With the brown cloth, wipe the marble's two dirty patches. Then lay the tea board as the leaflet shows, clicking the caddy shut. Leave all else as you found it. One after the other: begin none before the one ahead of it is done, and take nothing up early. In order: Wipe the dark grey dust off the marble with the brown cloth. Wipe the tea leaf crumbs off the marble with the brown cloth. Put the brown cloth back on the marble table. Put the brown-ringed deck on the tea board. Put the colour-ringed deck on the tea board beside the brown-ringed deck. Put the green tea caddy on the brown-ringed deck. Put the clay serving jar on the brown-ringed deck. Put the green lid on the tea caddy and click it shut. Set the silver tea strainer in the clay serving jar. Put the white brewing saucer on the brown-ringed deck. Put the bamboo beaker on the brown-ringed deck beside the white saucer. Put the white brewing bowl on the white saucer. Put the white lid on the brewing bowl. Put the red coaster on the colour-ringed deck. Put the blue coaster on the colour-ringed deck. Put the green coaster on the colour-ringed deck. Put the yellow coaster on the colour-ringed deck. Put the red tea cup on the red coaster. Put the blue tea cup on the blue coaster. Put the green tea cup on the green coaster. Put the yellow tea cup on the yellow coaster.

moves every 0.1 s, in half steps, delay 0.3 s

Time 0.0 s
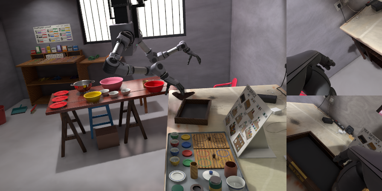C520 R536649653500600500599500488096t515488623i526605624m505606625r484606622l460602603e434583632 L612649854500600500401500513096t515512623i526395624m505394625r484394622l460398603e511624851

hold
R500494500e500494500 L500494500
R500480500e500480500 L500480500e500480500
R500466500e500466500 L500466500e500466500
R500462500e499462501 L500462500e500462500
R499468499e499468501 L500468500e500466500
R499484499e499484501
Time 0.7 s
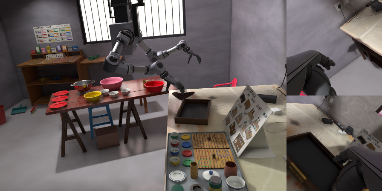C520 R536646653500600500599500488096t515488623i526605624m505606625r484606622l460602603e434581632 L612646854500600500401500513096t515512623i526395624m505394625r484394622l460398603e511622851

Re500496500
hold
L500498500
hold
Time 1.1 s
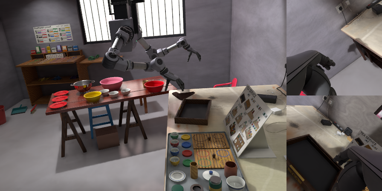C520 R536641653500600500599500487096t515488623i526605624m505606625r484606622l460602603e434575632 L612641854500600500401500513096t515512623i526395624m505394625r484394622l460398603e511615851

hold
B502496498
B507489495
B513481492
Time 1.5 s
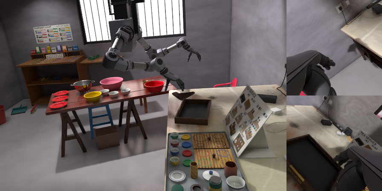C520 R536641653500600500599500487096t515488623i526605624m505606625r484606622l460602603e434575632 L612641854500600500401500513096t515512623i526395624m505394625r484394622l460398603e511615851

B518472488
B522464484
B526457481
B530451479
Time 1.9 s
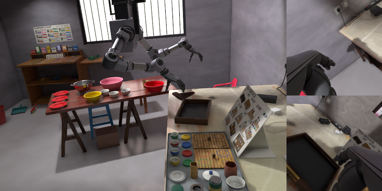C520 R537641646500600500599500486096t515488623i526605624m505606625r484606622l460602603e434575628 L616641846500600500401500514096t515512623i526395624m505394625r484394622l460398603e514615846

B532448477
B535443475
B535442475
B536440474
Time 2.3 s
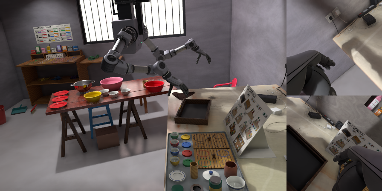C520 R538641621500600500598500480096t515488623i526605624m505606625r484606622l460602603e435575610 L629641816500600500402500520096t515512623i526395624m505394625r484394622l460398603e526615824

R500500500 B536441474
B535442475
B534444476
B532448477
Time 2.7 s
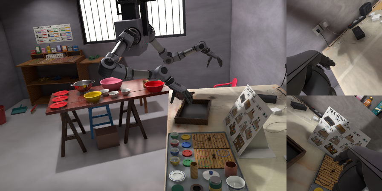C520 R539641587500600500596500473096t515488623i526605624m505606625r484606622l460602603e435575585 L644641775500600500404500527096t515512623i526395624m505394625r484394622l460398603e542615792

B528454480
B525460483
B521467486
B516475488
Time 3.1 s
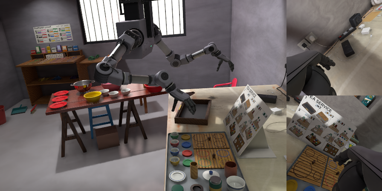C520 R537641557500600500594500466096t515488623i526605624m505606625r484606622l460602603e433576562 L655641737500600500406500534096t515512623i526395624m505394625r484394622l460398603e554615760

B510483492
B505492496
hold
hold
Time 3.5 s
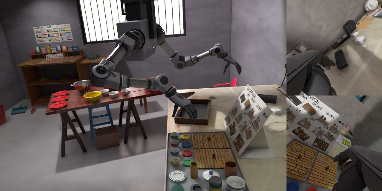C520 R535641540500600500593500462096t515488623i526605624m505606625r484606622l460602603e431576548 L660641715500600500407500538096t515512623i526395624m505394625r484394622l460398603e561615740

hold
hold
hold
hold
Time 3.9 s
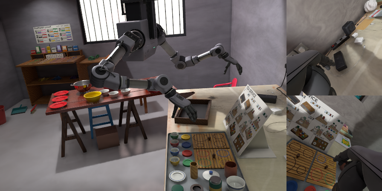C520 R534641539500600500593500462096t515488623i526605624m505606625r484606622l460602603e430576546 L660641714500600500407500538096t515512623i526395624m505394625r484394622l460398603e562615737

R499502496500512500500 L478506511500492500500t500498501i500502501m500502500r500502500l500502501
R499506490500522500500 L453510523500484500500t500495501i499505501m500506500r501506500l501504502
R498510491500530500500 L430518538500478500500t500491501i499509501m500509500r501509500l501506503
R499510487500536500500 L418520543500472500500t500490501i499510500m500511500r501510500l501507503
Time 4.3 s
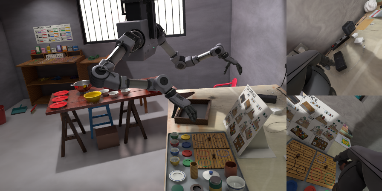C520 R534641538500600500592500461096t515488623i526605624m505606625r484606622l460602603e430576546 L660641713500600500407500537096t515512623i526395624m505394625r484394622l460398603e562615737

R498510486500538500500 L409524546500470500500t500489500i499510500m500511500r501511500l501506503
R498510486499540501500 L404524548499468501500t500494501i500501500m500501500r501506500l501505502
R498510486499540501500 L402524549500468503500t500481500i499508501m500505500r500505500l501505502
R501510486499540501500 L404524548501466501500t500499500i500502500m500502500r500501500l500502501
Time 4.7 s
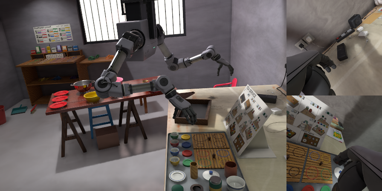C520 R534643536500600501581500441096t515488623i526605624m505606625r484606622l460602603e431596557 L644644721501600500402501520082t515502625i525406626m505404625r485404622l462405607e548620747

R500510482499538501500 L405524547500468500500t500496500i500503500m500503500r500501500l500502501
R498510483499540501500 L404524548499468501500t500507499i500499499m500501500
R498510486499540501500 L403524551500468503500m500501500
R500512484499540501500 L405524550500466503500
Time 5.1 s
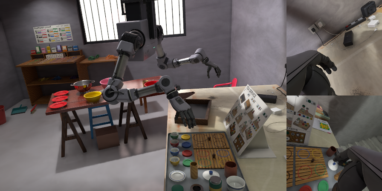C520 R534645533500600500561500421096t515488623i526605624m505606625r484606622l460602603e439612570 L624649731501600500400501496065t515490625i524412626m505410625r485410622l463410609e529619763

R500510482499538501500 L405524547500466500500
R498510483499540501500 L404524548500466500500
R498510486499540501500 L404524548499468501500
R500510484499540501500 L406524548500468503500
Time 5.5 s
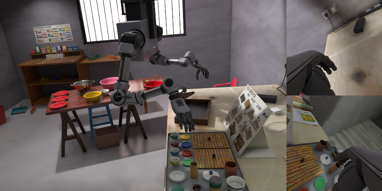C520 R534647529500600501536500407096t515488623i526605624m505606625r484606622l460602603e449621578 L603654741500600500404500472070t515495624i524411625m505410625r485410622l463411609e512610777

R500510484499538501500 L414522544501470501500
R500510482499538501500 L420522539500472500500
R498510483500540500500 L439516530499480501500
R500510484500538500500 L462510520499486501500
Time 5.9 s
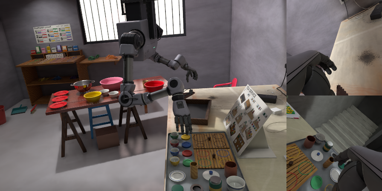C520 R534649526500600500508500400096t515488623i526605624m505606625r484606622l460602603e459625583 L583659752500600500413500450070t515496624i524411625m505410625r485410622l463411609e498597787

R501508486499536501500 L484504509
R500508484499534501500 L493502501
R501508489500528500500
R499506493500520500500
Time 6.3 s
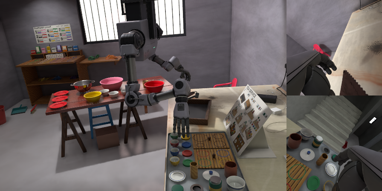C520 R534651523500600500480501402096t515488623i526605624m505606625r484606622l460602603e468627585 L572662757501600500421500439070t515496624i524411625m505410625r485410622l463411609e490589790

hold
hold
R500500500
hold
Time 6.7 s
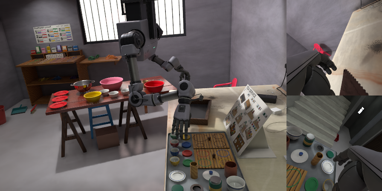C520 R534652521500600500463500407096t515488623i526605624m505606625r484606622l460602603e474627584 L571662757500600500421500439070t515496624i524411625m505410625r485410622l463411609e489589790

L499504501
L496524504
L491550508
L485572510
L484584512
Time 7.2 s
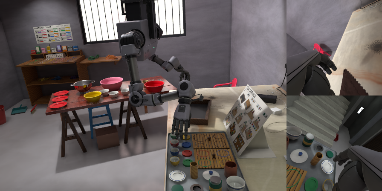C520 R534652521500600500463500407096t515488623i526605624m505606625r484606622l460602603e475627584 L571662757500600500421500439070t515496624i524411625m505410625r485410622l463411609e489589790

R500500500500502500500 L484586512
L485578510
L490562509
L494542505
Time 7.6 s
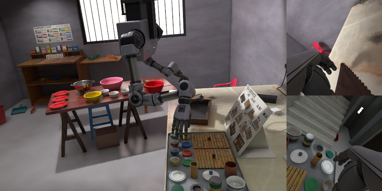C520 R534652521500600500463500407096t515488623i526605624m505606625r484606622l460602603e475627584 L569676759500600500421500439070t515496624i524411625m505410625r485410622l463411609e481599780

L497528503
L499524501
L500522500
L500520500
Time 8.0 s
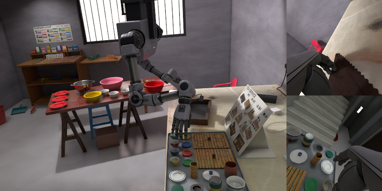C520 R534652521500600500462500408096t515488623i526605624m505606625r484606622l460602603e475627584 L566690761500600500421500439070t515496624i524411625m505410625r485410622l463411609e478605771

L500512500
hold
hold
hold
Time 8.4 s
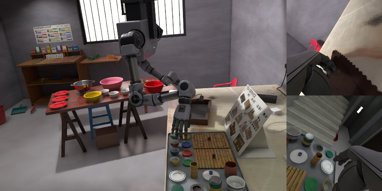C520 R534652521500600500462500408096t515488623i526605624m505606625r484606622l460602603e475626584 L567694761500600500421500439070t515496624i524411625m505411625r485410622l463411609e478608769

L497506500t500496501i500503501m500502501r500502500l500501500
Lt500493500i499506500m500505500r500505500l501505500
Ll501505500
Lt500495500i500504500m500505500r500505500l501505500
L497506500t500494500i499505500m500505501r500505500l501505500
Li499506500r500505500l501506500
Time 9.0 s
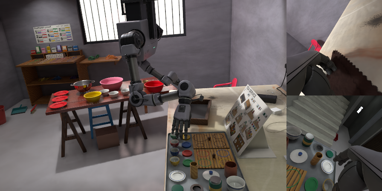C520 R534652521500600500462500408096t515488623i526605624m505606625r484606622l460602603e475627584 L567694761501600500421501439068t515496624i524413626m505412625r486412622l464413609e478608769

Lm500505500r500505500l501505500
Lt501495500i500505500m500505500r500505500l501505500
Lt501495500i500505500m500505500r500505500l501505500
Lm500504500r500505500l501505500
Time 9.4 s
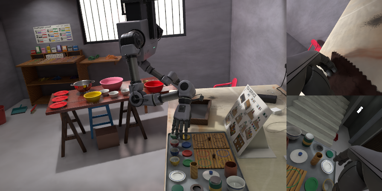C520 R534652521500600500462500408096t515488623i526605624m505606625r484606622l460602603e475627584 L567694761501600500421500439058t514491624i524418625m505417625r486418622l465420609e478607769

Lt500495500i500505500m500504500r500505500l501505500
Lt500495500i500505500m500504500r500505500l501505500
Lt500495500m500504500r500505500l501505500
Lt500495500i500505500m500504500r500505500l501505500
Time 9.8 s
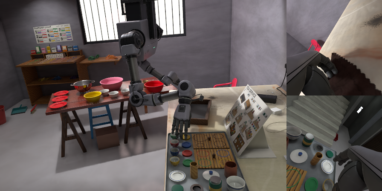C520 R534652521500600500462500408096t515488623i526605624m505606625r484606622l460602603e475627584 L567694761501600500421500439050t515487624i523422625m505422625r487424622l466426609e478607769

Lt500495500i500505500m500504501r500505500l501505500
Lt500495500m500504501r500505500l501505500
Lt501495500i500505500m500504500r500505500l501505500
Lt501495500i500505500m500505500r500505500l501505500
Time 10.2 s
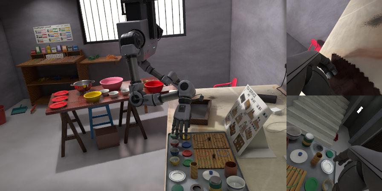C520 R534652521500600500462500408096t515488623i526605624m505606625r484606622l460602603e475627584 L567694761501600500421500439043t515484624i523426625m505427625r487430622l468432609e478607769

Lt501495500m500505500r500505500l501505500
Lt500495500i500505500r500505500l501505500
Lt500494500i500505500m500504500r500505500l501505500
Lt500494500i500505500m500504500r500506500l501505500
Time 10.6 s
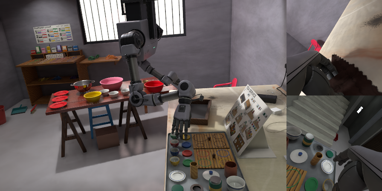C520 R534652521500600500462500408096t515488623i526605624m505606625r484606622l460602603e475627584 L567694761501600500421500439034t515481624i522431625m505432625r488436622l469438609e478607769

Lt500494500i500505500m500504501r501506500l501505500
Lt500494500i500505500m500504501r501506500l501505500
Lt501493500i500505500m500504500r501506500l501505500
Lt501493500i500505500m500505500r501506499l501504500
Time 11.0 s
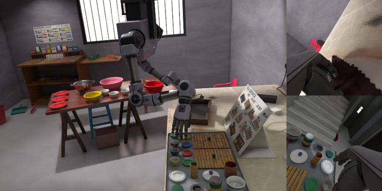C520 R534652521500600500462500408096t515488623i526605624m505606625r484606622l460602603e475627584 L567694761501600500421500439024t515476624i522436625m505437625r488442622l470444609e478607769

Lt501493500i500505500m500505500r501506499
Lt500493500i499505500
Lt500492500i499506500m500505501
Lt500497499i499506499m500505500
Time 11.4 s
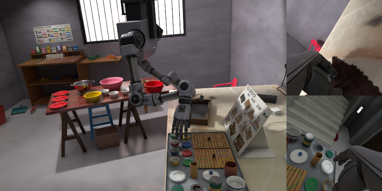C520 R534652521500600500462500408096t515488623i526605624m505606625r484606622l460602603e475627584 L567694761500600500421500439013t515471625i521442625m505443625r489449622l471450610e478607769

Li499507499m500506500
Lt501492498i500504499m500502499
Lt502477493i499510496m500504497
Lt504462485i499516492m500508495
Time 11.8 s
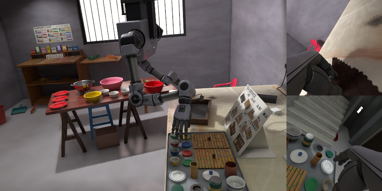C520 R534652521500600500462500408096t515488623i526605624m505606625r484606622l460602603e475626584 L567694761500600499421500439006t514468626i521447626m505447626r489453621l472451609e478607769

Lt506454476i498522488m500511493
Lt506456477m500512494
hold
hold
hold
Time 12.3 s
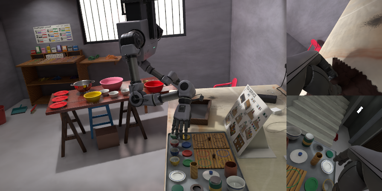C520 R534652521500600500462500408096t515488623i526605624m505606625r484606622l460602603e475627584 L567694761500600499421500439003t514465625i521448626m505447625r489453621l472451609e478607769

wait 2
L497504500
L497482500501500501500
L500456497
L509426489500506500500
L517410477500514500500
L527416458500524500500
L538432440500534500500
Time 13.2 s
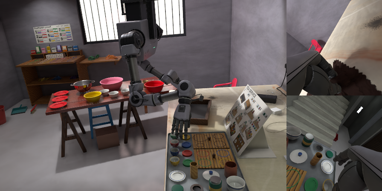C520 R533652521500600500462500408096t515488623i526605624m505606625r484606622l460602603e475627584 L566689761500600500421500439002t514465625i521447626m505447626r489453621l472451609e477605771

L545456430500538500500
L547476429500538500500
L544492429499538501500
L544498429499540501500
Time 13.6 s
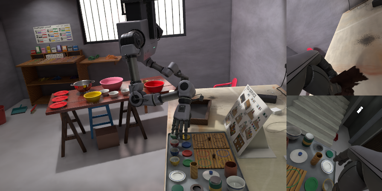C520 R534652521500600500462500408096t515488623i526605624m505606625r484606622l460602603e475627584 L572672753500600500412500452002t515464625i521447626m505447626r489453621l472451609e480600778

L545500430500540500500
L545500430500540500500
L547500429500540500500
L545500430500538500500t505458477
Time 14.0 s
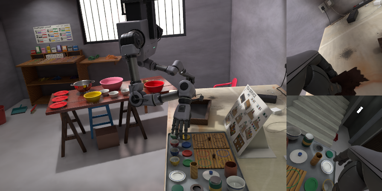C520 R534652521500600500462500408096t515488623i526605624m505606625r484606622l460602603e475627584 L581669738500600500402500479002t515464625i521447626m505447626r489453621l472451609e484611767

L545500430499538499500
L544502429497540500500
L545500430500540500500
L545500430500540500500
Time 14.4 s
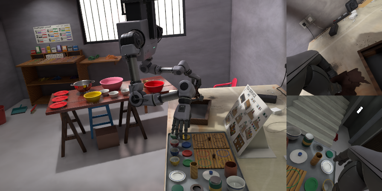C520 R534652521500600500462500408096t515488623i526605624m505606625r484606622l460602603e475627584 L591669723500600501400500507002t516464625i521447626m505447626r489453621l472451609e491622754

L545500430500538500500
L545500430499538501500
L547500429499540501500
L545500430500540500500
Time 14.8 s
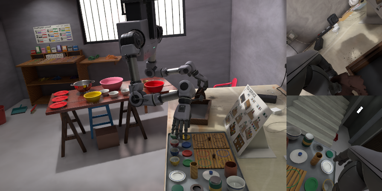C520 R534652521500600500462500408096t515488623i526605624m505606625r484606622l460602603e475627584 L601670708500600500406500535002t516464625i521446626m505447626r489453621l472451609e502629741

L545500430500540500500
L544500429500538500500
L545500430500538500500
L545500428500540500500i498525488
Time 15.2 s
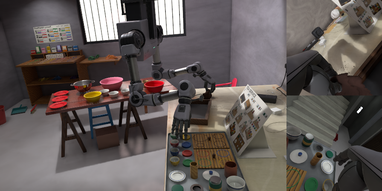C520 R534652521500600500462500408096t515488623i526605624m505606625r484606622l460602603e475627584 L611670693500600500420500560002t517464625i521446626m505447626r489453621l472451609e515632729

L544500432499538499500
L544500432499538499500
L545500433500538500500
L544500435500536500500
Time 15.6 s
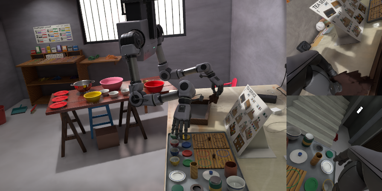C520 R534652521500600500462500408096t515488623i526605624m505606625r484606622l460602603e475627584 L620670678500600501441499581002t517463625i521446626m505448626r489453621l472451609e531631717

L536500447500528500500
L523500463500520500500
L510500481500512500500
hold
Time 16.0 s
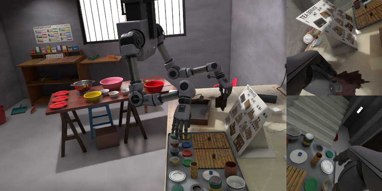C520 R534652521500600500462500408096t515488623i526605624m505606625r484606622l460602603e475627584 L630670664500600500465500594001t518463625i521446626m505448626r489453621l472451609e546625706

L500500500
hold
hold
hold
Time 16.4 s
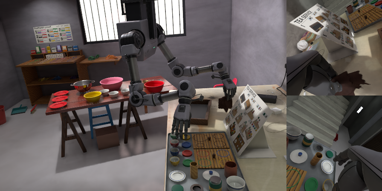C520 R534652521500600500462500408096t515488623i526605624m505606625r484606622l460602603e475627584 L633670659500600500475500597001t518463625i521446626m505448626r489453621l472451609e552621702

hold
hold
hold
hold
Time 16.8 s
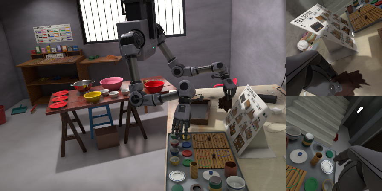C520 R534652521500600500462500408096t515488623i526605624m505606625r484606622l460602603e475627584 L633670659500600500474500597001t518463625i521446626m505448626r489453621l472451609e552621702

L500526500
L500552500
L500566500
L500566500
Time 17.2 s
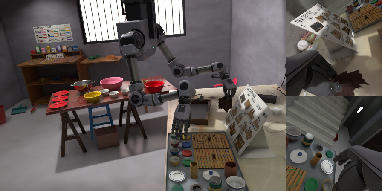C520 R534652521500600500462500408096t515488623i526605624m505606625r484606622l460602603e475627584 L633670659500600500474500597001t518463625i521446626m505448626r489453621l472451609e552622702

L500556500
L500544500
L500538500
L500534503
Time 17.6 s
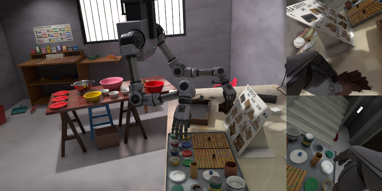C520 R534652521500600500462500408096t515488623i526605624m505606625r484606622l460602603e475627584 L633683659500600500474500597001t518463625i521446626m505448626r489453621l472451609e553621702

L500526518
L500518540
L497514566
L496512586
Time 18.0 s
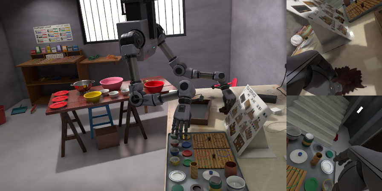C520 R534652521500600500462500408096t515488623i526605624m505606625r484606622l460602603e475627584 L633691659500600500474500597001t518463625i521446626m505448626r489453621l472451609e555619702

L493512592501500501500
L493512592
L494512593
L494512593
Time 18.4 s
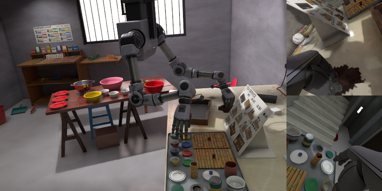C520 R534652521500600500462500408096t515488623i526605624m505606625r484606622l460602603e475626584 L634692670501600499474501597001t518463625i521446626m505448626r489453621l472451609e555621709

L494512593
L494512593
L494512593
L495512590
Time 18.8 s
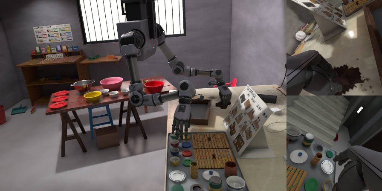C520 R534652521500600500462500408096t515488623i526605624m505606625r484606622l460602603e475626584 L634692687501600499474501597001t518463625i521446626m505448626r489453621l472451609e554622722

L493512589
L495512590
L493512592
L494512593
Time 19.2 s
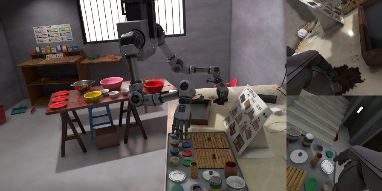C520 R534652521500600500462500408096t515488623i526605624m505606625r484606622l460602603e475626584 L635692705501600499474501597001t518463625i521446626m505448626r489453621l472451609e554621735

L495512590
L493512589
L493512592
L493512592
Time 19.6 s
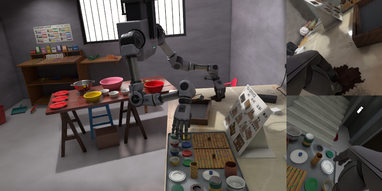C520 R534652521500600500462500408096t515488623i526605624m505606625r484606622l460602603e475626584 L635692723500600499474501597001t518463625i521446626m505448626r489453621l472451609e556616746

L493512589
L489512584
L465512560
L443512524
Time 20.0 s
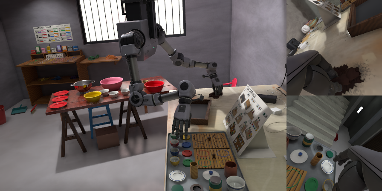C520 R534652521500600500462500408096t515488623i526605624m505606625r484606622l460602603e475626584 L635692741501600499474501597001t518463625i521446626m505448626r489453621l472451609e560611753

L445512474
L469512434
L487512413
L491512406
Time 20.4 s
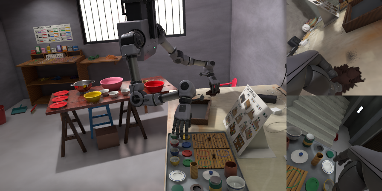C520 R534652521500600500462500408096t515488623i526605624m505606625r484606622l460602603e475627584 L631692753501600500474500597001t518463625i521446626m505448626r489453621l472451609e557609760

L490512407
L490512407
L491512409
L491512409
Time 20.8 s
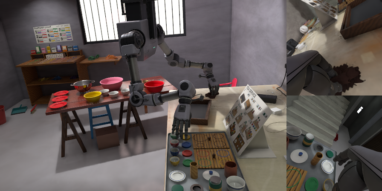C520 R534652521500600500462500408096t515488623i526605624m505606625r484606622l460602603e475627584 L628692739500600500474500597001t518464625i521447626m505448626r489453621l472451609e549614758

L490512410
L490512407
L491512409
L491512409
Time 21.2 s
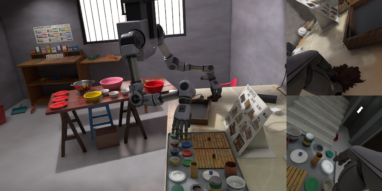C520 R534652521500600500462500408096t515488623i526605624m505606625r484606622l460602603e475627584 L627692721500600500474500597001t518464625i521447626m505448626r489453621l472451609e547620749

L491512409
L490512410
L491512412
L490512410
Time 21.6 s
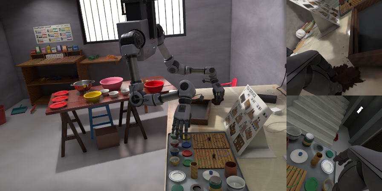C520 R534652521500600500462500408096t515488623i526605624m505606625r484606622l460602603e475627584 L627692703500600500474500597001t518464625i521446626m505448626r489453621l472451609e546624737

L490512410
L490512413
L491512412
L488512411
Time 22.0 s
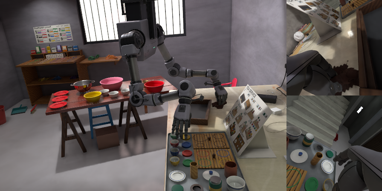C520 R534652521500600500462500408096t515488623i526605624m505606625r484606622l460602603e475627584 L627692685500600500474500597001t518464625i521446626m505448626r489453621l472451609e546626723

L473512425
L460512440
L465512467
L478512487
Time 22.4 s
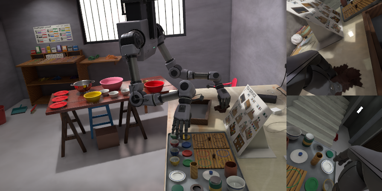C520 R534652521500600500462500408096t515488623i526605624m505606625r484606622l460602603e475627584 L627692667500600500474500597001t518464625i521446626m505448626r489453621l472451609e547625709

hold
hold
L490512504
L480512529
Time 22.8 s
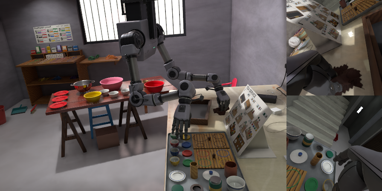C520 R534652521500600500462500408096t515488623i526605624m505606625r484606622l460602603e475627584 L622692659501600500474500597001t518463625i521446626m505448626r489453621l472451609e543626703

L471512555
L476512578
L489512590
L499512592
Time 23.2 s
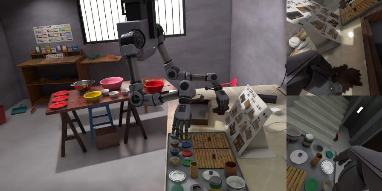C520 R534652520500600500462500408096t515488623i526605624m505606625r484606622l460602603e475627584 L621692662501600499474501597001t518463625i521446626m505448626r489453621l472451609e541627705

L503512591
L507512590
L512512589
L502512589
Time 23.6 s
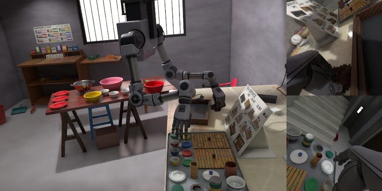C520 R534652521500600500462500408096t515488623i526605624m505606625r484606622l460602603e475626584 L620692679501600499474501597001t518463625i521446626m505448626r489453621l472451609e539629718

L488512589
L482512588
L482512591
L486512593
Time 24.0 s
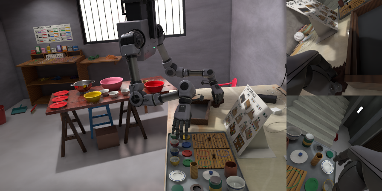C520 R534652521500600500462500408096t515488623i526605624m505606625r484606622l460602603e475626584 L622692696501600499474501597001t518463625i521446626m505448626r489453621l472451609e541627732

L490512592
L493512592
L495512590
L493510589
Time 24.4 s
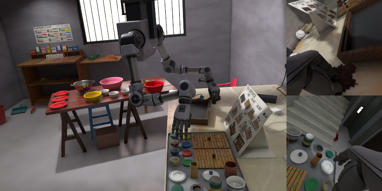C520 R534652521500600500462500408096t515488623i526605624m505606625r484606622l460602603e475626584 L620692714501600499474501597001t518463625i521446626m505448626r489453621l472451609e539624747

L493512589
L493512589
L495510590
L495510590
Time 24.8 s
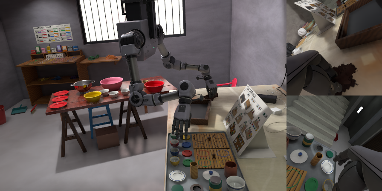C520 R534652521500600500462500408096t515488623i526605624m505606625r484606622l460602603e475626584 L620692732500600499474501597001t518463625i521446626m505448626r489453621l472451609e540617759

L496504586
L495468561
L494430529503498500500
L493406507501492499500
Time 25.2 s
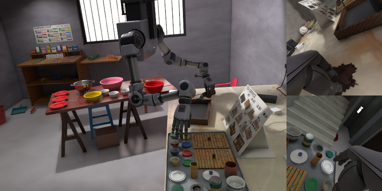C520 R534652521500600500462500408096t515488623i526605624m505606625r484606622l460602603e475626584 L620692749500600499474501597001t518463625i521446626m505448626r489453621l472451609e543611768

L489406497500486500500
L482430489499476501500
L475456484499466501500
L471480483499462501500
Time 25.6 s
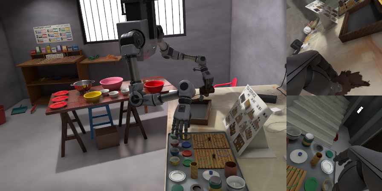C520 R534652521500600500462500408096t515488623i526605624m505606625r484606622l460602603e475627584 L619677755501600501470500595001t518463625i521446626m505448626r489453621l472451609e540601781

L473490484499462501500
L475496484500462500500
L474498486500462500500
L473498484499462499500
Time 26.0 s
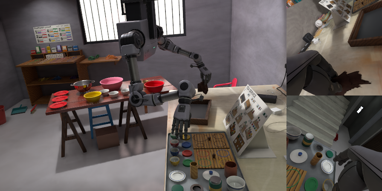C520 R534652521500600500462500408096t515488623i526605624m505606625r484606622l460602603e475626584 L614669752500600501448499585002t517464625i521446626m505448626r489453621l472451609e535584794

L471498486499460499500
L470498487499460501500
L470498487500460500500m500513493
L469498490499462499500
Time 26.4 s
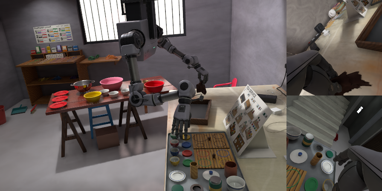C520 R534652521500600500462500408096t515488623i526605624m505606625r484606622l460602603e475626584 L608668749500600501426500568002t516464625i521446626m505448626r489453621l472451609e529578797

L465498491499460499500
L462498493500462500500
L461496495500460500500
L459496496500462500500
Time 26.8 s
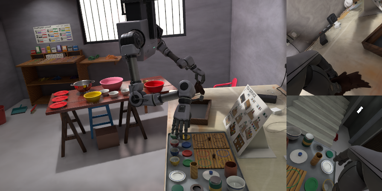C520 R534652521500600500462500408096t515488623i526605624m505606625r484606622l460602603e475627584 L602667746500600500410500544002t515464625i521446626m505447626r489453621l472451609e520582797

L456498499500462500500
L455498500500462500500
L452498500500462500500
L450498501500462500500
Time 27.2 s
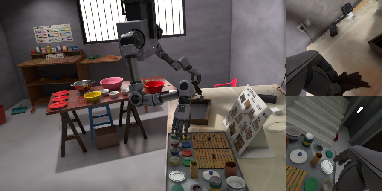C520 R534652521500600500462500408096t515488623i526605624m505606625r484606622l460602603e475626584 L593667745500600500401500517002t514463625i521446626m505447626r489453621l472451609e510586796

L449498503501462501500
L447498504501460501500
L446500502500460500500
L445500504500462500500
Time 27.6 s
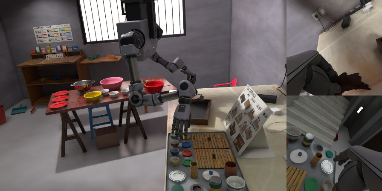C520 R534652521500600500462500408096t515488623i526605624m505606625r484606622l460602603e475627584 L583666746501600500401501489002t514463625i521446626m505446626r489453621l472451609e496593790

L446498505501464501500
L450496504501464501500
L452498503500464500500
L460500500500472500500
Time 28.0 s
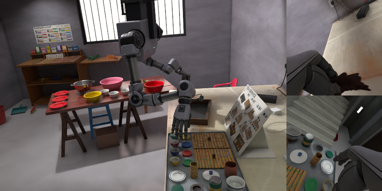C520 R533652521500600500462500408096t515488623i526605624m505606625r484606622l460602603e475627584 L571666746500600500408500461002t513463625i521446626m505446626r489453621l472451609e480600778

L473500503500480500500
L487500503
hold
L500500500
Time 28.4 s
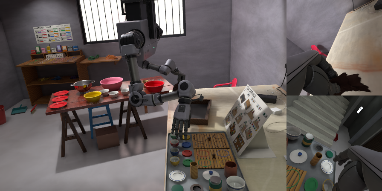C520 R533652521500600500462500408096t515488623i526605624m505606625r484606622l460602603e475627584 L562665747500600500419500441002t512463624i521446626m505446626r489453621l472451609e468603766

hold
hold
hold
hold
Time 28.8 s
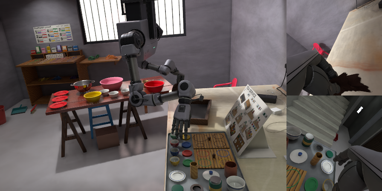C520 R534652521500600500462500408096t515488623i526605624m505606625r484606622l460602603e475627584 L561665747501600500421501439002t512463624i521446626m505446626r489453621l472451609e467603764

L501480501499498501500
L501464504499494501500
L503482513500482500500
L506518519500472500500
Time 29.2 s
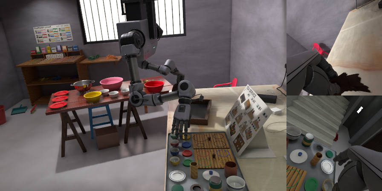C520 R534652521500600500462500408096t515488623i526605624m505606625r484606622l460602603e475627584 L561665747500600500421500439002t512463624i521446626m505446626r489453621l472451609e467603764

L509544522500470500500
L511554528501472501500
L509554532501482501500
L512550532500490500500
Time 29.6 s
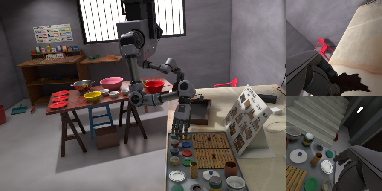C520 R534652521500600500462500408096t515488623i526605624m505606625r484606622l460602603e475627584 L562664750500600499430500428002t512463624i521447626m505446626r489453621l472451609e469604766

L514546533
L514544533
L514544533
L515544535
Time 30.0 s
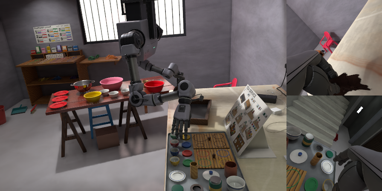C520 R534652521500600500462500408096t515488623i526605624m505606625r484606622l460602603e475627584 L564675756500600500439500421002t511463624i521447626m505445626r489453621l472451609e475607767

L515544535
L514544533
L511536528
L507526520t509460479i498524488m500514493
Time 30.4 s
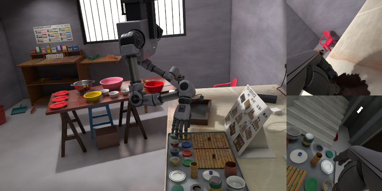C520 R534652521500600500462500408096t515488623i526605624m505606625r484606622l460602603e475627584 L567685764500600500439500421002t511463624i521447626m505445626r489453621l472451609e480607771

L504514510t506475490i499511495m500503497r499490502l498490502
Lt504506499i502483501m500488499r498474503l495476503
L500500500t504529500i503468500m500468499r497464501l493468501
Lt504536500i503470499m500471499r497468498l494471498
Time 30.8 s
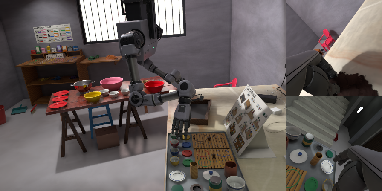C520 R534652521500600500462500408096t515488623i526605624m505606625r484606622l460602603e475627584 L569692769500600500439500421002t511463624i521447626m505445627r489452622l472451610e484607772

Lt501532500i502476498
Lt500520498i501490499m500491499l498490498
Lt500507499
Lt500499500m500498500
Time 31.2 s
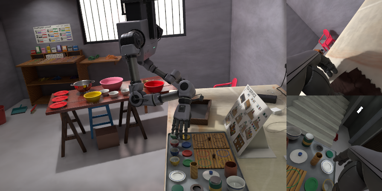C520 R534652521500600500462500408096t515488623i526605624m505606625r484606622l460602603e475627584 L570692769500600500439500421058t515490625i524417626m505416626r486415623l464417611e484608772

Lt500495501
hold
hold
L500476500
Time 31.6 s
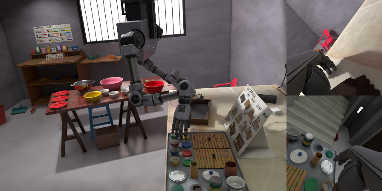C520 R534652521500600500462500408096t515488623i526605624m505606625r484606622l460602603e475627584 L570692769500600500439500421074t515499624i524410626m505411625r485411621l463412610e484608772

L500448500
L501424499500502500500
L506412492500504500500
L515410478500512500500
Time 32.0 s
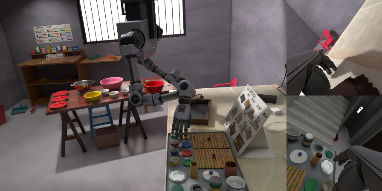C520 R534652521500600500462500408096t515488623i526605624m505606625r484606622l460602603e475627584 L569688769500600500439500421071t515496624i524410626m505411625r485411621l463412610e484607774

L525416462500520500500
L534430445500530500500
L542440433500536500500
L545446428500538500500
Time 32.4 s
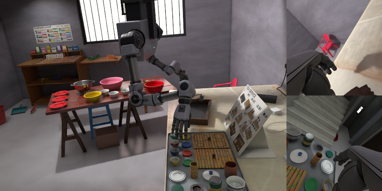C520 R534652521500600500462500408096t515488623i526605624m505606625r484606622l460602603e475626584 L572670766501600500434500425071t515496624i524410626m505411625r485411621l463412610e489594787

L545450428500540500500
L545452428500540500500
L545450428500540500500
L545450428499538501500
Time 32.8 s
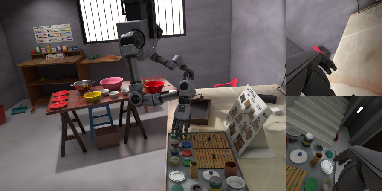C520 R534652521500600500462500408096t515488623i526605624m505606625r484606622l460602603e475627584 L580658752500600500417500444071t515496624i524410626m505411625r485411621l463412610e494594788

L545450428499538501500
L545452430500538500500
L541456434500536500500
L533466450500528500500
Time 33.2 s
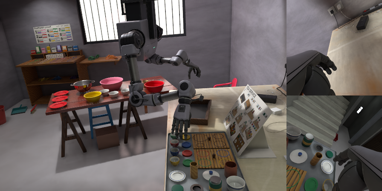C520 R534652521500600500462500408096t515488623i526605624m505606625r484606622l460602603e475627584 L590647737500600500405500470071t515496624i524410626m505411625r485411621l463412610e499606780

L522476467500518500500
L509488484500510500500
hold
hold
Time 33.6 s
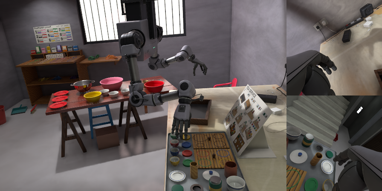C520 R534652521500600500462500408096t515488623i526605624m505606625r484606622l460602603e475627584 L598639725500600500400500492071t515496624i524410626m505411625r485411621l463412610e508619766

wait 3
Rr500499500
Rr502480500l502492504
Rr504448487l508464505
Rr505437457l512440485
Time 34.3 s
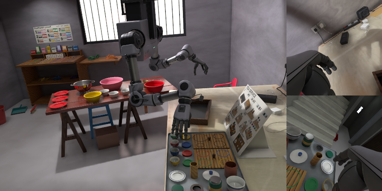C520 R534652521500600500462500408096t515488623i526605624m505606625r484606622l460602603e475627584 L599638724500600500400500495071t515496624i524410626m505411625r485411621l463412610e510620763

Rr503457447l511446458
Rr501484461l505471454
Rr500499483l501494472
Rr500500494l500501490
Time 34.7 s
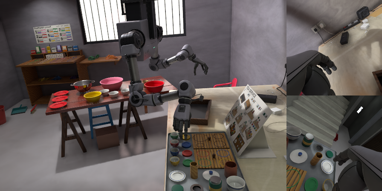C520 R534652521500600500462500408096t515488623i526605624m505606625r489545596l471552601e475627584 L599638724500600500400500495071t515496624i524410626m505411625r485411621l463412610e510620763

R499500499500498500500t500501501i500499501m500498500l500501496
R496500490500490500500t500505501i500495501m500495500l500501497
R493500480500480500500t500508501i499492501m500492500
R488500471500470500500t500510501i499491500m500490500
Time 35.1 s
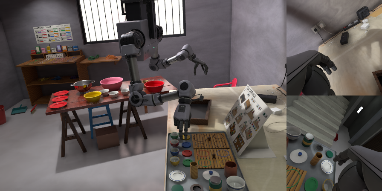C520 R534652521500600500462500407096t515488623i526605624m505606625r489540567l473537562e475627584 L599638724500600500400500495071t515496624i524410626m505411625r485411621l463412610e510620763

R486500467500466500500t500511501i499494499m500489500
R485500465500464500500t500511500m500489500
R487498464500464500500t500511500i500496499m500489500
R488498465500464500500t500511500i499493500m500489500
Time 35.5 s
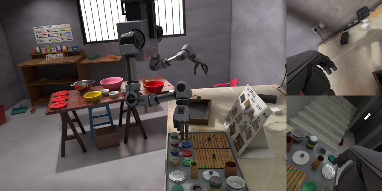C520 R532652516500600500478500403083t515497624i525594627m505597625r489540566l473538560e469625580 L599638724500600500400500495071t515496624i524410626m505411625r485411621l463412610e510620763

R488500465499464499500t500511500i499491500m500489500
R485500465500464497500t500511500i499490500m500488500
R485500465501464499500t500510500i499490500m500489500
R487498464500464500500t500508500i499490500m500495500
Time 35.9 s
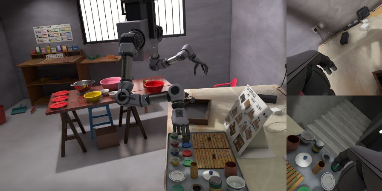C520 R529652508499600500505500400060t515510625i524587626m505583625r489540566l473538560e457619571 L599638724500600500400500495071t515496624i524410626m505411625r485411621l463412610e510620763

R488500465500464500500t500502500i499495500m500497500
R485500465501464499500t500502500i499494500
R485500465500464497500t500504499i500496499m500496499r500500499
R487498464499464499500t500501500m500499500r500500499
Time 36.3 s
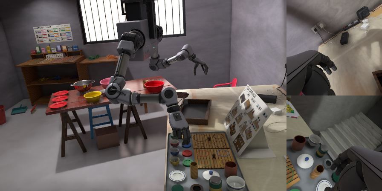C520 R526652501499600500531500405037t515522625i523575626m505572625r489540566l473538560e444607560 L599638724500600500400500495071t515496624i524410626m505411625r485411621l463412610e510620764

R488500465500466500500t500501500i500499500r500500501
R488500465501466499500r500500501
R487500464501464499500
R484498464500464500500
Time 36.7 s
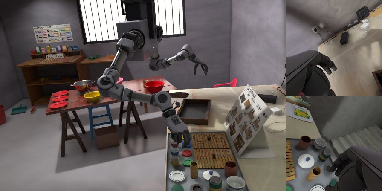C520 R523652494499600500555500416031t515524624i523570625m505569625r489540565l473538560e437592551 L599638723500600500400500495071t515496624i524410626m505411625r485411621l463412610e510620763

R487498464499464499500
R487500464499466499500
R488500468500470500500
R490500477500476500500
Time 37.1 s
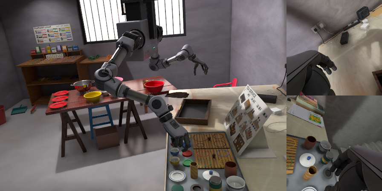C520 R521652486500600500575501434032t515523624i523571626m505570625r489540566l473538560e436581545 L599638724500600500400500495071t515496624i524410626m505411625r485411621l463412610e510620763

R494498484500482500500
R498500491
hold
hold
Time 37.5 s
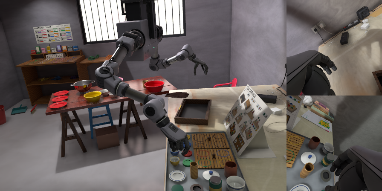C520 R518652480500600500587500450032t515523624i523570626m505570625r489540566l473538560e438577542 L599638723500600500400500495071t515496624i524410626m505411625r485411621l463412610e510620763

hold
hold
B496500505
B490499515
B483497526
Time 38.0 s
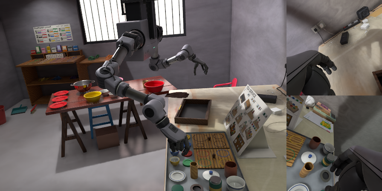C520 R518652479500600500588500452032t515523624i523571626m505570625r489540566l473538560e439578542 L599638724500600500400500495071t515496624i524410626m505411625r485411621l463412610e510620763

B477496536
B470495546
R499500501500498500500 B465494555
B460492563
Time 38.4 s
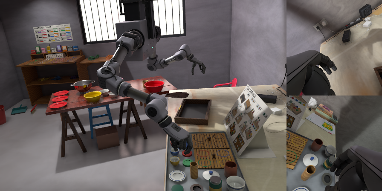C520 R522652482500600500590500456032t515523624i523570626m505570625r489540566l473538560e440578541 L593638729500600500400500491071t515496624i524410626m505411625r485411621l463412610e503620765

B456491569
B452490576
B450489579
B448489582
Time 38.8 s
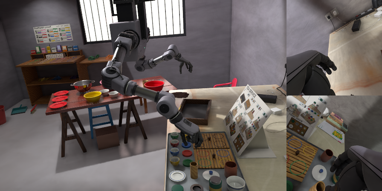C520 R536652493500600500596500471032t515523624i523570626m505570625r489540566l473538560e447578539 L569638748500600500403500476071t515496624i524410626m505411625r485411621l463412610e474620770

B448489581
B449489579
B451489578
B453490575
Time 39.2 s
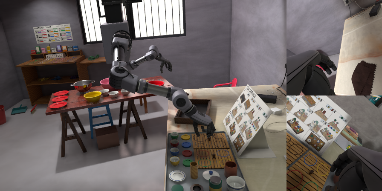C520 R555652513500600500600500494032t515523624i523570626m505570625r489540566l473538560e457578537 L527638769500600500411500454071t515496624i524410626m505411625r485411621l463412610e430620769

B455491572
B458492566
B464493557
B469494548
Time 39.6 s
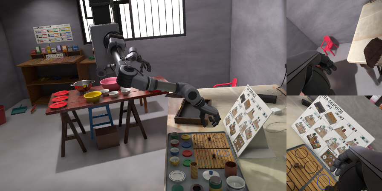C520 R568652537500600500599500517032t515523624i523570626m505570625r489540566l473538560e467578538 L483638779500600500424500435071t515496624i524410626m505411625r485411621l463412610e388620757

B475496539
B481497529
B489498518
hold
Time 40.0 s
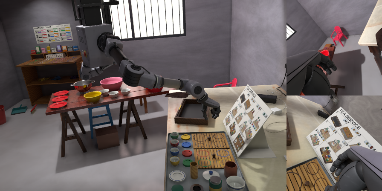C520 R574652556500600500594500533032t515523624i523570626m505570625r489540566l473538560e475578540 L448638780500600500436500423071t515496624i524410626m505411625r485411621l463412610e359620742

hold
hold
hold
hold
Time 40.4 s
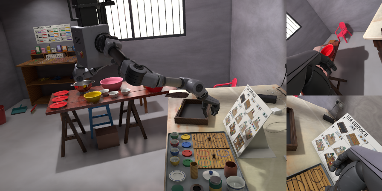C520 R575652563500600500592500539032t515523624i523570626m505570625r489540566l473538560e477578541 L436638779500600500441500419071t515496624i524410626m505411625r485411621l463412610e349620735

hold
R500518500
R499536499
R494556500
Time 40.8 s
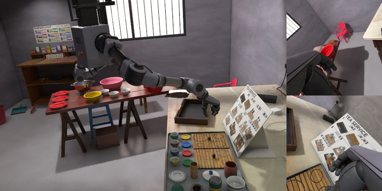C520 R575652563500600500592500539032t515523624i523570626m505570625r489540566l473538560e477577541 L436638779500600500441500419071t515496624i524410626m505411625r485411621l463412610e350620735

R496566498
R496566498
R497558500
R497542500
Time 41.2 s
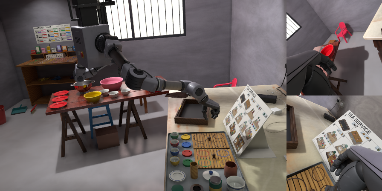C520 R575659563500600500592500539032t515523624i523570626m505570625r489540566l473538560e476586544 L436638779500600500441500419071t515496624i524410626m505411625r485411621l463412610e350620735

R497528500
R499514499
hold
hold
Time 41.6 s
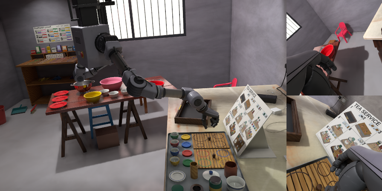C520 R574671563500600500592500539032t515523624i523570626m505570625r489540566l473538560e476596552 L436638779500600500441500419071t515496624i524410626m505411625r485411621l463412610e350620735

R500522500
R501544499
R501560501
R501562501
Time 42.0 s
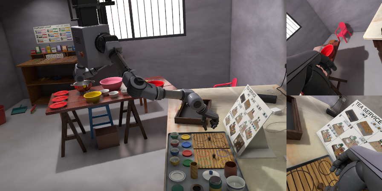C520 R574673563500600500592500539032t515523624i523570626m505570625r489540566l473538560e476598553 L436638779500600500441500419071t515496624i524410626m505411625r485411621l463412610e350620735

R501556501
R501546501
R500532500
R500522500
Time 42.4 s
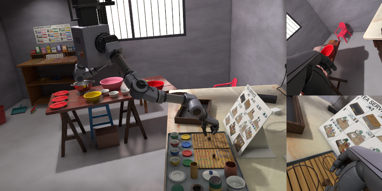C520 R574684563500600500592500539032t515523624i523570626m505570625r489540566l473538560e479604561 L436638779500600500441500419071t515496624i524410626m505411625r485411621l463412610e350620735

hold
R497506500
Rt499501500
hold
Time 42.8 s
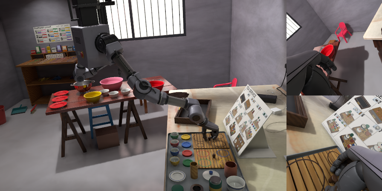C520 R575691563500600500592500539033t515523625i523570626m505570625r489540566l473538560e482607567 L436638779500600500441500419071t515496624i524410626m505411625r485411621l463412610e350620735

hold
R497498500
R497492500t499503500i500498500m500498500
Rt500506500i499494500m500495500
hold
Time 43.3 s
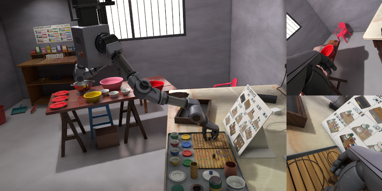C520 R575691563500600500592500539033t516523625i523570626m505570625r489540566l473538560e482607568 L436638779500600500441500419071t515496624i524410626m505411625r485411621l463412610e350620735

R500498500t500505500i499494500m500495500
Rt500505500i499494500m500495500
Rt500504500i499494500m500495500
Rt500505500i499494500m500495500
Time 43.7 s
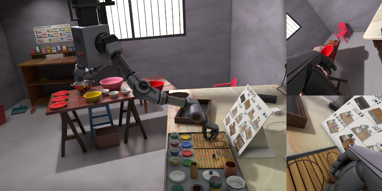C520 R574690563500600500592500539022t515528625i522565626m505566625r489540566l473538560e482606566 L436638779500600500441500419071t515496624i524410626m505411625r485411621l463412610e350620735

Rt500505500i499493500m500495500
Rt500500499i500498500m500495500
Ri500499499m500495500
Rm500494500
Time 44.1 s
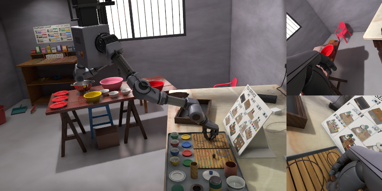C520 R574690563500600500592500539012t515532625i521559626m505560625r489540566l473538560e481606566 L436638779500600500441500419071t515496624i524410626m505411625r485411621l463412610e350620735

Rt501511498i499492498m500498498r500500499l500500499
Rt501518496i499489498m500496497r500500497l500500497
hold
Rt502518494i499489496m500495497r500500497
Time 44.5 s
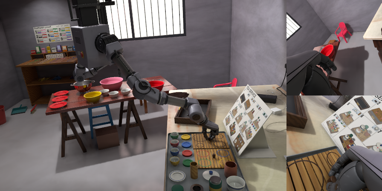C520 R574690563500600500592500539011t515531624i521558626m505555626r489540566l473538560e481606566 L436638779500600500441500419071t515496624i524410626m505411625r485411621l463412610e350620735

Rm500494497r500500497l500500498
Rr500500497l500500498
Rt502516495r500500497l500500498
Rr500500497l500500498
R500496500
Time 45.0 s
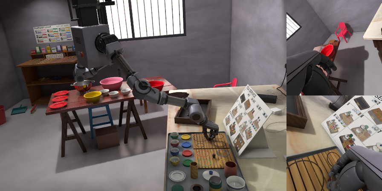C520 R574690563500600500592500539008t515534625i521556626m505556625r489540563l473538556e481606566 L436638779500600500441500419071t515496624i524410626m505411625r485411621l463412610e350620735

R501476501r500501497l500501498
R501452504
R501436526500502500500
R503430551500504500500t502518494i499488495r500501499l500501498
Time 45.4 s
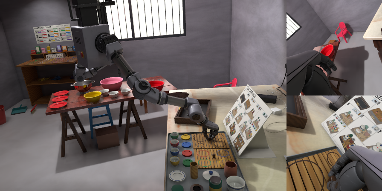C520 R574690563500600500592500539008t515533625i521556626m505556625r489540559l473538554e481606566 L436638779500600500441500419071t515496624i524410626m505411625r485411621l463412610e350620735

R505452581500504500500t503520493i499487495m500493497
R507478598500504500500t503522492i499486494m500492496r500502499
R506494609503506500500i499485494l500501499
R505496608500506500500l500501500
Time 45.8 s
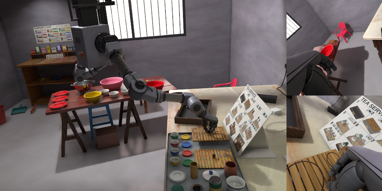C520 R574678568500600500593500538008t515534625i521556626m505556625r488541557l473539552e476604558 L436638779500600500441500419071t515496624i524410626m505411625r485411621l463412610e350620735

R506496607500506500500t504522492
R506498609500504500500
R506500609500504500500
R506498609500506500500
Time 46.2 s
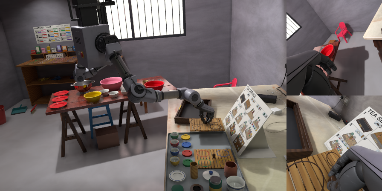C520 R575675589500600500594500534007t514534624i521556626m505556625r488543556l472540551e474612568 L436638779500600500441500419071t515496624i524410626m505411625r485411621l463412610e350620735

R506498609500506500500
R506498607500506500500
R506498607500504500500
R506498609500504500500
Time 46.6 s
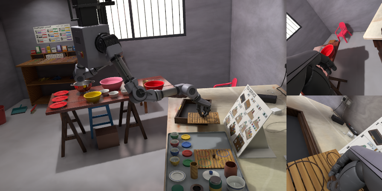C520 R577675613500600500595500530007t515534624i521556626m505556625r488543556l472540551e475621587 L436638779500600500441500419071t515496624i524410626m505411625r485411621l463412610e350621735

R506498609500506500500
R505496608500506500500
R506496607500506500500
R506498607
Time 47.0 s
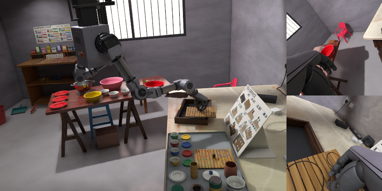C520 R578674635500600500596500527007t515534624i521556626m505556625r488543556l472540551e476624607 L436638779500600500441500419071t515496624i524410626m505411625r485411621l463412610e350620735

R505498608499504499500
R505498605499506499500
R505498599501506499500
R505496587501504499500
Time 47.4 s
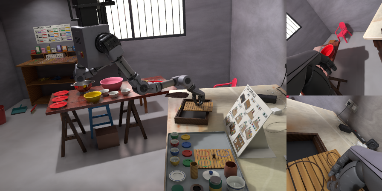C520 R579674658499600500597501523007t515534624i521556626m505556625r488543556l472540551e479622627 L436638779500600500441500419071t515496624i524410626m505411625r485411621l463412610e350620735

R503496564500502500500
R502498544500502500500
R503500521
hold
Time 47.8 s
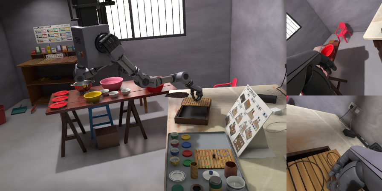C520 R580674679500600500598500519007t515534624i521556626m505556625r488543556l472540551e482615643 L436638779500600500441500419071t515496624i524410626m505411625r485411621l463412610e350620735

hold
hold
hold
hold
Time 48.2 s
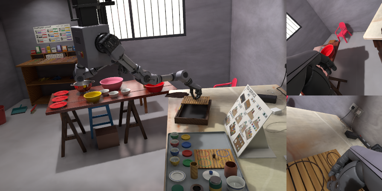C520 R580674685500600500598500518007t515534624i521556626m505556625r488543556l472540551e484612647 L436638779500600500441500419071t515496624i524410626m505411625r485411621l463412610e350620735

hold
hold
Ri499484493m500493497
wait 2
R497512497505500506500
R493524493509500510500
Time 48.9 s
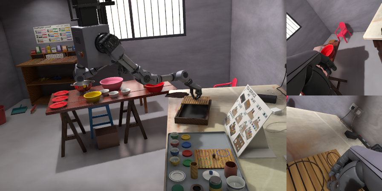C520 R580674685500600500598500518007t515534624i521556626m505556625r488543556l472540551e484612647 L436638779500600500441500419071t515496624i524410626m505411625r485411621l463412610e350620735

R496526493506500510500
R499522499
R510514505501500501500
R518508505
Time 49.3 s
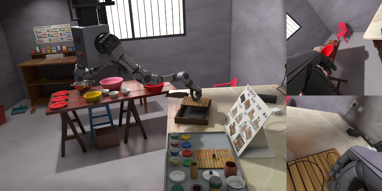C520 R579677684495600504598504518007t515534624i521556626m505556625r488543556l472540551e485612646 L436638779500600500441500419071t515496624i524410626m505411625r485411621l463412610e350620735

R515504505500500497500
R505504503499500496500
R500506503498500491500
R500508503496500490500
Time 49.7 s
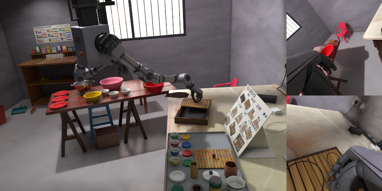C520 R581680685494600504598506518007t515533625i521555626m505555625r488543556l472540551e488608647 L436638779500600500441500419071t515496624i524410626m505411625r485411621l463412610e350620735

R498508504
R497506503499500496500t504523492m500495498
hold
hold
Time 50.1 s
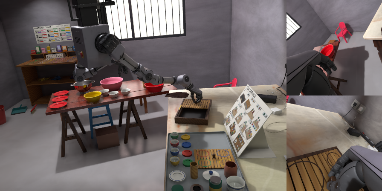C520 R581682685499600502598501518007t515533625i521555626m505555625r488543556l472540551e488609647 L436638779500600500441500419071t515496624i524410626m505411625r485411621l463412610e350620735

hold
R500502503t502512497i499492498m500497499
Rt500501500i500500501m500499500
Rt500499500i500501500m500501500
hold
Rt500500499i500501499m500502499
Ri500502500m500502500
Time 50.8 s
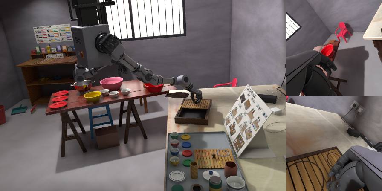C520 R581682685500600502598499518009t515532625i521556626m505555625r488543556l472540551e487609647 L436638779500600500441500419071t515496624i524410626m505411625r485411621l463412610e350620735

Rt501496500i501505500m500506500
Rt501493500i501510500m500511500r500498504l500499504
Rt501492500i501510500m500511500r500499505l501497505
Rt500497500m500506500r500499505l501498506
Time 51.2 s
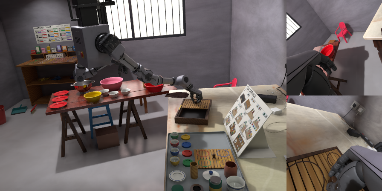C520 R581683685500600502598499518013t514530624i521558626m505558625r488543556l472540551e487609647 L436638779500600500441500419071t515496624i524410626m505411625r485411621l463412610e350620735

Rr500499506l500499504
Rt500502500l500500503
R499488499r500499504l500500502
R500464494500502500500
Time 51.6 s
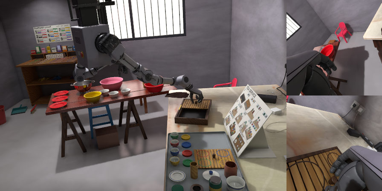C520 R581683685500600502598500518030t515523625i522568626m505569625r488542561l473538556e487609647 L436638779500600500441500419071t515496624i524410626m505411625r485411621l463412610e350620735

R497454473500504500500t500498500i500502499m500502500l500500501
R495462437500510500500
R491480406500516500500
R492490392499518501500i500501500
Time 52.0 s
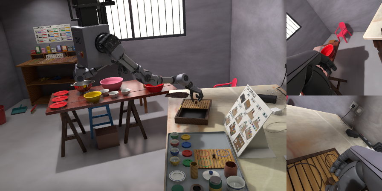C520 R581678684500600502599499517029t515525625i522568626m505568625r489540565l473538559e485611647 L436638779500600500441500419071t515496624i524410626m505411625r485411621l463412610e350620735

R492498389499518501500
R494500388499518501500
R491500388499520501500
R491500388500520500500
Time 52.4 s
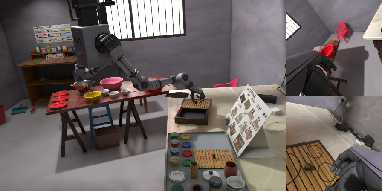C520 R579673665500600502600499506033t515523625i523570625m505570625r489540566l473538559e479619636 L436638779500600500441500419071t515496624i524410626m505411625r485411621l463412610e350620736

R491500390500518500500
R492500392499518501500
R492498389499518501500
R491500388499518501500
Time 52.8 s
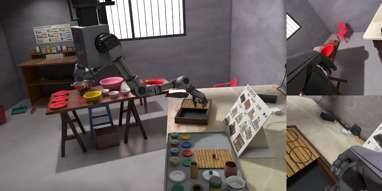C520 R577674641501600502600499492033t515523625i523570625m505570625r489540566l473538559e475625620 L436638779500600500441500419071t515496624i524410626m505411625r485411621l463412610e350620736

R491500390500518500500
R492500389500520500500
R492498389499520501500
R492500389499518501500
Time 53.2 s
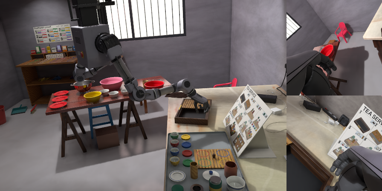C520 R576673618500600501598500479033t515523625i523570625m505570625r489540566l473538559e473625603 L436638779500600500441500419071t515496624i524410626m505411625r485411621l463412610e350620736

R492500389500518500500
R491498390499518499500
R491498390497518500500
R492500389499518501500
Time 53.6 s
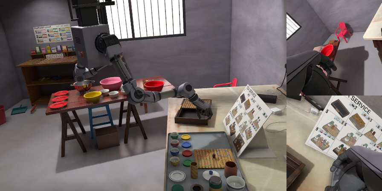C520 R574673594500600501594500466033t515523625i523570625m505570625r489540566l473538559e471622585 L436638779500600500441500419071t515496624i524410626m505411625r485411621l463412610e350620736

R492500389500518500500
R492498389500520500500
R491498390499520501500
R491498390499518501500
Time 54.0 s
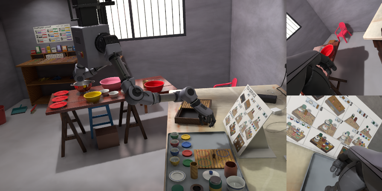C520 R573673570500600501588500453033t515523625i523570625m505570625r489540566l473538559e470614569 L436638779500600500441500419071t515496624i524410626m505411625r485411621l463412610e350620736

R491500388497518500500
R491500388499518499500
R492500395500518500500
R494498403500516500500
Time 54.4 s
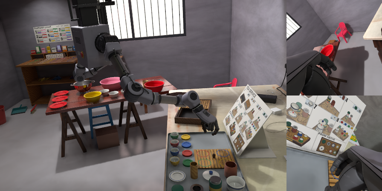C520 R571673547500600501581500442033t515523625i523570625m505570625r489540566l473538559e470606557 L436638779500600500441500419071t515496624i524410626m505411625r485411621l463412610e350620736

R495498422497514500500
R495498443497510500500
R496500466500506500500
hold
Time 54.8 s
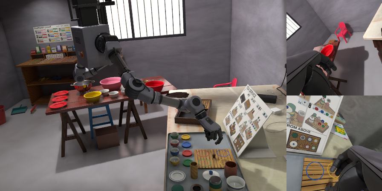C520 R570673525500600501573501432033t515523625i523570625m505570625r489540566l473538559e473599553 L436638779500600500441500419071t515496624i524410626m505411625r485411621l463412610e350620735

hold
hold
hold
hold
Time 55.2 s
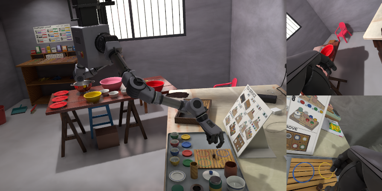C520 R569673519500600501571501429033t515523625i523570625m505570625r489540566l473538559e475598552 L436638779500600500441500419071t515496624i524410626m505411625r485411621l463412610e350620735

R500524500
R500550500
R500566503
R501564501
R500554500
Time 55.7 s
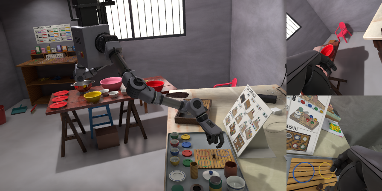C520 R569674519500600500571500429033t515523625i523571625m505570625r489540566l473538559e475599554 L436638779500600500441500419071t515496624i524410626m505411625r485411621l463412610e350620735

R500542500497500500500
R499524501
hold
hold
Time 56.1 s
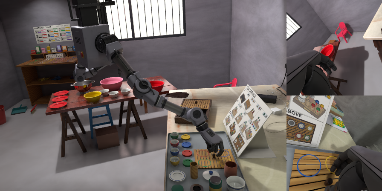C520 R569687519500600501571501429033t515523625i523571625m505570625r489540566l473538559e483605567 L436638779500600500441500419071t515496624i524410626m505411625r485411621l463412610e350620735

Rt500503500i500499500m500498500
Rt500506500i500496500m500495500
hold
Rt500505500i500496500m500495500
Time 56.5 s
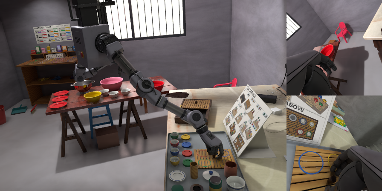C520 R569690519500600500571500429033t515523625i523571625m505570625r489540566l473538559e486606570 L436638779500600500441500419071t515496624i524410626m505411625r485411621l463412610e350620735

Rt500505500i500496500m500495500
Ri500496500m500495500
Rt500505500i500496500m500495500
Rt500505500i500496500m500495500
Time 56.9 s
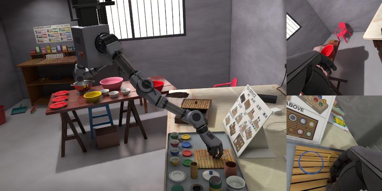C520 R569690519500600500571500429023t515529625i522567625m505565625r489540566l473538559e486606570 L436638779500600500441500419071t515496624i524410626m505411625r485411621l463412610e350620735

Rt500500499i500496500m500495500
Ri500496500m500495500
Ri500495500m500500499
Ri500495500
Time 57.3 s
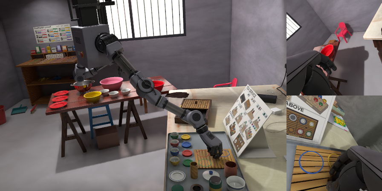C520 R569690519500600500571500429012t515534625i522562625m505559625r489540566l473538559e486606571 L436638779500600500441500419071t515496624i524410626m505411625r485411621l463412610e350620735

Ri500499500m500499499
Rt501508499i500497499m500494499l500500499
Rt501513497i500496498m500492498r500500497l500500497
Rt501511497m500494498
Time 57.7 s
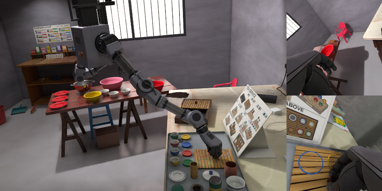C520 R569690519500600500571500429012t515531624i521557626m505558625r489540566l473538559e486606570 L436638779500600500441500419071t515496624i524410626m505411625r485411621l463412610e350620735

Rt501512496i500495498m500494497r500500497
Rt501514496i500494498m500493497r500500497l500500498
Rl500500498
Rt501513496r500500497l500500498
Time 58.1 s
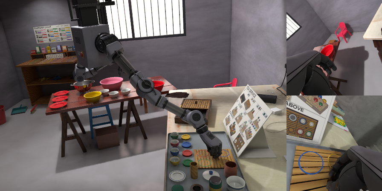C520 R569690519500600500571500429008t515533624i521557625m505555625r489540563l473538557e486606570 L436638779500600500441500419071t515496624i524410626m505411625r485411621l463412610e350620735

Rr500501497l500500498
R500496500
R501476501r500501497l500501498
R501456510
R500452540500502500500t501514495i499493497m500492496r500501498l500501498
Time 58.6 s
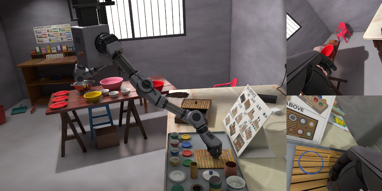C520 R569690519500600500571500429008t515533624i521557625m505555625r488541559l473538554e486606570 L436638779500600500441500419071t515496624i524410626m505411625r485411621l463412610e350620735

R500462575500504500500t501516495i499492497
R500474602501504501500t501518493i499491496m500490495l500501499
R499486608503504500500t502519493r500501500
R499490608501506499500l500501499
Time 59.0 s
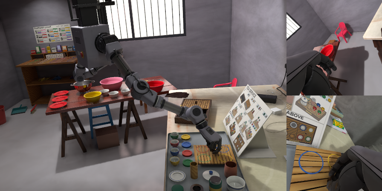C520 R569683522500600499570500429008t515534624i521557625m505555625r488542556l473539552e478605562 L436638779500600500441500419071t515496624i524410626m505411625r485411621l463412610e350620735

R499490610500506500500
R499490613501504501500
R500490612501504501500
R501490609500506500500
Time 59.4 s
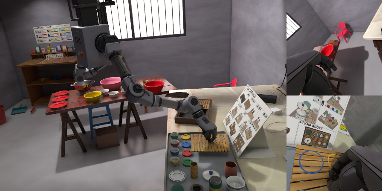C520 R568679544500600499567499426007t515534624i521557625m505555625r488543556l472540551e472609563 L436638779500600500441500419071t515496624i524410626m505411625r485411621l463412610e350620735

R499490610500506500500
R499490610501504501500
R501490609501504501500
R501490606500504500500
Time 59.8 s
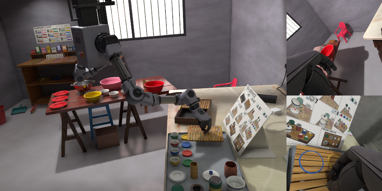C520 R568677567500600499564499424007t515534624i521557625m505555625r488543556l472540550e471617574 L436638779500600500441500419071t515496624i524410626m505411625r485411621l463412610e350620735

R498490609500506500500
R498492609500506500500
R499492610500506500500
R499492608
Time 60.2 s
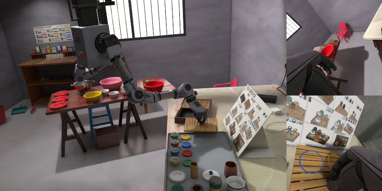C520 R568675591500600500562500421007t515534624i521557625m505555625r488543556l472540550e472624592 L436638779500600500441500419071t515496624i524410626m505411625r485411621l463412610e350620735

R499490608501504501500t501518493m500489494
R499490608501506501500
R499490605500506500500
R498492600500504500500
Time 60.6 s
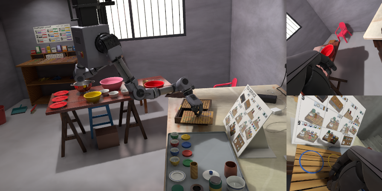C520 R567673614500600499559499419007t515534624i521557625m505555625r488543556l472540550e473626612 L436638779500600500441500419071t515496624i524410626m505411625r485411621l463412610e350620735

R499494589500504500500
R501506561
R501516531
R498514510
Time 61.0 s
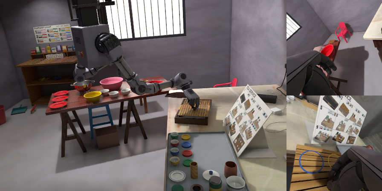C520 R567671636500600500556500417007t515534624i521557625m505555625r488543556l472540550e475623630 L436638779500600500441500419071t515496624i524410626m505411625r485411621l463412610e350620735

hold
hold
hold
R499514501499500508500
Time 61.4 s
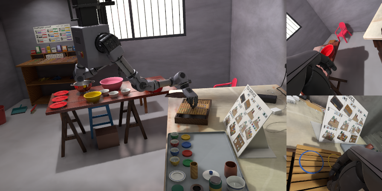C520 R566673645500600499554500416007t515534624i521557625m505555625r488543556l472540550e477620637 L436638779500600500441500419071t515496624i524410626m505411625r485411621l463412610e350620735

R497526503498498515500
R500526503499498511500
R501522499500500506500
R507514496
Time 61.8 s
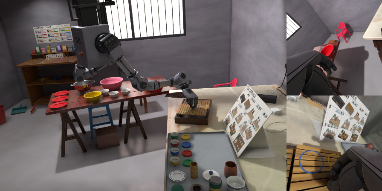C520 R566676645496600499555502416007t515534624i521557625m505555625r488543556l472540550e477620637 L436638779500600500441500419071t515496624i524410626m505411625r485411621l463412610e350620735

R514506495
R511504498500500497500
R504506499500500494500
R501506501498500491500i500494498
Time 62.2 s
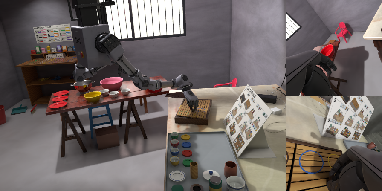C520 R567680645491600499555504416007t515534624i521557625m505555625r488543556l472540550e481617638 L436638779500600500441500419071t515496624i524410626m505411625r485411621l463412610e350620735

R501506501496500490500
R499506501
R499506501499500496500
hold
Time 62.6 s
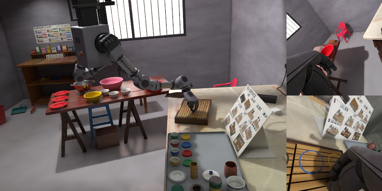C520 R567681645495600498555501416007t515533624i521556624m505554625r488543556l472540550e481617638 L436638779500600500441500419071t515496624i524410626m505411625r485411621l463412610e350620735

hold
R500502500t502514495i500495498m500492495
Rt500505499i500498500m500497499
Rt500499500i500501500m500501500
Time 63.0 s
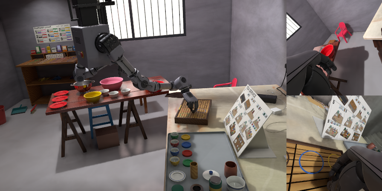C520 R567682645498600497555498416008t515533624i521557625m505555624r488543556l472540550e479618638 L436638779500600500441500419071t515496624i524410626m505411625r485411621l463412610e350620735

hold
Rt500499500i500501500m500501500
Ri500501500m500501500
Rt500497500i500503500m500503500
Rt500493500i501508500m500509500r500499503l500499503
Rt500492500i501509500m500514500r500498506l500499504
Rt500495500m500509500r500497507l500499504
Rt500499500r500498506l500499505
Rt500501500r500499504l500499504
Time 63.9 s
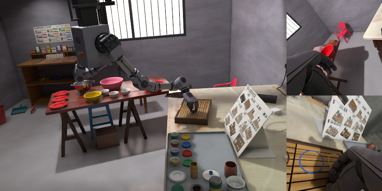C520 R567683645498600497555499416021t515527624i522563625m505562625r488543557l472539552e479618638 L436638779500600500441500419071t515496624i524410626m505411625r485411621l463412610e350620735

R501496499r500500503l500499504
R502476496500498500500
R506454489500496500500t500498500i500504500m500503500
R521450460500486500500t500494500i501507500m500506500
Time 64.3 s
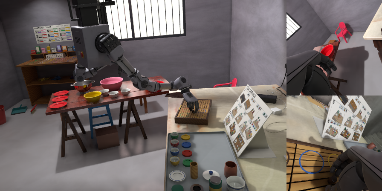C520 R567682645498600497555499416029t515524624i522568625m505569625r489540565l473538558e479618638 L436638779500600500441500419071t515496624i524410626m505411625r485411621l463412610e350620735

R537458430501474499500t500491500i501510500m500509500
R545470406501466499500t500489500i501511500m500511500
R550478400503462500500t500488500i501511500m500511500
R553480400503462500500t500488500i501511500m500511500
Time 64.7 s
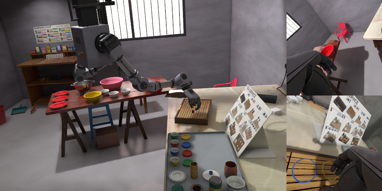C520 R570674640498600497561499421037t515521624i523573625m505573625r489540566l473538559e478620635 L436638779500600500441500419071t515496624i524410626m505411625r485411621l463412610e350620735

R553480403501462499500m500508500
R548482409501466499500
R542486415504468499500
R532488437504476499500
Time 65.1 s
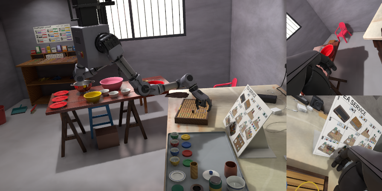C520 R581669619499600498580500440064t515508624i524586625m505586625r489540566l473538559e481622616 L436638779500600500441500419071t515496624i524410626m505411625r485411621l463412610e350620736

R522492456501484499500
R511496479
R503498495500498500500
hold
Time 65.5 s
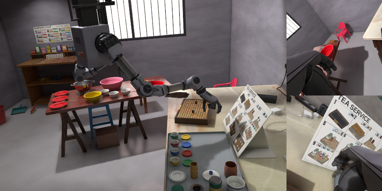C520 R589666603499600500591501458069t515505624i524589625m505589625r489540566l473538559e485618600 L436638779500600500441500419071t515496624i524410626m505411625r485411621l463412610e350620736

hold
B501500499
B502496493
B505490482
B508482467
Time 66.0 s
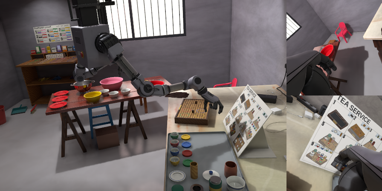C520 R590666602499600500591501460069t515505624i524589625m505589625r489540566l473538559e486617598 L436638779500600500441500419071t515496624i524410626m505411625r485411621l463412610e350620735

B512475454
B514468443
B516464436
B518460428
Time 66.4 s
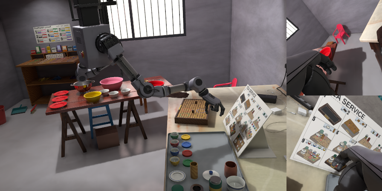C520 R590666591499600500589501455069t515505624i524589625m505589625r489540566l473538559e487617592 L445638775500600500437500422071t515496624i524410626m505411625r485411621l463412610e357620736

B519457423
B518456422
B517457425
B517460428
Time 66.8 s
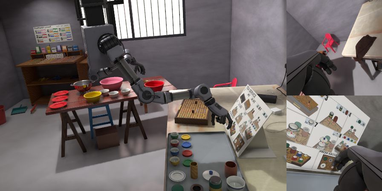C520 R587666547500600500580501439069t515505624i524589625m505589625r489540566l473538559e486617567 L479638755499600500424500435071t515496624i524410626m505411625r485411621l463412610e385620733

B516463433
B514468443
B512473451
B509480463
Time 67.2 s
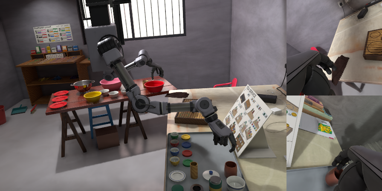C520 R573666495500600501564501423069t515505624i524589625m505589625r489540566l473538559e479617538 L515638723499600500411500454071t515496624i524410626m505411625r485411621l463412610e418621722

B506488477
B503495490
hold
hold
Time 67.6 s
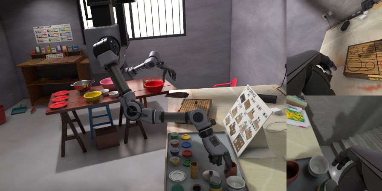C520 R558665464500600500552500415069t515505624i524589625m505589625r489540566l473538559e471617520 L533638697499600500405500467071t515496624i524410626m505411625r485411621l463412610e437621711

hold
hold
hold
hold
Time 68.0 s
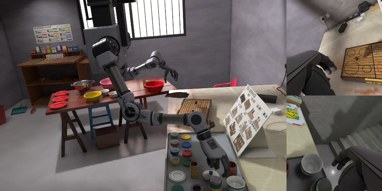C520 R556666461500600501551501414069t515505624i524589625m505589625r489540566l473538559e470617519 L535638695500600500405500469071t515496624i524410626m505411625r485411621l463412610e439620710

R496518498
R492538497
R490550498
R492552499
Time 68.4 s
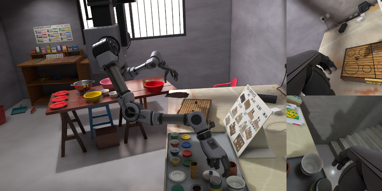C520 R556666461500600500550501414069t515505624i524589625m505589625r489540566l473538559e470617519 L535638695500600500405500469071t515496624i524410626m505411625r485411621l463412610e439620710

R496546498
R497544497
R499534499
R499528501
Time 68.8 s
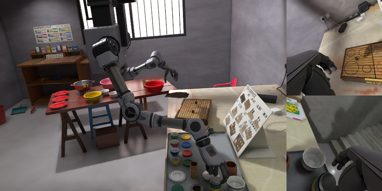C520 R554675461500600501551501414069t515505624i524589625m505589625r489540566l473538559e470618520 L535638695500600500405500469071t515496624i524410626m505411625r485411621l463412610e439620710

R501516501
R501506501
hold
Rt500504500i500496500m500498500
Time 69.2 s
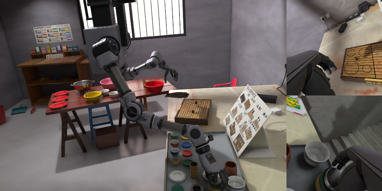C520 R554683460500600501550501414069t515505624i524589625m505589625r489540566l473538559e472618522 L535638695500600500405500469071t515496624i524410626m505411625r485411621l463412610e439620710

Rt500507500i499493500m500495500
hold
Rt500506500i499494500m500495500
Rt500505500i499495500m500495500
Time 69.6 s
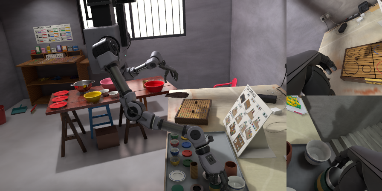C520 R554683461500600500550501414069t515505624i524588625m505589625r489540566l473538559e472618522 L535638695500600500405500469071t515496624i524410626m505411625r485411621l463412610e439620710

Rt500504500i500495500m500495500
Rt500504500i500495500m500495500
Rt500499500i500501500m500495500
Rm500495500
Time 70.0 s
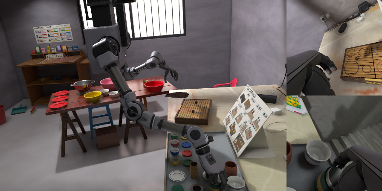C520 R554683461500600500550501414054t515513624i523580625m505583625r489540566l473538559e472618522 L535638695500600500405500469071t515496624i524410626m505411625r485411621l463412610e439620710

Rt500502500i500499500m500499500
Rt501510500i500495500m500498500r500500499l500500499
Rt501516499i499493500m500496499r500500497l500500497
Rt501516498i499493499m500495498
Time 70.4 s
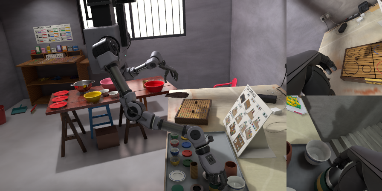C520 R554683461500600500550501414052t515512624i523580625m505577625r489540566l473538559e472618522 L535638695500600500405500469071t515496624i524410626m505411625r485411621l463412610e439620710

Rt501516498i499492499m500493498r500500497
Ri499491499m500492498r500500497l500500498
Rl500500498
Rr500500497l500500498
Rr500501497l500501498
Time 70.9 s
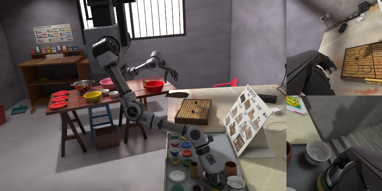C520 R554683461500600500550501414048t515515624i523578625m505578625r489540563l473538556e472618522 L535638695500600500405500469071t515496624i524410626m505411625r485411621l463412610e439620710

hold
Rr500501497l500501498
hold
hold
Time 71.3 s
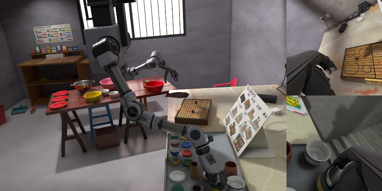C520 R554683461500600501550501414048t515515624i523578625m505578625r488541559l473538554e472618522 L535638695500600500405500469071t515496624i524410626m505411625r485411621l463412610e439620710

R499478501m500493499r500501499l500501499
R501452504
R506426510500498500500
R514412522500496500500
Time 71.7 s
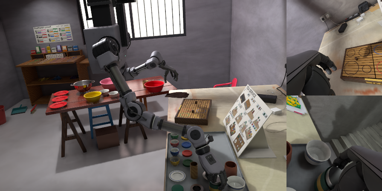C520 R554683461500600501550501414048t515515625i523578625m505578625r488542556l473539552e472618522 L535638695500600500405500469071t515496624i524410626m505411625r485411621l463412610e439620710

R526418544500492500500
R539432565500488500500
R546456582500486500500
R550478589501484501500
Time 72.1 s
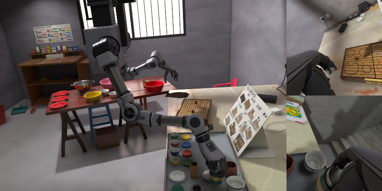C520 R556668464500600500552500415048t515515625i523578625m505578625r488542556l472540551e469619520 L535638695500600500405500469071t515496624i524410626m505411625r485411621l463412610e439620710

R551492591501484501500
R554496594500484500500
R553500592500484500500
R550502592500484500500
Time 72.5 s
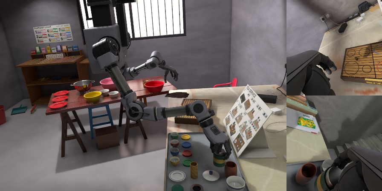C520 R565660481499600500561501421048t515515625i523578625m505578625r488542556l472540551e473621528 L535638695500600500405500469071t515496624i524410626m505411625r485411621l463412610e439620710

R545504583500486500500
R540510572501488499500
R527522546501492499500
R512528519500496500500
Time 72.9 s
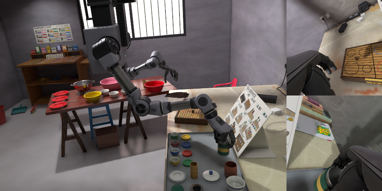C520 R576660501499600500569500428048t515515625i523578625m505578625r488542556l472540551e481621542 L535638695500600500405500469071t515496624i524410626m505411625r485411621l463412610e439620710

R501518504
hold
R500500500
hold
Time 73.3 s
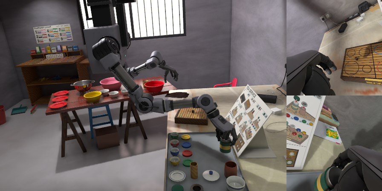C520 R580665509499600500573500432048t515515625i523578625m505578625r488542556l472540551e484620549 L535638695500600500405500469071t515496624i524410626m505411625r485411621l463412610e439620710

B500501501
B500506507
B499516518
B498528530
B498539542
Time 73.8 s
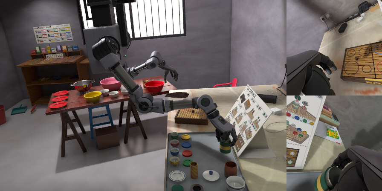C520 R580665510500600500573500432048t515515625i523578625m505578625r488542556l472540551e484620549 L535638695500600500405500469071t515496624i524410626m505411625r485411621l463412610e439620710

B497548553
B496555562
B495562569
B494567574
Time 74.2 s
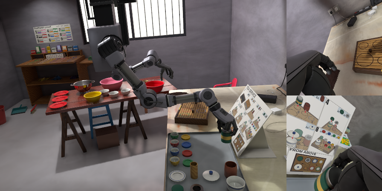C520 R591665537500600500580500439048t515515625i523578625m505578625r488542556l472540551e490620564 L527638717500600500409500460071t515496624i524410626m505411625r485411621l463412610e432620720

B494568576
B494567575
B494565573
B495560566
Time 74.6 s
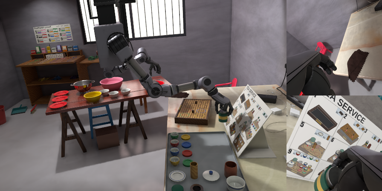C520 R603665598499600500590500457048t515515625i523578625m505578625r488542556l472540551e499620601 L504638761500600500419500442071t515496624i524410626m505411625r485411621l463412610e411620743

B495554560
B496545550
B498536541
B499524528
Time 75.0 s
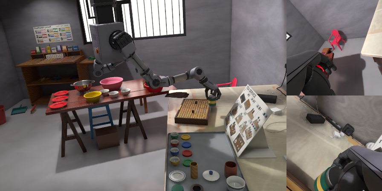C520 R603665660499600500597501477048t515515625i523578625m505578625r488542556l472540551e500620643 L472638799500600500432500426071t515496624i524410626m505411625r485411621l463412610e384620763

B500513515
hold
hold
hold
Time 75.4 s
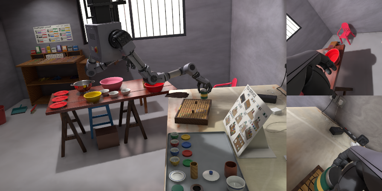C520 R597665691500600500599500487048t515515625i523578625m505578625r488542556l472540551e497620666 L452637815500600500441500419071t515496624i524410626m505411625r485411621l463412610e366620771

hold
hold
R500516497
R500532497
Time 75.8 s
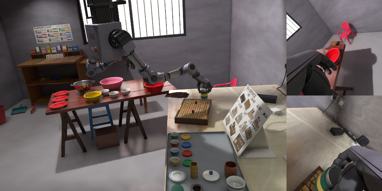C520 R598665691500600500599500487048t515515625i523578625m505578625r488542556l472540551e497620667 L452638815500600500441500419071t515496624i524410626m505411625r485411621l463412610e366620771

R499536496
R499528499
R501522499t500515497
R500518500
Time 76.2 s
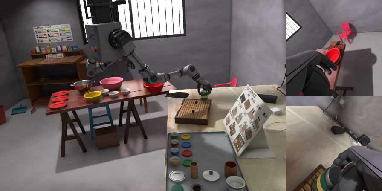C520 R598669691499600500599501487048t515515625i523578625m505578625r488542556l472540551e496620667 L452638815500600500441500419071t515496624i524410626m505411625r485411621l463412610e366620771

hold
R500502500
hold
hold
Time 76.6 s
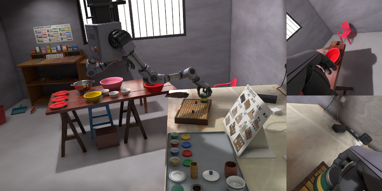C520 R598674691500600500599500487048t514515624i523577625m505578625r488542556l472540551e496620667 L452638815500600500441500419071t515496624i524410626m505411625r485411621l463412610e366620771

R500502500t501508499i500496499m500496499
Rt501500500i500500501m500499500
Rt500499500i500501500m500501500
Ri500501500
Rt499500500i500501500m500501500
Rt500499500i500501500m500502500
Rt500495500i500505500m500506500
Rt501493500i501508500m500509500r500498505l500499504
R500500500m500507500r500499505l501498505
Rt501497500m500503500r500499505l501498506
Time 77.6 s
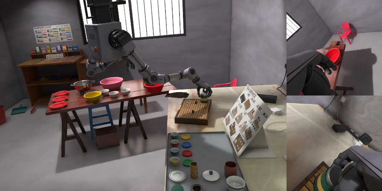C520 R598674691500600500599500487052t513512624i523580626m505580625r488542556l472540551e497620667 L452638815500600500441500419071t515496624i524410626m505411625r485411621l463412610e366620771

Rr500499506l500499504
Rl500500503
R500490500
R501470499
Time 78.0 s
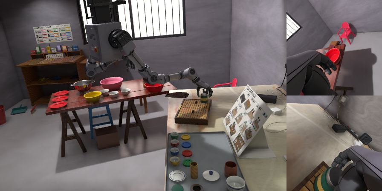C520 R598674691500600500599500487066t514506624i524587626m505588625r488541561l473538556e497620667 L452638815500600500441500419071t515496624i524410626m505411625r485411621l463412610e366620771

R509452489t501497501i500503500m500503500r500500501
R521442473500496500500
R534442454500492500500t500498500
R543450440500490500500
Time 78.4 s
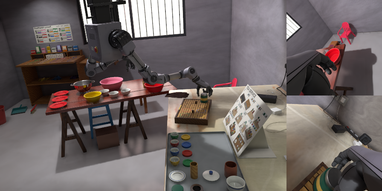C520 R598671690500600500599500487067t514506624i524587626m505587625r489540565l473538559e496620667 L452638815500600500441500419071t515496624i524410626m505411625r485411621l463412610e366620771

R546458438500490500500
R543464443500492500500
R532470455500492500500
R522480467
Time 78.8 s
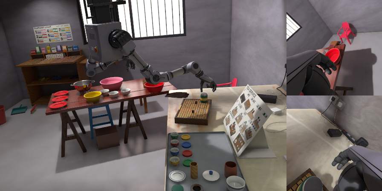C520 R604660682500600500600500492072t515503624i524590626m505590625r489540566l473538559e502618660 L452638815500600500441500419071t515496624i524410626m505411625r485411621l463412610e366620771

R512488481500498500500
R506494492
hold
hold
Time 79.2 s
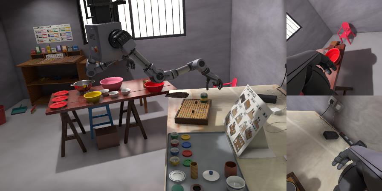C520 R611653672500600500600500498072t515503624i524590626m505590625r489540566l473538559e508615653 L452638815500600500441500419071t515496624i524410626m505411625r485411621l463412610e366620771

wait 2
B500499499
B500494493
B500484483
B500472471
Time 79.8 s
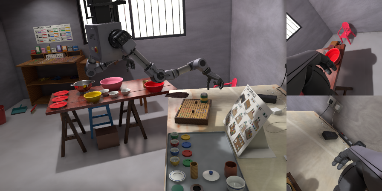C520 R612653671500600500600500498072t515503624i524590626m505590625r489540566l473538559e509614653 L452638815500600500441500419071t515496624i524410626m505411625r485411621l463412610e366620771

B499461459
B498452448
B498444439
B497437432
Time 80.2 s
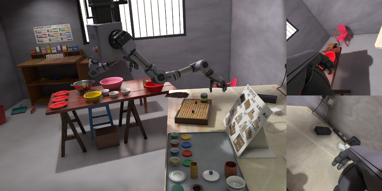C520 R614653653500600500600500492072t515503624i524590626m505590625r489540566l473538559e510614643 L463638806500600500436500423071t515496624i524410626m505411625r485411621l463412610e372620768

B497434428
B496433427
B496431425
B496433428
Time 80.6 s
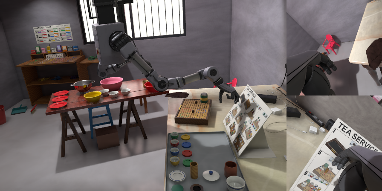C520 R614652595500600500596500474072t515503624i524590626m505590625r489540566l473538559e510614608 L494638774500600500423500436071t515496624i524410626m505411625r485411621l463412610e396620754

B497437432
B498445440
B498453448
B499461457
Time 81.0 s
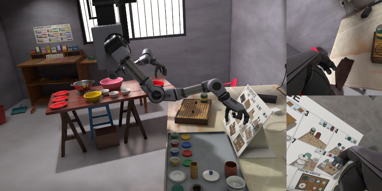C520 R600652529500600500589500454072t515503624i524590626m505590625r489540566l473538559e501614564 L521638730499600500411500454071t515496624i524410626m505411625r485411621l463412610e421621732

B500472469
B500483481
hold
hold
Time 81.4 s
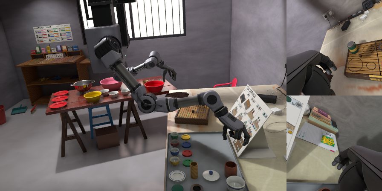C520 R583652488500600500581500441072t515503624i524590626m505590625r489540566l473538559e489614534 L533638697499600500406499467071t515496624i524410626m505411625r485411621l463412610e436621712

hold
hold
hold
hold
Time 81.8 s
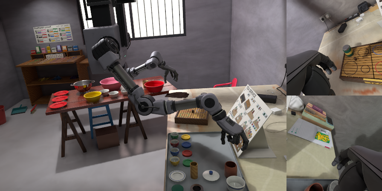C520 R580653483500600500580500440072t515503624i524590626m505590625r489540566l473538559e486614528 L535638694500600500405500469071t515496624i524410626m505411625r485411621l463412610e439620708

hold
R497518500
R494536500
R491550502
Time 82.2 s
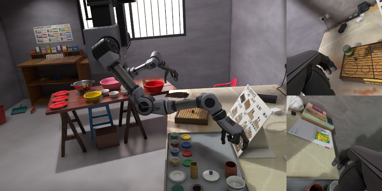C520 R580653483500600500580500440072t515503624i524590626m505590625r489540566l473538559e486614528 L535638693500600500405500469071t515496624i524410626m505411625r485411621l463412610e439620708

R491552502500502500500
R494544502
R496532501
R497516500
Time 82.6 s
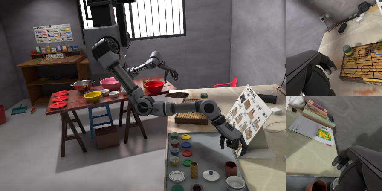C520 R579660483500600500580500439072t515503624i524590626m505590625r489540566l473538559e485615529 L535638693500600500405500469071t515496624i524410626m505411625r485411621l463412610e439620708

hold
hold
hold
hold
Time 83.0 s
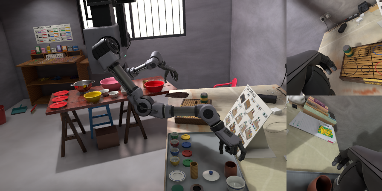C520 R578666483500600500579500439072t515503624i524590626m505590625r489540566l473538559e484616530 L535638693500600500405500469071t515496624i524410626m505411625r485411621l463412610e439620708

R500518500
R501536499
R500548500
R499548499
R499546499
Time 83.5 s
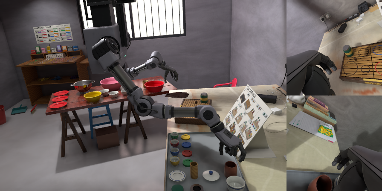C520 R578669483500600500579500439072t515503624i524590626m505590625r489540566l473538559e484616530 L535638693500600500405500469071t515496624i524410626m505411625r485411621l463412610e439620708

R500542500
R501534501
R501526501
R500516500
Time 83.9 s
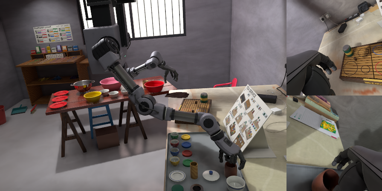C520 R578679483499600500579501439072t515503624i524590626m505590625r489540566l473538559e486615531 L535638693500600500405500469071t515496624i524410626m505411625r485411621l463412610e439620708

hold
hold
Rt500503500m500498500
Rt500506500i500496500m500495500
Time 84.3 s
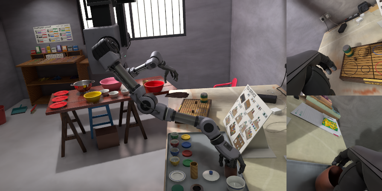C520 R578683483500600500579500439072t515503624i524590626m505590625r489540566l473538559e488614532 L535638693500600500405500469071t515496624i524410626m505411625r485411621l463412610e439620708

hold
Rt500505500m500495500
Rt500505500i500496500m500495500
Rt500505500i500496500m500495500
Rt500504500i500496500m500495500
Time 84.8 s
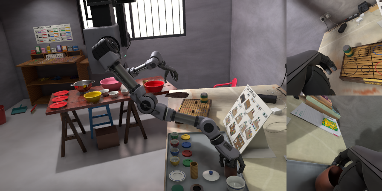C520 R578683483500600500579500439063t515508624i524587626m505586625r489540566l473538559e488614532 L535638693500600500405500469071t515496624i524410626m505411625r485411621l463412610e439620708

Rt500504500i500496500m500495500
Rt500499500i500495500m500495500
Rm500500499
Ri500495500m500501500
Ri500495500
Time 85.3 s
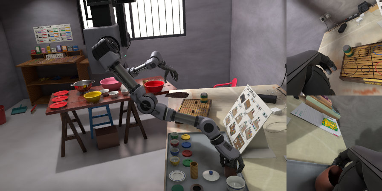C520 R578683483500600500579500439053t515513624i524582626m505580626r489540566l473538559e488614532 L535638693500600500405500469071t515496624i524410626m505411625r485411621l463412610e439620708

Rt500505500i500498500m500497500
Rt501511499i500497499m500494499r500500498l500500498
Rt501517498i500495499m500492498r500500497
Ri500493499l500500497
Rt501515498i499491499m500492498r500500497
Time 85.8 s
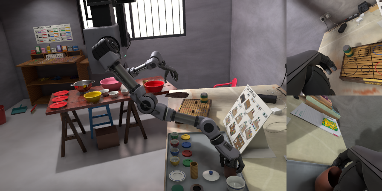C520 R578683483500600500579500439053t515511624i523578626m505580626r489540566l473538559e488614532 L535638693500600500405500469071t515496624i524410626m505411625r485411621l463412610e439620708

Rr500500497l500500498
Rl500500498
Rr500500497l500500498
hold
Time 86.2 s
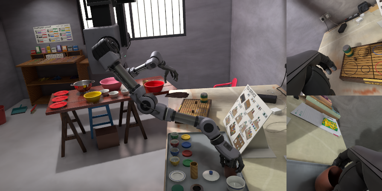C520 R578683483500600500579500439050t515513624i523578625m505578625r489540562l473538556e488614532 L535638693500600500405500469071t515496624i524410626m505411625r485411621l463412610e439620708

R500496500r500501497l500501498
R500482500
R499464501
R491446505500498500500r500501498l500501498
R482438510
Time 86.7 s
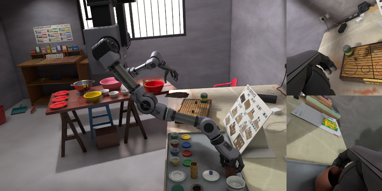C520 R578683483500600500579500439050t515513624i523578625m505578625r489540559l473538554e488614532 L535638693500600500405500469071t515496624i524410626m505411625r485411621l463412610e439620708

R475442517500496500500
R473452521500496500500
R478466517501496501500
R484476512501496501500
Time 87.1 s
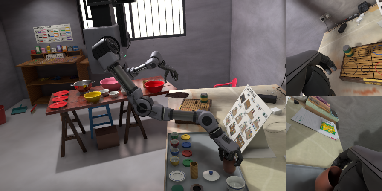C520 R576673484500600500580500439050t515513624i523578625m505578625r488542556l472539551e482617531 L535638693500600500405500469071t515496624i524410626m505411625r485411621l463412610e439620708

hold
R499496501
hold
R500498500
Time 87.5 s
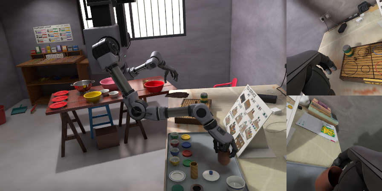C520 R572665488500600500581500442050t515513624i523578625m505578625r488542556l472540551e476621531 L535638693500600500405500469071t515496624i524410626m505411625r485411621l463412610e439620708

hold
B500501501
B499506506
B497515515
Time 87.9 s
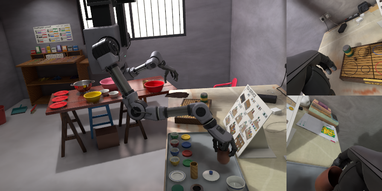C520 R571664488500600500581500442050t515513624i523578625m505578625r488542556l472540551e475621531 L535638693500600500405500469071t515496624i524410626m505411625r485411621l463412610e439620708

B495526526
B493536538
B491546548
B489553556
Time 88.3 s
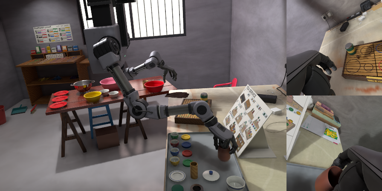C520 R574664495500600500583500444050t515513624i523578625m505578625r488542556l472540551e477621534 L532638700500600500406500466071t515496624i524410626m505411625r485411621l463412610e437620711

B488560562
B486563566
B485567569
B485567570
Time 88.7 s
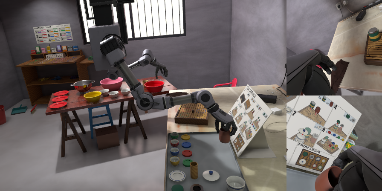C520 R588664537500600500590500457050t515513624i523578625m505578625r488542556l472540551e485621559 L517638733500600500412500453071t515496624i524410626m505411625r485411621l463412610e422620729

B485567570
B486564567
B487559562
B489552555
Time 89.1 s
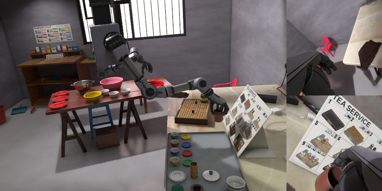C520 R596664598499600500597500476050t515513624i523578625m505578625r488542556l472540551e491621597 L487638775500600500423500436071t515496624i524410626m505411625r485411621l463412610e395620752

B491545547
B493536538
B495526527
B497515516
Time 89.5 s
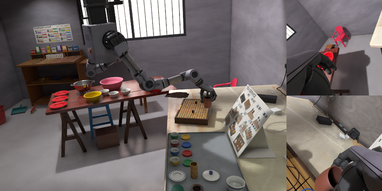C520 R593665652499600500600501494050t515513624i523578625m505578625r488542556l472540551e489621634 L453638807500600500436500423071t515496624i524410626m505411625r485411621l463412610e367620768

hold
hold
hold
hold
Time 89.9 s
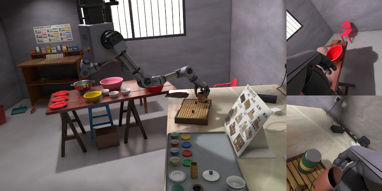C520 R588665673500600500600500501050t515513624i523578625m505578625r488542556l472540551e486621650 L438638817500600500441500419071t515496624i524410626m505411625r485411621l463412610e352620773

hold
R500516497
R502532493
R500538494500502500500
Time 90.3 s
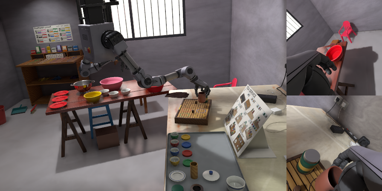C520 R589665672500600500600500501050t515513624i523578625m505578625r488542556l472540551e486621650 L439638817500600500441500419071t515496624i524410626m505411625r485411621l463412610e353620773

R500530497
R501522499
R501516499
R500510500
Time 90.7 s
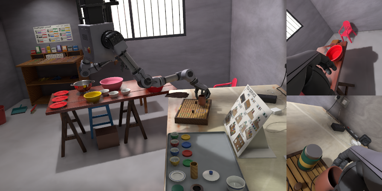C520 R589671671500600500600500500050t515513624i523578625m505578625r488542556l472540551e486621650 L439638817500600500441500419071t515496624i524410626m505411625r485411621l463412610e353620773

hold
hold
Rt501508500i500496500m500496500r500501500
Rt501500500i500499500m500499500r500501500
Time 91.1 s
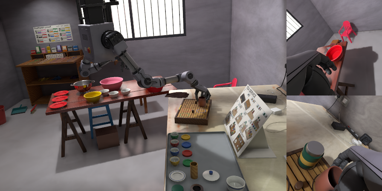C520 R589673671500600500600500500050t515513624i523578625m505577625r488542556l472540551e486621651 L439638817500600500441500419071t515496624i524410626m505411625r485411621l463412610e353620773

Rt500499500i500501500m500501500r500499500
Rr500499500
Rt500499500i500501500m500501500
Ri500501500m500501500
Rt500495500i501505500m500506500
Rt500493500i501510500m500511500r500499505l500499504
Rt500495500i501508500m500509500
Rm500504500r500499505l500499506
Rr500500506l500499505
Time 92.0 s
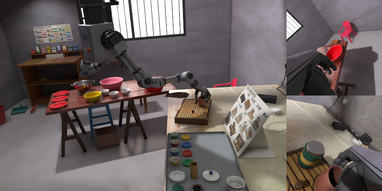C520 R589674671500600500600500500059t515509624i524582626m505582625r488541556l472540551e486621651 L439638817500600500441500419071t515496624i524410626m505411625r485411621l463412610e353620773

hold
R500490500r500500504
R500472500l500500501
R499456499500498500500t500501500i500499500m500499500
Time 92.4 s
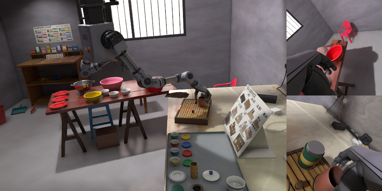C520 R589674671500600500600500500069t515505624i524588626m505589625r489540563l473538558e486621651 L439638817500600500441500419071t515496624i524410626m505411625r485411621l463412610e353620773

R496446498500494500500
R492450499500492500500
R490462501500492500500
R493478501501494501500
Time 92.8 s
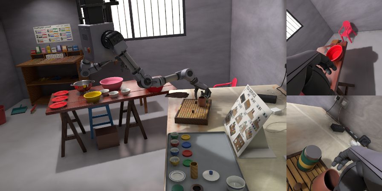C520 R589667671500600500600500501068t515505624i524588626m505588625r489540566l473538559e486621650 L439638817500600500441500419071t515496624i524410626m505411625r485411621l463412610e353620773

hold
hold
R500500500
hold
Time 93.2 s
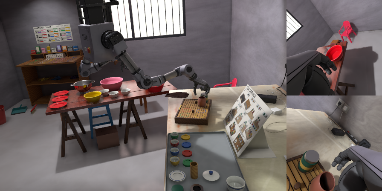C520 R587660671500600500600500506067t515506624i524588626m505588625r489540566l473538559e485622647 L439638817500600500441500419071t515496624i524410626m505411625r485411621l463412610e353620773

hold
hold
R500500497
hold
R501500499
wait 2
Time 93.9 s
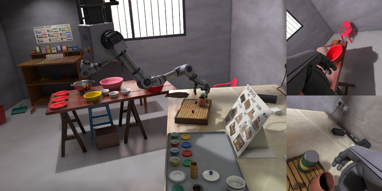C520 R587660671500600500600500506067t515506624i524588626m505588625r489540566l473538559e485621647 L439638817500600500441500419071t515496624i524410626m505411625r485411621l463412610e353620773

B500499499
B500496494
B500490485
B499483474
B498477463
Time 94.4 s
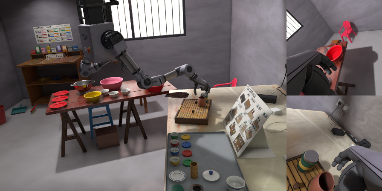C520 R588660670500600500600500506067t515506624i524588626m505588625r489540566l473538559e486621646 L439638817500600500441500419071t515496624i524410626m505411625r485411621l463412610e353620773

B497471453
B497465444
B497460436
B496456431
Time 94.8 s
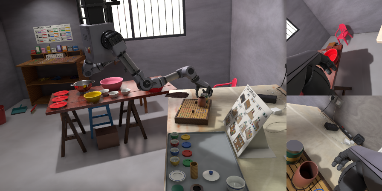C520 R588660652500600500600500499067t515506624i524588626m505588625r489540566l473538559e485621635 L451638809500600500436500424071t515496624i524410626m505411625r485411621l463412610e361620771

B495453425
B494451421
B494450419
B494449419
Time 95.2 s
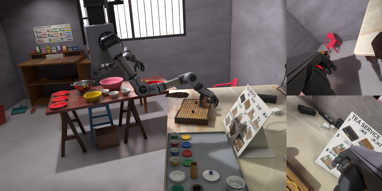C520 R584660605500600501598500481067t515506624i524588626m505588625r489540566l473538559e479621607 L477638784500600500423500436071t515496624i524410626m505411625r485411621l463412610e382620762

B495450420
B495452422
B495455427
B496459434
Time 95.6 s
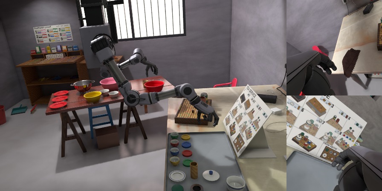C520 R565660546500600501591500459067t515506624i524588626m505588625r489540566l473538559e464621573 L503638745499600500410500456071t515496624i524410626m505411625r485411621l463412610e406621746

B497463441
B497467448
B498473458
B499481469
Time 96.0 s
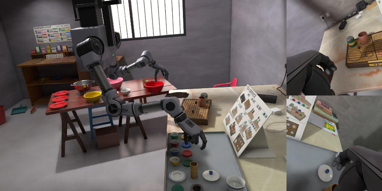C520 R536660497500600501580500440067t515506624i524588626m505588625r489540566l473538559e443621545 L519638704499600500403499477071t515496624i524410626m505411625r485411621l463412610e425621727

B499488479
B499494490
hold
hold
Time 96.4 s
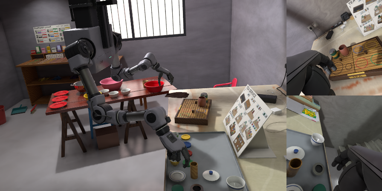C520 R514660471500600501571500430067t515506624i524588626m505588625r489540566l473538559e428621531 L524638679499600500401500489071t515496624i524410626m505411625r485411621l463412610e433621713

hold
hold
hold
hold
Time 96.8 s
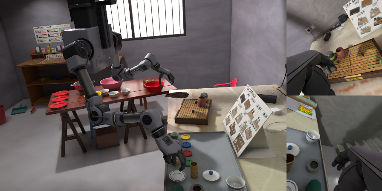C520 R511660468500600501570500429067t515506624i524588626m505588625r489540566l473538559e426621529 L524638676500600500400500491071t515496624i524410626m505411625r485411621l463412610e434620712

R501520499
R504542496
R507558496
R507562496500498500500
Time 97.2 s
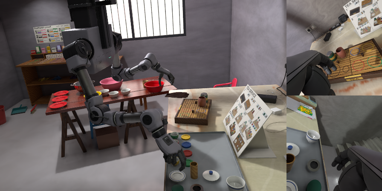C520 R511660468500600500570500429067t515506624i524588626m505588625r489540566l473538559e426621529 L524638676500600500400500491071t515496624i524410626m505411625r485411621l463412610e434620712

R506550498
R504536499
R503518500
hold
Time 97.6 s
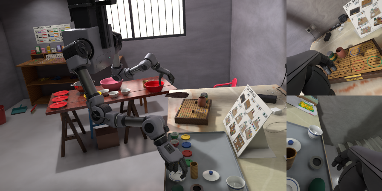C520 R512671467500600501571501429067t515506624i524588626m505588625r489540566l473538559e428621530 L524638676500600500400500491071t515496624i524410626m505411625r485411621l463412610e434620712

hold
hold
hold
hold
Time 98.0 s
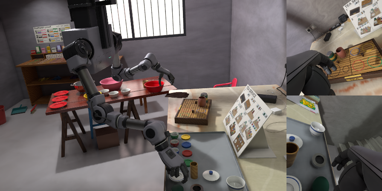C520 R513676467500600501571501429067t515506624i524588626m505588625r489540566l473538559e430621531 L524638676500600500400500491071t515496624i524410626m505411625r485411621l463412610e434620712

R501500501
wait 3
R500524500
R500548497
R499564499
R501564499
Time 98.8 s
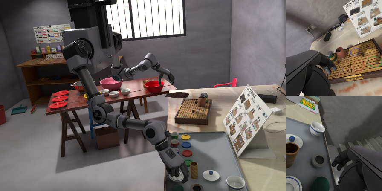C520 R513676467500600501571501429067t515506624i524588626m505588625r489540566l473538559e430621531 L524638676500600500400500491071t515496624i524410626m505411625r485411621l463412610e434620712

R500554500
R500542500
R500520500
hold
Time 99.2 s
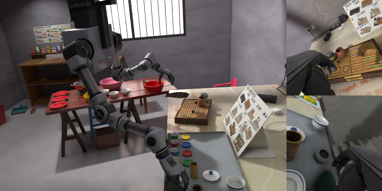C520 R513687467500600501571501429067t515506624i524588626m505588625r489540566l473538559e433620532 L524638676500600500400500491071t515496624i524410626m505411625r485411621l463412610e434620712

hold
Rt500503500i500499500m500498500
Rt500506500i500496500m500495500
hold
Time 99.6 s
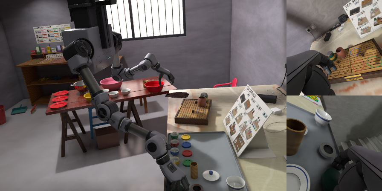C520 R513693467500600501571501429067t515506624i524588626m505588625r489540566l473538559e436618532 L524638676500600500400500491071t515496624i524410626m505411625r485411621l463412610e434620712

Rt500505500i500496500m500495500
Rt500505500i500495500m500495500
Rm500495500
Rt500504500i500495500m500495500
Rt500499500i500495500m500499500
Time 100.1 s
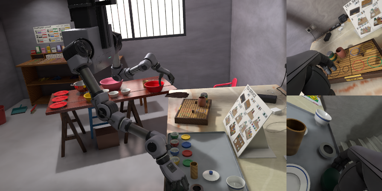C520 R513693467500600501571501429056t515512624i524583626m505582625r489540566l473538559e436619532 L524638676500600500400500491071t515496624i524410626m505411625r485411621l463412610e434620712

Ri500495500
Rt501506500i500498500m500497500
Rt502521497i499493499m500490498r500500498l500500498
Rt503534492i499486497m500485495r500500497
Rt503536490i499483496m500483494l500500497
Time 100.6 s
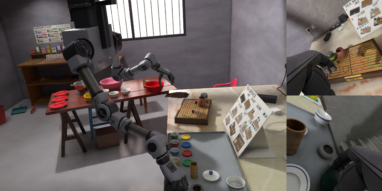C520 R513693467500600501571501429051t514512624i523577626m505579625r489540566l473538559e436619532 L524638676500600500400500491071t515496624i524410626m505411625r485411621l463412610e434620712

Rt503536490i499481496m500481494r500500497
Rr500500497l500500498
Rl500500498
Rt504536489r500500497l500500498
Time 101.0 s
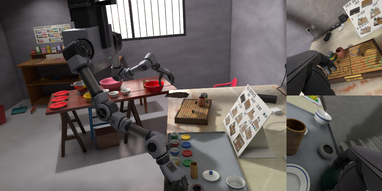C520 R513693467500600501571501429046t515516624i523577625m505577625r489540563l473538557e436619532 L524638676500600500400500491071t515496624i524410626m505411625r485411621l463412610e434620712

R500498500
R500480500r500501497l500501498
R499460501
R494438502500498500500
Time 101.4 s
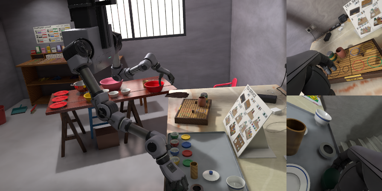C520 R513693467500600501571501429046t514516624i523577625m505577625r489540560l473538554e436619532 L524638676500600500400500491071t515496624i524410626m505411625r485411621l463412610e434620712

R488422508500496500500r500501498l500501498
R481414512500494500500
R475412514500494500500
R475420514500494500500
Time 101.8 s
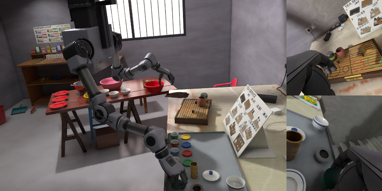C520 R512683467500600500571500430046t514516624i523577625m505577625r488541557l473539553e432620532 L524638676500600500400500491071t515496624i524410626m505411625r485411621l463412610e434620712

R479434513501494501500
R487450509
R491464505503496500500
R496482504
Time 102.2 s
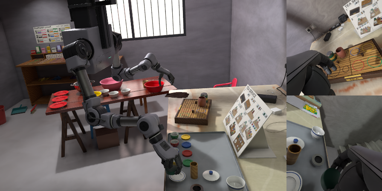C520 R508666470500600499574499433046t514516624i523577625m505577625r488542556l472540551e422624531 L524638676500600500400500491071t515496624i524410626m505411625r485411621l463412610e434620712

R499496501500500500500
hold
hold
B500501501
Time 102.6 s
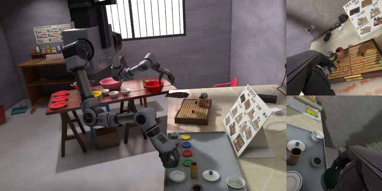C520 R506659471500600500576500435046t514516624i523577625m505577625r488542556l472540551e418623529 L524638676500600500400500491071t515496624i524410626m505411625r485411621l463412610e434620712

B501505506
B502512515
B504521526
B505531537
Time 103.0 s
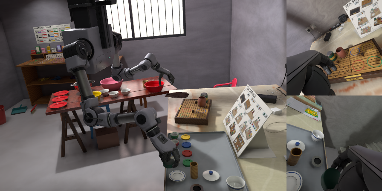C520 R506659472500600500576500435046t514516624i523577625m505577625r488542556l472540551e419624529 L524638676500600500400500491071t515496624i524410626m505411625r485411621l463412610e434620712

B507539547
B507547556
B508553564
B508558569
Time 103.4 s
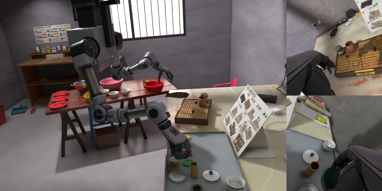C520 R523659489500600500581500441046t514516624i523577625m505577625r488542556l472540551e429624537 L524638694500600500402500483071t515496624i524410626m505411625r485411621l463412610e432620721

R497500500 B509563576
B508566580
B508566580
B508568582
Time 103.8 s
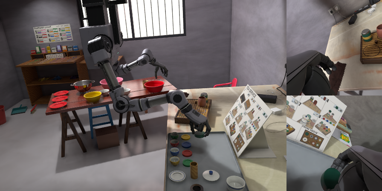C520 R556659533500600500591500458046t514516624i523577625m505577625r488542556l472540551e453624561 L518638735500600500407500464071t515496624i524410626m505411625r485411621l463412610e423620743

B509566580
B509565579
B508562575
B507556567
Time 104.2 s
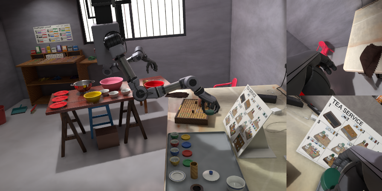C520 R584659597500600500598500480046t514516624i523577625m505577625r488542556l472540551e477624599 L499638784500600500418500443071t515496624i524410626m505411625r485411621l463412610e405620768

B507549560
B507542552
B506535543
B505528534
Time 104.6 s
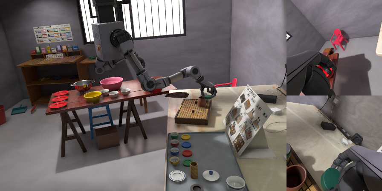C520 R596660658500600500600500502046t514516624i523577625m505577625r488542556l472540551e491624638 L473638822500600500432500427071t515496624i524410626m505411625r485411621l463412610e384620787

B503518522
B502509511
hold
hold
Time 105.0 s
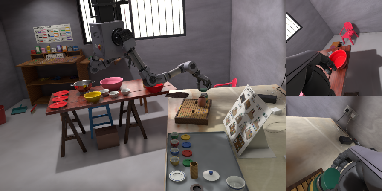C520 R596660693500600500599500514046t514516624i523577625m505577625r488542556l472540551e496624663 L455637841500600500441500419071t515496624i524410626m505411625r485411621l463412610e369620796

hold
hold
R500500500
R502500490
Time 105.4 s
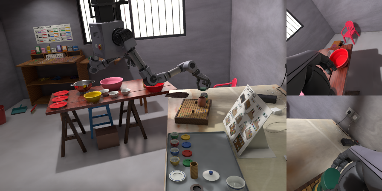C520 R597659695500600500599500515046t514516624i523577625m505577625r488542556l472540551e496624666 L453638842500600500442500419071t515496624i524410626m505411625r485411621l463412610e367620797

R504500480500502500500
R503500479
R502500485500502500500
R501500492
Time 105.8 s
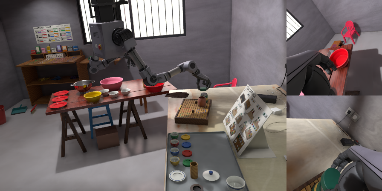C520 R597659694500600500599500514046t514516624i523577625m505577625r488542556l472540551e496623666 L453638842500600500442500419071t515496624i524410626m505411625r485411621l463412610e367620797

R500500497
hold
hold
hold
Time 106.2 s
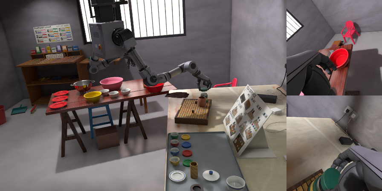C520 R597660691500600500599500513046t514516624i523577625m505577625r488542556l472540551e496623663 L453638842500600500442500419071t515496624i524410626m505411625r485411621l463412610e367620797

hold
R501500499
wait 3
R500516500
R500532500
R499534501
R500526500
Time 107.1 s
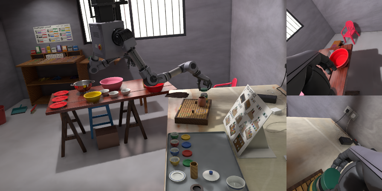C520 R597660691500600500599500513046t514516624i523577625m505577625r488542556l472540551e496623663 L453638842500600500442500419071t515496624i524410626m505411625r485411621l463412610e367620797

R501520499
R500520500
R500518500
R500518500
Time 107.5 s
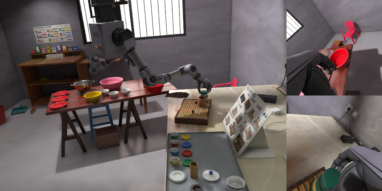C520 R597666691500600500599500513046t514516624i523577625m505577625r488542556l472540551e496623664 L453638842500600500442500419071t515496624i524410626m505411625r485411621l463412610e367620797

hold
Rt504537489m500483496r500501500l500501500
R497514500
hold
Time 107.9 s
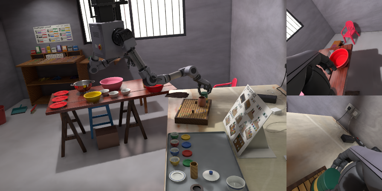C520 R598668691501600500599499513046t514516624i523576625m505576625r488542556l472540551e495624664 L453638842500600500442500419071t515496624i524410626m505411625r485411621l463412610e367620797

hold
R496506501
R496500501
R497494500
R497488500
R500488500
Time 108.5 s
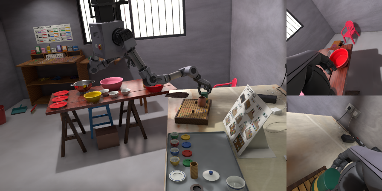C520 R598668691500600500599500513046t514516624i523576625m505576625r488543556l472540551e495624665 L453638842500600500442500419071t515496624i524410626m505411625r485411621l463412610e367620797

hold
hold
hold
R500504500
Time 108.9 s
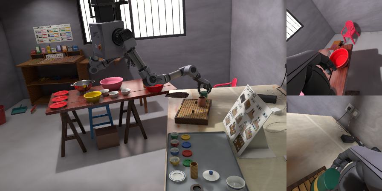C520 R597667691500600500599500513046t514516624i523576625m505577626r488543556l472540551e495624664 L453638842500600500442500419071t515496624i524410626m505411625r485411621l463412610e367620797

R501510499
R500514500
R500514500
R499514501
R497518500
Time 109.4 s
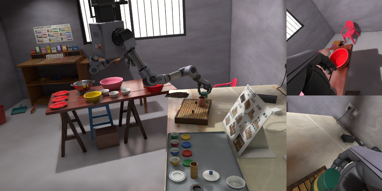C520 R598668691500600500599500513046t514516624i523576625m505577626r488543556l472540551e495624664 L453638842500600500442500419071t515496624i524410626m505411625r485411621l463412610e367620797

R497520500
hold
hold
hold
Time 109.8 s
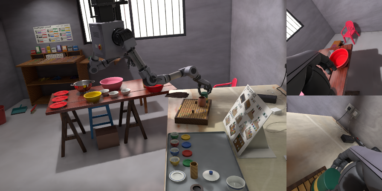C520 R598668691501600500599499513046t514515624i523576625m505576625r488543556l472540551e495624665 L453638842500600500442500419071t515496624i524410626m505411625r485411621l463412610e367620797

hold
R493512498
R493506498
R494502500m500482494
R494496500
R496490501
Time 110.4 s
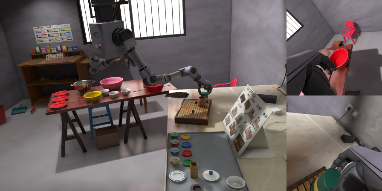C520 R598668691501600500599499513046t514515624i523576625m505576625r488543556l472540551e495624665 L453638842500600500442500419071t515496624i524410626m505411625r485411621l463412610e367620797

R500486500
hold
hold
hold
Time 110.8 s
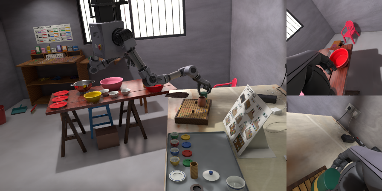C520 R597667691500600500599500513046t514515624i523576625m505576625r488543556l472540551e495624664 L453638842500600500442500419071t515496624i524410626m505411625r485411621l463412610e367620797

R500506500
R500512500
R500510500
R500504500
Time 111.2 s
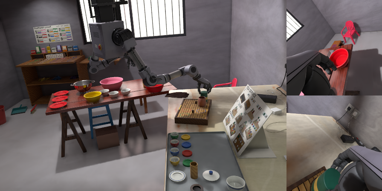C520 R598667691500600500599500513046t514515624i523576625m505576625r488543556l472540551e496624664 L453638842500600500442500419071t515496624i524410626m505411625r485411621l463412610e367620797

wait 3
R500502500t503528494i499487498m500486496
Rt501510499i500495499m500495499
Rt500499500i500501500m500501500
hold
Ri500501500m500501500
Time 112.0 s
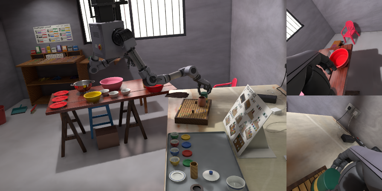C520 R598668691500600500599500513046t514515624i523576625m505576625r488543556l472540551e495624664 L453638842500600500442500419071t515496624i524410626m505411625r485411621l463412610e367620797

Rt500501500i500501500m500501500
Rt500498500i500503500m500503500
Rt500494500i501507500m500507500r500499503l500499502
Rt501493500i501508500m500508500r500499505l500499504
Rt501496500i500505500m500505500r500499505l500499504
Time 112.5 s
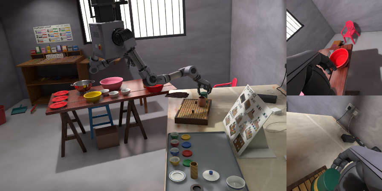C520 R598668691500600500599500513051t514512624i523578625m505578625r488543556l472540551e495624664 L453638842500600500442500419071t515496624i524410626m505411625r485411621l463412610e367620797

Rt501500500r500499506l500499505
Rr500499505l500499504
R500496500r500499504l500499504
R500482500l500499502
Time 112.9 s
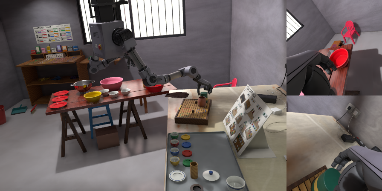C520 R598668691500600500599500513064t515507624i524585625m505586625r488542561l473539555e495624664 L453638842500600500442500419071t515496624i524410626m505411625r485411621l463412610e367620797

R501466501t500499500i500502500m500501500r500499501
R505454506500496500500t500495500i500505500m500505500
R512450511500492500500
R513460512500492500500
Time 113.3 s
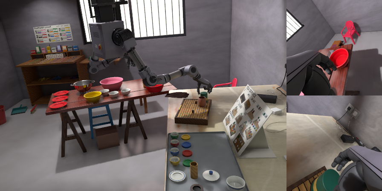C520 R598666691500600500599500513063t515508624i524585625m505586625r489541565l473538559e495624664 L453638842500600500442500419071t515496624i524410626m505411625r485411621l463412610e367620797

R512476513500492500500t500499500
R507488507
hold
R500500500
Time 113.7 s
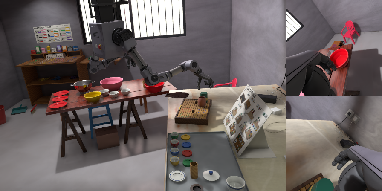C520 R600657693500600500598500518072t515503624i524590625m505590625r489540566l473538559e499622664 L453638842500600500442500419071t515496624i524410626m505411625r485411621l463412610e367620797

hold
hold
hold
B500497497
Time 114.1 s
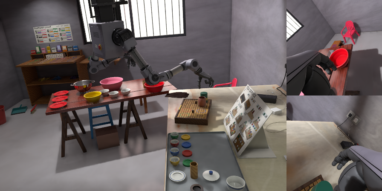C520 R600656694500600500598500519072t515503624i524590625m505590625r489540566l473538559e500621665 L453638842500600500442500419071t515496624i524410626m505411625r485411621l463412610e367620797

B500491490
B500482480
B501473470
B501463460
B500455450
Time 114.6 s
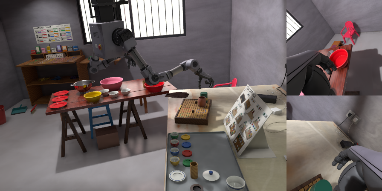C520 R601656691500600500598500518072t515503624i524590625m505590625r489540566l473538559e500621663 L455638841500600500441500419071t515496624i524410626m505411625r485411621l463412610e369620797

B499448442
B499442435
B499436430
B499432425
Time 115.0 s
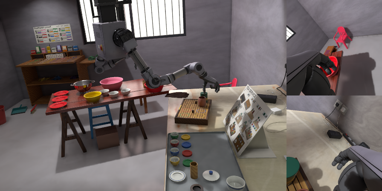C520 R604656658501600500600499507072t515503624i524590625m505590625r489540566l473538559e500621642 L476638824500600500432500426071t515496624i524410626m505411625r485411621l463412610e385620789

B498429422
B498430422
B497429421
B498431423
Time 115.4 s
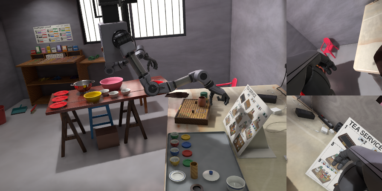C520 R599656599501600500599500487072t515503624i524590625m505590625r489540566l473538559e495621604 L508638787500600500419500442071t515496624i524410626m505411625r485411621l463412610e412620772

B498434427
B499439432
B499443436
B499448442
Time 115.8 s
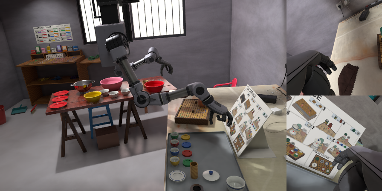C520 R580656534501600500593499464072t515503624i524590625m505590625r489540566l473538559e479621563 L534638738499600500408500462071t515496624i524410626m505411625r485411621l463412610e437621745

B500457452
B500465461
B501475472
B501483481
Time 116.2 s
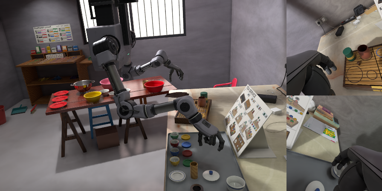C520 R553656485501600500585499447072t515503624i524590625m505591625r489540566l473538559e459621533 L546638694499600500402499480071t515496624i524410626m505411625r485411621l463412610e453621720

hold
hold
hold
R499524501 B500499499
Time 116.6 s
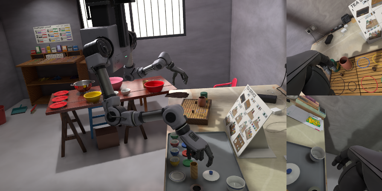C520 R536656464501600500580499440072t515503624i524590625m505590625r489540566l473538559e448621520 L549638673500600500401500489071t515496624i524410626m505411625r485411621l463412610e459621707

R495546497
R492568499
R493574504500502500500
R494562502
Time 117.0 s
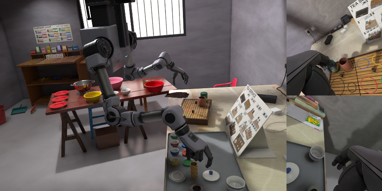C520 R536658464500600500580500440072t515503624i524590625m505591625r489540566l473538559e448622520 L550638673500600500401500489071t515496624i524410626m505411625r485411621l463412610e459620707

R496542501
R499520499
hold
R500500500
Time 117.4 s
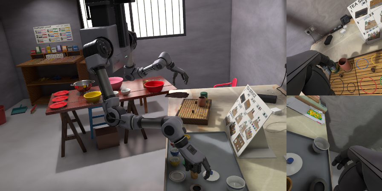C520 R534672464500600500579500439072t515503624i524590625m505591625r489540566l473538559e447623523 L550638672500600500401500490071t515496624i524410626m505411625r485411621l463412610e459620707

hold
hold
hold
hold
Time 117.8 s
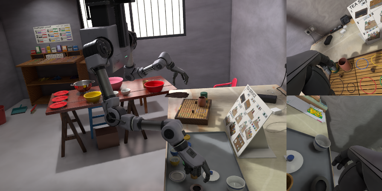C520 R534674464500600500579500439072t515503624i524590625m505591625r489540566l473538559e447623524 L550638672500600500401500490071t515496624i524410626m505411625r485411621l463412610e459620707

R501500501
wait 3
R501522499
R501548499
R500564500
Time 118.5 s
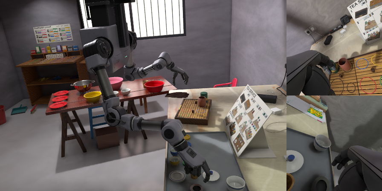C520 R534674464500600500579500439072t515503624i524590625m505591625r489540566l473538559e447623524 L550638672500600500401500490071t515496624i524410626m505411625r485411621l463412610e459620707

R499566499
R499556499
R500538500
R500522500
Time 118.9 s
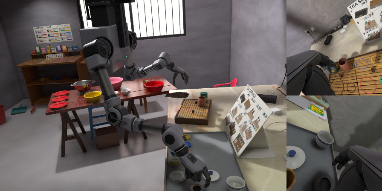C520 R534683464500600500579500439072t515503624i524590625m505591625r489540566l473538559e449623525 L550638672500600500401500490071t515496624i524410626m505411625r485411621l463412610e459620707

hold
hold
Rt500503500i500498500m500498500
Rt500506500i499495500m500495500
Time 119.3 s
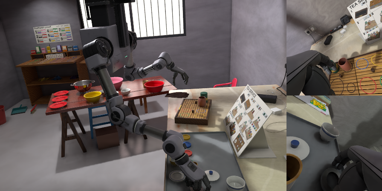C520 R534692463500600500579500439072t515503624i524590625m505591625r489540566l473538559e452623526 L550638672500600500401500490071t515496624i524410626m505411625r485411621l463412610e459620707

hold
Rt500505500i499495500m500495500
Rt500505500i500495500m500495500
Rt500505500i500495500m500495500
Rt500504500i500495500m500495500
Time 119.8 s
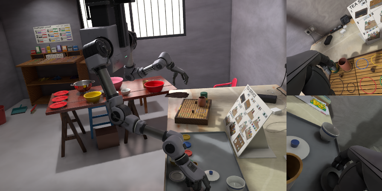C520 R534692463500600500579500439064t515508624i524586625m505587625r489540566l473538559e452623526 L550638672500600500401500490071t515496624i524410626m505411625r485411621l463412610e459620707

Rt500504500i500495500m500495500
Rt500499500i500495500m500499500
Ri500495500
Rt500503500i500499500m500498499
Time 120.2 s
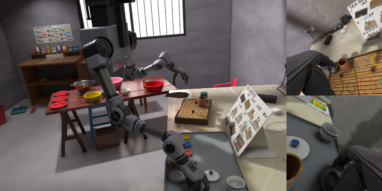C520 R534692463500600500579500439054t515513624i524580625m505581625r489540566l473538559e452623526 L550638672500600500401500490071t515496624i524410626m505411625r485411621l463412610e459620707

Rt501510500i500499500m500496499r500500499l500500499
Rt501515499i500497500m500494499r500500497l500500497
Rt501513499i500496499
Ri500494499m500493499r500500497
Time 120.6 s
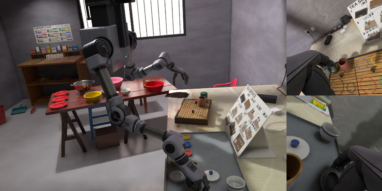C520 R534692463500600500579500439052t515511624i523577625m505580625r489540566l473538559e452623526 L550638672500600500401500490071t515496624i524410626m505411625r485411621l463412610e459620707

Rm500492499r500500497l500500498
Rl500500498
Rr500500497l500500498
Rt500512498r500501497l500501498
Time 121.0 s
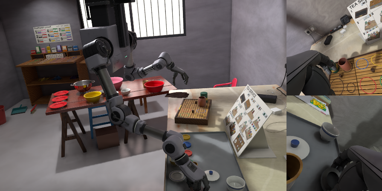C520 R534692463500600500579500439050t515514625i523578625m505580625r489540562l473538556e452623526 L550638672500600500401500490071t515496624i524410626m505411625r485411621l463412610e459620707

R500496500
R500480500r500501498l500501498
R501460499
R507438499t501512499r500501498l500501498
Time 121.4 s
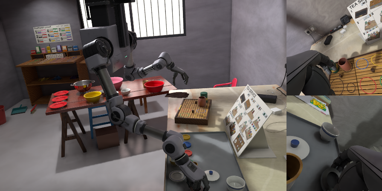C520 R534692463500600500579500439050t515514624i523577625m505579626r489540559l473538554e452623526 L550638672500600500401500490071t515496624i524410626m505411625r485411621l463412610e459620707

R514422501501502499500
R523414501501504499500
R527412503500504500500
R527418503
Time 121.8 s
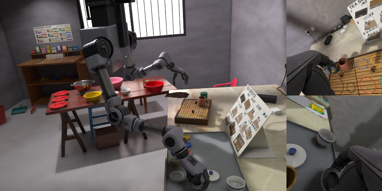C520 R535682463500600500579500439050t515514624i523577625m505579626r488542557l472539552e450623525 L550638672500600500401500490071t515496624i524410626m505411625r485411621l463412610e459620707

R524430503501502501500
R517450501501502501500
R511466501500502500500
R504484502
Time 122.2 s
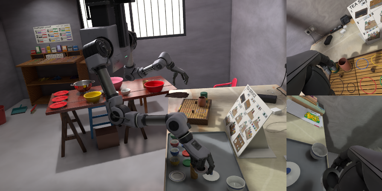C520 R540664464501600500577499437050t515514624i523577625m505579626r488542556l472540551e452622524 L550638672500600500401500490071t515496624i524410626m505411625r485411621l463412610e459620707

hold
hold
hold
B500502503
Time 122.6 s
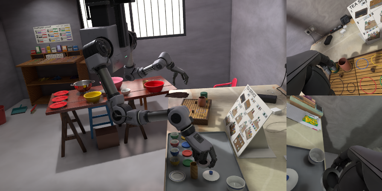C520 R542658464501600500577499436050t515514624i523577625m505579626r488542556l472540551e455621523 L550638672500600500401500490071t515496624i524410626m505411625r485411621l463412610e459620707

B498508510
B496515521
B493523533
B490531544
B488539553
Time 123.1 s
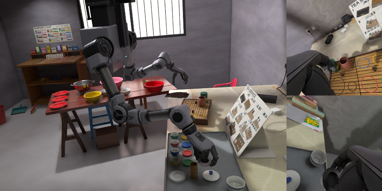C520 R545658468501600500578499437050t515514624i523577625m505579626r488542556l472540551e456621524 L549638676500600500401500488071t515496624i524410626m505411625r485411621l463412610e458620708

B486544561
B484548567
B482553574
B481554576
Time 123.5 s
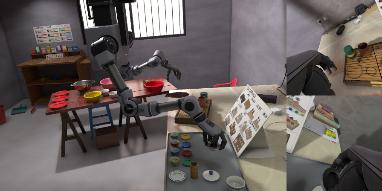C520 R564658499500600500586500448050t515514624i523577625m505579626r488542556l472540551e467621540 L539638705500600500403500475071t515496624i524410626m505411625r485411621l463412610e447620723

B481556579
B480558582
B480557581
B481555579
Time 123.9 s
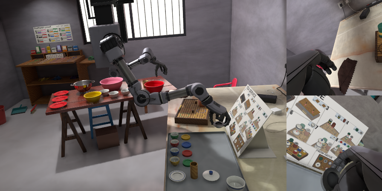C520 R585658553500600500595500468050t515514624i523577625m505579626r488542556l472540551e481621571 L516638749500600500411500454071t515496624i524410626m505411625r485411621l463412610e423620746

B483551572
B484548568
B486542560
B488536551
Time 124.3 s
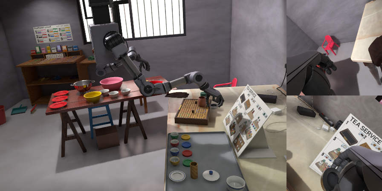C520 R594658615500600500600500491050t515514624i523577625m505579626r488542556l472540551e489621608 L481638789500600500424500435071t515496624i524410626m505411625r485411621l463412610e391620764

B491531542
B493523532
B496515521
B498507510
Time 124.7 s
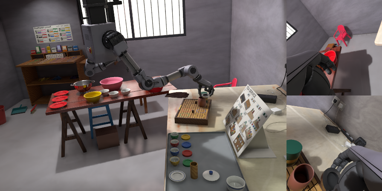C520 R591658659500600500600500508050t515514624i523577625m505579626r488542556l472540551e488621637 L450638812500600500437500423071t515496624i524410626m505411625r485411621l463412610e364620773

hold
hold
hold
hold
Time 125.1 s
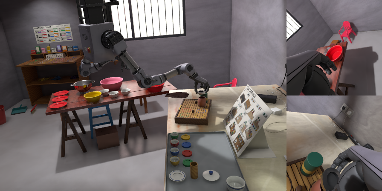C520 R588658673500600500599500513050t515514624i523577625m505579626r488542556l472540551e487621648 L440638818500600500441500419071t515496624i524410626m505411625r485411621l463412610e353620775

R500518497
R501536492
R499536493
R499528499
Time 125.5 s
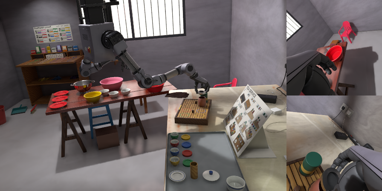C520 R589658673501600500599499513050t515514624i523577625m505579626r488542556l472540551e487621648 L440638818500600500441500419071t515496624i524410626m505411625r485411621l463412610e354620774

R500522500
R500518500
R499512499
R500504500
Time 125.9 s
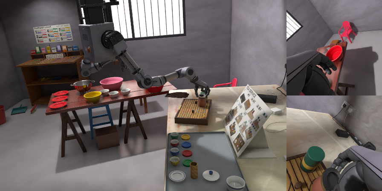C520 R589665672500600500599500513050t515514624i523577625m505579626r488542556l472540551e486621648 L440638818500600500441500419071t515496624i524410626m505411625r485411621l463412610e353620774

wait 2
Rt500506500i500497500m500497499r500501500
Rt500501500i500501500m500500501r500499500
Rt500499500m500501500r500499500
Ri500501500m500501500r500499500
Rt500499500i500501500m500501500
Rt500499500i500501500m500501500r500501500
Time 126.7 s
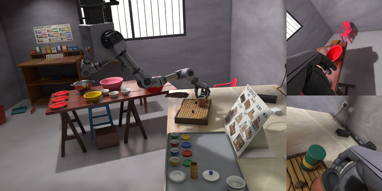C520 R589667672501600500599499513051t515512624i523577625m505579625r488542556l472540551e486621648 L440638818500600500441500419071t515496624i524410626m505411625r485411621l463412610e353620774

Rt500495500i500505500m500505500
Rt500493500i501509500m500508500r500499505l500499504
Rt500495500r500498507
Rm500503500r500498508l500499505
Rr500500505l500499504
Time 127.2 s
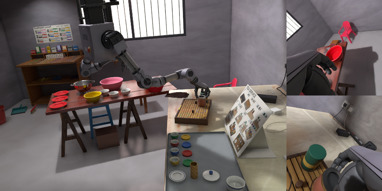C520 R589667672500600500599500513056t515510624i523580625m505582626r488542556l472540551e486621648 L440638818500600500441500419071t515496624i524410626m505411625r485411621l463412610e353620774

Rr500500503l500499504
R500490500r500500502
R500474500
R500464500
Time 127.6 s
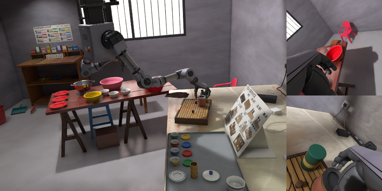C520 R589667672500600500599500513068t515505624i524588625m505588626r489540564l473538556e486621648 L440638818500600500441500419071t515496624i524410626m505411625r485411621l463412610e353620774

R500466500
R500478500
R500490500
hold
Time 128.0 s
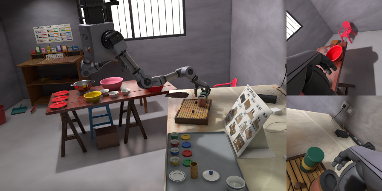C520 R589663672501600500599499513068t515505624i524588625m505588626r489540566l473538559e486621647 L440638818500600500441500419071t515496624i524410626m505411625r485411621l463412610e353620774

hold
hold
hold
hold
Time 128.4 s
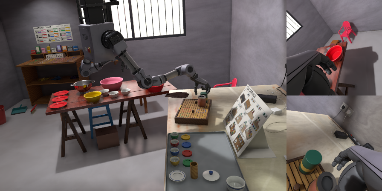C520 R589660672500600500599500513068t515505624i524588625m505588626r489540566l473538559e486621647 L440638818500600500441500419071t515496624i524410626m505411625r485411621l463412610e353620774

R501500499
hold
R501500499
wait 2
Rt500499500i500501500m500499499
Rt500496500i500505501m500488496
Rt500490500i501511501m500469482
Rt500485499i501514499m500461464
Rt501486498i501511498m500468459
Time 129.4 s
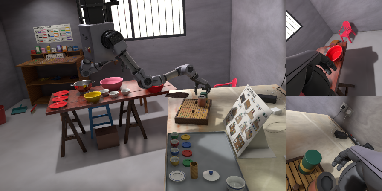C520 R589660671500600500599500513068t514505624i524588625m505587625r489540566l473538559e487621647 L440638818500600500441500419071t515496624i524410626m505411625r485411621l463412610e353620774

Rm500485470
hold
Rt500499500i500501500m500499494
Rm500500495
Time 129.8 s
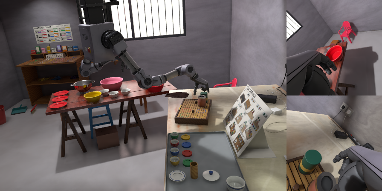C520 R589660671500600500599500513070t515490623i526603625m505545586r489540566l473538559e487621647 L440638818500600500441500419071t515496624i524410626m505411625r485411621l463412610e353620774

R499500499t500505501i500497501
R495500483500506500500t500511501i499491501
R490500458499516499500t500513501i499488501
R483500430497526497500t500512499i499488500
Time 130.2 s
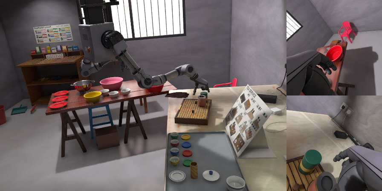C520 R589660671500600500599500513072t515487623i526605624m505543575r489540566l473538559e487621647 L440638818500600500441500419071t515496624i524410626m505411625r485411621l463412610e353620774

R477500408499532496500t500511494i499489495
R476500398498536494500t500511489i499489490
R475500394498538494500t500511485i499490486
R474500392498538494500t500511490i500491489
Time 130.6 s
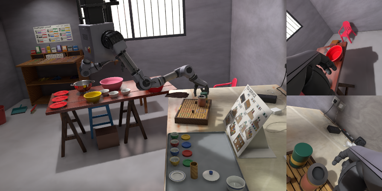C520 R586660661502600499600498500050t515502624i525591625m505543574r489540566l473538559e484622641 L440638818500600500441500419071t515496624i524410626m505411625r485411621l463412610e353620775

R474502395498538494500t500510495i499491494
R474502392498538494500t500501500i500499500
R475500394499538496500t500501499i500499499
R475500399499536496500t500503499i500497499
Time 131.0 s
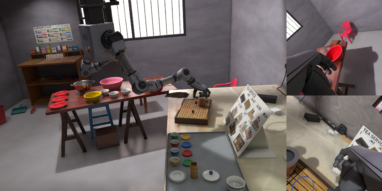C520 R581660638506600497596494473029t516517609i524577611m505543574r489540566l473538559e477621624 L440638818500600500441500420071t515496624i524410626m505411625r485411621l463412610e353620775

R477500408498534494500t500504499
R480500424499528496500t500505499i499494498m500500498r500501498l500500499
R488500447499520499500t500501500i500499500m500501500r500501500l500500501
R495500473499510499500t500499500i500499500
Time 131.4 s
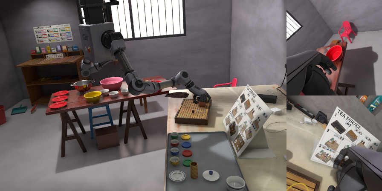C520 R576660616509599494585490448023t516520608i523573610m505543574r489540566l473538559e473616609 L440638818500600500441500420071t515496624i524410626m505411625r485411621l463412610e353620775

Rt500497500i500501501m500500501r500499501l500500501
R499500499t500499500
Rt500501500
hold
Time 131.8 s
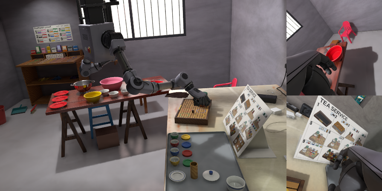C520 R574660606510599493577488438020t516522608i523570609m505544574r489541566l473538560e471611601 L440638818500600500441500419071t515496624i524410626m505411625r485411621l463412610e353620775

B501498495
B503494485
B505489472
B507484459
B509480448
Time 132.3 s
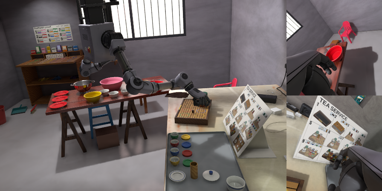C520 R574660606510599492577488438020t516522608i523571610m505543574r489540566l473538560e471611600 L441638818500600500440500420071t515496624i524410626m505411625r485411621l463412610e354620775

B510476437
B511473430
B512471424
B512470423
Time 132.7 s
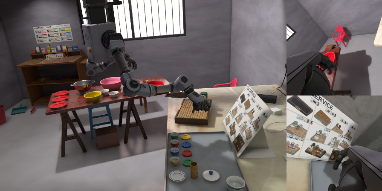C520 R568660584509599491570488430020t516522608i523571610m505543574r489540566l473538560e465611590 L459638809500600500432500427071t515496624i524410626m505411625r485411621l463412610e368620776

B512469422
B512471426
B511473429
B510477438
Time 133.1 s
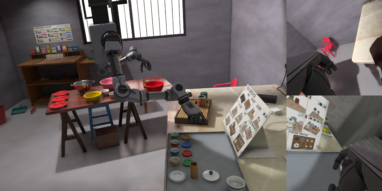C520 R550660543507599490553488416020t516522608i523571610m505543574r489540566l473538560e450611571 L493638787500600500418500443071t515496624i524410626m505411625r485411621l463412610e397620774

B509480448
B507484459
B505489472
B502494484
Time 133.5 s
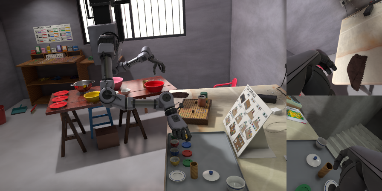C520 R525659508505599489535488407020t516522608i523571610m505543574r489540566l473538560e433611557 L520638758499600500408500462071t515496624i524410626m505411625r485411621l463412610e423621766

hold
hold
hold
hold
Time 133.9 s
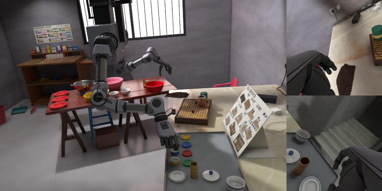C520 R511659494504599488526488404020t516522608i523571610m505543574r489540566l473538560e425611551 L529638744500600500404500470071t515496624i524410626m505411625r485411621l463412610e434621761

hold
hold
hold
R501524501
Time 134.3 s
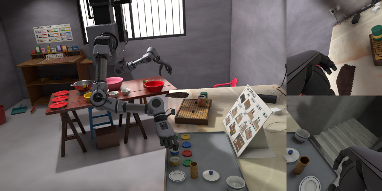C520 R511660495504599488526487404020t516522608i523571610m505543574r489540566l473538560e425611552 L529638745500600500404500470071t515496624i524410626m505411625r485411621l463412610e433620761

R503552503
R504574504
R504578504
R504566504
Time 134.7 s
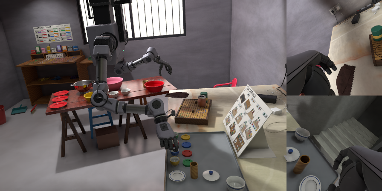C520 R511663495503599488526488404020t516522608i523571610m505543574r489540566l473538560e425612553 L529638744500600500404500470071t515496624i524410626m505411625r485411621l463412610e433620761

R501546504
R501524501
hold
hold
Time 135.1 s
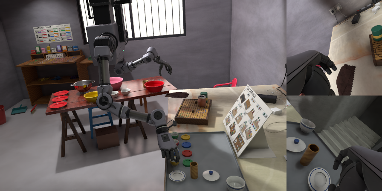C520 R512678496503599488526488404020t516522608i523571610m505543574r489540566l473538560e431618561 L529638745500600500404500470071t515496624i524410626m505411625r485411621l463412610e433620761

hold
hold
hold
R499500501
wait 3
R500518500
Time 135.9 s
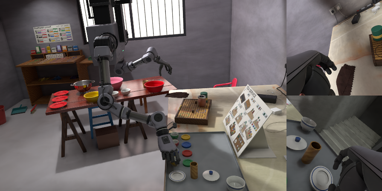C520 R512679496504599488526487404020t516522608i523571610m505543574r489540566l473538560e432619562 L529638745500600500404500470071t515496624i524410626m505411625r485411621l463412610e433620761

R500538500
R500552500
R501556499
R501552499
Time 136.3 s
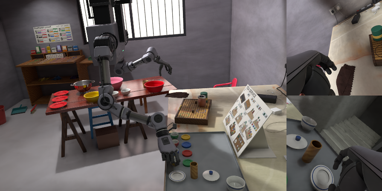C520 R512682496503599488526488404020t516522608i523571610m505543574r489540566l473538560e432620563 L529638744500600500404500470071t515496624i524410626m505411625r485411621l463412610e433620761

R501542501
R500530500
R500522500
R500510500
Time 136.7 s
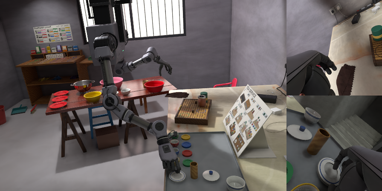C520 R512693496503599488526488404020t516522608i523571610m505543574r489540566l473538560e438622567 L529638745500600500404500470071t515496624i524410626m505411625r485411621l463412610e433620761

hold
R499502501500498500500
Rt500501500i500498500
Rt500504500i500495500
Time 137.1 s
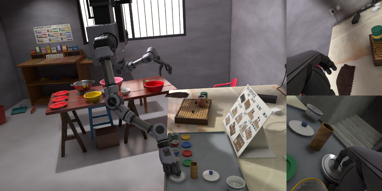C520 R512697496503599488526488404020t516522608i523571609m505543574r489540566l473538560e441622568 L529638744500600500404500470071t515496624i524410626m505411625r485411621l463412610e433620761

hold
Rt500504500i500496500
Ri500496500
Ri500496501
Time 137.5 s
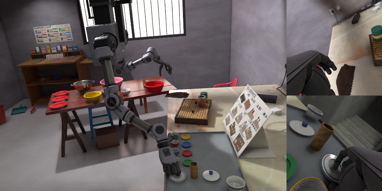C520 R512697496504599488527487404017t516524608i523568609m505543574r489540566l473538560e441622568 L529638744500600500404500470071t515496624i524410626m505411625r485411621l463412610e433620761

Rt500502500i500496501
Rt500502500i500496501
Rt500503500i500495500
Rt500503500i500495500
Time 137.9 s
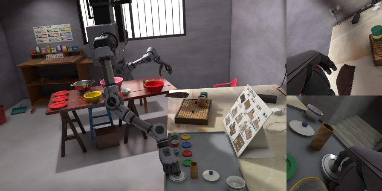C520 R512697496504599488527487404011t516528608i522563609m505543574r489540566l473538560e441622568 L529638744500600500404500470071t515496624i524410626m505411625r485411621l463412610e433620761

Rt500504500i500496500
Rt500499500i500496501
Rt500503498i500497498l500500499
Rm500500498r500501498l500500498
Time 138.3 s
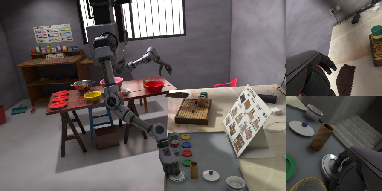C520 R512697496504599488527487404006t516530609i522558609m505543574r489540566l473538560e441622568 L529638744500600500404500470071t515496624i524410626m505411625r485411621l463412610e433620761

Rt501506498i500497498m500500497
Rr500501498l500500498
Rt501505499r500500498
R500502500m500500499
hold
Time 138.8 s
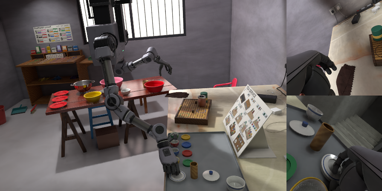C520 R512697496504599488527487404005t515531608i522557608m505544572r489540564l473538558e441622568 L529638745500600500404500470071t515496624i524410626m505411625r485411621l463412610e433620761

R500500500
R500494500
R500484500
R500468500
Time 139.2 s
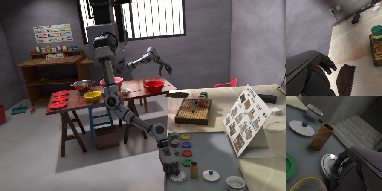C520 R512697496504599488527488404005t515531608i522557609m505544570r489540562l473538557e441622568 L529638744500600500404500470071t515496624i524410626m505411625r485411621l463412610e433620761

R497452503500502500500t501505498i500494497m500500499l500501499
R486434515500504500500
R475418533500506500500t501507497i499492496m500500498r500501499l500501498
R466412546500508500500
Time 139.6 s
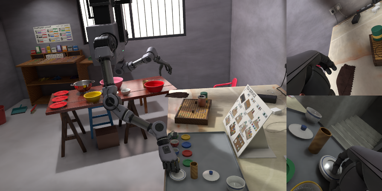C520 R512692496504599488526488404004t515532608i522558610m505544570r489540562l473538557e438622567 L529638745500600500404500470071t515496624i524410626m505411625r485411621l463412610e433620761

R464410550501510501500t501508497i499491495r500501498
R465412547501510501500t501509497m500500499l500500499
R468420542501508501500t502510496i499490494r500500498
R474440534501506501500t502511496i499489494m500500499
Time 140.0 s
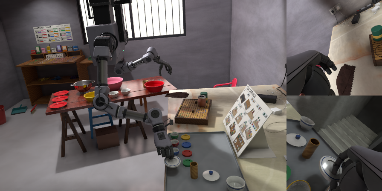C520 R506675503503599487522487403004t515532608i522557610m505544568r488541562l473539555e425619563 L529638745500600500404500470071t515496624i524410626m505411625r485411621l463412610e433620761

R485462522501504501500
R494480511t502513495i499488493m500501498r500500499l500500499
Rt502513494i499487492
Rt502514493i499487491r500501499
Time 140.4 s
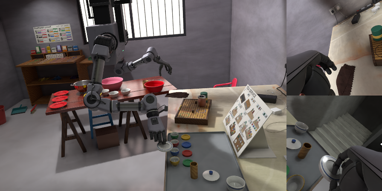C520 R500660512502599488516487402004t515532609i522557610m505544568r488541560l473539554e414614558 L529638744500600500404500470071t515496624i524410626m505411625r485411621l463412610e433620761

hold
Rt503515492i499485490m500500499r500501499l500501499
B500505504
Rt503517492i499484489m500500498r500500499l500501499 B501513510
B502522518
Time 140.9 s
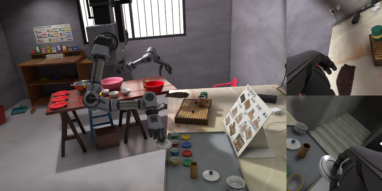C520 R500659512502599488516488402004t515532609i522557610m505545566r488542558l473539553e413613556 L529638745500600500404500470071t515496624i524410626m505411625r485411621l463412610e433620761

Rt503518491i499483488r500500499l500500499 B502531525
B502539531
B503547537
B503553542
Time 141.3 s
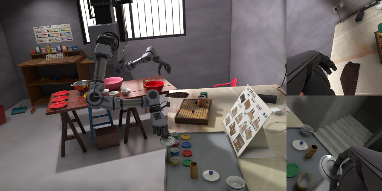C520 R507658521502599488520488403004t515532610i522556610m505545564r488542557l472540552e417613561 L527638754500600500406500467071t515496624i524410626m505411625r485411621l463412610e432620766

B503559546
B503565551
B503567553
B502569555
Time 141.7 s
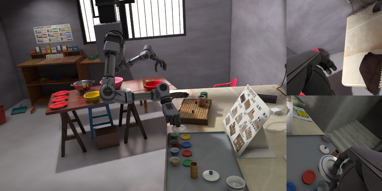C520 R526658551504599488530488406004t515531610i522556610m505545564r488543557l472540552e431613579 L520638785500600500410500456071t515496624i524410626m505411625r485411621l463412610e424620784

B502570556
B503571557
B503571557
B503567553
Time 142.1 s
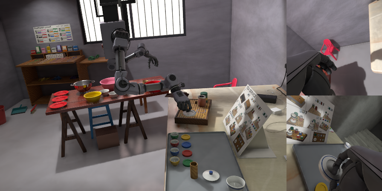C520 R547659596505599489545488412004t515531610i522556610m505545564r488543557l472540552e449613608 L504638827500600500418500443071t515496624i524410626m505411625r485411621l463412610e410620810

B503563550
B503557546
B502553542
B502547537
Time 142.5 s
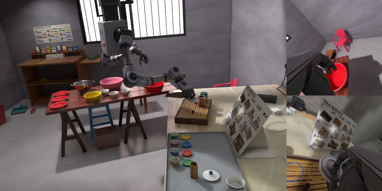C520 R561659646507599490559488420004t515531610i522556610m505545564r488543557l472540552e463613642 L481638866500600500428500430071t515496624i524410626m505411625r485411621l463412610e390620835

B502540531
B502531525
B502522518
B501512510
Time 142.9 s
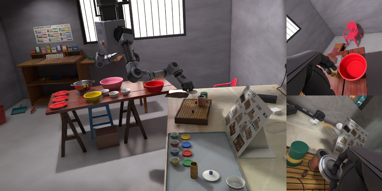C520 R565659683508599491568488428004t515531610i522556610m505545564r488543557l472540552e469613669 L460638892500600500437500422071t515496624i524410626m505411625r485411621l463412610e373620851

hold
hold
hold
hold
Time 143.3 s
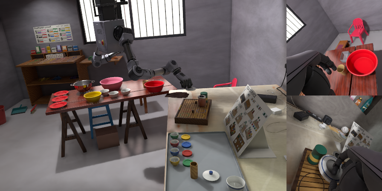C520 R566659697508599491571488431004t515531610i522556610m505545564r488543557l472540552e470613681 L451638901500600500441500419071t515496624i524410626m505411625r485411621l463412610e365620857

hold
hold
hold
R500524503
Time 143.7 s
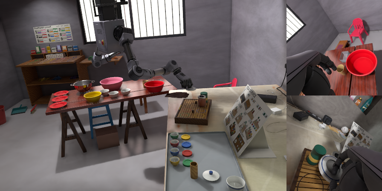C520 R566659697509599491571488431004t515531610i522556610m505545564r488543557l472540552e470613680 L452638901500600500441500419071t515496624i524410626m505411625r485411621l463412610e365620857

R499548508
R496568514
R496574514
R497562511
R499542508
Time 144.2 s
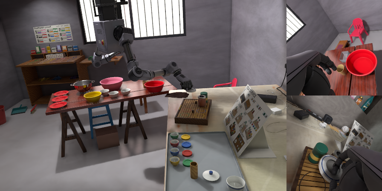C520 R566663697508599491571488431004t515531610i522556610m505545564r488543557l472540552e469616684 L452638901500600500441500419071t515496624i524410626m505411625r485411621l463412610e365620857

R501520504
R500506500
hold
Rt504519490m500501499r500501499l500501499
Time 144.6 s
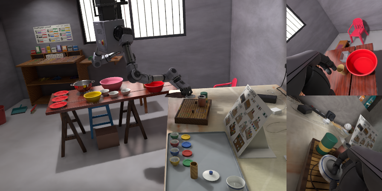C520 R566676700508599491571488431004t515531610i522556610m505545564r488543557l472540552e467622694 L451638901500600500441500419071t515496624i524410626m505411625r485411621l463412610e365620857

hold
hold
R499516499500502500500
R497534497
R496538498
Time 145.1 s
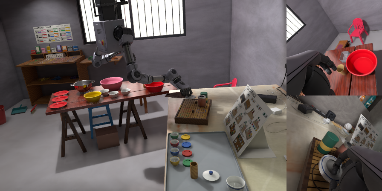C520 R566677700509599491571488431005t515531610i522556610m505545563r488543556l472540551e466622694 L452638901500600500441500419071t515496624i524410626m505411625r485411621l463412610e365620857

R496530498
R500522497
R501518499
hold
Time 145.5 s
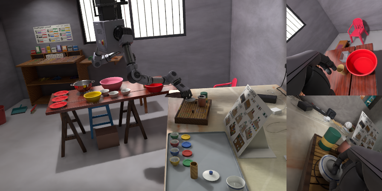C520 R565683699508599491571488430005t515531610i522556610m505546563r488543556l472541551e466624697 L451638901500600500441500419071t515496624i524410626m505411625r485411621l463412610e365620857

R499506501
hold
hold
Rt502510496i499491495
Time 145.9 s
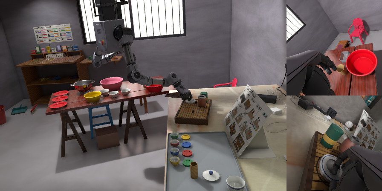C520 R565686699509599491571488430005t515531610i522556610m505546563r488543556l472541551e466624698 L452638901500600500441500419071t515496624i524410626m505411625r485411621l463412610e365620857

Rt500500501i500499500
Rt500499500i500501500
Rt500499500
Rt500498499i500502500
Rt500498500
Rt500495500i500506501m500500501
Rt500493499i501511500m500499505r500498504l500498504
Ri501514500m500499506r500499505l500499504
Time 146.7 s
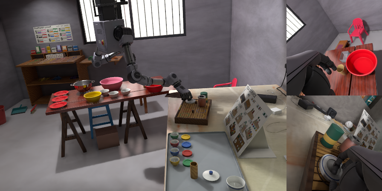C520 R565686699509599491571488430007t515530610i522557609m505546563r488543556l472541551e466624698 L452638901500600500441500419071t515496624i524410626m505411625r485411621l463412610e365620857

Rt500498499i501512499m500500506r500499505l500499504
Ri500503500m500500506r500499505l500499505
Rt501501500i500498500m500499505r500499504
Ri500496501m500499504r500498504l500499504
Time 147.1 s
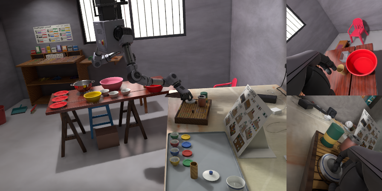C520 R565687699508599491571488430017t515524608i523567610m505545567r488542559l473539553e466624698 L452638901500600500441500419071t515496624i524410626m505411625r485411621l463412610e365620857

Rl500499502
R500488500
R500466500r500500501
R500452500
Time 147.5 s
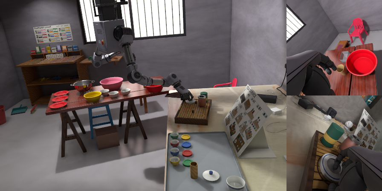C520 R565687699508599491571488430018t515524608i523570609m505544573r489541564l473538558e466624698 L452638901500600500441500419071t515496624i524410626m505411625r485411621l463412610e365620857

R501454499
R500468500
R500486500
hold
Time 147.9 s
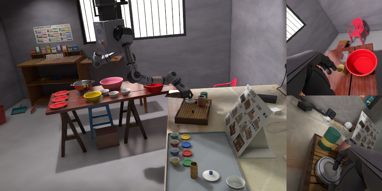C520 R565681699509599491570488430017t516524608i523569610m505544574r489540566l473537560e466623695 L452638901500600500441500419071t515496624i524410626m505411625r485411621l463412610e365620857

hold
hold
hold
hold
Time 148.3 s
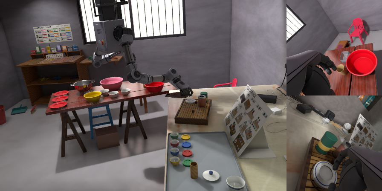C520 R565677699508599491571488430017t516524608i523569610m505544574r489540566l473537560e466622693 L452638901500600500441500419071t515496624i524410626m505411625r485411621l463412610e365620857

Rt500498503i500504505m500500504
Rt499488513i501515514m500505523
Rt499475516i502528515m500528544
Rt500471512i502528509m500552545
Rt500475503i502521501m500552528
Rm500538508
Rt500494498m500518500
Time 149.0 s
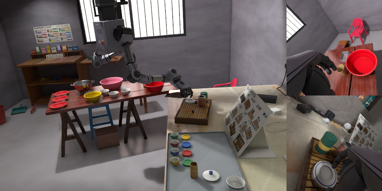C520 R565677699508599491571488430038t515513620i524585624m505548598r489540566l473537560e466622693 L452638901500600500441500419071t515496624i524410626m505411625r485411621l463412610e365620857

hold
hold
Rt500499500
R500494500
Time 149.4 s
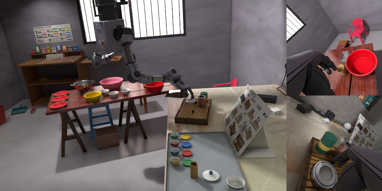C520 R565677699508599491571488430096t515489623i526604625m505603626r489540566l473537560e466622693 L452638901500600500441500419071t515496624i524410626m505411625r485411621l463412610e365620857

R500472500
R501450492500502500500t500508502i500498501m500497500
R503434470501508501500t500511501i499494500m500494500
R508438445503514503500t500510501i499491500m500491500
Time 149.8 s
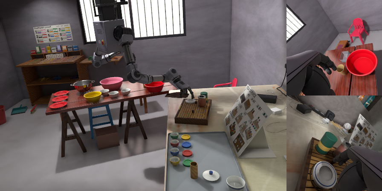C520 R565676699508599491571488430096t515488623i526604625m505606625r489540566l473537560e466622693 L452638901500600500441500419071t515496624i524410626m505411625r485411621l463412610e365620857

R511456418504518502500t500509500i499490500m500490500
R511480404504522502500t500509500i499490500m500489500
R512494399503524503500t500510500i499490500m500489500
R513498397504522504500t500511500i499489500m500489500
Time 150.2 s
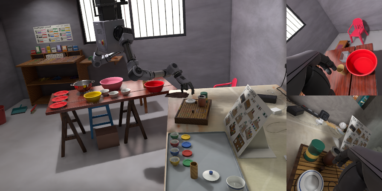C520 R566663691507599492565489425084t515498624i525596625m505599625r489540566l473537560e470614682 L452638901500600500441500419071t515496624i524410626m505411625r485411621l463412610e365620857

R513498395505524503500t500505500i500496500m500495500
R512498396504524502500t500504500i500496500m500495500
R512500399504524502500t500502500m500498500
R512500396504524502500t500499500i500500499m500499500
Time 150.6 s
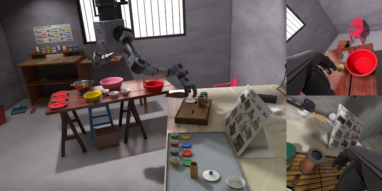C520 R569662669504600495552493415059t515510625i524583625m505585625r489540566l473537560e477597667 L452638901500600500441500419071t515496624i524410626m505411625r485411621l463412610e365620857

R512498396503524503500t500501500i500499500m500498500
R512498399503522503500t500508499i500495500m500495499r500500499l500500499
R511500410501520501500t500499500i500500501m500499500
R509504423501518501500t500499500i500501500m500500501r500500501l500501500
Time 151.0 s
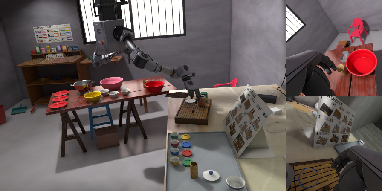C520 R571662647502600498536497407056t515512625i524582625m505583625r489540566l473537560e483586662 L452638901500600500441500419071t515496624i524410626m505411625r485411621l463412610e365620857

R506512449501512501500t500497500i500502500m500501500r500500501l500500501
R503518476500506500500
R499514493
hold
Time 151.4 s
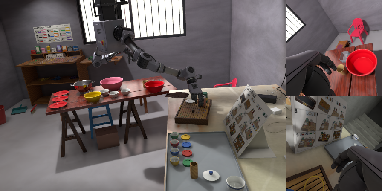C520 R573662629500600500523500403053t515513624i524581626m505581626r489540566l473538559e488588666 L452638901500600500441500419071t515496624i524410626m505411625r485411621l463412610e365620857

hold
R501500501
B500499500
B498494498
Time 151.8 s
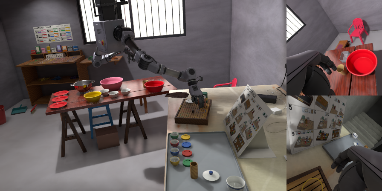C520 R573664627500600500521500402053t515513624i524581625m505580625r489540566l473537560e490592669 L452638901500600500441500419071t515496624i524410626m505411625r485411621l463412610e365620857

B494486496
B490478493
B486470490
B483462488
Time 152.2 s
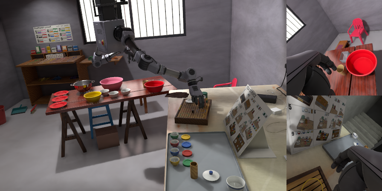C520 R573665626500600500521500402053t515513624i524581625m505580625r489540566l473537560e490592668 L452637900500600500441500420071t515496624i524410626m505411625r485411621l463412610e365620856

B480455486
B477449484
B475445483
B473441482
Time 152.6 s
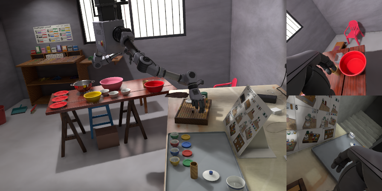C520 R570665606500600500518500402053t515513624i524581625m505580625r489540566l473537560e488592653 L457638883500600500438500421071t515496624i524410626m505411625r485411621l463412610e368620844

B471438480
B470436479
B470435479
B471436480
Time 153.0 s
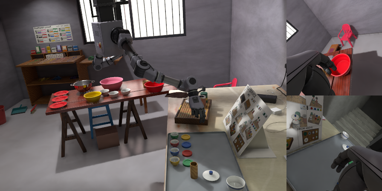C520 R562664572500600500513500401053t515513624i524581625m505580625r489540566l473537560e483592625 L464638855500600500434500425071t515496624i524410626m505411625r485411621l463412610e373620822

B472438481
B473440481
B475444483
B478450484
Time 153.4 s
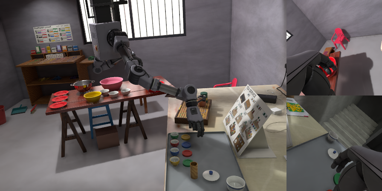C520 R551664533500600500507500400053t515513624i524581625m505580625r489540566l473537560e476592591 L471638821500600500430500429071t515496624i524410626m505411625r485411621l463412610e378620794

B480455486
B483462488
B486469490
B490478493
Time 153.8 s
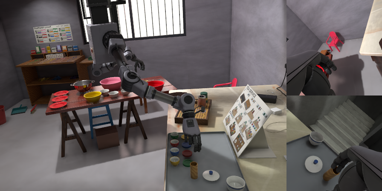C520 R541664502500600500502500400053t515513624i524581625m505580625r489540566l473537560e468592562 L474638793500600500426500433071t515496624i524410626m505411625r485411621l463412610e381620770

B494486496
hold
hold
hold
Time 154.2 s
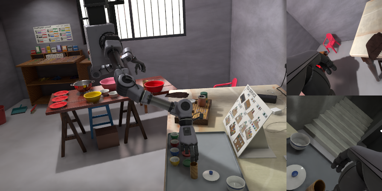C520 R534664485500600500499500400053t515513624i524581625m505580625r489540566l473537560e462592545 L476638779500600500424500434071t515496624i524410626m505411625r485411621l463412610e382620756

hold
hold
R504516504
R509536510
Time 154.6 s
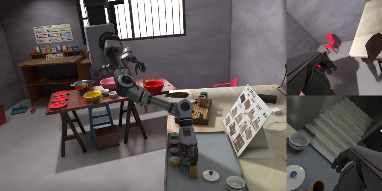C520 R534665485500600500499500400053t515513624i524581625m505580625r489540566l473537560e462592544 L476638778500600500424500435071t515496624i524410626m505411625r485411621l463412610e382620755

R510550515
R511550512
R507548507
R502544506
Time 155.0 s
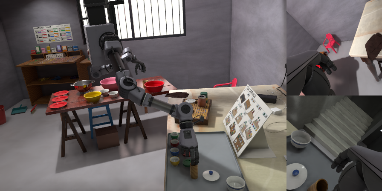C520 R535669486500600500499500400053t515513624i524581625m505580625r489540566l473537560e464595547 L476638778500600500424500435071t515496624i524410626m505411625r485411621l463412610e382620755

R500536503
R500528500
R500516500
R500506500
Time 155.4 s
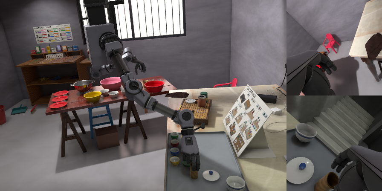C520 R536679488500600500499500400053t515513624i524581625m505580625r489540566l473537560e471602556 L476638778500600500424500435071t515496624i524410626m505411625r485411621l463412610e382620755

hold
Rt500502500i500498500m500499500
Rt500505500i500495500m500496500
Rt500505500
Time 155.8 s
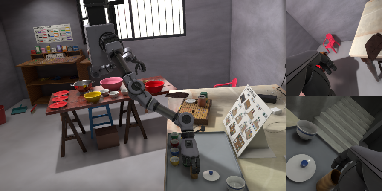C520 R536682488500600500499500400053t515513624i524581625m505580625r489540566l473537560e475604559 L476638778500600500424500435071t515496624i524410626m505411625r485411621l463412610e382620755

Rt500505500i500495500m500496500
Rt500504500i500495500m500496500
Rt500504500i500495500m500496500
Rt500503500i499495500m500496500
Rt500503500i499495500m500496501
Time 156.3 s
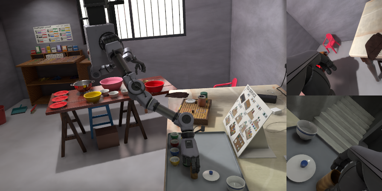C520 R536682487500600500499500400044t515518624i523576625m505577625r489540566l473537560e474604559 L476638778500600500424500435071t515496624i524410626m505411625r485411621l463412610e382620755

Rt500504500i499495500m500496501
Ri499494500m500496500
Rt500499500i500499500m500494500
Rm500494500
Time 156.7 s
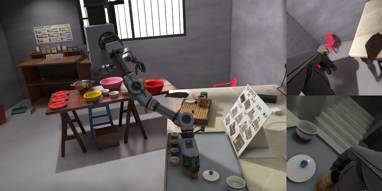C520 R536682487500600500499500400035t515521624i523570626m505572625r489540566l473537560e474604559 L476638778500600500424500435071t515496624i524410626m505411625r485411621l463412610e382620755

Rt500502500i500497499m500499500
Rt500509499i500495499m500500499r500500499l500500499
Rt501513498i499493499m500499498r500500497l500500497
Rt501509498i500495499
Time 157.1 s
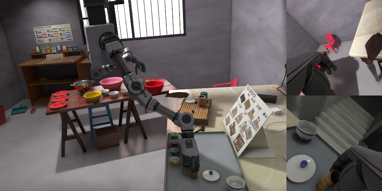C520 R536682487500600500499500400032t515520625i522568626m505567626r489540566l473537560e474604559 L476638778500600500424500435071t515496624i524410626m505411625r485411621l463412610e382620755

Rt501509499i499494499m500497499r500500497
Rr500500497l500500498
Rr500500497l500500498
Rt501509498r500500497l500500498
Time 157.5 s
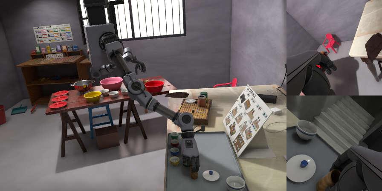C520 R536682487500600500499500400030t515523624i522567626m505568625r489540564l473537557e474604559 L476638778500600500424500435071t515496624i524410626m505411625r485411621l463412610e382620755

Rr500500497l500500498
hold
Rr500501498l500501498
R501486501
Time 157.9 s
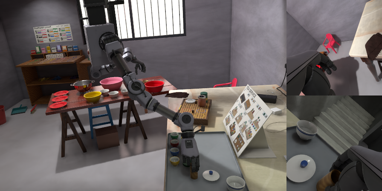C520 R536682487500600500499500400030t515522625i522567626m505568625r489540561l473537555e474604559 L476638778500600500424500435071t515496624i524410626m505411625r485411621l463412610e382620755

R501464504500498500500
R504450520500488500500r500501499l500501499
R507456550500476500500t501510498i499493498m500496499l500501499
R510472577500466500500t501511498i499492498r500501498
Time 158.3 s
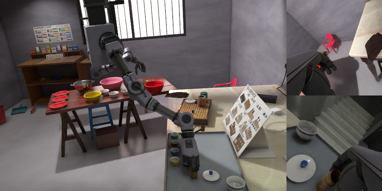C520 R536681488500600500499500400030t515523624i522567626m505568625r488541558l473538553e473604558 L476638778500600500424500435071t515496624i524410626m505411625r485411621l463412610e382620755

R510488587501462501500t501512498m500495499r500501499l500501499
R512492589503460500500r500501499
R513492587503460500500l500501499
R512494583503460500500m500496498
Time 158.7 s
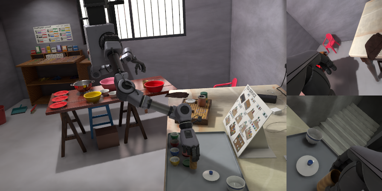C520 R538672497500600499514499401030t515523624i522567626m505567625r488542557l472539552e459599548 L476638778500600500424500435071t515496624i524410626m505411625r485411621l463412610e382620755

R513494584503460500500
R513494584501460499500
R512494586500460500500
R512494586501462501500
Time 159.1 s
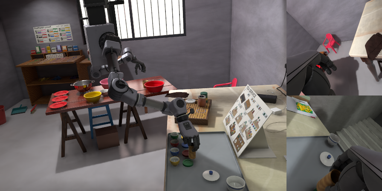C520 R540671515500600499541499409029t515523625i522567626m505567626r488543556l472540551e451596544 L476638778500600500424500435071t515496624i524410626m505411625r485411621l463412610e382620755

R512494586503460500500
R513494584501460499500
R511494584500460500500
R515492586500462500500
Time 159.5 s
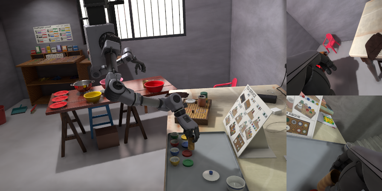C520 R542669533500600499565500424029t515523625i522567626m505567625r488543556l472540551e447597545 L476638778500600500424500435071t515496624i524410626m505411625r485411621l463412610e382620755

R513494584503462500500
R513494584503460500500
R513494584500462500500
R512494583500462500500
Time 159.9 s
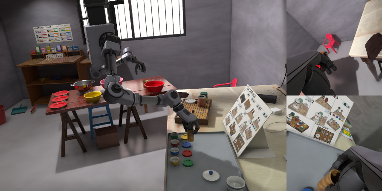C520 R545668551500600499584499446029t515523625i522567626m505567625r488543556l472540551e445602549 L476638778500600500424500435071t515496624i524410626m505411625r485411621l463412610e382620755

R512492586501462499500
R512492586501460499500
R512494586501460501500
R513494584501462501500
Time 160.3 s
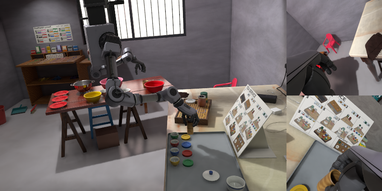C520 R548667569500600499596500472029t515523625i522567626m505567625r488543556l472540551e444610556 L476638778500600500424500435071t515496624i524410626m505411625r485411621l463412610e382620754

R513492584500462500500
R512492583500462500500
R512492583500462500500
R513494584501460501500
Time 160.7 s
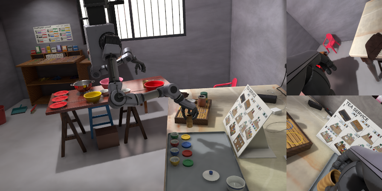C520 R550665587500600500600500500029t515523625i522567626m505567625r488543556l472540551e446618567 L476638778500600500424500435071t515496624i524410626m505411625r485411621l463412610e382620754

R512494583501460501500
R511494584500462500500
R512492583501462499500
R512492586503460500500
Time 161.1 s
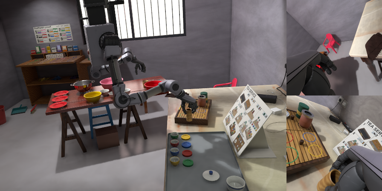C520 R553664605500600499596500529029t515523625i522567626m505567625r488543556l472540551e451625581 L476638778500600500424500435071t515496624i524410626m505411625r485411621l463412610e382620754

R514492582500462500500
R512494583500462500500
R512494586500462500500
R513492584500462500500
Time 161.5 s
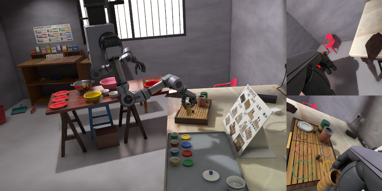C520 R555662623500600500583500555029t515523625i522567626m505567625r488543556l472540551e457629595 L476638778500600500424500435071t515496624i524410626m505411625r485411621l463412610e382620754

R512492583501462501500
R512492586501462501500
R512494583500462500500
R512492583500462500500
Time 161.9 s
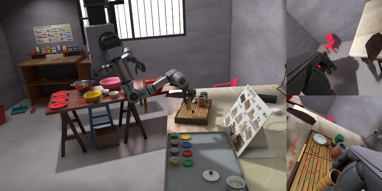C520 R557661641501600500565500576029t515523625i522567626m505567625r488543556l472540551e465629611 L476638778500600500424500435071t515496624i524410626m505411625r485411621l463412610e382620754

R513492584500462500500
R513494584500462500500
R512500580500464500500t502512497i499492497m500497499
R509510561500472500500
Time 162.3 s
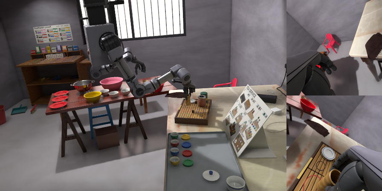C520 R560660659500600500541500591029t515523625i522567626m505567625r488543556l472540551e474625626 L476638778500600500424500435071t515496624i524410626m505411625r485411621l463412610e382620754

R503522537500482500500
R500524516
R500514503
R501504499501500499500
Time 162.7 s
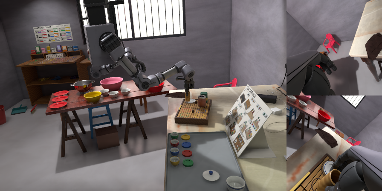C520 R562660675500600500516500599029t515523624i522567625m505567625r488543556l472540551e483618638 L476638778500600500424500435071t515496624i524410626m505411625r485411621l463412610e382620754

R501500499
hold
R500508500
R499524501
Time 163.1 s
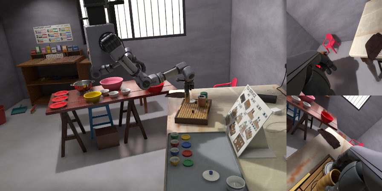C520 R562663677500600500513500599029t515523624i522567625m505567625r488543556l472540551e484618638 L476638778500600500424500435071t515496624i524410626m505411625r485411621l463412610e382620755

R499534501
R499534501
R500526500
R500520500
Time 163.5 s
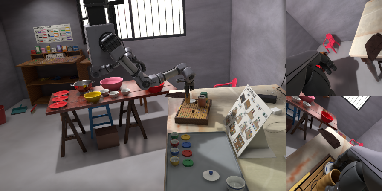C520 R562665677500600500513500599029t515523624i522567625m505567625r488543556l472540551e484618638 L476638778500600500424500435071t515496624i524410626m505411625r485411621l463412610e382620755

R500512500
hold
R500502500
hold
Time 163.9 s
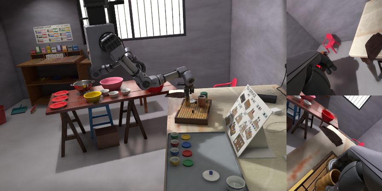C520 R562671678500600500513500599029t515523624i522567625m505567625r488543556l472540551e484618638 L476638778500600500424500435071t515496624i524410626m505411625r485411621l463412610e382620755

hold
Rt500506499i500496499m500498500
Rt500500501i500499500m500499500
Rt500499500i500501500m500501500
hold
Rt500500499i500501500m500502500
Rt500499500i500501500m500502500
Rt500495500i501506500m500505500
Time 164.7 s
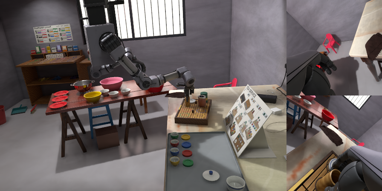C520 R562672678500600500513500599032t515521625i522568625m505568625r488543556l472540551e484618638 L476638778500600500424500435071t515496624i524410626m505411625r485411621l463412610e382620755

Rt500492500i501510500m500509500r500498505l500499504
Rt500494500m500508500r500497506l501497505
Rt500498500r500498508l501498506
Rm500502500l500499504
Rr500500504l500500503
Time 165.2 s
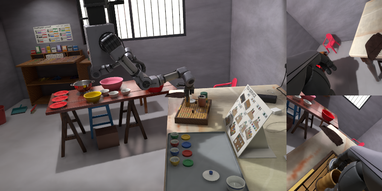C520 R562672678500600500513500599042t515517624i523574625m505573625r488542557l472540551e484618638 L476638778500600500424500435071t515496624i524410626m505411625r485411621l463412610e382620755

R500488500l500500502
R501468499
R512454489500506500500t500497500i500503500m500503500l500500501
R529448469500516500500t500493500i501507500m500507500
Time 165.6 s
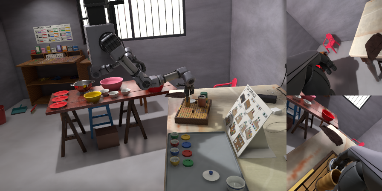C520 R562672678500600500513500599049t515515624i523579625m505578625r489540565l473538558e484618638 L476638778500600500424500435071t515496624i524410626m505411625r485411621l463412610e382620755

R544454450499524501500t500490500i501510500m500510500
R553468439499530501500t500489500i501511500m500511500
R561480436500534500500t500489500i501511500m500511500
R561484433501534499500t500488500i501511500m500511500
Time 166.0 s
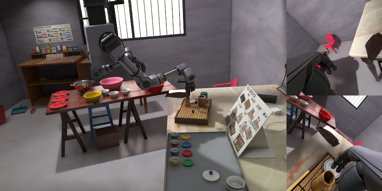C520 R565664675501600500518500598054t515512624i524581625m505581625r489540566l473538559e485618636 L476638778500600500424500435071t515496624i524410626m505411625r485411621l463412610e382620755

R562484431500534500500m500508500
R559484431500536500500
R556492437500532500500
R546512449499526499500
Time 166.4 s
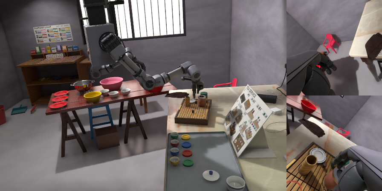C520 R577658662500600500540500592082t515499624i525596625m505595625r489540566l473538559e491616628 L476638778500600500424500435071t515496624i524410626m505411625r485411621l463412610e382620755

R532526464499520499500
R515532484
R505526493
hold
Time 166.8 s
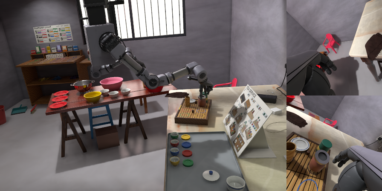C520 R589657648500600500560500580091t515494624i525600625m505599625r489540566l473538559e497612621 L476638778500600500424500435071t515496624i524410626m505411625r485411621l463412610e382620755

R500502500
hold
hold
hold
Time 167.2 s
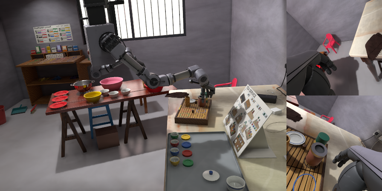C520 R591662646500600500563500577091t515494624i525600625m505599625r489540566l473538559e498612621 L476638778500600500424500435071t515496624i524410626m505411625r485411621l463412610e382620755

hold
B502496495
B505487487
B508476478
B510466469
B513457460
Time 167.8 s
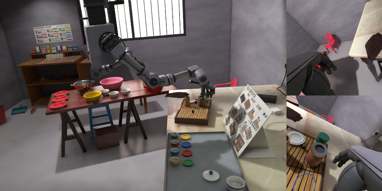C520 R591662646500600500564500577091t515494624i525600625m505599625r489540566l473538559e498612620 L476638778500600500424500435071t515496624i524410626m505411625r485411621l463412610e382620754

B515450453
B516444448
B517440444
B518436440
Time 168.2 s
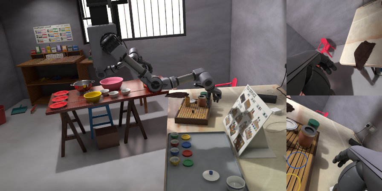C520 R596662619500600500570500571091t515494624i525600625m505599625r489540566l473538559e501612602 L493638761500600500419500442071t515496624i524410626m505411625r485411621l463412610e398620745

B519433437
B519433437
B518434438
B517437441
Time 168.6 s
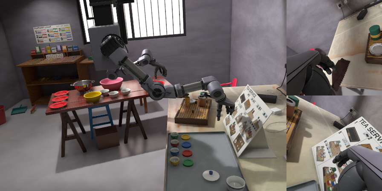C520 R599662567500600500581500559091t515494624i525600625m505599625r489540566l473538559e502612566 L521638724499600500410500456071t515496624i524410626m505411625r485411621l463412610e424620724

B517441445
B516447450
B514454457
B512461463
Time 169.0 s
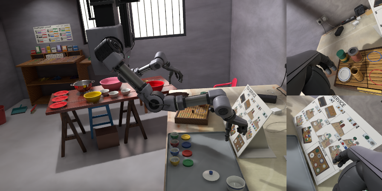C520 R593662510500600500590500543091t515494624i525600625m505599625r489540566l473538559e497612526 L545638678500600500404500473071t515496624i524410626m505411625r485411621l463412610e449621697

B509470472
B506480481
B503491491
hold
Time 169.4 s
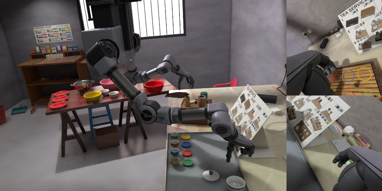C520 R581662470500600500595500531091t515494624i525600625m505599625r489540566l473538559e489612499 L556638643500600500401500486071t515496624i524410626m505411625r485411621l463412610e464621674

hold
hold
hold
R497520497
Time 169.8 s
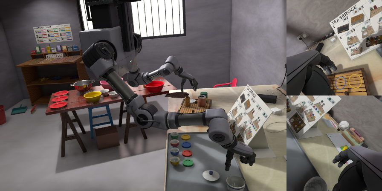C520 R577662459500600500596500527091t515494624i525600625m505599625r489540566l473538559e486612492 L558638633500600500401500489071t515496624i524410626m505411625r485411621l463412610e467620668

R495542497
R489560497
R489568497
R492564497
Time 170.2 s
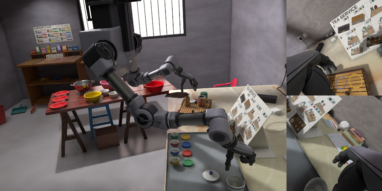C520 R577664460500600500596500527091t515494624i525600625m505599625r489540566l473538559e486612492 L558638634500600500401500489071t515496624i524410626m505411625r485411621l463412610e467620668

R495552497
R497540497
R499532499
R500518500
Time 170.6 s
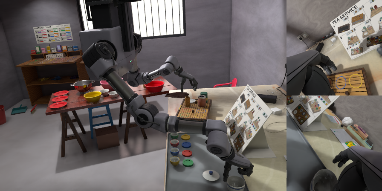C520 R575677459500600500596500527091t515494624i525600625m505599625r489540566l473538559e487611491 L558638634500600500401500489071t515496624i524410626m505411625r485411621l463412610e467620668

hold
hold
Rt500502500i500498500m500498500
Rt500505500i499495500m500495500
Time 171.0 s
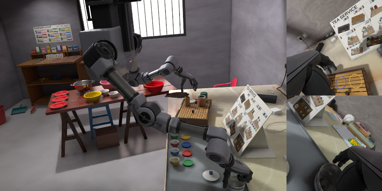C520 R575684458500600500596500527091t515494624i525600625m505599625r489540566l473538559e489609491 L558638634500600500401500489071t515496624i524410626m505411625r485411621l463412610e467620668

Rt500505500
Rt500505500i500495500m500495500
Rt500505500i500495500m500495500
Rt500505500i500495500m500495500
Rt500505500i500495500m500495500
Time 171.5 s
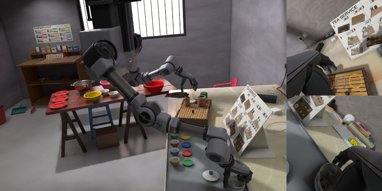C520 R575684458500600500596500527082t515498624i525595625m505595625r489540566l473538559e489609491 L558638634500600500401500489071t515496624i524410626m505411625r485411621l463412610e467620668

Rt500504500i500495500m500495500
Rt500504500i500495500m500495500
Rt500501500i500499500m500499500
Rt500507500i500498500m500498499l500500499
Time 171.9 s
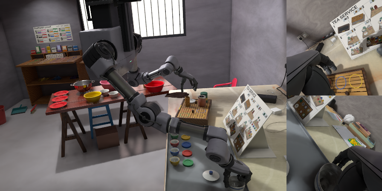C520 R575684458500600500596500527071t515503624i524589625m505590625r489540566l473538559e489609491 L558638634500600500401500489071t515496624i524410626m505411625r485411621l463412610e467620668

Rt501513500i500495500m500496499r500500497l500500497
Rt501516500i499493500m500494499
Rm500493500r500500497
Rt501515499i499491500m500492499r500500497l500500498
Rl500500498
Rm500492499r500500497l500500498
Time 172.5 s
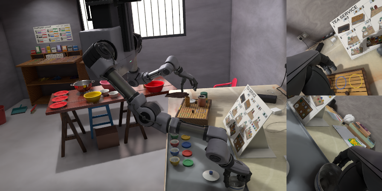C520 R575684458500600500596500527067t515506624i524588625m505588625r489540564l473538557e489609491 L558638634500600500401500489071t515496624i524410626m505411625r485411621l463412610e467620668

R500496500r500501497l500501498
R500478500
R499458501t501516500r500501497l500501498
R494434502500506500500
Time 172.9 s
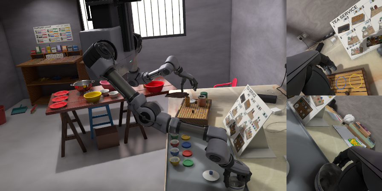C520 R575684458500600500596500527067t515506624i524588625m505587625r489540560l473538555e489609491 L558638634500600500401500489071t515496624i524410626m505411625r485411621l463412610e467620668

R487418506500510500500
R481410512500514500500r500501499l500501498
R478412514501516501500
R478418514501516501500
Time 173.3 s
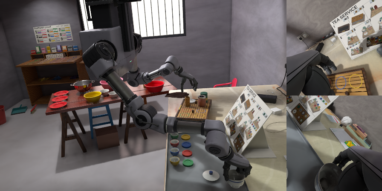C520 R574673459500600499597500525067t515506624i524588625m505587625r488541557l473539552e485613492 L558638634500600500401500489071t515496624i524410626m505411625r485411621l463412610e467620668

R479426513501516501500
R485446510501512501500
R491464505501506499500
R497482503
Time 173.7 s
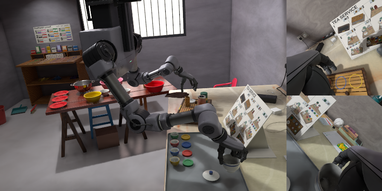C520 R569655462500600499599500514067t515506624i524588625m505587625r488542556l472540551e477619495 L558638634500600500401500489071t515496624i524410626m505411625r485411621l463412610e467620668

hold
R500500500501500501500
hold
B500501501
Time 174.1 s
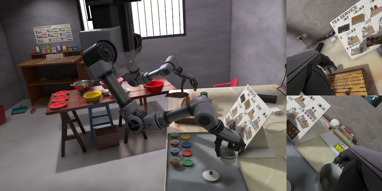C520 R568649463501600500600499509067t515506624i524588625m505587625r488542556l472540551e476620496 L558638634500600500401500489071t515496624i524410626m505411625r485411621l463412610e467620668

B499505505
R501500501 B496512512
B494521521
B491529530
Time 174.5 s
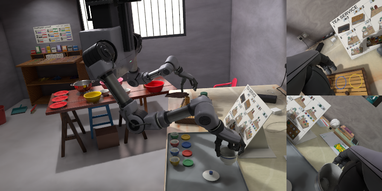C520 R568649463500600500600500510067t515506624i524588625m505587625r488542556l472540551e476620496 L558638634500600500401500489071t515496624i524410626m505411625r485411621l463412610e467620668

B488537539
B486545546
B484551552
B482556558
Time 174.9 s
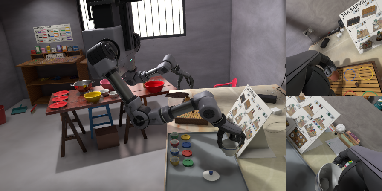C520 R576648482500600500599500516067t515506624i524588625m505587625r488542556l472540551e481620506 L554638651500600500402500482071t515496624i524410626m505411625r485411621l463412610e462620677

B480560563
B478564567
B477566569
B476569572
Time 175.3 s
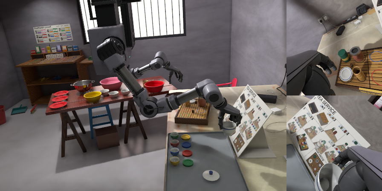C520 R589648527500600500595500532067t515506624i524588625m505587625r488542556l472540551e490620534 L540638691500600500406500467071t515496624i524410626m505411625r485411621l463412610e447620701

B477568571
B477567571
B478564568
B479562564
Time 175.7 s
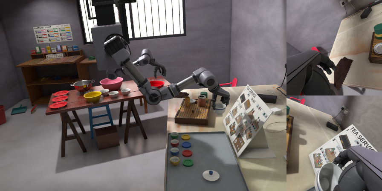C520 R594649588500600500586500551067t515506624i524588625m505587625r488542556l472540551e496620574 L513638738500600500414500448071t515496624i524410626m505411625r485411621l463412610e420620728

B481557559
B482554556
B484548550
B487540541
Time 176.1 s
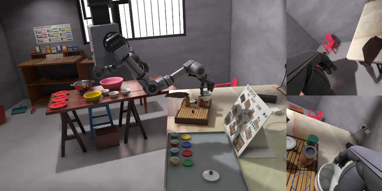C520 R587649645500600500575500567067t515506624i524588625m505587625r488542556l472540551e495620613 L478638777500600500426500433071t515496624i524410626m505411625r485411621l463412610e388620749

B490532533
B493525526
B496516517
B498507508
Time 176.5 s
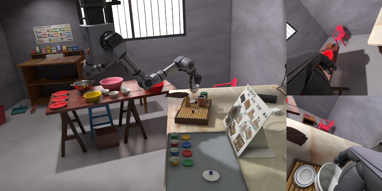C520 R576649684500600500565500576067t515506624i524588625m505587625r488542556l472540551e488620642 L450638800500600500436500423071t515496624i524410626m505411625r485411621l463412610e363620760

hold
hold
hold
hold
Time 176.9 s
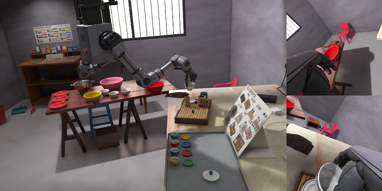C520 R571649696500600500561500579067t515506624i524588625m505587625r488542556l472540551e484620652 L440638806500600500440500420071t515496624i524410626m505411625r485411621l463412610e353620763

hold
R500518500
R500540500
R497556500500498500500
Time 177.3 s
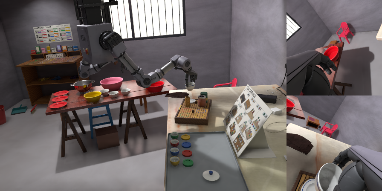C520 R572649696500600500561500579067t515506624i524588625m505587625r488542556l472540551e484620652 L441638806500600500440500420071t515496624i524410626m505411625r485411621l463412610e353620763

R497558500
R499550499
R500534500
R500516500
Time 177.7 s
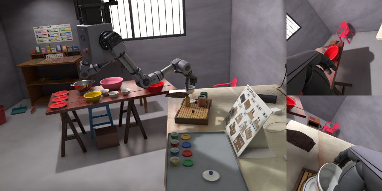C520 R571657696500600500561500579067t515506624i524588625m505587625r488542556l472540551e483621651 L440638806500600500440500420071t515496624i524410626m505411625r485411621l463412610e353620763

hold
hold
hold
R503518500
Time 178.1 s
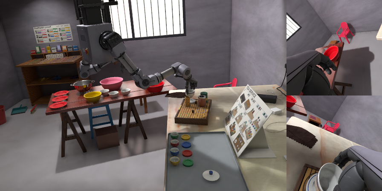C520 R571664696500600500561500580067t515506624i524588625m505587625r488542556l472540551e482621651 L440638806500600500440500420071t515496624i524410626m505411625r485411621l463412610e353620763

R505534503
R504534502
R501524501
R501520499
R500518500
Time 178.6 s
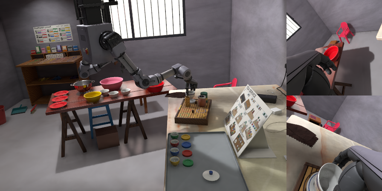C520 R572667696500600500561500580067t515506624i524588625m505587625r488542556l472540551e482621652 L440638806500600500440500420071t515496624i524410626m505411625r485411621l463412610e353620763

R500510500
hold
hold
R500502500t500508500i500496500m500496500
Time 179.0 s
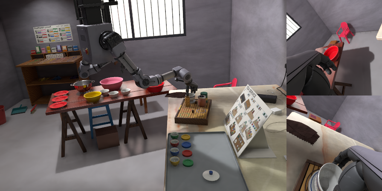C520 R572672696500600500561500580067t515506624i524588625m505587625r488542556l472540551e482621652 L440638806500600500440500420071t515496624i524410626m505411625r485411621l463412610e353620763

Rt500499500i500499500m500499500
Ri500501500m500501500
hold
Rt501500500i500501500m500501500
R500500500t500499500i500502500m500502500
Rt500495500i501505500m500506500
Rt500492500i501508500m500508500r500498505l500499504
Rm500507500r500497506
Rr500498507l500499504
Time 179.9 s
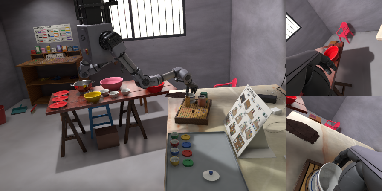C520 R572673696500600500561500580072t515503624i524590625m505590625r488542556l472540551e482621652 L440638806500600500440500420071t515496624i524410626m505411625r485411621l463412610e353620763

Rr500500505l500499505
Rr500500504
R500488500l500499504
R500466500
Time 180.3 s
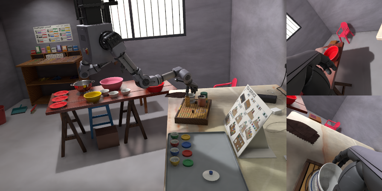C520 R572673696500600500561500580087t515495624i525597625m505597625r489540563l473539555e482621652 L440638806500600500440500420071t515496624i524410626m505411625r485411621l463412610e353620763

R503446497500498500500t500504500i500496500m500496500
R505432493500496500500t500508500i499492500m500493500
R506434492500494500500t500510500i499490500m500490500
R506448492500494500500t500511500i499489500m500489500
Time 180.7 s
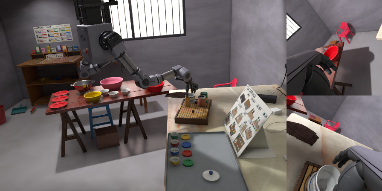C520 R572668696500600500561500580087t515495624i525597625m505597625r489540566l473538559e482621652 L440638806500600500440500420071t515496624i524410626m505411625r485411621l463412610e353620763

R505472493t500511500i499489500m500489500
R501488499t500512500i499489500m500489500
Rt500511500i499489500m500489500
Rt500510500i500495500m500493500
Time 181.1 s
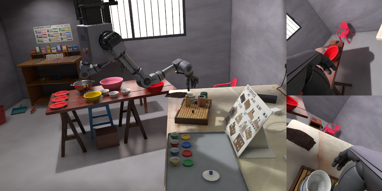C520 R573656694501600500558499582064t515507624i524585625m505586625r489540566l473538560e485620650 L441638806500600500440500420071t515496624i524410626m505411625r485411621l463412610e353620763

Rt500502500i500495500m500495500
Rt500503500i500497500m500496500 B500499499
Rt500500499i500499500m500499500 B501496494
Rt500506499i500497499m500498499r500501499l500500499 B503489485
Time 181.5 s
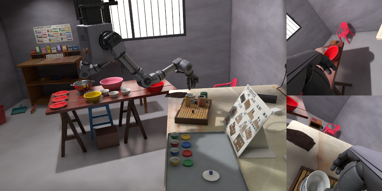C520 R573655694500600500557499582039t515520624i523574625m505574625r489540566l473538560e485620650 L440638806500600500440500420071t515496624i524410626m505411625r485411621l463412610e353620763

Rt500502500i500499500m500499500r500500501l500500501 B505481474
Rt500502500r500500501l500500499 B506473463
Rt500506500i500497500m500496500r500500499l500500498 B507465452
Rt500501500i500499500m500499500r500501500l500500499 B509459443
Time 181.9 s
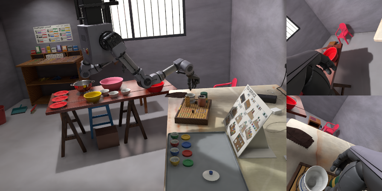C520 R575655688500600500560499580034t515523624i523571625m505571625r489540565l473538559e486620647 L446638803500600500437500422071t515496624i524410626m505411625r485411621l463412610e356620763

Rt500499500i500501500m500501500r500501500l500500501 B510454436
Rr500500501 B510450430
Ri500501500 B510445424
B510443421
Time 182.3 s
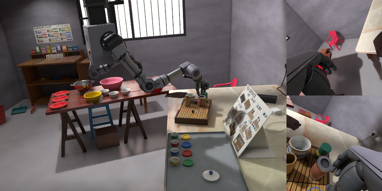C520 R584655650501600500571499570028t515526624i522569625m505569625r489540565l473538558e489620625 L473638783500600500427500432071t515496624i524410626m505411625r485411621l463412610e376620758

B511441418
B511441418
B510442420
B510446425
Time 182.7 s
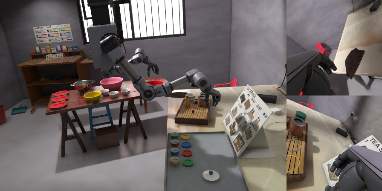C520 R586655592501600500585499553033t515523624i523571625m505571625r489540566l473538560e489620590 L508638747499600500413500450071t515496624i524410626m505411625r485411621l463412610e407621744

B510448427
B509453434
B508457441
B508464450
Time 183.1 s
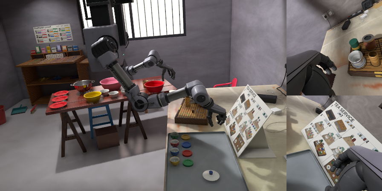C520 R575655533501600500595499532033t515523624i523571625m505571625r489540566l473538560e479620553 L534638702499600500404499471071t515496624i524410626m505411625r485411621l463412610e436621722

B507471459
R501500501 B505479471
B503487482
hold
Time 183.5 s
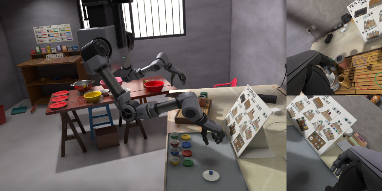C520 R558655493501600500599499516033t515523624i523571625m505571625r489540566l473538560e466620528 L546638666499600500401499488071t515496624i524410626m505411625r485411621l463412610e453621701

hold
hold
R504522504 B500499499
R509544508500498500500
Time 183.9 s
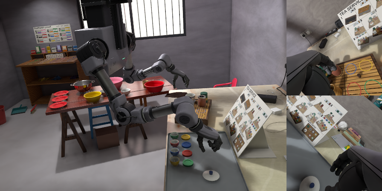C520 R552655483501600500599499511033t515523624i523571625m505571625r489540566l473538560e461620519 L548638656500600500400500492071t515496624i524410626m505411625r485411621l463412610e459621693

R512560513
R513562515500498500500
R512554513500498500500
R509538508
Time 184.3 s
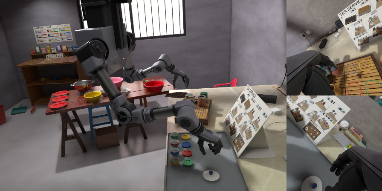C520 R554661484500600500599500512033t515523624i523571625m505571625r489540566l473538560e461620520 L548638656500600500400500493071t515496624i524410626m505411625r485411621l463412610e458620693

R505520503
hold
hold
hold
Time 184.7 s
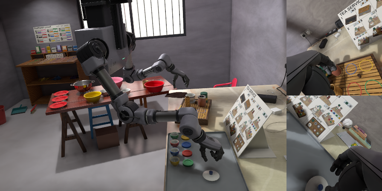C520 R556671486500600501599500513033t515523624i523571625m505571625r489540566l473538560e464619523 L548638656500600500400500492071t515496624i524410626m505411625r485411621l463412610e458620693

R499524499
R499548499
R499562499
R500566500
R500556500
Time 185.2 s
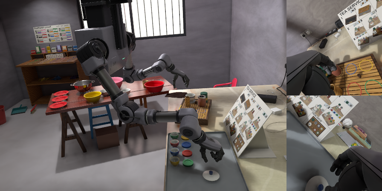C520 R556674486500600500599500513033t515523624i523571625m505571625r489540566l473538560e464619523 L548638656500600500400500492071t515496624i524410626m505411625r485411621l463412610e458620693

R500540500
R500520500
hold
R500500500
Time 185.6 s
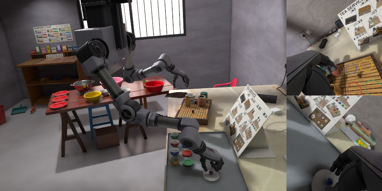C520 R556686486500600501599500513033t515523624i523571625m505571625r489540566l473538560e467617522 L548638656500600500400500492071t515496624i524410626m505411625r485411621l463412610e458620693

Rt500501500i500499500m500499500
Rt500504500i500496500m500496500
hold
Rt500504500i500496500m500496500
Rt500503500i500496500m500495500
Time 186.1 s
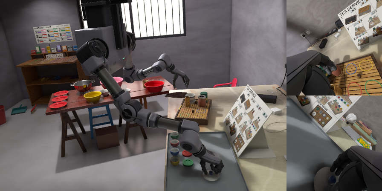C520 R556689486500600500599500513032t515523624i523570625m505571625r489540566l473538560e467617522 L548638656500600500400500492071t515496624i524410626m505411625r485411621l463412610e458620693

Rt500503500i500496500
Ri500496500m500495500
Rt500503500i500496500m500495500
Rt500503500i500496500m500495500
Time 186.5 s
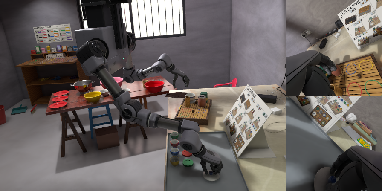C520 R556689486500600500599500513022t515528624i522565625m505565625r489540566l473538560e467617522 L548638656500600500400500492071t515496624i524410626m505411625r485411621l463412610e458620693

Rt500503500i500496500m500495500
Rt500503500i500496500m500495500
Rt500499500i500495500m500501500
Ri500495500m500501499
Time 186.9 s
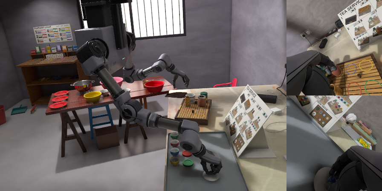C520 R556689486500600500599500513014t515531624i522560625m505559625r489540566l473538560e467617522 L548638656500600500400500492071t515496624i524410626m505411625r485411621l463412610e458620693

Rt500505499i500499499m500497498
Rt501513497i500497498m500493498r500500497l500500498
hold
Rt501512497i500496498m500494498r500500497l500500497
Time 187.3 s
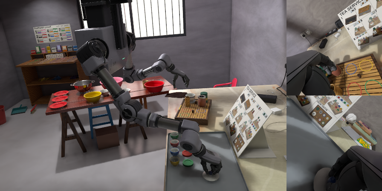C520 R556689486500600500599500513014t515529624i521557626m505559625r489540566l473538560e467617522 L548638656500600500400500492071t515496624i524410626m505411625r485411621l463412610e458620693

Ri500495498r500500497
Rm500493497r500500497l500500498
Rt501512496l500500498
Rr500500497l500500498
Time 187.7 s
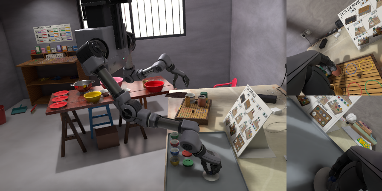C520 R556689486500600500599500513011t515532624i521558625m505557625r489540563l473538557e467617522 L548638656500600500400500492071t515496624i524410626m505411625r485411621l463412610e458620693

Rt501513496i500494498l500500498
Rr500501497l500501498
R501500501l500501498
Rt501513496m500492496r500501498l500501498
R503500500t501514496r500501499l500501498
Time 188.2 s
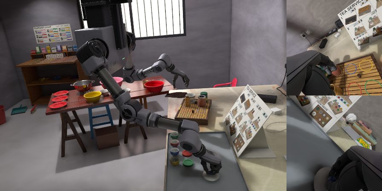C520 R556689486500600500599500513010t515533624i521558625m505557625r489540559l473538554e467617522 L548638656500600500400500492071t515496624i524410626m505411625r485411621l463412610e458620693

Rr500501499
Rr500501499l500501499
Rt501515495r500501499
R499488501i499493498m500492496
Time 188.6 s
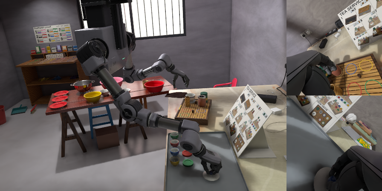C520 R556689486500600500599500513010t515532624i521557625m505557625r488542557l472539552e468617522 L548638656500600500400500492071t515496624i524410626m505411625r485411621l463412610e458620693

R500466503500498500500m500491496
R509444513500494500500t501516495
R522432528500488500500
R535428546500480500500
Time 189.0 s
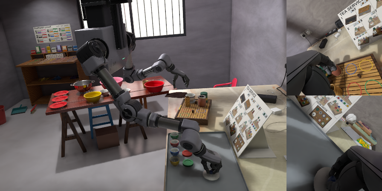C520 R556687486500600500599500513010t515533624i521557625m505557625r488543556l472540551e467617522 L548638656500600500400500492071t515496624i524410626m505411625r485411621l463412610e458620693

R542428559500474500500
R546432564500472500500
R548432567500472500500
R546436564501474501500
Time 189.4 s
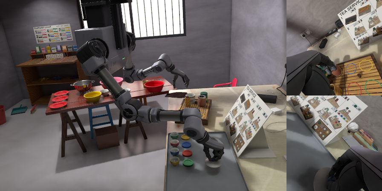C520 R561673493501600500597500523010t515533624i521557625m505557625r488543555l472540551e468617525 L548638656500600500400500492071t515496624i524410626m505411625r485411621l463412610e458620693

R540442558501476501500
R533454546500480500500
R524466533500486500500
R514480519500490500500
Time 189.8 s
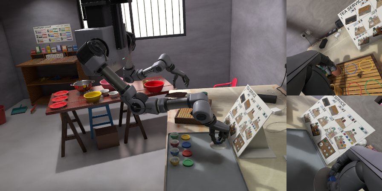C520 R571659507500600500591500542010t515533624i521557625m505557625r488543555l472540551e477612530 L548638656500600500400500492071t515496624i524410626m505411625r485411621l463412610e458620693

R507492507
hold
hold
hold
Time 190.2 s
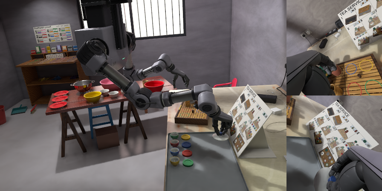C520 R575653513501600500586500551010t515533624i521557625m505557625r488543555l472540551e483607533 L548638656500600500400500492071t515496624i524410626m505411625r485411621l463412610e458620693

B499503503
B497510511
R500500503 B492519523
B487529536
B483539547
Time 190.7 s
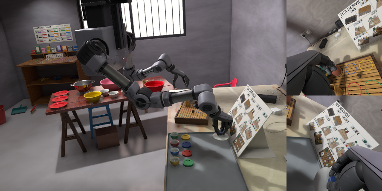C520 R575653514500600500586500551010t515533624i521557625m505557625r488543555l472540551e483607534 L548638656500600500400500492071t515496624i524410626m505411625r485411621l463412610e458620694

B480546556
B476553565
B474557570
B472561575
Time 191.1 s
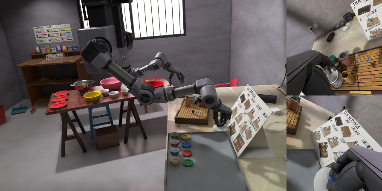C520 R582653540500600500581500559010t515533624i521557625m505557625r488543555l472540551e489607551 L541638679500600500402500483071t515496624i524410626m505411625r485411621l463412610e449620708

B471561575
B471562577
B472559573
B474557570
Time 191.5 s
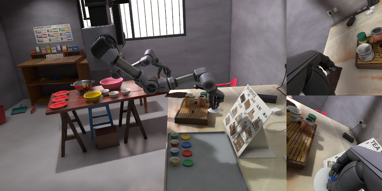C520 R589653597500600500567500574010t515533624i521557625m505557625r488543555l472540551e495607589 L521638726500600500407500463071t515496624i524410626m505411625r485411621l463412610e424620735

Rm500490495 B477550561
B481543553
B485535543
B488527534
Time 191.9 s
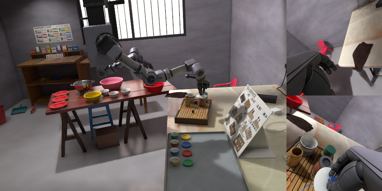C520 R582653660500600500549500587010t515533624i521557625m505557625r488543555l472540551e493607631 L488638770500600500417500444071t515496624i524410626m505411625r485411621l463412610e391620758

B493517521
hold
hold
hold
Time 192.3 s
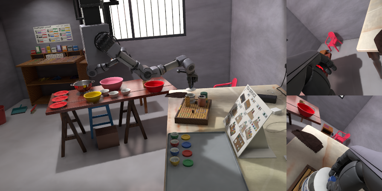C520 R571653697500600500537500593010t515533624i521557625m505557625r488543555l472540551e487607656 L463637793500600500426500433071t515496624i524410626m505411625r485411621l463412610e369620768

hold
R497500503501500501500
hold
hold
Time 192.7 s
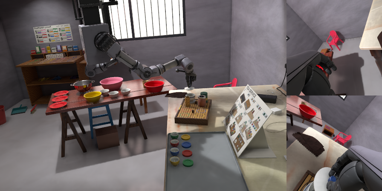C520 R571653699501600500536500593010t515533624i521557625m505557625r488543555l472540551e486607658 L461638795500600500427500432071t515496624i524410626m505411625r485411621l463412610e367620768

hold
R502518493500502500500
R506536486
R507544483500502500500
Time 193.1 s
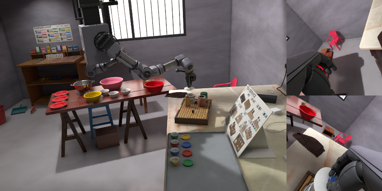C520 R570653700500600501536499593010t515533624i521557625m505557625r488543555l472540551e486607658 L461638795500600500427500432071t515496624i524410626m505411625r485411621l463412610e367620768

R506538486500504500500
R502530493
R500522497
R500520500
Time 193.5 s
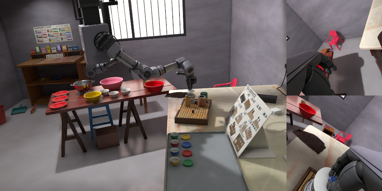C520 R571659698500600500537500593010t515533624i521557625m505557625r488543555l472540551e487607656 L460638795500600500427500432071t515496624i524410626m505411625r485411621l463412610e367620768

R501516499
R500510500
hold
hold
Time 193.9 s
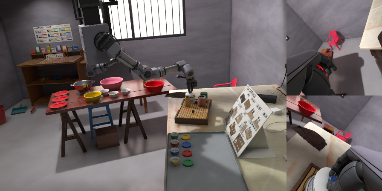C520 R572665697500600500538500592010t515533624i521557625m505557625r488543555l472540551e487607656 L460638795500600500427500432071t515496624i524410626m505411625r485411621l463412610e367620768

hold
Rt500508498i500497499m500495498
Rt500499500i500499500m500499500
Ri500501500m500501500
Ri500501500
Rt500500499i500502500m500501500
Rt500499500m500501500
Rt500495500i501505500m500506500r500500501
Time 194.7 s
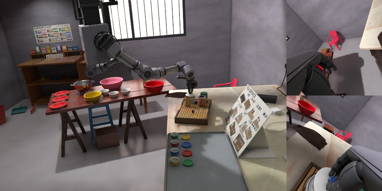C520 R572666697500600501538500592013t515530624i521558625m505558625r488543555l472540551e488607656 L460638795500600500427500432071t515496624i524410626m505411625r485411621l463412610e367620768

Rt500492500i501509500m500512500r500498505l500499504
Rt500494500m500514500r500497506l501498505
Rt500498500m500508500r500497507l501498506
Ri500502500m500501500r500499506l500499505
Ri500501500
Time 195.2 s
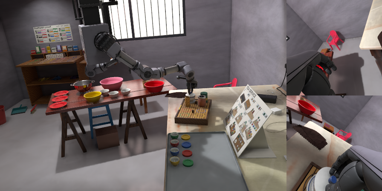C520 R572666697500600500538500592026t515525624i522565625m505566625r488542558l473539553e488607656 L460638795500600500427500432071t515496624i524410626m505411625r485411621l463412610e367620768

R500486497l500500502
R499464496r500500501
R494458476500510500500t500496500i500505500m500503500
R489470446500522500500t500493500i501508500m500507500
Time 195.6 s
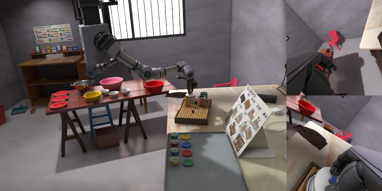C520 R572666697500600500538500592030t515524624i522569625m505570625r489540565l473538559e488607656 L460638795500600500427500432071t515496624i524410626m505411625r485411621l463412610e367620769

R481490418500532500500t500490500i501511500m500510500
R478502409500536500500t500489500i501511500m500511500
R479510407499536501500t500488500i501511500m500511500
R480512408499536501500t500490500i501509500m500509500
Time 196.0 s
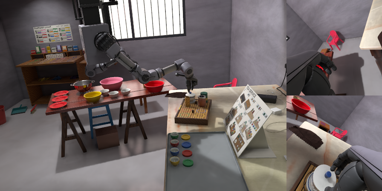C520 R570659689500600501548499588040t515520624i523574625m505574625r489540566l473538559e483612653 L460638795500600500427500432071t515496624i524410626m505411625r485411621l463412610e367620769

R479512407500538500500
R479512407500538500500i500502500
R479512407500536500500
R480512408500536500500
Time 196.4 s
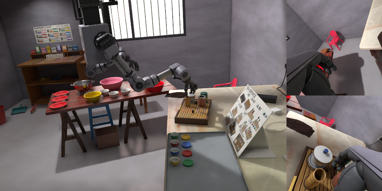C520 R566660669500600500570500572065t515507624i524587625m505587625r489540566l473538559e473621641 L461638795500600500427500432071t515496624i524410626m505411625r485411621l463412610e367620769

R479512407500536500500
R479512407500536500500
R480512408499536501500
R480512408499538501500
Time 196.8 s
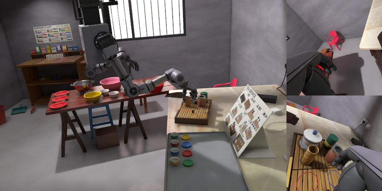C520 R561663649500600501587499550068t515505624i524588625m505588625r489540566l473538559e463627626 L461638795500600500427500432071t515496624i524410626m505411625r485411621l463412610e367620769

R480512408500538500500
R479512407500536500500
R479510407500536500500
R479512407500538500500
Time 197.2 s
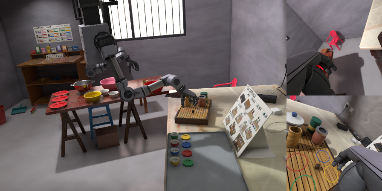C520 R557665629500600500597500525068t515505624i524588625m505588625r489540566l473538559e455627612 L460638795500600500427500432071t515496624i524410626m505411625r485411621l463412610e367620769

R479512407500538500500
R479512407497538500500
R479512407497536500500
R479512407500536500500
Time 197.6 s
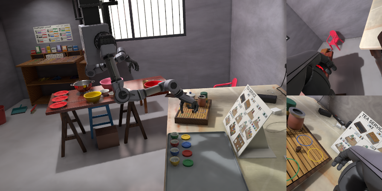C520 R553668610500600501600500498068t515505624i524588625m505588625r489540566l473538559e448624597 L460638795500600500427500432071t515496624i524410626m505411625r485411621l463412610e367620769

R479510407500536500500
R480510408500538500500
R480512408500538500500
R480512408499536501500
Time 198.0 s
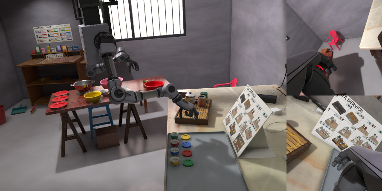C520 R548670590500600500596500471068t515505624i524588625m505588625r489540566l473538559e444618584 L460638795500600500427500432071t515496624i524410626m505411625r485411621l463412610e367620769

R480510408499536501500
R479510407499538499500
R479510407499538499500
R477512408499536501500
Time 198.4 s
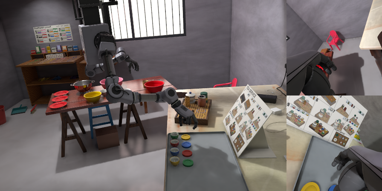C520 R544672570500600500584500446068t515505624i524588625m505588625r489540566l473538559e442611574 L460638795500600500427500432071t515496624i524410626m505411625r485411621l463412610e367620769

R480510411499536501500
R481510415499534501500
R483508430500528500500
R489506448500520500500
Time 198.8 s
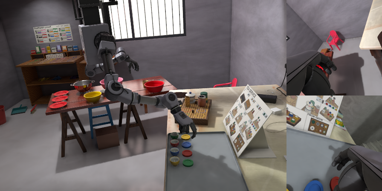C520 R539675550500600500566500425068t515505624i524588625m505588625r489540566l473538559e443605568 L460638795500600500427500432071t515496624i524410626m505411625r485411621l463412610e367620769

R493504468497512500500
R498502489497506500500
R499500499500502500500
hold
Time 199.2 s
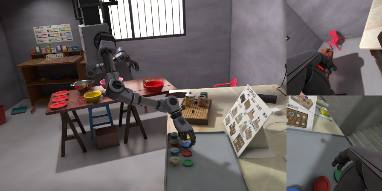C520 R536676536500600500551500414068t515505624i524588625m505588625r489540566l473538559e445602566 L460638795500600500427500432071t515496624i524410626m505411625r485411621l463412610e367620769

hold
hold
hold
hold
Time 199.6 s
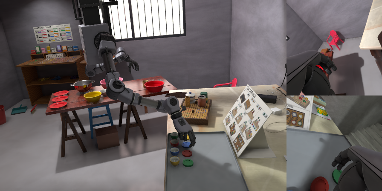C520 R536676536500600500550500413068t515505624i524588625m505588625r489540566l473538559e445602566 L460638795500600500427500432071t515496624i524410626m505411625r485411621l463412610e367620769

hold
R499500499
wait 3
R501524499
R501548499
R501566504
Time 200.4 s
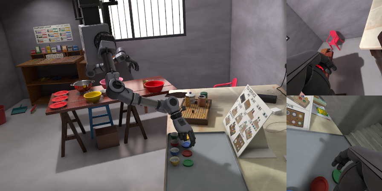C520 R536676535500600500550500413068t515505624i524588625m505588625r489540566l473538559e445602566 L460638795500600500427500432071t515496624i524410626m505411625r485411621l463412610e367620768

R500570503
R501558501
R501540501
R500522500
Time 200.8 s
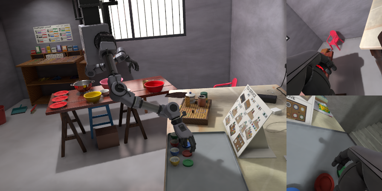C520 R536687535500600500550500413068t515505624i524588625m505588625r489540566l473538559e448608572 L460638795500600500427500432071t515496624i524410626m505411625r485411621l463412610e367620768

hold
hold
Rt500503500i500498500m500498501
Rt500506500i500495500m500495501
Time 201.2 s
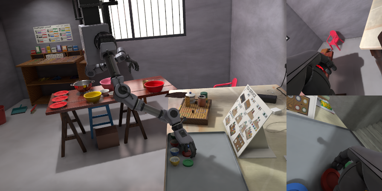C520 R537694535500600500550500414068t515505624i524588625m505588625r489540566l473538559e451613579 L461638795500600500427500432071t515496624i524410626m505411625r485411621l463412610e367620768

hold
Rt500505500i500495500m500495500
R497504503t500505500i500495500m500495500
Ri500495500m500495500
Rt500505500i500495500m500495500
Ri500495500m500495500
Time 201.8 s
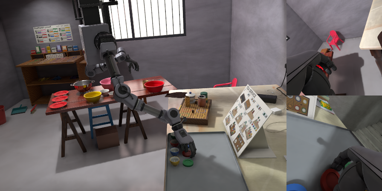C520 R537693535500600500550499414059t515510624i524583625m505585625r489540566l473538559e451613579 L461638795500600500427500432071t515496624i524410626m505411625r485411621l463412610e367620768

Rt500499500i500500499m500495500
Rt500501500i500499500m500499500
Rt500506500i500498500m500499500r500500499
Rt501511499i500495500m500497499r500500497l500500498
Rt501512499
Ri500494499m500495499r500500497l500500497
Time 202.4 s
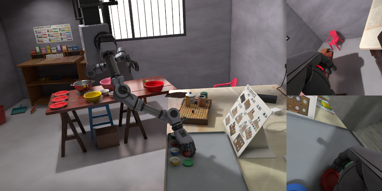C520 R537693535500600500550500414053t515511624i523578625m505579625r489540566l473538559e451613579 L461638795500600500427500432071t515496624i524410626m505411625r485411621l463412610e367620768

Rt501511499r500500497
Rm500495499l500500498
Rr500500497l500500498
R499500501
R497478503r500501497l500501498
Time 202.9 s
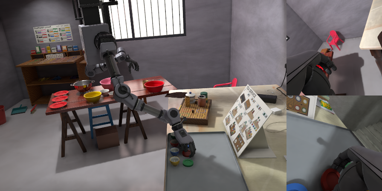C520 R537694535500600500550500414050t515513624i523577625m505579625r489540562l473538556e451613579 L461638795500600500427500432071t515496624i524410626m505411625r485411621l463412610e367620768

R501454510500498500500
R506444534500488500500r500501498l500501498
R512450567500478500500
R516468593500472500500r500501499l500501498
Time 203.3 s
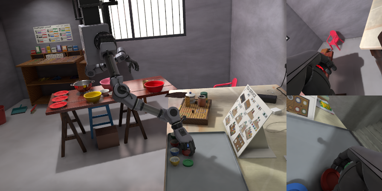C520 R536691536500600500550500413050t515513624i523577625m505579625r488540558l473538554e450612578 L460638795500600500427500432071t515496624i524410626m505411625r485411621l463412610e367620769

R518482604501468501500
R520488610501468501500
R520488607500468500500r500501499l500501499
R519490609500466500500
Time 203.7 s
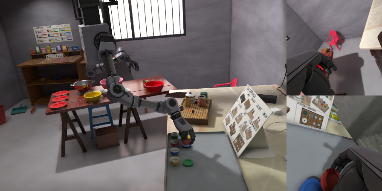C520 R539682551501600499564499423050t515513624i523577625m505579625r488541557l472539552e444610573 L460638795500600500427500432071t515496624i524410626m505411625r485411621l463412610e367620769

R519490609503466500500
R519490606503468500500
R519488606500468500500
R519488609500468500500
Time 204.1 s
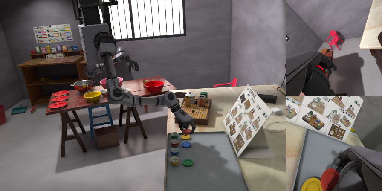C520 R543679574500600499581499441050t515513624i523577625m505579625r488543556l472540551e442616581 L460638795500600500427500432071t515496624i524410626m505411625r485411621l463412610e367620768

R520488610500466500500
R519490609501466501500
R519490606503468500500
R519488609501468499500
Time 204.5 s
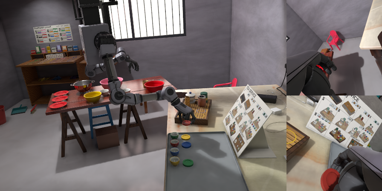C520 R547677597500600499592500461050t515513624i523577625m505579625r488543556l472540551e443624593 L460638795500600500427500432071t515496624i524410626m505411625r485411621l463412610e367620768

R520488610500466500500
R519490606501466501500
R519490609501466501500
R518488607500468500500
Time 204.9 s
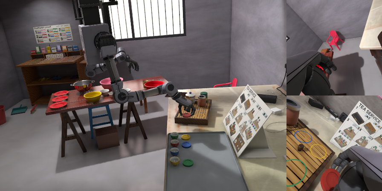C520 R551674620500600499599500485050t515513624i523577625m505579625r488543556l472540551e445629610 L460638795500600500427500432071t515496624i524410626m505411625r485411621l463412610e367620768

R519490606501468499500
R518492599501470499500
R515498586500474500500
R508512557501484501500
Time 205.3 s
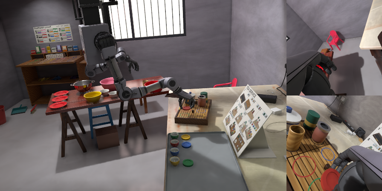C520 R555672644500600499600500510050t515513624i523577625m505579625r488543556l472540551e450631627 L460638795500600500427500432071t515496624i524410626m505411625r485411621l463412610e367620768

R505524527501492501500
R500520506
hold
R500500500501500499500
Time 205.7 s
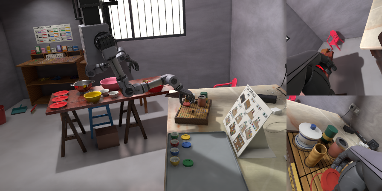C520 R557673659500600500597500525050t515513624i523577625m505579625r488543556l472540551e455629640 L461638795500600500427500432071t515496624i524410626m505411625r485411621l463412610e367620768

hold
hold
hold
hold
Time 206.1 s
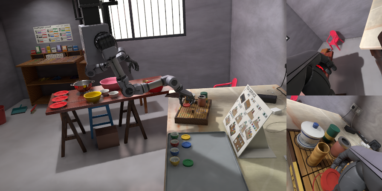C520 R558675660500600500597500526050t515513624i523577625m505579625r488543556l472540551e455629640 L460638795500600500427500432071t515496624i524410626m505411625r485411621l463412610e367620768

R499518501
R499534501
R499536501
R499530501
R500524500
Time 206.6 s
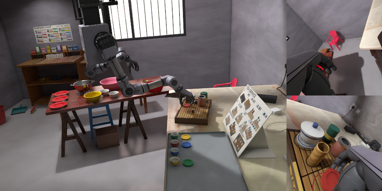C520 R558676659500600500597500526050t515513624i523577625m505579625r488543556l472540551e455629640 L460638795500600500427500432071t515496624i524410626m505411625r485411621l463412610e367620768

R500518500
hold
R500502500
hold
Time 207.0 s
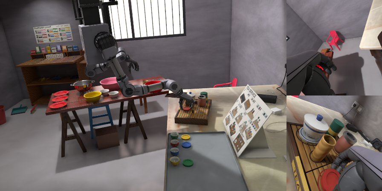C520 R557683660500600500597500526050t515513624i523577625m505579625r488543556l472540551e455629640 L460638795500600500427500432071t515496624i524410626m505411625r485411621l463412610e367620768

hold
Rt500506500i500497500m500498500
Rt500499500i500499500m500499500
Ri500501500m500501500
Rt500499500i500501500
Ri500502500m500502500
Rt500499500m500502500
Rt500495500i501506500m500506500r500500501
Rt500493500i501509500m500508500r500498505l500499504
Rt500493500m500508500r500499505l501497505
Rt500495500i500504500m500506500r500499505l501498506
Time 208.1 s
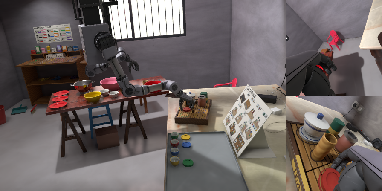C520 R557684660500600500597500526054t515511624i523579625m505580625r488543556l472540551e455629640 L460638795500600500427500432071t515496624i524410626m505411625r485411621l463412610e367620768

Rr500499505l500499505
Ri500499500m500503501r500499505
R500488500t500502500m500500501r500499504l500500503
R500466497500502500500t500508500i500496500m500497500r500500501l500500501
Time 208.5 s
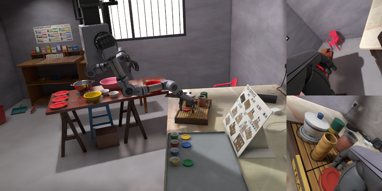C520 R557684660500600500597500526068t515505624i524588625m505587625r488541561l473538555e455629640 L460638795500600500427500432071t515496624i524410626m505411625r485411621l463412610e367620768

R497450476500508500500t500507500i500497500
R489452443500518500500t500503500i500499500m500498500
R484468413499528501500t500497500i500503500m500501500r500500501
R481486397499534501500t500495500i500504500m500502500
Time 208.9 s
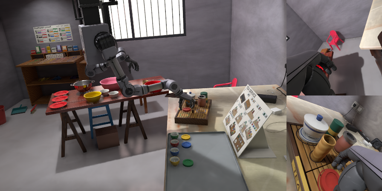C520 R557681659500600500597500525067t515506624i524586625m505588625r489540566l473538559e454629640 L460638795500600500427500432071t515496624i524410626m505411625r485411621l463412610e367620769

R482496393500536500500m500502500
R481500391500536500500
R480500390500536500500
R480502393500534500500
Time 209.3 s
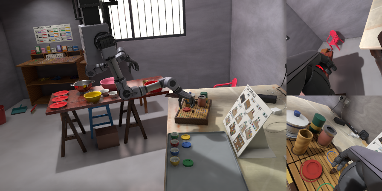C520 R554673643500600500600500507065t515507624i524587625m505587625r489540566l473538559e450631629 L460638795500600500427500432071t515496624i524410626m505411625r485411621l463412610e367620769

R481502394499534501500
R480500390499536501500
R481498391500536500500
R481500391500536500500
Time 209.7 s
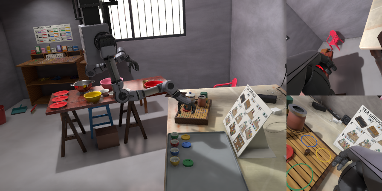C520 R550673620500600501598500481068t515505624i524588625m505588625r489540566l473538559e446629612 L460638795500600500427500432071t515496624i524410626m505411625r485411621l463412610e367620769

R481500391497536500500
R481500391497536500500
R480500393500536500500
R481500391500536500500
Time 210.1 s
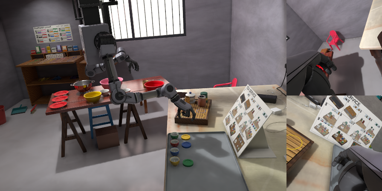C520 R546673597500600501590500456068t515505624i524588625m505588625r489540566l473538559e443624594 L460638795500600500427500432071t515496624i524410626m505411625r485411621l463412610e367620769

R482500396500534500500
R482502404499532501500
R486506424499526501500
R491516454500516500500
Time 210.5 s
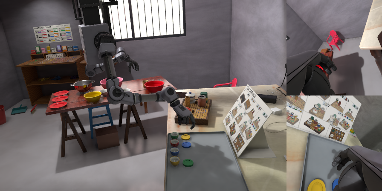C520 R542673573500600500575500434068t515505624i524588625m505588625r489540566l473538559e442615579 L460638795500600500427500432071t515496624i524410626m505411625r485411621l463412610e367620769

R496518480
R498512494
R499504499497500500500
hold
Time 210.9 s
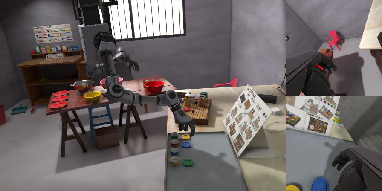C520 R540675558500600501562501421068t515505624i524588625m505588625r489540566l473538559e443609572 L460638795500600500427500432071t515496624i524410626m505411625r485411621l463412610e367620769

hold
hold
R503522500
R503548500
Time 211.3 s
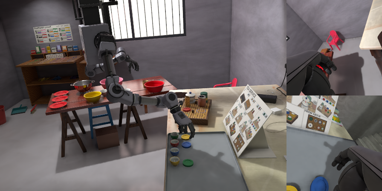C520 R539677557500600500561500421068t515505624i524588625m505588625r489540566l473538559e443610573 L460638795500600500427500432071t515496624i524410626m505411625r485411621l463412610e367620768

R498564504
R498566504
R500556500
R500538500
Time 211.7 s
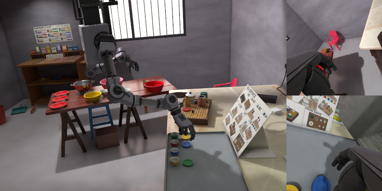C520 R539681557500600500561500421068t515505624i524588625m505588625r489540566l473538559e444613577 L460638795500600500427500432071t515496624i524410626m505411625r485411621l463412610e367620768

R500520500
R500506500
hold
Rt500502500i500497500m500498500
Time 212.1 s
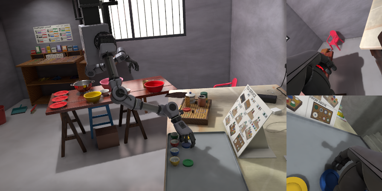C520 R539693557500600500561500421068t515505624i524588625m505588625r489540566l473538559e446618585 L460638795500600500427500432071t515496624i524410626m505411625r485411621l463412610e367620768

Rt500506500i499494500m500495500
hold
Ri499494500m500495500
Rt500505500i499495500m500495500
Rt500505500i499495500
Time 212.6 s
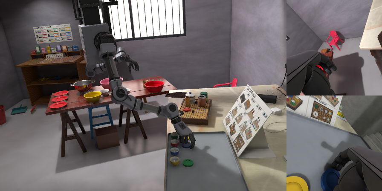C520 R539694557500600500561500421064t515506624i524584625m505585625r489540566l473538559e447618585 L460638795500600500427500432071t515496624i524410626m505411625r485411621l463412610e367620768

Rt500505500i500495500m500496500
Rt501505500i500495500m500496500
Rt501505500i500495500m500496500
Rt501500500i500495500m500501500
Rt500503500i500499500m500499500
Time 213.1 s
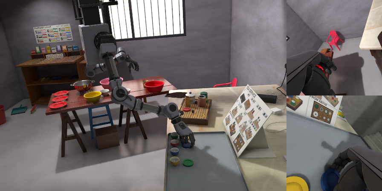C520 R540694557500600500561500421054t514511624i523579625m505580625r489540566l473538559e447618585 L460638795500600500427500432071t515496624i524410626m505411625r485411621l463412610e367620768

Rt500508500i500498500m500497500r500500498l500500499
Rt501512499i500496499m500495499r500500497l500500497
hold
Rt501512499i500495499m500495499r500500497
Rr500500497l500500498
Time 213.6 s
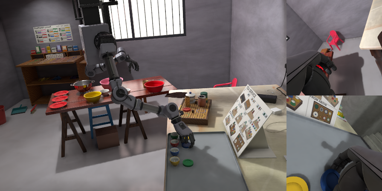C520 R540693557500600500561500421051t515512624i523577625m505578625r489540565l473538559e447618585 L460638795500600500427500432071t515496624i524410626m505411625r485411621l463412610e367620768

Rl500500498
R497498500r500500497l500500498
R499480501l500501498
R504458507500498500500
R518450532500486500500i500495500m500494499r500501497l500501498
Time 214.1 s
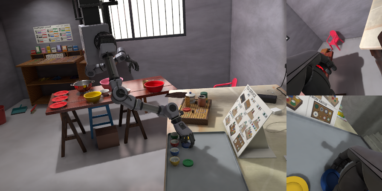C520 R539694557500600500561500421050t515512624i523576625m505578625r489540561l473538555e447618585 L460638795500600500427500432071t515496624i524410626m505411625r485411621l463412610e367620768

R528460558500476500500
R536474580501470501500
R540482587501466501500t500511499r500501499l500501499
R544486592500462500500
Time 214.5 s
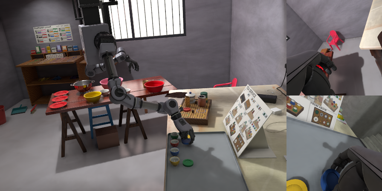C520 R541687560500600500564500423050t515513624i523576625m505578625r488541558l473539553e445617582 L460638795500600500427500432071t515496624i524410626m505411625r485411621l463412610e367620769

R541486589500464500500
R543486590501464499500
R542488586501464499500
R541488589500464500500
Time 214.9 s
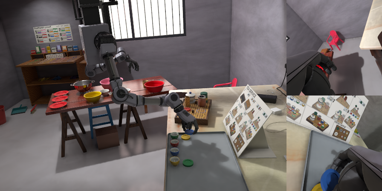C520 R549682577500600500581500441049t514513624i523576626m505578625r488542556l472540552e447620589 L460638795500600500427500432071t515496624i524410626m505411625r485411621l463412610e367620768

R541488589500464500500
R541488589500464500500
R541486589501464501500
R540486587503466500500
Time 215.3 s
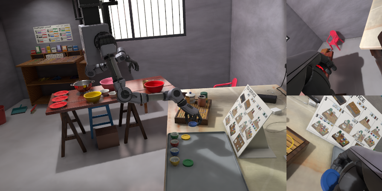C520 R558679597500600499594500465049t514513624i523576626m505578625r488542556l472540552e453624600 L460638795500600500427500432071t515496624i524410626m505411625r485411621l463412610e367620768

R541486589501464499500
R541488589500464500500
R541486589500466500500
R542486586500466500500
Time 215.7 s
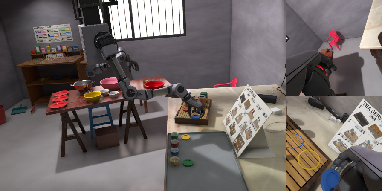C520 R566677616500600500599500490049t514513624i523576626m505578625r488542556l472540552e461625612 L460638795500600500427500432071t515496624i524410626m505411625r485411621l463412610e367620768

R540488585500464500500
R539488583501466499500
R534490574501470499500
R523504550500480500500
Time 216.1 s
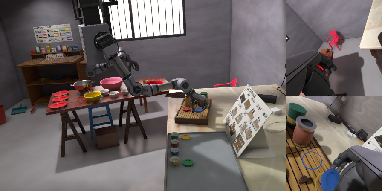C520 R575674634500600499599500516049t514513624i523576626m505578625r488542556l472540552e471623624 L460638795500600500427500432071t515496624i524410626m505411625r485411621l463412610e367620768

R511516525500490500500
R504514510
hold
R500500500
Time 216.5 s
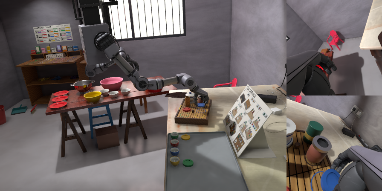C520 R582673650500600500593500537049t514513624i523576626m505578625r488542556l472540552e480618633 L461638795500600500427500432071t515496624i524410626m505411625r485411621l463412610e367620768

hold
hold
hold
R500518500
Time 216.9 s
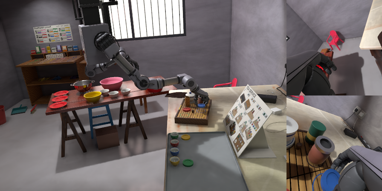C520 R582674651500600500592500538049t514513624i523576626m505578625r488542556l472540552e481617634 L460638795500600500427500432071t515496624i524410626m505411625r485411621l463412610e367620768

R501534501t502511499r500501500l500500499
R500538503
R500530503
R500522500
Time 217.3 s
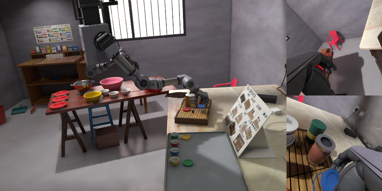C520 R582677651500600500592500538049t514513624i523576626m505578625r488542556l472540551e481617634 L460638795500600500427500432071t515496624i524410626m505411625r485411621l463412610e367620768

R500518500
hold
hold
hold
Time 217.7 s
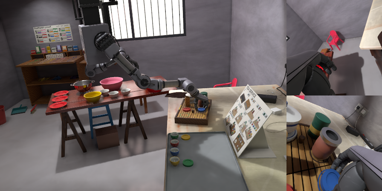C520 R582683651500600500592500538050t515513624i523576626m505578625r488543556l472540551e482616636 L460638795500600500427500432071t515496624i524410626m505411625r485411621l463412610e367620768

hold
Rt500508499i500496499m500496499
Rt500503500i500499500m500499500
Rt500499500i500501500m500501500
hold
Rt500499500i500501500m500501500
Ri500502500m500501500
Rt500497500i500504500m500504500
Rt500494500i501510500m500509500r500499503l500499502
Ri501512500m500510500r500499505l501498505
R500502500t500498500i501511500m500508500r500499505l501497506
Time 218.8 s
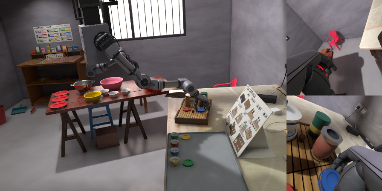C520 R582683651500600500592500538053t515510624i523578625m505579625r488543556l472540551e482616636 L460638795500600500427500432071t515496624i524410626m505411625r485411621l463412610e367620768

R500498500t500501500m500505500r500499505l500499505
R499476496i500499500r500499505l500500504
R497456487501504501500t500499500i500498500m500502500r500499504
R486456457501514501500t500499500m500499500r500499503l500500502
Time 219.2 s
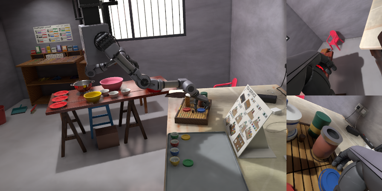C520 R582684651500600500592500538069t515505624i524590625m505588625r488542561l473537556e482616636 L460638795500600500427500432071t515496624i524410626m505411625r485411621l463412610e367620768

R472472423500526500500m500498500
R462488400500532500500
R461498393500534500500
R462502394500534500500
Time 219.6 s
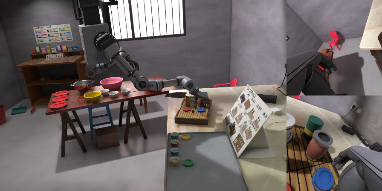C520 R581676645500600500595500532069t515506624i524589625m505590625r489540566l473538559e479618632 L461638795500600500427500432071t515496624i524410626m505411625r485411621l463412610e367620769

R464502396500536500500
R462502394500536500500
R462502394500534500500
R461502393499534501500
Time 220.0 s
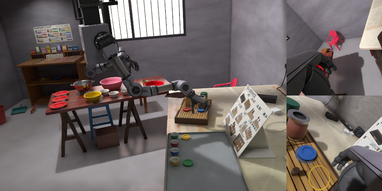C520 R572675623500600500600500507068t515506624i524589625m505589625r489540566l473537559e468623618 L461638795500600500427500432071t515496624i524410626m505411625r485411621l463412610e367620769

R461502393499536501500
R464502396500534500500
R462500394500534500500
R462500394500534500500
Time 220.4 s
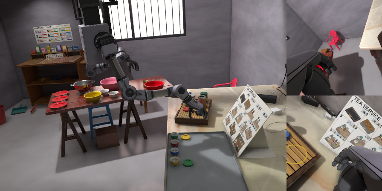C520 R564675600500600500598500481068t515506624i524589625m505589625r489540566l473537559e460623602 L460638795500600500427500432071t515496624i524410626m505411625r485411621l463412610e367620769

R461502396500536500500
R461502393500536500500
R462502394499534501500
R464500396499534501500
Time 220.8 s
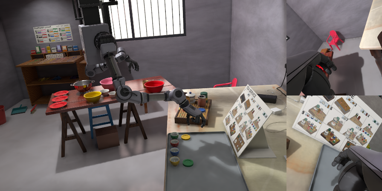C520 R556676578500600501590500457068t515506624i524589625m505589625r489540566l473537559e453618587 L460638795500600500427500432071t515496624i524410626m505411625r485411621l463412610e367620769

R462502394500536500500
R461502393500536500500
R461502393499534501500
R462500394499534501500
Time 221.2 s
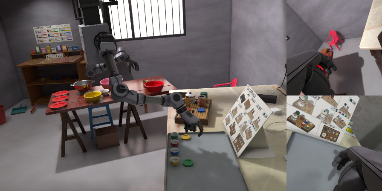C520 R549676555500600501576500435068t515506624i524589625m505589625r489540566l473537559e449611575 L460638795500600500427500432071t515496624i524410626m505411625r485411621l463412610e367620769

R462500394500536500500
R465500403499532499500
R467500412497530500500
R473502433499522501500
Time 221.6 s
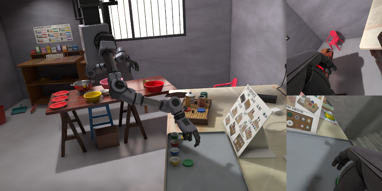C520 R541676533500600501557501418068t515506624i524589625m505589625r489540566l473537559e449603568 L460638795500600500427500432071t515496624i524410626m505411625r485411621l463412610e367620769

R486500457499514501500
R491500478500508500500
R498500494
hold
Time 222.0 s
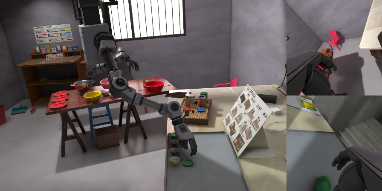C520 R534676516500600501541500409068t515506624i524589625m505589625r489540566l473537559e451600565 L460638795500600500427500432071t515496624i524410626m505411625r485411621l463412610e367620769

hold
R501524501
R500548500
R500566503
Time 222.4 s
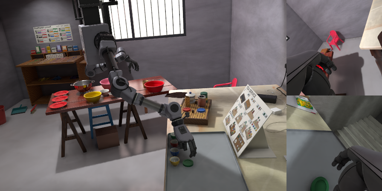C520 R534676514500600501538500408068t515506624i524589625m505589625r489540566l473537559e451599565 L460638795500600500427500432071t515496624i524410626m505411625r485411621l463412610e367620769

R501568501
R501558501
R501540501497500500500
R500522500
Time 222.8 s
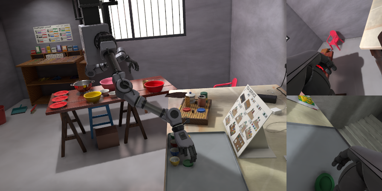C520 R534687514500600501538501408068t515506624i524589625m505589625r489540566l473537559e456605572 L460638795500600500427500432071t515496624i524410626m505411625r485411621l463412610e367620768

hold
hold
Rt500502500i500498500m500498501
Rt500505500i500495500m500495501
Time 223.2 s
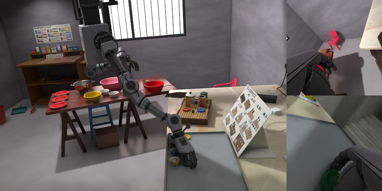C520 R534694514500600500538500408068t515505624i524589625m505588625r489540566l473537559e465608581 L461638795500600500427500432071t515496624i524410626m505411625r485411621l463412610e367620768

hold
R497504503t500505500i500495500m500495500
Rt500505500i500495500m500495500
Ri500495500m500495500
Rt500505500i500495500m500495500
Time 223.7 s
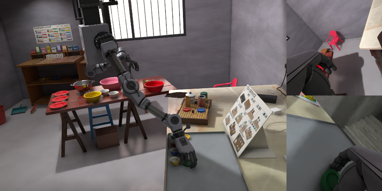C520 R534693514500600499538499408061t515509624i524584625m505585625r489540566l473537559e465608581 L461638795500600500427500432071t515496624i524410626m505411625r485411621l463412610e367620768

Rt500505500i500495500m500495500
Ri500495500m500495500
Rt501500500i500495500m500499500
Rt500502500i500499500
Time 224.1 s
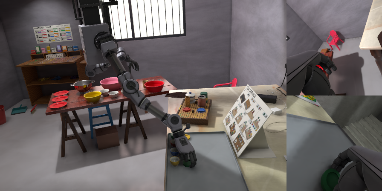C520 R534693514500600500538500408054t515511624i523579625m505580625r489540566l473537559e465608581 L461638795500600500427500432071t515496624i524410626m505411625r485411621l463412610e367620768

Rt501507500i500498500m500498500r500500499l500500499
Rt501512499i500496499m500496499r500500497l500500497
hold
Rt500512499i500494499m500494499r500500497
Rr500500497l500500498
hold
Rr500500497l500500498
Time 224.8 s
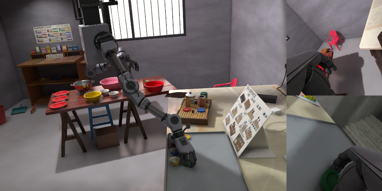C520 R534693514500600500538500408050t515512624i523577625m505578625r489540564l473538557e465608581 L461638795500600500427500432071t515496624i524410626m505411625r485411621l463412610e367620768

hold
R497500503r500501497l500501498
R497480503
R499458508500498500500
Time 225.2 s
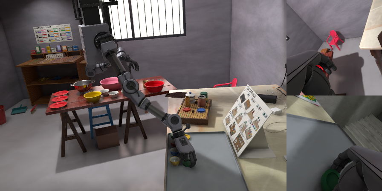C520 R534693514500600500538500408050t515513624i523576625m505578625r489540560l473537555e465608581 L461638795500600500427500432071t515496624i524410626m505411625r485411621l463412610e367620768

R508452536500494500500t501511499r500501498l500501498
R517460570500490500500
R521474596501486501500
R522484603501484501500
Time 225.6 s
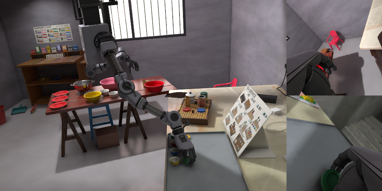C520 R534688516500600500539499408050t514513624i523576625m505578625r488541558l473538553e459608576 L460638795500600500427500432071t515496624i524410626m505411625r485411621l463412610e367620769

R523486605503484500500r500501499l500501499
R522488603503484500500
R523488605500484500500
R523490608500484500500
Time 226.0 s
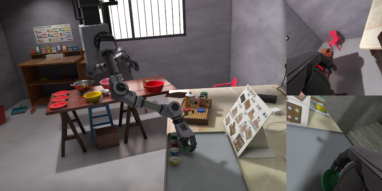C520 R538683535500600499548499412050t514513624i523576625m505578625r488542556l472539551e450608573 L460638795500600500427500432071t515496624i524410626m505411625r485411621l463412610e367620769

R523488608503484500500
R524488602503484500500
R525488603500484500500
R523488605500484500500
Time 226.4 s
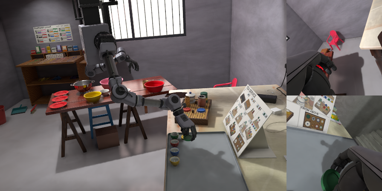C520 R543680558500600499558499418050t514513624i523576625m505578625r488543555l472540551e447614579 L460638795500600500427500432071t515496624i524410626m505411625r485411621l463412610e367620768

R522488606500486500500
R522490603501486501500
R524490602501484501500
R524488602500484500500
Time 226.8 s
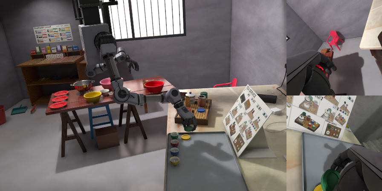C520 R548677580500600500567499426050t514513624i523576625m505578625r488543555l472540551e449621590 L460638795500600500427500432071t515496624i524410626m505411625r485411621l463412610e367620768

R523488605500484500500
R522488603500484500500
R522488603500484500500
R522488601500486500500
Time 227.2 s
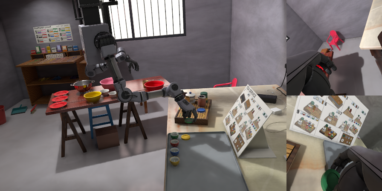C520 R553675601500600499575500433050t514513624i523576625m505578625r488543555l472540551e452627607 L460638795500600500427500432071t515496624i524410626m505411625r485411621l463412610e367620768

R521490596501486499500t502511499
R519490585501488499500
R515494565501490501500
R510496545501494501500
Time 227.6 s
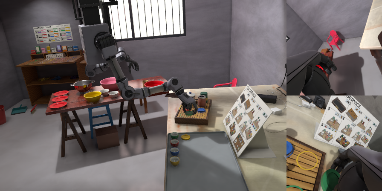C520 R557672623500600499581500442050t514513624i523576625m505578625r488543555l472540551e455629625 L460638795500600500427500432071t515496624i524410626m505411625r485411621l463412610e367620768

R504498520500496500500
hold
hold
hold
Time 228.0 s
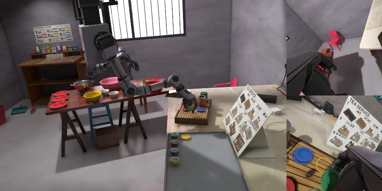C520 R560671635500600500585500447050t515513624i523576625m505578625r488543555l472540551e458628636 L461638795500600500427500432071t515496624i524410626m505411625r485411621l463412610e367620768

B500501499
B503508493
B508520481
B514535468
B519546458
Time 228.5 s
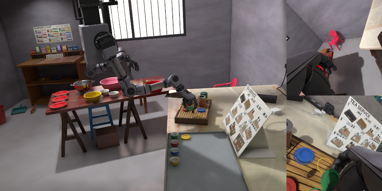C520 R560671635500600500585500448050t515513624i523576625m505578625r488543555l472540551e458628636 L461638795500600500427500432071t515496624i524410626m505411625r485411621l463412610e367620769

B522553452
B521552453
B519547457
B516539464
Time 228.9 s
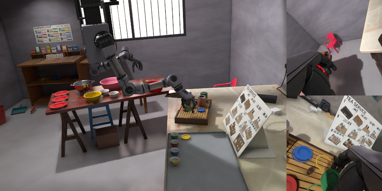C520 R556671636500600500581500441050t515513624i523576625m505578625r488543555l472540551e455628646 L471638804500600500421500439071t515496624i524410626m505411625r485411621l463412610e376620785

B510526476
B504511490
hold
hold
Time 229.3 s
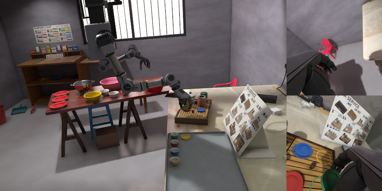C520 R552671640500600500572500431050t515513624i523576625m505578625r488543555l472540551e453628661 L488638817500600500414500449071t515496624i524410626m505411625r485411621l463412610e392620810

hold
hold
Rt500511499
hold
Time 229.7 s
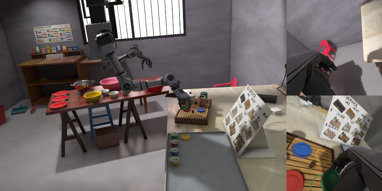C520 R551671639500600500571500430050t515513624i523576625m505578625r488543555l472540551e452628663 L491638817500600500413500451071t515496624i524410626m505411625r485411621l463412610e394620813

hold
R500516500
R501532501
R500542503
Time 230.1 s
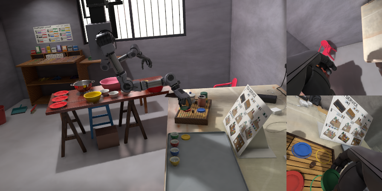C520 R551671640500600500571500430050t515513624i523576625m505578625r488543555l472540551e452628663 L491638818500600500413500451071t515496624i524410626m505411625r485411621l463412610e394620813

R500540503
R499534501
R499528501
R500520500
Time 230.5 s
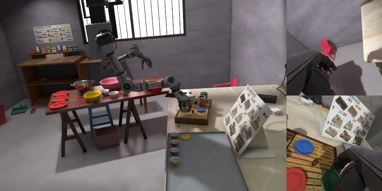C520 R552677640500600500571500430050t514513624i523576625m505578625r488543555l472540551e453628664 L491638818500600500413500451071t515496624i524410626m505411625r485411621l463412610e394620813

R500516500
R501508499
R500502500500502500500
hold
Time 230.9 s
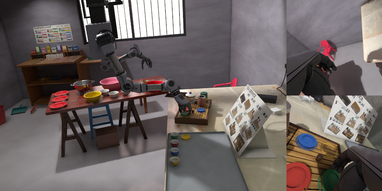C520 R551683640500600500571500430050t514513624i523576625m505578625r488543555l472540551e453628664 L491638818500600500413500451071t515496624i524410626m505411625r485411621l463412610e394620813

hold
Rt501508499i500497500m500496499
Rt500503500i500499500m500499500
Rt500499500i500501500m500501500
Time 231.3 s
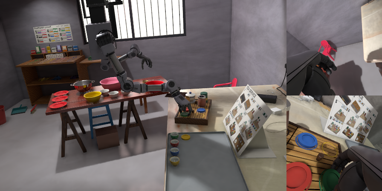C520 R552683640500600500571500429050t514512624i523576625m505578625r488543555l472540551e453628664 L491638818500600500413500451071t515496624i524410626m505411625r485411621l463412610e394620813

hold
Rt500499500i500501500m500501500
Ri500501500m500501500
Rt500497500i500504500m500504500
Rt501494500i501510500m500508500r500499503l500499502
Rt501493500i501512500m500509500r500499505l500499504
Rt501496500i501511500m500508500r500499506l500499505
R500498500t500501500m500506500r500499505l500499505
R500480497i500499500r500499505l500499504
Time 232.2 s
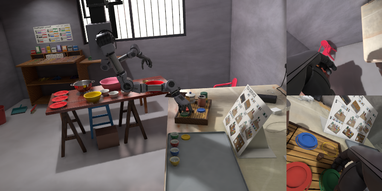C520 R551684640500600500571500429061t515507624i524583625m505584625r488542557l472540551e453628664 L491638818500600500413500451071t515496624i524410626m505411625r485411621l463412610e394620813

R499462490t500501500i500498500r500499504l500499504
R497458463m500499500r500499503
R491468436t500499500m500498500
R485482414
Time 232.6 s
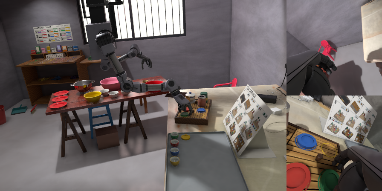C520 R551681640500600500571500429069t515506624i524589625m505591625r489541564l473538557e453628664 L491638818500600500413500451071t515496624i524410626m505411625r485411621l463412610e394620813

R484494404
R486500403
R485502401
R483502400
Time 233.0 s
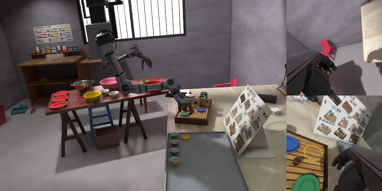C520 R549675626500600500571500429069t515506624i524589625m505589625r489540566l473538559e451628654 L491638818500600500413500451071t515496624i524410626m505411625r485411621l463412610e394620813

R483502400
R484502404
R486502403
R485500411
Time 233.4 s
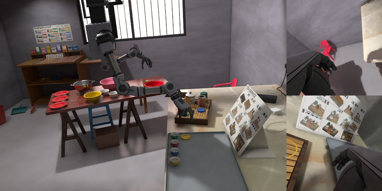C520 R546676605500600500571500429069t515506624i524589625m505589625r489540566l473538559e448626638 L491638818500600500413500451071t515496624i524410626m505411625r485411621l463412610e394620813

R488500423
R491502444
R494500463
R497500481
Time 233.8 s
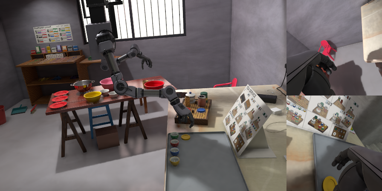C520 R543676585500600500571500429069t515506624i524589625m505589625r489540566l473538559e447620624 L491638817500600500413500451071t515496624i524410626m505411625r485411621l463412610e394620813

hold
hold
hold
R501524501
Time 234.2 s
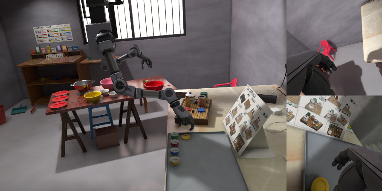C520 R542676578500600500571500429069t515506624i524589625m505589625r489540566l473538559e447617619 L491638818500600500413500451071t515496624i524410626m505411625r485411621l463412610e394620813

R499548501
R500564503
R499566501
R500556500
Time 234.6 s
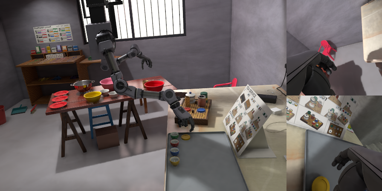C520 R542680578500600500571500429069t515506624i524589625m505589625r489540566l473538559e447618620 L491638817500600500413500451071t515496624i524410626m505411625r485411621l463412610e394620813

R500540500
R500520500
hold
hold
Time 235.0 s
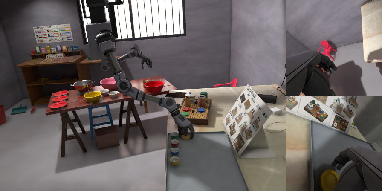C520 R542692578499600500571500429069t515505624i524589625m505589625r489540566l473538559e452619626 L491638818500600500413500451071t515496624i524410626m505411625r485411621l463412610e394620813

Rt500502500i500498500m500498501
Rt500505500i499494500m500495500
hold
Rt500505500i499495500m500495500
Rt500505500i500495500m500495500
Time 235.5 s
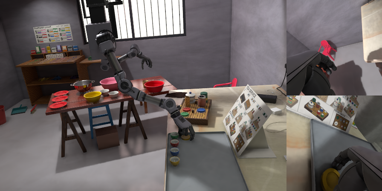C520 R542693578500600500571500429067t515506624i524588625m505589625r489540566l473538559e454619627 L491638818500600500413500451071t515496624i524410626m505411625r485411621l463412610e394620813

Ri500495500m500495500
Rt500504500i500495500m500495500
Rt500504500i500495500m500495500
Rt500504500i500495500m500495500
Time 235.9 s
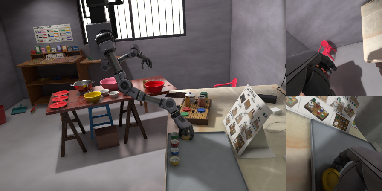C520 R542693578500600500571500429056t515511624i524581625m505582625r489540566l473538559e453619627 L491638818500600500413500451071t515496624i524410626m505411625r485411621l463412610e394620813

Rt500499500i500495500m500501500
Rt500503500i500499500m500499500
Rt501508500i500498500m500498500r500500499l500500499
Rt501513499i500497499m500495499r500500497l500500497
Rt501512499
Ri500495500m500494499r500500497
Ri500494500r500500497l500500498
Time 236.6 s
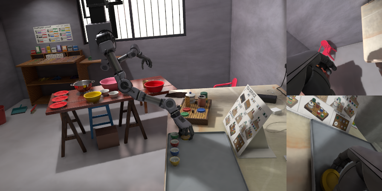C520 R542693578500600500571500429051t515512625i523577625m505578625r489540565l473538559e453619627 L491638818500600500413500451071t515496624i524410626m505411625r485411621l463412610e394620813

Rl500500498
R500500500r500500497l500500498
R501482501r500501497l500500498
R504460507
R518450527500504500500r500501498l500501498
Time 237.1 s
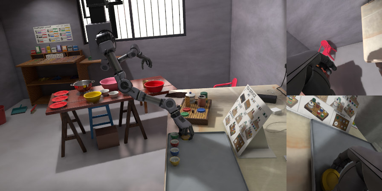C520 R542693578500600500571500429050t515513624i523577625m505578625r489540561l473538555e453619627 L491638818500600500413500451071t515496624i524410626m505411625r485411621l463412610e394620813

R535454552500508500500
R549468574500510500500r500501498l500501498
R553478581500510500500
R555484583500512500500
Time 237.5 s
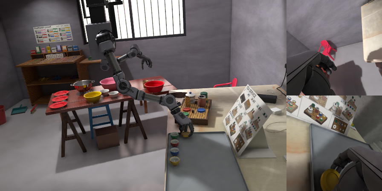C520 R543687581500600500570500428050t515513624i523577626m505578625r488541558l473538553e451620626 L491638817500600500413500451071t515496624i524410626m505411625r485411621l463412610e394620813

R556484584500512500500t500511499r500501499l500501499
R556484584500512500500
R555484583500512500500
R555482583500512500500
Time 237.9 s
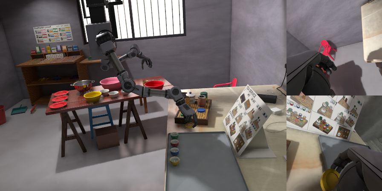C520 R554681597500600500564500423050t515513624i523577626m505578625r488542556l473539551e460621637 L491638818500600500413500451071t515496624i524410626m505411625r485411621l463412610e394620813

R553482581500510500500
R551484575500510500500
R543488566500510500500
R531490550
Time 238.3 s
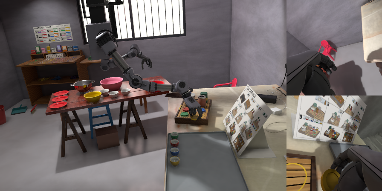C520 R566678615500600500557500418049t514513624i523577626m505578625r488543555l472540551e472618651 L491638818500600500413500451071t515496624i524410626m505411625r485411621l463412610e394620813

R519494531500504500500
R510498515
hold
hold
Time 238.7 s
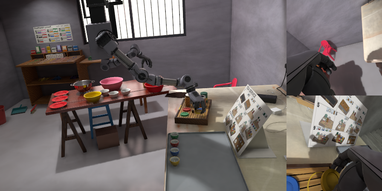C520 R575675629500600500551500414049t514513624i523577626m505578625r488543555l472540551e482612661 L491638818500600500413500451071t515496624i524410626m505411625r485411621l463412610e394620813

hold
R500516500
R501532499501500501500
R503536500
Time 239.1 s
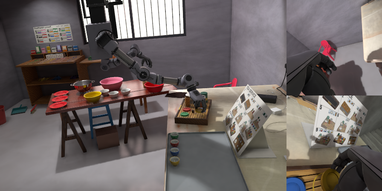C520 R576675631500600500550500414049t514513624i523577626m505578625r488543555l472540551e484610663 L491638818500600500413500451071t515496624i524410626m505411625r485411621l463412610e394620813

R503530500
R500524500t502511499
R499520501
R500510500
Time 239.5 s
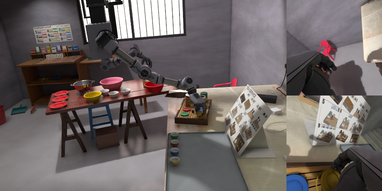C520 R576680631499600500550501414049t514513624i523577626m505578625r488543555l472540551e486608663 L491638818500600500413500451071t515496624i524410626m505411625r485411621l463412610e394620813

hold
hold
hold
Rt500506500i500498500m500497500
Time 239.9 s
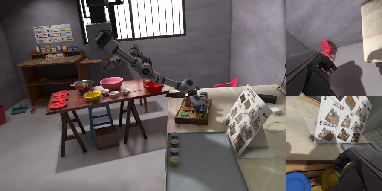C520 R577683631500600500550500414049t515513625i523577626m505578625r488543555l472540551e489605663 L491638818500600500413500451071t515496624i524410626m505411625r485411621l463412610e394620813

Rt499500500i500499500m500499500
Rt500499500i500501500m500501500
Ri500501500
Rt501500500i500502500m500502500
Rt500499500i500502500m500502500
Rt500495500i501507500m500506500r500500501
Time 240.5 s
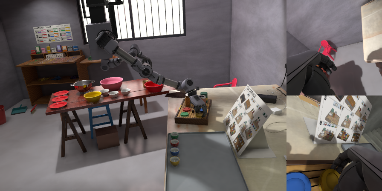C520 R577683631500600500550500414053t515511625i523578626m505579625r488543555l472540551e489605663 L491638818500600500413500451071t515496624i524410626m505411625r485411621l463412610e394620813

Rt500494500i501511500m500509500r500498505l500499504
Rt500496500i501512500m500510500r500497506
Rt500500499r500497507l500499505
R499490499t500501500i500504499m500505500r500499506l500499505
R496468496t500501500i500502499
R486454478i500498500m500499500r500501503l500499503
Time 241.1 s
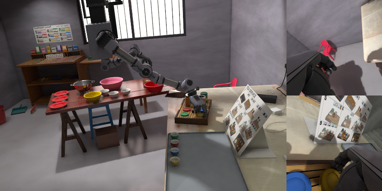C520 R576683631500600500550500414066t515506625i524587626m505586625r488541559l473539554e489605663 L491638818500600500413500451071t515496624i524410626m505411625r485411621l463412610e394620813

R466460453500498500500i500497500m500497500
R448474429500496500500i500497501r500500501
R438488418500496500500m500498500
R438494416500496500500
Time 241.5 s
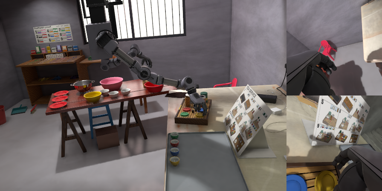C520 R575678629500600500550500414069t515507624i524590625m505591625r489540565l473538559e484610662 L491638818500600500413500451071t515496624i524410626m505411625r485411621l463412610e394620813

R438494416500496500500i500499500m500499500
R436494413501496501500
R436496413501496501500
R439496413500496500500
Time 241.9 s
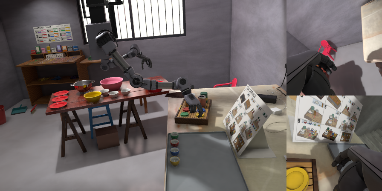C520 R563674613500600500553500415066t515507624i524587626m505588625r489540566l473538559e470619650 L491638818500600500413500451071t515496624i524410626m505411625r485411621l463412610e394620813

R437496414500496500500
R436496413500496500500
R436496413500496500500
R436496413500496500500
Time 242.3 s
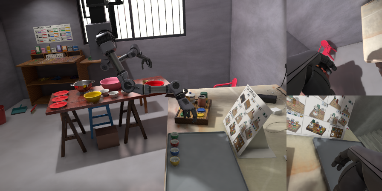C520 R550673595500600500555501417065t515507624i524587626m505587625r489540566l473538559e456621634 L491638818500600500413500451071t515496624i524410626m505411625r485411621l463412610e394620813

R436496413500496500500
R440496417500496500500
R445496423500496500500
R456496438500496500500
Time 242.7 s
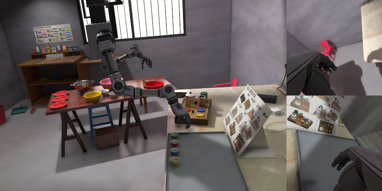C520 R537672576500600500558500419065t515507624i524587626m505587625r489540566l473538559e443617617 L491638818500600500413500451071t515496624i524410626m505411625r485411621l463412610e394620813

R468496458
R482498476
R494500490
hold
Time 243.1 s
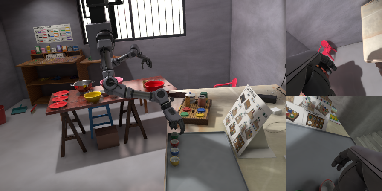C520 R525672560500600500561500420065t515507624i524587626m505587625r489540566l473538559e433608603 L491638817500600500413500451071t515496624i524410626m505411625r485411621l463412610e394620813

R500500500
hold
R499514501
R497538500
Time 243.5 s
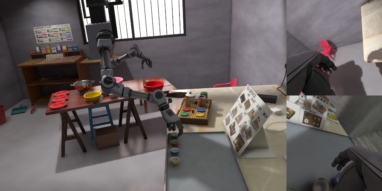C520 R523671557500600500561500421065t515507624i524587626m505587625r489540566l473538559e431605601 L491638818500600500413500451071t515496624i524410626m505411625r485411621l463412610e394620813

R497558500
R499564501
R499560501
R499548501
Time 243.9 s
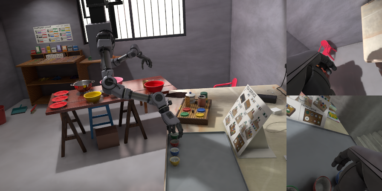C520 R522677557500600501561501421065t515507624i524587626m505587625r489540566l473538559e432607603 L491638818500600500413500451071t515496624i524410626m505411625r485411621l463412610e394620813

R500530500
R500512500
hold
hold
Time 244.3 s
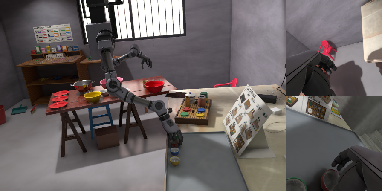C520 R522688557500600501561501421065t515507624i524587626m505587625r489540566l473538559e437613610 L491638818500600500413500451071t515496624i524410626m505411625r485411621l463412610e394620813

Rt500503500i500497500m500497500
Rt500504500i500496500m500495500
Rt500504500i500496500m500495500
Rt500504500i500496500m500495500
Rt500504500i500495500m500495500
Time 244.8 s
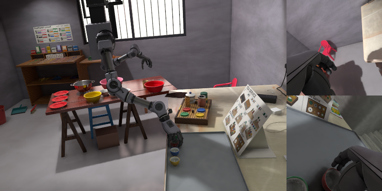C520 R522689557500600500561500421063t515508624i524585626m505586625r489540566l473538559e438614611 L491638818500600500413500451071t515496624i524410626m505411625r485411621l463412610e394620813

Rt500504500m500495500
Rt500504500i500495500m500495500
Rt500504500i500495500m500495500
Rt500504500i499495500m500495500
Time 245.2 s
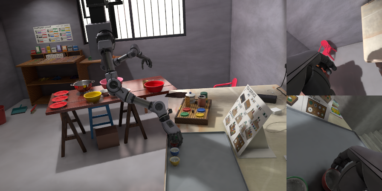C520 R522689557500600500561500421052t515513624i523580626m505579625r489540566l473538559e438614611 L491638818500600500413500451071t515496624i524410626m505411625r485411621l463412610e394620813

Rt500499500i499494500m500501500
Ri500497500m500501500
Rt500505499m500498499r500500499
Rt501512499i500497499m500495499r500500497l500500498
Rt501513499i500496499m500494499
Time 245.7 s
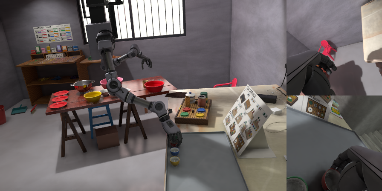C520 R522689557500600500561500421046t515514625i523574626m505575626r489540566l473538559e438614611 L491638818500600500413500451071t515496624i524410626m505411625r485411621l463412610e394620813

Rt501512499i500494499m500494499r500500497l500500497
Rr500500497
Rl500500498
Rr500500497l500500498
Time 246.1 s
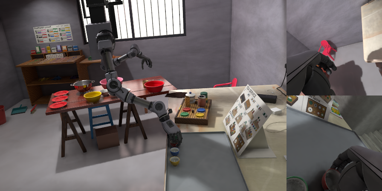C520 R522689557500600500561500421044t515516624i523574626m505575625r489540564l473538558e438614611 L491638818500600500413500451071t515496624i524410626m505411625r485411621l463412610e394620813

hold
R500488500r500501497l500501498
R500466500
R505444512500496500500r500501498l500501498
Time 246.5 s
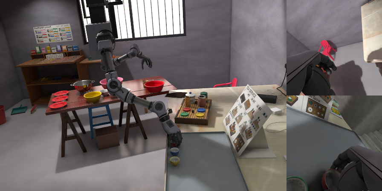C520 R522689557500600500561500421044t515516625i523574626m505575625r489540560l473538555e438614611 L491638818500600500413500451071t515496624i524410626m505411625r485411621l463412610e394620813

R512432532500490500500
R522440558500484500500r500501498l500501498
R529462581503480500500
R535480597503476500500
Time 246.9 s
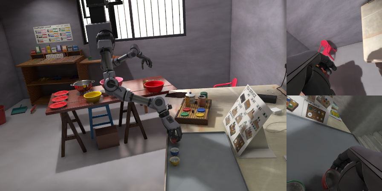C520 R523680559500600500562500422044t515516625i523574626m505575625r488541558l473539553e434611608 L491638818500600500413500451071t515496624i524410626m505411625r485411621l463412610e394620813

R535490600500474500500
R536494601500472500500
R535496600500474500500
R536494601501474501500
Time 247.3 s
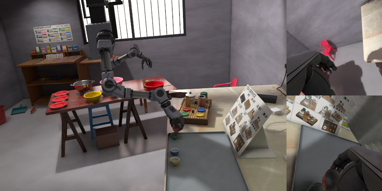C520 R529673576500600500573500432044t515516625i523574626m505575625r488542556l472539551e430612607 L491638818500600500413500451071t515496624i524410626m505411625r485411621l463412610e394620813

R535494600503474500500
R535494597501474499500
R535494600500474500500
R536494601500474500500
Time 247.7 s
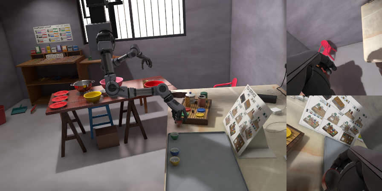C520 R536672598499600500585501447044t515516625i523574626m505575625r488542556l472539551e433620619 L491638818500600500413500450071t515496624i524410626m505411625r485411621l463412610e394620813

R537494599500474500500
R534494596501474499500
R535494600503474500500
R535496600501476501500
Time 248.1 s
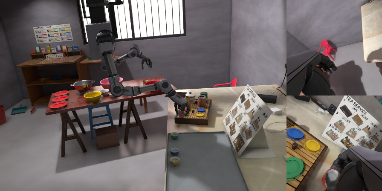C520 R544671619500600500594500465044t515516625i523574626m505575625r488542556l472539551e439626633 L491638818500600500413500450071t515496624i524410626m505411625r485411621l463412610e394620813

R536494601500474500500
R533494594500476500500
R530496585500478500500
R526496568501482499500
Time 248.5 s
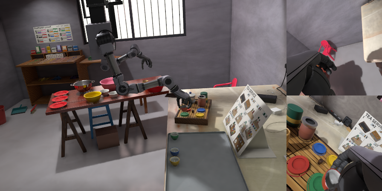C520 R551669640499600500598501483044t515516625i523574626m505575625r488542556l472539551e446629649 L491638818500600500413500450071t515496624i524410626m505411625r485411621l463412610e394620813

R518496551501486499500
R510498529500492500500
R503500513
hold
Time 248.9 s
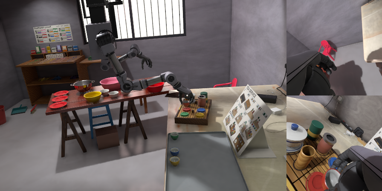C520 R557668657500600500600500498044t515516625i523574626m505575625r488542556l472539551e452628662 L491638818500600500413500451071t515496624i524410626m505411625r485411621l463412610e394620813

hold
R499514499
R499530499
R500532500
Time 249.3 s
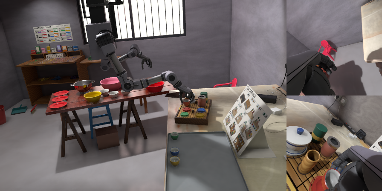C520 R558668660500600500600500500044t515516625i523574626m505575625r488542556l472539551e454628665 L491638818500600500413500451071t515496624i524410626m505411625r485411621l463412610e394620813

R500524500
R500518500
R500516500
R500516500
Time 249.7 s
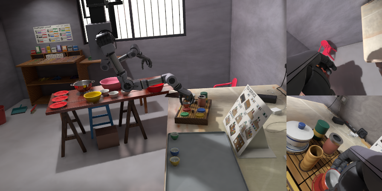C520 R558674660500600500600500500044t515516625i523574626m505575625r488542556l472539551e453628665 L491638818500600500413500451071t515496624i524410626m505411625r485411621l463412610e394620813

R500514500
R500508500
hold
hold
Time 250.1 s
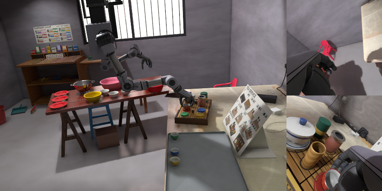C520 R558677660500600500600500500044t515516625i523574626m505575625r488542556l472539551e453628665 L491638818500600500413500451071t515496624i524410626m505411625r485411621l463412610e394620813

Rt500506499i500497499m500497499
Rt500501500i500501500m500500501
Rt500499500m500501500
Rm500501500
Rt500499500i500501500m500501499
R500502500t500499500i500502500m500502500
Rt500495500i500505500m500505500
Rt500493500i501510500m500508500r500499505l500499504
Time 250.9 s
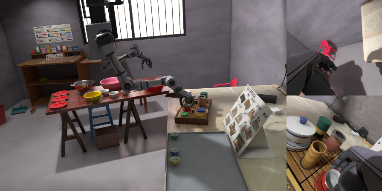C520 R558678660500600500600500500046t515514625i523574626m505576625r488542556l472539551e453628665 L491638818500600500413500451071t515496624i524410626m505411625r485411621l463412610e394620813

Rt500495500m500507500l501498505
Rt500498500r500500507l500498506
Rr500499505l500499504
Rr500499505l500500503
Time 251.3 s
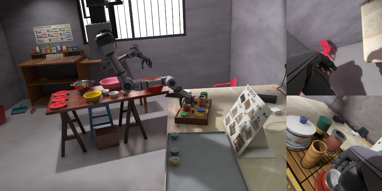C520 R558678660500600500600500500058t515509625i524582626m505582625r488541558l473539553e453628665 L491638818500600500413500451071t515496624i524410626m505411625r485411621l463412610e394620813

R500486497
R499464496
R493454474500506500500t500499500i500502500m500502500l500500501
R481464439500514500500
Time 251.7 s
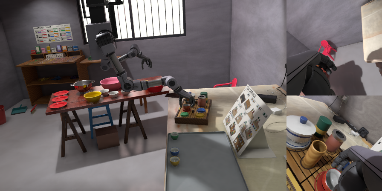C520 R558678660500600500600500500062t515508625i524585626m505585625r489540565l473537559e453628665 L491638818500600500413500451071t515496624i524410626m505411625r485411621l463412610e394620813

R473482412500518500500
R466494399500520500500t500499500
R467500396500522500500
R467502396500522500500
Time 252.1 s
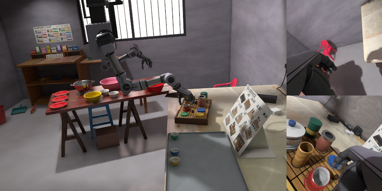C520 R555670651500600500600500494064t515508625i524587626m505586625r489540566l473537560e451629661 L491638818500600500413500451071t515496624i524410626m505411625r485411621l463412610e394620813

R468502395500522500500
R467502396500522500500
R468502397500522500500
R468502397500522500500
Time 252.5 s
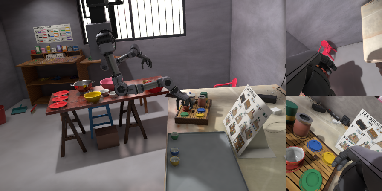C520 R548670629500600500598500478065t515507625i524587626m505586625r489540566l473537560e444628644 L491638818500600500413500451071t515496624i524410626m505411625r485411621l463412610e394620813

R467502393499524501500
R467502396499522501500
R465502394500522500500
R467500396500522500500
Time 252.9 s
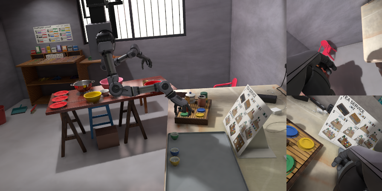C520 R541670607500600501593500462065t515507625i524587626m505586625r489540566l473537560e438623626 L491638818500600500413500451071t515496624i524410626m505411625r485411621l463412610e394620813

R467502393500524500500
R468502397499522499500
R468502397499522499500
R467502396499522501500
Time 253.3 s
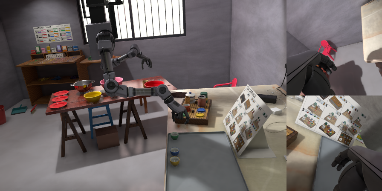C520 R534670584500600501585501448065t515507625i524587626m505586625r489540566l473537560e433615611 L491638818500600500413500451071t515496624i524410626m505411625r485411621l463412610e394620813

R467500393499522501500
R468500395500522500500
R468502400499522499500
R472502408499522499500
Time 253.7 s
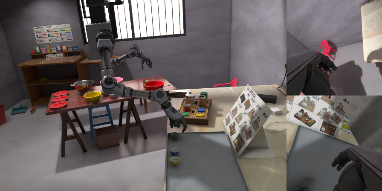C520 R528671562500600501575501434065t515507625i524587626m505586625r489540566l473537560e432606602 L491638818500600500413500451071t515496624i524410626m505411625r485411621l463412610e394620813

R475502423499518501500
R482502447499512501500
R489500470
R497500487
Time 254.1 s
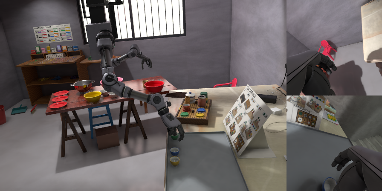C520 R521671542500600501564500423065t515507625i524587626m505586625r489540566l473537560e434601598 L491638818500600500413500451071t515496624i524410626m505411625r485411621l463412610e394620813

hold
hold
R499500501500502500500
hold
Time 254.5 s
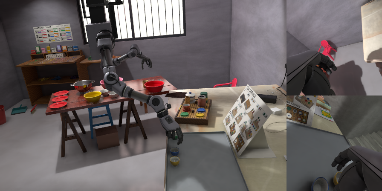C520 R519671536500600500561500421065t515507625i524587626m505586625r489540566l473537560e437600597 L491638818500600500413500451071t515496624i524410626m505411625r485411621l463412610e394620813

R500500500
R500514500
R500538500
R501556501
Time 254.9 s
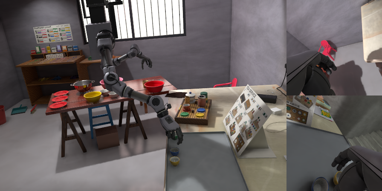C520 R519671536500600500561500421065t515507625i524587626m505586625r489540566l473537560e437600597 L491638818500600500413500451071t515496624i524410626m505411625r485411621l463412610e394620813

R501566501
R501562501
R500550500
R500530500
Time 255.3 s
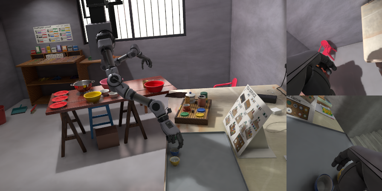C520 R519680536500600501561501421065t515507625i524587626m505586625r489540566l473537560e442604601 L491638818500600500413500451071t515496624i524410626m505411625r485411621l463412610e394620813

R500514500
hold
hold
Rt500503500i500497500m500497500
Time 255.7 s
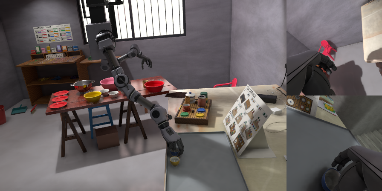C520 R519689536500600501561500421065t515507625i524587626m505586625r489540566l473537560e452607608 L491638818500600500413500451071t515496624i524410626m505411625r485411621l463412610e394620813

Rt500504500i500496500m500495500
Rt500504500i500496500
Rt500504500i500495500m500495500
Rt500504500i500495500m500495500
Rt500504500i500495500m500495500
Rt500504500i500495500m500495500
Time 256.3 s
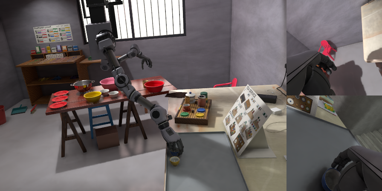C520 R519689536500600500561500421058t515510625i524583626m505582625r489540566l473537560e452607608 L491638818500600500413500451071t515496624i524410626m505411625r485411621l463412610e394620813

Rt500504500i500495500m500495500
Rt500504500i499495500m500495500
Rt500499500i499494500m500501500
Rt500501500i500499500m500499500
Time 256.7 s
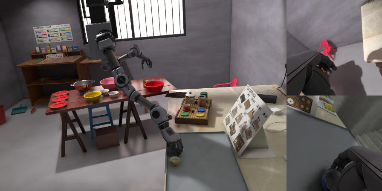C520 R519689536500600500561500421048t515514625i523578626m505577625r489540566l473537560e452607608 L491638818500600500413500451071t515496624i524410626m505411625r485411621l463412610e394620813

Rt500506499i500498499m500497499r500500499l500500499
Rt501512499i500497499m500495499r500500497l500500497
Rt501512498i500496499
Ri500495499m500494498r500500497
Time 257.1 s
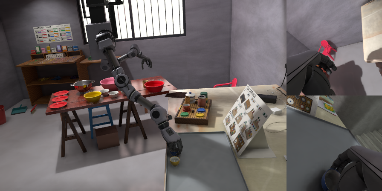C520 R519689536500600500561500421046t515514625i523574626m505575626r489540566l473537560e452607608 L491638818500600500413500451071t515496624i524410626m505411625r485411621l463412610e394620813

Ri500494499r500500497l500500498
Rl500500498
Rt501511499m500494499r500500497l500500498
Rr500501497l500500498
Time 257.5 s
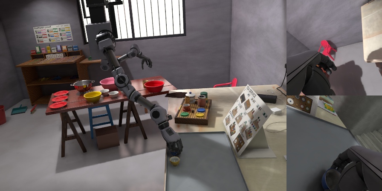C520 R519689536500600500561500421044t515516624i523574625m505575625r489540563l473537557e452607608 L491638818500600500413500451071t515496624i524410626m505411625r485411621l463412610e394620813

R501486501
R503462503500498500500r500501497l500501498
R511452522500496500500
R529458554500490500500
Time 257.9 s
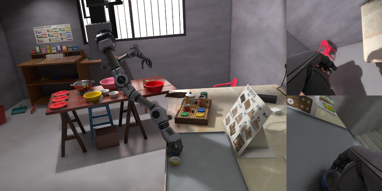C520 R519689536500600500561500421044t515516624i523573625m505574625r488541559l473537554e452607608 L491638818500600500413500451071t515496624i524410626m505411625r485411621l463412610e394620813

R546470582500486500500r500501499l500501498
R552482595500484500500
R554490597501484501500
R555492598503484500500
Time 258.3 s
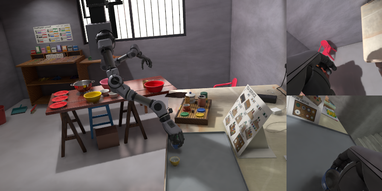C520 R524680544500600500565500424044t515516624i523573625m505574625r488541556l473538553e442607604 L491638818500600500413500451071t515496624i524410626m505411625r485411621l463412610e394620813

R555490595501484499500
R555490595500484500500
R555490598500484500500
R555490598500484500500
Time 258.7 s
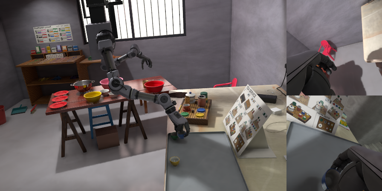C520 R535677564500600500573500431044t515516624i523573625m505574625r488542556l472539551e442612609 L491638818500600500413500451071t515496624i524410626m505411625r485411621l463412610e394620813

R555490598500484500500
R555490595503484500500
R555490595503484500500
R555490595500484500500
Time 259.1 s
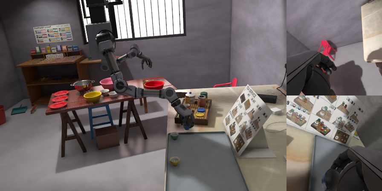C520 R546675585500600499580500440044t515516624i523573625m505574625r488542556l472539551e447617620 L491638818500600500413500451071t515496624i524410626m505411625r485411621l463412610e394620813

R555490598500484500500
R555490598500484500500
R554490597500484500500
R552490595500484500500
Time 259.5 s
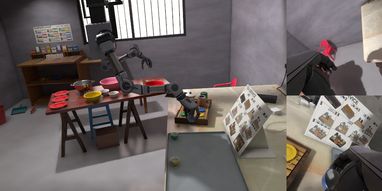C520 R558673605500600500587500450044t515516624i523573625m505574625r488542556l472539551e456621633 L491638818500600500413500450071t515496624i524410626m505411625r485411621l463412610e394620813

R555490595501484499500
R557490597501484499500
R553490592500484500500
R547490586500486500500
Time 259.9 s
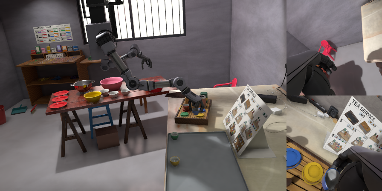C520 R569671626500600500592500461044t515516624i523573625m505574625r488542556l472539551e465621647 L491638818500600500413500451071t515496624i524410626m505411625r485411621l463412610e394620813

R538492570500488500500
R528494550500492500500
R518496529500496500500
hold
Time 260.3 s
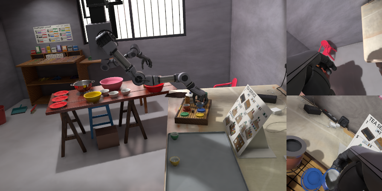C520 R580669645500600500596500471044t515516624i523573625m505574625r488542556l472539551e475617660 L491638818500600500413500450071t515496624i524410626m505411625r485411621l463412610e394620813

R501500501
hold
hold
R499516501
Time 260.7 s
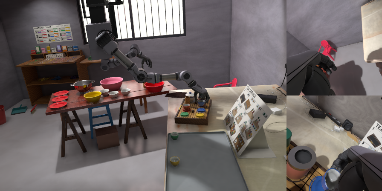C520 R583668650500600500597500474044t515516624i523573625m505574625r488542556l472539551e479614665 L491638818500600500413500451071t515496624i524410626m505411625r485411621l463412610e394620813

R499530501500498500500
R499532501
R500522500
R500518500
R500516500
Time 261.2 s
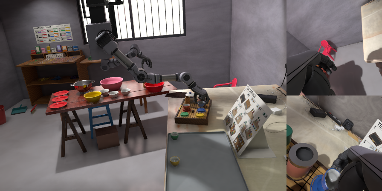C520 R583672651500600500597500474044t515516624i523573625m505574625r488542556l472539551e479614665 L491638818500600500413500451071t515496624i524410626m505411625r485411621l463412610e394620813

R500516500
R500514500
hold
R499504501
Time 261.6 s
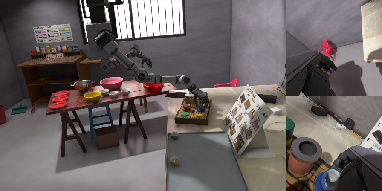C520 R583676650500600500597500475044t515516624i523573625m505574625r488542556l472539551e480613665 L491638818500600500413500451071t515496624i524410626m505411625r485411621l463412610e394620813

Rt500511499i500496500r500501500l500501500
hold
Rt500508499i500497500m500496499
Rt500503500i500499500m500499500r500499500
R497504500500500500500t501500500i500500499m500501500r500499500l500499500
Rt500499500i500501500
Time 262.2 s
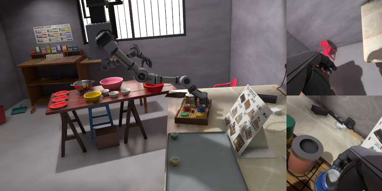C520 R583677651500600500597500475044t515515624i523573626m505574625r488543556l472540551e480613665 L491638818500600500413500451071t515496624i524410626m505411625r485411621l463412610e394620813

Ri500501500m500501500
Rt500499500i500501500m500501500
Rt500497500i500503500m500503500
Rt500494500i501508500m500508500r500499503l500499502
Rt500494500i501509500m500508500r500499505l500499504
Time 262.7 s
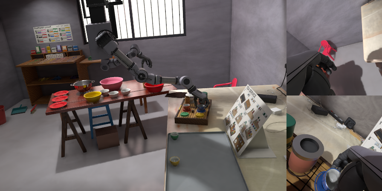C520 R583678651500600500597500475046t515514624i523575625m505576625r488542556l472539551e480613665 L491638818500600500413500451071t515496624i524410626m505411625r485411621l463412610e394620813

Rt500497500m500506500r500499505l500499505
Rr500499506l500499505
Rr500499505l500500505
R500496500r500499504l500500503
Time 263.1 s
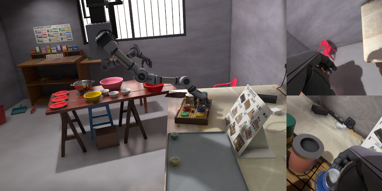C520 R583678651500600500597500475060t515508624i524583625m505583625r488541559l473538554e480613665 L491638818500600500413500451071t515496624i524410626m505411625r485411621l463412610e394620813

R500476497l500500502
R494458490500502500500t500499500i500502500m500502500r500500501
R474458467500510500500t500498500
R451474442500516500500i500502500
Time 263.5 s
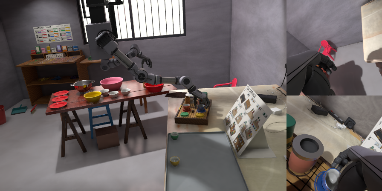C520 R583677651500600500597500475061t515508624i524584625m505585625r489540565l473538559e480613665 L491638818500600500413500451071t515496624i524410626m505411625r485411621l463412610e394620813

R437488423500520500500t500499500
R431498417500520500500
R434502417500522500500
R431504417501522501500
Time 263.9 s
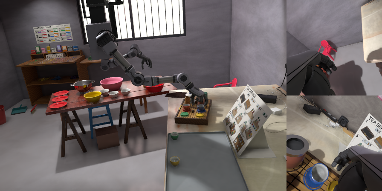C520 R576670642501600500594499467065t515507624i524586625m505586625r489540566l473538559e473618661 L491638818500600500413500451071t515496624i524410626m505411625r485411621l463412610e394620813

R433504418501522501500
R434502417499522501500
R434502417499522501500
R433502415500522500500
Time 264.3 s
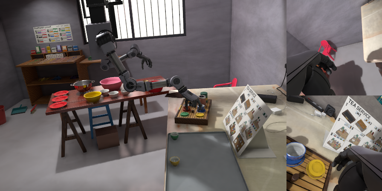C520 R561670624501600501588500452065t515507624i524586625m505586625r489540566l473538559e460624649 L491638818500600500413500451071t515496624i524410626m505411625r485411621l463412610e394620813

R433504418500522500500
R431504417500522500500
R433504418500520500500
R434502417499520501500
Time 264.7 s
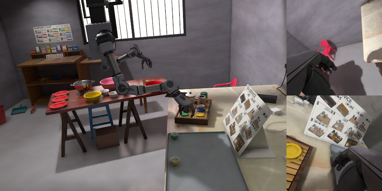C520 R547670606501600500579499438065t515507624i524586625m505586625r489540566l473538559e448625635 L491638818500600500413500451071t515496624i524410626m505411625r485411621l463412610e394620813

R438502421500520503500
R446502433501518501500
R458502449500514500500
R472500466500510500500
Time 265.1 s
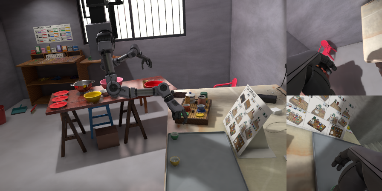C520 R533671588500600500568499427065t515507624i524586625m505586625r489540566l473538559e435620620 L491638818500600500413500451071t515496624i524410626m505411625r485411621l463412610e394620813

R488500484
R496500496
hold
hold
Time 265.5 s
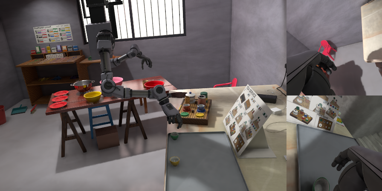C520 R525671579500600500561500421065t515507624i524586625m505586625r489540566l473538559e428614610 L491638818500600500413500451071t515496624i524410626m505411625r485411621l463412610e394620813

R500524500
R500550500
R501566501
R501564501
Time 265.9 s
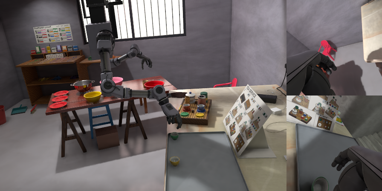C520 R525672578500600500561500421065t515507624i524586625m505586625r489540566l473538559e428613609 L491638818500600500413500451071t515496624i524410626m505411625r485411621l463412610e394620813

R500552500
R499540501
R500522500
hold
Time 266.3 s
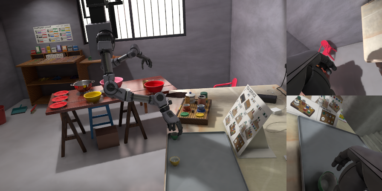C520 R525685579500600501561501421065t515507624i524586625m505586625r489540566l473538559e431618616 L491638818500600500413500451071t515496624i524410626m505411625r485411621l463412610e394620813

hold
Rt500502500i500498500m500498500
Rt500505500i499495500m500495500
hold
Rt500505500i499495500m500495500
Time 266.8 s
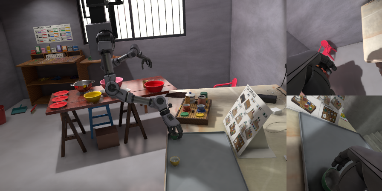C520 R525689579500600500561500421065t515507624i524586625m505586625r489540566l473538559e433620619 L491638818500600500413500451071t515496624i524410626m505411625r485411621l463412610e394620813

Rt500504500i500495500m500495500
Rt500504500i500495500m500495500
Rt500504500i500495500m500495500
Rt500504500i500495500m500495500
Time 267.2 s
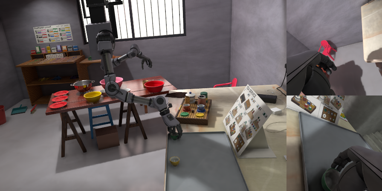C520 R525689579500600500561500421054t515512624i524581625m505581625r489540566l473538559e433620619 L491638818500600500413500451071t515496624i524410626m505411625r485411621l463412610e394620813

Rt500504500i500495500m500495500
Rt500500499i500500501m500499500
Rt500505499i500499500m500498499
Rt501510499i500497499m500496498r500500497l500500498
Rt501511499i500495498
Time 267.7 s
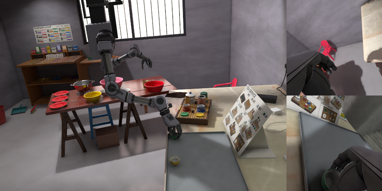C520 R525689578500600500561500421046t515515625i523575625m505575626r489540566l473538559e433620619 L491638818500600500413500451071t515496624i524410626m505411625r485411621l463412610e394620813

Rt501511499i500495499m500494499r500500497l500500497
Rr500500497
Rl500500498
Rr500500497l500500498
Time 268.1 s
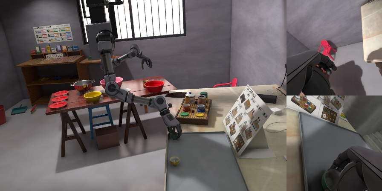C520 R525689579500600500561500421044t515516624i523575625m505575625r489540564l473538558e433620619 L491638818500600500413500451071t515496624i524410626m505411625r485411621l463412610e394620813

R500496500
R501478501r500501497l500500498
R504456510
R515450535500498500500r500501498l500501498
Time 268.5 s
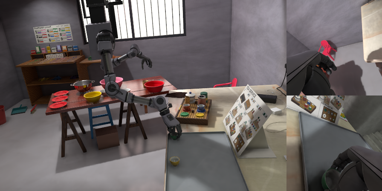C520 R525689579500600500561500421044t515516624i523574625m505575626r489540561l473538556e433620619 L491638818500600500413500451071t515496624i524410626m505411625r485411621l463412610e394620813

R527458564500496500500
R539468586500494500500r500501498l500501498
R542476596500494500500
R542480596500494500500
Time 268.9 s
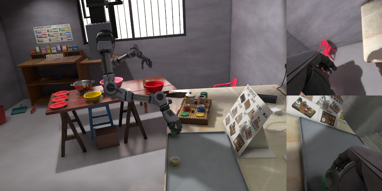C520 R526682581500600500562500421044t515516624i523574625m505575626r488541558l473538553e431619618 L491638817500600500413500451071t515496624i524410626m505411625r485411621l463412610e394620813

R544482598500494500500r500501500l500501499
R544482598500494500500
R542482596501494501500
R542482599501494501500
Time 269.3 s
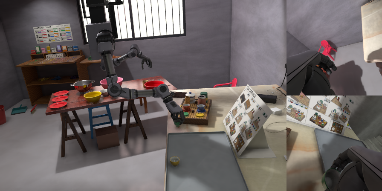C520 R534676600500600500565499424044t515516624i523574625m505575626r488542556l473539552e436625630 L491638818500600500413500451071t515496624i524410626m505411625r485411621l463412610e394620813

R542482596500494500500
R539482589500494500500
R532484576
R525490558500496500500
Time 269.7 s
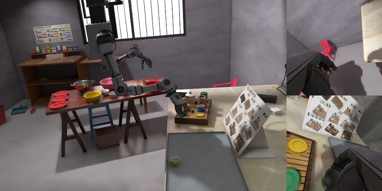C520 R543672621500600500568500427044t515516624i523574625m505575626r488543556l472540551e445629647 L491638818500600500413500450071t515496624i524410626m505411625r485411621l463412610e394620813

R516494539
R509496519
hold
R500500500
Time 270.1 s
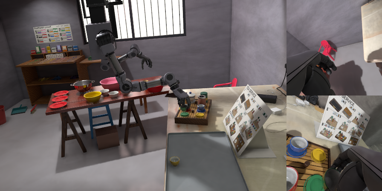C520 R550669637500600500570500429044t515516624i523574625m505575626r488543556l472540551e451629662 L491638818500600500413500450071t515496624i524410626m505411625r485411621l463412610e394620813

hold
R500504500
R500516500
R500528500
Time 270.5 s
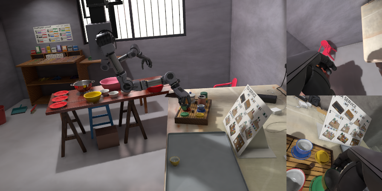C520 R551668640500600500571500429044t515516624i523574625m505575626r488543556l472540551e452628664 L491638818500600500413500451071t515496624i524410626m505411625r485411621l463412610e394620813

R499530501
R500522500
R500518500
R500516500
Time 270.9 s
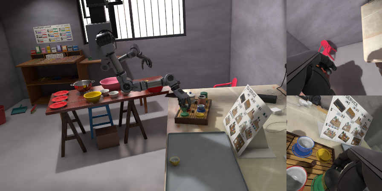C520 R551672640500600500571500429044t515516624i523574625m505575626r488543556l472540551e452628664 L491638818500600500413500451071t515496624i524410626m505411625r485411621l463412610e394620813

R500516500
R500516500
hold
hold
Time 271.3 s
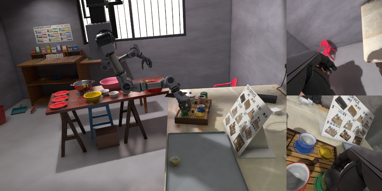C520 R551676640500600500571500429044t515516624i523574625m505575626r488543556l472540551e452629664 L491638818500600500413500451071t515496624i524410626m505411625r485411621l463412610e394620813

hold
Rt500508499i500497500m500496499
Rt500503500i500499500m500498500
Rt500499500i500501500m500501500
hold
R497504500t500499500i500501500m500501500
Rt500499500i500501500m500501500
Rt500497500i500503500m500503500
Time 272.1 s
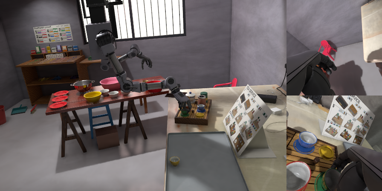C520 R551678640500600500571500429046t515515624i523575625m505576626r488543556l472540551e452628664 L491638818500600500413500451071t515496624i524410626m505411625r485411621l463412610e394620813

Rt500494500i501508500m500508500r500499503l500499502
Ri501508500m500508500r500499505l500499504
Rt500497500r500499505l500498506
Rr500499505l500499505
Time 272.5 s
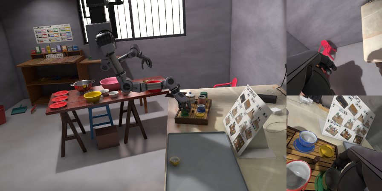C520 R551678640500600500571500429050t515513624i523577625m505578626r488543556l472540551e452629664 L491638818500600500413500451071t515496624i524410626m505411625r485411621l463412610e394620813

Ri500501500r500499505l500499504
R500496500r500499504l500500503
R500478497
R499458490t500499500i500502500m500501500r500499501
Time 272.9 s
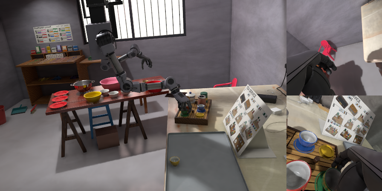C520 R551678640500600500571500429061t515509624i524584625m505585626r489541562l473538557e452629664 L491638818500600500413500451071t515496624i524410626m505411625r485411621l463412610e394620813

R492456461t500498500m500502500
R484466428500498500500i500502500
R476482404
R476492398501496501500
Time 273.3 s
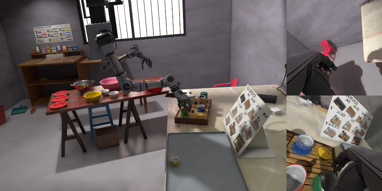C520 R551672638500600500571500429062t515508624i524585625m505585626r489540566l473538559e452629663 L491638818500600500413500451071t515496624i524410626m505411625r485411621l463412610e394620813

R475498397
R476498398500498500500
R476498398499498499500
R475498394500496500500
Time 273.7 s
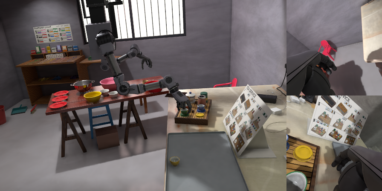C520 R546669619500600500572500431065t515507624i524586625m505587626r489540566l473538559e448628647 L491638818500600500413500451071t515496624i524410626m505411625r485411621l463412610e394620813

R477498395
R478498397500498500500
R476500398499498499500
R475498397499498499500
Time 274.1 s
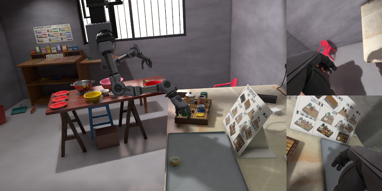C520 R541669597500600500574501433065t515507624i524586625m505587626r489540566l473538559e442623627 L491638818500600500413500451071t515496624i524410626m505411625r485411621l463412610e394620813

R474498395500498500500
R476496398500498500500
R479498407500498500500
R481498415499498499500
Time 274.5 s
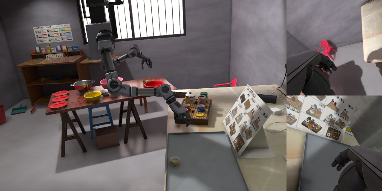C520 R536668575500600500575500434065t515507624i524586625m505587626r489540566l473538559e438614611 L491638818500600500413500451071t515496624i524410626m505411625r485411621l463412610e394620813

R485498435499498499500
R490500458
R496500480
hold
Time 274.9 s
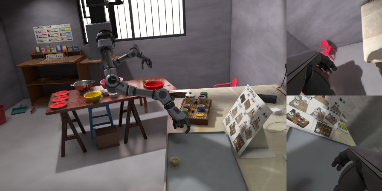C520 R532668555500600500576500435065t515507624i524586625m505587626r489540566l473538559e438605602 L491638818500600500413500451071t515496624i524410626m505411625r485411621l463412610e394620813

hold
hold
B503497496
B514491483
B527482465
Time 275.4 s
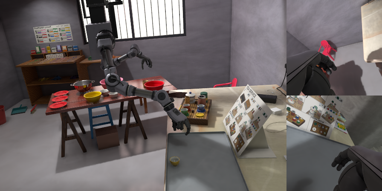C520 R531668552500600500576500435065t515507624i524586625m505587626r489540566l473538559e439603600 L491638818500600500413500451071t515496624i524410626m505411625r485411621l463412610e394620813

R506496495 B538475450
B542472446
B540473448
B533478457
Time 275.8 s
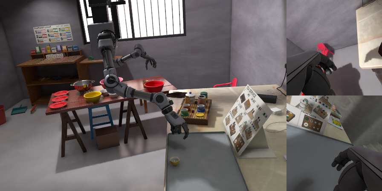C520 R527668540500600500571500430065t515507624i524586625m505587626r489540566l473538559e438603596 L505638808500600500410500457071t515496624i524410626m505411625r485411621l463412610e404620811

B519487474
hold
hold
hold
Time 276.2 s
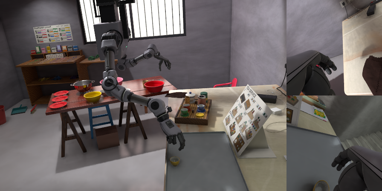C520 R518667515500600500561500421065t515507624i524586625m505587626r489540566l473538559e437603583 L534638783500600500405500470071t515496624i524410626m505411625r485411621l463412610e435621800

hold
hold
hold
hold
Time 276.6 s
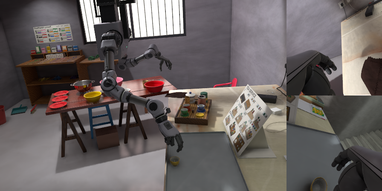C520 R516668515500600500561500421065t515507624i524586625m505587626r489540566l473538559e436603581 L533638783500600500405500470071t515496624i524410626m505411625r485411621l463412610e438620799

hold
R501518499
R501540499
R501560501
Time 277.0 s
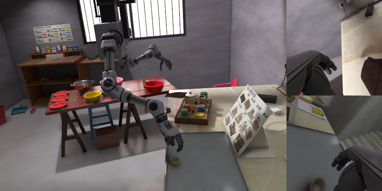C520 R516668515500600500561500420065t515507624i524586625m505587626r489540566l473538559e436603582 L534638783500600500405500470071t515496624i524410626m505411625r485411621l463412610e438620799

R503566500
R503562500
R503552500
R500540500
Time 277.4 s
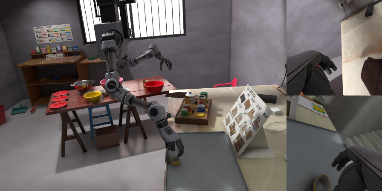C520 R516677514500600500561500421065t515507624i524586625m505587626r489540566l473538559e441607585 L534638783500600500405500470071t515496624i524410626m505411625r485411621l463412610e438620799

R500528500
R500516500
hold
hold
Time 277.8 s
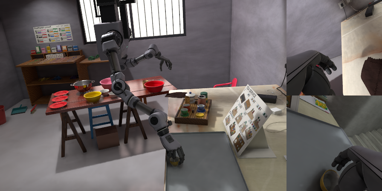C520 R517688514500600500561500421065t515507624i524586625m505587626r489540566l473538559e450610590 L534638783500600500405500470071t515496624i524410626m505411625r485411621l463412610e438620799

Rt500502500i500498500m500498500
Rt500506500i500495500m500495500
hold
Rt500505500i500495500m500495500
Rt500504500i500495500m500495500
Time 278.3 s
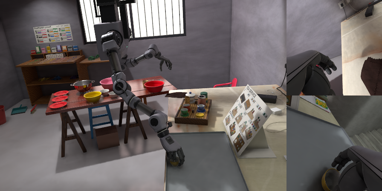C520 R517689514500600500561500421063t515508624i524586625m505586626r489540566l473538559e452610591 L534638783500600500405500470071t515496624i524410626m505411625r485411621l463412610e438620799

Rt500504500i500495500m500495500
Rt500504500i500495500m500495500
Rt500504500i500495500m500494500
Rt500499500i500495500m500499500
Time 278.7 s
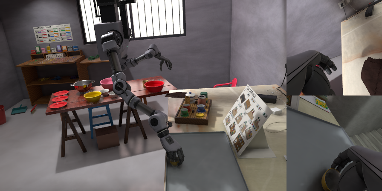C520 R517689514500600500561500420051t515514624i523579625m505579626r489540566l473538559e452610590 L534638783500600500405500470071t515496624i524410626m505411625r485411621l463412610e438620799

Ri500498500
Rt500505500m500498499
Rt501511499i500498500m500495499r500500498l500500498
Rt501513498i500497499m500494498r500500497
Ri500495499m500493498l500500497
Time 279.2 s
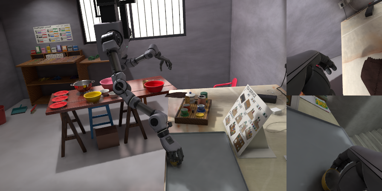C520 R517689514500600500561500420047t515514624i523574625m505576626r489540566l473538559e452610590 L534638783500600500405500470071t515496624i524410626m505411625r485411621l463412610e438620799

Ri500494499r500500497
Rr500500497l500500498
Rm500493499l500500498
R500496500r500500497l500500498
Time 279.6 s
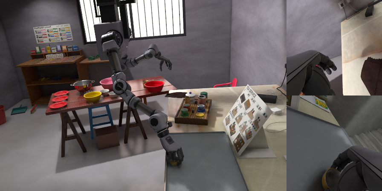C520 R517689514500600500561500420044t515517624i523575625m505576625r489540563l473538557e452610590 L534638783500600500405500470071t515496624i524410626m505411625r485411621l463412610e438620799

R501476501
R504454510500496500500r500501497l500501498
R519450539500486500500
R535464570500478500500
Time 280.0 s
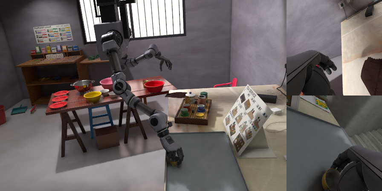C520 R517688515500600500561500420044t515516624i523574625m505575626r489540560l473538555e451610590 L534638783500600500405500470071t515496624i524410626m505411625r485411621l463412610e438620799

R547480592500472500500r500501499l500501498
R549488598503468500500
R551490599503468500500
R552490601501466499500r500501499l500501499
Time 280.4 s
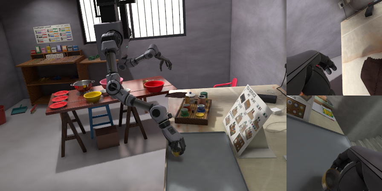C520 R522679525500600499569499428043t515516624i523574625m505575626r488541557l473539553e441610589 L534638783500600500405500470071t515496624i524410626m505411625r485411621l463412610e438620799

R552490601501466499500
R551490599501468501500
R554490600501468501500
R554490600501468499500
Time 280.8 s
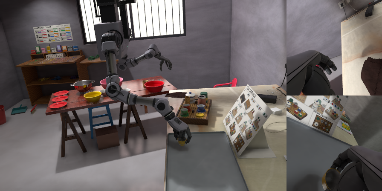C520 R532677546500600499584499446043t515516624i523574625m505575626r488542556l472540551e439615594 L534638783500600500405500470071t515496624i524410626m505411625r485411621l463412610e438620799

R552490598501468499500
R551490599500468500500
R551490599501468501500
R549490598503468500500
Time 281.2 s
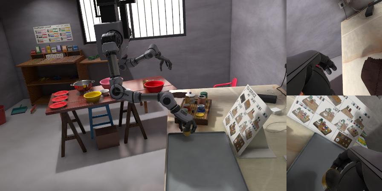C520 R543675567500600499594500467043t515516624i523574625m505575626r488542556l472540551e444621603 L534638783500600500405500470071t515496624i524410626m505411625r485411621l463412610e438620799

R552488598501468499500
R551490597500468500500
R551490599500468500500
R551490599501468501500
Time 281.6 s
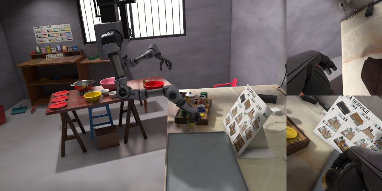C520 R554673588500600500600500490043t515516624i523574625m505575626r488542556l472540551e452625615 L534638783500600500405500470071t515496624i524410626m505411625r485411621l463412610e438620799

R551490599501468501500
R551490597500468500500
R547490592501470499500
R542490583501474499500
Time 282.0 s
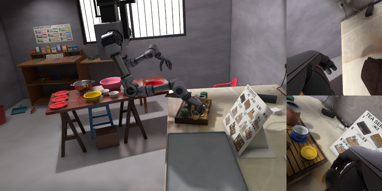C520 R564671609500600500599500514043t515516624i523574625m505575626r488542556l472540551e463626628 L534638783500600500405500470071t515496624i524410626m505411625r485411621l463412610e438620799

R530494561500480500500
R522496542500486500500
R510498520
hold
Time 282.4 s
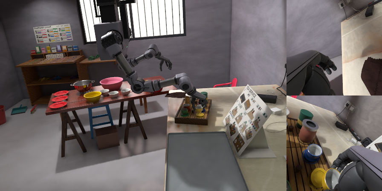C520 R574669627500600500594500534043t515516624i523574625m505575626r488542556l472540551e474624639 L534638783500600500405500470071t515496624i524410626m505411625r485411621l463412610e438620799

hold
hold
R500514500
R500528500
R499530501
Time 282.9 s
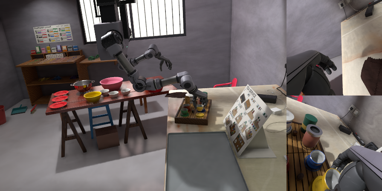C520 R576668631500600500592500538043t515516624i523574625m505575626r488542556l472540551e477623643 L534638783500600500405500470071t515496624i524410626m505411625r485411621l463412610e438620799

R500524500500498500500
R500520500
R500516500
R500514500
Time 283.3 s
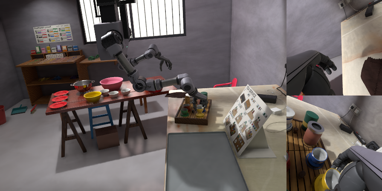C520 R576673631500600500593500538043t515516624i523574625m505575626r488542556l472540551e477623643 L534638783500600500405500470071t515496624i524410626m505411625r485411621l463412610e438620799

R500514500
R500508500
hold
hold
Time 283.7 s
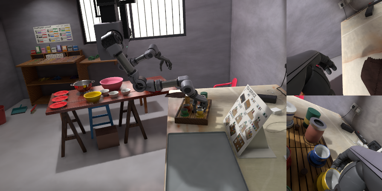C520 R576677632500600500592500539043t515516624i523574625m505575626r488542556l472540551e477622642 L534638783500600500405500470071t515496624i524410626m505411625r485411621l463412610e438620799

Rt500508500i500497500m500496499
Rt500503500i500499500m500498500
Rt500499500i500501500m500501500
hold
Rt500499500i500501500m500501500
Ri500501500m500501500
Rt500497500i500503500m500503500
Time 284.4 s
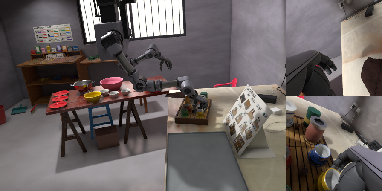C520 R576677632500600500592500539045t515515624i523574625m505575626r488542556l472540551e477622642 L534638783500600500405500470071t515496624i524410626m505411625r485411621l463412610e438620799

Rt500494500i501508500m500508500r500499503l500499502
Ri501509500m500508500r500498506l500499504
Rt500497500r500498508l500499504
Rl500499505
Rr500500504l500499504
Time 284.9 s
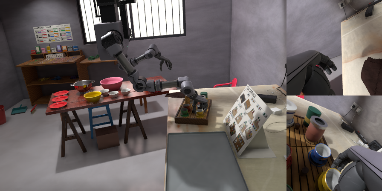C520 R576678632500600500592500539052t515512624i523578625m505579626r488542556l472540551e477623642 L534638783500600500405500470071t515496624i524410626m505411625r485411621l463412610e438620799

R500498500l500499504
R500482500r500500502
R500462500
R499438501500496500500
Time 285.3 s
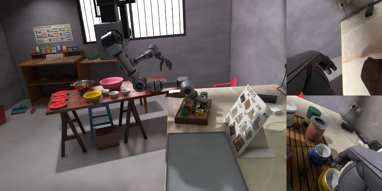C520 R576678632500600500592500539061t515509624i524585625m505585626r489540564l473538557e477623642 L534638783500600500405500470071t515496624i524410626m505411625r485411621l463412610e438620799

R494424505501492501500
R490414506501488501500
R488414508500484500500
R488420508500484500500
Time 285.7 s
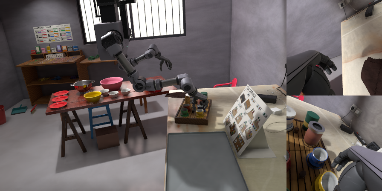C520 R575670632500600500592500540061t515509624i524585625m505585626r489540566l473538559e477623643 L534638783500600500405500470071t515496624i524410626m505411625r485411621l463412610e438620799

R490430506501486501500
R491450505501488501500
R496468504501492501500
R497482503
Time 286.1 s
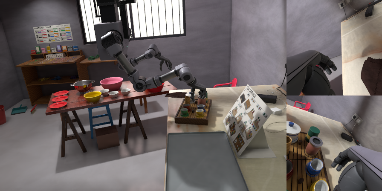C520 R573653633501600500587500548061t515509624i524585625m505585626r489540566l473538559e478622642 L534638783500600500405500470071t515496624i524410626m505411625r485411621l463412610e438620799

hold
R500500500
hold
hold
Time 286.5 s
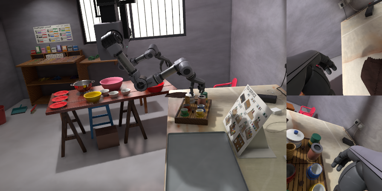C520 R572645634500600500585500553061t515509624i524585625m505585626r489540566l473538559e480621641 L534638783500600500405500470071t515496624i524410626m505411625r485411621l463412610e438620799

hold
hold
hold
hold
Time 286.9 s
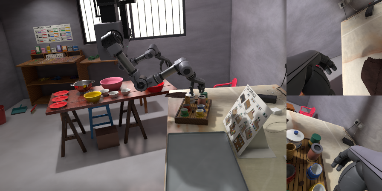C520 R572645634500600500585500553061t515509624i524585625m505585626r489540566l473538559e480621641 L534638783500600500405500470071t515496624i524410626m505411625r485411621l463412610e438620799

hold
hold
hold
hold
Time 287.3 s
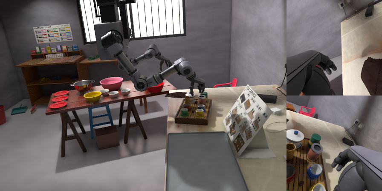C520 R572645634500600500585500553061t515509624i524585625m505585626r489540566l473538559e480621641 L534638783500600500405500470071t515496624i524410626m505411625r485411621l463412610e438620799

done
